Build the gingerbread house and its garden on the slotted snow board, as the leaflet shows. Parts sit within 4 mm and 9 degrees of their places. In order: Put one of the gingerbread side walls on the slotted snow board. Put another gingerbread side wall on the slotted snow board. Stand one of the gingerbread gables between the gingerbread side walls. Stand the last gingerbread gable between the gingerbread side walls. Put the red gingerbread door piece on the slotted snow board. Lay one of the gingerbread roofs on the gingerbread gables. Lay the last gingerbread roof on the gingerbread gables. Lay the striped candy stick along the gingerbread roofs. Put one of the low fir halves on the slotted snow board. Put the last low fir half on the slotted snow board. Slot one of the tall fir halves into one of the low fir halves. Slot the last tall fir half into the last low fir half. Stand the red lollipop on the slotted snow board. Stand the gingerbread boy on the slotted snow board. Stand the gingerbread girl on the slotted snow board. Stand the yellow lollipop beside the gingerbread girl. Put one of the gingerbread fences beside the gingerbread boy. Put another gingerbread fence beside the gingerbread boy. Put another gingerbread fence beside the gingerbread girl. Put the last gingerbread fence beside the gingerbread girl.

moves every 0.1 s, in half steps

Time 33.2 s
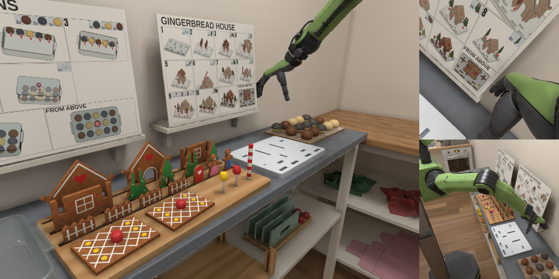C518 R560541511500600500418500557096t515488623i521606624m504606625r487607622e616442462

hold
B495500498
B484500494
B468500489
B454501483
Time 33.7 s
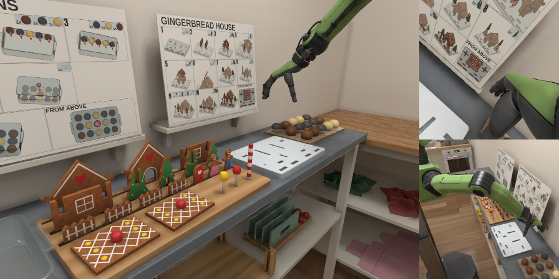C518 R569542507500600499419501559096t515488623i521606624m504606625r487607622e623442458

B444501479
B441501479
R502498499 B442501481
B450501482
R494502502 B462501486
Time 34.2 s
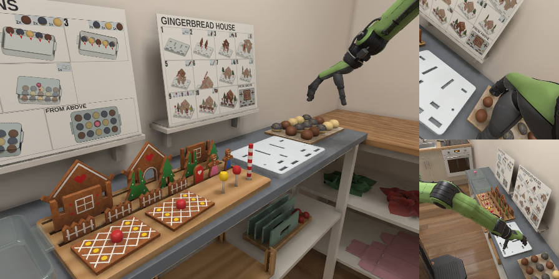C518 R606541491500600500423500564096t515488623i521606624m504606625r487607622e655442439

B478500492
B492500501
B500500511
B503500523
B504500536
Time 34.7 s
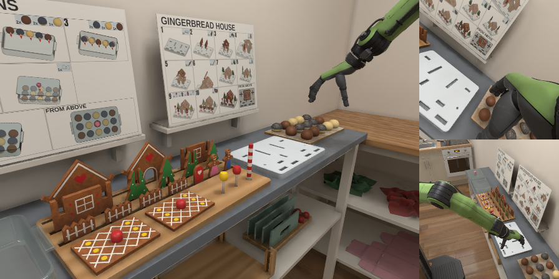C518 R601541489500600499421500562096t515488623i521606624m504606625r487607622e657442436

R499498496 B504500549
B504500559
B505500568
R494500499 B506501574
B507501579
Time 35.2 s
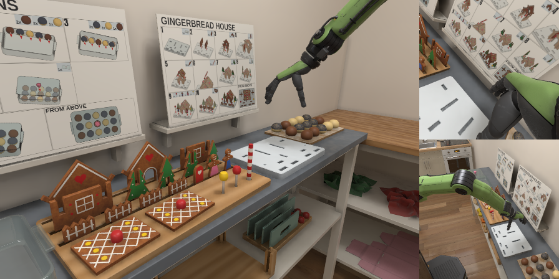C518 R559541478500600500409500542096t515488623i521606624m504606625r487607622e627442439

B507501580
B506501580
B506501578
B506501574
B505500566
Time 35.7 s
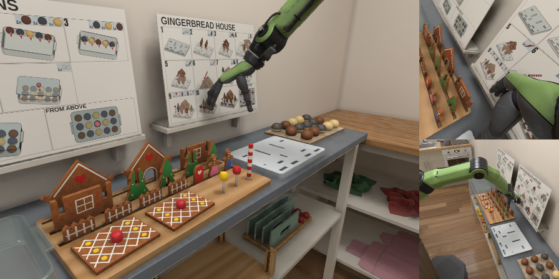C518 R513541452500600500401500515096t515488623i521606624m504606625r487607622e588442434

B504500557
R503498500 B504500547
R504498502 B503500536
B502500523
R503500503
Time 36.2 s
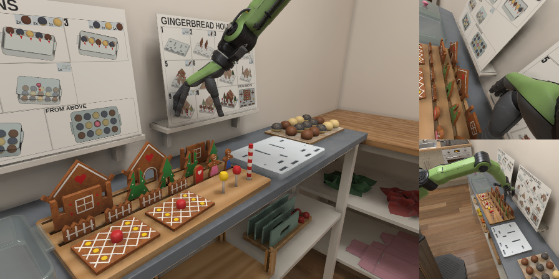C518 R493541436500600500400500502096t515488623i521606624m504606625r487607622e568442426

hold
R504500502
hold
hold
hold
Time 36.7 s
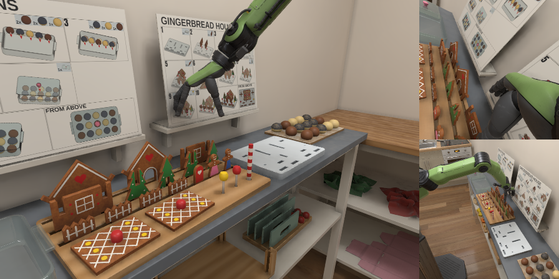C518 R494541436500600500400500502096t515488623i521606624m504606625r487607622e568442427

hold
Rt518509502i501507497m500503500r500501500
Rt548539497i502520490m500516497r499508497
Rt560569479i504529482m500529491r498521491
Rt539589459i505532475m500538481r496526486
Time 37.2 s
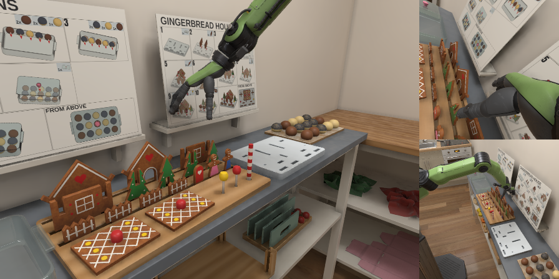C518 R494541436500600499400500502079t571534615i524628612m504628620r487617618e568442427

Rt500581455i504521481m500530481r496528481
Rt482552469i502510489m501516488r495524482
Rt481526483i500503497m501505495r496510493
Rt491506498i497492507m500493506r497503498
Rt495488508i491462524m499455520r498486506
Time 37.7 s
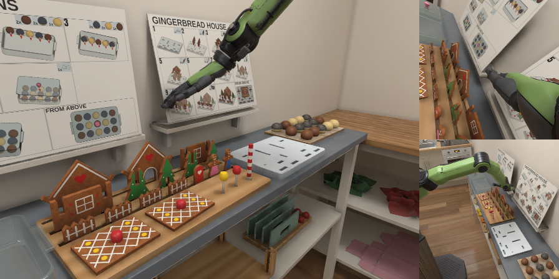C518 R495541436500600500400500501025t559601576i525636605m504646608r489631611e569442427

Rt489472514i491429527m500409504r500437505
Rt478459509i495420515m502405467r501412475
Rt469456497i498446503m502439452r503428450
Rt476468494m502480465r502468452
Rt486482494r501495476
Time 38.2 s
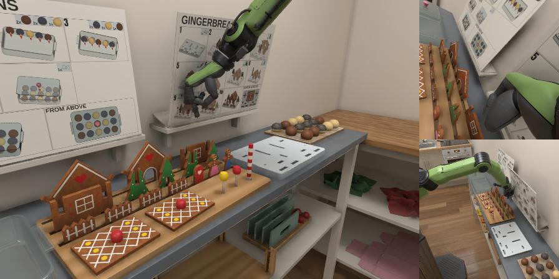C518 R494541436500600500400500502000t527549583i516554626m506544578r490540570e568442427

Rt493495496i500498500m500499495r500500492
Rt496497498i501495499r500500497
R501498504
R509486529502496509500
R522478557504494517500
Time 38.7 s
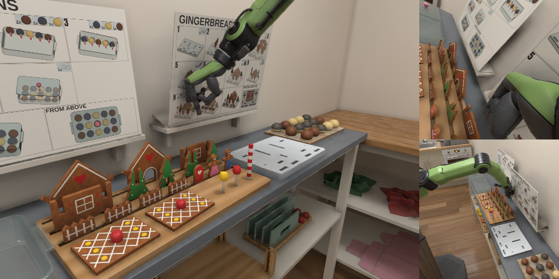C518 R495540440496600501400496500000t521545580i517549625m506543574r490540566e571442428

R546490571506488523500t500499500i500499500
R565512566507480528500
R565530540510478534500
R547540513511482538500
R520540486513488544500
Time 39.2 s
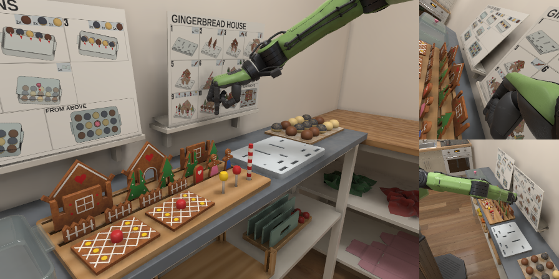C518 R507544451467594506406469484000t521544580i517547624m506543574r490540566e601463441

R490536466516494547500
R459528448518506547500
R433518436517518543500
R415504423513528534500
R402492417507534520500
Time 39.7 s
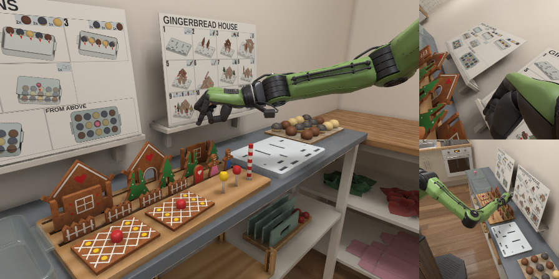C518 R492548436439575524421439489000t521544580i517547624m506543574r490540566e613508430

R405486410498538507500
R411484405488536492500
R427492400479532478500
R446504397472526469500
R470528395465520461500
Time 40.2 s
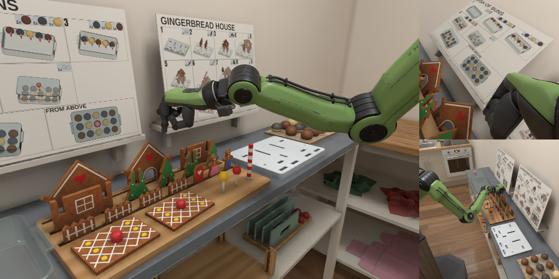C518 R473547411458587527414453521000t521544580i517547624m506543574r490540566e588535399

R488554401463516458500
R504582421465514464500
R512600443471510472500
R514596467480508483500
R510576484488504492500
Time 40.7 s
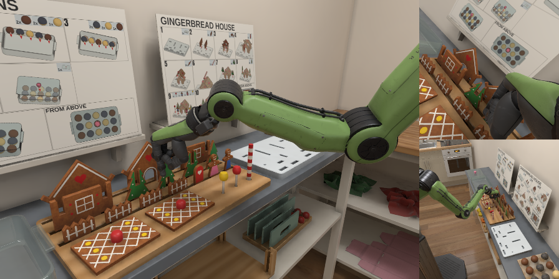C518 R475569395484598506409482538000t521544580i517547624m506543574r490540566e578540382

R506544495
R503518497
R502500499500500500500
R500498500
R500500500
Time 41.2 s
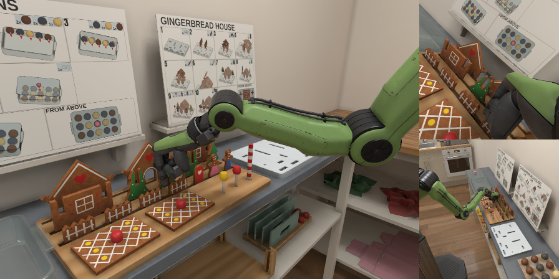C518 R476572394484599505409484538000t521544580i517547624m506543574r490540566e579540381

R500514500
R502528499500498500500
R502534499
R502530499
R502520496497500500500
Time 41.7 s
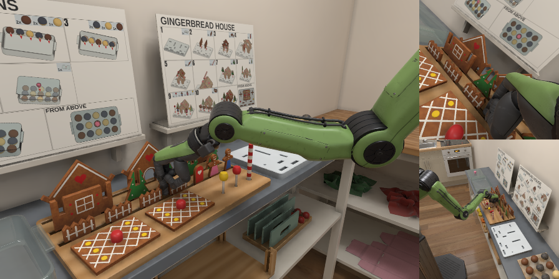C518 R476579394484599504409484537000t521544580i517547624m506543574r490540566e580541380

R503514495
R506506495
R509504492
R511504491500498500500
R512504490
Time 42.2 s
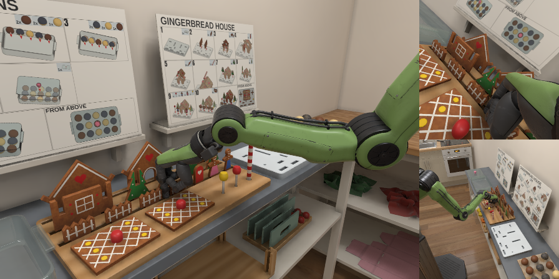C518 R477580393484599504409484537000t521544580i517551625m506543574r490540566e581542380

R513504487499500498500m501500501
R514504486
R514506486499500498500i501494498
R514506488499498498500
R512506490m499500500
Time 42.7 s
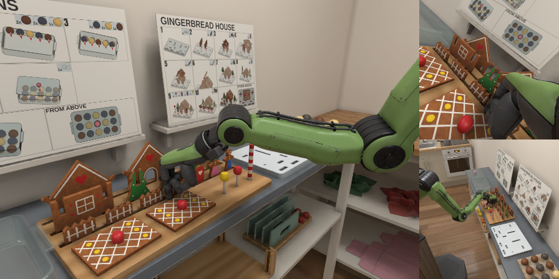C518 R480579390483599503408484537000t521544580i517551625m507543575r490540566e584543379

Ri501493498
R505508496i501495498
Ri501495498
Ri501494498
Ri501494498
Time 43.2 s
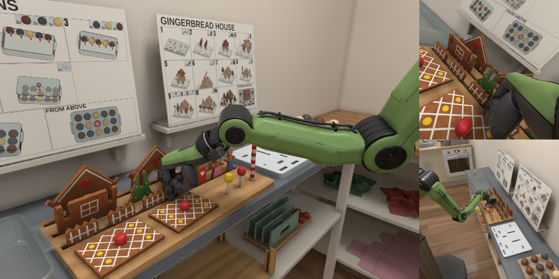C518 R480579390483599502408484537000t521544580i517549625m506543575r490540566e584543379

Ri501494498
Ri501495498
hold
hold
hold
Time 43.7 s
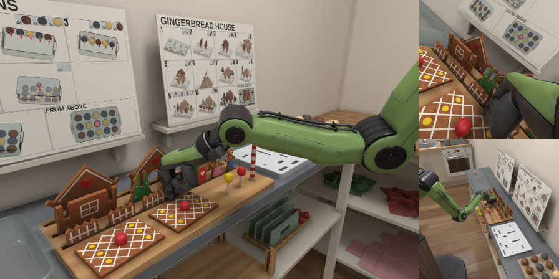C518 R480579390483599502408484537000t521544580i517548625m506543575r490540566e584543379

R503490497
R502474499500502497500
R497460503
R495460504503500500500i499504502
R496474501i499505502
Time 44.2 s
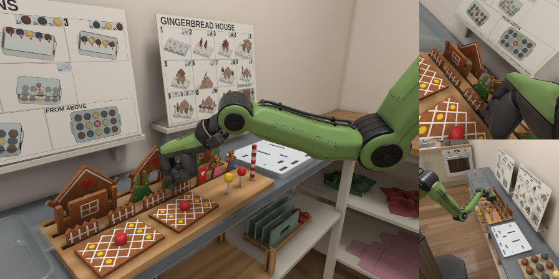C518 R480572390484599504409484537000t521543580i518545623m506543575r490540566e583542380

R499490498500500500500
Ri500502501
hold
R500502500
hold
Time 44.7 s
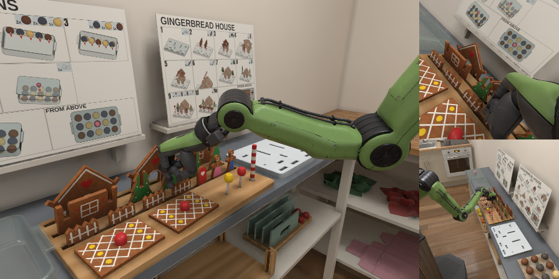C518 R480572390484599504409484537000t521544580i518548625m506543575r490540566e583542380

hold
hold
hold
hold
hold
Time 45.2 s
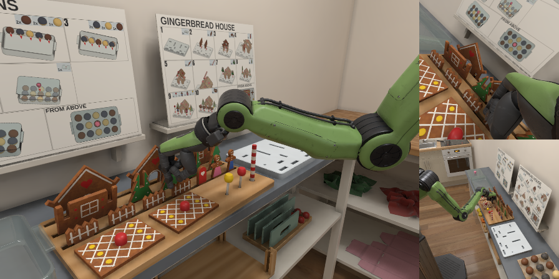C518 R480572390484599504409484537000t521544580i518548625m506543575r490540566e583542380

hold
R508472509501504502500
R517442520503508503500
R531422537504514507500
R541418549502520512500
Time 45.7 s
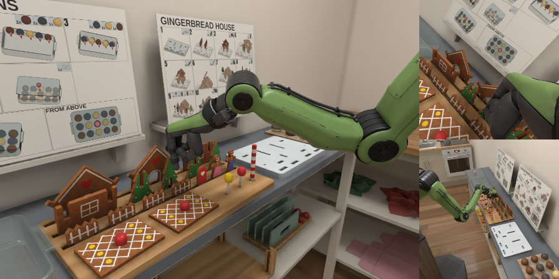C518 R484560396481598506412480544000t521544580i518548625m506543575r490540566e585541385

R547414557503522516500
R549416558504522517500
R544418559504522520500
R537422557504520523500
R527436548502516522500
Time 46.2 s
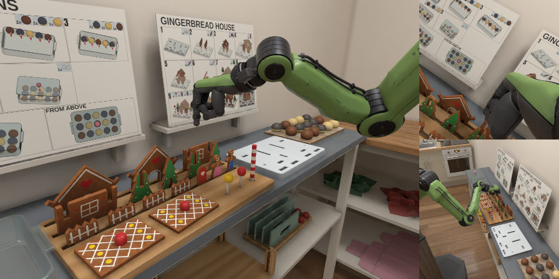C518 R495539411465593514427464558000t521544580i518548625m506543575r490540566e595533405

R515454534500510516500
R505474519499506508500
hold
hold
hold
hold
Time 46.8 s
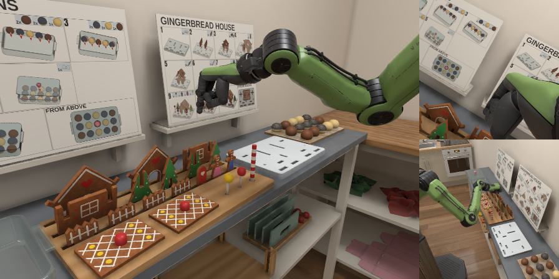C518 R496534414461591515432460561000t521544580i518548625m506543575r490540566e598528412

R500508500
R500522500e503518500
R502538499e503534500
R502550499e503546500
R499552498e502548499
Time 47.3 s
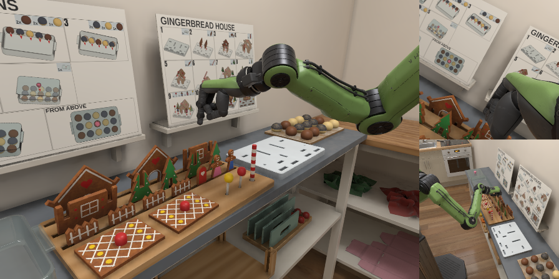C518 R496543414461591515431461561000t521544580i518548625m506543575r490540566e599534412

R499552498e502548499
R499548498e500546500
R500548500e502546499
R500546500e500546500
R502546499e500546500
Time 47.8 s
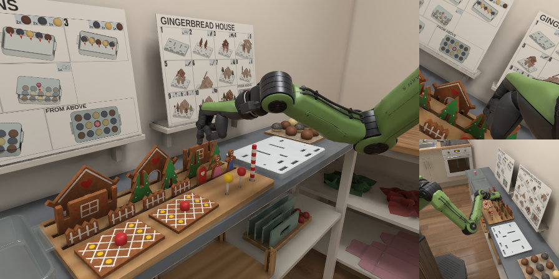C518 R496555414461591514431461561000t521544580i518548625m506543575r490540566e599547412

R500544497e500546500
R499536498e496544501
R499522498e496532501
hold
hold
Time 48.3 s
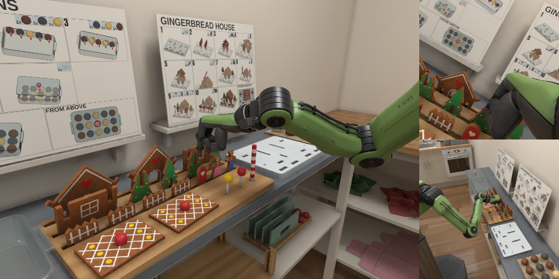C518 R496562414461591515431460561000t521544580i518548625m506543575r490540566e598556412

hold
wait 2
Rt500500502i499502501
Rt499499515i499515504m500501509
Rt497484536i501535504m499511530
Rt495456541i503549501m499540547
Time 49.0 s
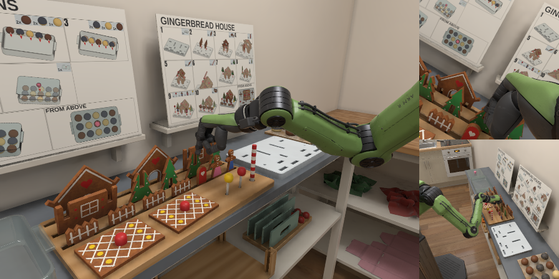C518 R496562414461591515431460561000t520542596i517560628m506544586r490540566e599556412

Rt495450529i506540498m500553541
Rt497459509i506524497m501550521
Rt499479498i504514496m502530503
Ri502510497m501514499
hold
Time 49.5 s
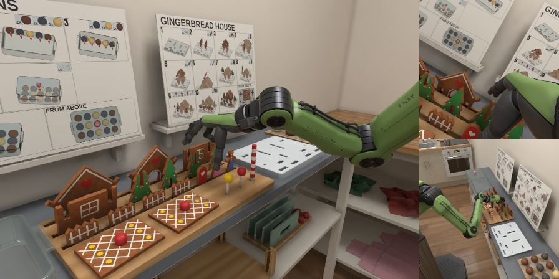C518 R496562414461591515431460561096t515489623i523601626m506604625r490540566e599556412

hold
hold
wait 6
Rt500512502i500494501m500493500
Rt500517502i500488501m500488500
Ri500490500m500488500
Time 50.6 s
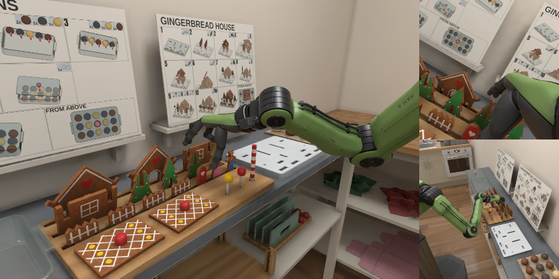C518 R496562414461591515431460561081t515500625i523594627m506598625r490540566e599556412

Rt500511500m500488500
Rt500509500i500494499m500488500
Rt500511500i500490500m500488500
R500500500t500511500i500489500m500488500
Rt500509500i500490500m500488500
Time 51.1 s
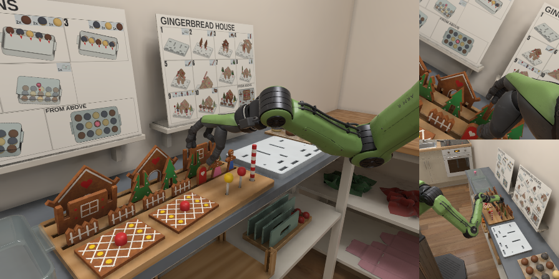C518 R496562414461591515431460561050t515516625i523582626m506580625r490540566e599556412

Rt500508500i500489500m500488500
Rt500509500i500488500m500488500
Rt500510500i500487500m500495500
Rt500504500i500494500m500495500
Rt500502499
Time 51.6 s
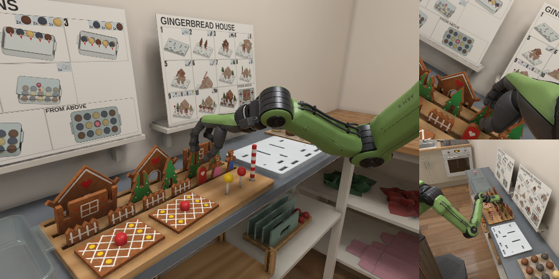C518 R496562414461591515431460561025t515527625i523567626m506567626r490540566e599556412

Rt500509497i500496498m500493498r500500499
R501496510501502502500t500503499i500498499m500499499r500500501
R505490537499512506500t500507499i500495499m500498499r500500499
R503488566497518513500t501509498i499495499m500497499r500500497
R495492588497514518500t501510497i499494499r500500497
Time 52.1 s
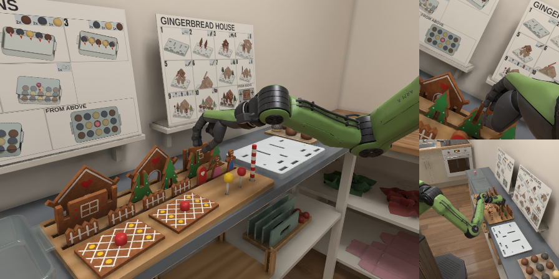C518 R496560423457589517439458567010t516537622i523561624m506562624r490540564e600551417

R484500594498508520500t499494501i500503501m500502501r500500502
R478506583499504514500r500500503
R478506558499502508500t499490503
R485502528
R495498509500500503500
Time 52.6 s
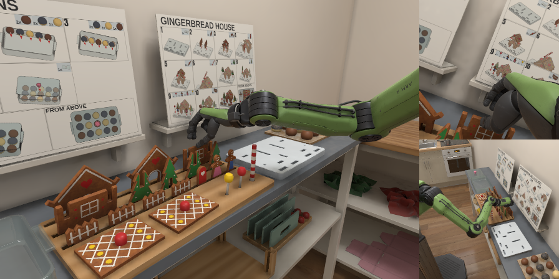C518 R491562439449585518445453569021t515529624i523565625m506565625r490540566e603543424

hold
hold
R500512500499500498500
R500526500497498497500
R500534500497498497500
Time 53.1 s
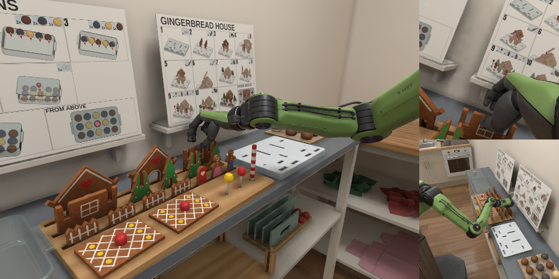C518 R491565439450585516444454569021t515529625i523565625m506565625r490540566e603544424

R500530500497498497500
R500520500
hold
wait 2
Rt500506500i500495500m500495500
hold
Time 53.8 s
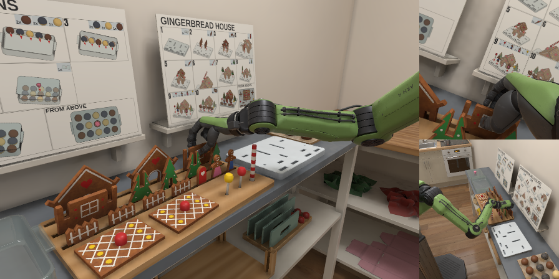C518 R491568439451586515443455569020t515529625i523564625m506564625r490540566e603545422

Rt500506500m500495500
Rt500505500i500495500m500495500
Rt500505500i500495500m500495500
Rt500500499i500495500m500495500
Rt500505498i500498499m500498499
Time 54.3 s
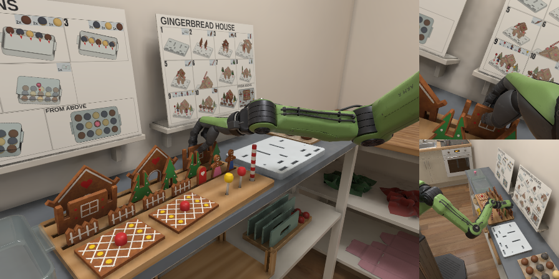C518 R491568439451586515443455569008t515535625i524557626m506557626r490540566e603545422

Rt501514495i499495498m500496497r500500498
Rt502523492i499493497m499493496r500500497
Rt503523491i498491496m499491495
R500492497i498490496r500500497
R500478497501502502500t503520492m500490495r500500497
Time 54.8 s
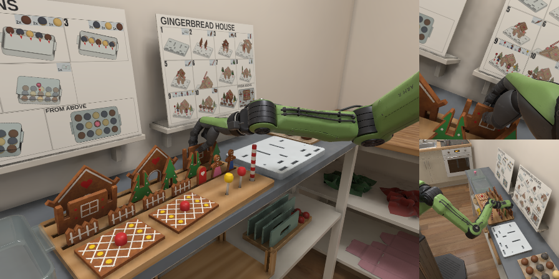C518 R491568438451586515443455569004t515538624i523557625m506557625r490540563e603545422

R503464500503502503500
R507458502503506503500r500501497
R527454504498516504500
R553450508494530505500
R575460515489542506500t502519492r500501497
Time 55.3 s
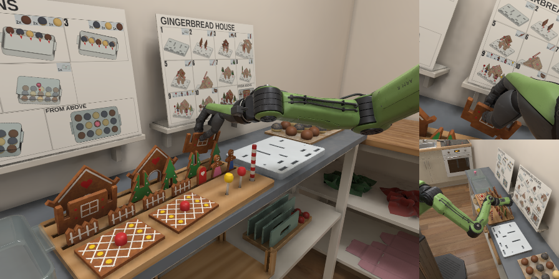C518 R497557440450584520453454576002t516539624i523556625m507556624r490541559e605537428

R582478523486550509500
R578498534486554512500
R570512541486554512500t501518493r500501499
R557518541491548510500
R544518534494536508500
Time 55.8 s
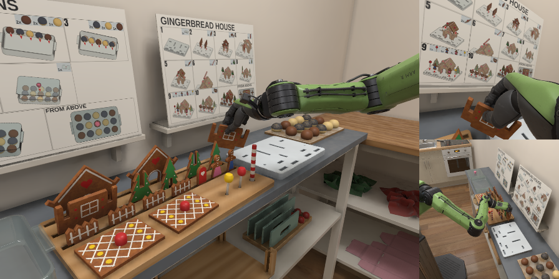C518 R516556448453583531495462592000t515540623i523555625m507555624r490543556e610527434

R528512524497522505500
R515506511498510501500
hold
hold
hold
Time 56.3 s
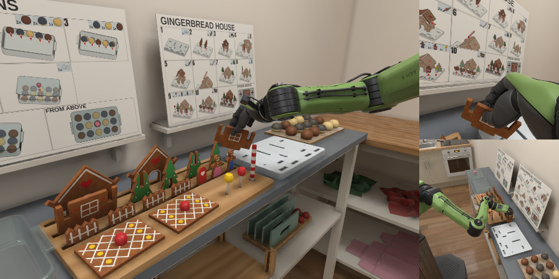C518 R519558452455582535505463593002t515539624i523556625m507556624r490543556e611526434

R500496500
R500486500e499492498
R499472498e499476498
R500460500500500500500e500460500
R502450499e498456501
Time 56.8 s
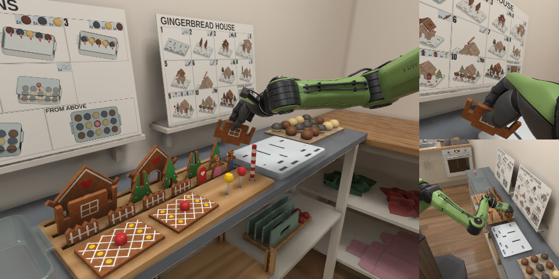C518 R519553452455582535505463593003t515538624i523556625m507556624r490543556e611522434

R503440500e497450503
R500442500e498450501
R500450500e500452500
R501452502e500454500
R503450500e500452500
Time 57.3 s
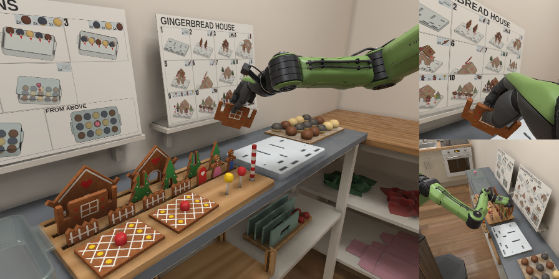C518 R519539452455582536506463593003t515538624i523556625m507556624r490543556e610509434

R503452500e500452500
R502450499e500454500
R500452500e500454500
R500452500e500454500
R501454502e500454500
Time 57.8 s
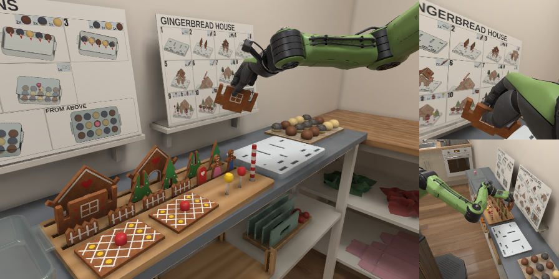C518 R519527452455582536506463593003t515538624i523556625m507556624r490543556e610497434

R503460500t503520492m499492497e503454500
R503472500e503466500
hold
hold
hold
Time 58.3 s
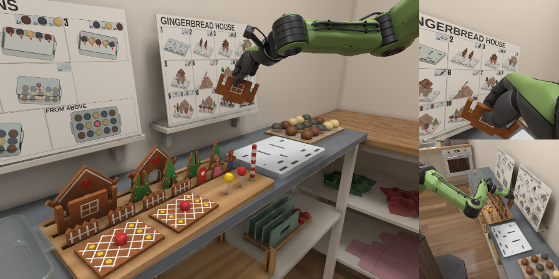C518 R520521452455582535505463593003t515539624i523556625m507556625r490543556e611490434

hold
R499498498
R502500499500502500500
R515516506496512498500
R530538517491526495500
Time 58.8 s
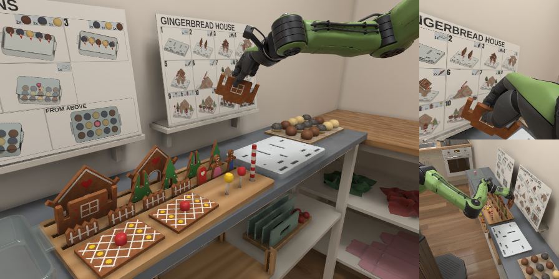C518 R521522452456583535508464593003t515539624i523556625m507556625r490543556e611491433

R544564528485540494500
R552586537481548495500
R555596540479554494500
R552596540480556491500
R550594539480556488500
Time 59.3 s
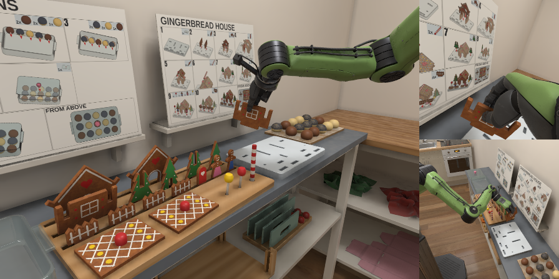C518 R534544461477591535545478586003t515539624i523556625m507556625r490543556e607506424

R549590537482554484500
R540578529484542487500
R529560523488530492500
R516534513495516497500
R508512504
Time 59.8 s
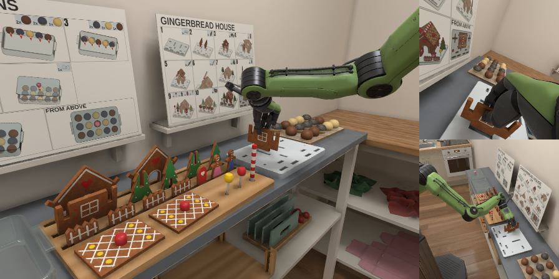C518 R543563468496596528570483569003t515539624i523556625m507556625r490543556e598513417

R502500499500500500500
hold
hold
R498500501499500498500
R500502503497500497500
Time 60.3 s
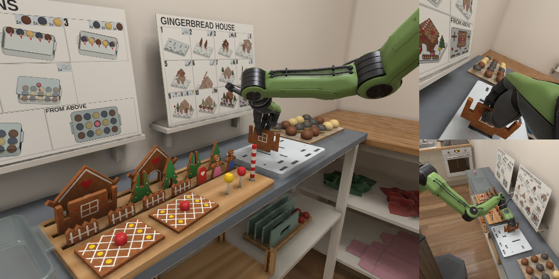C518 R543563468497596528570483569003t515539624i523556625m507556625r490543556e598513417

R498502501496500495500
R498504501t501519492m499492496
R498506501497500500500
R500510500
R500510500
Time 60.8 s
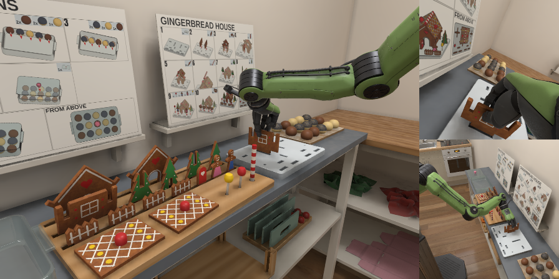C518 R543565468498597525570483570003t515538624i523556625m506556625r490543556e597514417

R500510500
R500510500498500501500
R500510500
R500508500
hold
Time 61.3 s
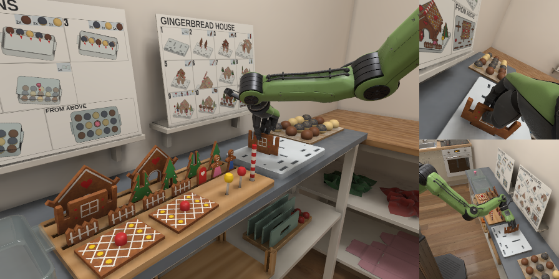C518 R543567469498597524570484570003t515538624i523556625m506556625r490543556e596514416

hold
hold
Rt501511496i499495498m500496498
Rt500501500i500499500m500499500
Rt500499500i500501500m500501500
Rt500498500i500503500m500503500
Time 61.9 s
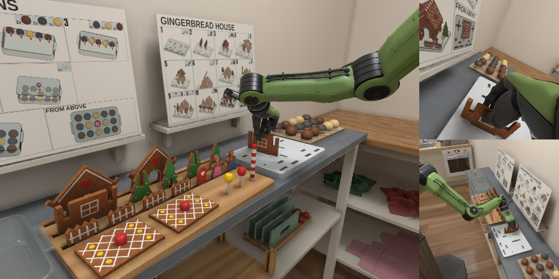C518 R543567469498597524570484570006t515536625i523557625m506557625r490543556e596514416

Rt500497500i500504500m500504500
Rt500495500i500505500m500505500r500499502
Rr500499505
Rr500497506
Rr500498506
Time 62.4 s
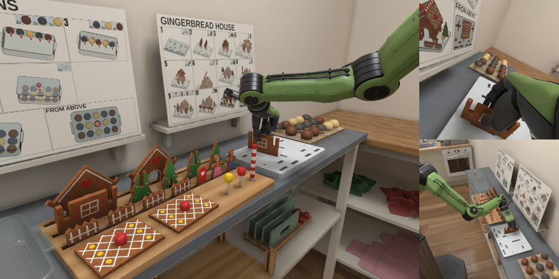C518 R543567469498597524570484570016t515531624i523562625m506562625r490540561e596514416

Rr500499505
R500492500r500500504
R499478498502500499500
R500466497503500497500
R502460499505500496500
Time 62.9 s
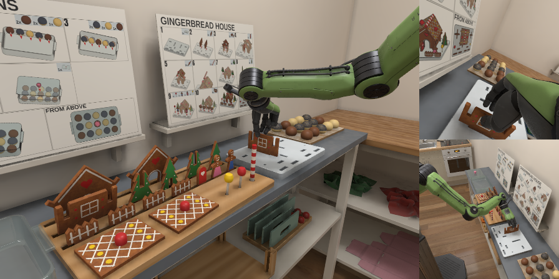C518 R543563468499597526570482570017t515531624i523563625m506563625r490540566e597513417

R515458506508496494500
R541456515514490486500
R572458524519480476500
R592462530523470465500
R589468532519468461500
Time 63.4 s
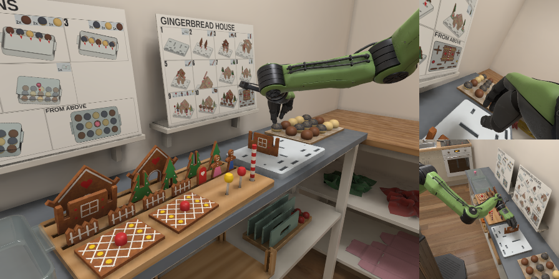C518 R559552474512590541551459575017t515531624i523563625m506563625r490540566e610505425

R565476537511474463500
R535484533504484471500
R513492518500494484500
R502496506
hold
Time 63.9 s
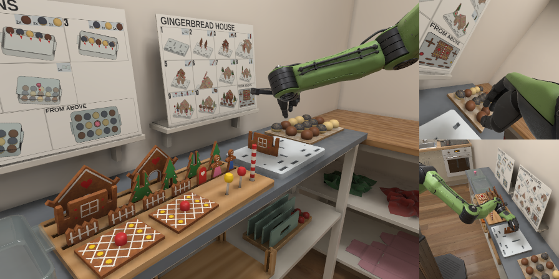C518 R566549480523586546536449578017t515531624i523563625m506563625r490540566e616497430

hold
B500500502
B500500507
B500500517
R499500498500500500500 B500500527
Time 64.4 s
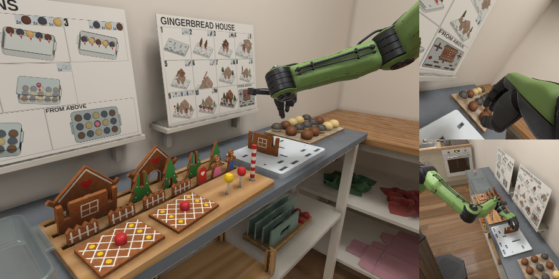C518 R561549478521586546534449579017t515531624i523563625m506563625r490540566e614497430

B500500537
R497498497 B500500545
B500500553
B500500561
B500500567
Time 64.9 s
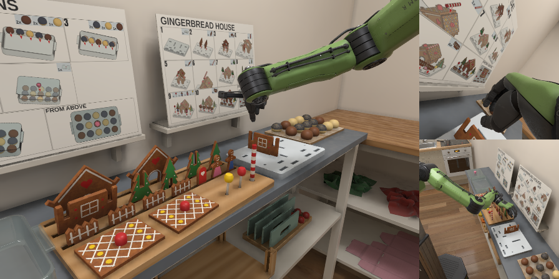C518 R532549463512586549519449584017t515531624i523563625m506563625r490540566e594497426

B500500573
R499498498 B500500577
B500500582
B500500584
B500500586
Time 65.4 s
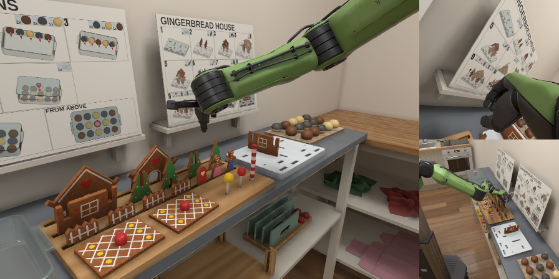C518 R493549430498586551494449586017t515531624i523563625m506563625r490540566e564497412

R500500497 B500500586
B500500586
B500500584
R500500500 B500500580
B500500576
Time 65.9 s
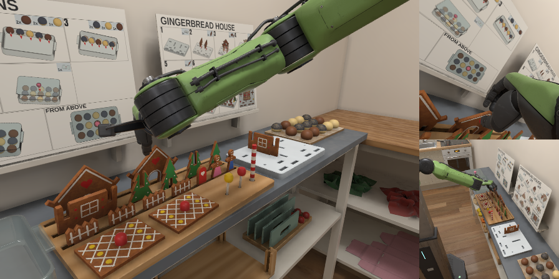C518 R465549385483586548469449580017t515531624i523563625m506563625r490540566e538498389

B500500571
B500500565
B500500558
B500500551
R501500502 B500500543
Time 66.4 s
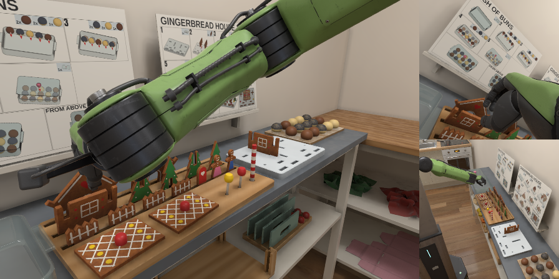C518 R453549349473586543452449572017t515531624i523563625m506563625r490540566e523498367

B500500534
B500500524
R501500502 B500500514
R500500503
hold
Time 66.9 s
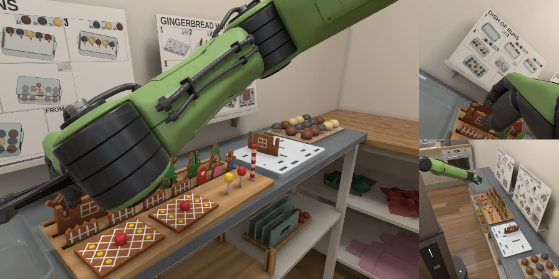C518 R451549338470586542448449568017t515531624i523563625m506563625r490540566e519497359

hold
hold
R502500499
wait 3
R500506500e500506500
R500520500e500522500
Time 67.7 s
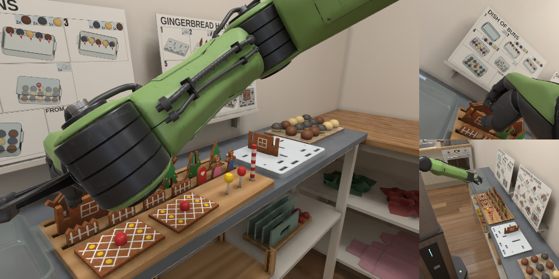C518 R451549338470586542448449569017t515531624i523563625m506563625r490540566e519498359

R500538500e500536500
R500548500e500546500
R499548498e500548500
R500540497e499544498
R500524497e499528498
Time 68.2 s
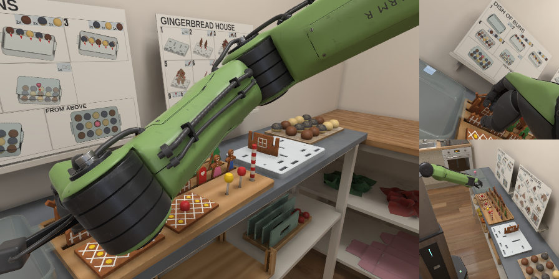C518 R451560339471586542448449569017t515531624i523563625m506563625r490540566e519509359

hold
hold
hold
hold
hold
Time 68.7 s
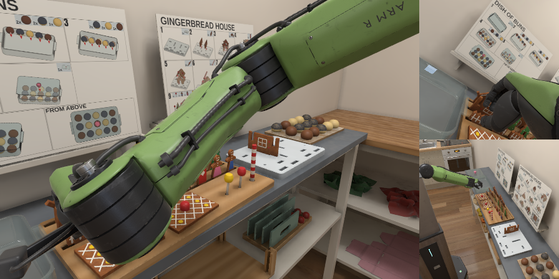C518 R451561338471586542448449569017t515531624i523563625m506563625r490540566e519510359

R492500528512496495500t500498500i500502500m500502500
R481500555524492491500
R464500579533492480500
R455498590537494472500
R456502578529494476500
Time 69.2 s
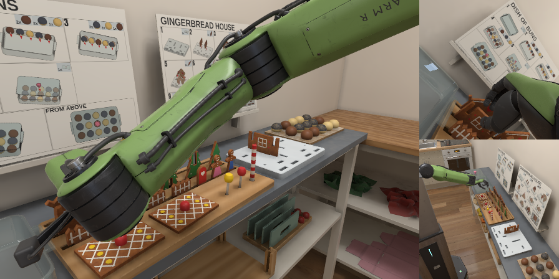C518 R444561356481578560436444553020t515529624i523565625m506564625r490540566e518506361

R466504557517494483500
R482504531508496491500
hold
hold
hold
hold
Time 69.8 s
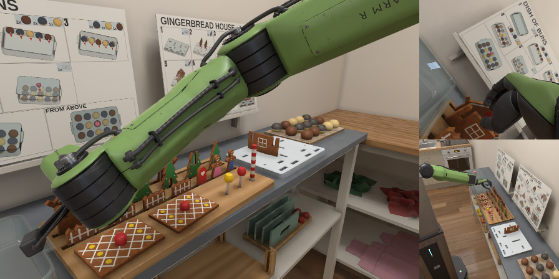C518 R441562362484576563432445548021t515529624i523565625m506564625r490540566e517504361

R499512498496498498500
R496526498492498496500
R496534501492498496500
R495530504492498496500
R498520504
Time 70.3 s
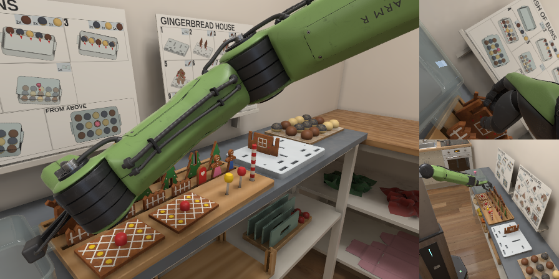C518 R440568362485579559430449550021t515529624i523565625m506564625r490540566e518507361

hold
hold
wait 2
Rt500505500i500497500m500496500
Rt500506500i500496500
Ri500496500m500495500
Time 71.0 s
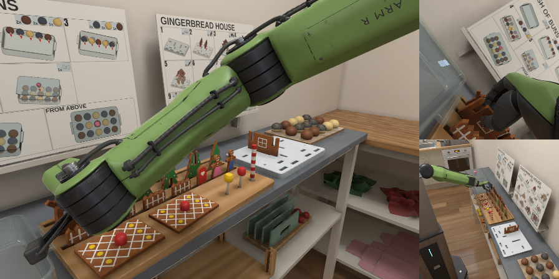C518 R440569362485580558429450550015t515532625i523562625m506562625r490540566e519508360

Rt500505500i500496500m500495500
Rt500505500i500496500m500495500
Rt500505500i500496500m500495500
Rt500500499i500495500m500500499
Rt500503499i500499500m500499499
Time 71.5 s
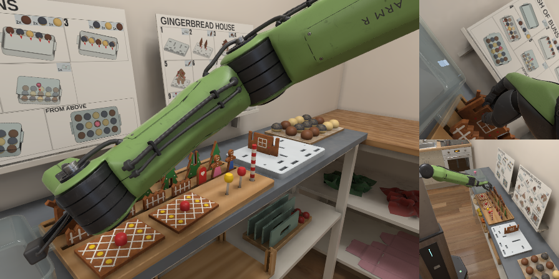C518 R440569362485580558429450550007t515536625i524557626m506557626r490540566e518508360

Rt501511497i499497499m500495498r500500499
Rt502520493i499494497m499492497r500500497
R502498499t503524491i498490496m499489495
R500486497504500502500t503522491r500500497
R501470494507502502500m499488495r500500497
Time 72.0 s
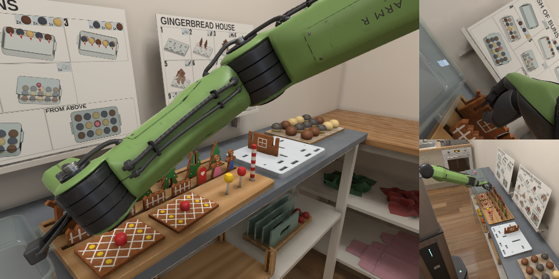C518 R440568362485580559430450550003t515539624i523557625m506557625r490540563e518507361

R501454494513502503500
R502446493517500499500r500500497
R510438487528492487500
R519436479538484474500t501521491m500491495r500501497
R524444472542476465500
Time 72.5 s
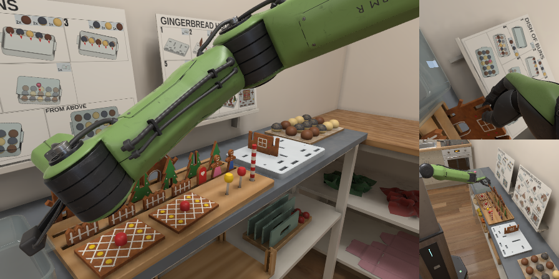C518 R442554359487567573423447535003t515538624i523557625m505555625r490540559e515500362

R527456467540474464500
R525452455534474472500i499490496r500501498
R521444446524480485500
R503442453501494510500
R484448469480510532500m500491496r500502499
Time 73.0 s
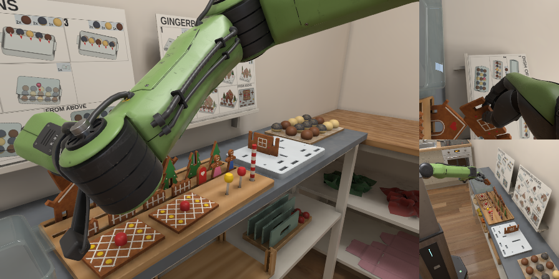C518 R446540349482551584411454509003t515538624i524556625m506556625r490542556e512491362

R479460484473514536500
R482474494477512529500
R489482499484508521500
R493486498490506516500
R497492500495504509500
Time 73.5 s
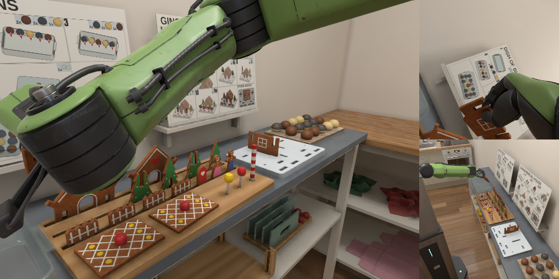C518 R442533346476561576426438526003t515538624i524556625m507556625r490544555e510490360

hold
hold
R500500500500500500500
hold
B500500495
B500500487
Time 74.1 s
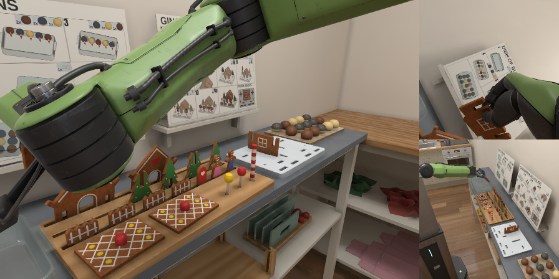C518 R442533347476561576428437528003t515538624i524556625m507556625r490544555e510490360

B500500476
B500500465
B500500456
R501500502 B500500448
R501500502 B500500440
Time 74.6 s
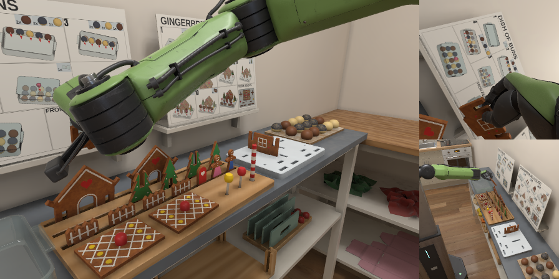C518 R449533374488561578432437538003t515538624i524556625m507556625r490544555e517490375

B500500433
B500500427
R501500502 B500500422
R501500502500502500500 B500500418
B500500416
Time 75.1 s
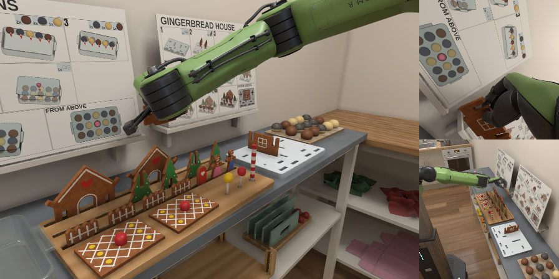C518 R472533420510561578446437556003t515538624i524556625m507556625r490544555e537490401

R502498499 B500500415
B500500415
R502498499 B500500416
B500500419
B500500423
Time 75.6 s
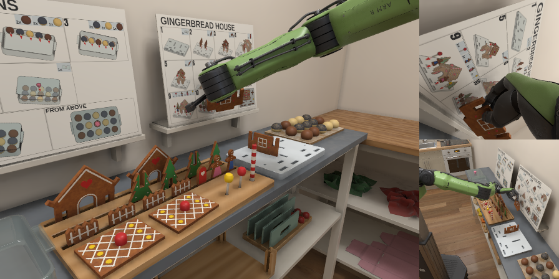C518 R511533461533561572465437570003t515538624i524556625m507556625r490544555e568490424

B500500428
B500500434
B500500441
B500500449
R497498497 B500500457
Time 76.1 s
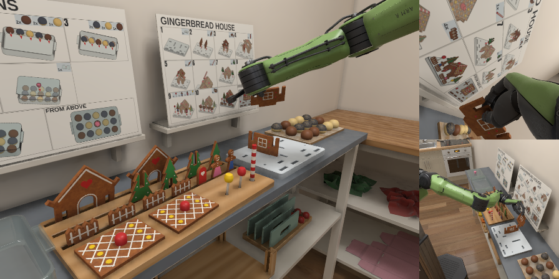C518 R546533483548561563481437575003t515538624i524556625m507556625r490544555e594490435

B500500467
B500500477
B500500487
R497498497500498500500
hold
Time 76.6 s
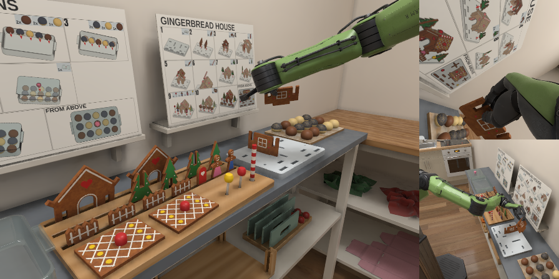C518 R555533487551561560485437576003t515538624i524556625m507556625r490544555e604490437

hold
hold
hold
R503512503492514506500
R504526507483528514500
R500544518474540522500
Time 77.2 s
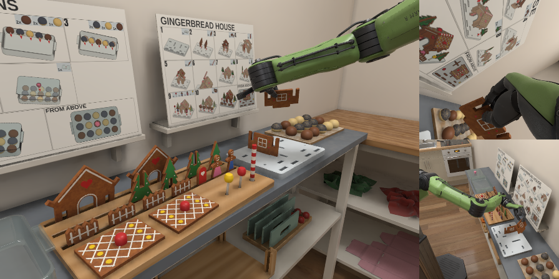C518 R556536488553567552495441581003t515538624i524556625m507556625r490544555e602496435

R495552525469546526500
R494554524468550527500
R496552517468550524500
R503556500470552523500
R510562487473552520500
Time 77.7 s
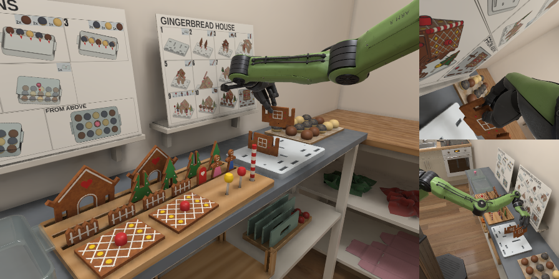C518 R555550490548587506543470585003t515538624i524556625m507556625r490544555e584507427

R511568485482538515500
R509564492492522512500
R506542498
R503518503501504502500
R506506501499504496500
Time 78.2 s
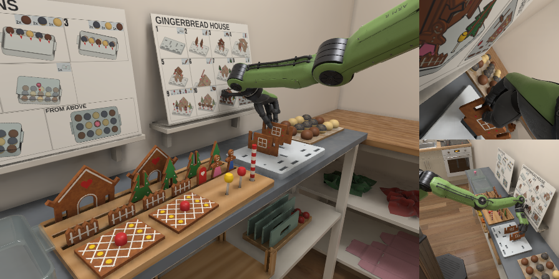C518 R555562488537593491560483578003t515538624i524556625m507556625r490544555e575507423

R511504494
hold
R521500485
R529498479493512482500
R537496472491514476500
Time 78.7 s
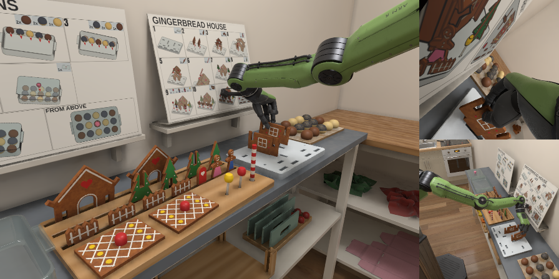C518 R554563490534594493560484579003t515538624i524556625m507556625r490544555e574507423

R538496471
hold
hold
hold
R532498479495510481500
R532496479496510480500
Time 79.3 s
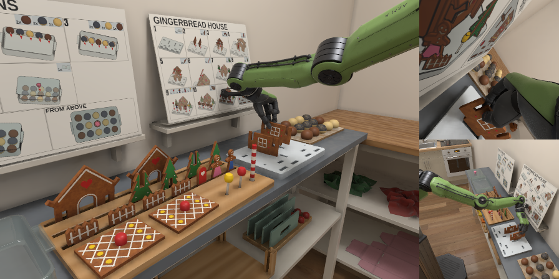C518 R555562488536593491560484578003t515538624i524556625m507556625r490544555e574507423

R535494479495510478500
R535492479
R535492479496508480500
R532492482497508481500
R529490481
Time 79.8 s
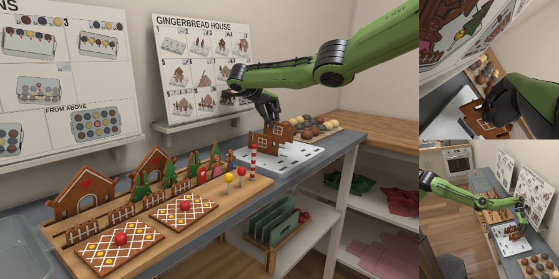C518 R557561487541591491560481578003t515538624i524556625m507556625r490544555e576508423

R527488483497508484500
R525488487
R522488489498506488500
R518488490
R513490494499502493500
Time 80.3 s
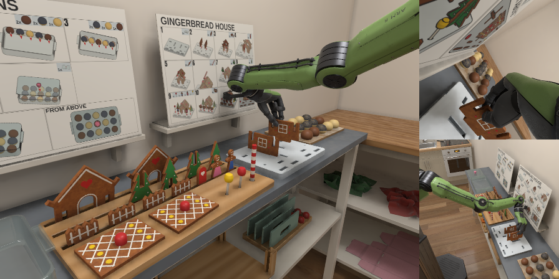C518 R560560485547588489561477576003t515538624i524556625m507556625r490544555e578508424

R509490495501502494500
R507490496501502494500
R505492496
R503494497499500496500
R503494497500500497500
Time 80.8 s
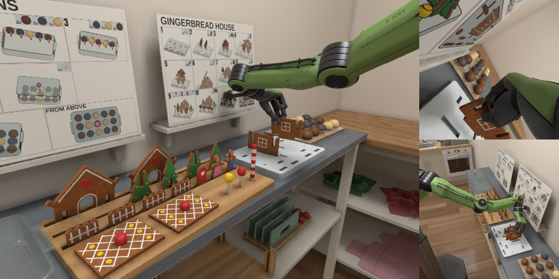C518 R562558485550586489560475576003t515538624i524556625m507556625r490544555e579508424

R503492497502500496500
R503492497
R503492497502500496500
R505494496
R503494497500500497500
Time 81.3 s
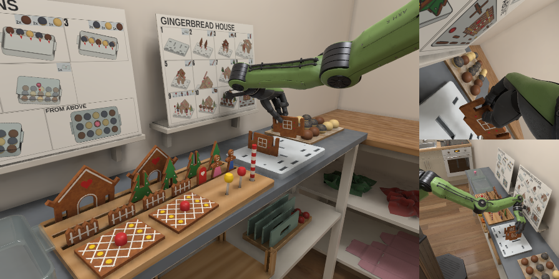C518 R563556484552585490560472575003t515538624i524556625m507556625r490544555e581509425

R504494499500500497500
R504494499
hold
R502496499502500499500
hold
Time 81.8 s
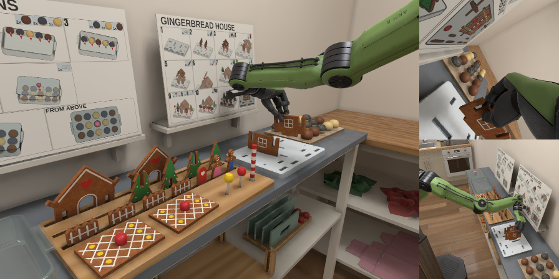C518 R564555484553584490559471575003t515538624i524556625m507556625r490544555e582508425

R503498500
hold
R503498503
R503498503499498498500
hold
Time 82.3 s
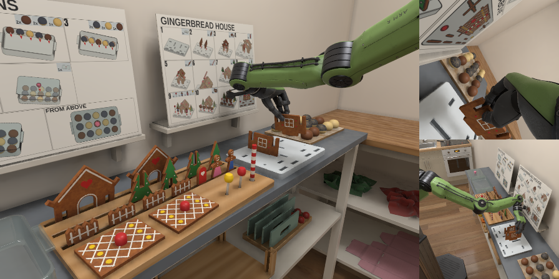C518 R564554485554584491559471576003t515538624i524556625m507556625r490544555e582508425

R503496500502498499500
R504494502
R504494502502498499500
R503494503502498499500
R501496502502498499500
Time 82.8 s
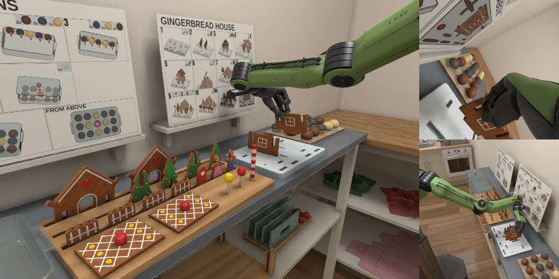C518 R565553485555583493557469576003t515538624i524556625m507556625r490544555e583508426

hold
hold
R528490518491494489500
R557482541481488477500
R584482563477478467500
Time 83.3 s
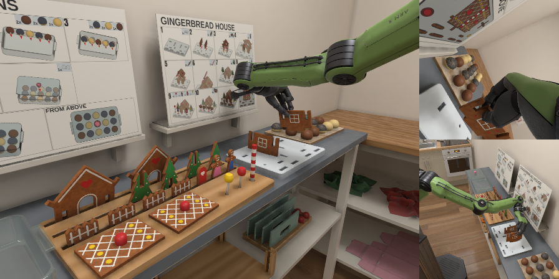C518 R571551489562578490551469580003t515538624i524556625m507556625r490544555e585506427

R593488574478470464500
R592490585481464464500
R582490593485458466500
R570488600486452467500
R560486606488446471500
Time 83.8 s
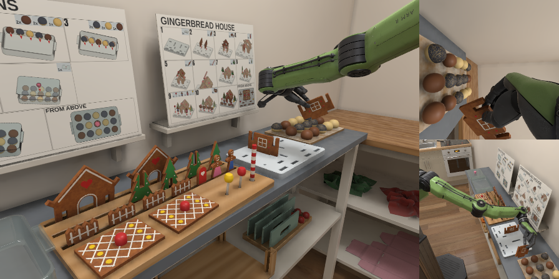C518 R594548512584554504512474596003t515538624i524556625m507556625r490544555e594502432

R544482609491442474500
R529482603492438475500
R510482596491436479500
R496486586490436482500
R483488574490436485500
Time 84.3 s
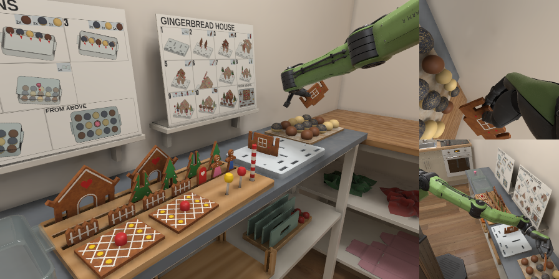C518 R600543539581538545458486589003t515538624i524556625m507556625r490544555e602497435

R475490560488436486500
R463492546487436490500
R455496530482436491500
R449500514481436493500
R448502499479436494500
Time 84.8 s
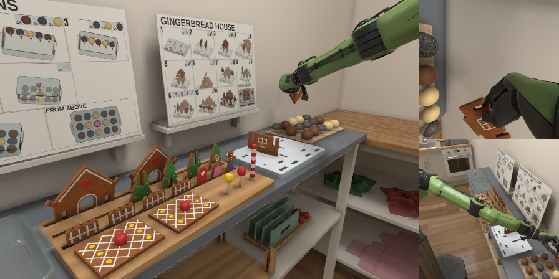C518 R590541551550539578415502553003t515538624i524556625m507556625r490544555e605492436

R446506482475438495500
R448508468475440495500
R449510454471440496500
R453510440469442497500
R457512426466444497500
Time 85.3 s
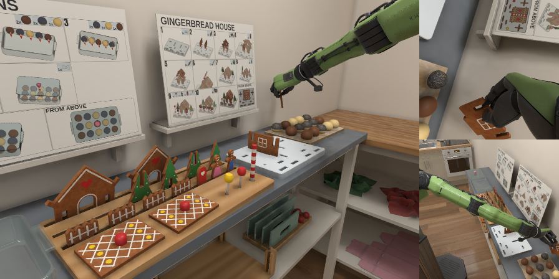C518 R575544542507557582401512500003t515538624i524556625m507556625r490544555e607488438

R464512416466444497500
R470512405463444497500
R477510397462446498500
R484510391459448498500
R492510384457450499500
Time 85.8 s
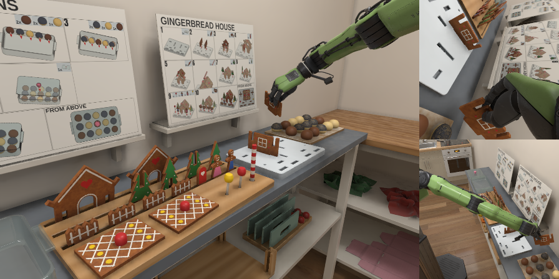C518 R567548517475580555413507451003t515538624i524556625m507556625r490544555e607484438

R498510379456450497500
R503516375456452500500
R503530378460458502500
R503546388464468504500
R501558416477482504500
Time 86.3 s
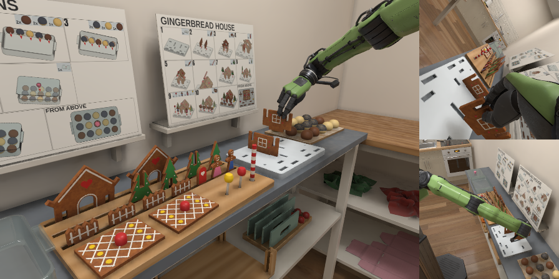C518 R566555486461591512438484423003t515538624i524556625m507556625r490544555e610485438

R499558446490494503500
R498538473
hold
hold
hold
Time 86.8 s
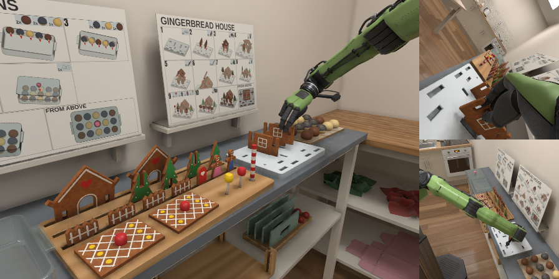C518 R566563479460591507441480422003t515538624i524556625m507556625r490544555e613488437

R498500501500502500500
R498502504500504500500
R498506504502504499500
R500508503503504500500
R500510500
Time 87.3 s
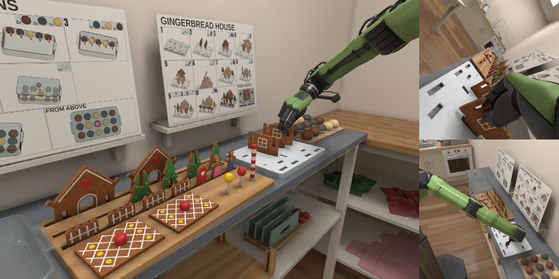C518 R566564480460591509438481424003t515538624i524556625m507556625r490544555e613488437

R500512497503502500500
R500512497
R500512497503502500500
R500510497
hold
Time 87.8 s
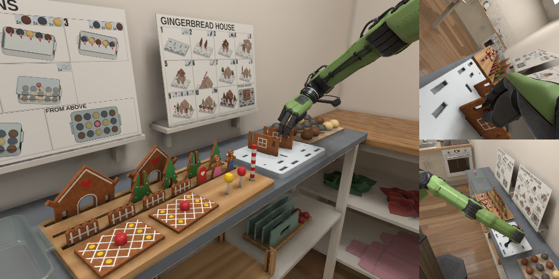C518 R566567479460591511437482424003t515538624i524556625m507556625r490544555e614489437

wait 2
Rt501515495i498494498m499494497
Rt500503499i500499499m500498499
Rt500499500i500501500m500501500
Rt500498500i501502500m500503500
Rt500497500i500504500m500504500
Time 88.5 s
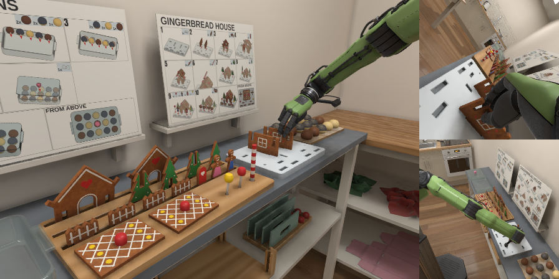C518 R566567479460591511437482424007t515536625i524558625m507557625r490544555e614489437

Rt500495499i500506500m500505500r500499501
Rm500504500r500498505
R500500500t500497500i500502501
R500496500r500499505
R500482500497498500500r500499505
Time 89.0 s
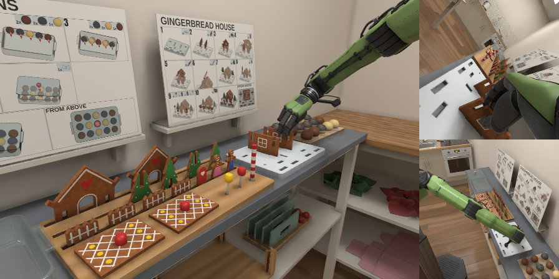C518 R566567479460591511437482424017t515531624i524563626m507562625r490542560e614489437

R498470501494496499500r500499505
R498464501493494501500r500499504
R493464498490496501500
R472464492483504498500r500500501
R446468485477512498500
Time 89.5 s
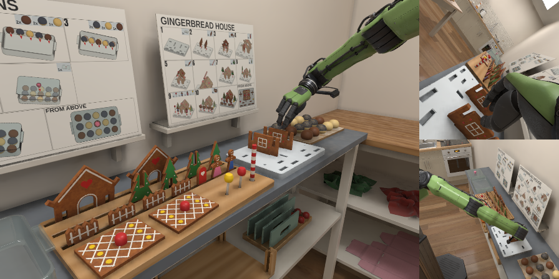C518 R564559479460592503439476425017t515531625i524562626m507563625r490540565e611487438

R416482474474518500500
R397496461474522503500
R389502452480518507500
R390504446485514510500
R393504441492510512500
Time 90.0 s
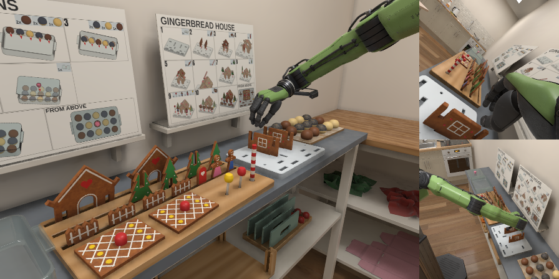C518 R538557468457590491430460441017t515531625i524562626m506563625r490540566e607487438

R397502435496508514500
R400498430503504516500
R403494424506502516500
R408490418510500518500
R417486413513500518500
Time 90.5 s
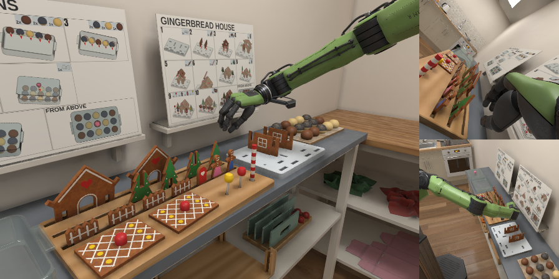C518 R513556450446584494433453443017t515531625i524562626m506563625r490540566e606489437

R427480415514498520500
R442478424514498517500
R459482441513498513500
R475488461509498508500
R490494482504498505500
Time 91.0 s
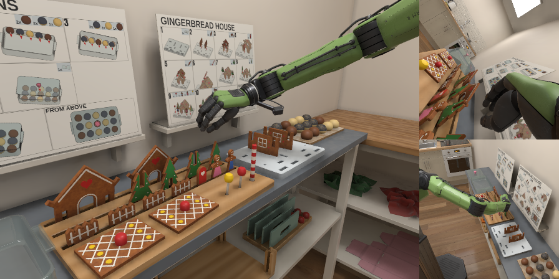C518 R499551433436577502440451437017t515531625i524562626m507563625r490540566e605491437

hold
hold
hold
hold
B500500505
B500500517
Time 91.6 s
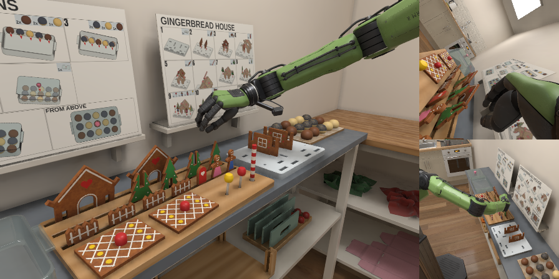C518 R498550432435576502441451436017t515531625i524562626m506563625r490540566e605491437

R499500498 B500500533
R496500495 B500500549
B500500561
R499500496 B500500570
R500500497 B500500574
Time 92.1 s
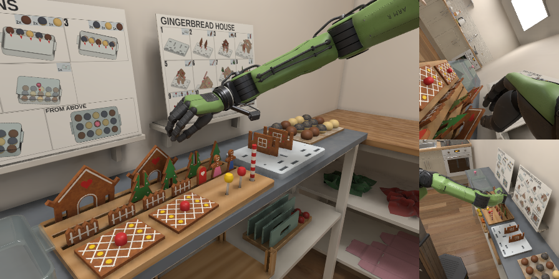C518 R479550407436576490453451427017t515531625i524562626m507563625r490540566e583491431

R500498497 B500500575
B500500572
B500500566
B500500555
R501500502 B500500542
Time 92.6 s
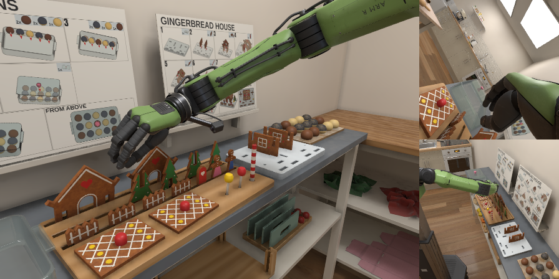C518 R461550368440576475472451417017t515531625i524562626m506563625r490540566e556491417

B500500526
R501500504 B500500511
R501500504
hold
R500500500
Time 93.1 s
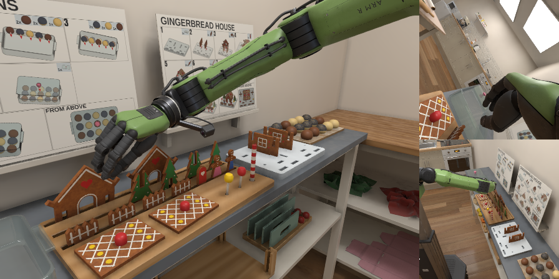C518 R458550361441576472476451416017t515531625i524562626m507563625r490540566e551491413

hold
hold
R486494512498512491500t500498500i500502500m500502500
R469490526494526484500
R454494533497542484500
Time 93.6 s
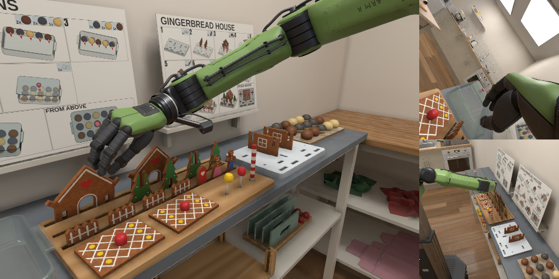C518 R455550363444579476466451419019t515530625i524564626m507564625r490540566e550490413

R450504534501556489500
R451504535505562493500
R460498539505566496500
R468492542506566498500
R477486545506566501500
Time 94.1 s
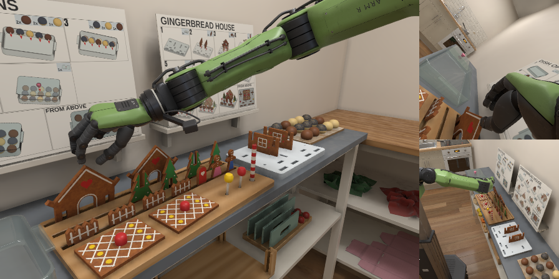C518 R444550375445583508427456448021t515529625i524564626m507565625r490540566e550492412

R490482547506566501500
R503480550506564501500
R515478553507564499500
R525480552506566498500
R535482551505566496500
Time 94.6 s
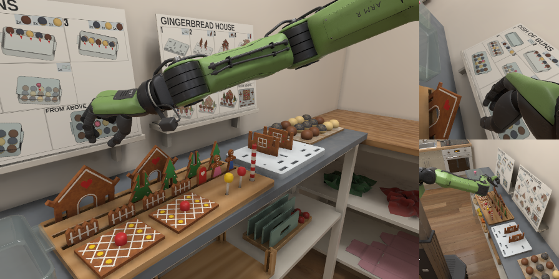C518 R446545389460582541409458495021t515529625i524564626m507565625r490540566e550498410

R544484549503564495500
R552488547501564492500
R560494544498564488500
R563508538497564484500
R562520534495560481500
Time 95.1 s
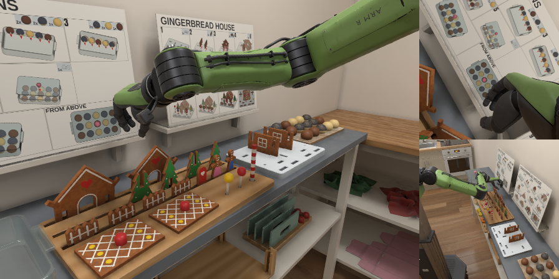C518 R461544401495584553418466546021t515529625i524564626m507565625r490540566e548508403

R550534526495548481500
R535540520493532485500
R520530512495516491500
hold
hold
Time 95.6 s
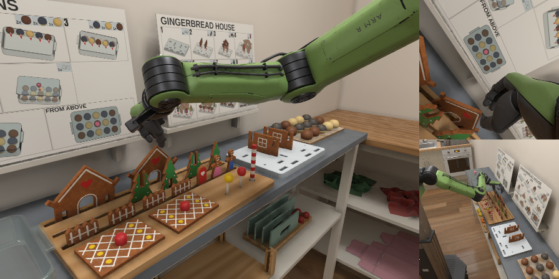C518 R470551405517586548430476567021t515529625i524564626m507565625r490540566e546514398

R500498500500500500500
R500502500
R497514503498500501500
R495528507496498501500
R495534507
R494534505496498501500
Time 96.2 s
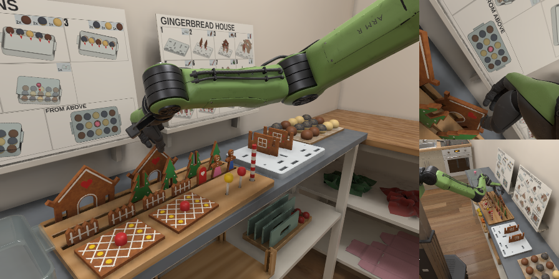C518 R469555406516587547429477567021t515529625i524564626m507565625r490540566e547515397

R495534504494498499500
R495532504
R497520503497498500500
hold
hold
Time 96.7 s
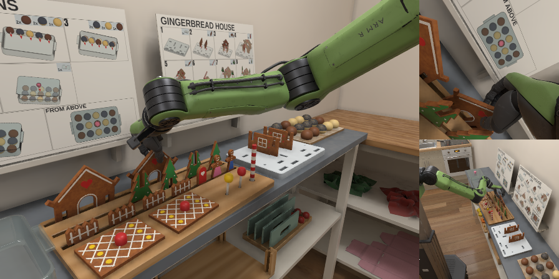C518 R468562407516588544428480567021t515529625i524564626m507565625r490540566e548517396

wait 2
Rt500505500i500495500m500496500
Rt500506500i500494500m500495500
Rt500506500i500493500
Rt500505500i499493500m500495500
Rt500505500i499493500m500495500
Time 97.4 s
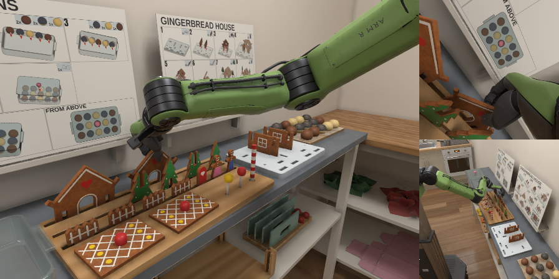C518 R468562407516588544428479567008t515535625i524557626m507559625r490540566e548517396

Rt500505500i500496500m500495500
Rt500501500i500499499m500495500
Rt500506498i499494498m500498499
Rt501514495i498490497m499495497r500500498
Rt502522491i497487495m499492495r500500497
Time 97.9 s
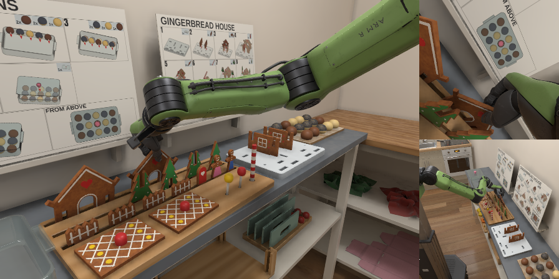C518 R468562407516588544428479567004t515536625i524555626m507555625r490540565e548517396

R502498499t502524490i497486495m499491495
R500486497503500500500r500500497
R499472496r500500497
R498458494504500499500
R495448488504500499500r500501497
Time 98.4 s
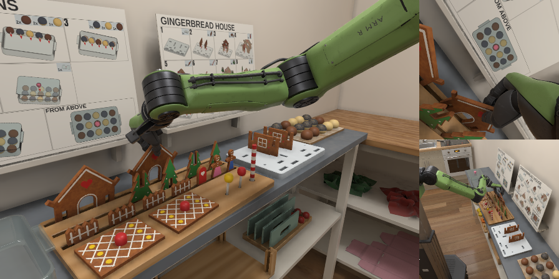C518 R468557406516587546428478566002t515537624i525553626m506556625r490541561e547515397

R491428471504494499500
R489412452505486496500
R491406432503478495500t504523491m499489495r500501497
R498416416501470489500
R503440401497462484500
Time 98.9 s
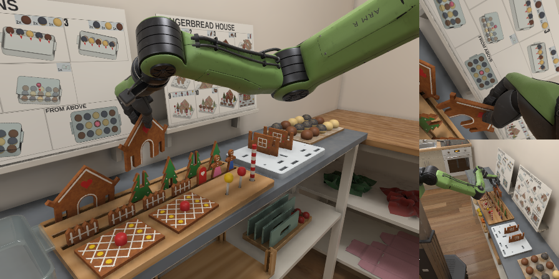C518 R465536393512585551418479554002t514538624i525553626m506556625r490542557e541512395

R505462397497458481500
R504484411496464483500
R503498435497474487500
R501504463496486493500
Rt505523491i495487494r500501500
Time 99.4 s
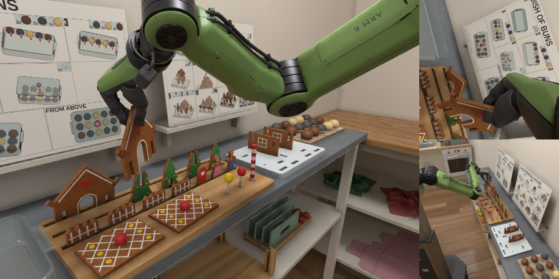C518 R466531374508585551405491530002t514537624i525553626m506556625r490542556e538518386

hold
hold
hold
R502500499 B500500495
B500500485
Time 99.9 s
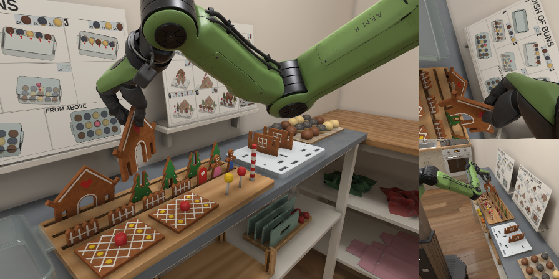C518 R466531374509586551405492530002t514537625i523554626m506555625r490543556e538519386

B500500472
B500500461
R501500504 B500500451
B500500441
B500500433
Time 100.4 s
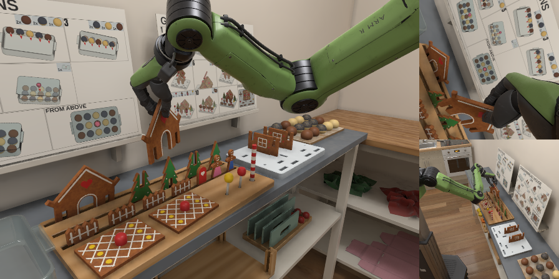C518 R477532397516586549411492544002t514537625i523554626m506555625r490543556e550518398

B500500427
R503498500 B500500423
B500500419
B500500417
R500498500500500500500 B500500416
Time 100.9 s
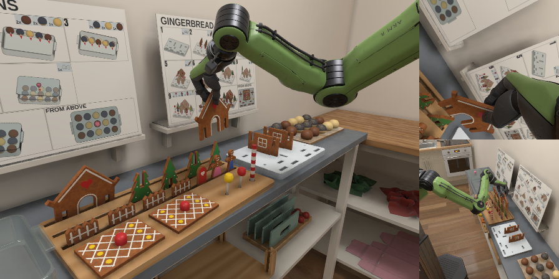C518 R506532435529585543426492567002t514537625i523554626m506555625r490543556e577518416

B500500418
B500500421
R502500499 B500500426
B500500432
B500500441
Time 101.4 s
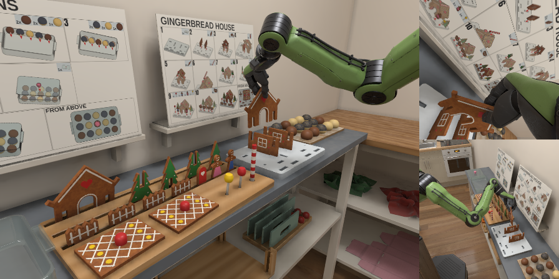C518 R544532464540586533448492585002t514537625i523554626m506555625r490543556e607518426

R499498498 B500500449
B500500459
B500500470
B500500482
R499498498
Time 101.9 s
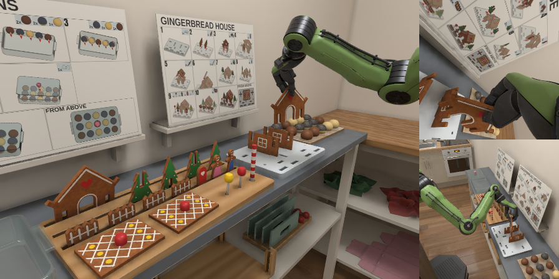C518 R565532473544586527459492591002t514537625i523554626m506555625r490543556e622518428

R497498497
hold
R499500498
hold
hold
R497500500500498500500
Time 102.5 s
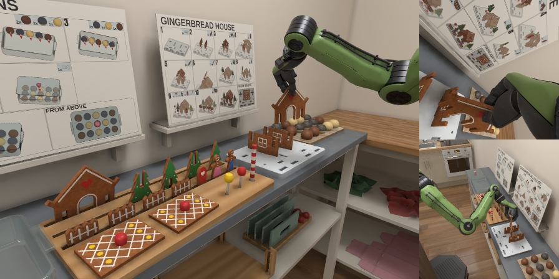C518 R565531473544586527459492591002t514537625i523554626m506555625r490543556e622519428

R480504507500490503500
R457512515501482504500
R432522525499472506500
R415528532497466505500
R422532531499470506500
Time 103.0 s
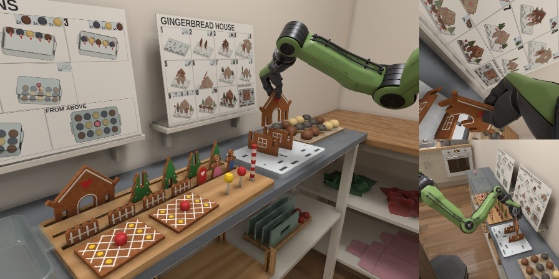C518 R552536478536587533444491582002t514537625i523554626m506555625r490543556e616521425

R444534523501478507500
R472536513501488507500
R491536505
R500536500500498503500
R500532500500498503500
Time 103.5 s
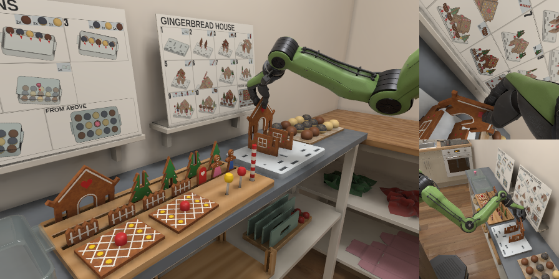C518 R545545482529589537436489576002t515537625i523554626m506555625r490543556e614524422

R500520500
hold
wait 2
R499498498
hold
R499498498t506523491i497487495m499489494
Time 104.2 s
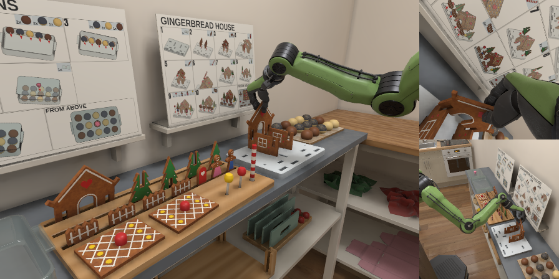C518 R545547482527589537436489576002t515537625i523554626m506555625r490543556e615525422

hold
R499498498
hold
hold
R499482498
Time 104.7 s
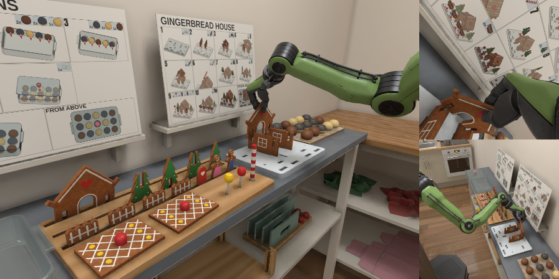C518 R544547482528589537436489576002t515538625i523555626m506555625r490543556e614525422

R499466498502500499500
R499458498502502499500
R500464497502502499500
R502478499
R500492500
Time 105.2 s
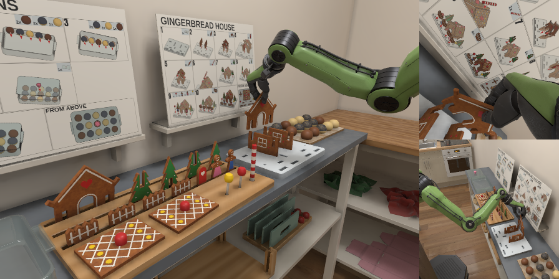C518 R544539482529588538436488576002t516538625i523555627m506555625r490543556e613523423

Rt504522491i498485494m500490495
hold
hold
hold
R502500499
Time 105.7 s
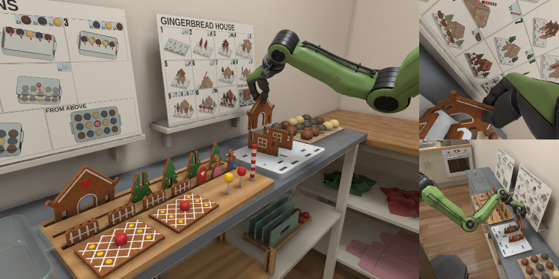C518 R544539482529588538436488576002t516537625i526553626m507555625r490543556e612523423

hold
hold
hold
R511482478499500496500
R521468456498502491500
R526482450498500491500
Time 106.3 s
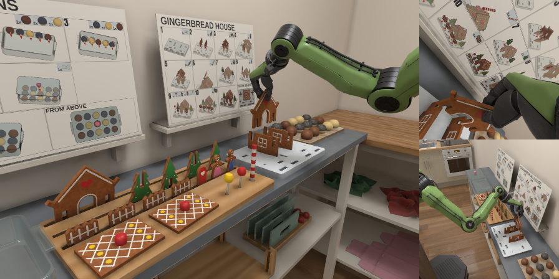C518 R547536476532587537436491577002t516537625i526553626m507555625r490543556e613523423

R524508457499498493500
R515514474
hold
hold
hold
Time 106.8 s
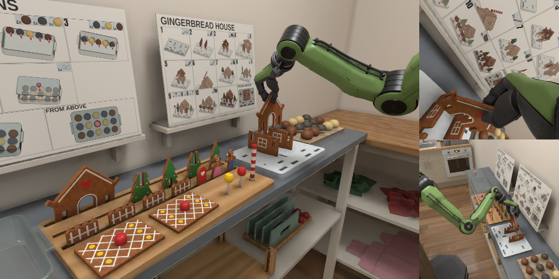C518 R550538472534587537435492576002t516537625i526553626m507555625r490543556e617524423

hold
R499492498e499492498
R500476500e499478498
R500460500e498462501
R500448500i494486494e497454503
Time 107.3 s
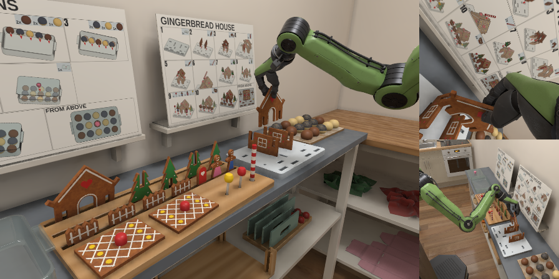C518 R550532472534587537436493576002t516537625i526553626m507555625r490543556e616520423

R499444498e497452503
R500448500e498454501
R500456500e500456500
R502458499e502458499
R502458499e500458500
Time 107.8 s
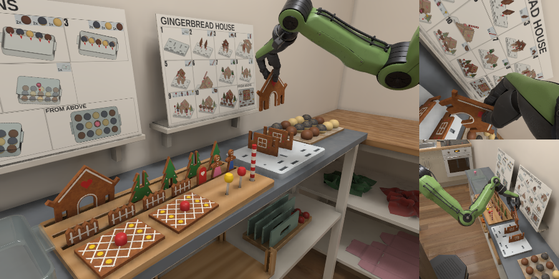C518 R550519472534586537436493576002t515537625i524554626m507555625r490543556e616508423

R500456500e500458500
R500460500e502458499
R500472500e505464496
hold
hold
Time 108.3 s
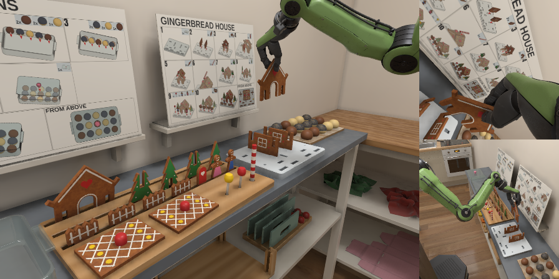C518 R550513472534587537435492576002t515537625i524554626m507555625r490543556e616499423

hold
R499498498
hold
R498506501
R494528508498496501500
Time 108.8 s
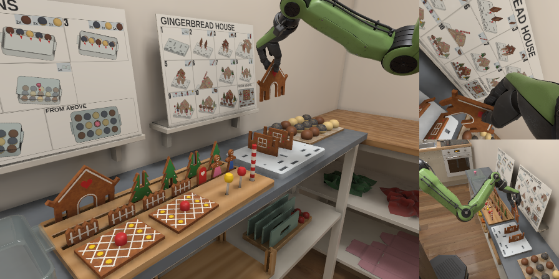C518 R549514472533587537435493576002t515537625i524554626m507555625r490543556e616500422

R488556517497494500500
R485584528496492501500
R483600535494490502500
R483600533497490505500
R486584527498490507500
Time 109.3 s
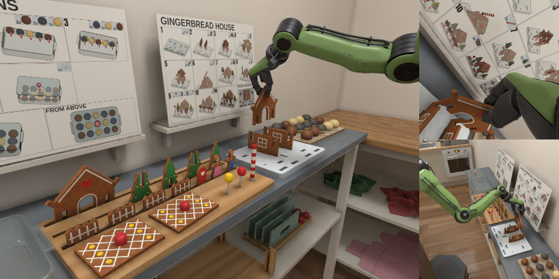C518 R545536480529589536430494571002t515537625i524554626m507555625r490543556e616504418

R493562516
R498546507498496504500
R501538502
R501532502498498501500
R500518500498500501500
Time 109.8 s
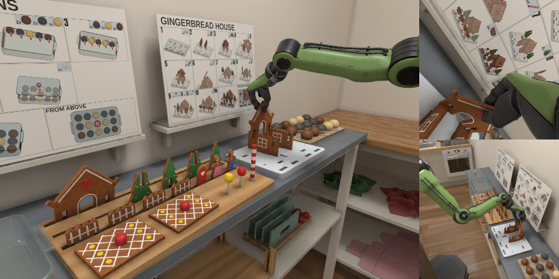C518 R545547482526590535428494569002t515537625i524554626m507555625r490543556e617506416

hold
hold
hold
hold
R501502502498502501500
R500504503498504501500
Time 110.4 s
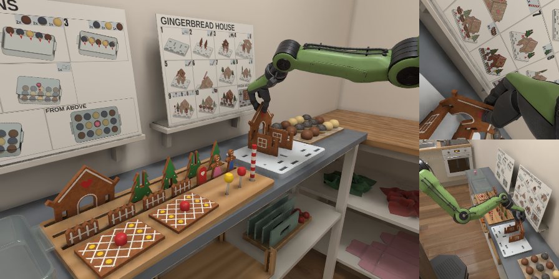C518 R545548482526590535429494570002t515537625i524554626m507555625r490543556e617506416

R500506503498504501500
R500508503498502501500
R501510502
R500512500
R500512500
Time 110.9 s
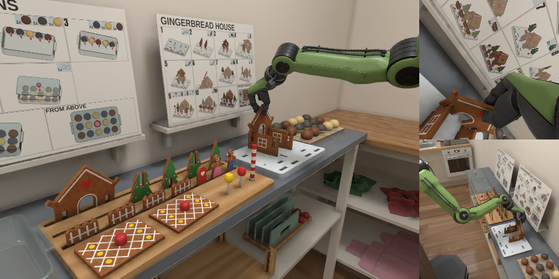C518 R545550482526591533430494571002t515537625i524554626m507555625r490543556e616506416

R500510500500500500500
R500510500500500500500
R500512500
R500512500500500500500
R500510500
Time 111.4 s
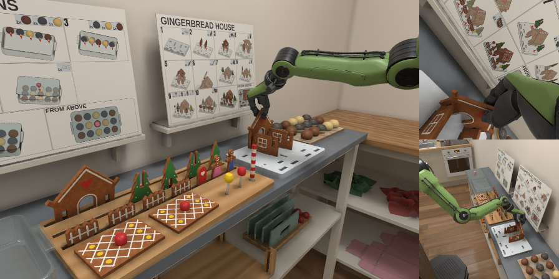C518 R545553483525591532430495571002t515537625i524554626m507555625r490543556e615507415

R500510500500500500500
R500512500
R500512500498500501500
R500510500
R500510500
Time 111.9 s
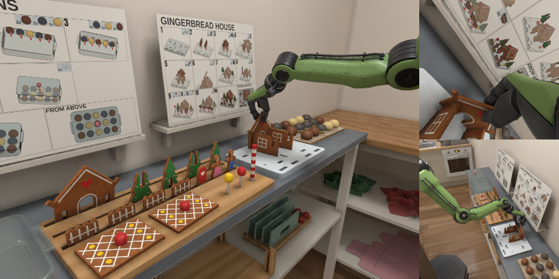C518 R545556483525592531430495571002t515537625i524554626m507555625r490543556e615507414

R499506498500498500500
R499502498
hold
hold
Rt502512496i498493497m499495497
Rt499500500i500499500m500499500
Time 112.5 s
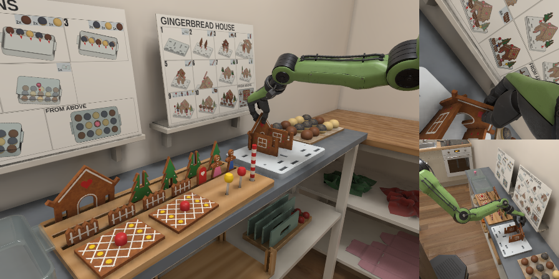C518 R545557483524592532429495570003t515537625i524554626m507555625r490543556e615507414

Rt500499500i500502500m500502500
Rt500498500i500503500m500503500
Rt500497499i500505500m500504499
Rt500494500i500510500m500507500r500499502
Rt500495499i500507499m500505500r500498506
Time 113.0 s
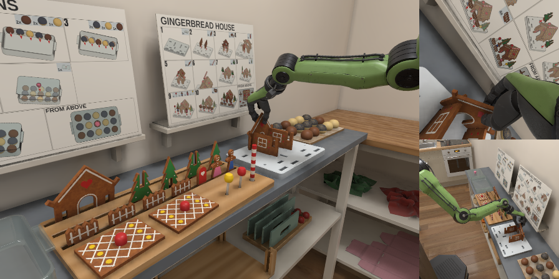C518 R545557483524592532429495570012t515533624i524560627m507560625r490543556e615507414

Rt500498500i500503499r500497507
Rr500498506
Rr500499504
R500492500r500500503
R500478500502502499500
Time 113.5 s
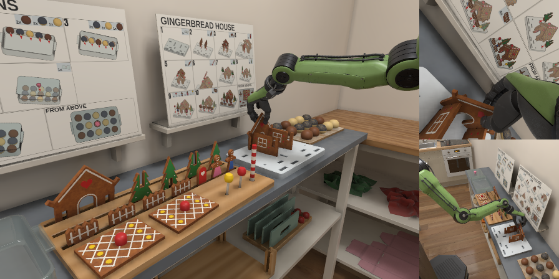C518 R545557483525592532429495570018t515530624i524563626m507563625r490540565e615507414

R500466500
R499464498503502500500
R499464498503502500500
R500464500503502497500
R507460499503504497500
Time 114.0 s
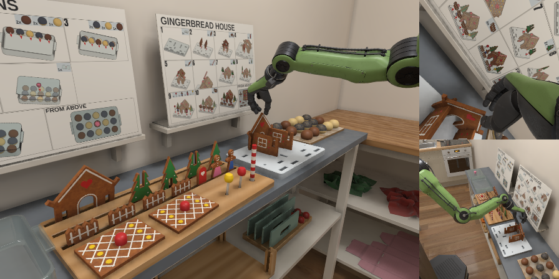C518 R545548483526591533430494571017t515531624i524563626m507563625r490540566e616506416

R520454499502510496500
R547448500502520493500
R578446500502534490500
R599448503504546492500
R603452511505556496500
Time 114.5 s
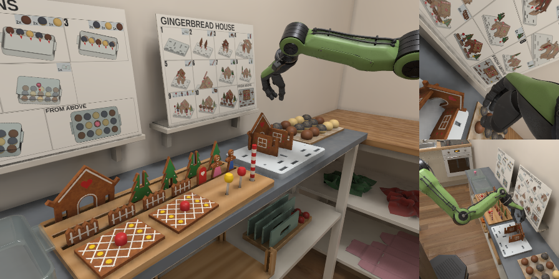C518 R560535483538588528448495585017t515531624i524563626m507563625r490540566e624501422

R588460518506554501500
R562472521507542502500
R535482517505528503500
R518492509
hold
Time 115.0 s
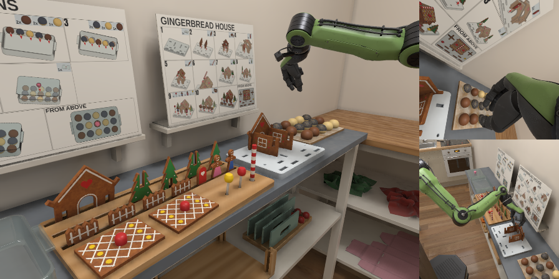C518 R574529486543588519477490597017t515531624i524563626m507563625r490540566e628495426

hold
hold
B500500502
B500500508
B500500517
B500500528
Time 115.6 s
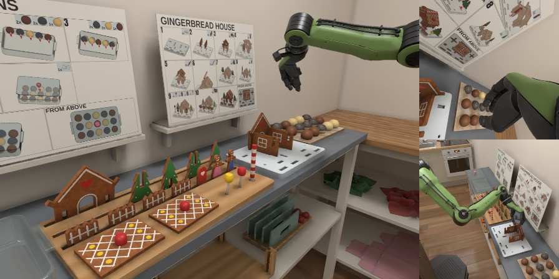C518 R571529485543588520475490596017t515531624i524563626m507563625r490540566e625495426

B500500537
R496498498 B500500545
B500500553
B500500561
B500500567
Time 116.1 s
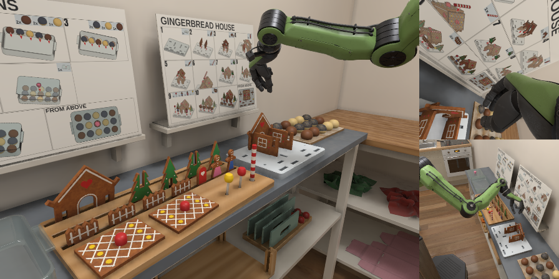C518 R542529473539588527459490591017t515531624i524563626m507563625r490540566e606495424

R499500498 B500500573
B500500577
B500500581
B500500584
B500500586
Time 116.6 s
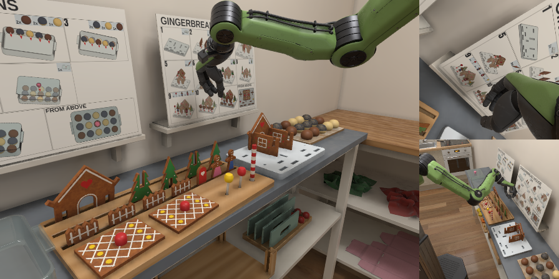C518 R501529443530588537436491576017t515531624i524563626m507563625r490540566e576495414

B500500586
R500498497 B500500586
B500500584
B500500581
B500500577
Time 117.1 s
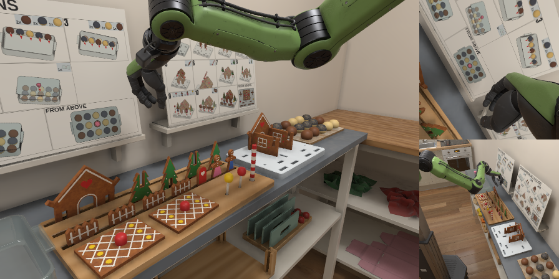C518 R468529399518588544416491553017t515531624i524563626m507563625r490540566e548495394

R500500500 B500500573
B500500567
B500500561
B500500553
R501500502 B500500545
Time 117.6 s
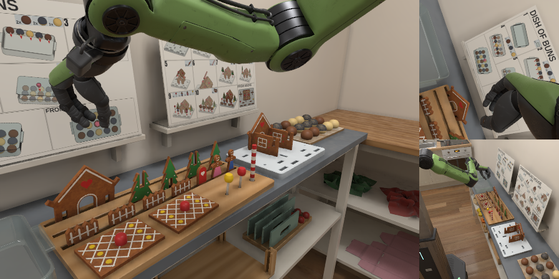C518 R452529360507588547406491532017t515531624i524563626m507563625r490540566e532495374

B500500537
B500500528
B500500518
R501500502 B500500508
hold
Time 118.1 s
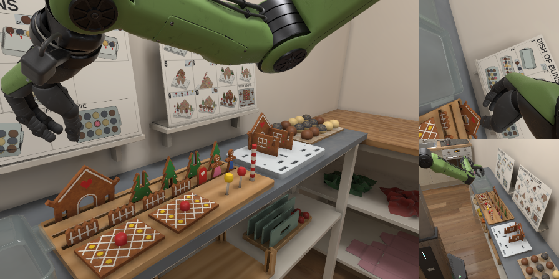C518 R449529344503588548403490523017t515531624i524563626m507563625r490540566e527495365

hold
hold
R500500500
hold
hold
R500502500
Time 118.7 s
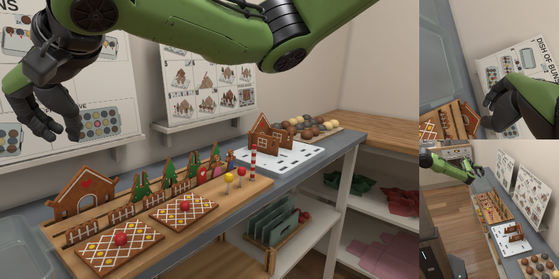C518 R449529345503588548403490524017t515531624i524563626m507563625r490540566e527495365

R500512500e500512500
R502528499e500528500
R502544499e500542500
R499554498e503548500
R500552500e502548499
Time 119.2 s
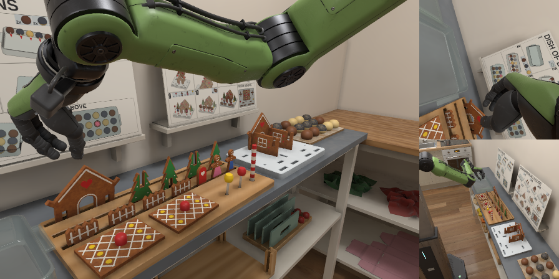C518 R449537345503588547403491523017t515531624i524563626m507563625r490540566e527503365

R500548500e500546500
R500546500e500546500
R500548500e500546500
R500546497e500546500
R500540497e499544498
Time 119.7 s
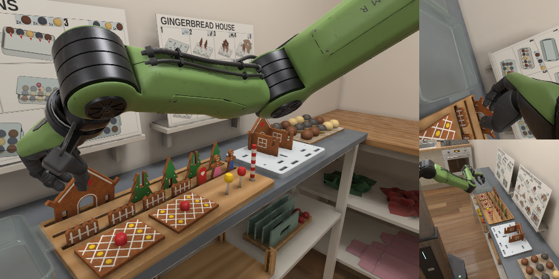C518 R449550345503588547403491523017t515531624i524563626m507563625r490540566e527515366

R500530497e497540500
R500514500
hold
hold
hold
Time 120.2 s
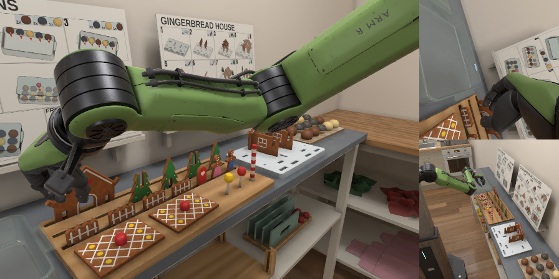C518 R449553345503588548403490524017t515531624i524563626m507563625r490540566e527520365

hold
R499494521501512504500t500498500i500502500m499502501
R497488547501524507500
R488486573500538513500
R476488587500544516500m500501500
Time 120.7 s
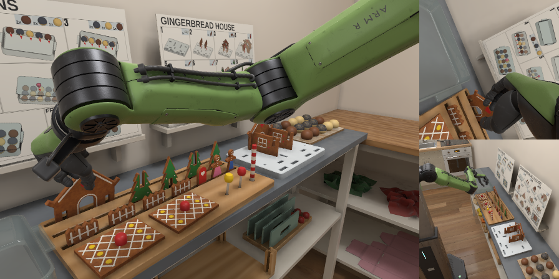C518 R447552355506588547411484542021t515529624i524565626m506565626r490540566e526517368

R470486595498548517500
R469486591499546514500
R475492576498534510500
R481502552498522507500
R490504529499510506500
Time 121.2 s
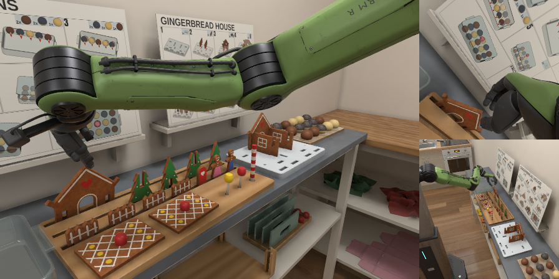C518 R441550374512590541429478567021t515529624i524565626m506565626r490540566e521511368

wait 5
R499500498500500500500
hold
hold
hold
R500514500498498501500
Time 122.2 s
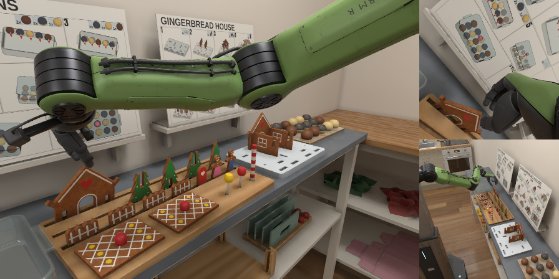C518 R440550374511590542430478567021t515529624i524565626m506565626r490540566e521511368

R498528501497498503500
R497538503496498501500
R495536504496498501500
R495536504496498501500
R495532504496498501500
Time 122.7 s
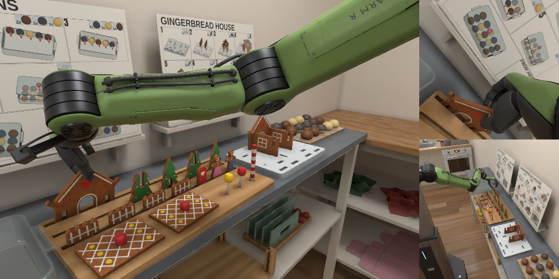C518 R439559375510592539429479567021t515529624i524565626m506565626r490540566e522513367

R497520503
hold
hold
hold
R500500500t500505500i500494500m500494500
hold
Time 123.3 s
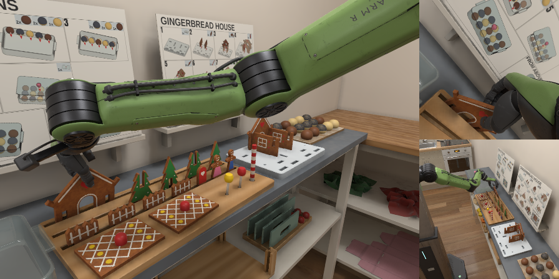C518 R439562376509592538428480567017t515531624i524562626m506563626r490540566e522514367

Rt500505500i500494500m500494500
Rt500505500i500494500m500494500
Rt500504500i500494500m500494500
Rt500505500i500494500m500494500
Rt500501499i499498499m500498499
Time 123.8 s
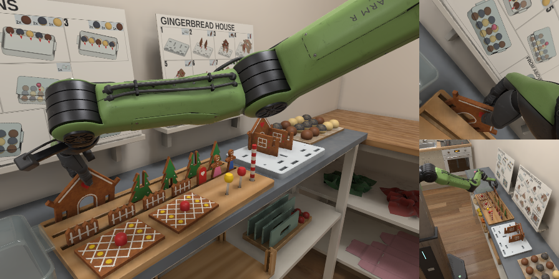C518 R439562376509592538428480567005t515535625i525555626m506555627r490540566e522514367

Rt501509497i498495498m500496497r500500499
Rt502517493i498492496m499493495r500500497
Rt502522491i498489495m499490494
R500492497m499490495r500500497
R500478497503500500500r500500497
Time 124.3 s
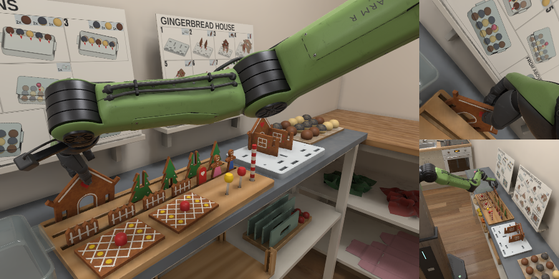C518 R439561375509592538428480567003t515537624i525555625m506555625r490540562e522514367

R501462494504498499500t502520492i497490496
R503452487506496498500r500500497
R510440468510486497500
R521432441515470493500r500501497
R535432417517458489500
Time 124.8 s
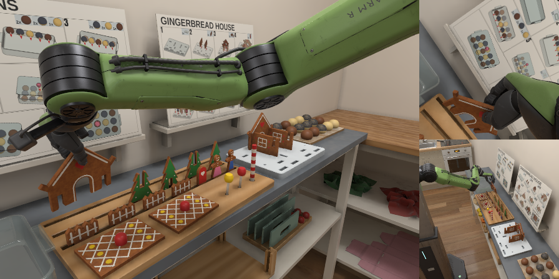C518 R441546367506588547419477553003t515537624i524555625m506555625r490541558e522511370

R545440400516454484500
R548452392512452480500r500501498
R547460388508452478500
R540464386504452476500
R530466386499456477500
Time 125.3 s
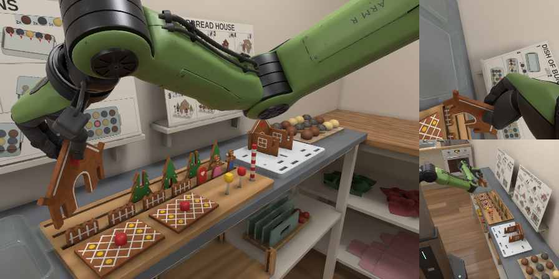C518 R452535340498584555401489512003t515537624i524555625m506555625r490542556e523515367

R521470400496462480500
R510476421496472485500
R503484453497484490500
R501494479
hold
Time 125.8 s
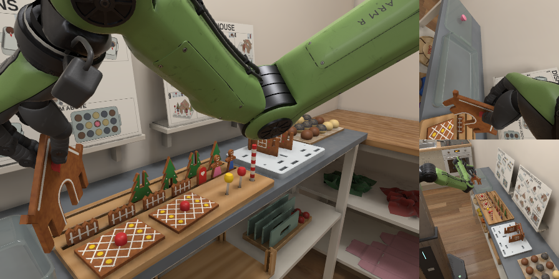C518 R454530326497585553400499495003t515537624i524555625m506555625r490542556e521519355

R500500500
hold
B500500499
B500500493
B500500485
B500500476
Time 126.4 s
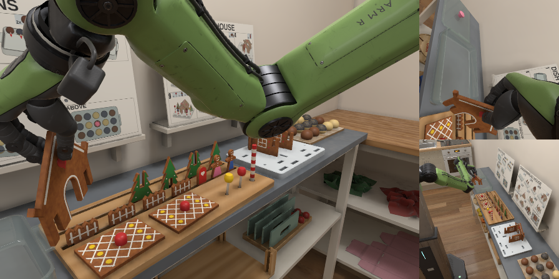C518 R454530330498585553400499498003t515537624i524555625m506555625r490542556e522520356

B500500469
R501500502 B500500461
B500500454
B500500447
R501498502 B500500441
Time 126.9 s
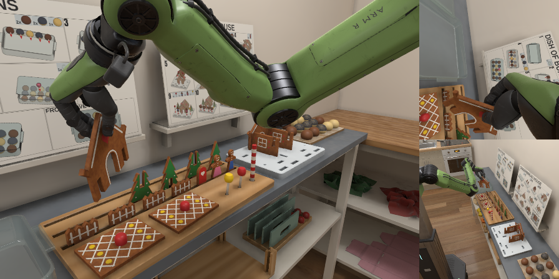C518 R459530357507585552401499514003t515537624i524555625m506555625r490542556e529520371

B500500435
B500500430
R501500502 B500500426
B500500421
B500500418
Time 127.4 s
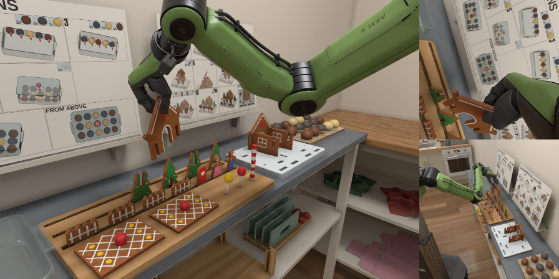C518 R477530400520585549408499540003t515537624i524555625m506555625r490542556e547519394

B500500415
R503498500501500502500 B500500414
B500500412
R502498499500500500500 B500500412
B500500412
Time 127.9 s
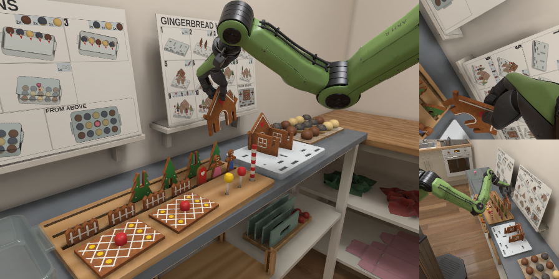C518 R511530442534585540425499566003t515537624i524555625m506555625r490542556e576519415

B500500413
B500500415
B500500418
B500500421
B500500426
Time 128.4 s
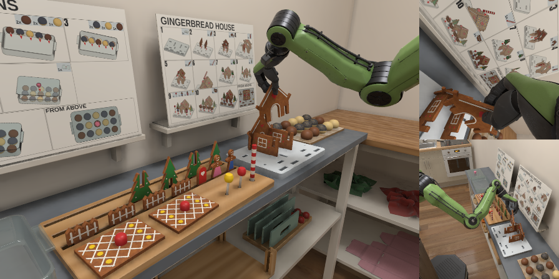C518 R554530470544585529448499585003t515537624i524555625m506555625r490542556e608519425

B500500431
B500500436
B500500441
B500500448
R499500498 B500500455
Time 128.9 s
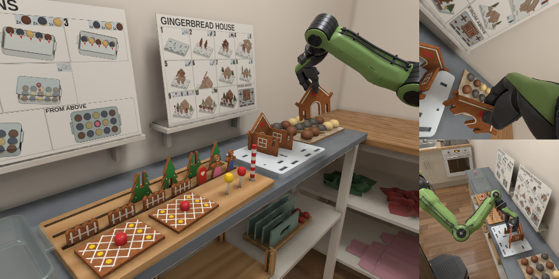C518 R589530482549585518467499594003t515537624i524555625m506555625r490542556e634519427

B500500462
B500500469
B500500478
R497498500 B500500486
hold
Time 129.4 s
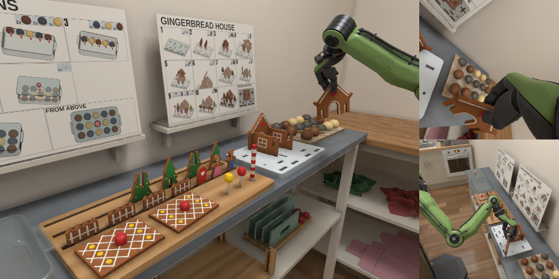C518 R604530485551585514475499597003t515537624i524555625m506555625r490542556e645520425

hold
hold
R472502482500488503500 B500500500
R441506463499476508500
R409514451496464511500
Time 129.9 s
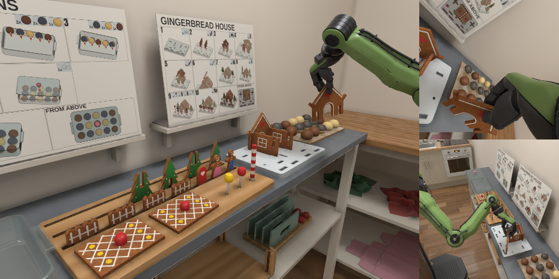C518 R596531480545587519465498594003t515538624i524555625m506555625r490542556e643522424

R390520449495458512500
R379524452491456510500
R378524456489458509500t501520492r500501500
R383522459491462510500
R396522462495468512500
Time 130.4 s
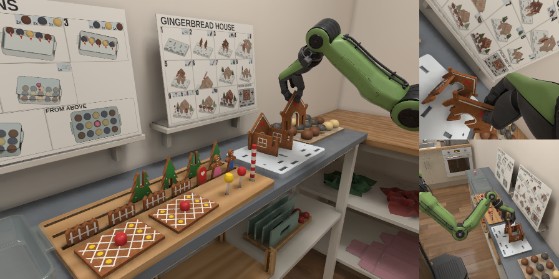C518 R565537469529592526433500575002t515538624i524555625m506555625r490543556e625532414

R435532476498480510500
R474540488
R497544497500498503500
R500540500
R500526500
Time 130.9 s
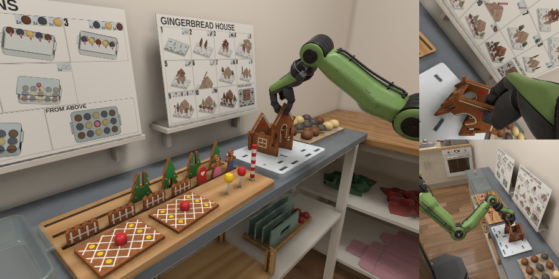C518 R560547468523594527429498570002t515538624i524555625m506555625r490543556e623536408

R499510498500500500500
hold
R500498500
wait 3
R502498499
hold
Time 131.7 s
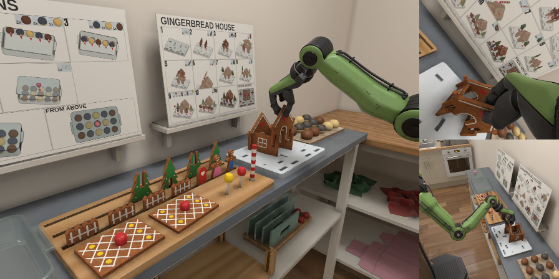C518 R560547467523593527429498570002t515538624i524555625m506555625r490543556e623536408

hold
hold
R498502501
R500506503
R501510502500502503500
R500512500
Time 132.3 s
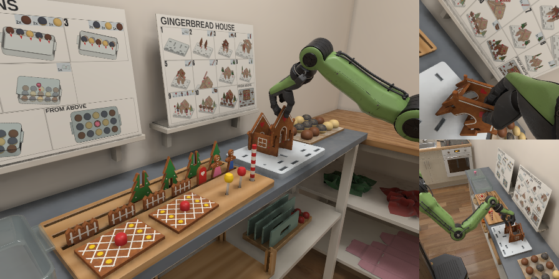C518 R560549468523594527429498570002t515538624i524555625m506555625r490543556e624536408

R500510500
R500510500
R500512500
R500512500
R502512499
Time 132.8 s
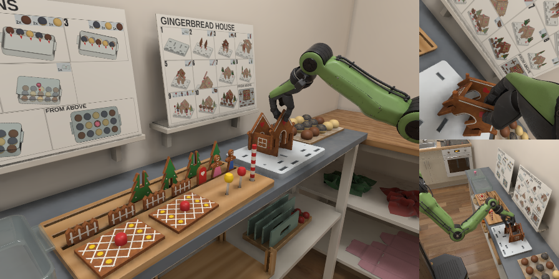C518 R560552468522594526429497571002t515538624i524555625m506555625r490543556e625537407

R502512499500500500500
R499512498
R499510498
R500512500500500500500
R500512500
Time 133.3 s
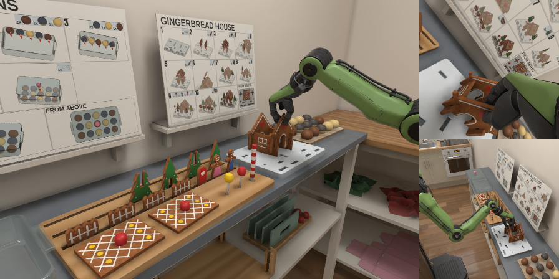C518 R560555468522594526429497570002t515538624i524555625m506555625r490543556e626538406

R500512500
R500512500
R499510498500500500500
hold
hold
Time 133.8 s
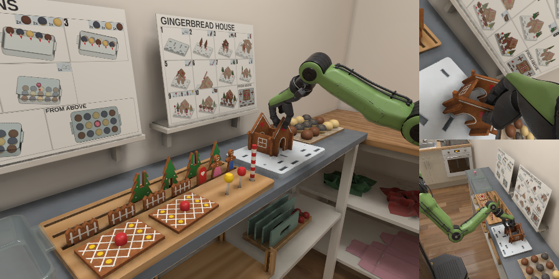C518 R560557468522594526429498570002t515538624i524555625m506555625r490543556e626539405

hold
Rt501510497i499495498m500495498
Rt501500500i500499500m500499500
Rt500498500i500502500m500501500
Rt500498500i500503500m500503500
R500500500t500497500i500504500m500504500
Rt500496500i500506500m500506500r500499502
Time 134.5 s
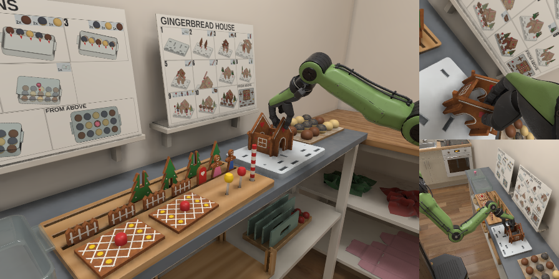C518 R560557468522594526429497570009t515534624i524558625m506558626r490543556e626539405

Rr500498506
Rt500498500r500497507
Rr500498506
Rr500499505
R500492500r500500503
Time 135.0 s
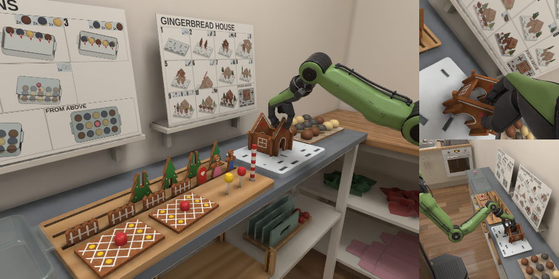C518 R560557468522594526429497570017t515531624i524563625m506563626r490540564e626539405

R500478500
R500466500502500499500
R499462498502500499500
R500462500
R500462500502502499500
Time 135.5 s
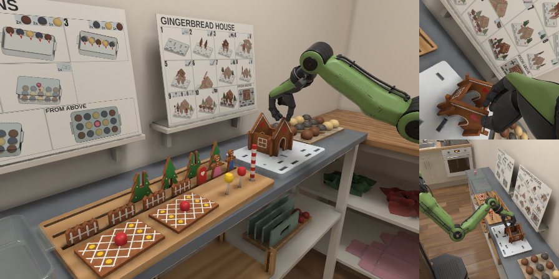C518 R560550468523594527429497570017t515531624i524563625m506563626r490540566e624537407

R508464491500506500500
R522464474497512503500
R539476460493524511500
R551498452492536522500
R549512462496538529500
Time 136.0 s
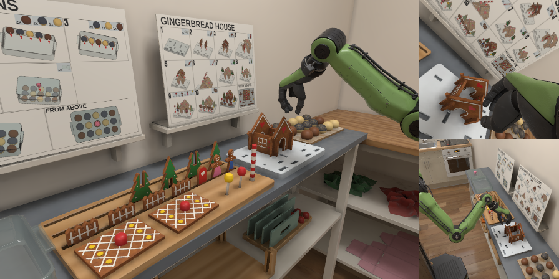C518 R567543460519596520442494581017t515531624i524563625m506563626r490540566e630537408

R531514484500530528500
R512508498501518520500
R500504503
hold
R500500500500500500500
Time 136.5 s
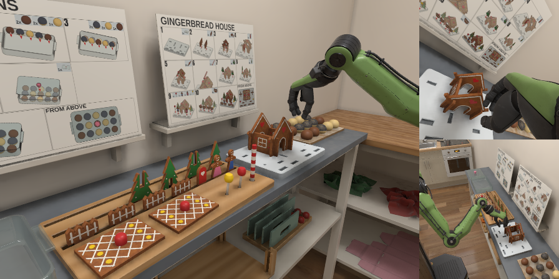C518 R570545458507598518456487589017t515531624i524563625m506563626r490540566e638538407

hold
hold
B500500503
B500500513
B500500527
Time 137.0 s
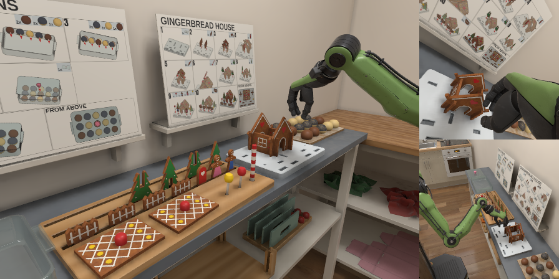C518 R569545458507598519455487588017t515531624i524563625m506563626r490540566e637538407

R497500500 B500500542
R496500498 B500500555
B500500565
B500500573
R499498498 B500500577
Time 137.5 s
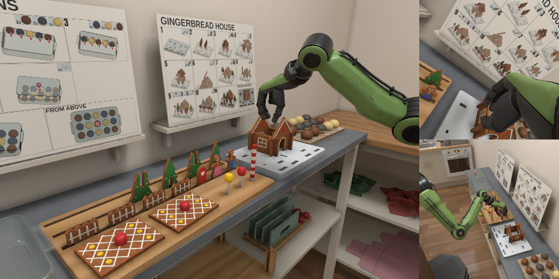C518 R541546443503598519438487577017t515531624i524563625m506563626r490540566e618538407

B500500578
R499500498 B500500577
B500500572
B500500565
B500500554
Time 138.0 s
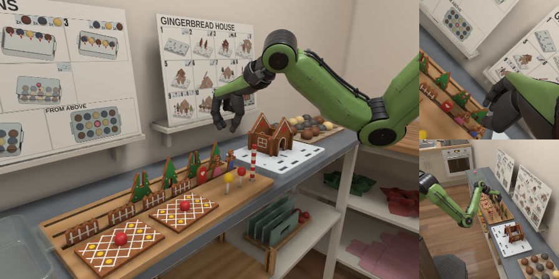C518 R509545416498598519420487558017t515531624i524563625m506563626r490540566e594538401

B500500542
R501500502 B500500528
B500500514
R503500503
hold
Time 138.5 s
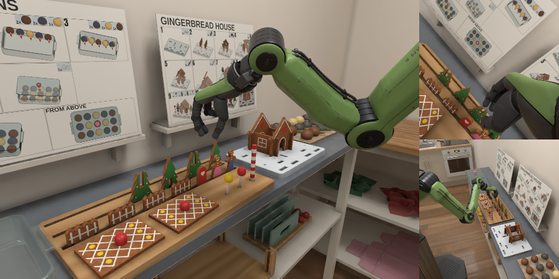C518 R501545405496598519415487551017t515531624i524563625m506563626r490540566e586538398

hold
hold
hold
Rt500499500i500501500
Rt500492502i499510502m499494495
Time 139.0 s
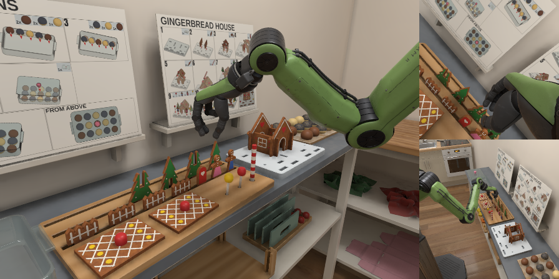C518 R501545405496598520415487551017t515531624i524563625m506563626r490540566e586538398

Rt500478503i498525503m499483480
Rt500466500i495533500m499483464
Rt501465497i493532496m501487458
Rt500476496i494520495m501497470
Ri496510497
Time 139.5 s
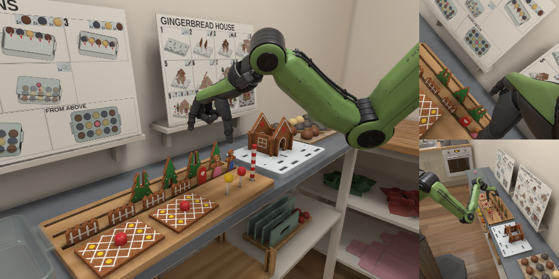C518 R501545405496598520415487551066t515492624i517602625m506543580r490540566e587538398

Rt500496499m500501494
hold
hold
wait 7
R498508501498502501500t500507502i500486502
R497518505495506504500t500512502i500482502
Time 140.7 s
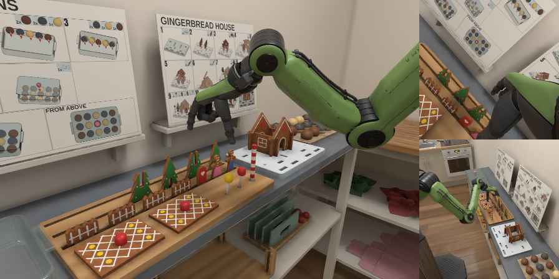C518 R501547405496598519416486552065t515491624i516598625m506544574r490540566e587538398

R492528509494508508500t500511501i500484501
R492534512492508512500t500511500i500488500
R493536514492510515500t500509499i500489500
R496536514490510516500t500510500i500488500
R500534513490510516500t500511500i500488500
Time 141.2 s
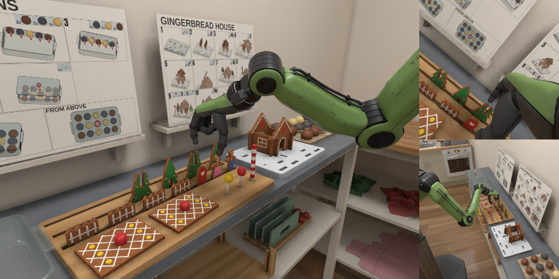C518 R499555408486598512422482560038t515508625i516577626m506544574r490540566e593539400

R500534513489512515500t500511500i500488500
R499534514489512515500t500510500i500489500
R496534514489510515500t500509500i500495500
R495534512489508512500t500510500i500496500
R493532511491506510500t500510500i499498500
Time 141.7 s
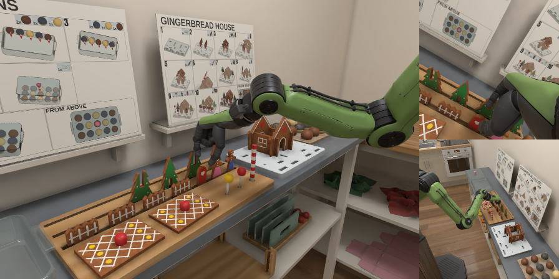C518 R498564412475597504430480569017t515523625i516566626m506544574r490540566e599539402

R495522507t500504499i500493498
Rt500502500i500499500
Rt500502500i500501500
hold
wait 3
R499500498
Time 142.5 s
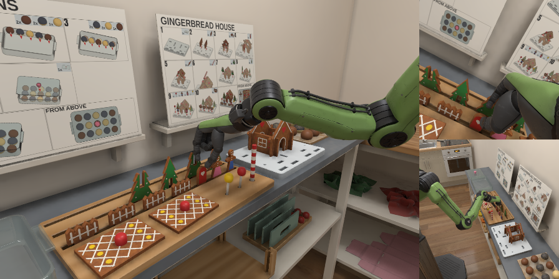C518 R497566412473596502431479569011t515528624i516565625m506544574r490540566e600539402

hold
hold
hold
R502512499498500501500
R502526499498498501500
R502534499497498500500
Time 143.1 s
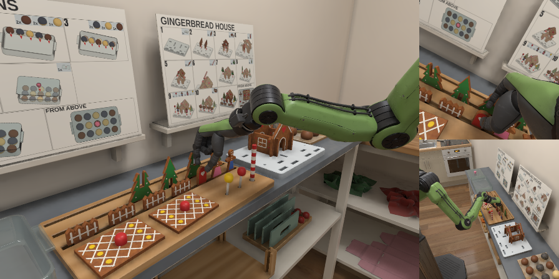C518 R497570412473596501430480569011t515529624i516565625m506544574r490540566e601539401

R500532500497498500500
R500520500
hold
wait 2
Rt500505500i500495500
hold
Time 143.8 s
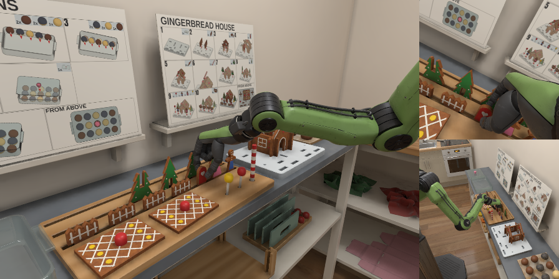C518 R497573412473596500430481569010t515529625i516564626m506544574r490540566e602540400

Rt499505500i500495500
Rt499505500i500495500
Rt500505500i501495500
Rt500505500i501495500
Ri500495500
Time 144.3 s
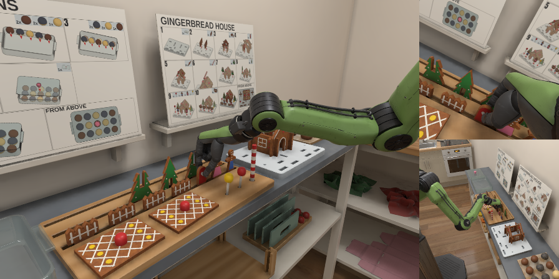C518 R497573412473596500430481569000t515536625i516557626m506544574r490540566e602540400

Rt500504498i500495498
Rt501508497i501491496m500500497r500501498
Rt501512496i502488495r500500497
R500492500i502489496m500500497
R499478498t501512496m500500497r500500497
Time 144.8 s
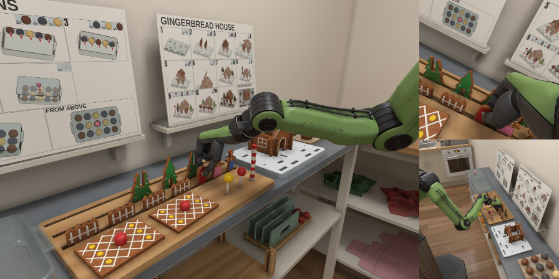C518 R497573412473596500430481569000t515537624i516555625m506544571r490540563e602540400

R503464497503502500500m500500497r500500497
R507458496502504499500m500500497
R526448494500510497500m500500497r500501497
R551436486499518496500
R578432484495526494500m500500497r500501497
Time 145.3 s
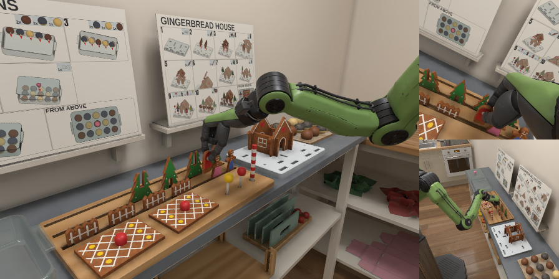C518 R502560411475597503435481574000t515538624i516555626m506544567r490541559e602537404

R595438483492536496500
R602448485488544502500m500500497r500501498
R602458491487550506500
R588470500486552512500
R567480509486552517500
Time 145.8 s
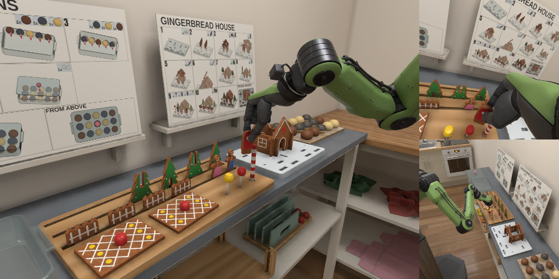C518 R527547408471596502468488594000t515538624i516555626m506544564r490542556e612531414

R546492514488544520500
R526498515491532518500
R512502511495520509500
R504500505
hold
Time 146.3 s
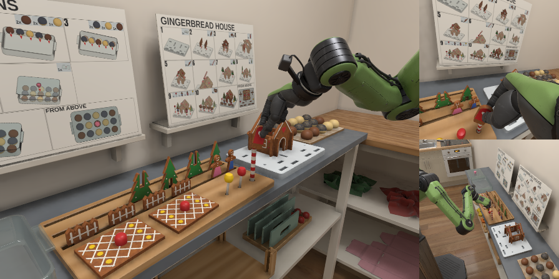C518 R533546411461592504494493600000t515538624i516555626m506544564r490542556e616527417

R500500497500500500500
hold
R500500500t503511497m500501499r500501499
R500496500
R500486500e500486500
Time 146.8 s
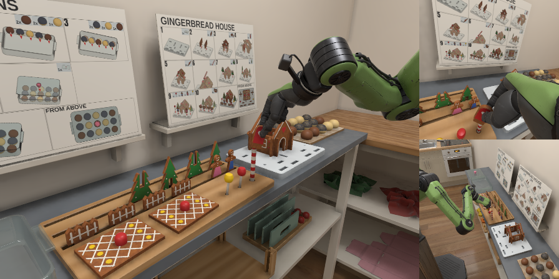C518 R533546411461592504494493600000t515537624i516555626m506545563r490543555e615527417

R500474500e501472502
R500460500e500460500
R500450500e496456501
R500442500e494452502
R500446500e496452501
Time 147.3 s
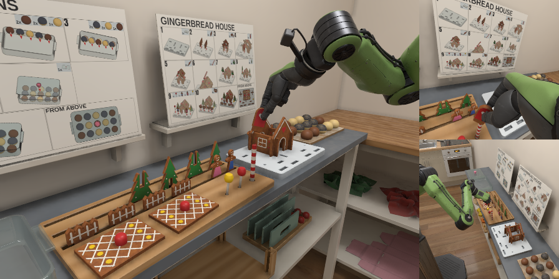C518 R533534411461592505494492600000t516537625i516555626m506545563r490543555e615517417

R500448500e498452501
R501454502e500454500
R501454502e501452502
R501452502e501452502
R500450500e498454501
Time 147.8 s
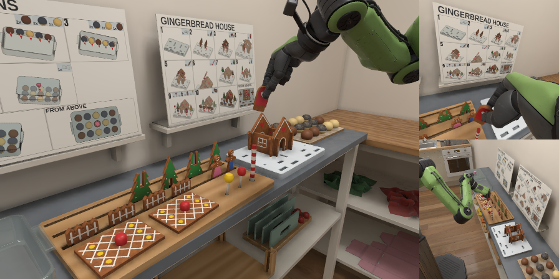C518 R533521411461592505494492600000t516537625i516555626m506545563r490543555e615504417

R500452500e500454500
R500454500e500454500
R500460500e504454502
R500470500e507458499
R500484500e506476501
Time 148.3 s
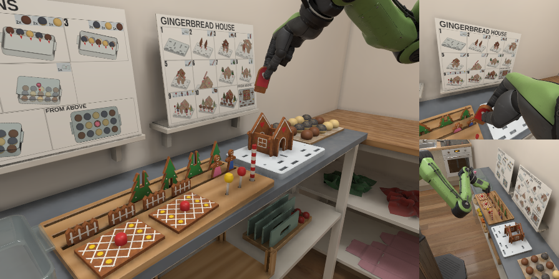C518 R533511411461592504494493600000t516537625i516555626m506545563r490543555e615492417

hold
hold
hold
hold
R514520514502508490500
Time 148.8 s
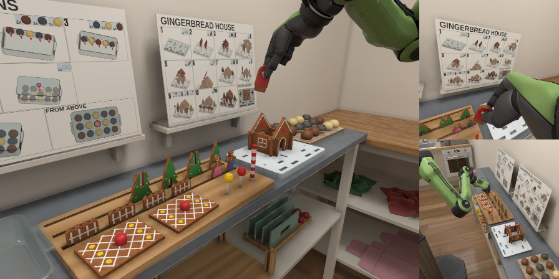C518 R533512411461592504494493600000t516537625i516555626m506545563r490543555e616492417

R530546530502516480500t501511496
R540576545498528478500
R540594555495536481500
R542600564496544485500
R545596569499546490500
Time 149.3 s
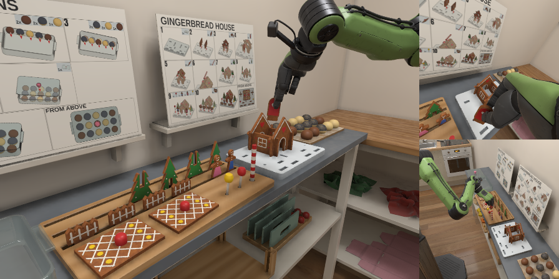C518 R544534424479597511523494597000t516538624i516555626m506545563r490543555e619494415

R550590576504548492500
R555584579506548492500
R558578582509546492500
R559572586511546491500
R553570589511546494500
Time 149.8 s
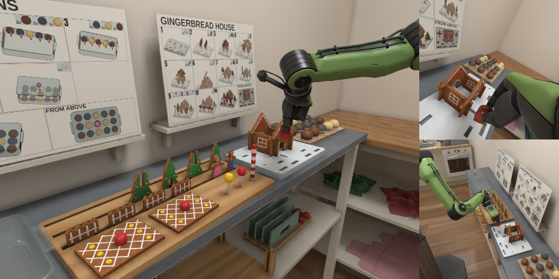C518 R559555446494597523560485579000t516538624i516555626m506545563r490543555e619496413

R543570586509544495500
R521562569503534497500
R499548545498522501500
R489526522
hold
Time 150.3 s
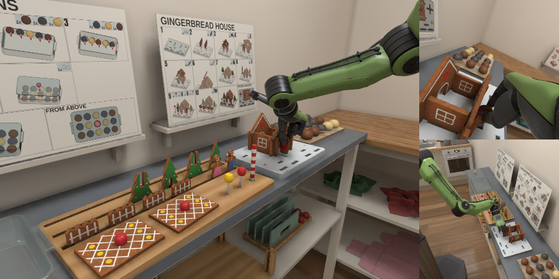C518 R562568459500597524575484564000t516538624i516555626m506545563r490543555e609499410

R500498500500500500500
R502498499
hold
hold
R499500498500498500500
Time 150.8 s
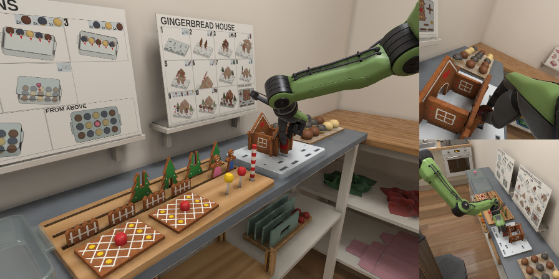C518 R562568459500597524575484564000t516538624i516555626m506545563r490543555e609499410

R499502498498496501500
R499502498498494501500
R499504498498494501500
R497504497498494501500
R497506497
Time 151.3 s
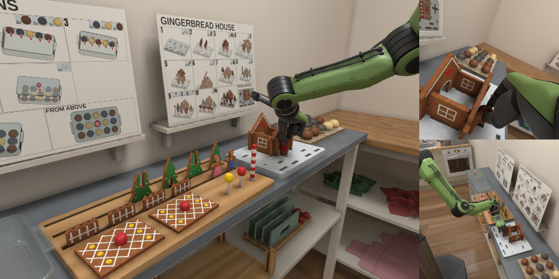C518 R561569459498597523572486568000t516538624i516555626m506545563r490543555e610499410

R499508498498498501500
R500510500
R500510500498500501500
R500510500
R500510500498500501500
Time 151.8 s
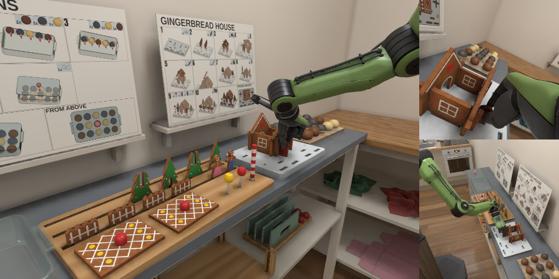C518 R561571459497598522572487568000t516538624i516555626m506545563r490543555e609499409

R500510500
hold
hold
hold
Rt500505498i501494498
Rt499500500i500499500
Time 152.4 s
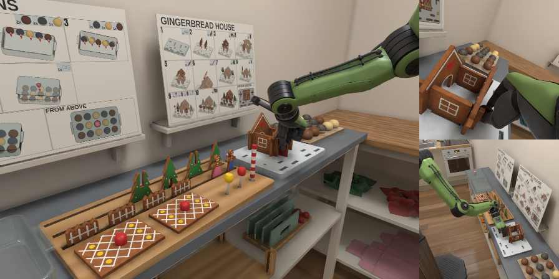C518 R561573459496598521572488568000t515537624i516555626m506545563r490543555e609500409

Rt500499500i500502500
Rt500498500i499503500
Rt501497500i500504500
Rt500496500i499505500m500500502r500499503
Rm500498507r500499505
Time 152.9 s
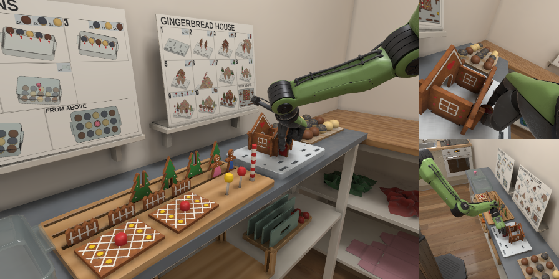C518 R561573459496598521572488568005t515533625i516561626m506545564r490543557e609500409

Rm500499505r500499505
Rm500499507r500499505
Rm500500505r500499505
R502492499m500500505r500499504
R502478496503500497500r500499503
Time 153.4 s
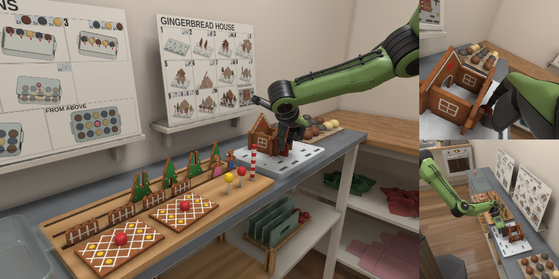C518 R562572459497597522572487568007t515532625i515562626m506544573r490541564e609500409

R503468495506500498500r500499502
R503464495506500498500m500500501
R497460484503492497500
R483450467499482496500
R466448447492468494500
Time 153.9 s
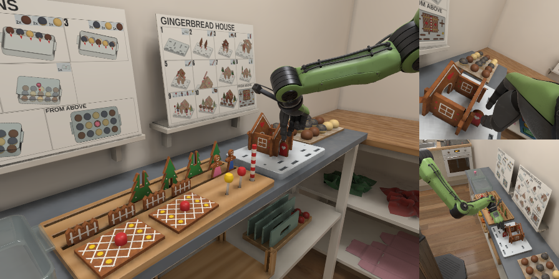C518 R560560454497597524566484574007t515532625i515562626m506544574r490540566e614497412

R449456433485452494500
R434468433482444494500
R421476446482442494500
R421484464485448494500
R431490482491458495500
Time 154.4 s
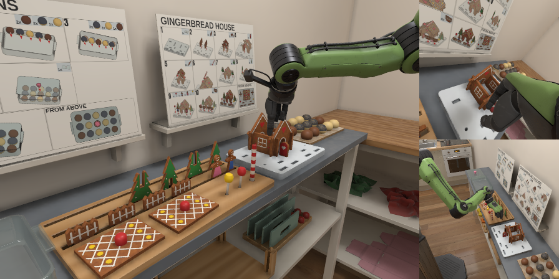C518 R542553440495600508524493597007t515532625i515562626m506544574r490540566e614498411

R452494493495472497500
hold
R496498498
R502500499
hold
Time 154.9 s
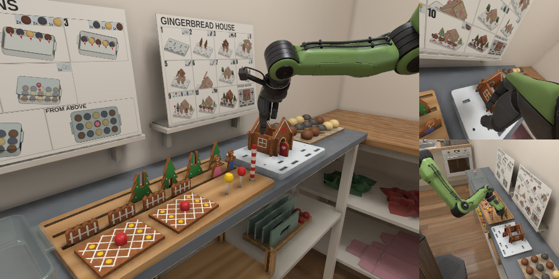C518 R538552439496600506515495599007t515532625i515562626m506544574r490540566e611498411

B500500504
B500500514
B500500529
R499498498 B500500543
R497498497500498500500 B500500556
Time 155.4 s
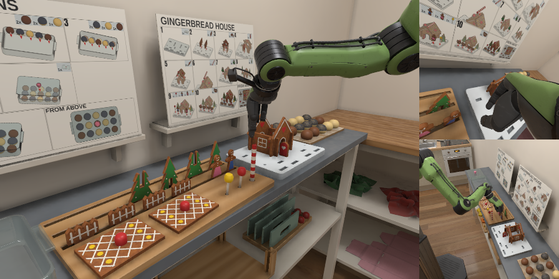C518 R527553431495600505506495600007t515532625i515562626m506544574r490540566e604498409

B500500566
R499500498 B500500573
R499500498 B500500576
B500500576
B500500573
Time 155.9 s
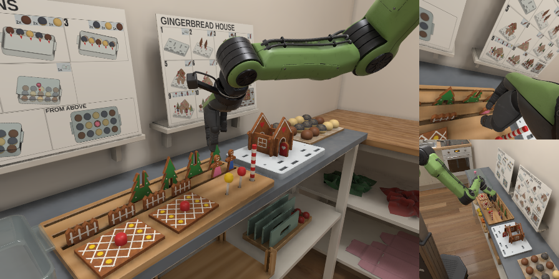C518 R499553400494600504479495598007t515532625i515562626m506544574r490540566e580498400

B500500567
B500500558
B500500546
R501500502 B500500532
B500500517
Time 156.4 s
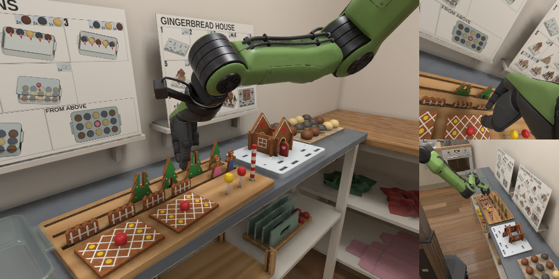C518 R486553377493600503463495593007t515532625i515562626m506544574r490540566e565498390

hold
R503500503500502500500
hold
hold
hold
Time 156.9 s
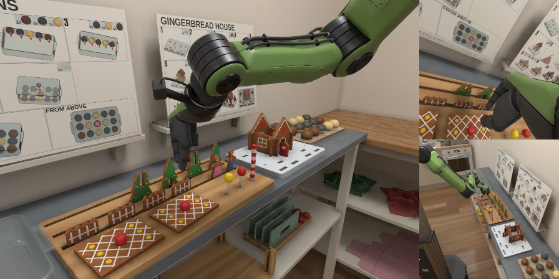C518 R487553377493600503463495593007t515532625i515562626m506544574r490540566e564498389

hold
Rt500495501i500507501m500500505
Rt499481502i500521502m499503522
Rt500467501i503530501m498525543
Rt500465499i506531499m497555545
Rt501472496i506525496m501553528
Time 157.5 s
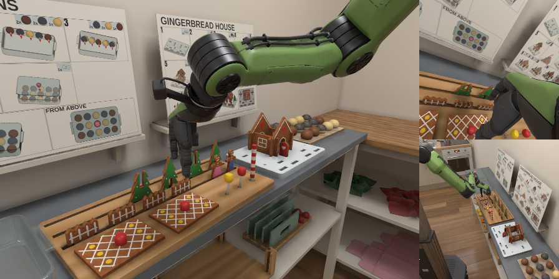C518 R487553377493600503463495593061t515503626i518592627m504565617r490540566e564498389

Ri506514497m502537509
Rm502518500
hold
hold
hold
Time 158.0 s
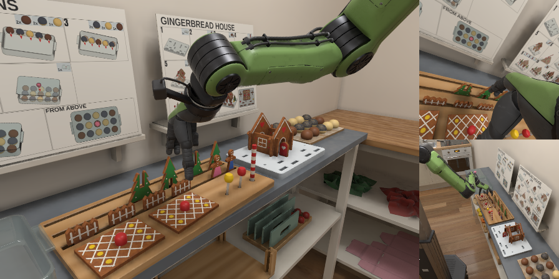C518 R487553377493600503463495593096t516487623i524605624m506606626r490540566e564498389

hold
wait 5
R486506486497486500500t499512502i500493501m500493500
R470516470495472497500t499518502i500488501m500488500
R457524461493460495500i500488500
R451528457496456495500t500511500i500494499m500489500
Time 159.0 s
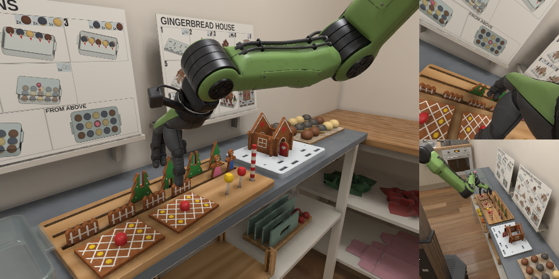C518 R480556371496600499445499583075t515504625i524592626m506595626r490540566e563500386

R454528457499452496500t500510500i500493499m500489500
R460530455501452494500t500512500i500489500m500489500
R465530451502452496500t500512500i500489500m500488500
R468530449502454496500t500510500i500489500m500488500
R466528450504454499500t500508500i500488500m500488500
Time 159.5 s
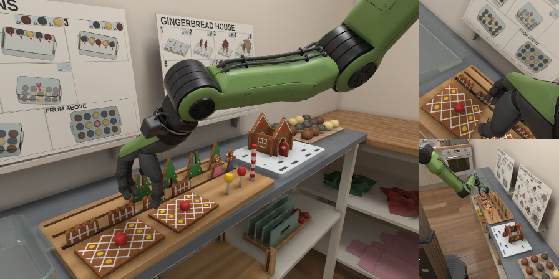C518 R470564359501600499415501553044t515519625i524578626m506577626r490540566e559504377

R463528450504454502500t500500499i500498499m500499499
R466530456503460503500t501506499i500496500m500497499r500500498
R471532465503468503500t500499500i500499500r501500500
R482522481503482503500t500504500i500495500m500495500r500500499
Rt499500500i500497500m501498500r500500501
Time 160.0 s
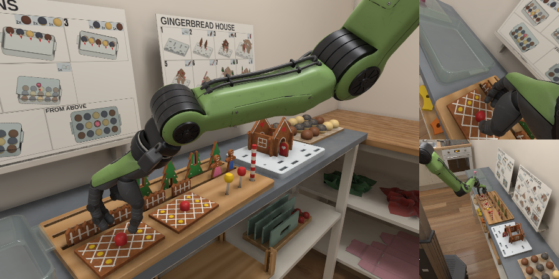C518 R463571351499600502404499528034t515523624i524572625m506572625r490540565e556506368

Rt500503500
R503498500498500501500t501507499i500497500m500498500r500500499
Rt500502500i500499500m500499500r500500501
Rt500498500
R499502498i500501500r500500501
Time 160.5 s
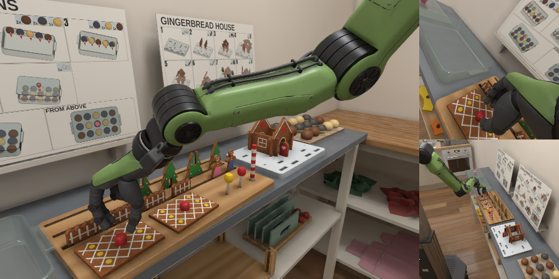C518 R463571351498600502404498528030t515526624i524570625m506570625r490540566e556506368

R499512498
R499524498499500498500
R500530500499500498500
R499528498499498498500
R500518500
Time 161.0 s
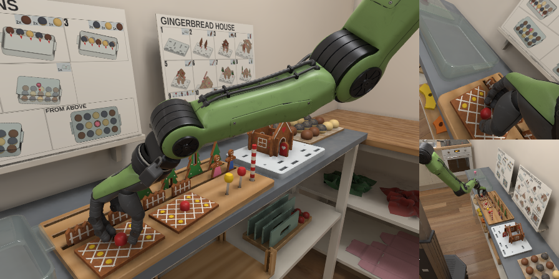C518 R463577350500600501404500527032t515524624i524570625m506570625r490540566e555506366

R500506500
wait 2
Rt500504500i500496500m500497500
Rt500505500m500496500
Ri500495500m500496500
Rt500504500i500495500m500496500
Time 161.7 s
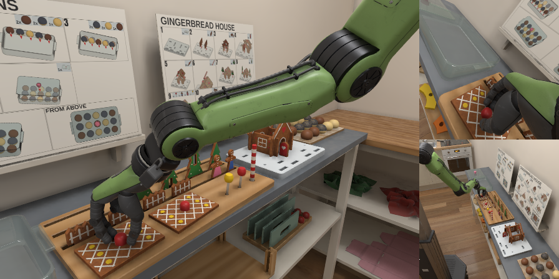C518 R463577350500600501404500527025t515526624i524566625m506567625r490540566e554506365

Rt500504500i500495500m500496500
Rt500504500i500495500m500496500
Rt500505500i500495500m500496500
Rt500505500i500495500m500496500
Rt500505500i500499500m500501500
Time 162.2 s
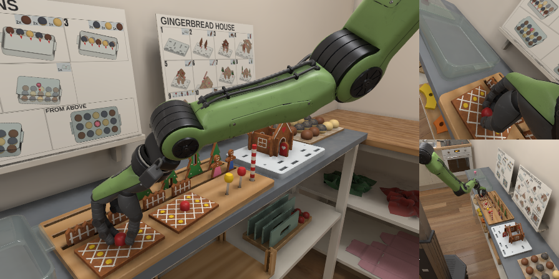C518 R463577350500600500404500527016t514530625i524560626m506562625r490540566e554506365

Rt501502500i500498500m500499500
Rt501508497i499496498m500496498r500500499
Rt502514495i499492497m499492497r500500497
R500500503t502518494i498491497m499491497
R500484503r500500497
R500470503501502502500r500500497
R501474502
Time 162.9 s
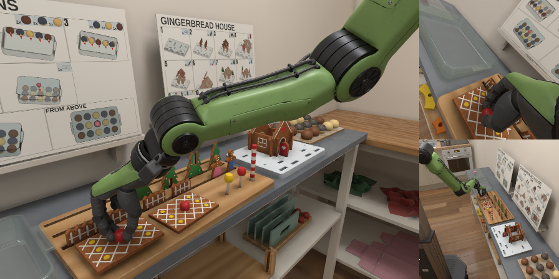C518 R463574351499600501404499528012t515532624i523559625m506561625r490540562e555506367

R502488499i499492497m500492496r500500497
hold
R499498498r500501497
R503498503502500499500
R528490521506504492500
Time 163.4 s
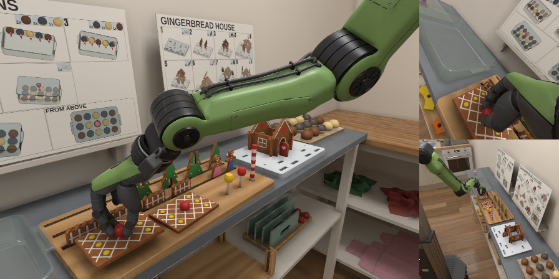C518 R463572351500600502404499528012t515532624i524558625m506561625r490541558e555506367

R557482541514508486500t501516495m500493497r500501498
R579476564522512482500
R588472580526514481500
R585466590527516483500r500501499
R581462594528518484500
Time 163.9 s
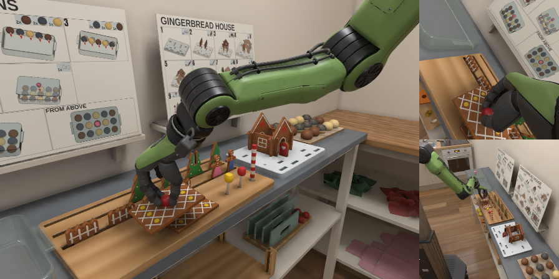C518 R482566368514597519408506539012t515532624i524558625m506561625r490542556e564503382

R578460597530518486500
R576460601531520487500
R573460603534522490500
R568460607535524492500
R564462611535526495500
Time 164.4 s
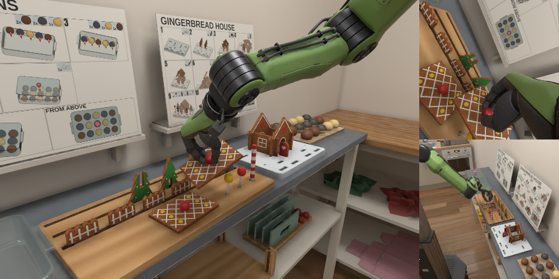C518 R502556395528587540417501556012t515532624i524558625m506561625r490543556e570492399

R561464613536528496500
R558464616537530501500
R555464616537532503500
R552466618538534508500
R549466621539536512500
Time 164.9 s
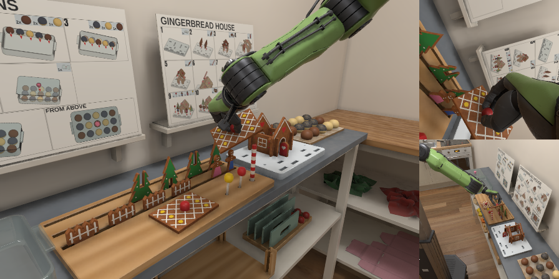C518 R517547425540572556435479573012t515532624i524558625m506561625r490543556e571480410

R549466621540538516500
R549468621539538522500
R554476619539540528500
R559486612537544532500
R564508592529546535500
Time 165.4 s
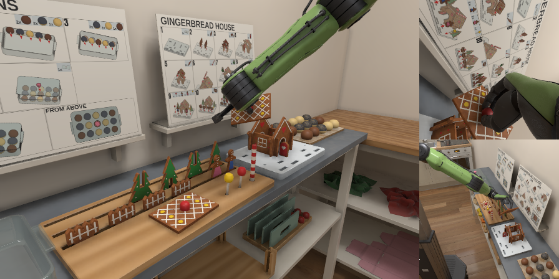C518 R531540456548562562472444578012t515532624i524558625m506561625r490543556e571476412

R563528570524544538500
R553548536513536534500
R539556512503526526500
R520540499499512514500
hold
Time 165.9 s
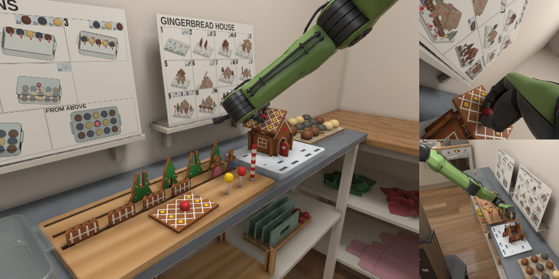C518 R542551465549568555509434574012t515532624i524558625m506561625r490543556e570485405

hold
hold
R502502499
R502504499500502500500
R506508501
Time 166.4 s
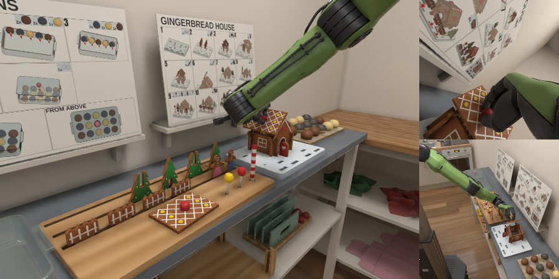C518 R543552465549568554510434575012t515532624i524558625m506561625r490543556e570486405

R506510501497502500500
R507510502497502500500
R505508503
R507506505t500516495
R504508505498500501500
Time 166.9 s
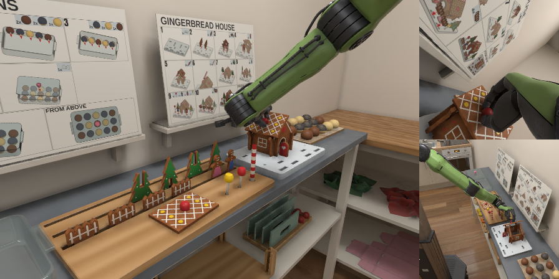C518 R544554466550569552511435575012t515532624i524558625m506561625r490543556e570487404

R503510503
R500506500498500501500
hold
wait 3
Rt500509497i499495498m500495498
Rt500502500i500499500m500499500
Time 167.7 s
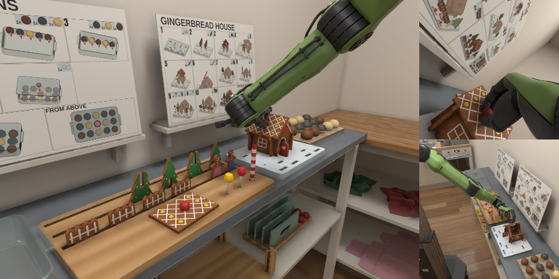C518 R544555466549570552511436576012t514532624i524558625m506561625r490543556e570487404

Rt500499500i500501500m500501500
Rt500498500i500503500m500503500
Rt500497500i500504500m500504500
Rt500494500i500509500m500506500r500499502
Rt500495500r500499505
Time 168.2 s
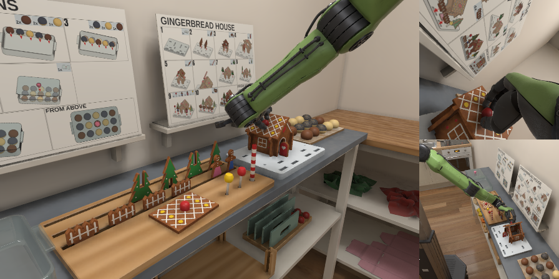C518 R544555466549570552511436576021t514528624i524563625m506565625r490543556e570487404

Rr500499505
Ri499502500r500499505
Rt501500500r500499505
R497496497r500499505
R491488489503500500500
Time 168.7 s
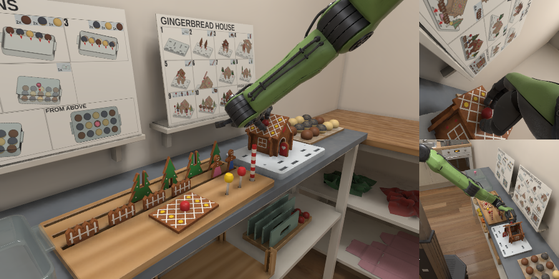C518 R544555466549570552511436576029t515525624i523568625m506568625r490541564e570487404

R486478483504500499500
R485472482506500498500
R481474477506496501500
R472478461504486507500
R464488439500478518500
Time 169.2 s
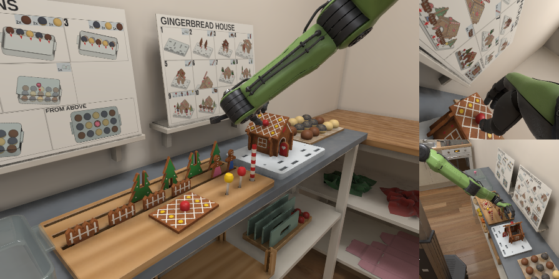C518 R539549460545569556509433574028t515525624i523568625m506568625r490540566e571485406

R461502413493476529500
R459514394487480534500
R459522386480486535500
R456526388478494536500
R453530391475502536500
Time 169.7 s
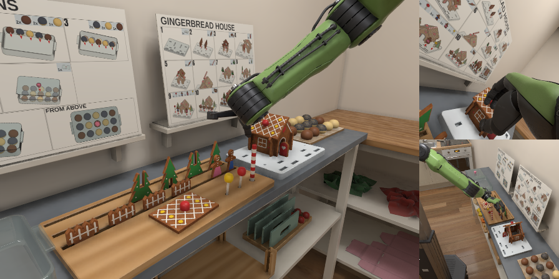C518 R527553434514584552515446583028t515525624i523568625m506569625r490541566e575485407

R446530394476510533500
R440530397476516530500
R432530400475520526500
R426530405477522522500
R422528406477524516500
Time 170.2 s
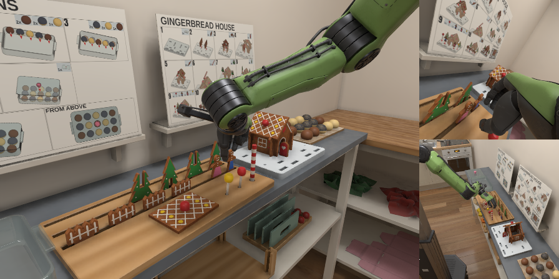C518 R511560408497595532539471588028t515525624i523568625m506569625r490541566e568498392

R420526408476526509500
R422526406475526505500
R425526406476524499500
R436526413478522495500
R455528433482516494500
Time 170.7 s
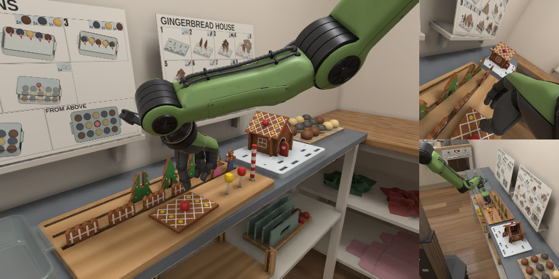C518 R491567384500599513558490581028t515525624i523568625m506569625r490540566e546501367

R474526456486510496500
R491516479
hold
hold
hold
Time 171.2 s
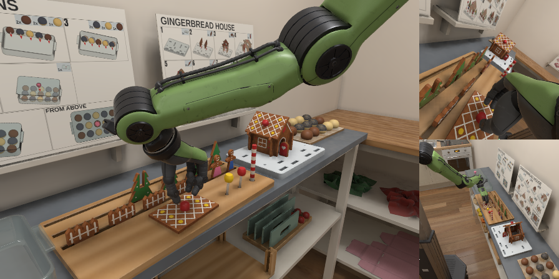C518 R488571378502600507562494578028t515525624i523568625m506569625r490540566e540499360

R501514502497500500500t500498500i500502500m500502500
R501526502
R501532502496500501500
R498526501
R500516500
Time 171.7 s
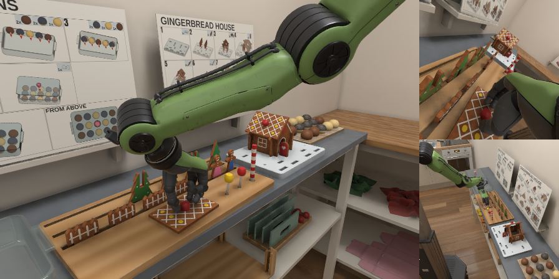C518 R488576378502600504562496579032t515523624i523570625m506570625r490540566e538498358

hold
R503504500500500500500
R501504502
Rt500503500i500496500m500496500
Rt500503500i500495500m500495500
Rt501503501m500495500
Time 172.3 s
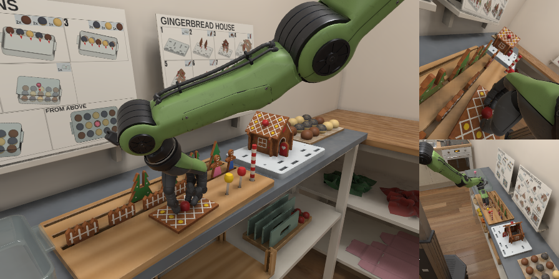C518 R488577377501600503562497579027t514526624i523567625m506568625r490541566e538498357

Rt501503501i500495500m500495500
Rt501503500i500495500m500495500
Rt501505500i500495500m500499500
Rt500506500i500499500
hold
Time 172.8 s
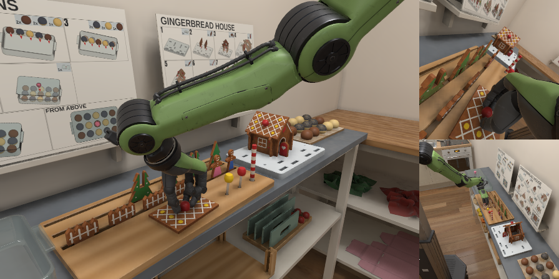C518 R488577377501600503562497579021t514528625i524562626m506565626r490540566e538498357

Rt501507500
Rt501508499
Rt501508499
Rt500508499
Rt500503499i500498499m500498499
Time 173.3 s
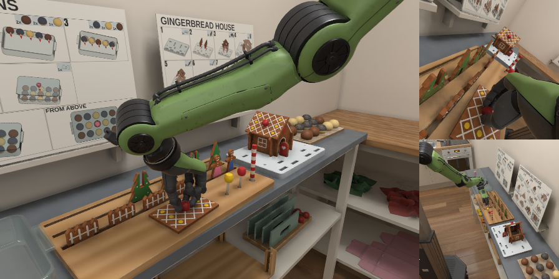C518 R487577377501600503562497579016t515534625i524563625m506565626r490541566e538498357

Rt501508497i499495498m500495498r500500499
Rt502514495i499492498m500492497r500500497
Rt502519493i499491497m500491496
R507502505t502518494r500500497
R505490503503500497500m500492497r500500497
R505474503505498496500
R501458504504494499500t501515495i498494498m500493498r500500497
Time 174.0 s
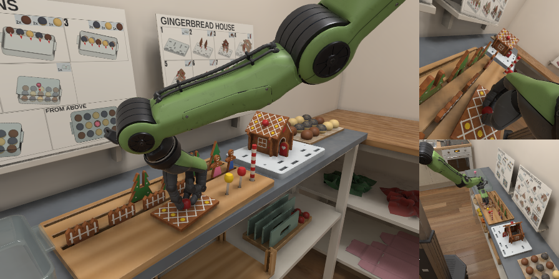C518 R488575378502600505561495579012t515535624i524561625m506564625r490541561e539498359

R501452510504488499500t501512496i499495499m500494498r500501497
R505454525502472496500t501514496i499494499
R511460538499452490500t502515495i499493498m499492497r500501497
R516468544498440486500t502517494i498492497r500501498
R517476546500438484500
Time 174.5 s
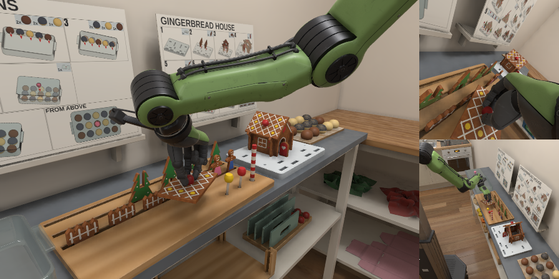C518 R490564385506600507534492594012t515535624i524562625m506564625r490542557e549501372

R517482548502438483500m500492497r500501499
R516486547503438482500
R514488545505438481500
R511490545507440481500
R510490546507440481500
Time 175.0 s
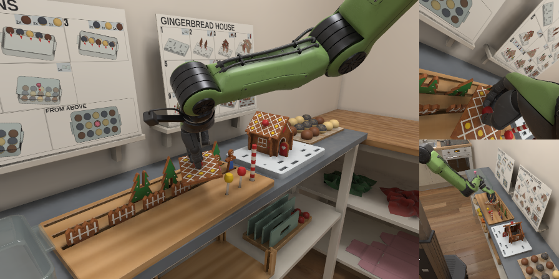C518 R494560397516597517477487597012t515536624i524562625m506564625r490543556e561497388

R506492545510438481500
R502492543510438484500
R498494541511438485500
R494496539511438485500
R491498539510438487500
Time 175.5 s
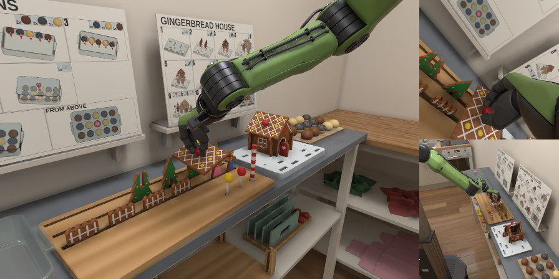C518 R494558409516592535428486568012t515536624i524562625m506564625r490543556e568487403

R485500536508438491500
R483502535505436493500
R480504532499436496500
R480504529492438496500
R482500525485444497500
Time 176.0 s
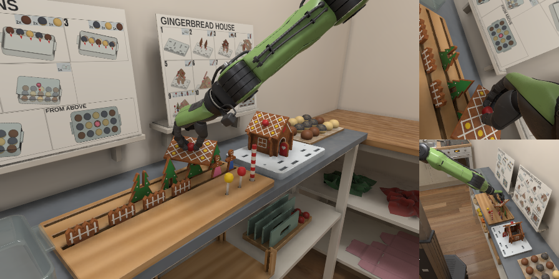C518 R489559419499591542402490518012t515536624i524562625m506564625r490543556e569471414

R482494523477450498500
R487488519471458496500
R492482515465464493500
R497470513460472489500
R500460513456480485500
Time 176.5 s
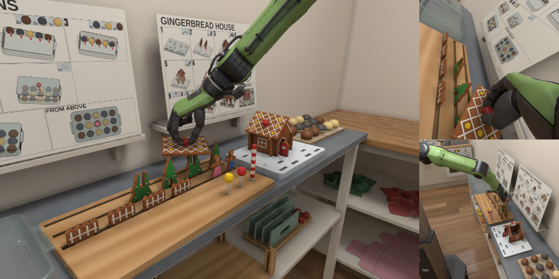C518 R486556423493599514402495483012t515536624i524562625m506564625r490543556e562455419

R505446512454486479500
R509434511453492474500
R512418511452498470500
R515406508453504466500
R518394506455508459500
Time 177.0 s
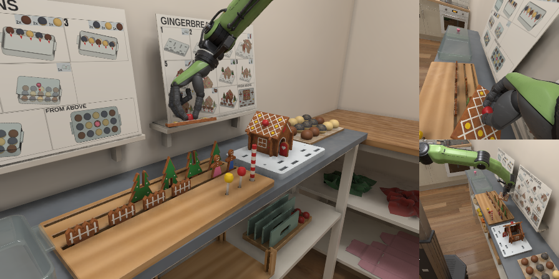C518 R489538425515595473403509477012t515536624i524562625m506564625r490543556e552444417

R520384502457512455500
R517376499463514453500
R517378496468516452500
R516400494475514461500
R515426493483510470500
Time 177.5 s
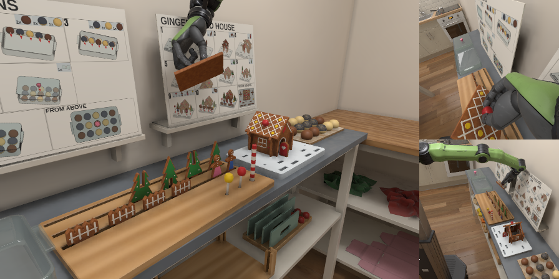C518 R494508424543570443410540482012t515536624i524562625m506564625r490543556e544438412

R511446494488506479500
R509458495492506484500
R506464495493504485500
R506464495496504485500
R506464495496504485500
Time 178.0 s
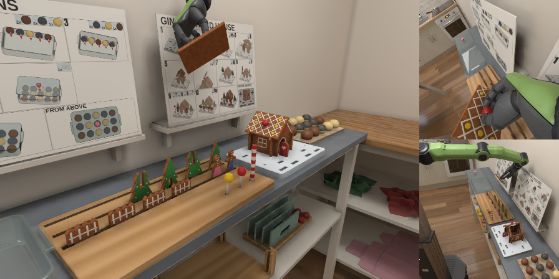C518 R496496423550558436417552483012t515536624i524562625m506564625r490543556e541437411

R506466495494506487500
R505478496495504491500
R503490497
hold
hold
hold
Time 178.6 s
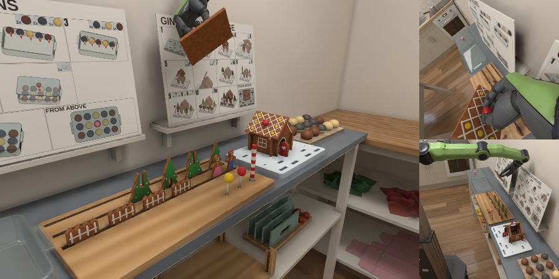C518 R497491422552553433420557483012t515536624i524562625m506564625r490543556e540436410

B500500493
B500500479
R503500503 B500500462
B500500448
R507500505 B500500437
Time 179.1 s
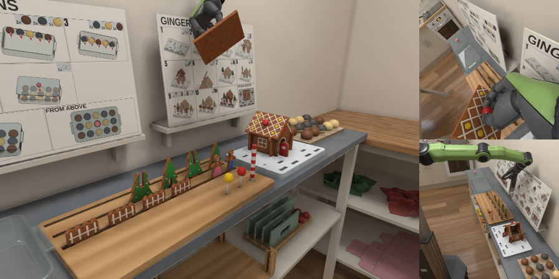C518 R508491434546553429419557491012t515536624i524562625m506564625r490543556e550436418

B500500429
R503498500 B500500424
B500500424
B500500427
B500500434
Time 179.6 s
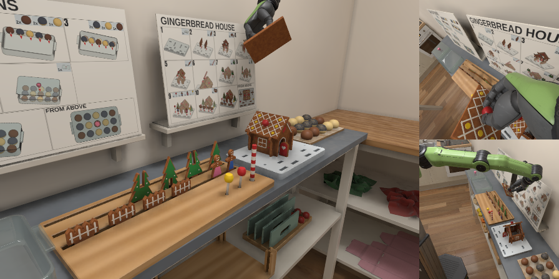C518 R544491461525553419419557512012t515536624i524562625m506564625r490543556e580436434

B500500443
B500500456
B500500471
R495498497 B500500487
R492500496
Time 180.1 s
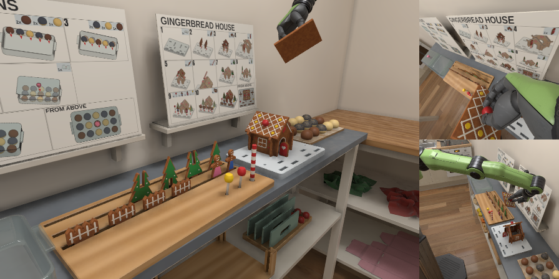C518 R566491471513553416421557524012t515536624i524562625m506564625r490543556e597436440

hold
hold
hold
hold
R502502499
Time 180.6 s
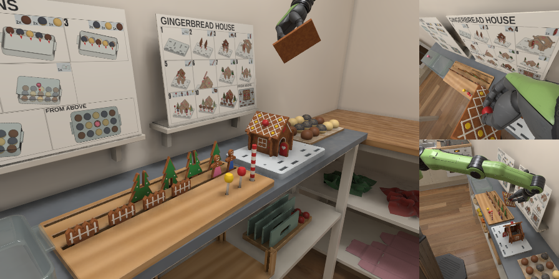C518 R565491471514553417421557524012t515536624i524562625m506564625r490543556e597436440

R499514498e500516500
R499532498e500534500
R500546500e500546500
R500552500e500548500
R500550500e500548500
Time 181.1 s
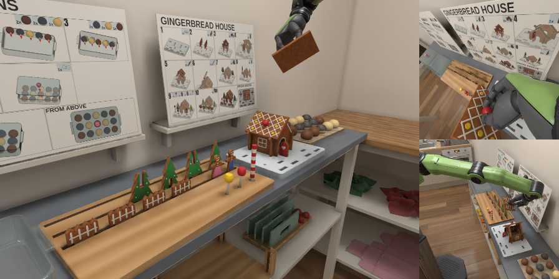C518 R564500471514553417421557524012t515536624i524562625m506564625r490543556e597444440

R500540500e500546500
R500524500e500532500
hold
hold
hold
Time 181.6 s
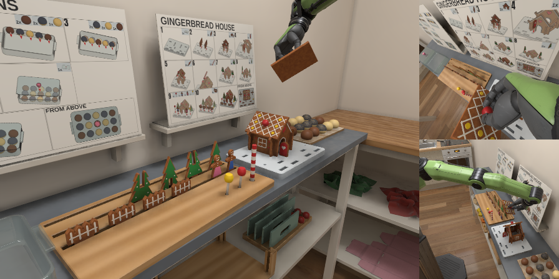C518 R564506471514553416421557523012t515536624i524562625m506564625r490543556e597451440

hold
hold
R506522511505508509500
R512546521509516521500
R517572530514524535500
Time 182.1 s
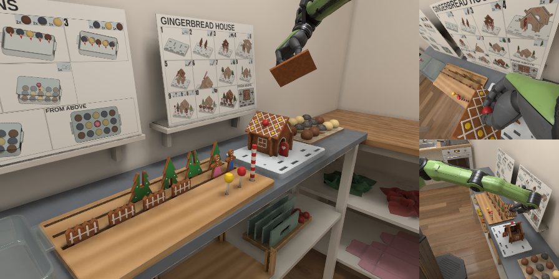C518 R565512474503558418418548531012t515536624i524562625m506564625r490543556e601453440

R517590533517530543500
R516602531521534545500
R513606531523536543500
R506610529525538536500
R499610527526538528500
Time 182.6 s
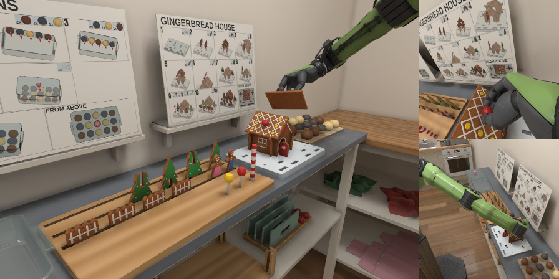C518 R566539482458565437422510562012t515536624i524562625m506564625r490543556e617472437

R491592518521530516500
R488570507516522507500i499492498m500491496
R490538503
hold
hold
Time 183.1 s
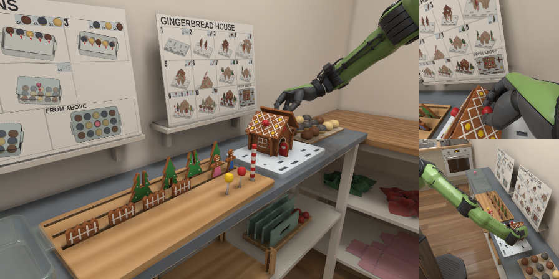C518 R564551484447568449431499572012t515536624i524561625m506564625r490543556e619483432

hold
hold
hold
hold
R503500500
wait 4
R496500498498502501500
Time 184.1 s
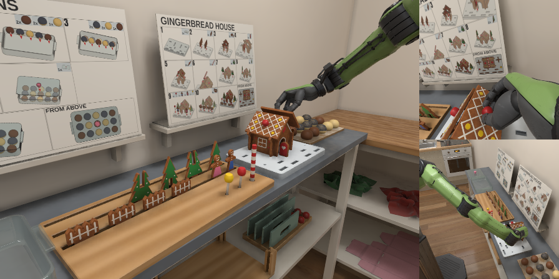C518 R564551484447568449431499572012t515536624i524561625m506564625r490543556e619483432

R493502498497504503500
R493504495
R495506494
R495508494
R495508494
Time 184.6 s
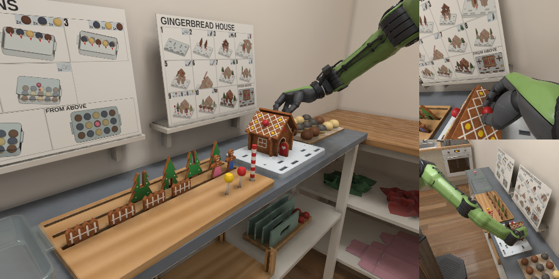C518 R563553483445566449432500573012t515536624i524561625m506564625r490543556e619484432

R496508495501502502500
R499508498
hold
R500502500
hold
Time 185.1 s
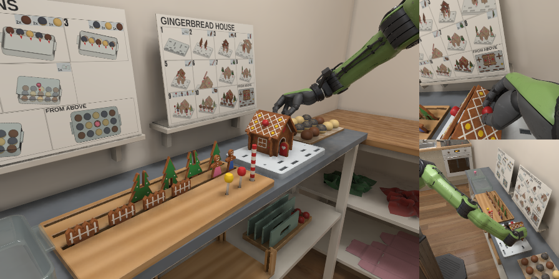C518 R562554483444566450433499574012t515536624i524561625m506564625r490543556e619485431

R499500498500500500500
Rt502513496i499494498m500493498
Rt501504499i500498499m500498499
Rt500499500i500501500m500501500
Rt500498500i500502500m500502500
Rt500497500i500503500m500503500
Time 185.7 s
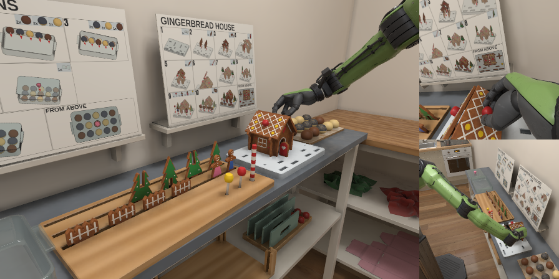C518 R562554483444566450433499574017t514533625i524563625m506566625r490543556e619485431

Rt500496500i500504500m500504500
Rt500491500i500506500m500506500r500498504
Rt500493500i499503500m500503500r500497506
Rm500499500r500498508
Rt501497500
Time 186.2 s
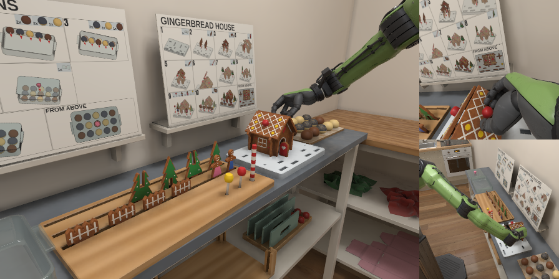C518 R562554483444566450433499574029t514526624i523568625m506570625r490540563e619485431

R503498500t501499500r500500504
R508490506
R514480514
R516472516r500500501
R519470507494496499500
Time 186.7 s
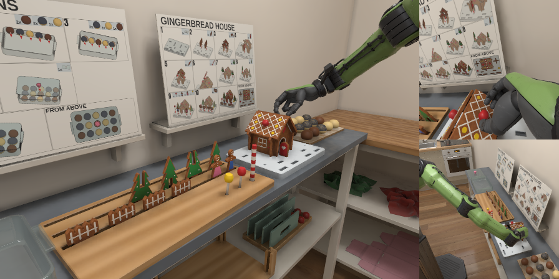C518 R565550485444566450433499574029t515525624i523568625m506569625r490540566e619484432

R532472482482490500500
R547478456469484500500
R559486427460480499500
R564500405456476500500
R553518391459476503500
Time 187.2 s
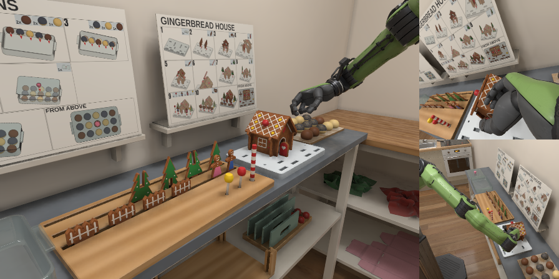C518 R578547469455547424422520559029t515525624i523568625m506568625r490540566e623483432

R533530387465478505500
R502544387478480511500
R473550390490482516500
R447550396504486520500
R433544404511490519500
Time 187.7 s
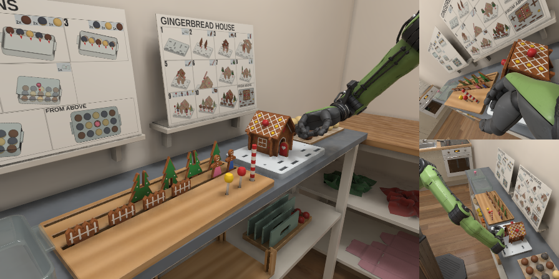C518 R574558440463533413411515544029t515525624i523568625m506568625r490540566e631488427

R427536415515494518500
R430528428517496517500
R445518450514498514500
R464510470509500508500
R483504486
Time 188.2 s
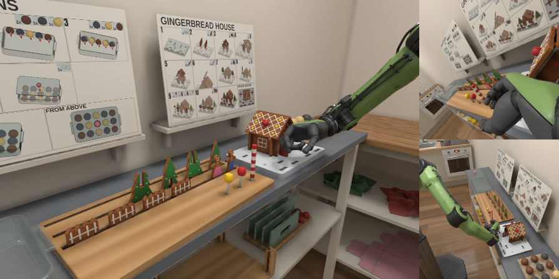C518 R560563426461537416409499542029t515525624i523568625m506568625r490540566e632493424

hold
hold
hold
B500500495
B500500481
R501500502 B500500462
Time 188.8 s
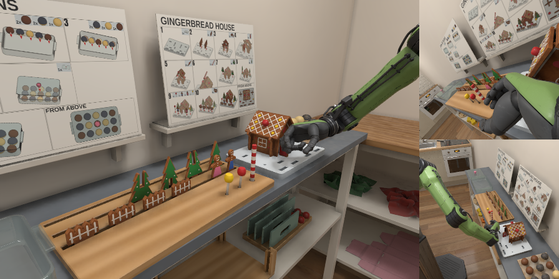C518 R562563427459538417410500544029t515525624i523568625m506568625r490540566e635493423

B500500446
R504500502501500502500 B500500440
B500500443
B500500456
B500500475
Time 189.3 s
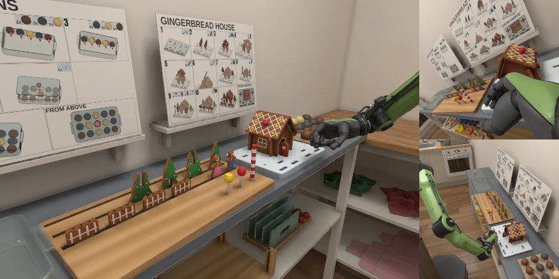C518 R585563438444538426420499560029t515525624i523568625m506568625r490540566e655493420

R496498498
R496498498
hold
hold
hold
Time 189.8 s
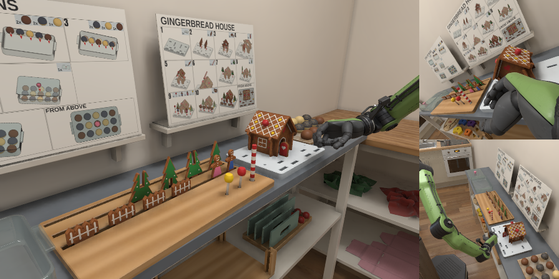C518 R586563438443538427421499561029t515525624i523568625m506568625r490540566e657493420

R471500490495504507500t500502500m500499500
R439500480489510512500t500506499i500498500m500497499r500500499
R411506468484516516500t500501500i501500500m500499500r500501500
R397512461484520516500i500499500r500500501
R388514456483524517500r500500501
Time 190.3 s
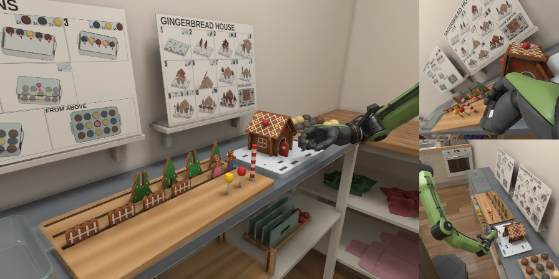C518 R570564433433525430428497569025t515527624i524567625m506567625r490541566e653502414

R385512455480524519500
R386512457480524519500
R390512462481522518500
R408508467486518512500
R430502472491512508500
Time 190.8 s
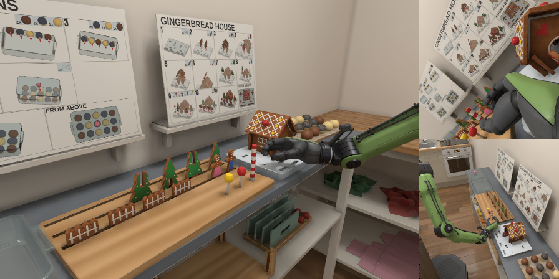C518 R541565423418502443443500582026t515526624i523567625m506567625r490540566e639519400

R463500484
R488500495
hold
hold
R489500493501502502500
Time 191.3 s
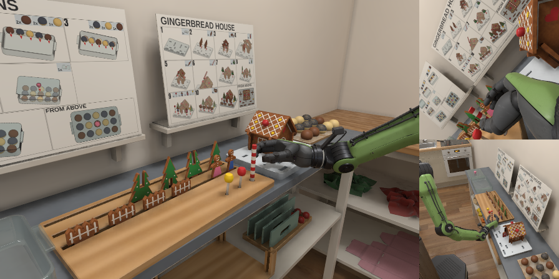C518 R536565421416500445445500584026t515526624i523567625m506567625r490540566e637521397

R477498488
R472498482501504502500
R473500483
R484500490
R495500497
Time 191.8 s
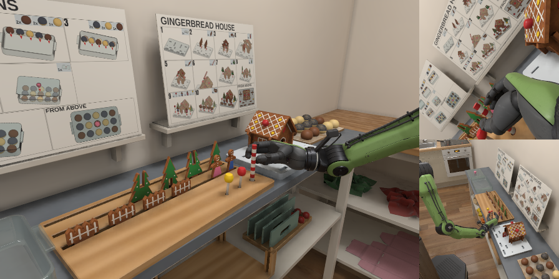C518 R531565418415499447447499585026t515526624i523567625m506567625r490540566e634524394

R499500498500500500500
hold
R500500500
hold
Rt500505500i500495500m500495500
hold
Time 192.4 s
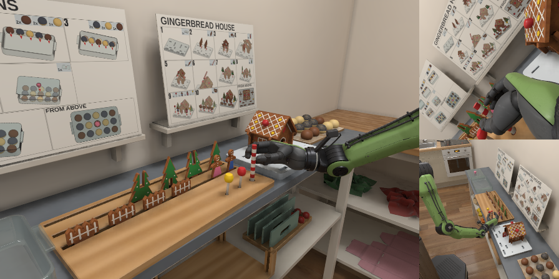C518 R531565418415499447447499585025t515527624i523566625m506566625r490540566e634524394

Rt500505500i500495500m500495500
Rt500504500i500495500m500495500
Rt500504500i500495500m500495500
Rt500504500i500495500m500495500
Rt500504500i500495500m500495500
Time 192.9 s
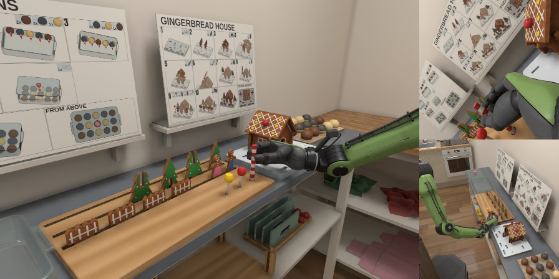C518 R531565418415499447447499585010t515533625i524558626m506558626r490540566e634524394

Rt499500500i500499500m500497500
Rt500505498i500498499m500498499r500500499
Rt501510496i499497498m500497497r500500497
Rt501514496i499495498m500496497
Rt501512496m499495497r500500497
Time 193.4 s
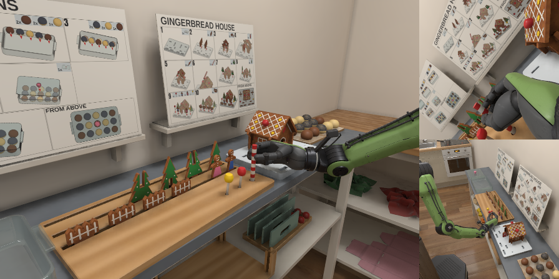C518 R531565418415499447447499585008t515535624i524557625m507557625r490540564e634524394

R500492500500498500500t501511497r500500497
R500478500500496500500i499494498r500500497
R502470506501496494500r500500497
R507472518503496487500
R507482533508500475500m500495498r500501497
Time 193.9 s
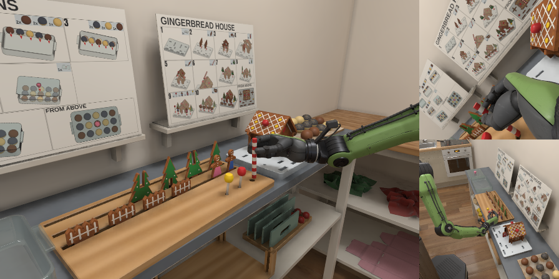C518 R531560419416503445445501584008t515535624i524557625m506557625r490540560e638520398

R504490549515506462500
R496488555521512454500
R488482554523516452500r500501498
R482472547522520458500
R478464539522522461500
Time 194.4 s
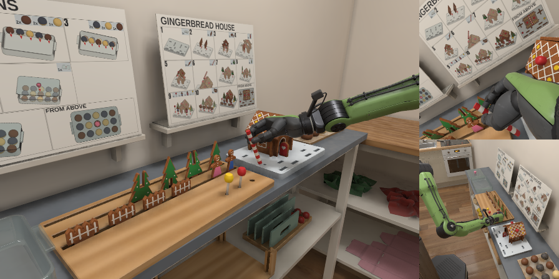C518 R530557432420542458456505589008t515535624i524557625m506557625r490542557e644508412

R478456534522526464500
R482450531520528468500
R487448531520532471500
R493448532517536470500
R501448536514540470500
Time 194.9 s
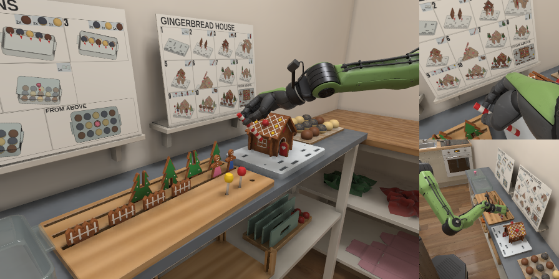C518 R527546442429570488481498598008t515535624i524557625m506557625r490542556e639504419

R510452541511542470500
R518462547507546468500
R524472553500550466500
R529486559493552464500
R530496564489550462500
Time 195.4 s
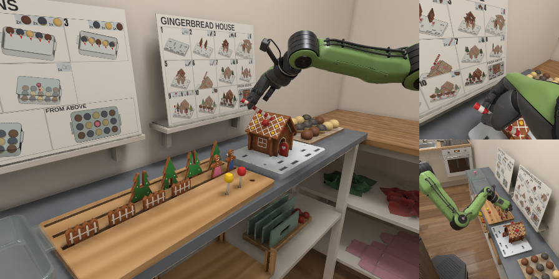C518 R532538455453587515521494598008t515535624i524557625m506557625r490542556e623508418

R532506567485550463500
R534510568479548463500
R539516569475546464500
R545516572472544466500
R547520565474538472500
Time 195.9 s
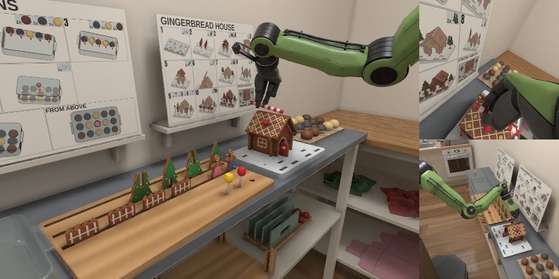C518 R542541473489599509558499581008t515535624i524557625m506557625r490542556e601505419

R542522551479530481500
R531520531488518489500
R517510514496508495500
hold
hold
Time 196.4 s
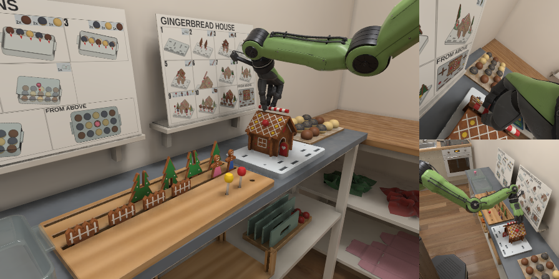C518 R549545480500600500569501572008t515535624i524557625m506557625r490542556e594500421

hold
R500502500
R500508500
R502512499501502502500
R500512497
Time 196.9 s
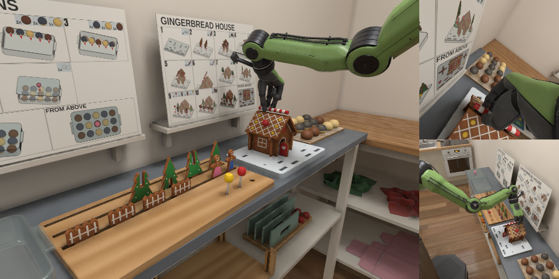C518 R549546480499600500570500572008t515535624i524557625m506557625r490542556e594501421

R500510497
R500508500
hold
hold
hold
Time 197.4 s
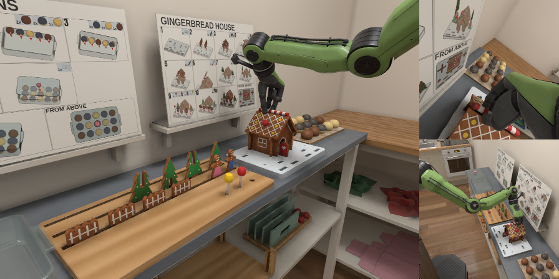C518 R549547480499600500570501571008t515535624i524557625m506557625r490542556e594501421

R499502498t501508498i499495499m500496499r500501500
Rt500503499i500498499m500499499
Rt500499500i500501500m500501500r500499500
Rt500498500i500502500m500502500r500499500
Rt500497500i500504500m500503500
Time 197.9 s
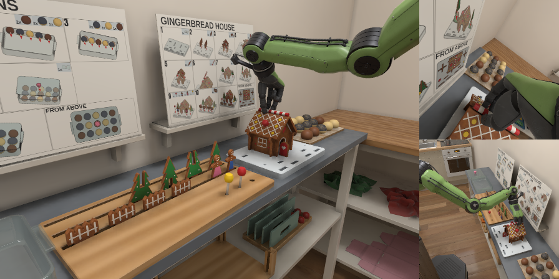C518 R549547480499600500570501571011t515533624i524558625m506559625r490542556e594501421

Rt500496500i500505500m500504500
Rt500496500i500504500m500504500
Rt500498500i500503500r500500501
R500498500m500502500r500499505
R500486500i500501500r500498506
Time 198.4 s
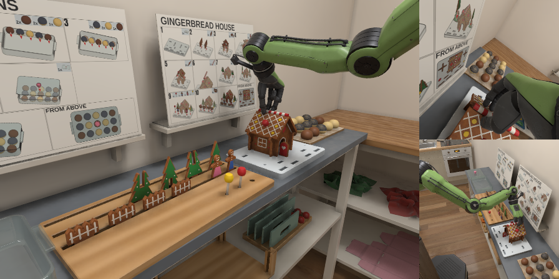C518 R549548480499600500570501571020t515529624i524564625m506564625r490542558e594501421

R500472500r500498506
R500466500502500499500r500500505
R500466497502498499500
R502466490503492497500
R505470481507484496500r500500501
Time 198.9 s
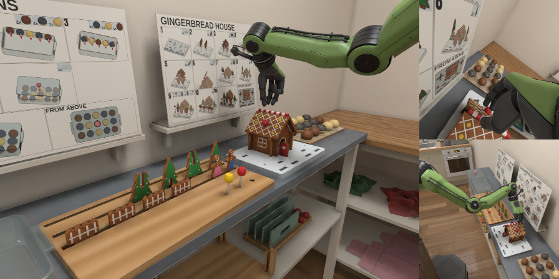C518 R549540479500600502568498573020t515529624i524564625m506564625r490541565e596500422

R509486461515470496500
R514502444516456494500
R512512436512448493500
R504514442506448492500
R492512462501456492500
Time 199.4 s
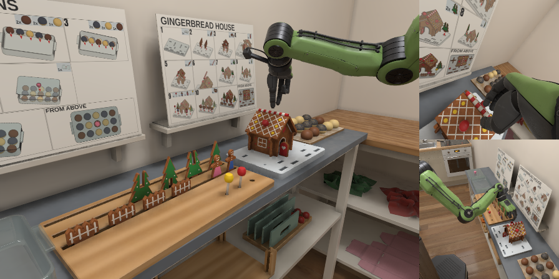C518 R552539467502599513537487592020t515529624i524564625m506564625r490540566e614506421

R484508484498468491500
R486504499498484494500
R493502501
hold
R500498497500500500500
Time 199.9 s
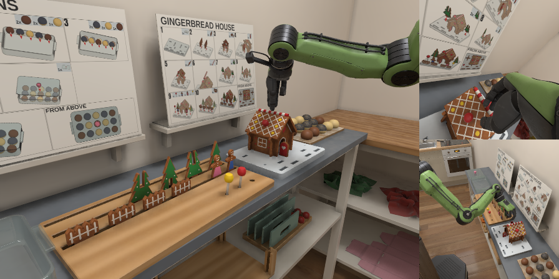C518 R550540465504599513522487597020t515529624i524564625m506564625r490540566e615506420

hold
R500500500
B500500506
B500500518
R499500498 B500500534
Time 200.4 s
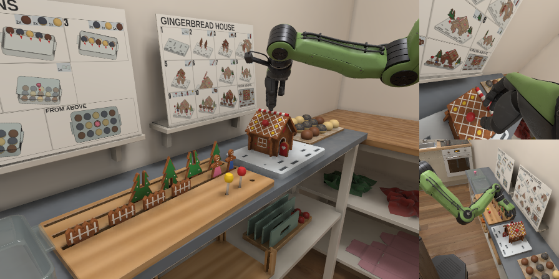C518 R547540464504599513520487597020t515529624i524564625m506564625r490540566e613506420

B500500547
R495498497 B500500558
B500500567
R499500498500498500500 B500500574
B500500578
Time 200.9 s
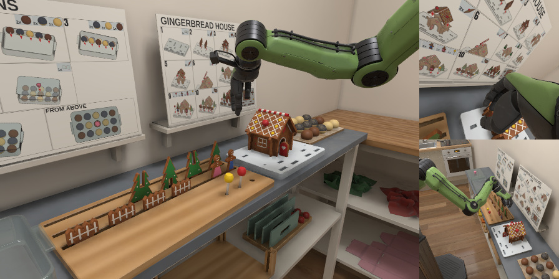C518 R517540443501599513499487599020t515529624i524564625m506564625r490540566e591506415

B500500579
B500500578
B500500574
B500500568
B500500559
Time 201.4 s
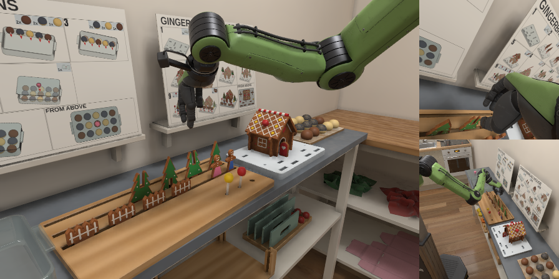C518 R486540409498599513472487595020t515529624i524564625m506564625r490540566e565506401

B500500548
B500500535
R501500502500502500500 B500500521
hold
R501500502
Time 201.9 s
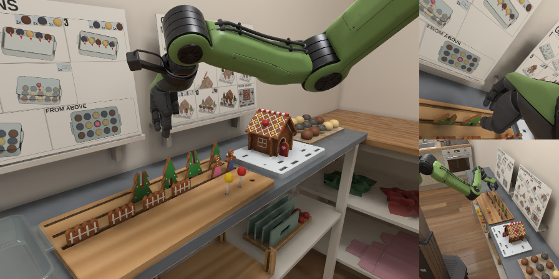C518 R476540392496599513462487592020t515529624i524564625m506564625r490540566e555506394

hold
hold
hold
R486520496499486496500i500501500
R471542493498470491500
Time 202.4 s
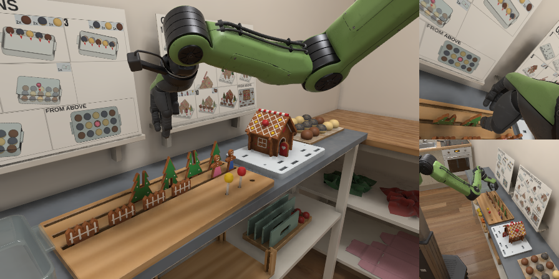C518 R476542393497599513459487590020t515529624i524564625m506564625r490540566e556507394

R456564487497458484500
R445572484497452481500
R448570484497458484500
R460556492498470491500
R479532497499484498500
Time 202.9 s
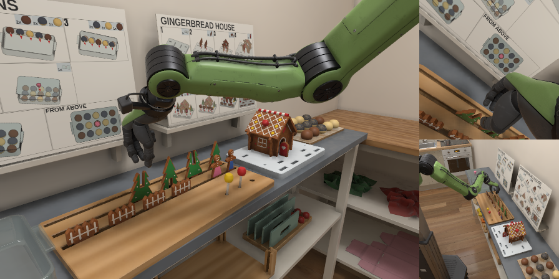C518 R464558390506599511430496571021t515529624i524565625m506564625r490540566e552511385

hold
R500500500
hold
R500502500
R497514500499500498500
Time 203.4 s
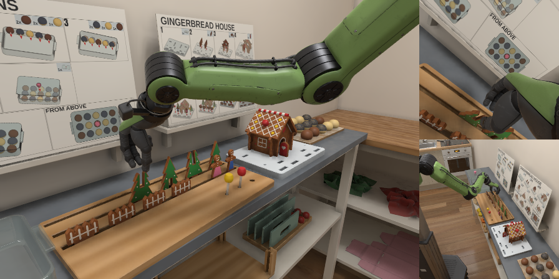C518 R463560389505599511428496569021t515529624i524565625m506564625r490540566e552511384

R496528501497500500500
R496534501496498501500
R497536503
R497536503497498500500
R495536504496500498500
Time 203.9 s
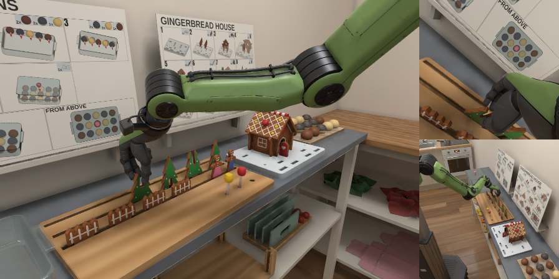C518 R462568390506600508427498568021t515529624i524565625m506564625r490540566e551512382

R497534505497500500500
R498532504497500500500
R498520501
hold
hold
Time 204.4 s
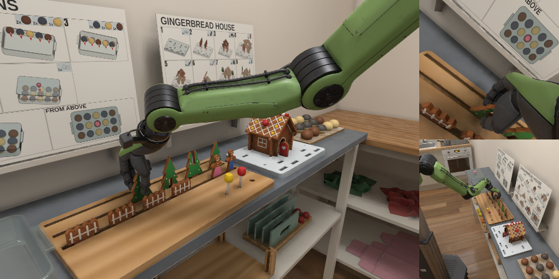C518 R461575391506600506427501568021t515529624i524565625m506564625r490540566e550512379

hold
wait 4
Rt500505500i500495500m500495500
hold
Ri500495500m500495500
Rt500504500i500494500m500495500
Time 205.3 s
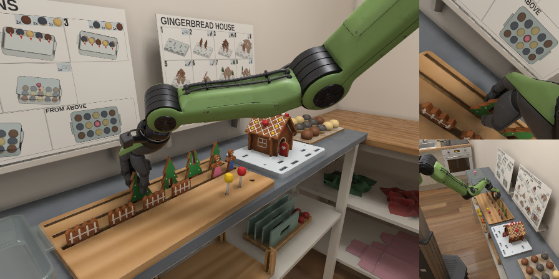C518 R462574391506600506427500568011t515534624i524560626m506559625r490540566e550512380

Rt500504500i500495500m500495500
Rt500504500i500494500m500495500
Rt500499500i500494500m500495500
Rt500505499i499497499m500498499
R499500498500500500500t501514495i498495497m499495497r500500498
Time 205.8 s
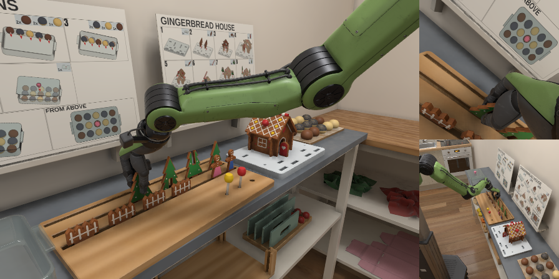C518 R462574391506600506427500568005t515534625i524554626m506555626r490540566e550512380

Rt502524491i498493496m499493495r500500497
R500492497i498491496m499491495
R502476499503500500500t503521492i498489496m500490495r500500497
R503462495r500500497
R506452482504498499500
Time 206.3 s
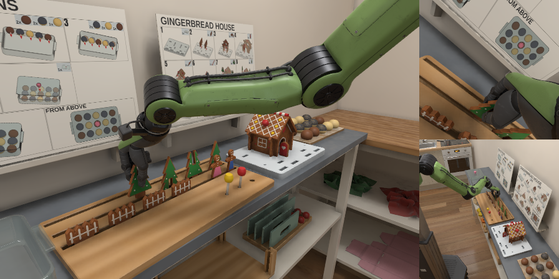C518 R462569390506600508427499568003t515538624i524555625m507555625r490540561e550512381

R516442460503494497500r500500497
R532430435505488496500
R547426416503484495500
R558428407502480493500r500501498
R560432403501474492500
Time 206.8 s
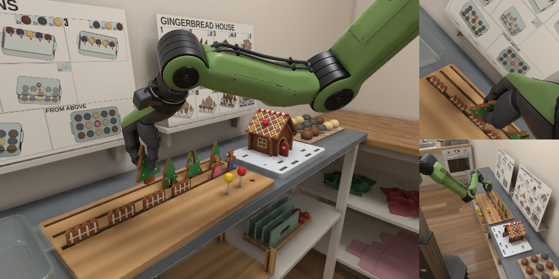C518 R472551372508599512419500558002t515538624i524555625m507555625r490541558e556514383

R556434399499468490500
R535444408498468491500r500501499
R503462422496468495500
R485480447497476497500
R488494473499488498500
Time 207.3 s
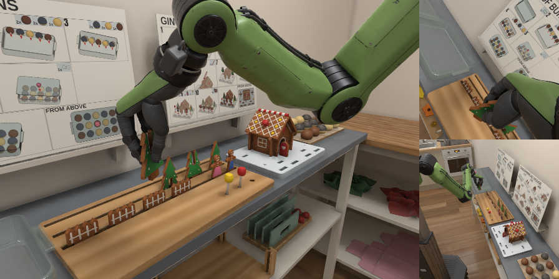C518 R477540354509599513407504536002t515538624i524555625m507555625r490542556e555518375

hold
hold
hold
hold
R499500498
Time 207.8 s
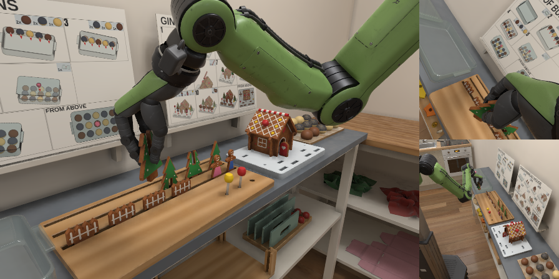C518 R477541353509599513407504536002t515538624i524555625m507555625r490542556e555518374

R499502498
hold
hold
hold
B500500498
B500500491
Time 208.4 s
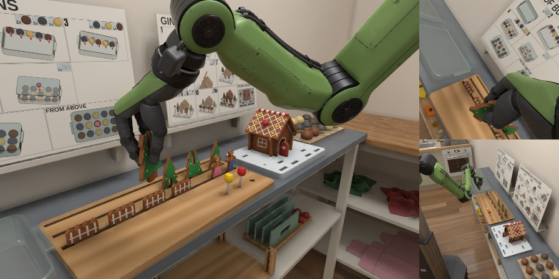C518 R477541353509599513407504536002t515538624i524555625m507555625r490542556e555518374

B500500480
B500500467
R501498502 B500500457
B500500447
R501500502 B500500439
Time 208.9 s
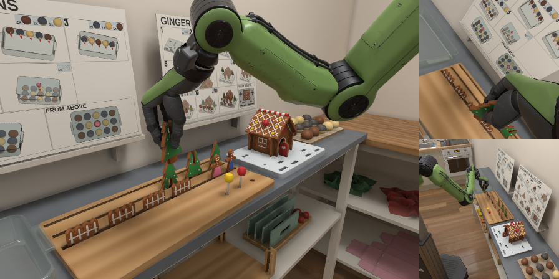C518 R484541375511599511413504549002t515538624i524555625m507555625r490542556e563518382

B500500432
B500500426
B500500422
B500500418
B500500417
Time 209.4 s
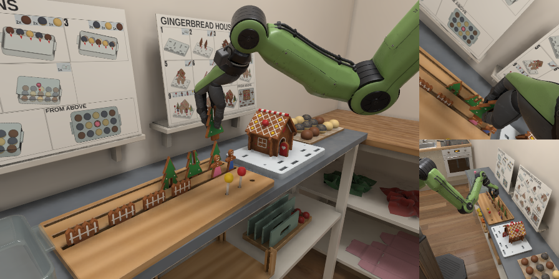C518 R506541411513599508430504571002t515538624i524555625m507555625r490542556e584518397

B500500416
Rt504520492m498489495r500501499 B500500418
B500500421
B500500426
B500500432
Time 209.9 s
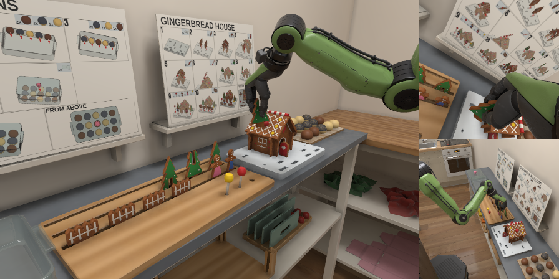C518 R538541441515599504452504588002t516537624i524555626m506554625r490543555e609518405

B500500440
B500500448
B500500457
B500500467
B500500479
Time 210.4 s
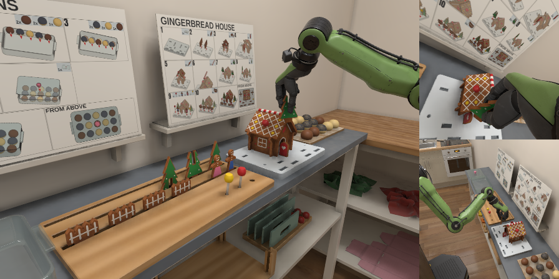C518 R560541454515599501467504594002t516537624i524555626m506554625r490543555e626518407

R499498498 B500500490
hold
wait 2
R500500500
hold
hold
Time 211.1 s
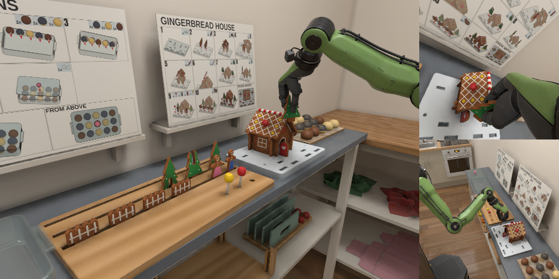C518 R561541454515599501468504595002t516537624i524555626m506554625r490543555e627518407

R491492476499488498500
R475490458499476498500
R442510468500466503500
R408538496502460509500
R392558520503462510500
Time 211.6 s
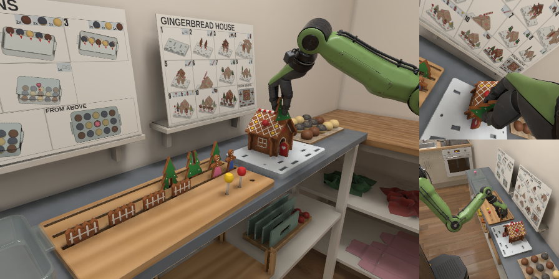C518 R550543449513599505448503585002t516537624i524555626m506554625r490543555e622521402

R395570533506468511500
R413582536506474508500t502520492m500490495
R434592534505480506500
R458586525504486505500
R479572515503492503500
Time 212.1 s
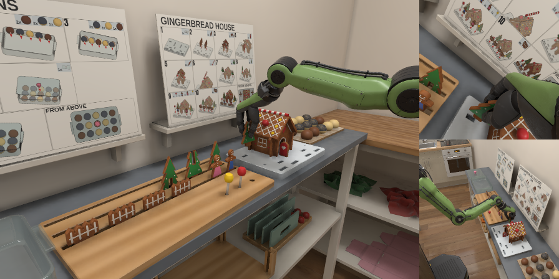C518 R530564458507599510431497572002t516537624i524555626m507554625r490543555e608520399

R492542506501496502500
R500516503
hold
hold
hold
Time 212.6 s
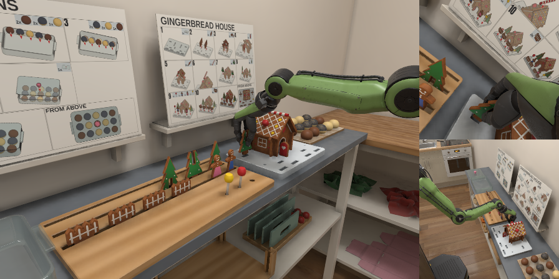C518 R529569459506599510429497571002t516537624i524555626m508554625r490543555e607520398

hold
hold
R501498502
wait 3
R500502500
R502504499502498499500
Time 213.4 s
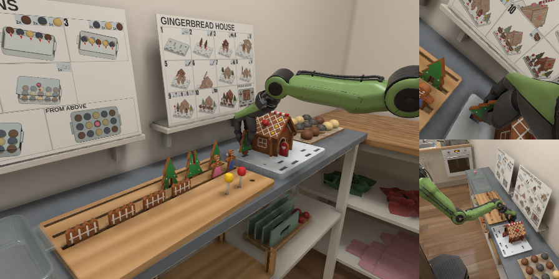C518 R529569459506599511429497571002t516537624i524555626m508554625r490543555e607520399

R500504497502496499500
R499506498502496499500
R499508498502496499500
R500510500
R500510500
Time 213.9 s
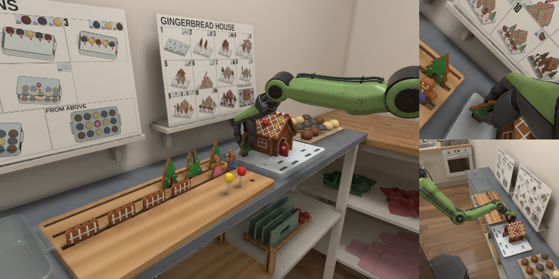C518 R529571459506599512427496569002t516537624i524555626m508554625r490543555e607520398

R500512500
R500510500
R500510500
R500508500
hold
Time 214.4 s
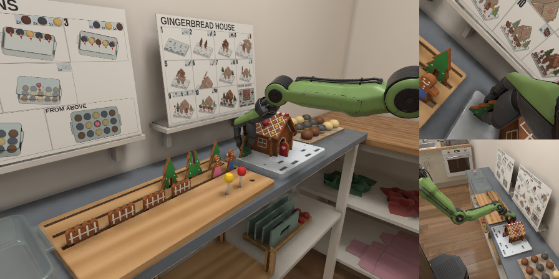C518 R529574459506599512427497568002t516537624i524555625m508555625r490543555e607520398

hold
Rt502515495i498492497m498492496
Rt501505499i499497499m499497499
R500502500500500500500t500499500i500501500m500501500
Rt500498500i500502500m501502500
Rt500497500i500504500m501504500
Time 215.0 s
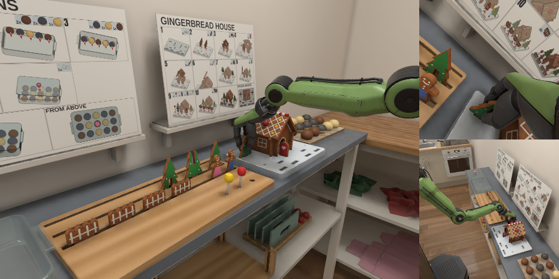C518 R529574459506599512427496568006t516535625i524556626m507556626r490543555e607520398

Rt500496500i500504500m501504500
Rt500495500i500506500m500507500r500498504
Rt500498500m499505500r500499505
Rr500500507
Ri499501500r500499506
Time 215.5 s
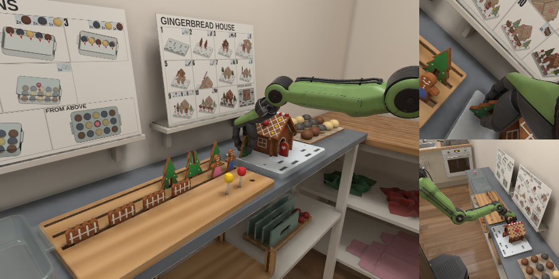C518 R530574459506599512427497568017t515531625i524563626m507563626r490542560e607520398

R500496500r500499505
R500484500r500498503
R500470500r500499502
R500460500502502499500
R500460500
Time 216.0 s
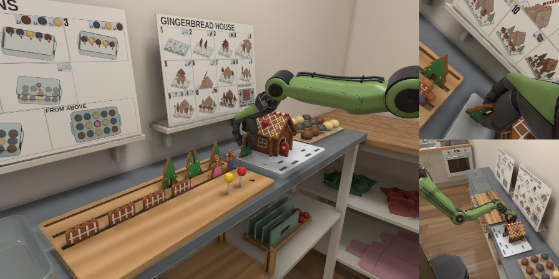C518 R530569459507599512427496569017t515531625i523563626m507563626r490540566e607520398

R500460500
R499460498
R499460498503502500500
R504458499
R529446497501510502500
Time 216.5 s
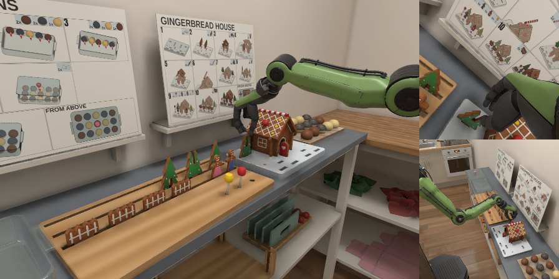C518 R530558459507599514428495570017t515531625i523563626m507563626r490540566e608520400

R557434494501520504500
R591436494503530513500
R610446494504538520500
R598464502504536520500
R566478510503528519500
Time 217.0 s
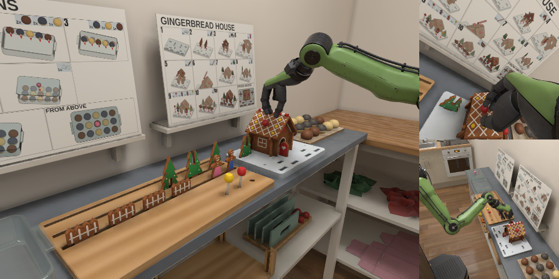C518 R551544458498599516450485585017t515531625i523563626m507563626r490540566e631520404

R530492508502516512500
R508498504
hold
R500500500500500500500
hold
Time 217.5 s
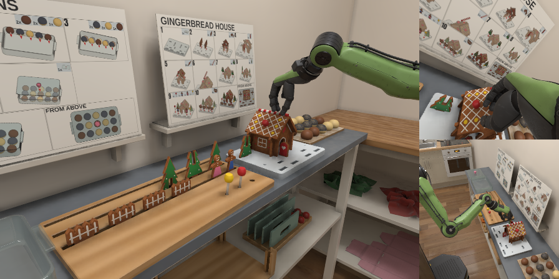C518 R554543459494598517456482588017t515531625i523563626m507563626r490540566e637519406

hold
B500500507
B500500521
B500500538
R496500498 B500500552
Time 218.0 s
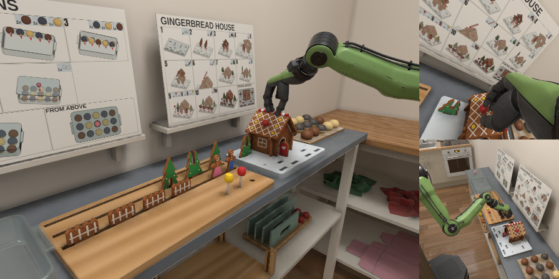C518 R547543455493598516452482586017t515531625i523563626m507563626r490540566e632519406

B500500562
B500500570
R499498498 B500500575
B500500577
B500500574
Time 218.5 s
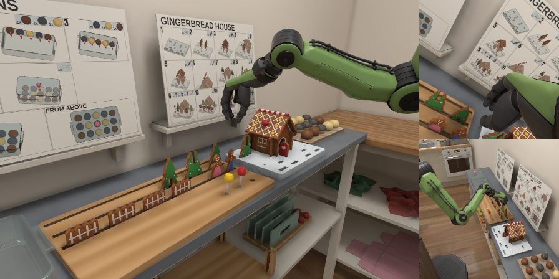C518 R514543431489598514432482571017t515531625i523563626m507563626r490540566e608519404

B500500568
B500500559
B500500547
R501500502 B500500533
B500500517
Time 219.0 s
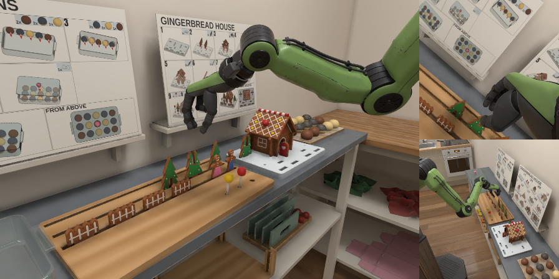C518 R493543406487598512419482557017t515531625i523563626m507563626r490540566e591519399

hold
R504500502
hold
hold
hold
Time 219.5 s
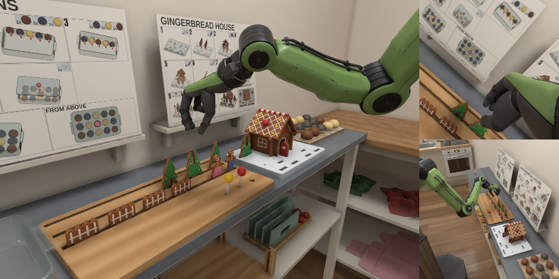C518 R493543406486598512419482556017t515531625i523563626m507563626r490540566e590519399

R498516517498506504500t500498500i500502500m499502500
R498536538494512508500
R499556561490518516500
R498566572485520523500
R498562564487516519500
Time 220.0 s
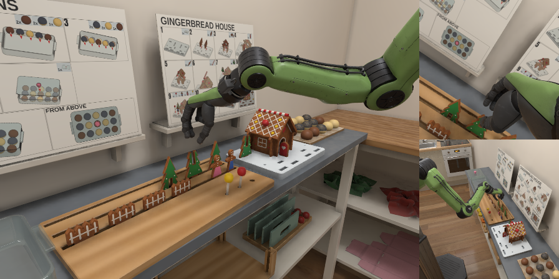C518 R492553416478597507428479566021t515529625i523565626m506565626r490540566e595517404

R497548547492510512500
R496526524495504507500
hold
hold
hold
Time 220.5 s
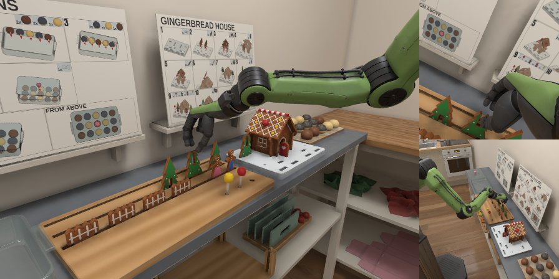C518 R491560422472596503432478570021t515529625i523565626m506565626r490540566e596516405

hold
hold
R499500498
hold
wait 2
R495498504
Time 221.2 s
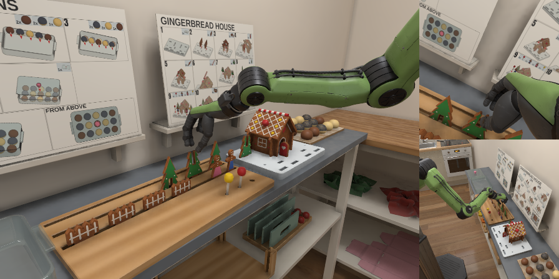C518 R491560422472596503432478570021t515529625i523565626m506565626r490540566e596516405

R491498508502500499500
R489498506
hold
R500500500
hold
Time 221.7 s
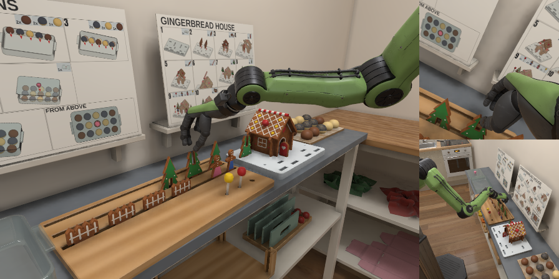C518 R489560423473596504432478570021t515529625i523565626m506565626r490540566e594516404

hold
hold
R500514500498498501500
R503528500
R504538499497498500500
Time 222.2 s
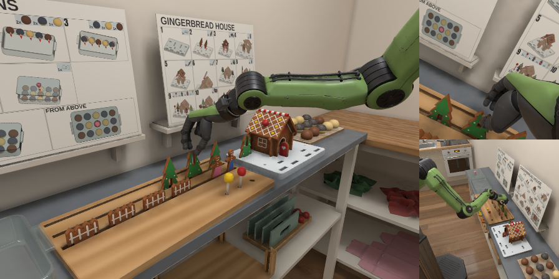C518 R490563423472596503431478569021t515529625i523565626m506565626r490540566e595517404

R503536497497498500500
R503536497497498500500
R503536497496498498500
R505536496
R503530497
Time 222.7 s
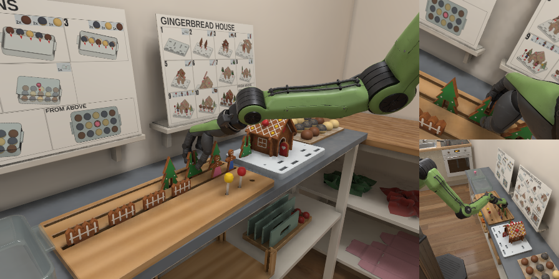C518 R491573422473596500430481569021t515529625i523565626m506565626r490540566e594519401

R502518499
R500508500500500500500
hold
hold
Rt500505500i500495500m500495500
Rt500506500i500494500m500494500
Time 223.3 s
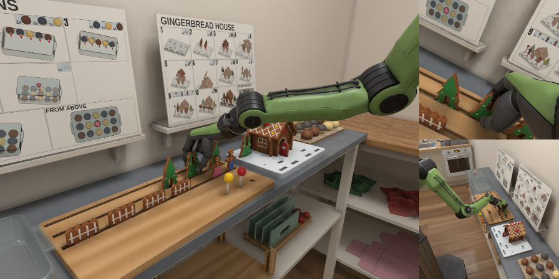C518 R491574422474596499430481569020t515530625i523564626m506565626r490540566e594519400

Ri500494500
Rt500505500i500494500m500494500
Rt500505500i500494500m500494500
Rt500505500i500494500m500494500
Rt500502499i500498499m500498499
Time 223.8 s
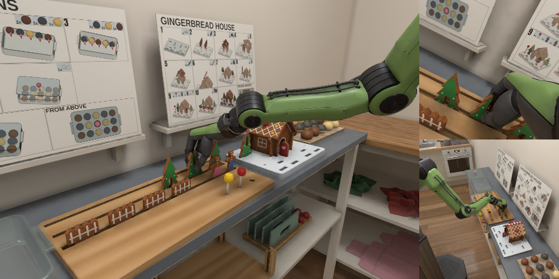C518 R491574422474596499430481569005t515536625i524556626m506556626r490540566e594519400

Rt501510496i499495498m500496497r500500499
Rt502519492i498492496m500493495r500500497
Rt502524491i498490496m500490495
R500496497t502522491i498489495r500500497
R500480497r500500497
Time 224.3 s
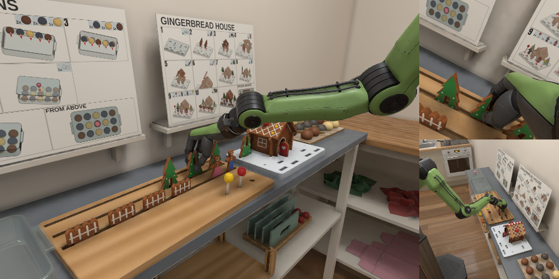C518 R491574422474596499430481569003t516538624i524555625m507555625r490540563e594519400

R500468500503502500500
R500474500i497490496r500500497
hold
Rm498490495r500501497
hold
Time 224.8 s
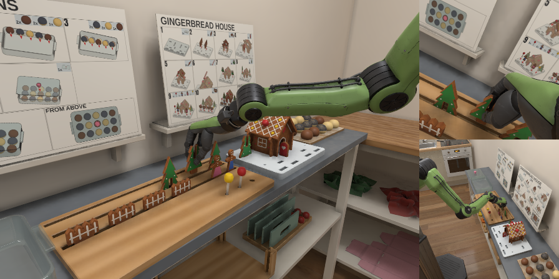C518 R491570422474596500430481569003t516538624i524555625m507555625r490540559e595518401

R500494500501498502500
R501464507507494505500r500501498
R503434516513488513500
R509426529518474522500
R512440539520460527500r500501499
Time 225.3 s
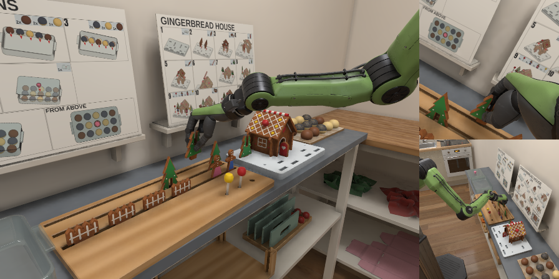C518 R491559426465594506426469560002t515538624i524555625m506555625r490542556e600513409

R516458547519452529500
R521474553512452524500
R531484560507454518500
R545486567503458513500
R560484578498462507500
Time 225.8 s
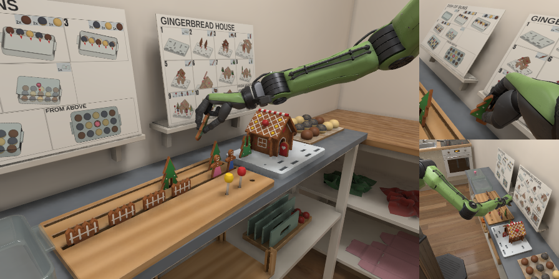C518 R498552440447585497417449523002t515538624i524555625m506555625r490543556e610495426

R571480589494466502500
R580474592492472496500
R584468594492480491500
R584462591491486486500
R584458589490492485500
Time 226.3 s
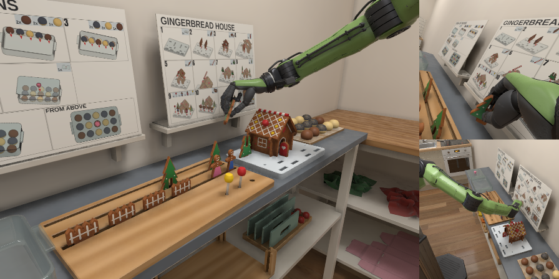C518 R518545463453586480412454508002t515538624i524555625m506555625r490543556e610478435

R584456589489500481500
R584456589489508478500
R584460586490516475500
R586466585490524472500
R590484584488536471500
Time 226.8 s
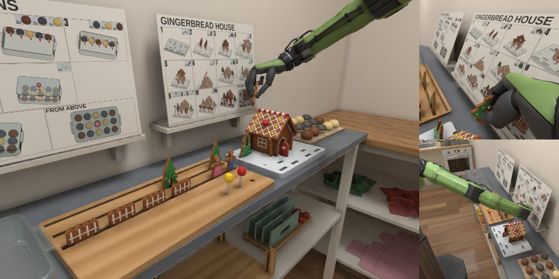C518 R541534486469592475406473519002t515538624i524555625m506555625r490543556e607466438

R594508578490546469500
R593544565493552472500
R589570548496552477500
R579594526500548484500
R560600507505540488500
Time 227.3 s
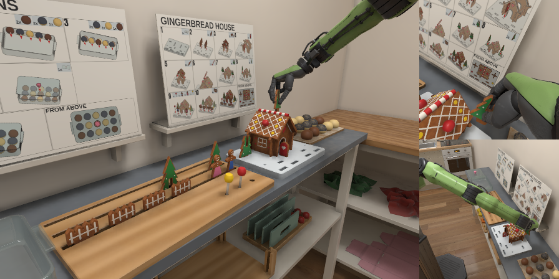C518 R565546501479596480419495559002t515538624i524555625m506555625r490543556e613468438

R537590495511526494500
R516568492514516498500
R504554492514510501500
R499546493511506501500
R501542494510504502500
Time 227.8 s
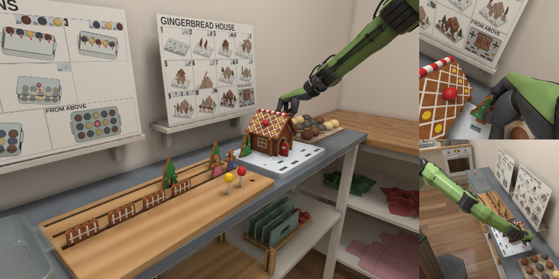C518 R570564500479597493429490570002t515538624i524555625m506555625r490543556e619477434

R501538494510504502500
R500522497
R500508497504500502500
Rt503521492
hold
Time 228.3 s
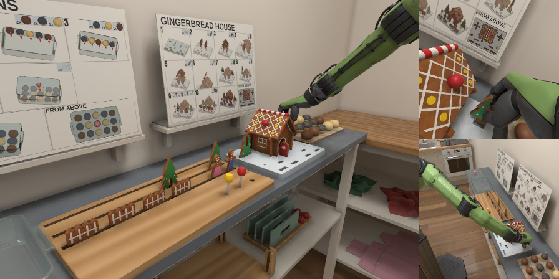C518 R570570499477597497430486570002t515538624i524555625m506555625r490543556e620482432

R499500498500502500500
R500502497500504500500
R502506496500504500500
R501510494
R500512497501502502500
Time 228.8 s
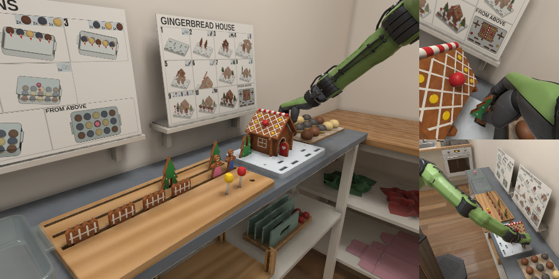C518 R570571499477597498432486572003t516538624i524555625m506555625r490543556e620483431

R502512499
R502512499503502500500
R500512497504502502500
R500510497
hold
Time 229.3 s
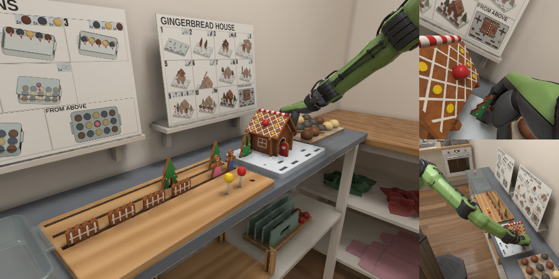C518 R570574498476597500433483572003t516538624i524555625m506555625r490543556e620487430

hold
hold
hold
Rt503516494i498492497m500493497
Rt501505498i499497499m500498499
Rt500499500i500501500m500501500
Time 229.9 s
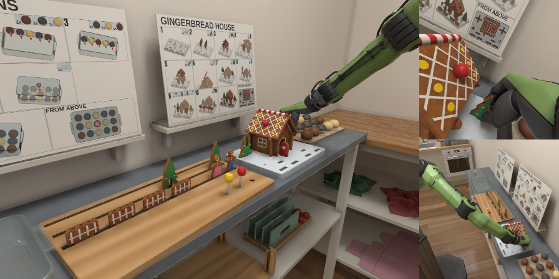C518 R570574498476597500433483572004t516537624i524555625m506556625r490543556e620487430

Rt500498500i500502500m500502500
Rt500497500i500504500m500503500
Rt500496500i500504500m500504500
Rt500495500i500505500m500505500r500498505
Rt500497500r500497506
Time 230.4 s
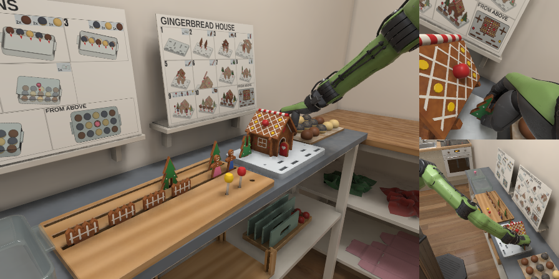C518 R570574498476597500433483572015t515531624i524561625m506561625r490541558e620487430

Rr500497507
Rr500499506
R500498500
R500484500499498498500r500501503
R498470501495496497500
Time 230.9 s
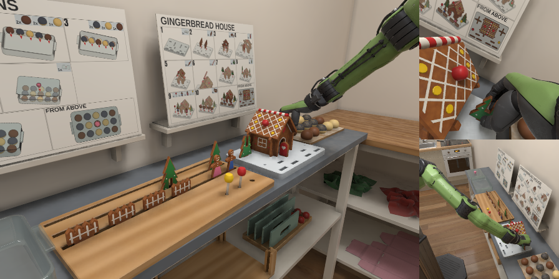C518 R570572499476597499432484572017t515531624i524562625m506563625r490540565e620486430

R498462501491496495500
R498464501489496496500
R498462501489494496500
R498462501489492499500
R500462500489492499500
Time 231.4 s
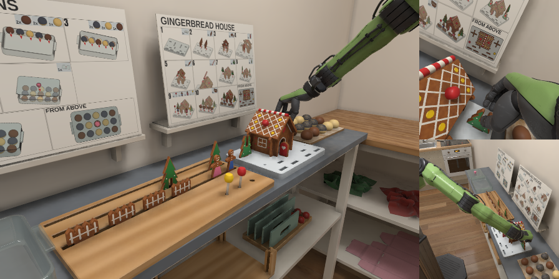C518 R570563499479597489428493569017t515531624i524562625m506563625r490540566e619476435

R497462500490492501500
R484452500494482499500
R469444497500470500500
R449436488507456502500
R434434477511446504500
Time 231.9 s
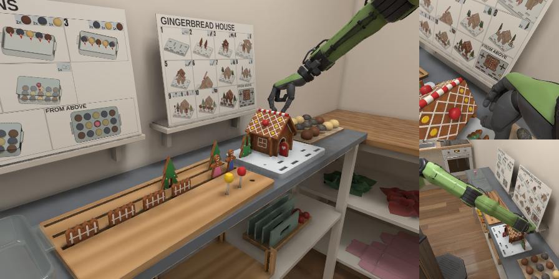C518 R562549497483597483413493549017t515531624i524562625m506563625r490540566e614469437

R425438469516442507500
R423450460520442512500
R418466448523444515500
R413480440524446519500
R410498429525454524500
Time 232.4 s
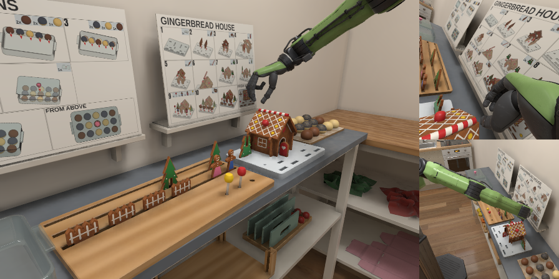C518 R541540486477597493403477498017t515531624i524562625m506563625r490540566e607463439

R411512421525462526500
R414524413520474527500
R416526409516484526500
R421528405511492522500
R425524401507498520500
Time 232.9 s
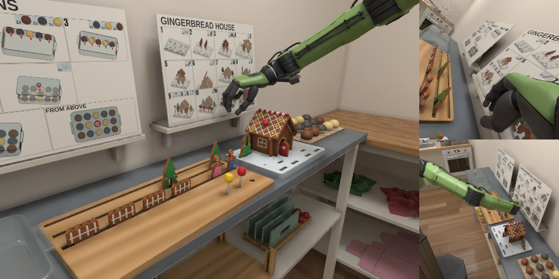C518 R518546463457590502412459476017t515531624i524562625m506563625r490540566e609471437

R427520397504504520500
R431512396501506517500
R441504404499508514500
R453498419499508511500
R467496439498506507500
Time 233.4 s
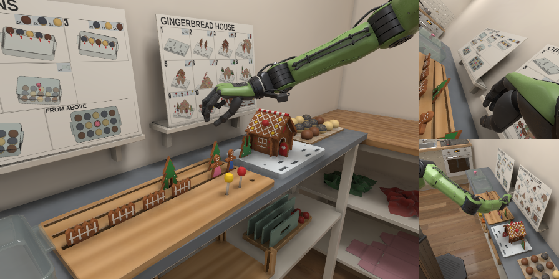C518 R502547439447584506417448481017t515531624i524562625m506563625r490540566e611484432

R480496460498504504500
R491498479
R496500493498500501500
hold
hold
hold
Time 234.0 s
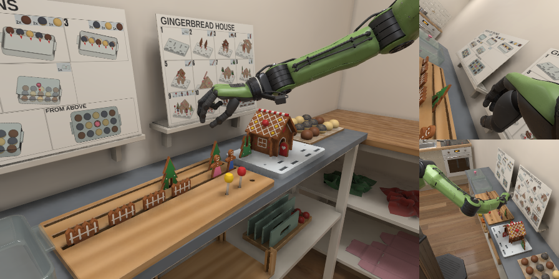C518 R500547435445583505417447483017t515531624i524562625m506563625r490540566e611488430

hold
B500500496
B500500482
R501500502 B500500463
B500500446
R505500503 B500500437
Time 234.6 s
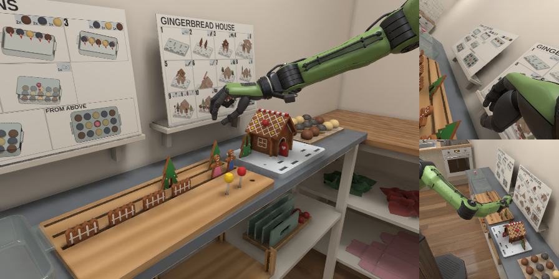C518 R511547446446584510416447490017t515531624i524562625m506563625r490540566e621487431

B500500436
R500500500 B500500443
B500500458
B500500477
R497500497
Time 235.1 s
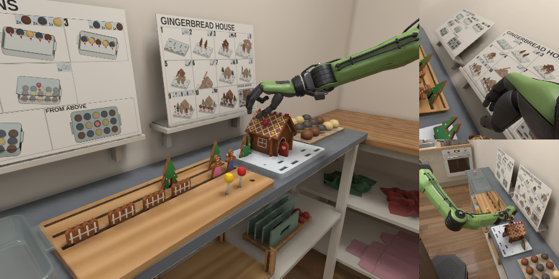C518 R537547465449583519415447505017t515531624i524562625m506563625r490540566e642488430

R496500495
hold
hold
hold
R499500498i500501500m500501500
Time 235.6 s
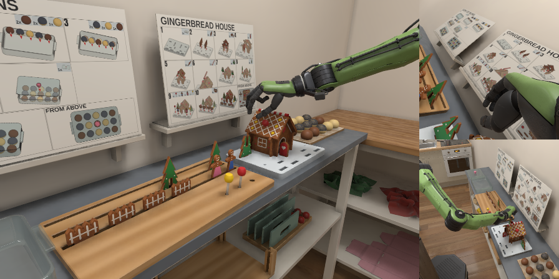C518 R537547464449584519415447505017t515531624i524562625m506563625r490540566e642488430

R494500492497506500500t500498500i500502500m500502500
R488500489493512498500
R491500489
hold
R500500500
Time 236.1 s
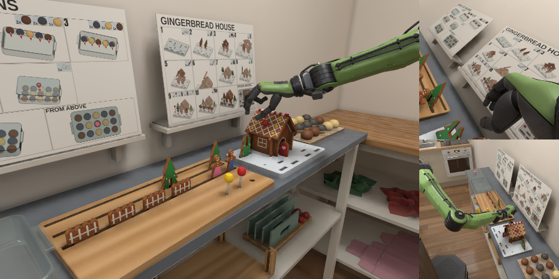C518 R535547462450585520415448511021t515529624i524564625m506565625r490540566e642489430

hold
hold
hold
Rt500499500i500503500
Rt499490502i499512503m499493494
Rt499476502i496527502m499481477
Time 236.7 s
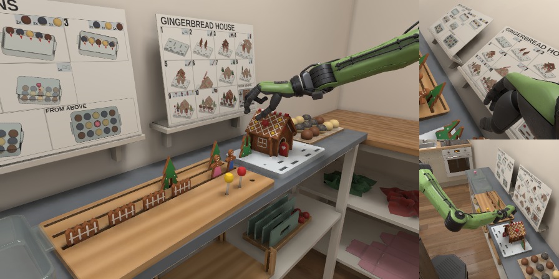C518 R535547463450585520415448511027t515524626i523572627m506560622r490540566e642489430

Rt500468500i493531499m499480461
Rt501468497i494529496m501488462
Ri495517496m501496474
hold
Rm500499494
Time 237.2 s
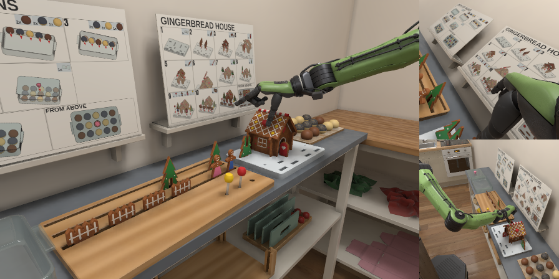C518 R535547463450585520415448511071t515488623i516606624m506543578r490540566e642489430

Rm500501496
R489506493498508501500t500512501i500492501
R475516482498520501500t500516502i500489502
R461522472497528500500t500515501i500488501
R454520470497530497500t500511500i500487500
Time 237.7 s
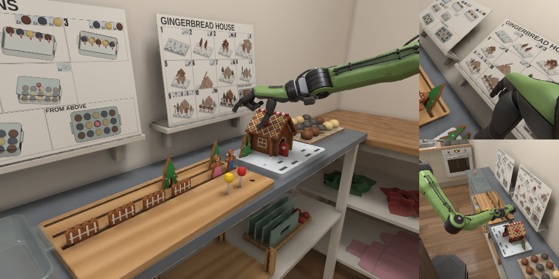C518 R530550459453585525418448524050t515503625i516593625m506544574r490540566e640497425

R453518469496528495500t500510500i500488500
R454514470495526491500t500512500i500488500
R459512472494526487500t500512500i500488500
R460510471493524485500t500510500i500488500
R463508468490522482500t500509500i500488500
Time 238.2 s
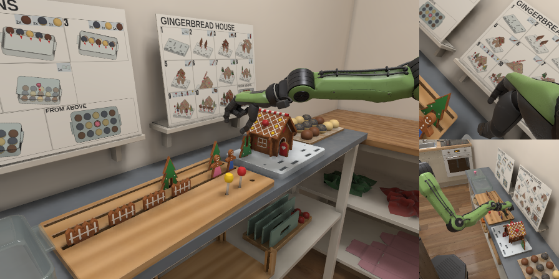C518 R519554452469590530421458545025t515519625i516574625m506544574r490540566e628514412

R466506468489520481500t500508500i500489500
R466506468485520479500t500508500i500495500
R468506467484518477500t500504500i500496500
R463502465481516474500t500502499i500498499
R462500464480516473500t500507498i500490498m500500499r500500499
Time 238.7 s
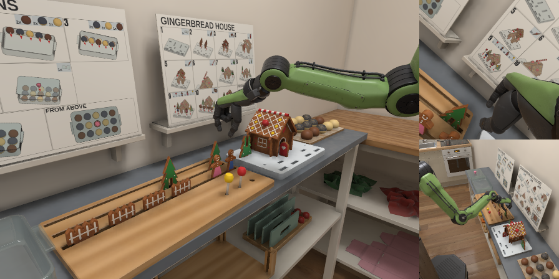C518 R511555443492598520424481562012t515527624i516565625m506544574r490540566e608520403

R460502468477514475500t500504499i500497499m500499500r499500500
R461508472481510480500t500509498i500493498m500500498r500500498
R470510483486506486500t499497501i499504501m500500501r500500501
R485506492492504494500t499497501
hold
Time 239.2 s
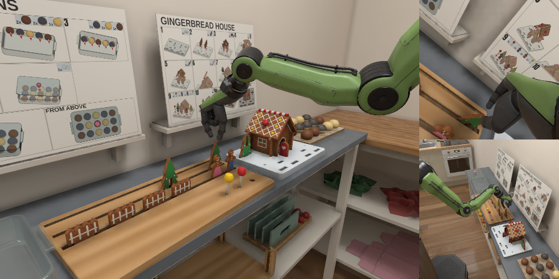C518 R504557437506600506427500569009t515530624i515563625m506544574r490540566e590518397

hold
hold
hold
R501514502
R501528502500498500500
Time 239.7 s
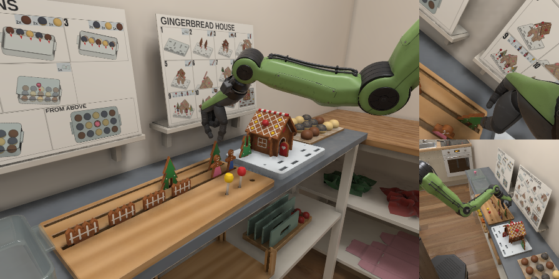C518 R505559438506600506427500569010t514529624i515564625m506544575r490540566e591518397

R501534502
R500530500
R502520499
R502508499500500500500
hold
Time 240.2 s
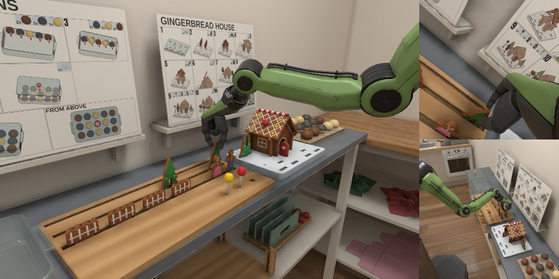C518 R505564438506600506427500568010t514529624i515564625m506544575r490540566e591519396

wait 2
Rt500505500i500497500
Ri500496500
Rt500505500
Rt500505500i500496500
Rt500504500i500496500
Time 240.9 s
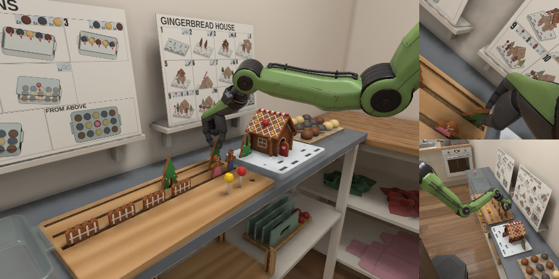C518 R505564438506600506427500568002t515535624i516560625m506544575r490540566e591519397

Rt500504500i500496500
R499500498t500505500i500495500
Rt500502499i500498499
Rt501505498i501494498m500500499r500500499
Rt502509496i502490496m500500497r500500497
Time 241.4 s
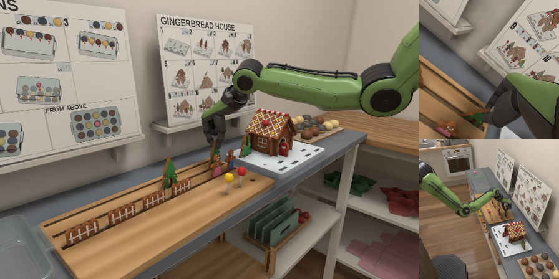C518 R505564438506600506427500568000t515537624i516557625m506544574r490540566e591519396

R500498500t502511496i502489496
R500486500t501511496m500500497r500500497
R500470500m500500497r500500497
R499456498503502500500m500500497
R501446502m500500497r500500497
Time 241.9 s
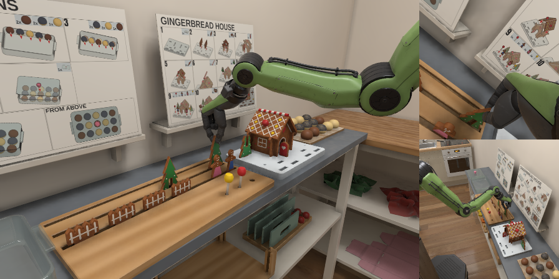C518 R505559438506600507427500568000t515538624i516556625m506544570r490540562e591519397

R514426514504508499500
R530410527507514499500m500500497r500501497
R553412545510522502500
R570424559512530505500
R577436571515534508500m500500497r500501498
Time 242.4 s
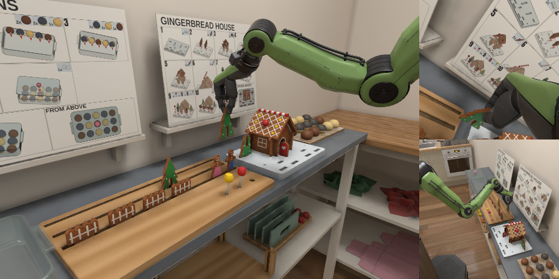C518 R515539446505599513438493578000t515538624i516556625m506544566r490541558e597515407

R578444578516534510500
R575450584519532510500
R571450589520530512500t502510497m500501498r500501499
R567448593523528515500
R561446592523526515500
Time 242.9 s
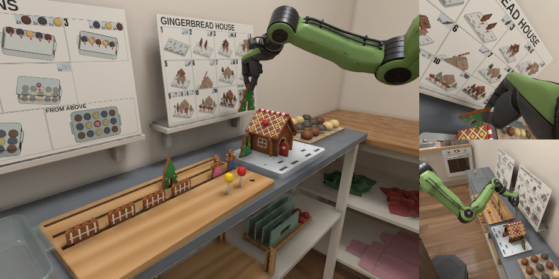C518 R533525469500596529464473590000t515538624i516556625m506545563r490543556e614504423

R553448586523522515500
R543452576520516515500
R529462557516510510500
R518474537511506507500
R510486518
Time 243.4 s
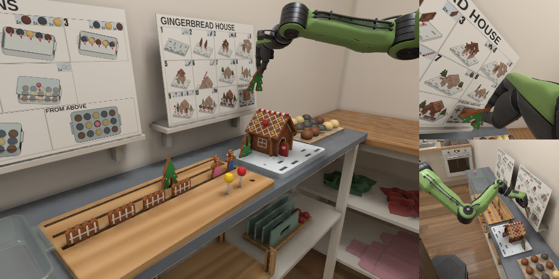C518 R542515486495590543480457588000t515538624i516556625m506545563r490543556e624491432

hold
hold
R500498500500500500500
R500500500
R500510500e500510500
R500528497e500528500
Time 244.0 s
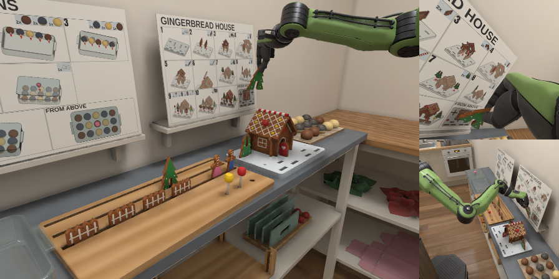C518 R543515487495590544481456588000t515538624i516556625m506545563r490543556e624490433

R499542498e500542500
R499550498e500548500
R498548501e500548500
R500536500e498540501
R499518498e498522501
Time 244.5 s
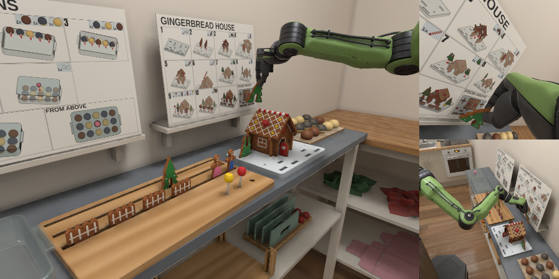C518 R543526487495590544481456588000t515538624i516556625m506545563r490543556e624502433

hold
hold
hold
hold
R518508506494518502500
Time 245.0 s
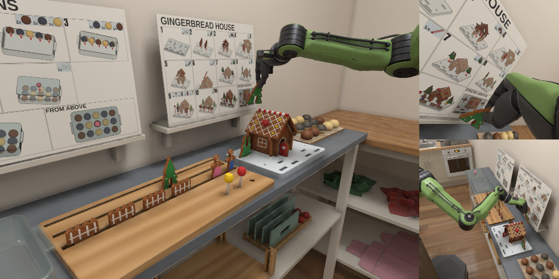C518 R543527487494590544480456588000t515538624i516556625m506545563r490543556e624502433

R536514512487536503500
R547520518484552506500
R550524523481558508500
R553530529478562505500
R551532530475564505500
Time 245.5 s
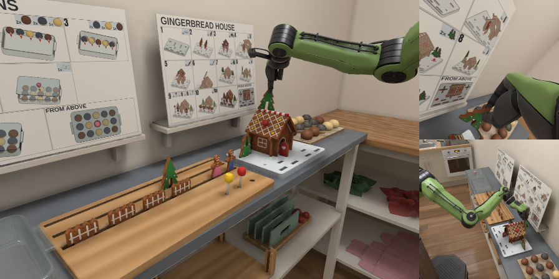C518 R554532492506595529523470593000t515538624i516556625m506545563r490543556e616506431

R551530530473562502500
R551526530473560502500
R551524527474558500500
R550522523476552502500
R534530513486534502500
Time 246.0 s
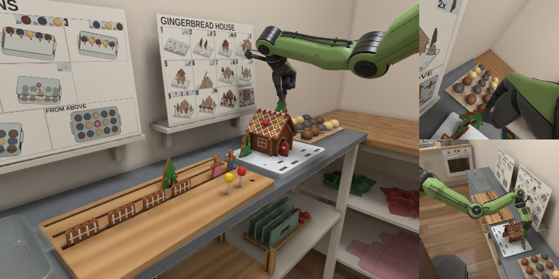C518 R567540498512599500568492573000t515538624i516556625m506545563r490543556e600501431

R517540504494514502500
R506546501
R503540500
R502524499
hold
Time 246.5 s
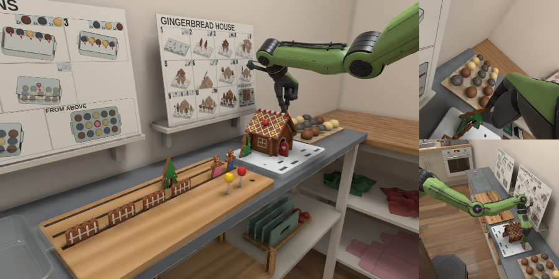C518 R569549499511599497573494569000t515538624i516556625m506545563r490543556e598503430

hold
hold
hold
R500500500
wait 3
R502502499
R500506497
R500510497
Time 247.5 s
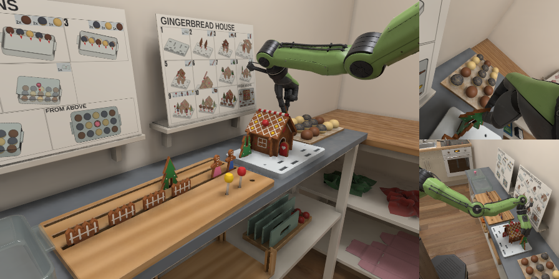C518 R569550499511599497573494569000t515538624i516556625m506545563r490543556e598503430

R499512498
R500512500
R500512500
R500510500
R500510500501502502500
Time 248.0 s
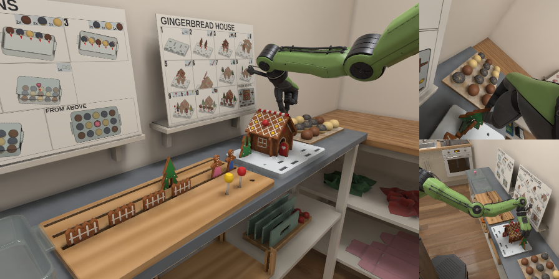C518 R569554499510599497572495569000t515538624i516556625m506545563r490543556e598504429

R500510500
R500512500498500501500
R500512500
R499512498
R499510498
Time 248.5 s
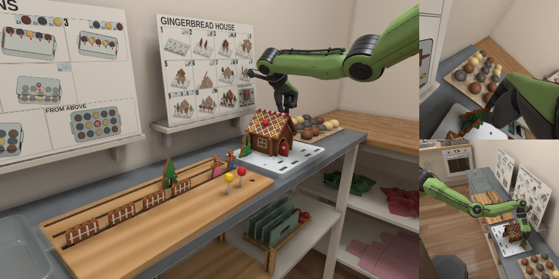C518 R569557499510599496573496568000t515538624i516556625m506545563r490543556e597504429

R502512499501500502500
R500512500
R500512500
R500510500
R502510499
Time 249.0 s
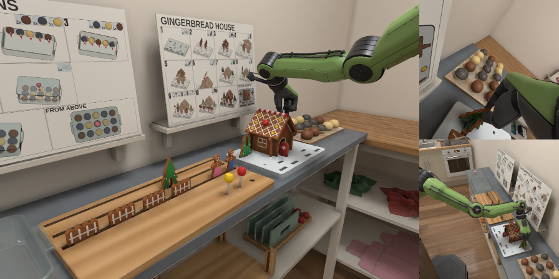C518 R569560499509600497573496568000t515538624i516556625m506545563r490543556e597505428

R502508499
R500504500
hold
hold
R500500500500500500500
Rt501505498i501495498
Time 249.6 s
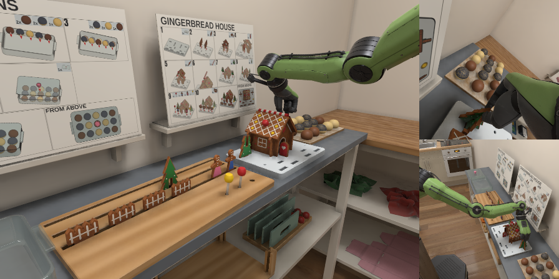C518 R569561499509600497573496568000t515538624i516556625m506545563r490543556e597505428

Rt500501500i500499500
R499498498t500498500i500502500
Rt500497500i499503500
Rt500496500i499504500
hold
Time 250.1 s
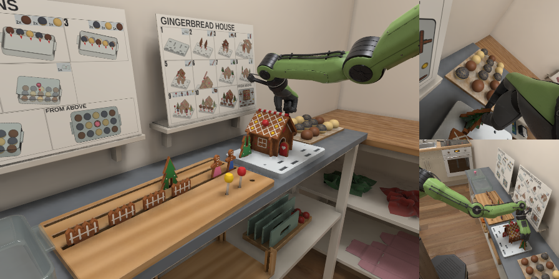C518 R569561499509600497573496568002t515535624i516559625m506545563r490543556e597505428

Rt500497500m500500502r500499503
Rt500497500i500502500m500499507r500499505
Rm500499505r500499505
Rm500499507r500499506
R500492500m500500505r500499505
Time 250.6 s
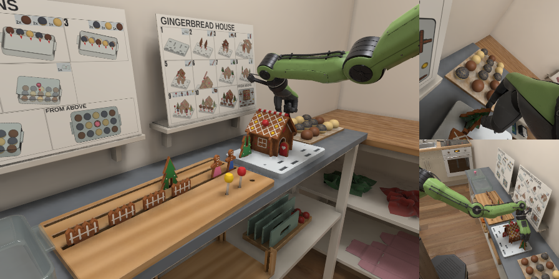C518 R569561499509600497573496568007t515531624i516563625m506544568r490542562e597505428

R500478500500500497500m500500505r500499504
R500464500
R499460498500500497500m500500502
R489452496504494499500
R471440490510482499500
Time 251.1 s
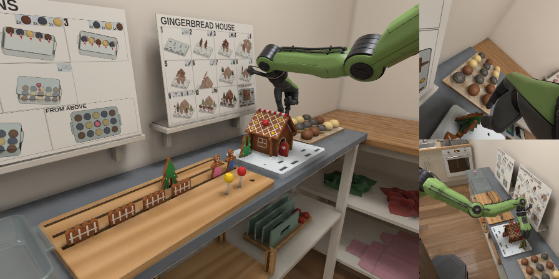C518 R568552499510599498572494569007t515531624i516563625m507544574r490541565e599504429

R450434471513466500500
R430440444513450500500
R421458417510442499500
R423480398504438499500
R429502390497440497500
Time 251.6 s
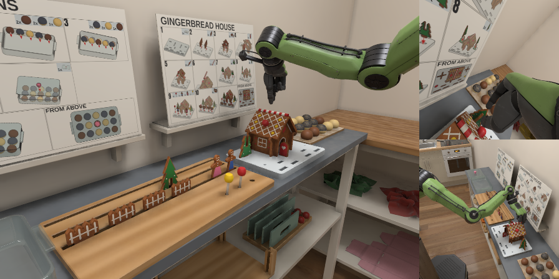C518 R552539483508599512536485592007t515531624i516563625m507544574r490541565e607510427

R436520389491446495500
R445530403486454496500
R457532426486466496500
R472524453489480496500
hold
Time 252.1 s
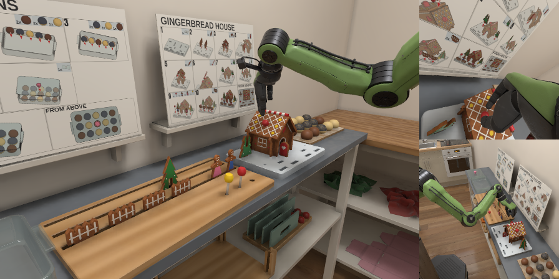C518 R541545462509599507501493600007t515531624i516563625m507544574r490541565e606519419

hold
hold
R499500498500498500500
hold
hold
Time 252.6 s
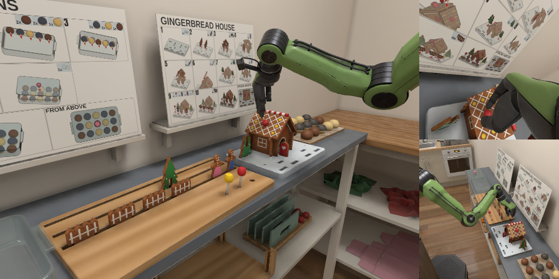C518 R540545461509599506500494600007t515531624i516563625m507544574r490541565e606520419

B500500505
B500500519
R499500498 B500500538
B500500553
R495500497 B500500559
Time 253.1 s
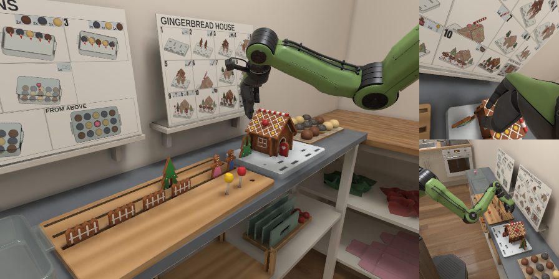C518 R527545453508599507491494599007t515531624i516563625m507544574r490541565e596520416

B500500555
B500500543
B500500523
R504498502
R503500503
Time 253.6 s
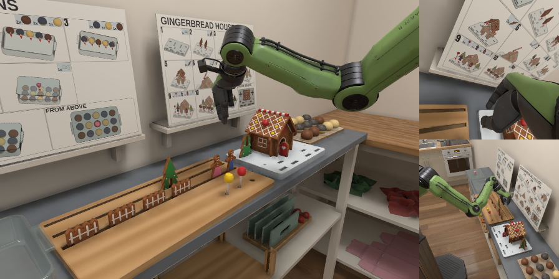C518 R510545439507599508478494597007t515531624i516563625m507544574r490541565e584520412

R501500502
hold
hold
R485504476497490503500t500498500i499502500
R470510452494478505500
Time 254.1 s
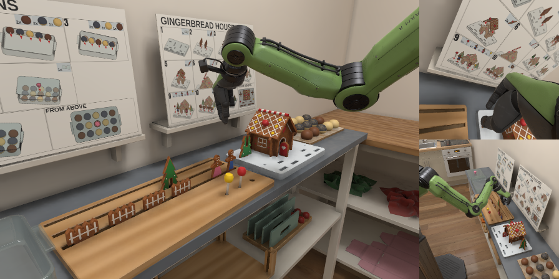C518 R509546438507600507476494597008t515531624i515563625m507544574r490541565e584520411

R446518435492466506500
R427524428491458508500i500501500
R415528423489456506500
R412530422490456503500
R413526424491460505500
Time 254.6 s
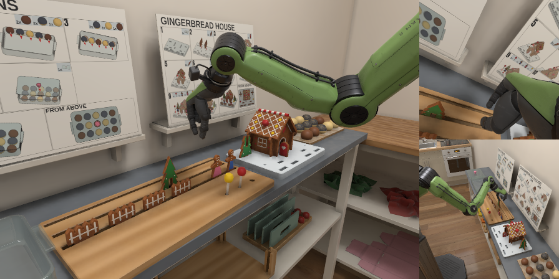C518 R491552420501600500444500583010t515529624i515565625m507544574r490541565e576526399

R417522426492464509500
R433522441496472511500
R453522459498480510500
R475516479
hold
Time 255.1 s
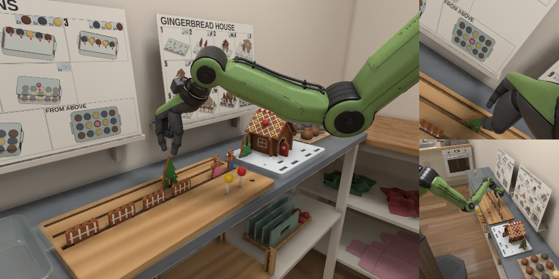C518 R476557407495600496427499569010t515529624i515565625m507544574r490541565e569528388

hold
hold
hold
R500500500500500500500
R499500498
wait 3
R502514499
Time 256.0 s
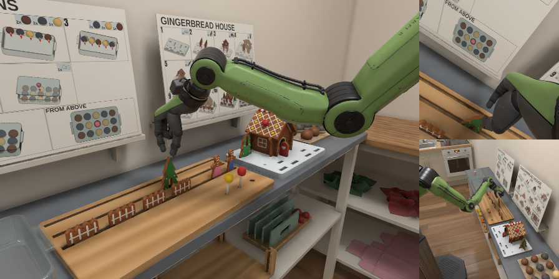C518 R476557406494600496427499569010t515529624i515565625m507544574r490541565e569528388

R503528500498500501500
R503536500
R501532502
R500520500
hold
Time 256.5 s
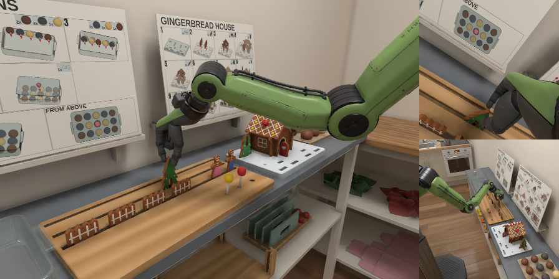C518 R476564407494600495427499569010t515529624i515565625m507544574r490541565e570530388

R500500497500500500500
hold
R500500500
hold
Rt500504500i500495500
hold
Rt500504500i500495500
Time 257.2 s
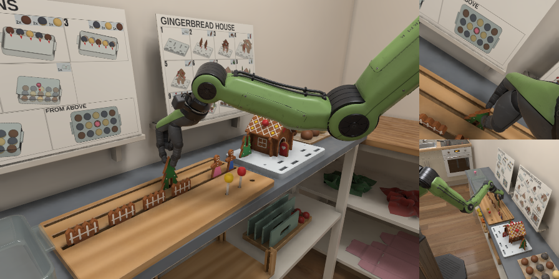C518 R476564407494600494427499569005t515532624i515561626m507544574r490541565e570530387

Rt501504500i501495500
Rt500503500i500495500
Rt500503500i501495500
Rt500504500i501494500
Rt500501500i500497499
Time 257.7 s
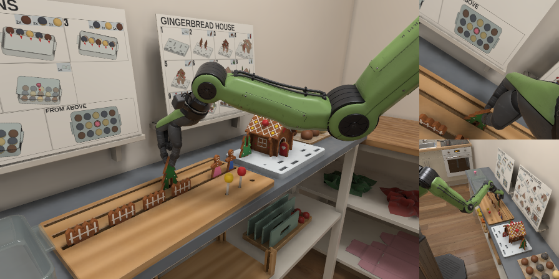C518 R476564407494600495427499569000t515536625i516556627m507544574r490541565e570530387

Rt501505498i501494497m500500499
Rt501509496i502489495m500500497r500500497
R500492500t501512496i502490495
R500478497t501512496i502489496m500500497r500500497
R500466500503500497500m500500497r500500497
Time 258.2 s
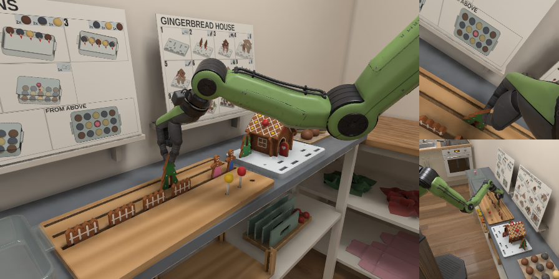C518 R476562406494600495427499569000t515537624i517555626m507544571r490541562e570529388

R502460506505498491500t501511497m500500497
R506458516505496478500m500500497r500500497
R516460526504494461500
R526464531497502450500m500500497r500501497
R538468530490516451500
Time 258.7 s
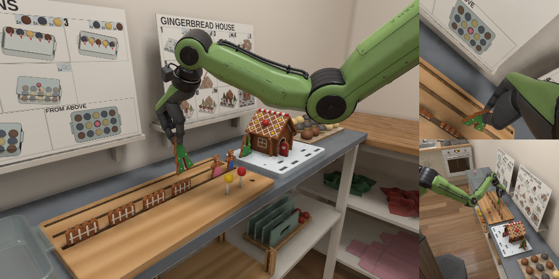C518 R481552412523597496430520568000t515537624i517554626m507544566r490541558e560522389

R545478525486534462500
R542490519486550477500t502511497m500500497r500501498
R534502516492558491500
R526510515498560501500
R522516513502556506500
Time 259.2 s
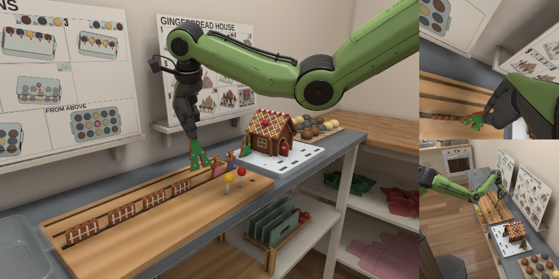C518 R490551416527593475470533589000t515537624i517554626m507544563r490542556e555515392

R517516514504550507500
R513512513504540507500
R508508509505528506500
R504506505504516505500
R501502502
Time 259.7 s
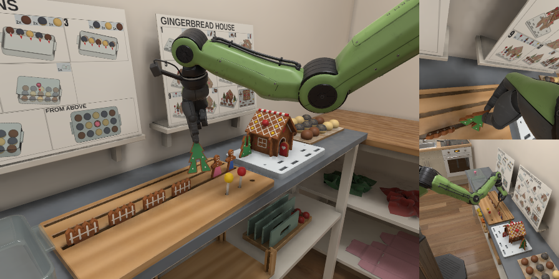C518 R492554418515595472494530595000t515537624i517554626m507544563r490542556e558517394

hold
Rt503511496m500501499r500501500
hold
R500496500
R500484500e500484500
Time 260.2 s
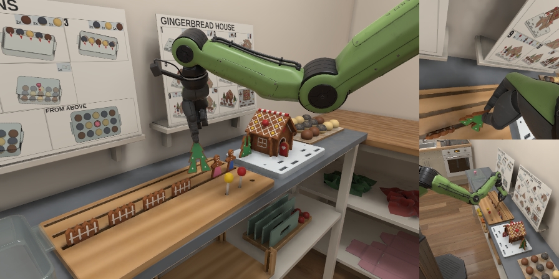C518 R492553418515595472493530595000t515537624i517554626m507545562r490543556e558517394

R500468500e500468500
R502452499e500456500
R502444499e498452501
R499446498e497452500
R499454498e497454500
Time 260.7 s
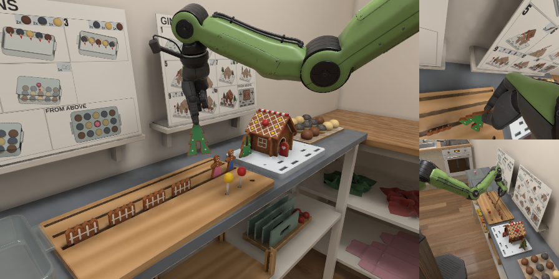C518 R492541418515595472493529595000t515537624i517554626m507545562r490543556e558507394

R499458498e500456500
R500456500e500456500
R502456499e500456500
R502460499e502456499
R500470500e502458499
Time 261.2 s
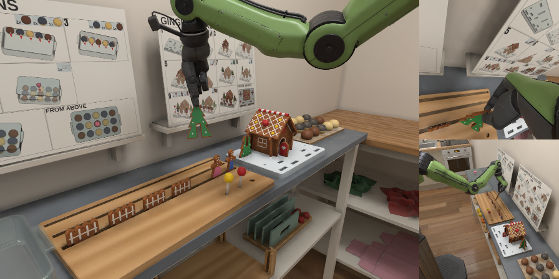C518 R492530418515595472493529595000t515537624i517554626m507545562r490543556e558495394

R500484500
hold
R499500498
hold
hold
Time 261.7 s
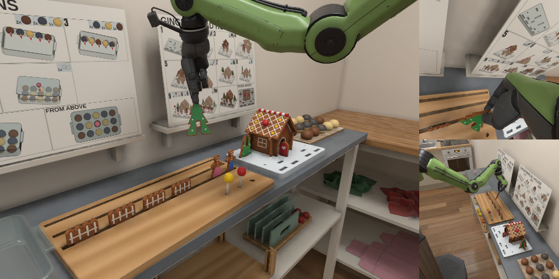C518 R492529418515595472493530595000t515537624i517554626m507545562r490543556e558492394

R524502522506516501500
R548508548514530501500
R570520575520542502500
R579528588524548501500
R584530591525554502500
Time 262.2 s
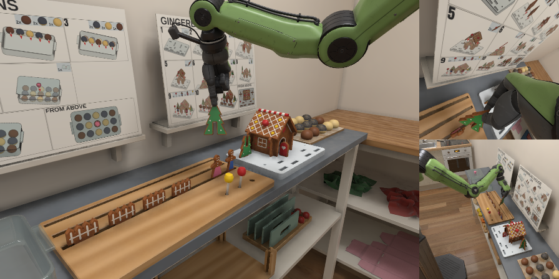C518 R506534434506598483524515596000t515537624i517554626m507545562r490543556e567495401

R584528589528556503500
R586522585527558501500
R585516580526558497500
R579514573522556495500
R567516562515550493500
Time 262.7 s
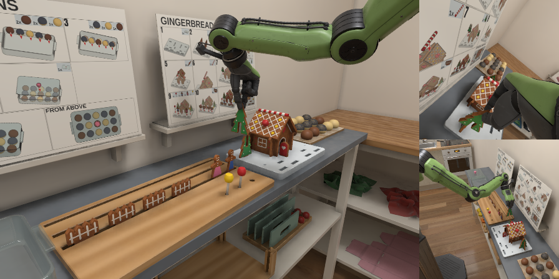C518 R526539455504600502568496573000t515537624i517554626m507545562r490543556e577493410

R541526536506532495500t503511497i501489496
R519534513502514499500
R506540498
R503536497498500501500
R502522499
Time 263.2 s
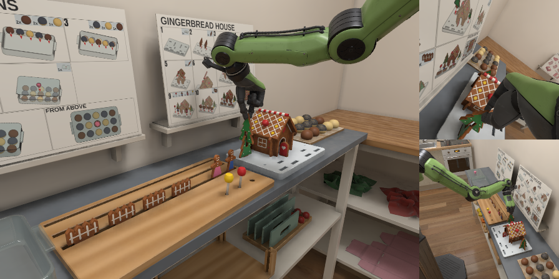C518 R531548458505600502576495565000t516537624i516554626m507545562r490543556e576493410

R500508500
hold
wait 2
R499500498500498500500
R500500500500494500500
R500500500501492502500
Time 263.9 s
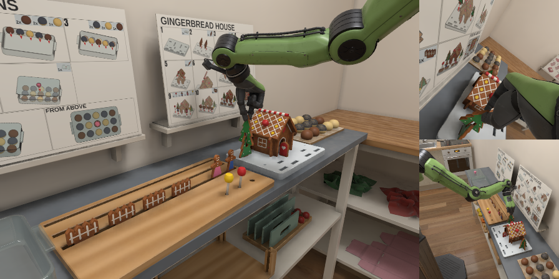C518 R530549458505600502574495567000t516537624i516554626m507545562r490543556e577493410

R500500500501494502500
R499500498500494500500
R499500498500494500500
R500500500500494500500
R500502500500494500500
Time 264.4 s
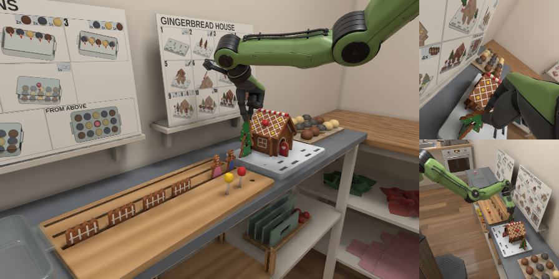C518 R530549458504600503570495571000t516537624i516554626m507545562r490543556e579494410

R500502500500494500500
R499500498500494500500
R499502498500494500500
R500504500
R500508500500498500500
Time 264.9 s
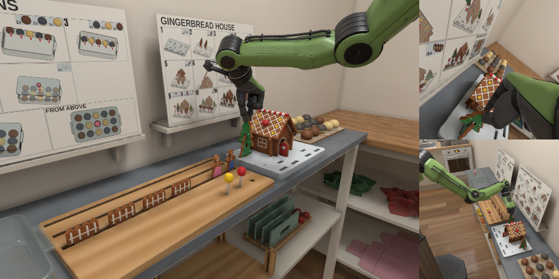C518 R530550458504600503567495574000t516537624i516554626m507545562r490543556e580495410

R500510500
R502512499
R502512499500500503500
R500512500
R500512500
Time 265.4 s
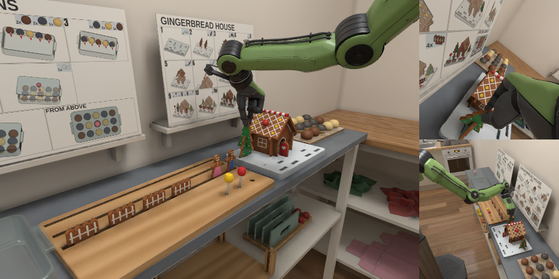C518 R530553458503600503567496575000t516537624i516554626m507545562r490543556e580495409

R500512500
R500512500
R500510500
R500510500498500501500
R500510500
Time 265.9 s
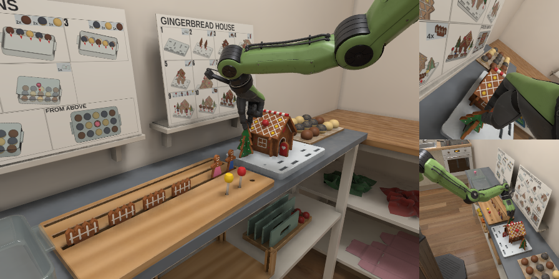C518 R530556459502600502567497575000t516537624i516554626m507545562r490543556e580496409

R503512500t501511496i502489496
R502510499
R500512500
R500512500500500503500
R500508500
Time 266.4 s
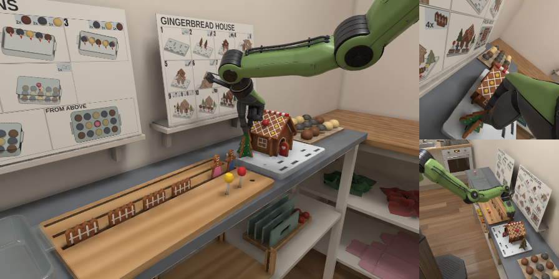C518 R531559459501600502567498575000t516537624i516555626m507545562r490543556e579496408

hold
R500500500
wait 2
Rt501505498i501495498
Rt500499500i500501500
Rt500498500i500502500
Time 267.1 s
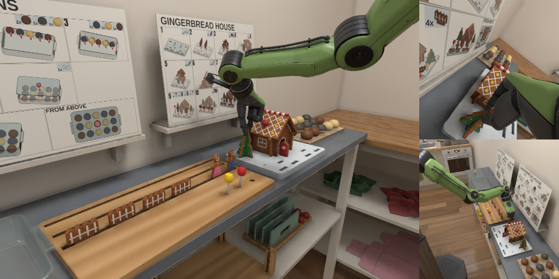C518 R530559459501600502567498575000t515535624i516556626m507545562r490543556e579496408

Rt500497500i499503500
Rt500496500i499503500
Rt500495500i499506500m500499503r500499503
Rt500498500m500499504r500498506
Rm500499508r500497507
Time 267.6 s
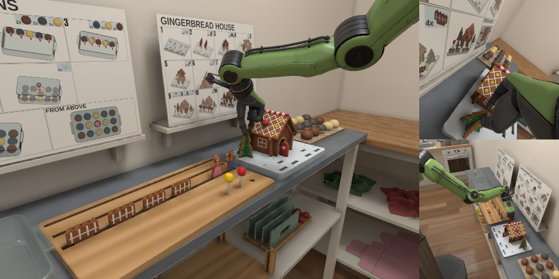C518 R530559459501600502567498575007t515531624i515562626m507544565r490542560e579496408

Rm500500505r500498506
Rr500499504
R500492500m499500502r500500503
R500482500500500497500
R502476499m500500502
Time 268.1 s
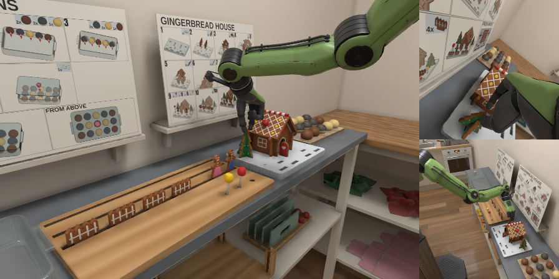C518 R530557459502600502567497575007t515531624i515563626m506544571r490540566e579496408

R502474499502500499500m500500502
R500480500502500499500m500500502
R500488500m500500502
Rm500500502
hold
Rt500499500
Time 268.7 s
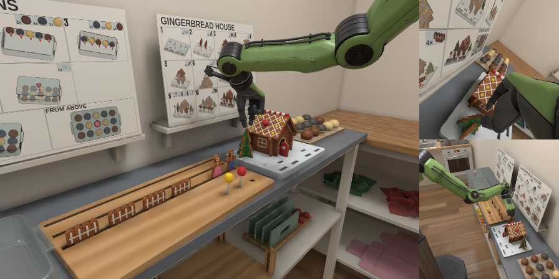C518 R530554459503600503567496575007t515531624i515563626m506544574r490540566e580495409

R499498490500490500500t500492500i500507499
R498494476499474498500
R495498460497458497500
R492506452495446497500
R488510448495438497500
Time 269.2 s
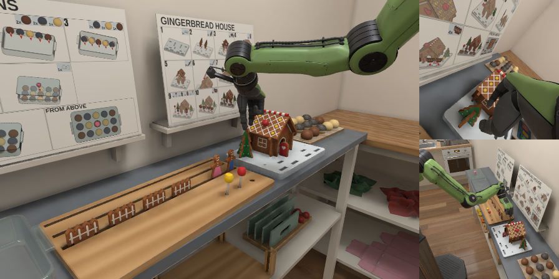C518 R530553452504600502544496590018t515524624i515569625m506544574r490540566e588499409

R483510449495436497500
R483510449495438497500
R483510449496438495500
R484510446496438495500
R485510445498438494500
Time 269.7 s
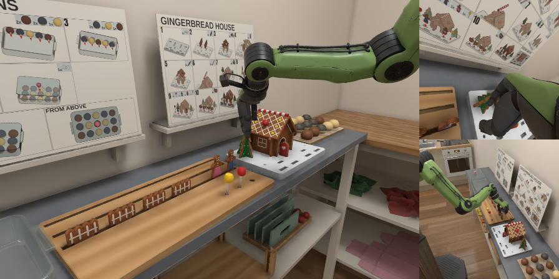C518 R526555439507600502489499599019t515523624i515570625m506544574r490540566e600503408

R488512442498438491500
R491514442501438492500
R491514442501438492500
R494516440502438493500
R494516437504438492500
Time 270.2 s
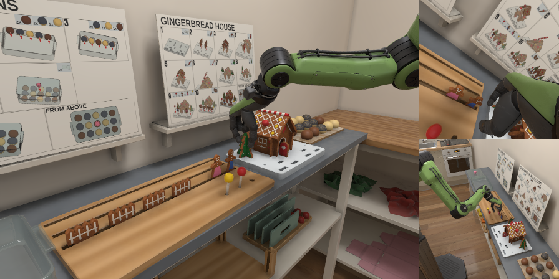C518 R524559425512599508438501578019t515523624i515570625m506544574r490540566e608506404

R493514435505438493500
R490512435507438496500
R490510435510438499500
R490510444508448501500
R488516458507460502500
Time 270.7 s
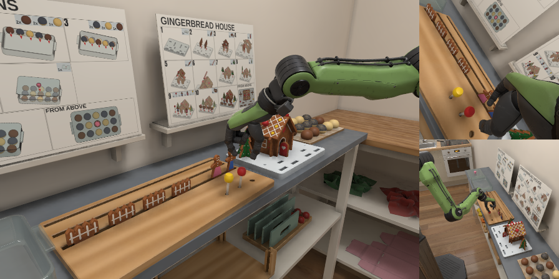C518 R522561410507597522407499536019t515523624i515570625m506544574r490540566e615510398

R490516475505474503500
hold
R499502496
hold
hold
hold
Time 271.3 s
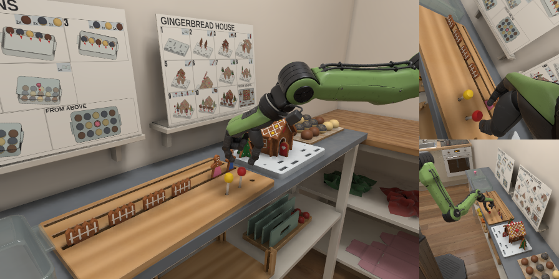C518 R520563406503597525403497524019t515523624i515570625m506544574r490540566e616511396

R502514496499500498500
R503526495
R503532497499498498500
R502530499499498498500
R500520500
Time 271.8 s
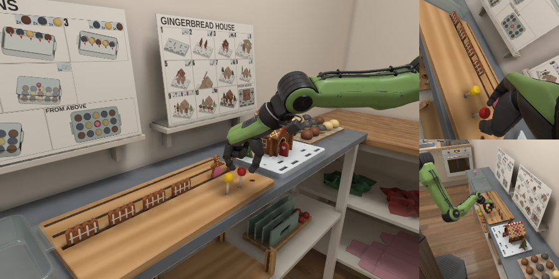C518 R521569406505597523403499523019t515523624i515570625m506544574r490540566e616512394

R500508500
hold
hold
Rt500505500i500497500
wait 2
Rt500504500i500497500
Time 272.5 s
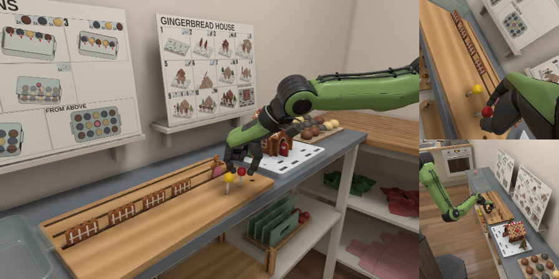C518 R521570406505597523403499523013t515528624i516567625m506544574r490540566e615512393

hold
Rt500503500i500497500
Rt500503500i500497500
hold
Rt500501500i500499500
Rt500505498i500495498m500500498r500500498
Rt501510497i501490497m500500497r500500497
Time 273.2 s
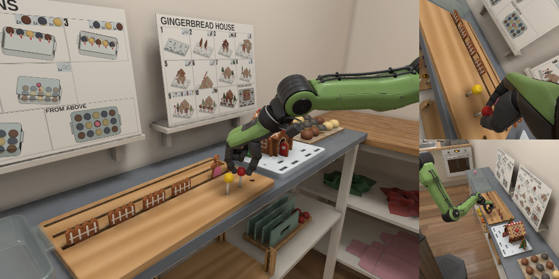C518 R521570406505597523403499523009t515531624i516565625m506544574r490540566e615512393

Rm500500497
R499492498m500500497r500500497
R499478498m500500497r500500497
R504468505500506500500m500500497
R514466514502512499500t500510497m500500497r500500497
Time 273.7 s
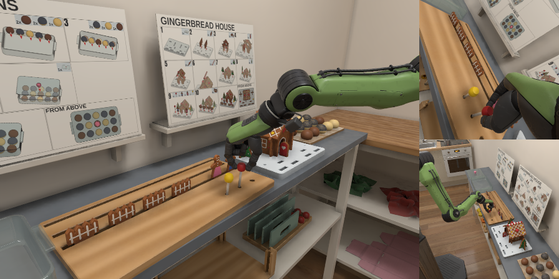C518 R521566406505597523403499525007t515531624i515563625m507544569r490540561e616512395

R528472537499524496500
R541482565498542494500m500500497r500501497
R549488584497556497500
R551488590498560501500t502509498m500500497r500501498
R551492590503562503500
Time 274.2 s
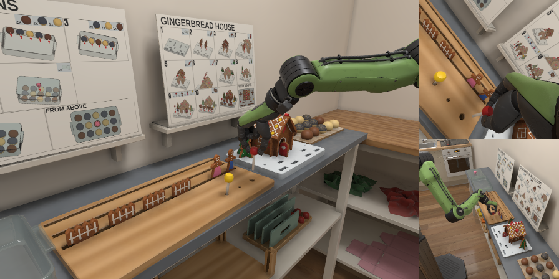C518 R532562422515597518419501559007t515532624i515564625m507544565r490541557e618504406

R554498587504562502500
R548508580504554502500m500501498r500501499
R534518568504538502500
R518518547503522500500
R508508522502510499500
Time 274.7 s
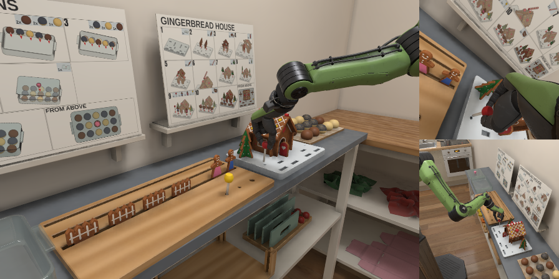C518 R542565440519597514449498586008t515532624i515564625m507545562r490543556e618499412

hold
R500498500
hold
hold
R499502496499500498500
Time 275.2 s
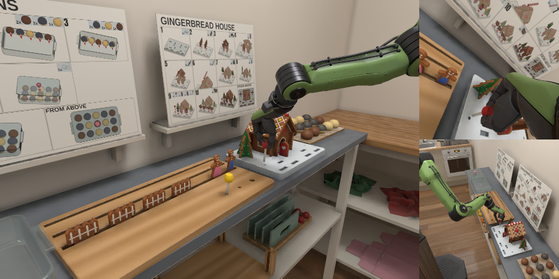C518 R542565441520597514450498587008t515532624i515563625m507545562r490543556e617499412

R501504494
R501506494499502498500
R502506496499502498500
R500508497499500498500
R500508500
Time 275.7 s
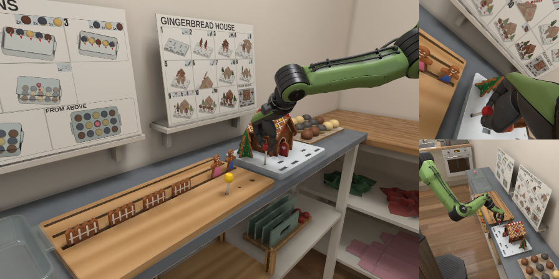C518 R542566440522597512451500587008t515532624i515563625m507545562r490543556e617500411

R498508501
R500506500498500501500
R500508500
R500508500
R500508500499500498500
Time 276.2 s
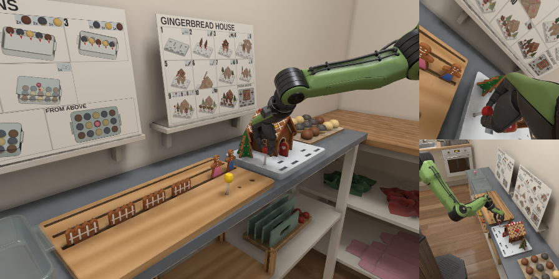C518 R542568440521597511451501587008t515532624i515563625m507545562r490543556e617501410

R500506500
hold
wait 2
Rt501505499i501495499
Rt501500500i500499500
Rt500498500i500502500
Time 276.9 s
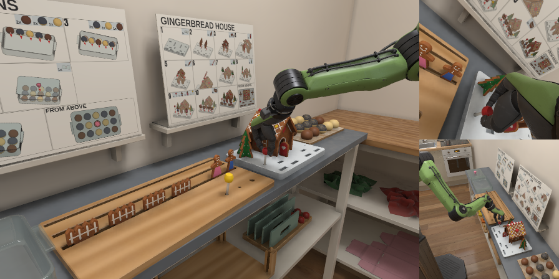C518 R542569440522597511451501587008t516531624i515564625m507545562r490543556e616501410

Rt500497500i500503500
hold
hold
Rt500497500m500499505r500499504
Rm500499506r500499505
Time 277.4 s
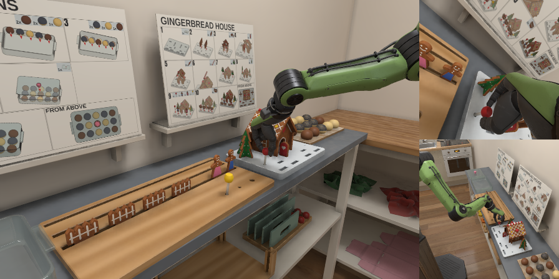C518 R542569440522597511451501587013t515528624i515567625m507545563r490542556e616501410

R500492500i500501500m500501507r500500507
R500478500503500500500m500501505r500499506
R502466499506500501500r500499505
R500462497506500501500
R484470493503496503500m499500502
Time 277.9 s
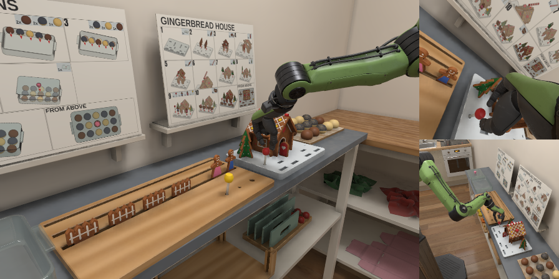C518 R542563440521597514451498587016t515526624i515568625m507545571r490541565e617499412

R456484485498486504500
R423492476494474505500
R397494466494466505500m500499501
R398496468495466504500
R417504478498472504500m500499501
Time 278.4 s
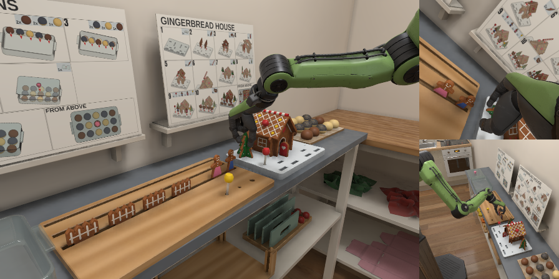C518 R523561434515598515433499574015t515526624i516568625m506544573r490541566e607504407

R449508488498482504500m500500501
R478504495m500500501
hold
hold
hold
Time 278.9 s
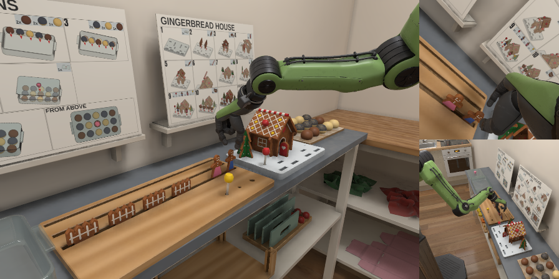C518 R516562432512598515427498569015t515526624i516568625m506544574r490541566e602506404

Rt500503500i500497500
R500500500
Rt500501500i500501500
Rt500505499i500496499m500500499r500500499
Rt499500500i499498500m500500501r500500501
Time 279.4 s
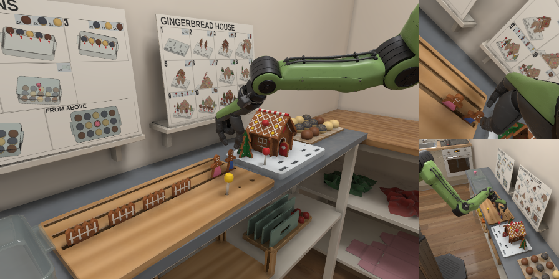C518 R516562432512598515427498569010t515530624i516565625m506544573r490541565e602506404

Rt500502500i500498500m500499500r500499500
Rt500505499i500495499m500500498r500500498
Rt500498500i500501500m500500501r500500501
Rt500502500i500497500m500501500r500501500
Rt500496501i500502501m500500502r500500502
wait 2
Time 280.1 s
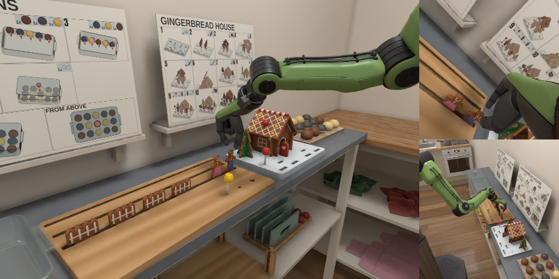C518 R516562432512598515428498569010t515529624i516564625m506543574r490540566e602506404

R500512500t500499500i499501500
R498524501497498500500
R500530500497498500500
R499528498497498500500
R500518500
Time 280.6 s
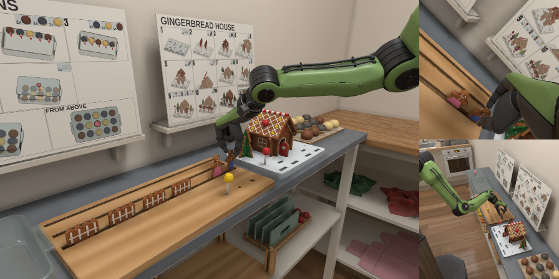C518 R516568432512598513427500568010t515529624i515565625m506543574r490540566e601507402

R500506500
hold
hold
Rt500505500i501496500
hold
Ri501496500
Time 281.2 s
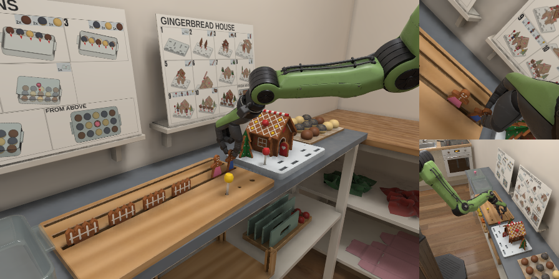C518 R516568432512598513427500568005t515533624i516561625m506543574r490540566e601507402

Rt500504500i500496500
Rt500504500i500496500
Ri500496500
Rt499504500i500495500
Rt499502500i500497500
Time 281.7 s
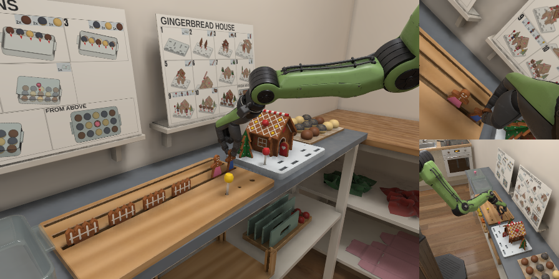C518 R516568432512598513427500568000t515536625i516557626m506543574r490540566e601507402

Rt500504499i500496499m500500499r500500499
Rt501508497i501493497m500500497r500500497
Rt502511496i502490496
Ri502490496m500500497r500500497
R500492500t501511496i502489496m500500497r500500497
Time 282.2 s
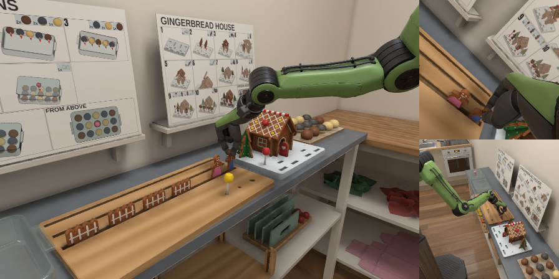C518 R516568432512598513427500568000t515538624i516556625m506543571r490540563e601507402

R500476497503500500500m500500497
R506462501504502502500m500500497r500500497
R518454506506504501500m500500497r500500497
R542448517508508501500
R572440531513514503500m500500497r500501497
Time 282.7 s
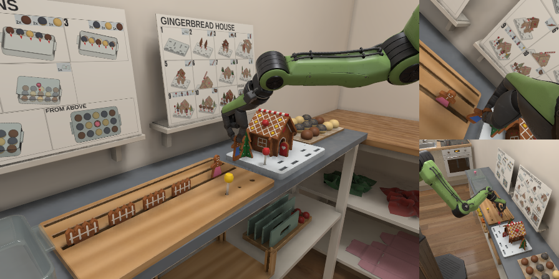C518 R521557435511598519430495571000t515538624i516556625m506544567r490540559e606504407

R596438540516514507500
R605438542518512509500t502511497m500500497
R602450532513506510500r500501499
R589468520506500511500
R576504513497494505500m500501499r500501499
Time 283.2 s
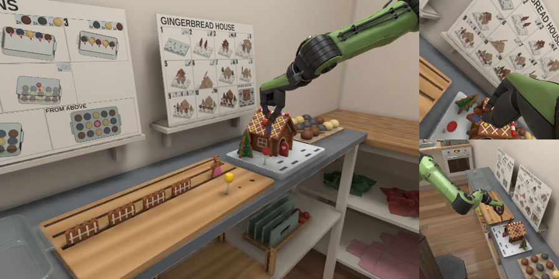C518 R546544444504596528435481573000t515538624i516556625m506544564r490542556e625474430

R564556517485490497500
R550588523484492493500
R535590517486496493500
R518564506492498496500
R504532499
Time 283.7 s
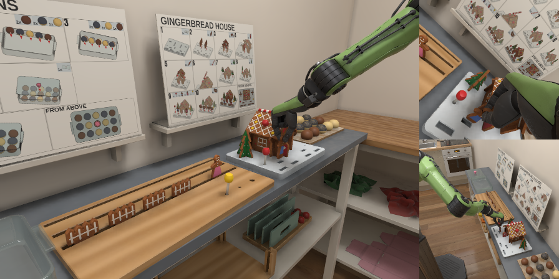C518 R556562447507598518431492572000t515538624i516556625m506545563r490543556e631474429

hold
hold
hold
R503502500500500500500
R506504498499500498500
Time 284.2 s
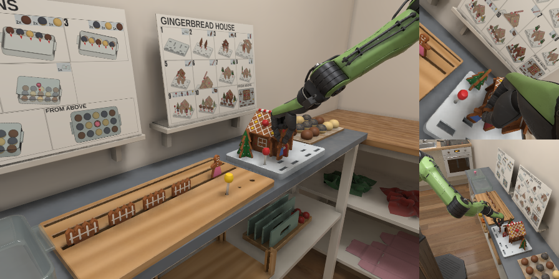C518 R555563447507598518431492571000t515538624i516556625m506545563r490543556e631476428

R506508495
R502510496
R499512498499500498500
R500512500
R500510500
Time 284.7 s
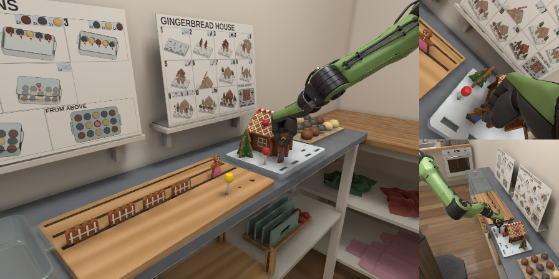C518 R556566446508598517430493571000t515538624i516556625m506545563r490543556e632479426

R500510500
R500510500
R500508500
R500502500500500500500
R500500500
hold
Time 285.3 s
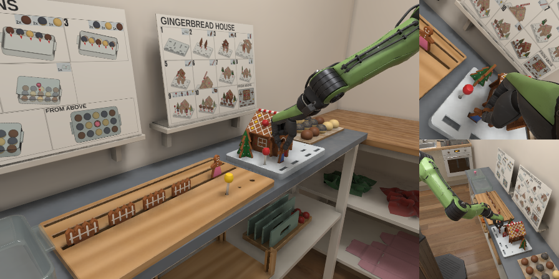C518 R556567446508598517430494572000t515538624i516556625m506545563r490543556e632481424

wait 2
Rt501506498i501494498
Rt500501500i500499500
Rt500498500i500502500
Rt500497500i500503500
Rt500496500i499504500
Rt500495500i499505500m500500502r500499502
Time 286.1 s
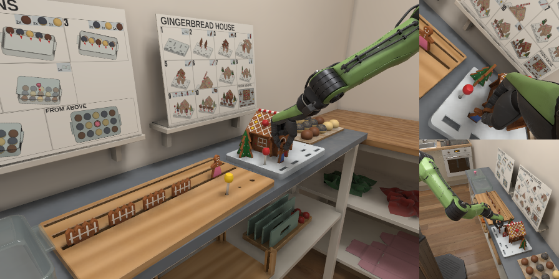C518 R556568446508598517430494572002t515535624i516559625m506545563r490543556e632481424

Rm500499505r500499505
Rm500499504r500497506
Rm500499507r500498506
Rm500501504r500499505
R500492500m500501504r500500504
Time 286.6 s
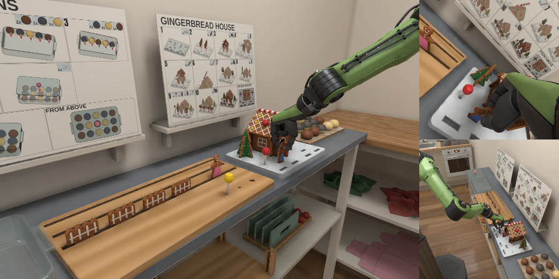C518 R556568446508598517430494572007t515531624i515563626m507543571r490540563e632481424

R499478498503500500500m500500502
R499468498504500502500m500499503
R499464498503500503500m500500502
R483472488496500511500
R454486473487498522500
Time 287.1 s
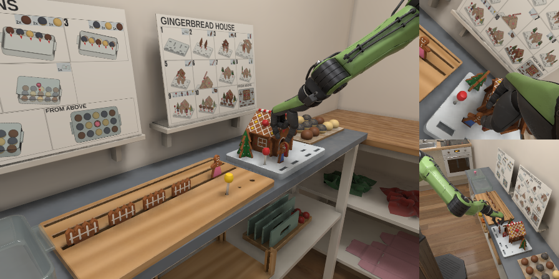C518 R554561446505598517431491572007t515531624i515563626m507544574r490540566e631473429

R424498459480498529500
R402504451478496534500
R392506449478496534500
R390506449478498534500
R390502449478500534500
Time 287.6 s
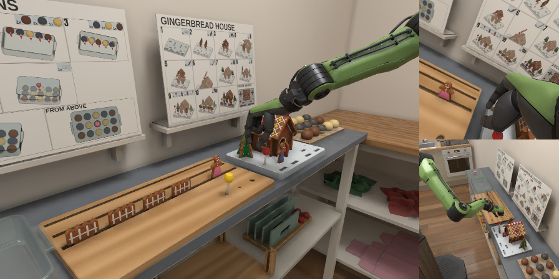C518 R530561433477597499432485572008t515531624i515563626m507544574r490540566e627490419

R388500450480498532500
R402502457483498530500
R422508466487498522500
R452510480493498514500
R480506491
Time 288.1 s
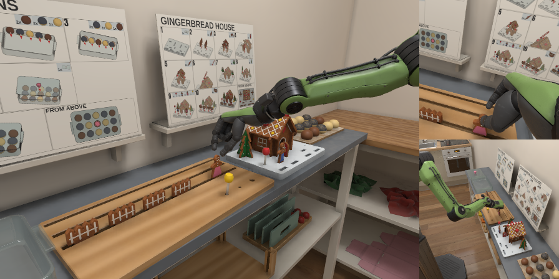C518 R507563422457589486435480574008t515531624i515563626m507544574r490540566e615505406

hold
hold
hold
hold
R498512501500500500500t500498500i500502500
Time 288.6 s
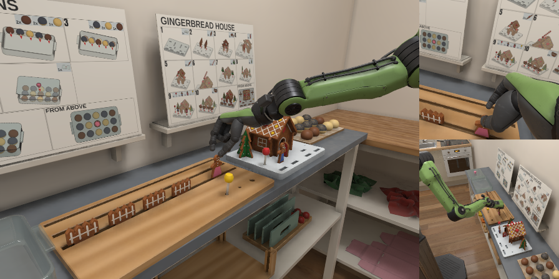C518 R506563422456589485435480573008t515531624i515563626m507544574r490540566e615505406

R498526501498500501500
R500532500t500498500
R500532500500500500500
R500530500500500500500
R500530500
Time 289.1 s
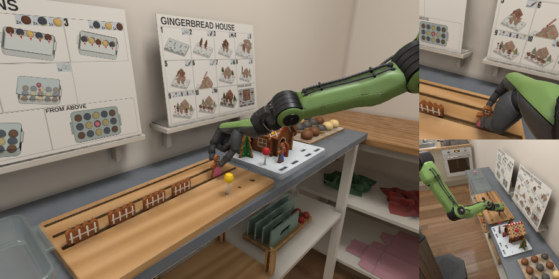C518 R506570422456588484435481573011t515529624i515565626m507544574r490540566e612507402

R498518501500500500500
hold
hold
hold
Rt500505500i500495500
hold
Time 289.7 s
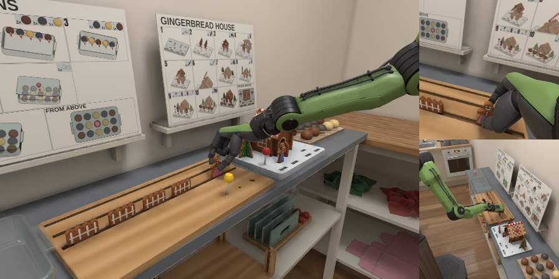C518 R506573422456588484435481573008t515531624i515563626m507544574r490540566e611508401

Rt500505500i500494500
Rt500505500i501494500
Rt500504500i501494500
Rt500504500i501494500
Rt500501499i500498499
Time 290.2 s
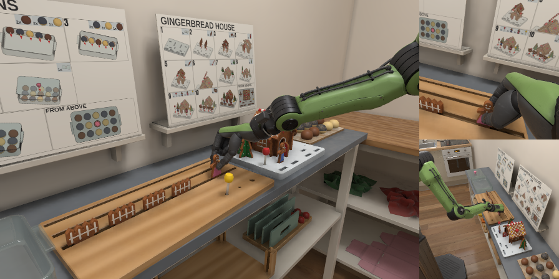C518 R506573422456588484435481573000t515536625i516556626m507544574r490540566e611508401

Rt501506498i501494498m500499499r500501499
Rt501510496i502490496m500500497r500500497
Rt501512496i502489496
R499492498m500500497r500500497
R499480498m500500497r500500497
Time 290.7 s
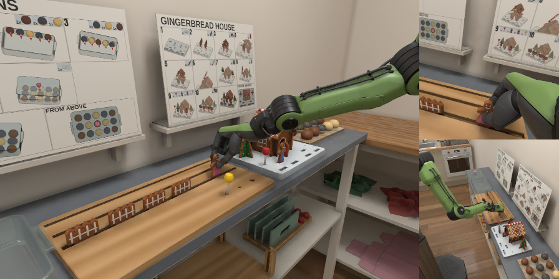C518 R506572422456589484435481573000t515537624i517555626m507544571r490540562e611508401

R503468500m500500497
R511462504m500500497r500500497
R535462507503496500500
R566466510503490497500i501489496m500500497r500501497
R593472511505480496500
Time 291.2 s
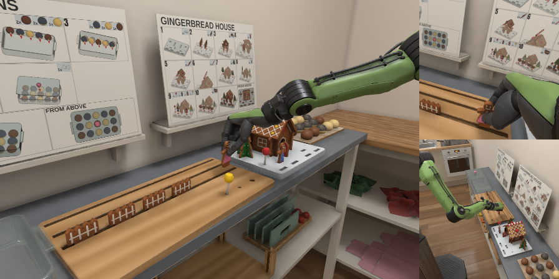C518 R515563424458589484431480570000t515537624i516555625m507544566r490541558e620501410

R607482507505466493500
R604490500505456491500m500500497r500501498
R590492495505450491500
R569492495503454495500
R547494497502464496500m500501499r500501499
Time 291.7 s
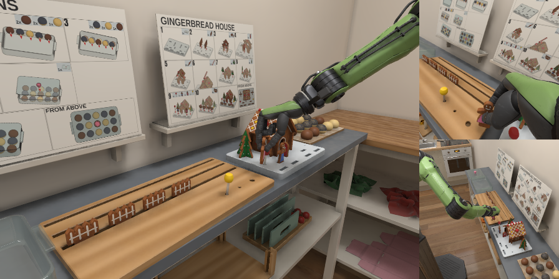C518 R538560424471592475409482539000t515537624i516555625m507544563r490542556e632478426

R527496498502478496500
R512498498500490497500
hold
hold
hold
B500500495
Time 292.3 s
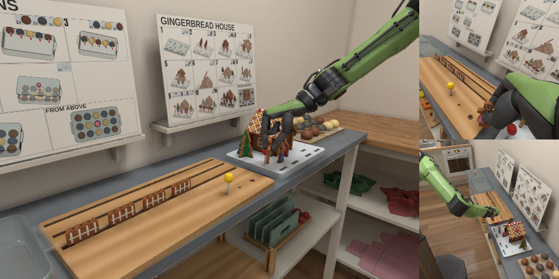C518 R541560423474593473407484532000t515537624i516555625m507545563r490543555e632473429

B500500481
R501500502 B500500462
B500500450
R504500502 B500500450
B500500462
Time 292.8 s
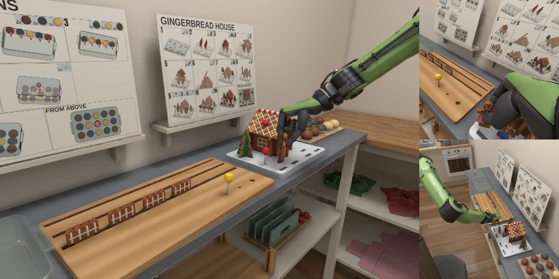C518 R555560434471593476412484544000t515537624i516555625m507545563r490543555e646473428

B500500481
Rt503511496i502490496
R495498497
hold
hold
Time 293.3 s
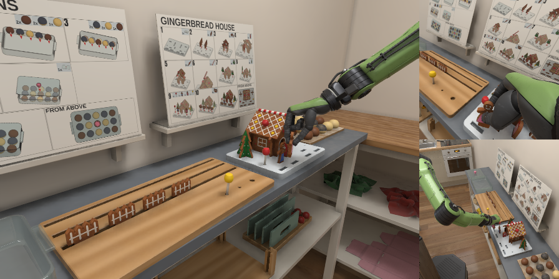C518 R559560435470593477413484547000t516537624i517555625m507545563r490543555e650473427

R503500500
hold
hold
hold
R511478519489492496500
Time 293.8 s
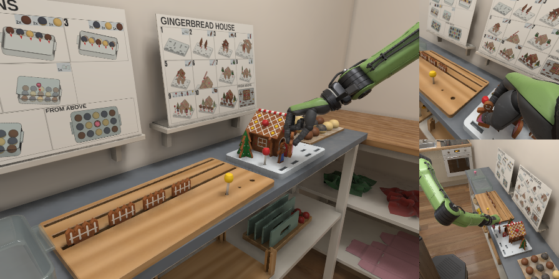C518 R559560435470593477413484546000t516537624i517555625m507545563r490543555e650473427

R525462542477486491500
R547462565466486487500
R567472580463494489500
R579486595469512494500
R579502604483532498500
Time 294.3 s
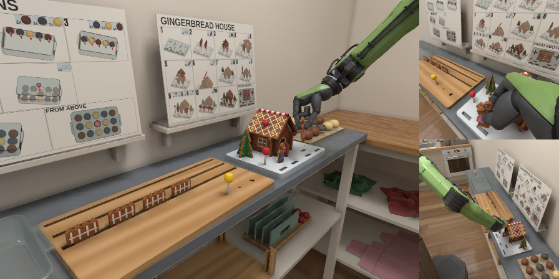C518 R572553452478585453410502544000t516537624i517555625m507545563r490543555e642457436

R560530601504548502500
R538556593521554503500
R521570566525546502500
R509568539523534499500
R501544517514518498500
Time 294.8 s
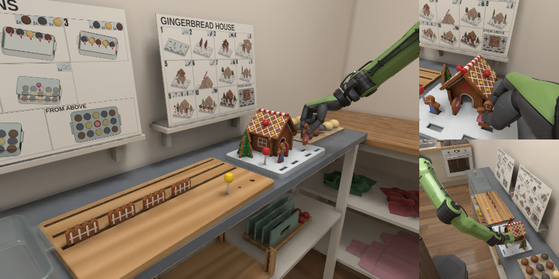C518 R582565473462589475434493575000t516537624i517555625m507545563r490543555e648473428

hold
R498504501
hold
R498502501502500499500
R498502501
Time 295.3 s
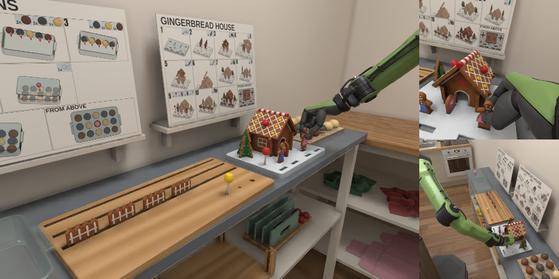C518 R582568474461590479436491576000t516537624i517555625m507545563r490543555e648476426

R498504501504500499500
R498506501504498499500
R498508501504498499500
R500510500503500500500
R500512500504502502500
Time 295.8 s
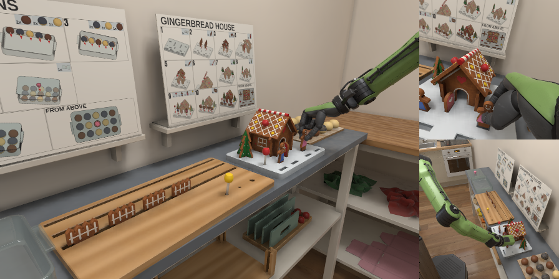C518 R582570474462591481435489575000t516537624i517555625m507545563r490543555e647478426

R500512497
R502512496
R500512497501502502500
R500510500
R500506500
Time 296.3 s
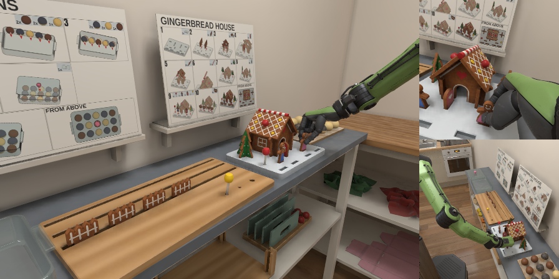C518 R582572474461590483437486576000t516537624i517555625m507545563r490543555e647482423

R502502499503500500500
Rt500511497
hold
hold
hold
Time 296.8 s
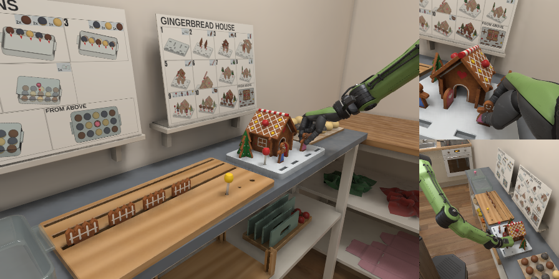C518 R582572474460590484437485576000t516537624i517555625m507545563r490543555e647482423

R500500500
hold
hold
hold
R500500500
hold
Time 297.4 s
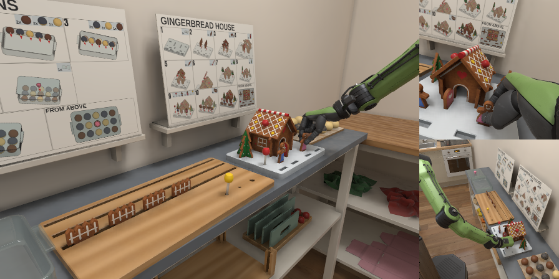C518 R582572474461591484437486576000t516537624i517555625m507545563r490543555e647482423

hold
hold
Rt501508498i501493498
Rt500502499i500498499
Rt500499500i500501500
Rt500497500i500502500
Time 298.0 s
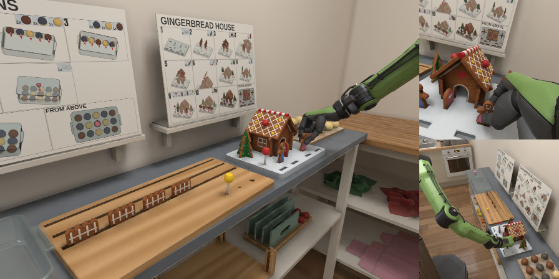C518 R582572474461591484437486576000t516535624i517556625m507545563r490543555e647482423

Rt500497500i500503500
Rt500496500i499505500m500500501r500500501
Rt500496500i499505500m500500502r500498505
Rt500498500m500499507r500499506
Rm500499504r500499506
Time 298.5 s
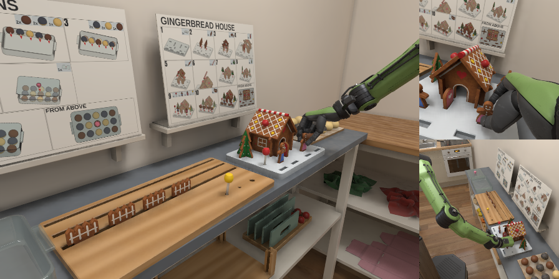C518 R582572474461591484437486576007t515531624i516562625m507544567r490541560e647482423

Rm499499507r500499506
R500496500m499501504
R504486505497498500500r500499503
R508476506496498498500m500500502
R510470509495496497500r500500501
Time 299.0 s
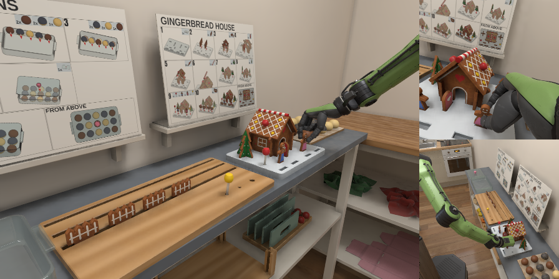C518 R583569475462591482436488576007t515531624i516562625m506544572r490540566e647479424

R509470511495496497500
R508468509493496498500m500500501
R506470508493496498500m500500501
R504482505496496498500
hold
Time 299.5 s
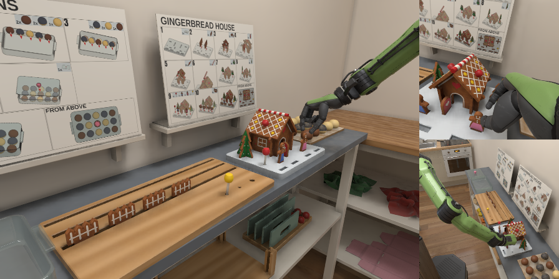C518 R584563477464590476433493574007t515531624i516562625m506544574r490540566e647471429

Rm500500501
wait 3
R501500502
hold
hold
R499498496500498500500t499499500i499501500
R500490472496484495500t499492500i499508500
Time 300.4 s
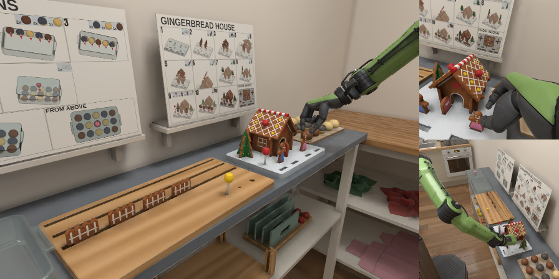C518 R585563477464590476432493573007t515531624i516562625m506544574r490540566e647471429

R498486442495468494500
R484498409499460496500t500494500
R465514386507458502500
R446522379515464508500
R433520382522470513500
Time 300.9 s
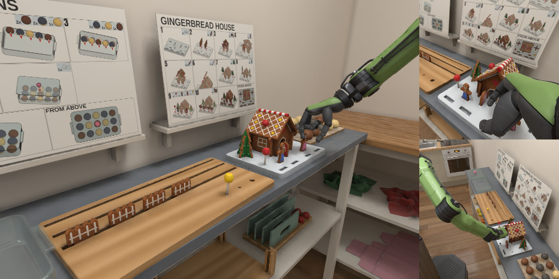C518 R578564454473592470413491549019t515524624i515570626m506544574r490540566e650469429

R418516392528478515500
R406510399534484516500
R398504408539490512500
R390500415542496507500
R385498418543502498500
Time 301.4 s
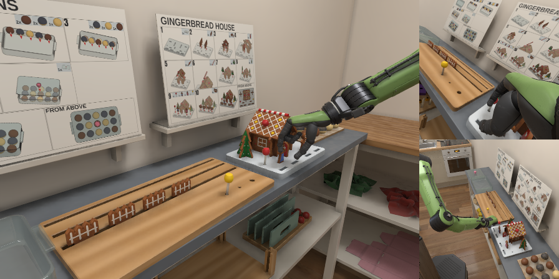C518 R554567429466594496410469531019t515523624i515570626m506544574r490540566e651489415

R382496421541504490500
R384492417533502480500
R389490413524498475500
R396484410514492476500
R405482410507488481500
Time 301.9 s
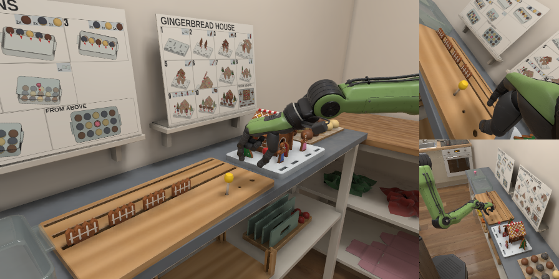C518 R525565409481596520406476523019t515523624i515570626m506544574r490540566e630514388

R420488426503486487500
R440498446501488494500
R467502470
hold
R500500497
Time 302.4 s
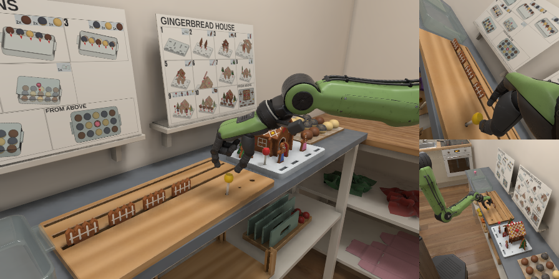C518 R511563397485597520403481515019t515523624i515570626m506544574r490540566e616519376

hold
hold
hold
R502512496
R505524496500498503500
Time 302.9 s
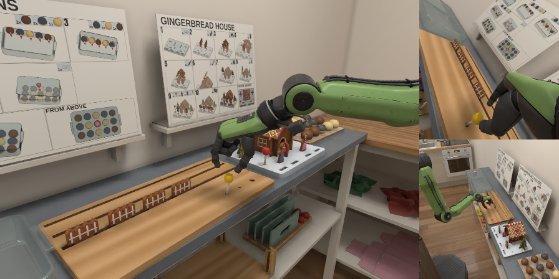C518 R512564397484597520403481515019t515523624i515570626m506544574r490540566e616519376

R505532496
R503532497
R502520499
R500508500500500500500
hold
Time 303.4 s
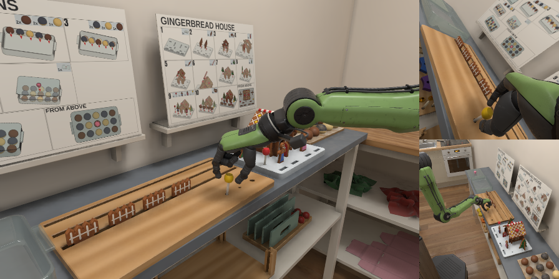C518 R512570396483597519403480514019t515523624i515570626m506544574r490540566e616519375

hold
hold
hold
R500498500
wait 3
Rt500505500i500494500
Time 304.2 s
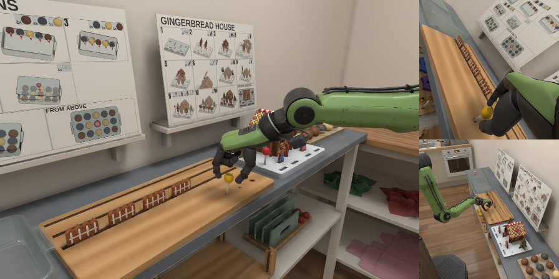C518 R512570397483597519403480514019t515523624i515570626m506544574r490540566e616519375

hold
Rt500505500i500494500
Rt500504500i500494500
Rt500504500i501494500
Rt501500500i500498500
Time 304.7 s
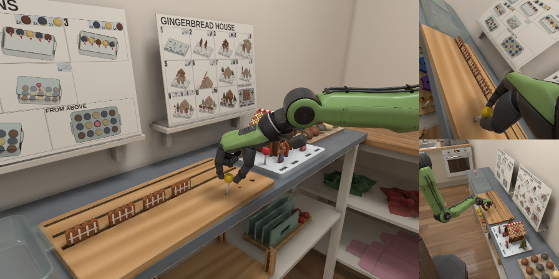C518 R512570397483597519403480514010t515529625i515563626m506544574r490540566e616519375

Rt501504499i501495498m500500499r500500499
Rt501509497i501491496m500500497r500500497
Rt501512496i502489496
Rm500500497r500500497
R499490498i502489497m500500497r500500497
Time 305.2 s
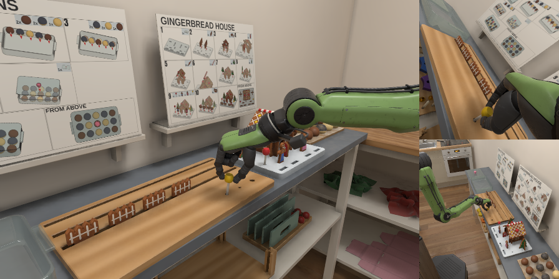C518 R512570397483597519403480514008t515530624i516562625m506544571r490540563e616519375

R499476498m500500497
R505464503500502500500m500500497r500500497
R520462512500504497500
R543468529499510496500m500500497r500501497
R571476550499516493500
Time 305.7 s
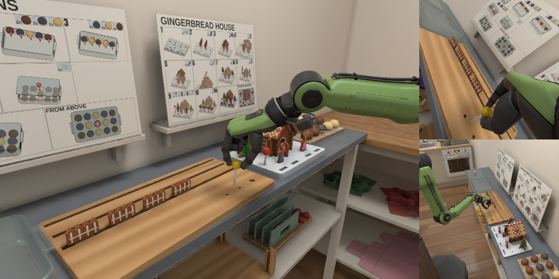C518 R518562401486597520403482519008t515530624i516561625m506544567r490541558e620518379

R593488565499522490500
R603496570498524488500m500500497r500501498
R604502569498526488500
R603504570498526488500
R603504573500526487500m500501498r500501499
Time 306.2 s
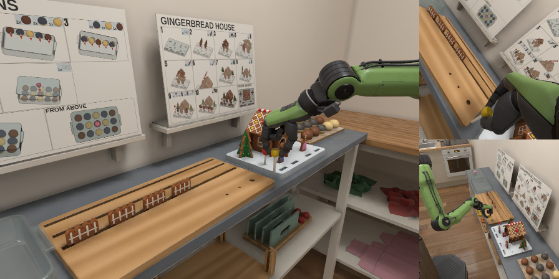C518 R545561418500598520409492540008t515530624i516561625m507544564r490542556e640507398

R601504577501528489500
R599504581501528489500
R593502584502530490500
R589500588504530492500
R584496594506530495500
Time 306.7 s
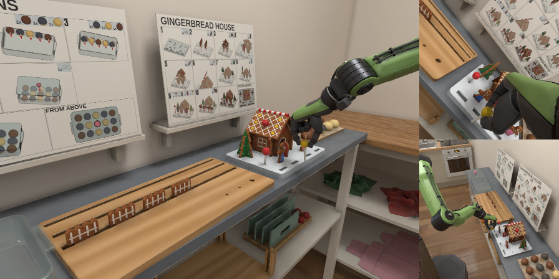C518 R571562440513597520421498562009t515530624i516561625m507545562r490543556e651485418

R576492601507528496500
R568490607509528498500
R557488612510526502500
R546484618509524505500
R533486621508520509500
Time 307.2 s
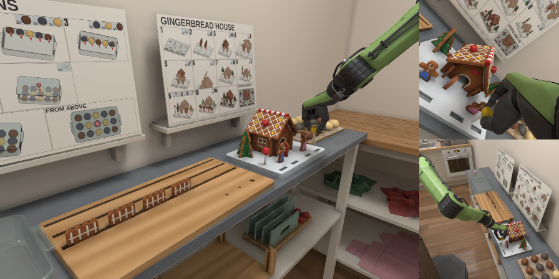C518 R586559469516596523438492578009t515530624i516561625m507545562r490543556e647463433

R521490623504518515500
R511506600501512517500
R499528561497504515500
R492536525496498511500
R491522505
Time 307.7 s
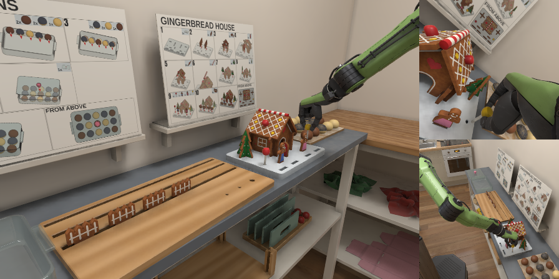C518 R588564487506598521444486581009t515530624i516561625m507545562r490543556e646468431

hold
hold
hold
hold
hold
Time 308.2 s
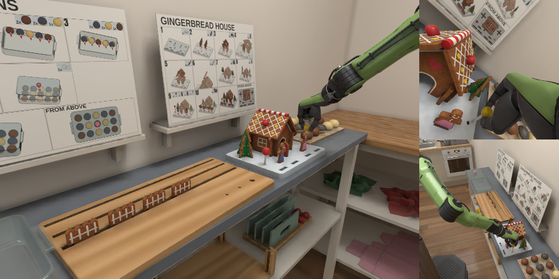C518 R587564487506598521443486581009t515530624i516561625m507545562r490543556e646470430

R499504498500500503500
R497506500
R497508500500500503500
R500508500t502511498
R502510499
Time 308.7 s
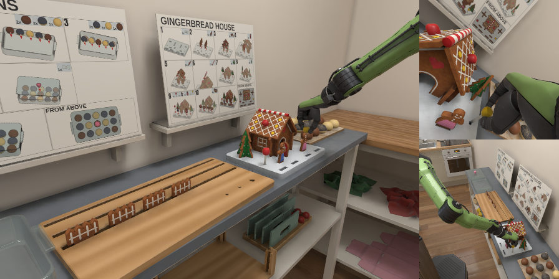C518 R587566487504598520444486581009t515529624i516561625m507545562r490543556e646472429

R500508500
R499508498
R499508498500500500500
R500510500
R500510503
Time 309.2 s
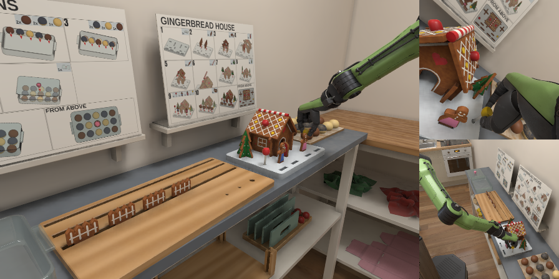C518 R587568486504598520444486581009t516529624i516561625m507545562r490543556e646475428

R498508501
R499508498
hold
hold
hold
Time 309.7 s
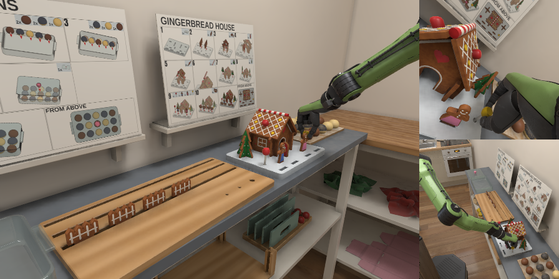C518 R587569486504598520444486581009t516530624i516561625m507545562r490543556e645477426

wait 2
Rt501506499i501495499
Rt500501500i500499500
Rt500498500i500501500
Rt500497500i500502500
Rt500496500i500504500
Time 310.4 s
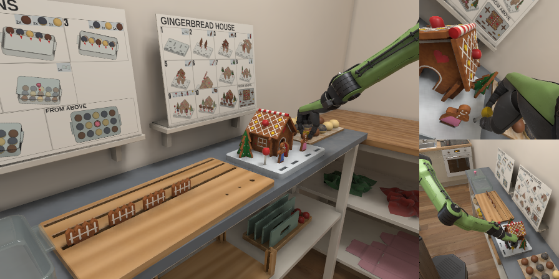C518 R587569486504598520444486581012t515527624i516563626m507545562r490543556e645477426

hold
Rt500499500i499503500m500499503r500499503
Ri499502500m500499506r500498506
R500500500r500498508
Rm500497505
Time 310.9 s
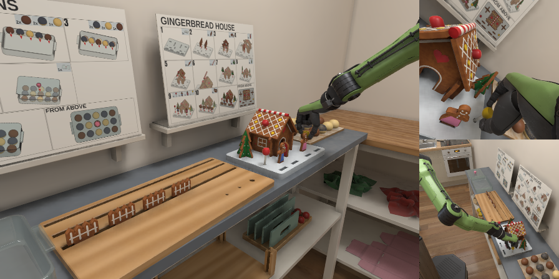C518 R587570486504598520444486581016t515525624i515568626m507544567r490541561e645477426

R500492500m500498504r500499504
R500476500m500499504r500500503
R500466500
R500466500m500500502
R504462499502504499500m500501502
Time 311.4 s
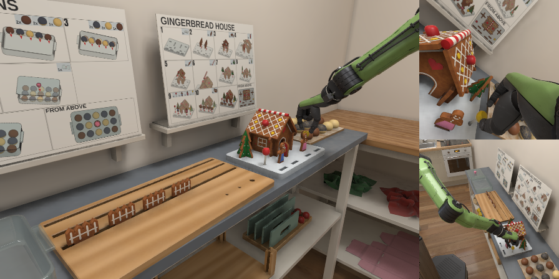C518 R587564487504598520444485581015t515525624i515568626m507542572r490541566e646470430

R511456501503508495500
R517450496512516490500
R518446487524524485500m499501501
R514440483534530485500
R504432486537532485500
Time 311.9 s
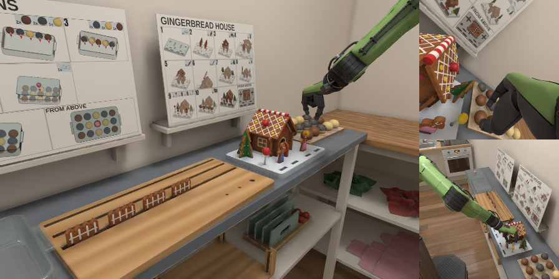C518 R590551486517593533456477587016t515525624i515568626m506544574r490541566e641455437

R491432492534532487500
R478440495524528491500
R477458498513520494500
R487480500
hold
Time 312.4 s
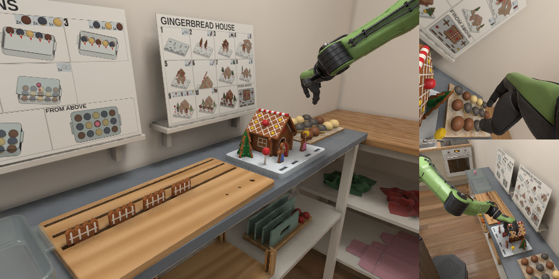C518 R587538485531584544472464589016t515525624i515568626m506544574r490541566e640463435

hold
hold
R500498500
hold
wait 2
B500500502
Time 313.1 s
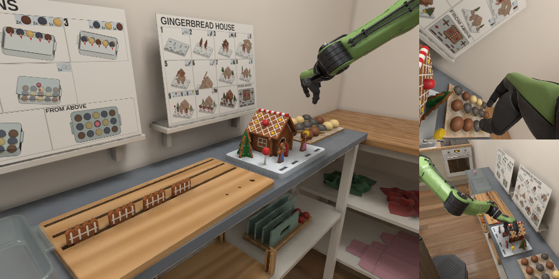C518 R587538485531584545471463589016t515525624i515568626m506544574r490541566e640463435

B500500509
B500500520
R496498498 B500500532
B500500542
B500500550
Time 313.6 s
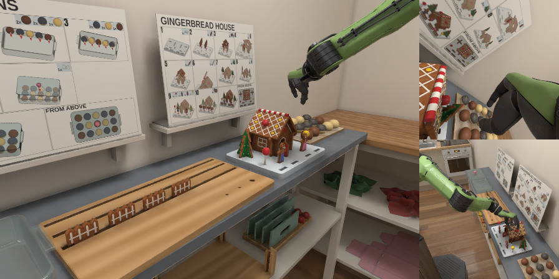C518 R573538482527584547464463586016t515525624i515568626m506544574r490541566e630463436

B500500558
B500500566
R499498498 B500500573
B500500578
B500500581
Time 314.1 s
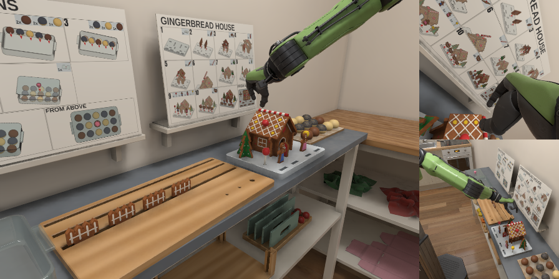C518 R534537464515584552445463575016t515525624i515568626m506544574r490541566e601463433

B500500583
R500500497 B500500584
B500500584
B500500582
B500500579
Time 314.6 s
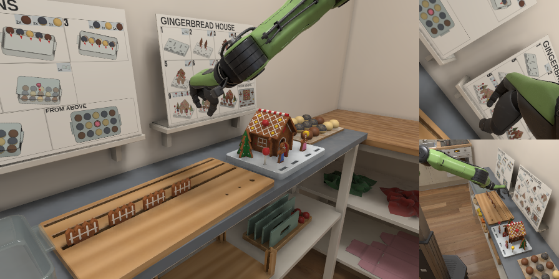C518 R494538429499584554425464555016t515525624i515568626m506544574r490541566e567464420

B500500574
B500500568
R501498502 B500500560
B500500552
R501500502 B500500543
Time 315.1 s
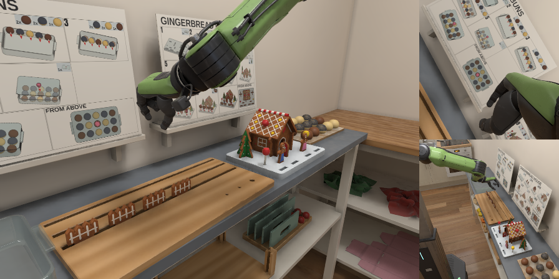C518 R470537395487584553414463536016t515525624i515568626m506544574r490541566e543463403

R501500502 B500500533
B500500522
R503500503 B500500511
hold
R501500502500500500500
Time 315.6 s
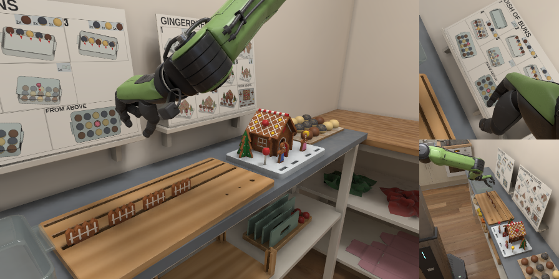C518 R465538384483584552412463530016t515525624i515568626m506544574r490541566e537463397

hold
hold
R501504502t500501500i500498500
R512522511501508494500t500503499i500496499
R525546524501518489500t500507498i501492498m500500498r500500498
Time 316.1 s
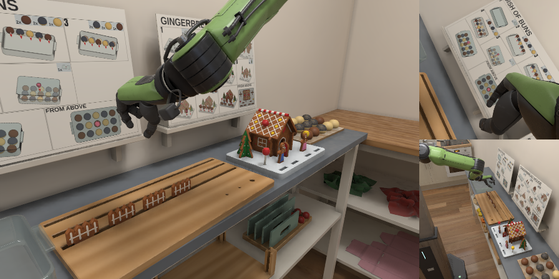C518 R466539385485584552412465532014t516526624i515567626m506544574r490541566e538465397

R531574534501530479500t500502500i500497500m501500500r500499500
R534594537501538470500t500504499i500495499m500500499r500500499
R540604529503542463500t500506499i501494498m500500497r500500497
R542596519502542462500t500499501i500502501m500500501r500500501
R535578510500534469500i499505501m500500502
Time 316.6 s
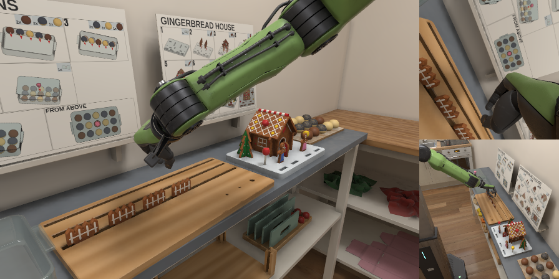C518 R477562393525582552421487559003t516533623i516559624m506544571r490540564e544491382

R523558509498524478500m500500502
R512532508m500500501
hold
R501500502500500500500
hold
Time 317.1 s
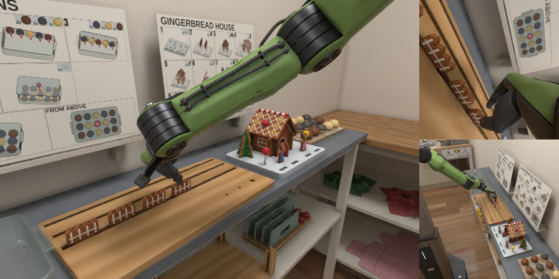C518 R480570394538579547426496568010t515529625i515565625m506544574r490540566e542496375

R500500500
R500502500
R500512500497500500500
R500526500494500499500
R500532500493500501500
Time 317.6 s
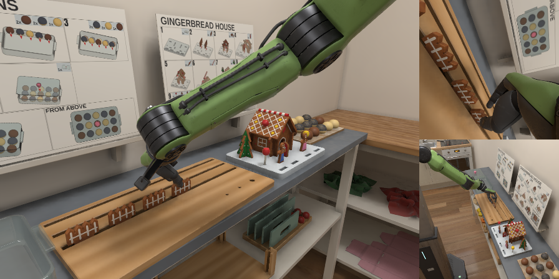C518 R480573394539580545427497568010t515529625i515565625m506544574r490540566e542497373

R500530500493500501500
R500518500
hold
hold
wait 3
R500502500
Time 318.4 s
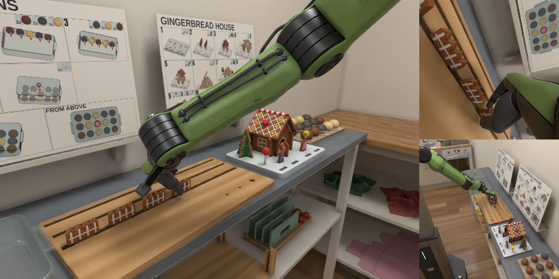C518 R480577394539582543427499568010t515529625i515565625m506544574r490540566e542498371

hold
R500500497
hold
hold
Rt499505500i500497501
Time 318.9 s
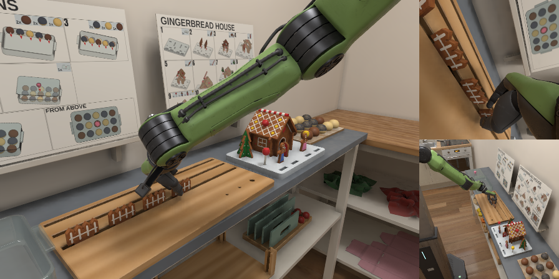C518 R480577394539582543427499568010t515529625i515565625m506544574r490540566e542498371

Rt500506500i501496501
Rt500506500i501495500
Rt500506500i501492500
R500500500t500505500
Rt500505500i501494500
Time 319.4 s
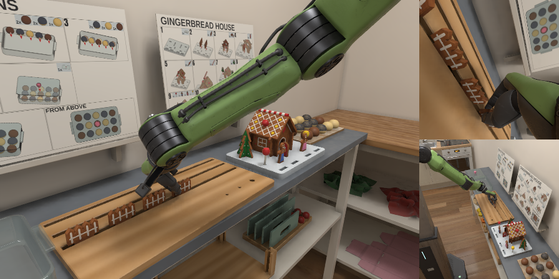C518 R480577394539582543427499568000t515537625i516557627m506543574r490540566e542498371

R500498500t500502499i500496499
R500486500503500500500t501506497i501492497m500500499r500500499
R502474499506500501500t501510496i502488495m500500497r500500497
R512464498508500501500t501513495i502487495
R528462500511500501500t501513496i502489496m500500497r500500497
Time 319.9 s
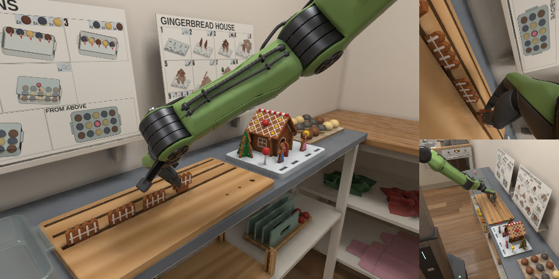C518 R482572394538580546427496568000t515537624i516555626m506544572r490540564e543497374

R562466506514496501500m500500497r500500497
R594474510514494501500m500500497r500500497
R613480517513492503500
R613482520507490505500i502488496m500500497r500500497
R595488520501488507500
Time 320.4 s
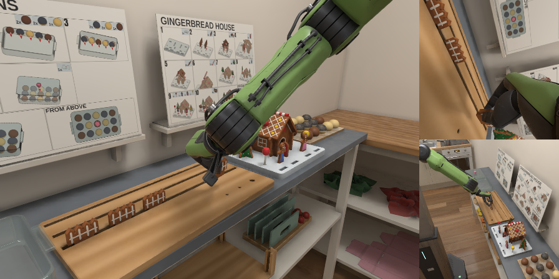C518 R506565398531577556422487561000t515538624i517556626m507544567r490540559e557489392

R568492516495486507500
R536498509t502511496m500500497r500501498
hold
R500502497500500500500
Rm500501498r500501499
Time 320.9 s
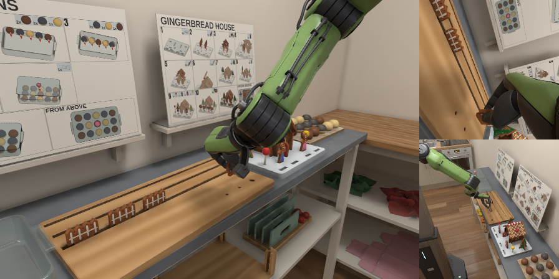C518 R512565399526579556419486557000t515538624i517555626m507544564r490541557e561482399

R500500500500500500500
hold
Rr499501499
R514498507500502500500
R536496522503504500500
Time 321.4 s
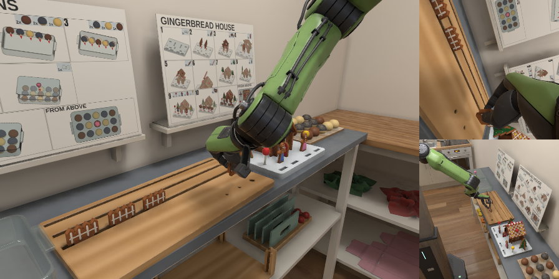C518 R514565400527578556420486558000t515538624i517555626m507545563r489543556e561482399

R561500543506506501500
R580510561504510499500
R590518571502510499500
R593518574499510498500
R593516574499510498500
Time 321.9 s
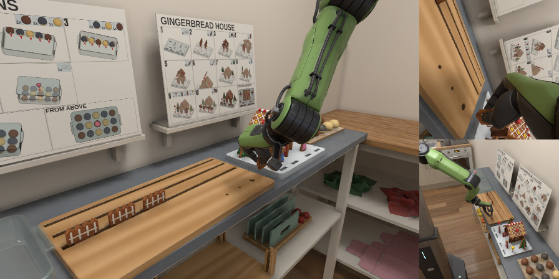C518 R535567417531577555424485564000t515538624i517555626m507545563r489543556e570475406

R589514572499512498500
R577516564500512497500
R557522549497508497500
R534520532497506497500
R514510514
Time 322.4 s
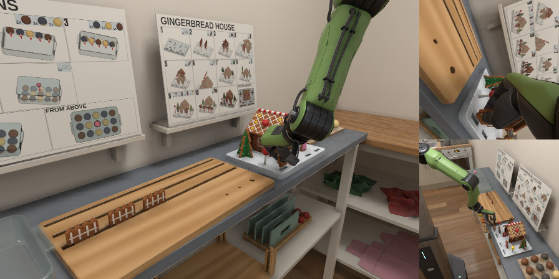C518 R551572430537577551429488570000t515538624i517555626m507545563r489543556e578471409

hold
hold
hold
R500502500t503511496
R500506497499500498500
R500510497
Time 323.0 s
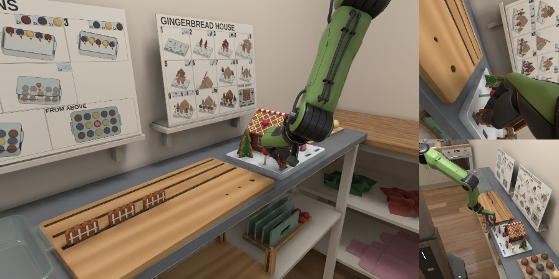C518 R551573430538577551429488570000t516538624i517555626m507545563r489543556e578472408

R499512498499500498500
R499512498499500498500
R500510500
R500510500497502500500
R500512500
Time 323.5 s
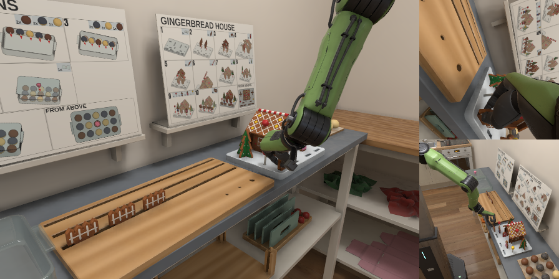C518 R551576430539577550430490570000t516538624i517555626m507545563r489543556e579475407

R500510500
hold
R500500500
hold
hold
Rt501506499i500494498
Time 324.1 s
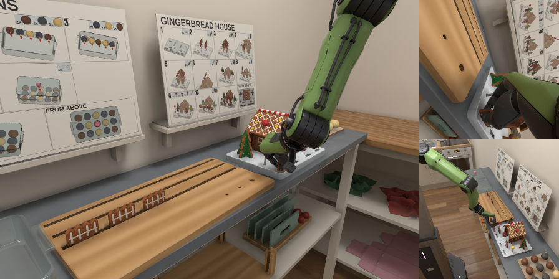C518 R551577430539578549430491571000t516538624i517555626m507545563r489543556e579476407

Rt500501500i500501500
Rt500499500i500502500
Rt500497500i500503500
Rt501496500i500503500
Rt500494500i499506500m500500502r500499502
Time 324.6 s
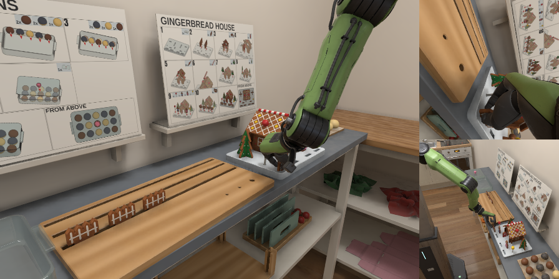C518 R551577430539578549430491571002t515535624i516558626m507545563r489543556e579476407

Rt500496500m500497504r500499505
Ri499503499m500499507r500500506
Rm500500504r501499505
Rm500500503r501499505
R500492500m500500502r501499504
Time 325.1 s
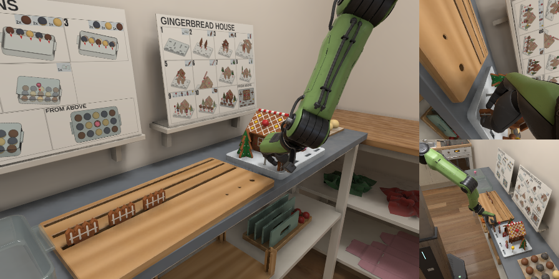C518 R551577430539578549430491571008t515531624i516563625m507544569r490541563e579476407

R502478499501498502500r500499503
R502466499504496502500m500500502
R502464499504496502500m500500502
R491466489504496505500m500500502
R479470471504496505500m499500502
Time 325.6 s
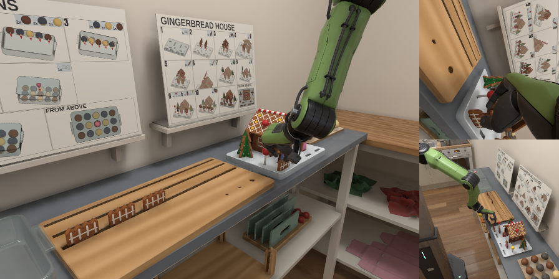C518 R550569429536577552428487568008t515531624i516563625m507543572r490540566e577469410

R458478446504496505500m499500502
R440488422498496507500
R426494408494494508500m500501501
R421498405489494509500
R419498406486492509500
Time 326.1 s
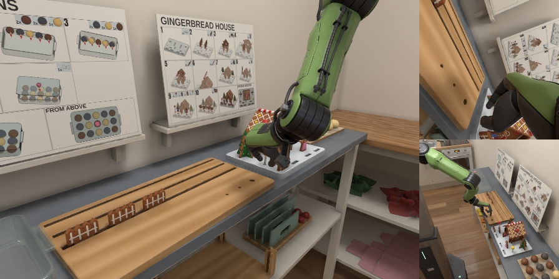C518 R534566410528581552426484565008t515531624i516563625m506543574r490540566e570474406

R419498409486492509500
R416498411485492507500
R414500415485492507500
R421500430487492506500
R437502449490492503500
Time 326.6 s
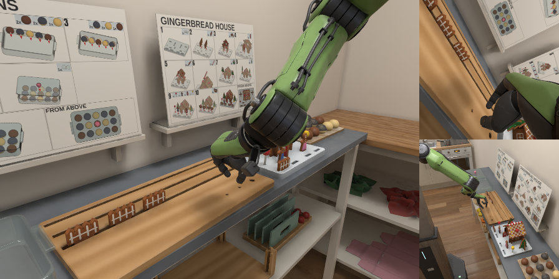C518 R513566388520588543422487562008t515531624i516563625m506544574r490540566e563484398

R458502468493494504500
hold
R496500498
R501500502500500500500
hold
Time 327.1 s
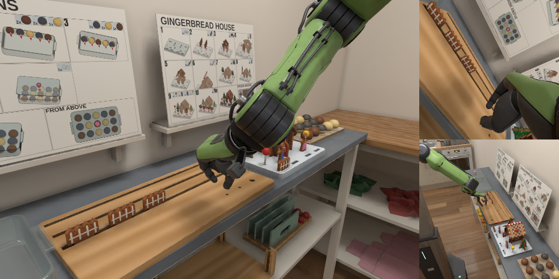C518 R507567384518590541421488560008t515531624i516563625m506544574r490540566e561486396

hold
B500500496
B500500483
B500500465
B500500448
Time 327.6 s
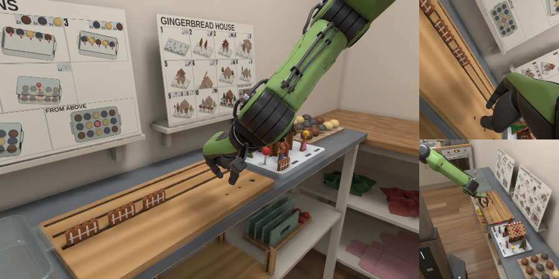C518 R512567391520590539425488565008t515531624i516563625m506544574r490540566e565486399

R503500503 B500500437
B500500432
B500500435
B500500444
B500500458
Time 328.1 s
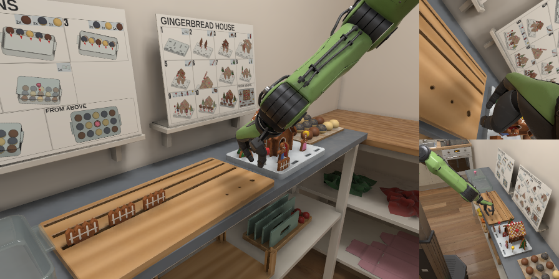C518 R532567415528590534441488580008t515531624i516563625m506544574r490540566e585486411

B500500476
hold
R497498497
hold
hold
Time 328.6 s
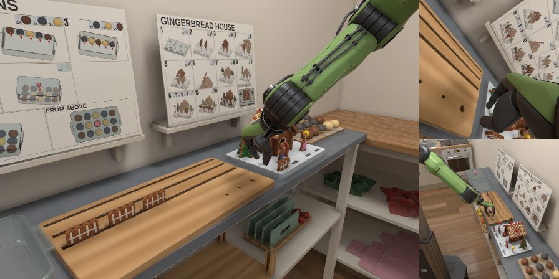C518 R534567417529590533443488582008t515531624i516563625m506544574r490540566e589486412

hold
hold
R472496482495496507500t500498500i500502500
R439494465491492510500
R409498453485490513500
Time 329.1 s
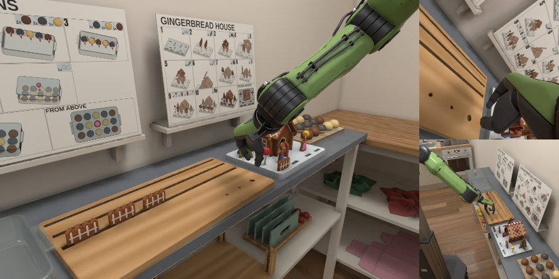C518 R526566412524592530441489580010t515529624i516564625m506544574r490540566e587487411

R395506449482488513500
R386510447480488514500
R384508445482488513500
R385504443482488513500
R388502440480486514500
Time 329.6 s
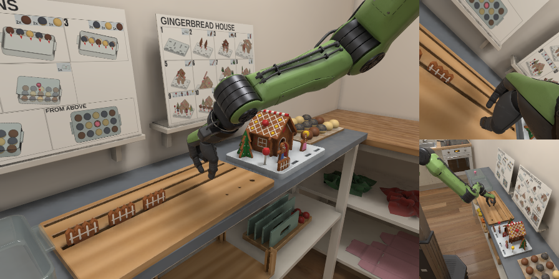C518 R496568397511598516434495575011t515529624i516565625m506544574r490540566e575498399

R389500442482488515500
R394498445482488515500
R412504456485490513500
R435510468488490510500
R466508484
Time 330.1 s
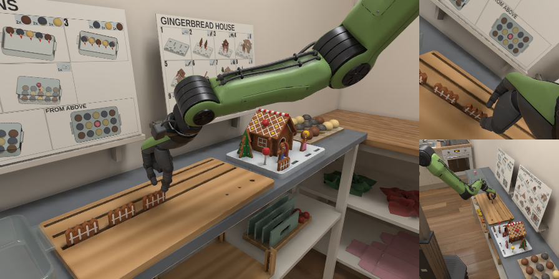C518 R473570385500600503427498569011t515529624i516565625m506544574r490540566e562503386

hold
R501500502
hold
R501502502
R500512503498500501500
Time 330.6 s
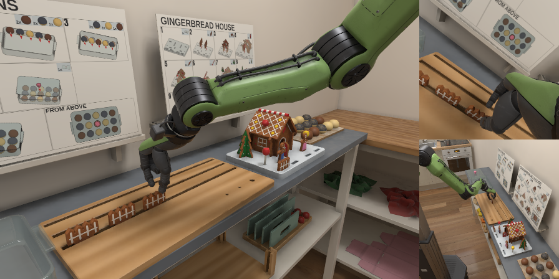C518 R473570385499600503427497568011t515529624i516565625m506544574r490540566e561504385

R500526503496500501500
R501532502
R500530500496500498500
R500520500
hold
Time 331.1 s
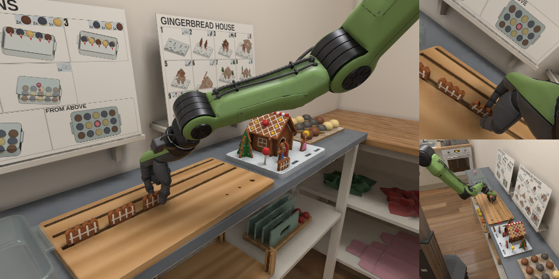C518 R472577386500600500427500568011t515529624i516565625m506544574r490540566e561505382

hold
hold
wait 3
R501500502
hold
hold
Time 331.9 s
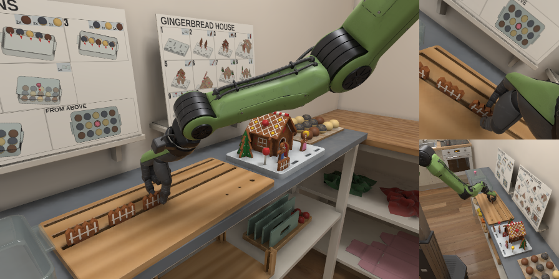C518 R473577386499600500427500569011t515529624i516565625m506544574r490540566e561505382

hold
Rt500505500i500496500
hold
Rt500505500
Rt500504500i500496500
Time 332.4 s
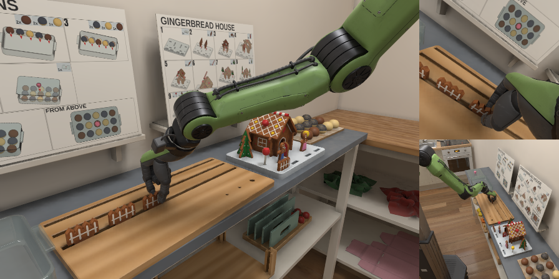C518 R473577386499600500427500569004t515534624i516561625m506544574r490540566e561505382

Rt500504500i500496500
Rt499504500i500496500
Rt499504500i500496500
Rt500505500i501495500
Rt501503499i501497499
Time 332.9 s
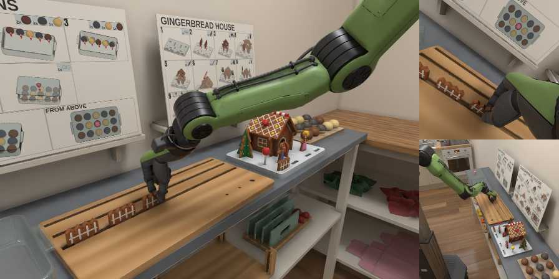C518 R473577386499600500427500568000t515537625i516557626m506544574r490540566e561505382

Rt501507497i501493497m500500498r500500498
R500500500t501511495i501489495m500500497r500500497
Rt501511496m500500497
R500490500m500500497r500500497
R502476499501500502500i502490497m500500497r500500497
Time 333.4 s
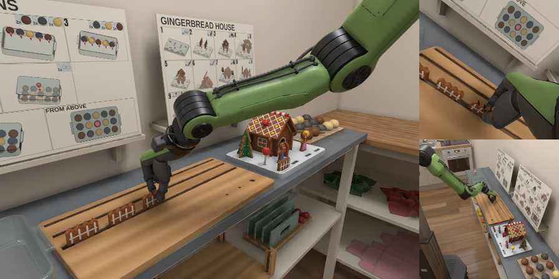C518 R473576386499600500427499569000t515538624i516556625m506544570r490540562e561505383

R506462501504500502500m500500497
R512454505507502502500m500500497r500500497
R531444516509502505500
R559434527512500508500m500500497r500501497
R587432532513496510500
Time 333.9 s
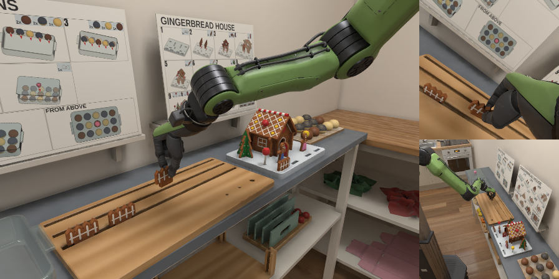C518 R481561390494599508428490568000t515538624i517556625m506544566r490541558e568500394

R602438529512488508500
R600454521508484506500m500500497r500501499
R583474512501482502500
R554492502499486498500
R524500498t502511496m500501499r500501499
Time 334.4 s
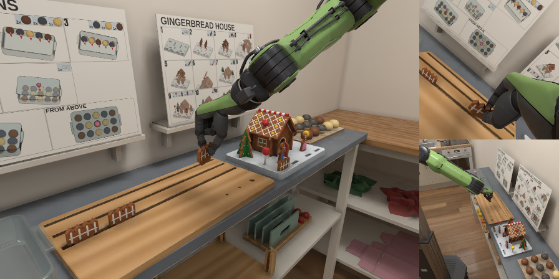C518 R501552395489599511420485558000t515538624i517556625m506544563r490542556e577476417

hold
hold
R503502500
R503502500 B500500497
B500500487
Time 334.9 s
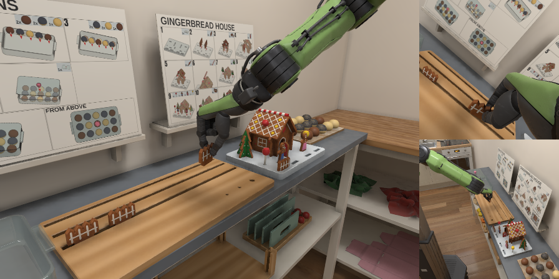C518 R502553395490599511421485559000t515538624i517556625m506545563r490543556e578475418

B500500474
R501500502 B500500460
R503500503 B500500448
B500500437
R503498503 B500500429
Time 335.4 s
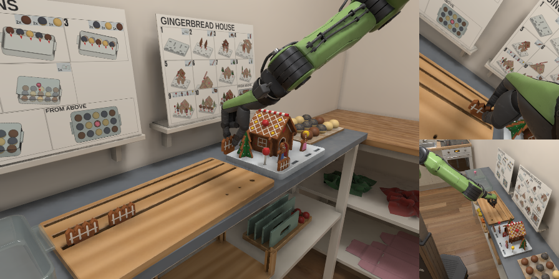C518 R518553416492599513432485572000t515538624i517556625m506545563r490543556e594475424

B500500424
B500500421
B500500421
B500500423
B500500429
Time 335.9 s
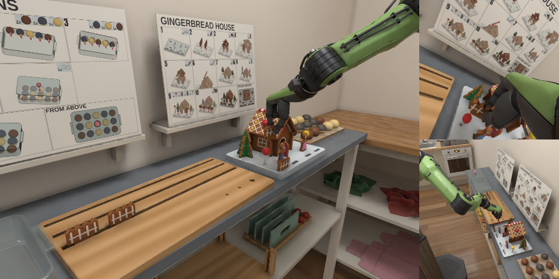C518 R551553442496599515454485588000t515538624i517556625m506545563r490543556e626475429

Rt502510497 B500500436
R499500498 B500500446
B500500457
R497500497 B500500471
R496498498 B500500484
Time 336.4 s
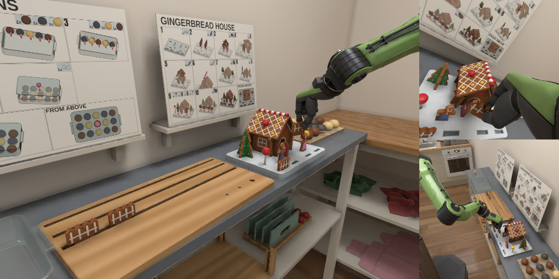C518 R572553452498599515469485594000t516538624i517556625m506545563r490543556e647475427

R496498498
hold
R499500498
hold
hold
R500502500500498500500
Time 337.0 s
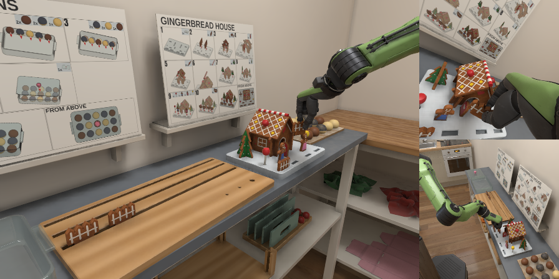C518 R572553452498599515469485594000t516538624i517556625m506545563r490543556e647475427

R499514496496486501500
R498530491490472501500
R494556487487456500500
R489574483487448500500
R486576483491456502500
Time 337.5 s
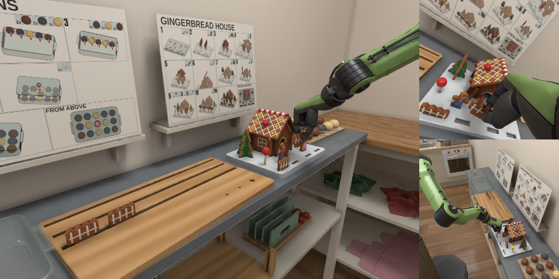C518 R570563450495600506444492583000t516538624i517556625m506545563r490543556e650478424

R484562487497470503500
R488536492500484503500
R493512498
hold
hold
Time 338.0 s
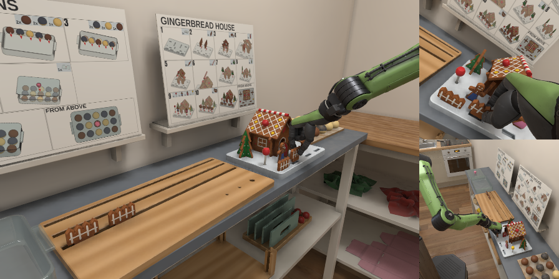C518 R568572448493600504433492574000t516538624i517556625m506545563r490543556e650486418

hold
R500502503t503510497
R500506503502498499500
R500508503
R500510500
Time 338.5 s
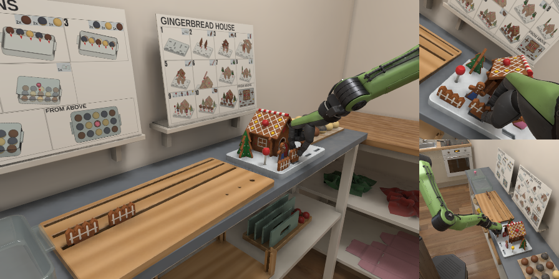C518 R568573448493600505432492573000t517538624i517556625m506545563r490543556e650487417

R500512500
R500512500
R500510500
R499510498
R497508500
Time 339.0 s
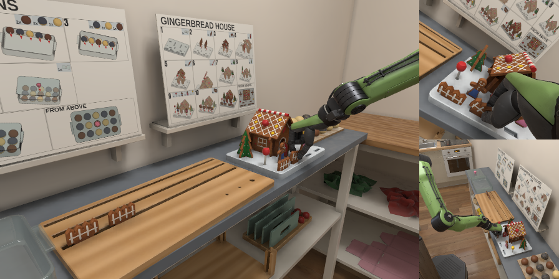C518 R569576448493600505432492573000t516538624i517556625m506545563r490543556e649489415

hold
hold
hold
Rt501505498i501495498
Rt499500500i500499500
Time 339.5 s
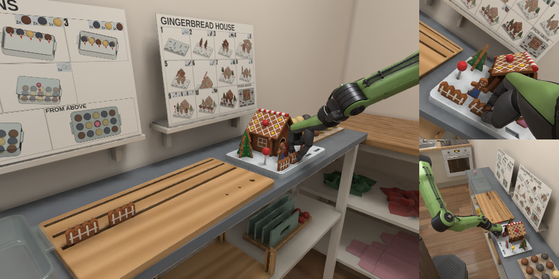C518 R568576448493600505432492573000t517537624i517556625m506545563r490543556e649490415

Rt500498500i500502500
Rt500497500i499503500
Rt501497500i500504500
Rt500496500i499505500m500500502r500499502
Rt499496500m500497504r500499505
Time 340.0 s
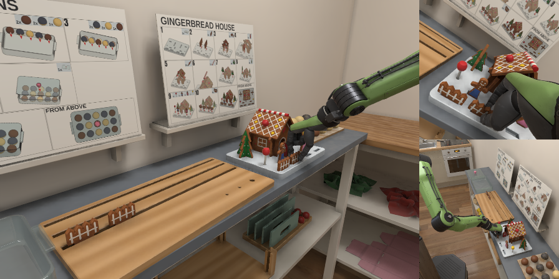C518 R568576448493600505432492573005t517533624i516561626m506545563r490542557e649490415

Rm500499505r500499505
Rm500499507r500499506
Rm500500506r500499505
R502492499t499500500m500501504r500499505
R502478499m500500502
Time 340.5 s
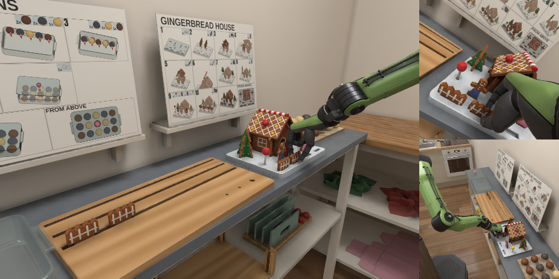C518 R568575448493600505433492573008t515531624i516563626m506544572r490540565e649489415

R500466500m500500502
R499462498m500500502
R500458500500508500500m500500502
R501448502498518501500
R501440502498534504500
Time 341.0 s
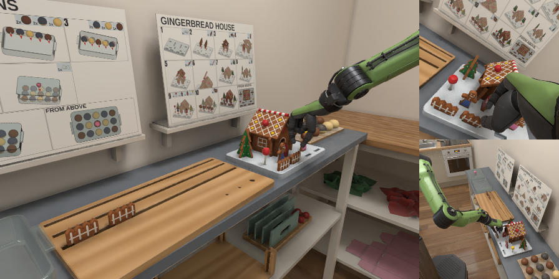C518 R568564449493600505439492579008t515531624i516563626m507544574r490540566e650479423

R503436500501550507500
R506438501505558509500
R510446502508562506500
R507468502508550501500
R499494498505530491500
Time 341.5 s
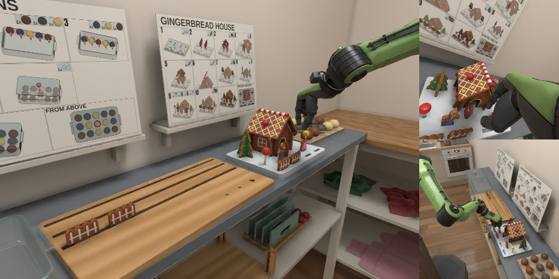C518 R570551450493599513482486597008t515531624i516563626m507543574r490540566e647478425

R493508498501512486500
R496508498
hold
R502500499500500500500
R500500500
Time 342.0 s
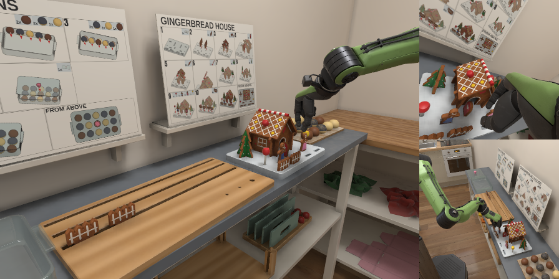C518 R569553449498599513484486598008t515531624i516563626m507543574r490540566e645485421

B500500502
B500500509
B500500520
R499500498 B500500531
B500500542
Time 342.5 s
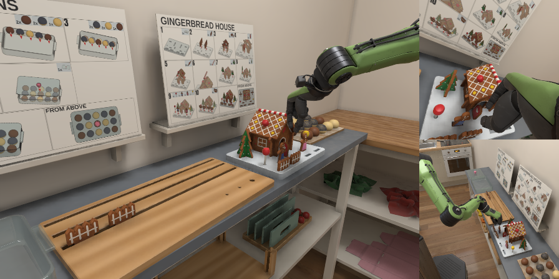C518 R561553445497599513478487597008t515531624i516563626m507543574r490540566e640485422

B500500551
R496498498 B500500560
B500500566
B500500573
B500500578
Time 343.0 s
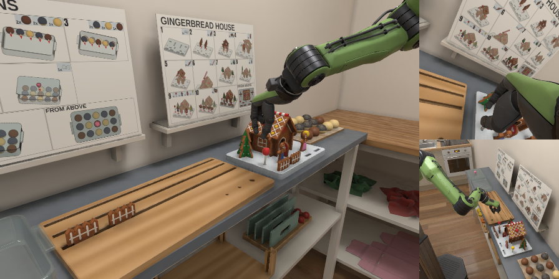C518 R532553426494599512456487589008t515531624i516563626m507543574r490540566e616485422

B500500582
B500500583
B500500584
B500500584
B500500582
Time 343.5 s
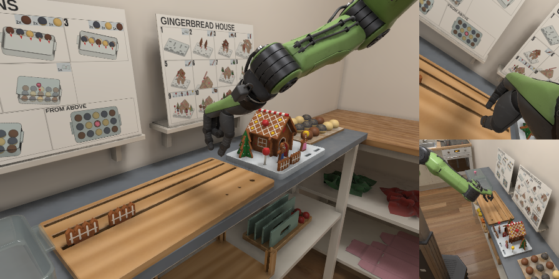C518 R502553393491599510432487572008t515531624i516563626m507543574r490540566e584485414

B500500578
B500500573
B500500567
B500500560
B500500551
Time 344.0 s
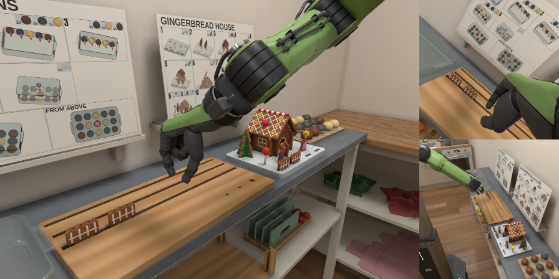C518 R487553360489599508416487553008t515531624i516563626m507543574r490540566e560485400

B500500541
R501500502 B500500531
B500500520
R503500503 B500500510
hold
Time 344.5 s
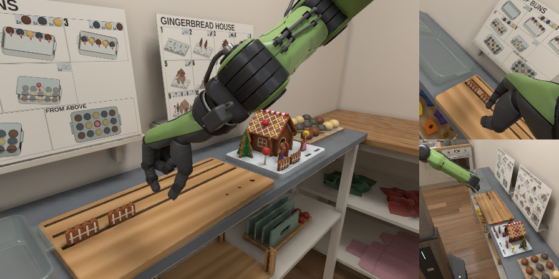C518 R483553349488599507412486546008t515531624i516563626m507543574r490540566e552485393

hold
hold
R476514515506506498500t500498500i499502500
R452530532513512494500
R429546543518522487500
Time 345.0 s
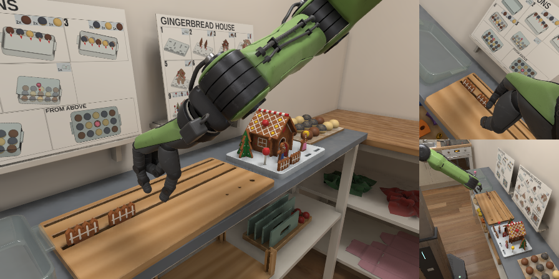C518 R477557354492599513415486550010t515529624i515564626m507544574r490540566e551489389

R416552549520528481500
R414548550516528476500
R421538552514526476500
R436530548507520481500
R453526537500514487500
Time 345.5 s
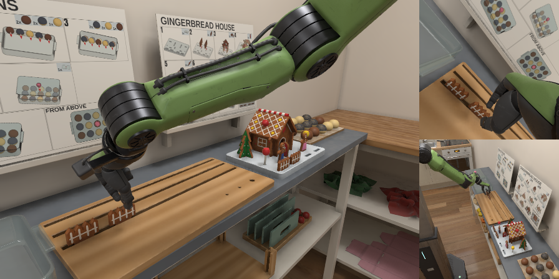C518 R459568366515596523426496567010t515529624i515565626m507544574r490540566e538498366

R474516525
R489506512499502498500
hold
hold
R503500503
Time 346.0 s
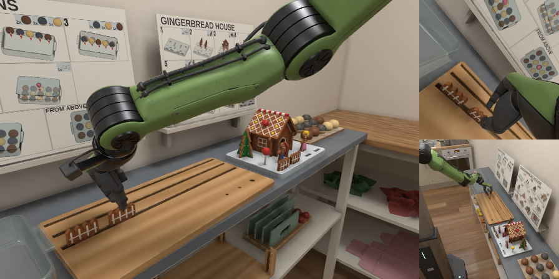C518 R457570368517596522427498568010t515529624i515565626m507544574r490540566e533497361

R503512503498500501500
R503524503496500501500
R501532502494500499500
R501528502494500499500
R500518500
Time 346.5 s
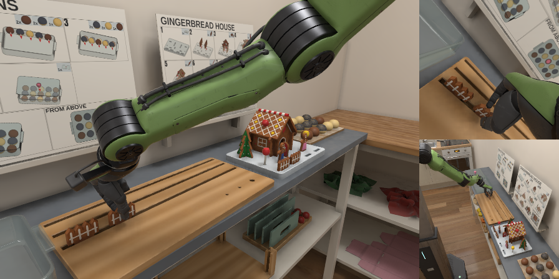C518 R457576369518597519427500568010t515529624i515565626m507544574r490540566e533498358

hold
hold
hold
Rt500505500i500494500
hold
Rt500505500i501494500
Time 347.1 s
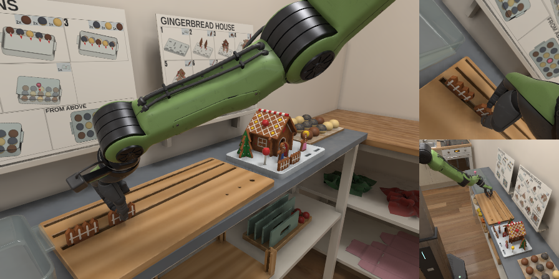C518 R457577369517597518427500568004t515533624i516560626m507544574r490540566e533498358

Rt500504500i501494500
Rt500504500i501494500
Rt500504500i501494500
Rt500501500i500497499
Rt501505498i501494497m500500499r500500499
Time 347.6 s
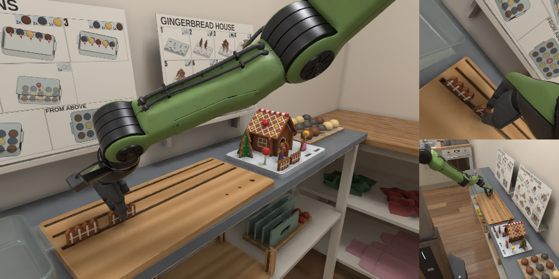C518 R457576369517597518427500568000t515535625i516555626m506544574r490540566e533498358

Rt501509497i502489496m500500497r500500497
Rt501513495i502489495
R502492499t501512496m500500497r500500497
R500478497503500500500t501512496i502488495m500500497r500500497
R503464497507500502500m500500497
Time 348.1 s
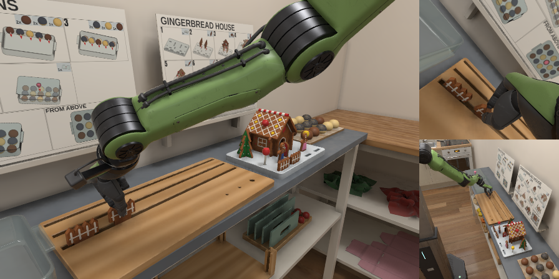C518 R457574368517597520427499568000t515537624i517554626m507544570r490540562e533498359

R507458499508500504500m500500497r500500497
R520452499509498505500
R538442499512496508500m500500497r500501497
R561434499515492511500
R581432497515488511500
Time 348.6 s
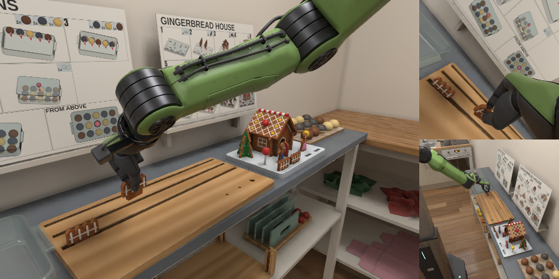C518 R466559369509595530425486564000t515537624i517554626m507544566r490541558e541496374

R596436496513480510500m500500497r500501498
R604442497512472508500
R588456500507468505500
R555476504504470502500t502511497m500501499r500501499
R525492505500478500500
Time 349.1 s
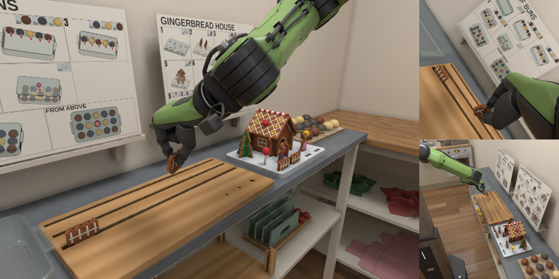C518 R486547370494593537413477543000t515537624i517554626m507544563r490543556e548478396

R507500502500488500500
hold
hold
hold
hold
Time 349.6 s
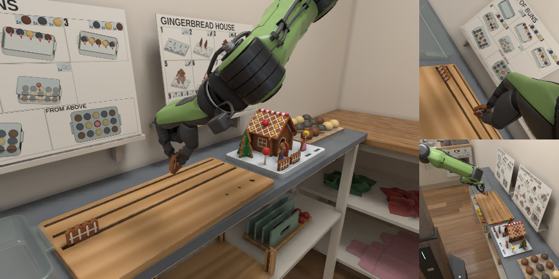C518 R486547370493593537411477540000t515537624i517554626m507545563r490543556e547474398

hold
R500502500
hold
R502500499500500500500
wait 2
R501500502
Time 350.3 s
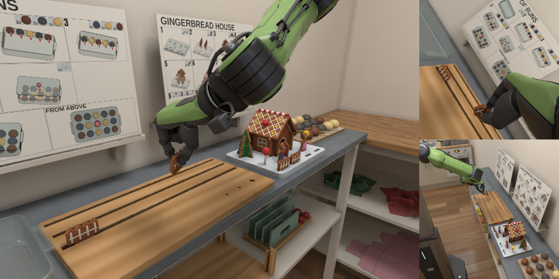C518 R486548369493593537411477540000t515537624i517554626m507545563r490543556e548474398

B500500495
R500500500 B500500485
B500500472
R501500502 B500500461
R503500503t503511496i501488496 B500500451
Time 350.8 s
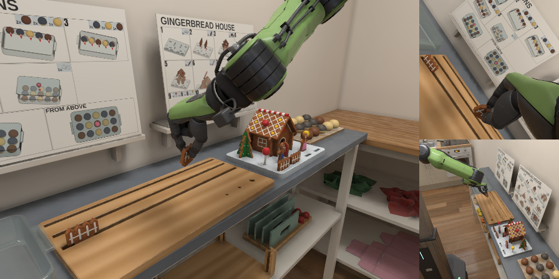C518 R492548381496593537415477548000t515537624i517554626m507545563r490543556e554474403

R503500503 B500500441
B500500433
B500500427
B500500423
R501500502 B500500419
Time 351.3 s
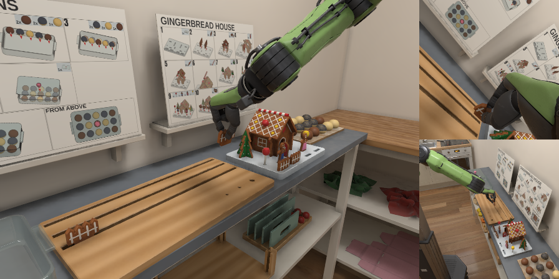C518 R513548414506593537430477568000t516537624i516555626m507545563r490543556e577474418

B500500417
B500500417
B500500419
B500500423
B500500428
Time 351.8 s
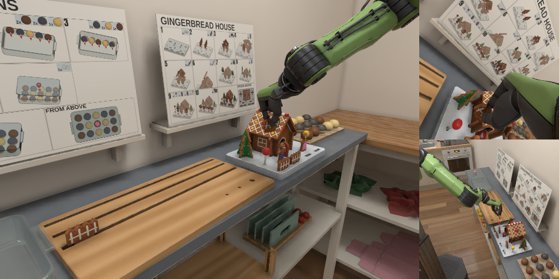C518 R547548442516593534452477585000t516537624i516555626m507545563r490543556e610474428

B500500434
R499498498 B500500442
B500500452
B500500462
R497498497 B500500473
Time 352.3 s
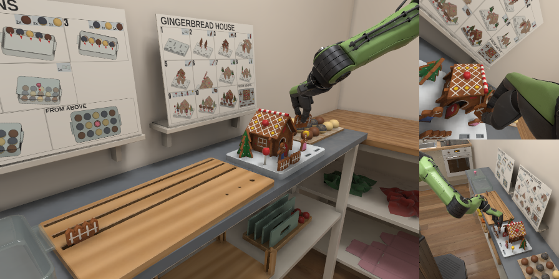C518 R571548454522593530468477592000t516537624i516555626m507545563r490543556e633474429

B500500485
R496500498
R497500500t501511497i502487495
hold
hold
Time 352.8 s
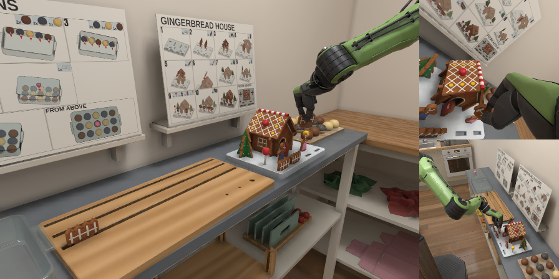C518 R573548455522593530470477593000t515537624i516554626m507545563r490543556e636474429

R514512504497490500500
R526528509493480498500
R531548516486470496500
R527560517481462495500
R523570518476458494500
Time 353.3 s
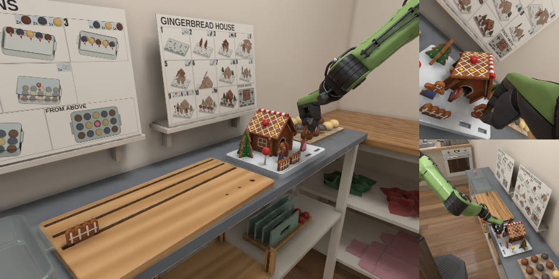C518 R579558458519595524448489585000t515537624i516554626m507545563r490543556e638466432

R518572519476460494500
R511566519483470496500
R506552516492480499500
R501530510
R498510504
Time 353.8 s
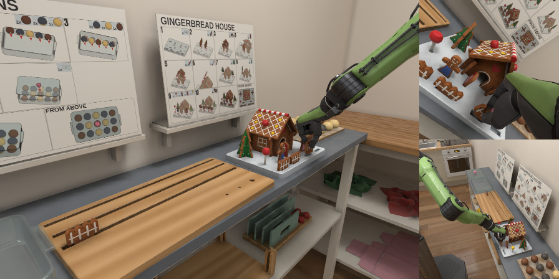C518 R581571462517597518432499574000t515537624i516554626m507545563r490543556e642472428

R497500500500500500500
hold
hold
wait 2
R498498501
hold
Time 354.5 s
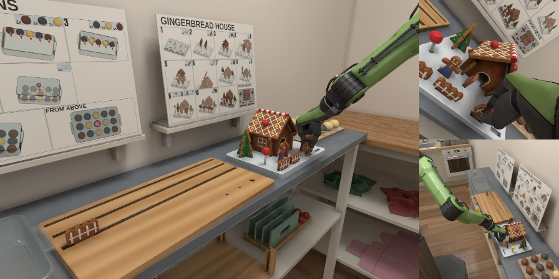C518 R581571462517597518432498574000t515537624i516554626m507545563r490543556e642472428

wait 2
R500500500500498500500
R499502498500496500500
R499502498499496498500
R499504498499494498500
R499504498
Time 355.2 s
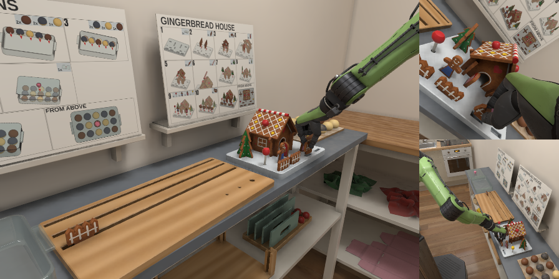C518 R581572462517597518430499571000t515537624i516554626m507545563r490543556e642472428

R499504498500496500500
R499506498500496500500
R500508500
R500510500
R500512500500500500500
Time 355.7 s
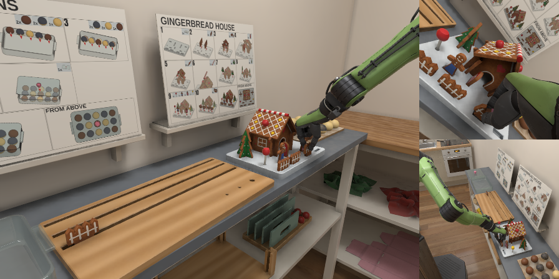C518 R581574462517597518428500569000t515537624i516554626m507545563r490543556e642475427

R499512498
R500510500
R500508500
hold
hold
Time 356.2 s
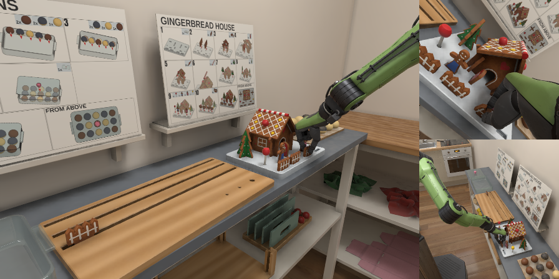C518 R581576462517597518428500570000t515537624i516554626m507545563r490543556e642478425

hold
hold
hold
R500500500500500500500t500506498i501494498
Rt500501500i500499500
Rt500498500i500501500
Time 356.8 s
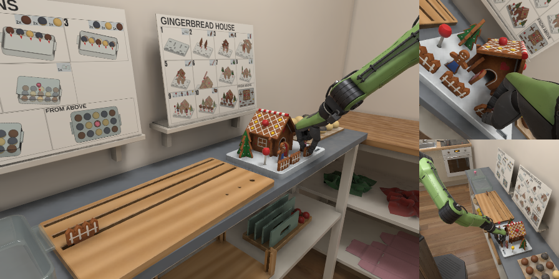C518 R581576462517597518428500570000t515536624i516555626m507545563r490543556e642478425

Rt500497500i500502500
Rt500496500i499504500
Rt500494500i499508499m500500502r500499502
Rt500496500i499507499m500500504r500498506
Rt500499500i499504500m500499504r500497507
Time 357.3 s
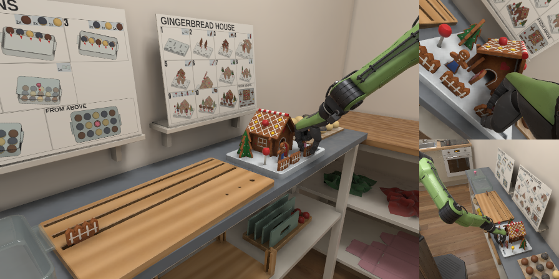C518 R581576462517597518428500570008t515530624i515562625m507545565r490542558e642478425

Ri500501500m500499507r500498506
Rm500500504r500499505
R500492500m499501504
R500478500m499500502
R500466500m500500502
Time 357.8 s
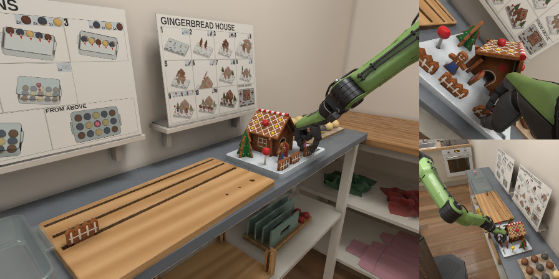C518 R580574462517597518428500570008t515531624i515563625m506544571r490540565e642475426

R502464499m500500502
R501460494502504499500m500500502r500500501
R501450489506510498500
R499436490516520497500
R494424499528532500500
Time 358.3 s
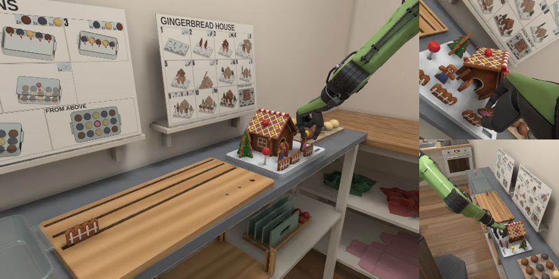C518 R580562461519596522433496574008t515531624i515563625m506544574r490540566e637460435

R489418515538540502500m500500501
R486416530543544501500
R484426534538544499500
R483442530526538497500
R488462520515526496500
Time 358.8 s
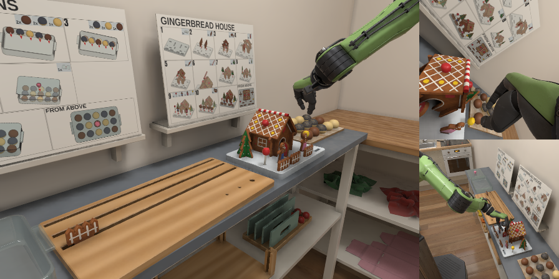C518 R577543468531586541463471588008t515531624i515563625m506544574r490540566e633466434

R495482509507512496500
hold
R503498500
hold
B500500502
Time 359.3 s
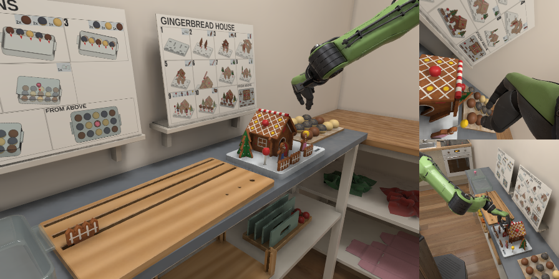C518 R577540469534584542467469589008t515531624i515563625m506544574r490540566e632468433

R497500500 B500500509
B500500519
B500500531
R497500497500500500500 B500500541
B500500551
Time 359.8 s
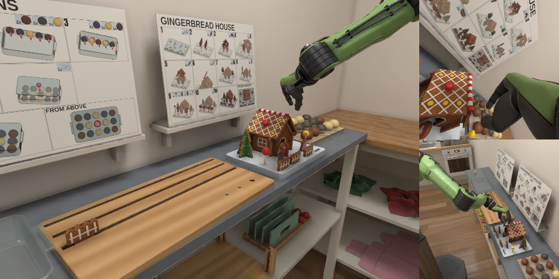C518 R564540464531584545460469586008t515531624i515563625m506544574r490540566e622469433

R496498498 B500500559
B500500567
B500500573
B500500578
B500500581
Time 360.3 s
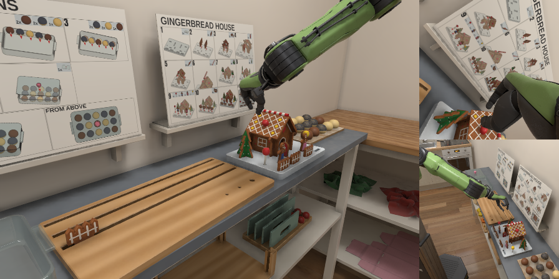C518 R529540445519584551440469574008t515531624i515563625m506544574r490540566e594469428

B500500583
B500500584
B500500584
B500500582
B500500579
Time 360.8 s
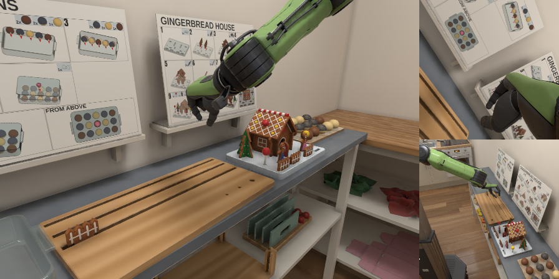C518 R495540410503584554421469553008t515531624i515563625m506544574r490540566e561469413

B500500574
B500500567
B500500559
B500500551
B500500542
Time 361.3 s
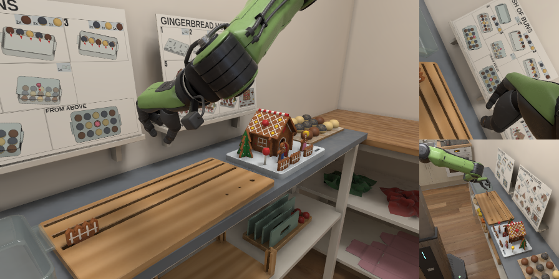C518 R476540377491584553411469533008t515531624i515563625m506544574r490540566e540469395

R501500502 B500500532
B500500522
R503500503 B500500511
hold
hold
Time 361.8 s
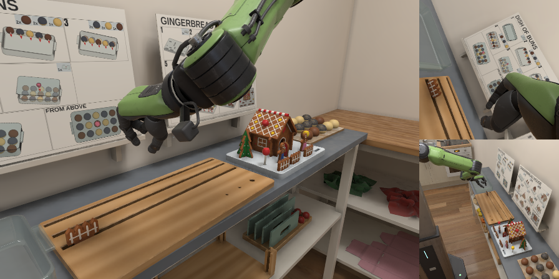C518 R472540366487584553409469527008t515531624i515563625m506544574r490540566e534468389

R500500500
hold
hold
R483514496493506501500t500498500i499502500
R465532493486516499500
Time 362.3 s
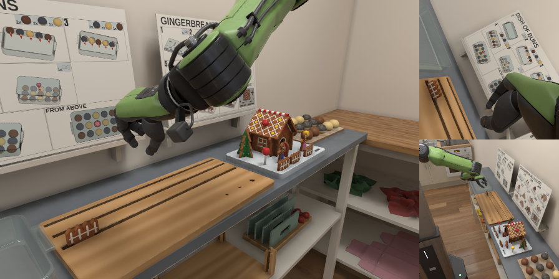C518 R470542366488586550410470531009t515530624i515564625m506544575r490540566e535470389

R444554486479526497500
R428568479475532495500i500501500
R424576477474534493500
R428574476475532492500
R437564477476528494500
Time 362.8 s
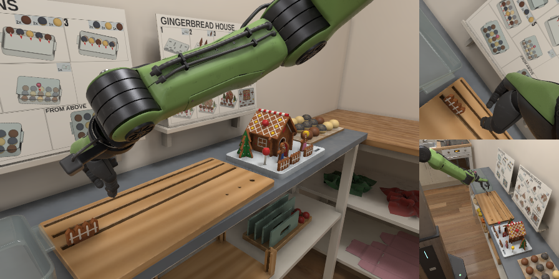C518 R453561360506595532421485560010t515529624i515564625m506544575r490540566e533493367

R446554479478524495500
R461544488480516498500
R476534494486508499500
R489520499493504501500
hold
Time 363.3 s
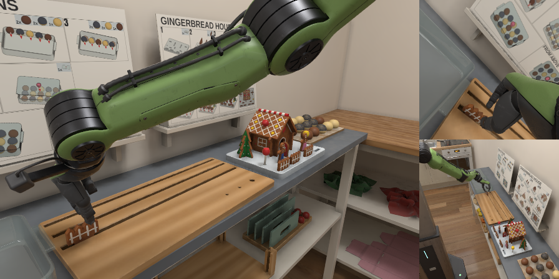C518 R446570357511598518428495569010t515529624i515564625m506544575r490540566e525494349

hold
hold
R501514502497498500500
R500528503494498499500
R501534502494498499500
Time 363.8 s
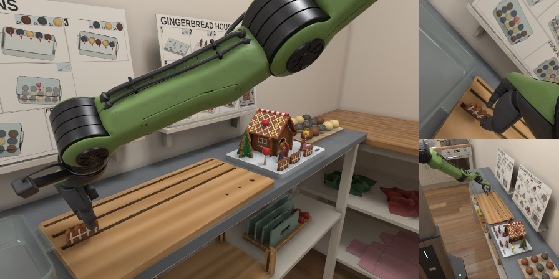C518 R446574357511598516427497569010t515529624i515564625m506544575r490540566e525495347

R498528501494498499500
R500518500
hold
hold
hold
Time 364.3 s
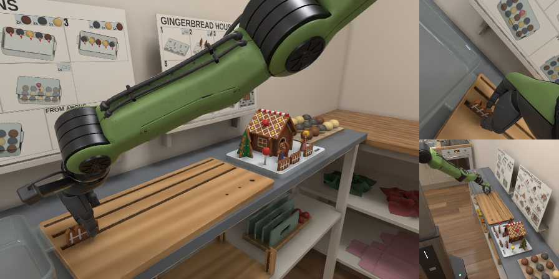C518 R446577357511598514427499568010t515529624i515564625m506544575r490540566e524494345

Rt500505500i500496500
hold
Rt500505500i500495500
Rt500505500i500495500
Rt500505500i500495500
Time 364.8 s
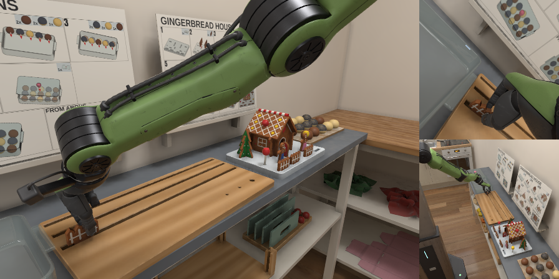C518 R446577357511598514427499568001t515535625i516559626m506544575r490540566e524494345

Rt500505500i500495500
Rt500505500i500495500
Rt501503499i501496499m500500499r500500499
Rt501507497i501492497m500500497r500501498
Rt501511495i502488495r500500497
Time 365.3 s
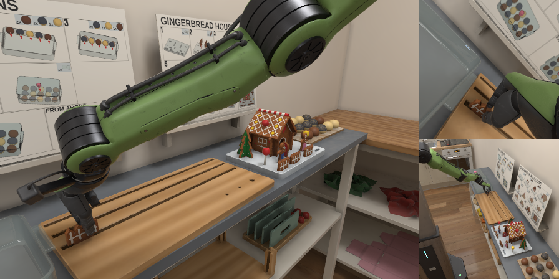C518 R446577357511598514427499568000t515537624i516556626m506544573r490540565e524494345

R502494499i502489496m500500497r500500497
R500482497503500500500t501513496i502489496m500500497r500500497
R500468497506502501500m500500497r500500497
R502458499508502501500m500500497r500500497
R501440504511502504500
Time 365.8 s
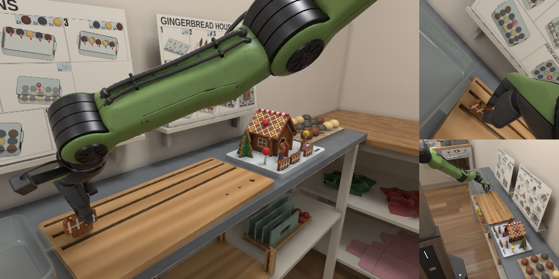C518 R446570357511598519428495569000t515538624i516556625m506544568r490540560e525495348

R507416512518500509500t502512496m500500497r500501497
R522402523523496512500
R541400534528490515500
R552406537530482517500m500500497r500501498
R557414534530472517500
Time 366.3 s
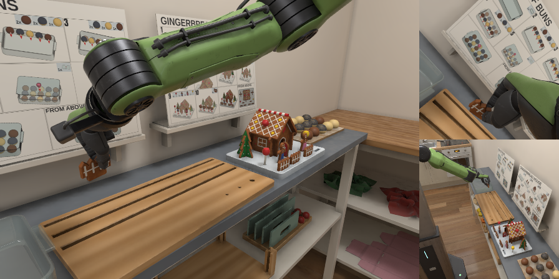C518 R454545365495591540424470558000t515538624i516556625m506544565r490542557e531487372

R551424527529464513500
R536442515523466509500m500501498r500501499
R517460504517472504500
R503480500508484501500
R499494498504494499500
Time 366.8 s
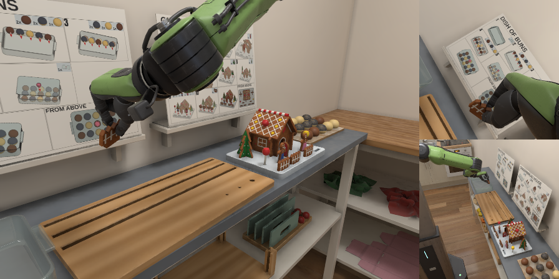C518 R460533368478583551416458533000t515538624i516556625m506545563r490543556e530466387

hold
hold
hold
hold
B500500498
B500500492
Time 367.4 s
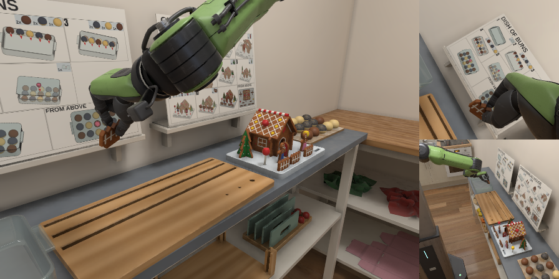C518 R460534368479583551415458533000t515538624i516556625m506545563r490543556e530466387

B500500482
B500500471
R503500503 B500500462
B500500453
R501500502 B500500445
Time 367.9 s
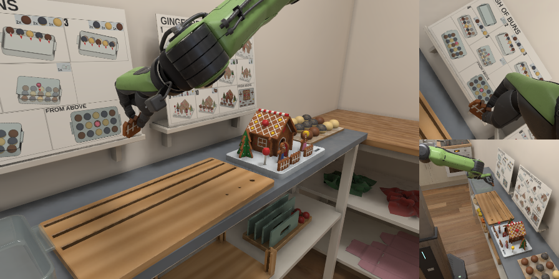C518 R467534386485583553419458542000t515538624i516556625m506545563r490543556e539466397

R501500502 B500500438
B500500432
B500500426
R501498502 B500500421
B500500417
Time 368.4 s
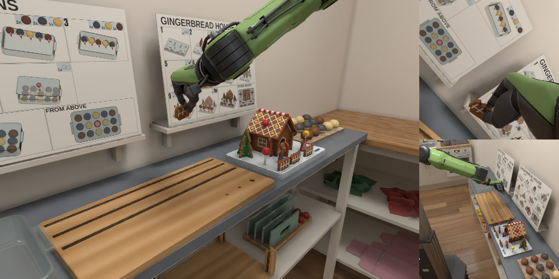C518 R490534424498583555432458561000t515538624i516556625m506545563r490543556e562466417

B500500416
B500500415
B500500414
B500500415
B500500417
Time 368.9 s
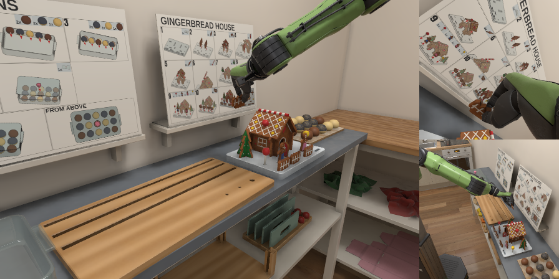C518 R530534460515583553454458578000t515538624i516556625m506545563r490543556e596466431

B500500421
B500500426
B500500432
B500500438
B500500445
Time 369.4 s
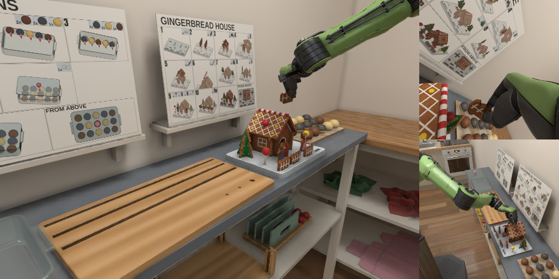C518 R571534480528583548476458587000t515538624i516556625m506545563r490543556e628466435

R499498498 B500500453
B500500462
B500500472
B500500482
R496498498 B500500492
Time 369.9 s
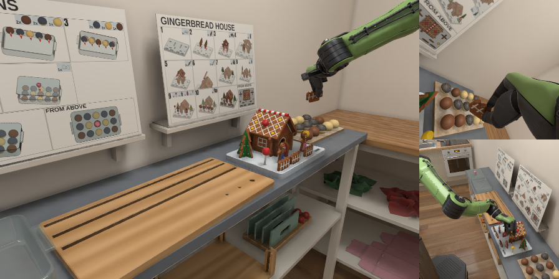C518 R592534486534583544487458590000t515538624i516556625m506545563r490543556e643466434

hold
hold
hold
hold
R499524493493488501500
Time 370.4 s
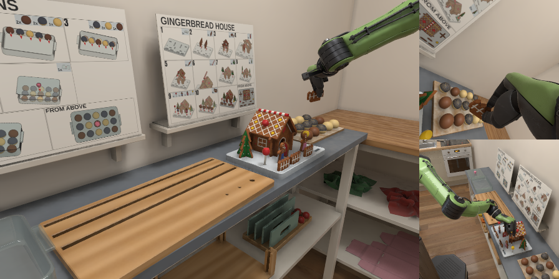C518 R592533486534583544487458590000t515538624i516556625m506545563r490543556e643466434

R498550486483474501500
R502572483476462502500
R504582483469456503500
R510588481464454504500
R513588478463456502500
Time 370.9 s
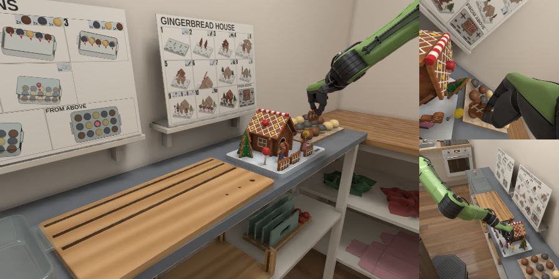C518 R593551482520592532459478588000t515538624i516556625m506545563r490543556e648462434

R515582477466456503500
R513574478471458506500
R512564483480466507500
R504552486488476507500
R498530491494488505500
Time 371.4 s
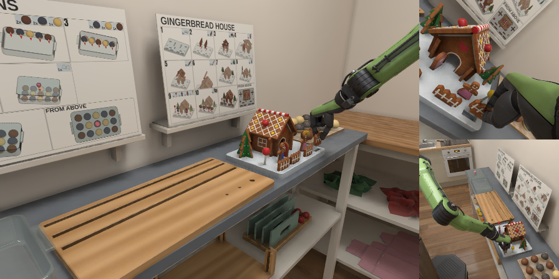C518 R596570476509598516433494574000t515538624i516556625m506545563r490543556e653471428

hold
hold
R499500498500500500500
R500500500
hold
R500502500
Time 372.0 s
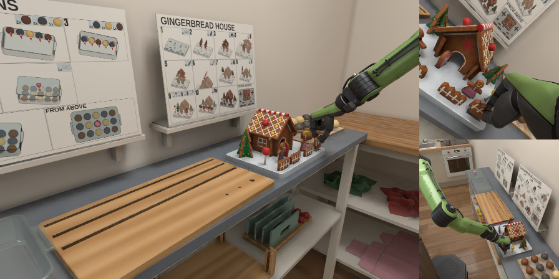C518 R595572476508599515431494572000t515538624i516556625m506545563r490543556e654472426

R498508501
R498512501502500499500
R499512498
R502512499500500500500
R500510500
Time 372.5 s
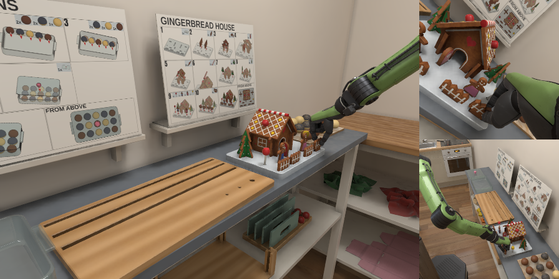C518 R595574476508598516431494572000t515538624i516556625m506545563r490543556e654476424

R500512500
R500512500
R500508500t503512496
R497502500500500500500
hold
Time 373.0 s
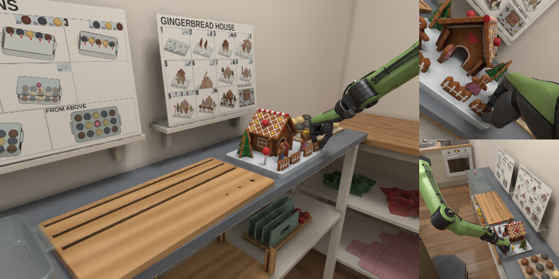C518 R595576476507598516431493572000t515538624i516555625m506545563r490543556e653479423

hold
R500502500t502510497i501490497
Rt501505499i501495499
Rt500499500i500501500
Rt500498500i500502500
R500502500t500497500i499503500
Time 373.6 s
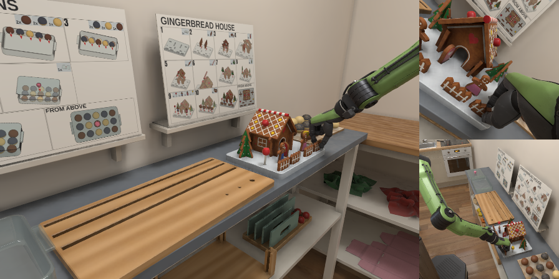C518 R595576476507598516431493572000t515536625i516557626m506545562r490543556e653479423

Rt500496500i499504500
Rt500495500i499505500m500500502r500499503
Rm500498507r500499505
Rt500498500m500499505r500499505
Rm500499507r500499506
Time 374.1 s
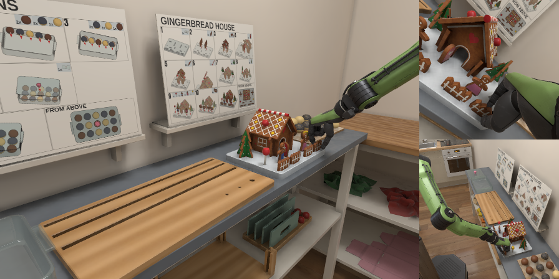C518 R595576476507598516431493572007t515531625i515563626m506544568r490542560e653479423

Rm500500505r500499505
R500488500m500500505r500499504
R500472500
R500462500499500498500m500500502r500500501
R501462502r500500501
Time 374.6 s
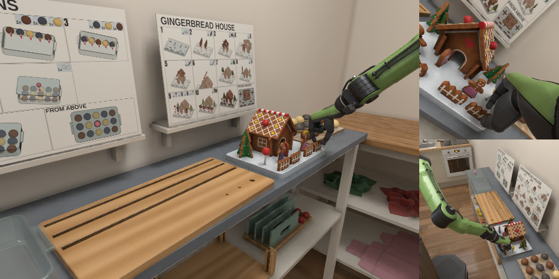C518 R595572476508598516431494572008t515531625i515563626m507544573r490540565e654473426

R503458497502506493500
R509448492507514486500
R512440483514518483500
R514438470522520479500
R519436463530520480500
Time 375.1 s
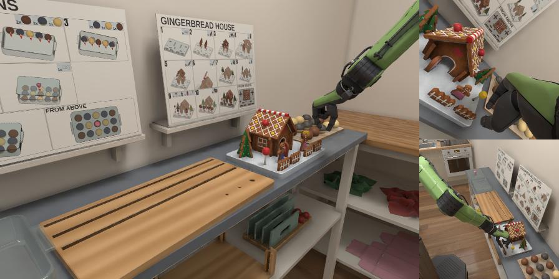C518 R597559474521595523440494579008t515531625i515563626m507544574r490540566e648455436

R522432461533520480500
R523436465531514484500
R521448472525508490500
R516466484516504494500
R508486494507502496500
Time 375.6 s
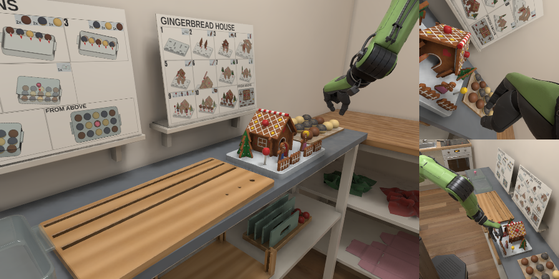C518 R602544467534585541447481583008t515531625i515563626m507544574r490540566e635444441

hold
hold
hold
R500500500
R500500500
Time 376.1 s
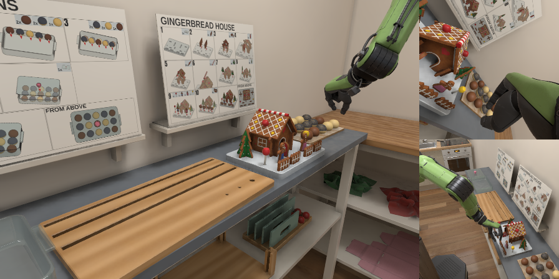C518 R603544467535584542447481583008t515531625i515563626m507544574r490540566e636445441

hold
hold
hold
hold
hold
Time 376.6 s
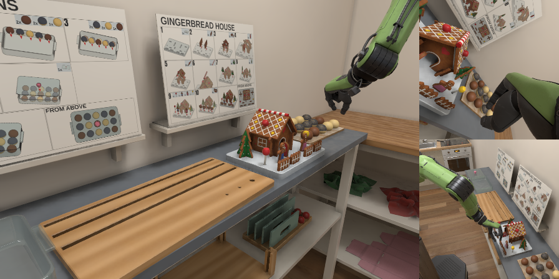C518 R603544467535584542447481583008t515531625i515563626m507544574r490540566e636445441

hold
hold
hold
hold
hold
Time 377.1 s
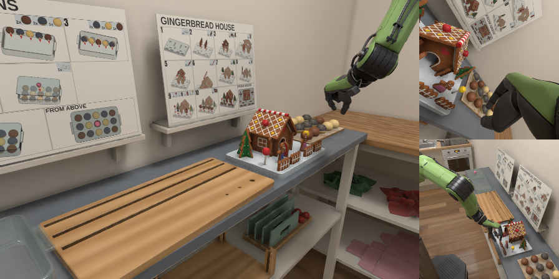C518 R603544467535584542447481583008t515531625i515563626m507544574r490540566e636445441

done
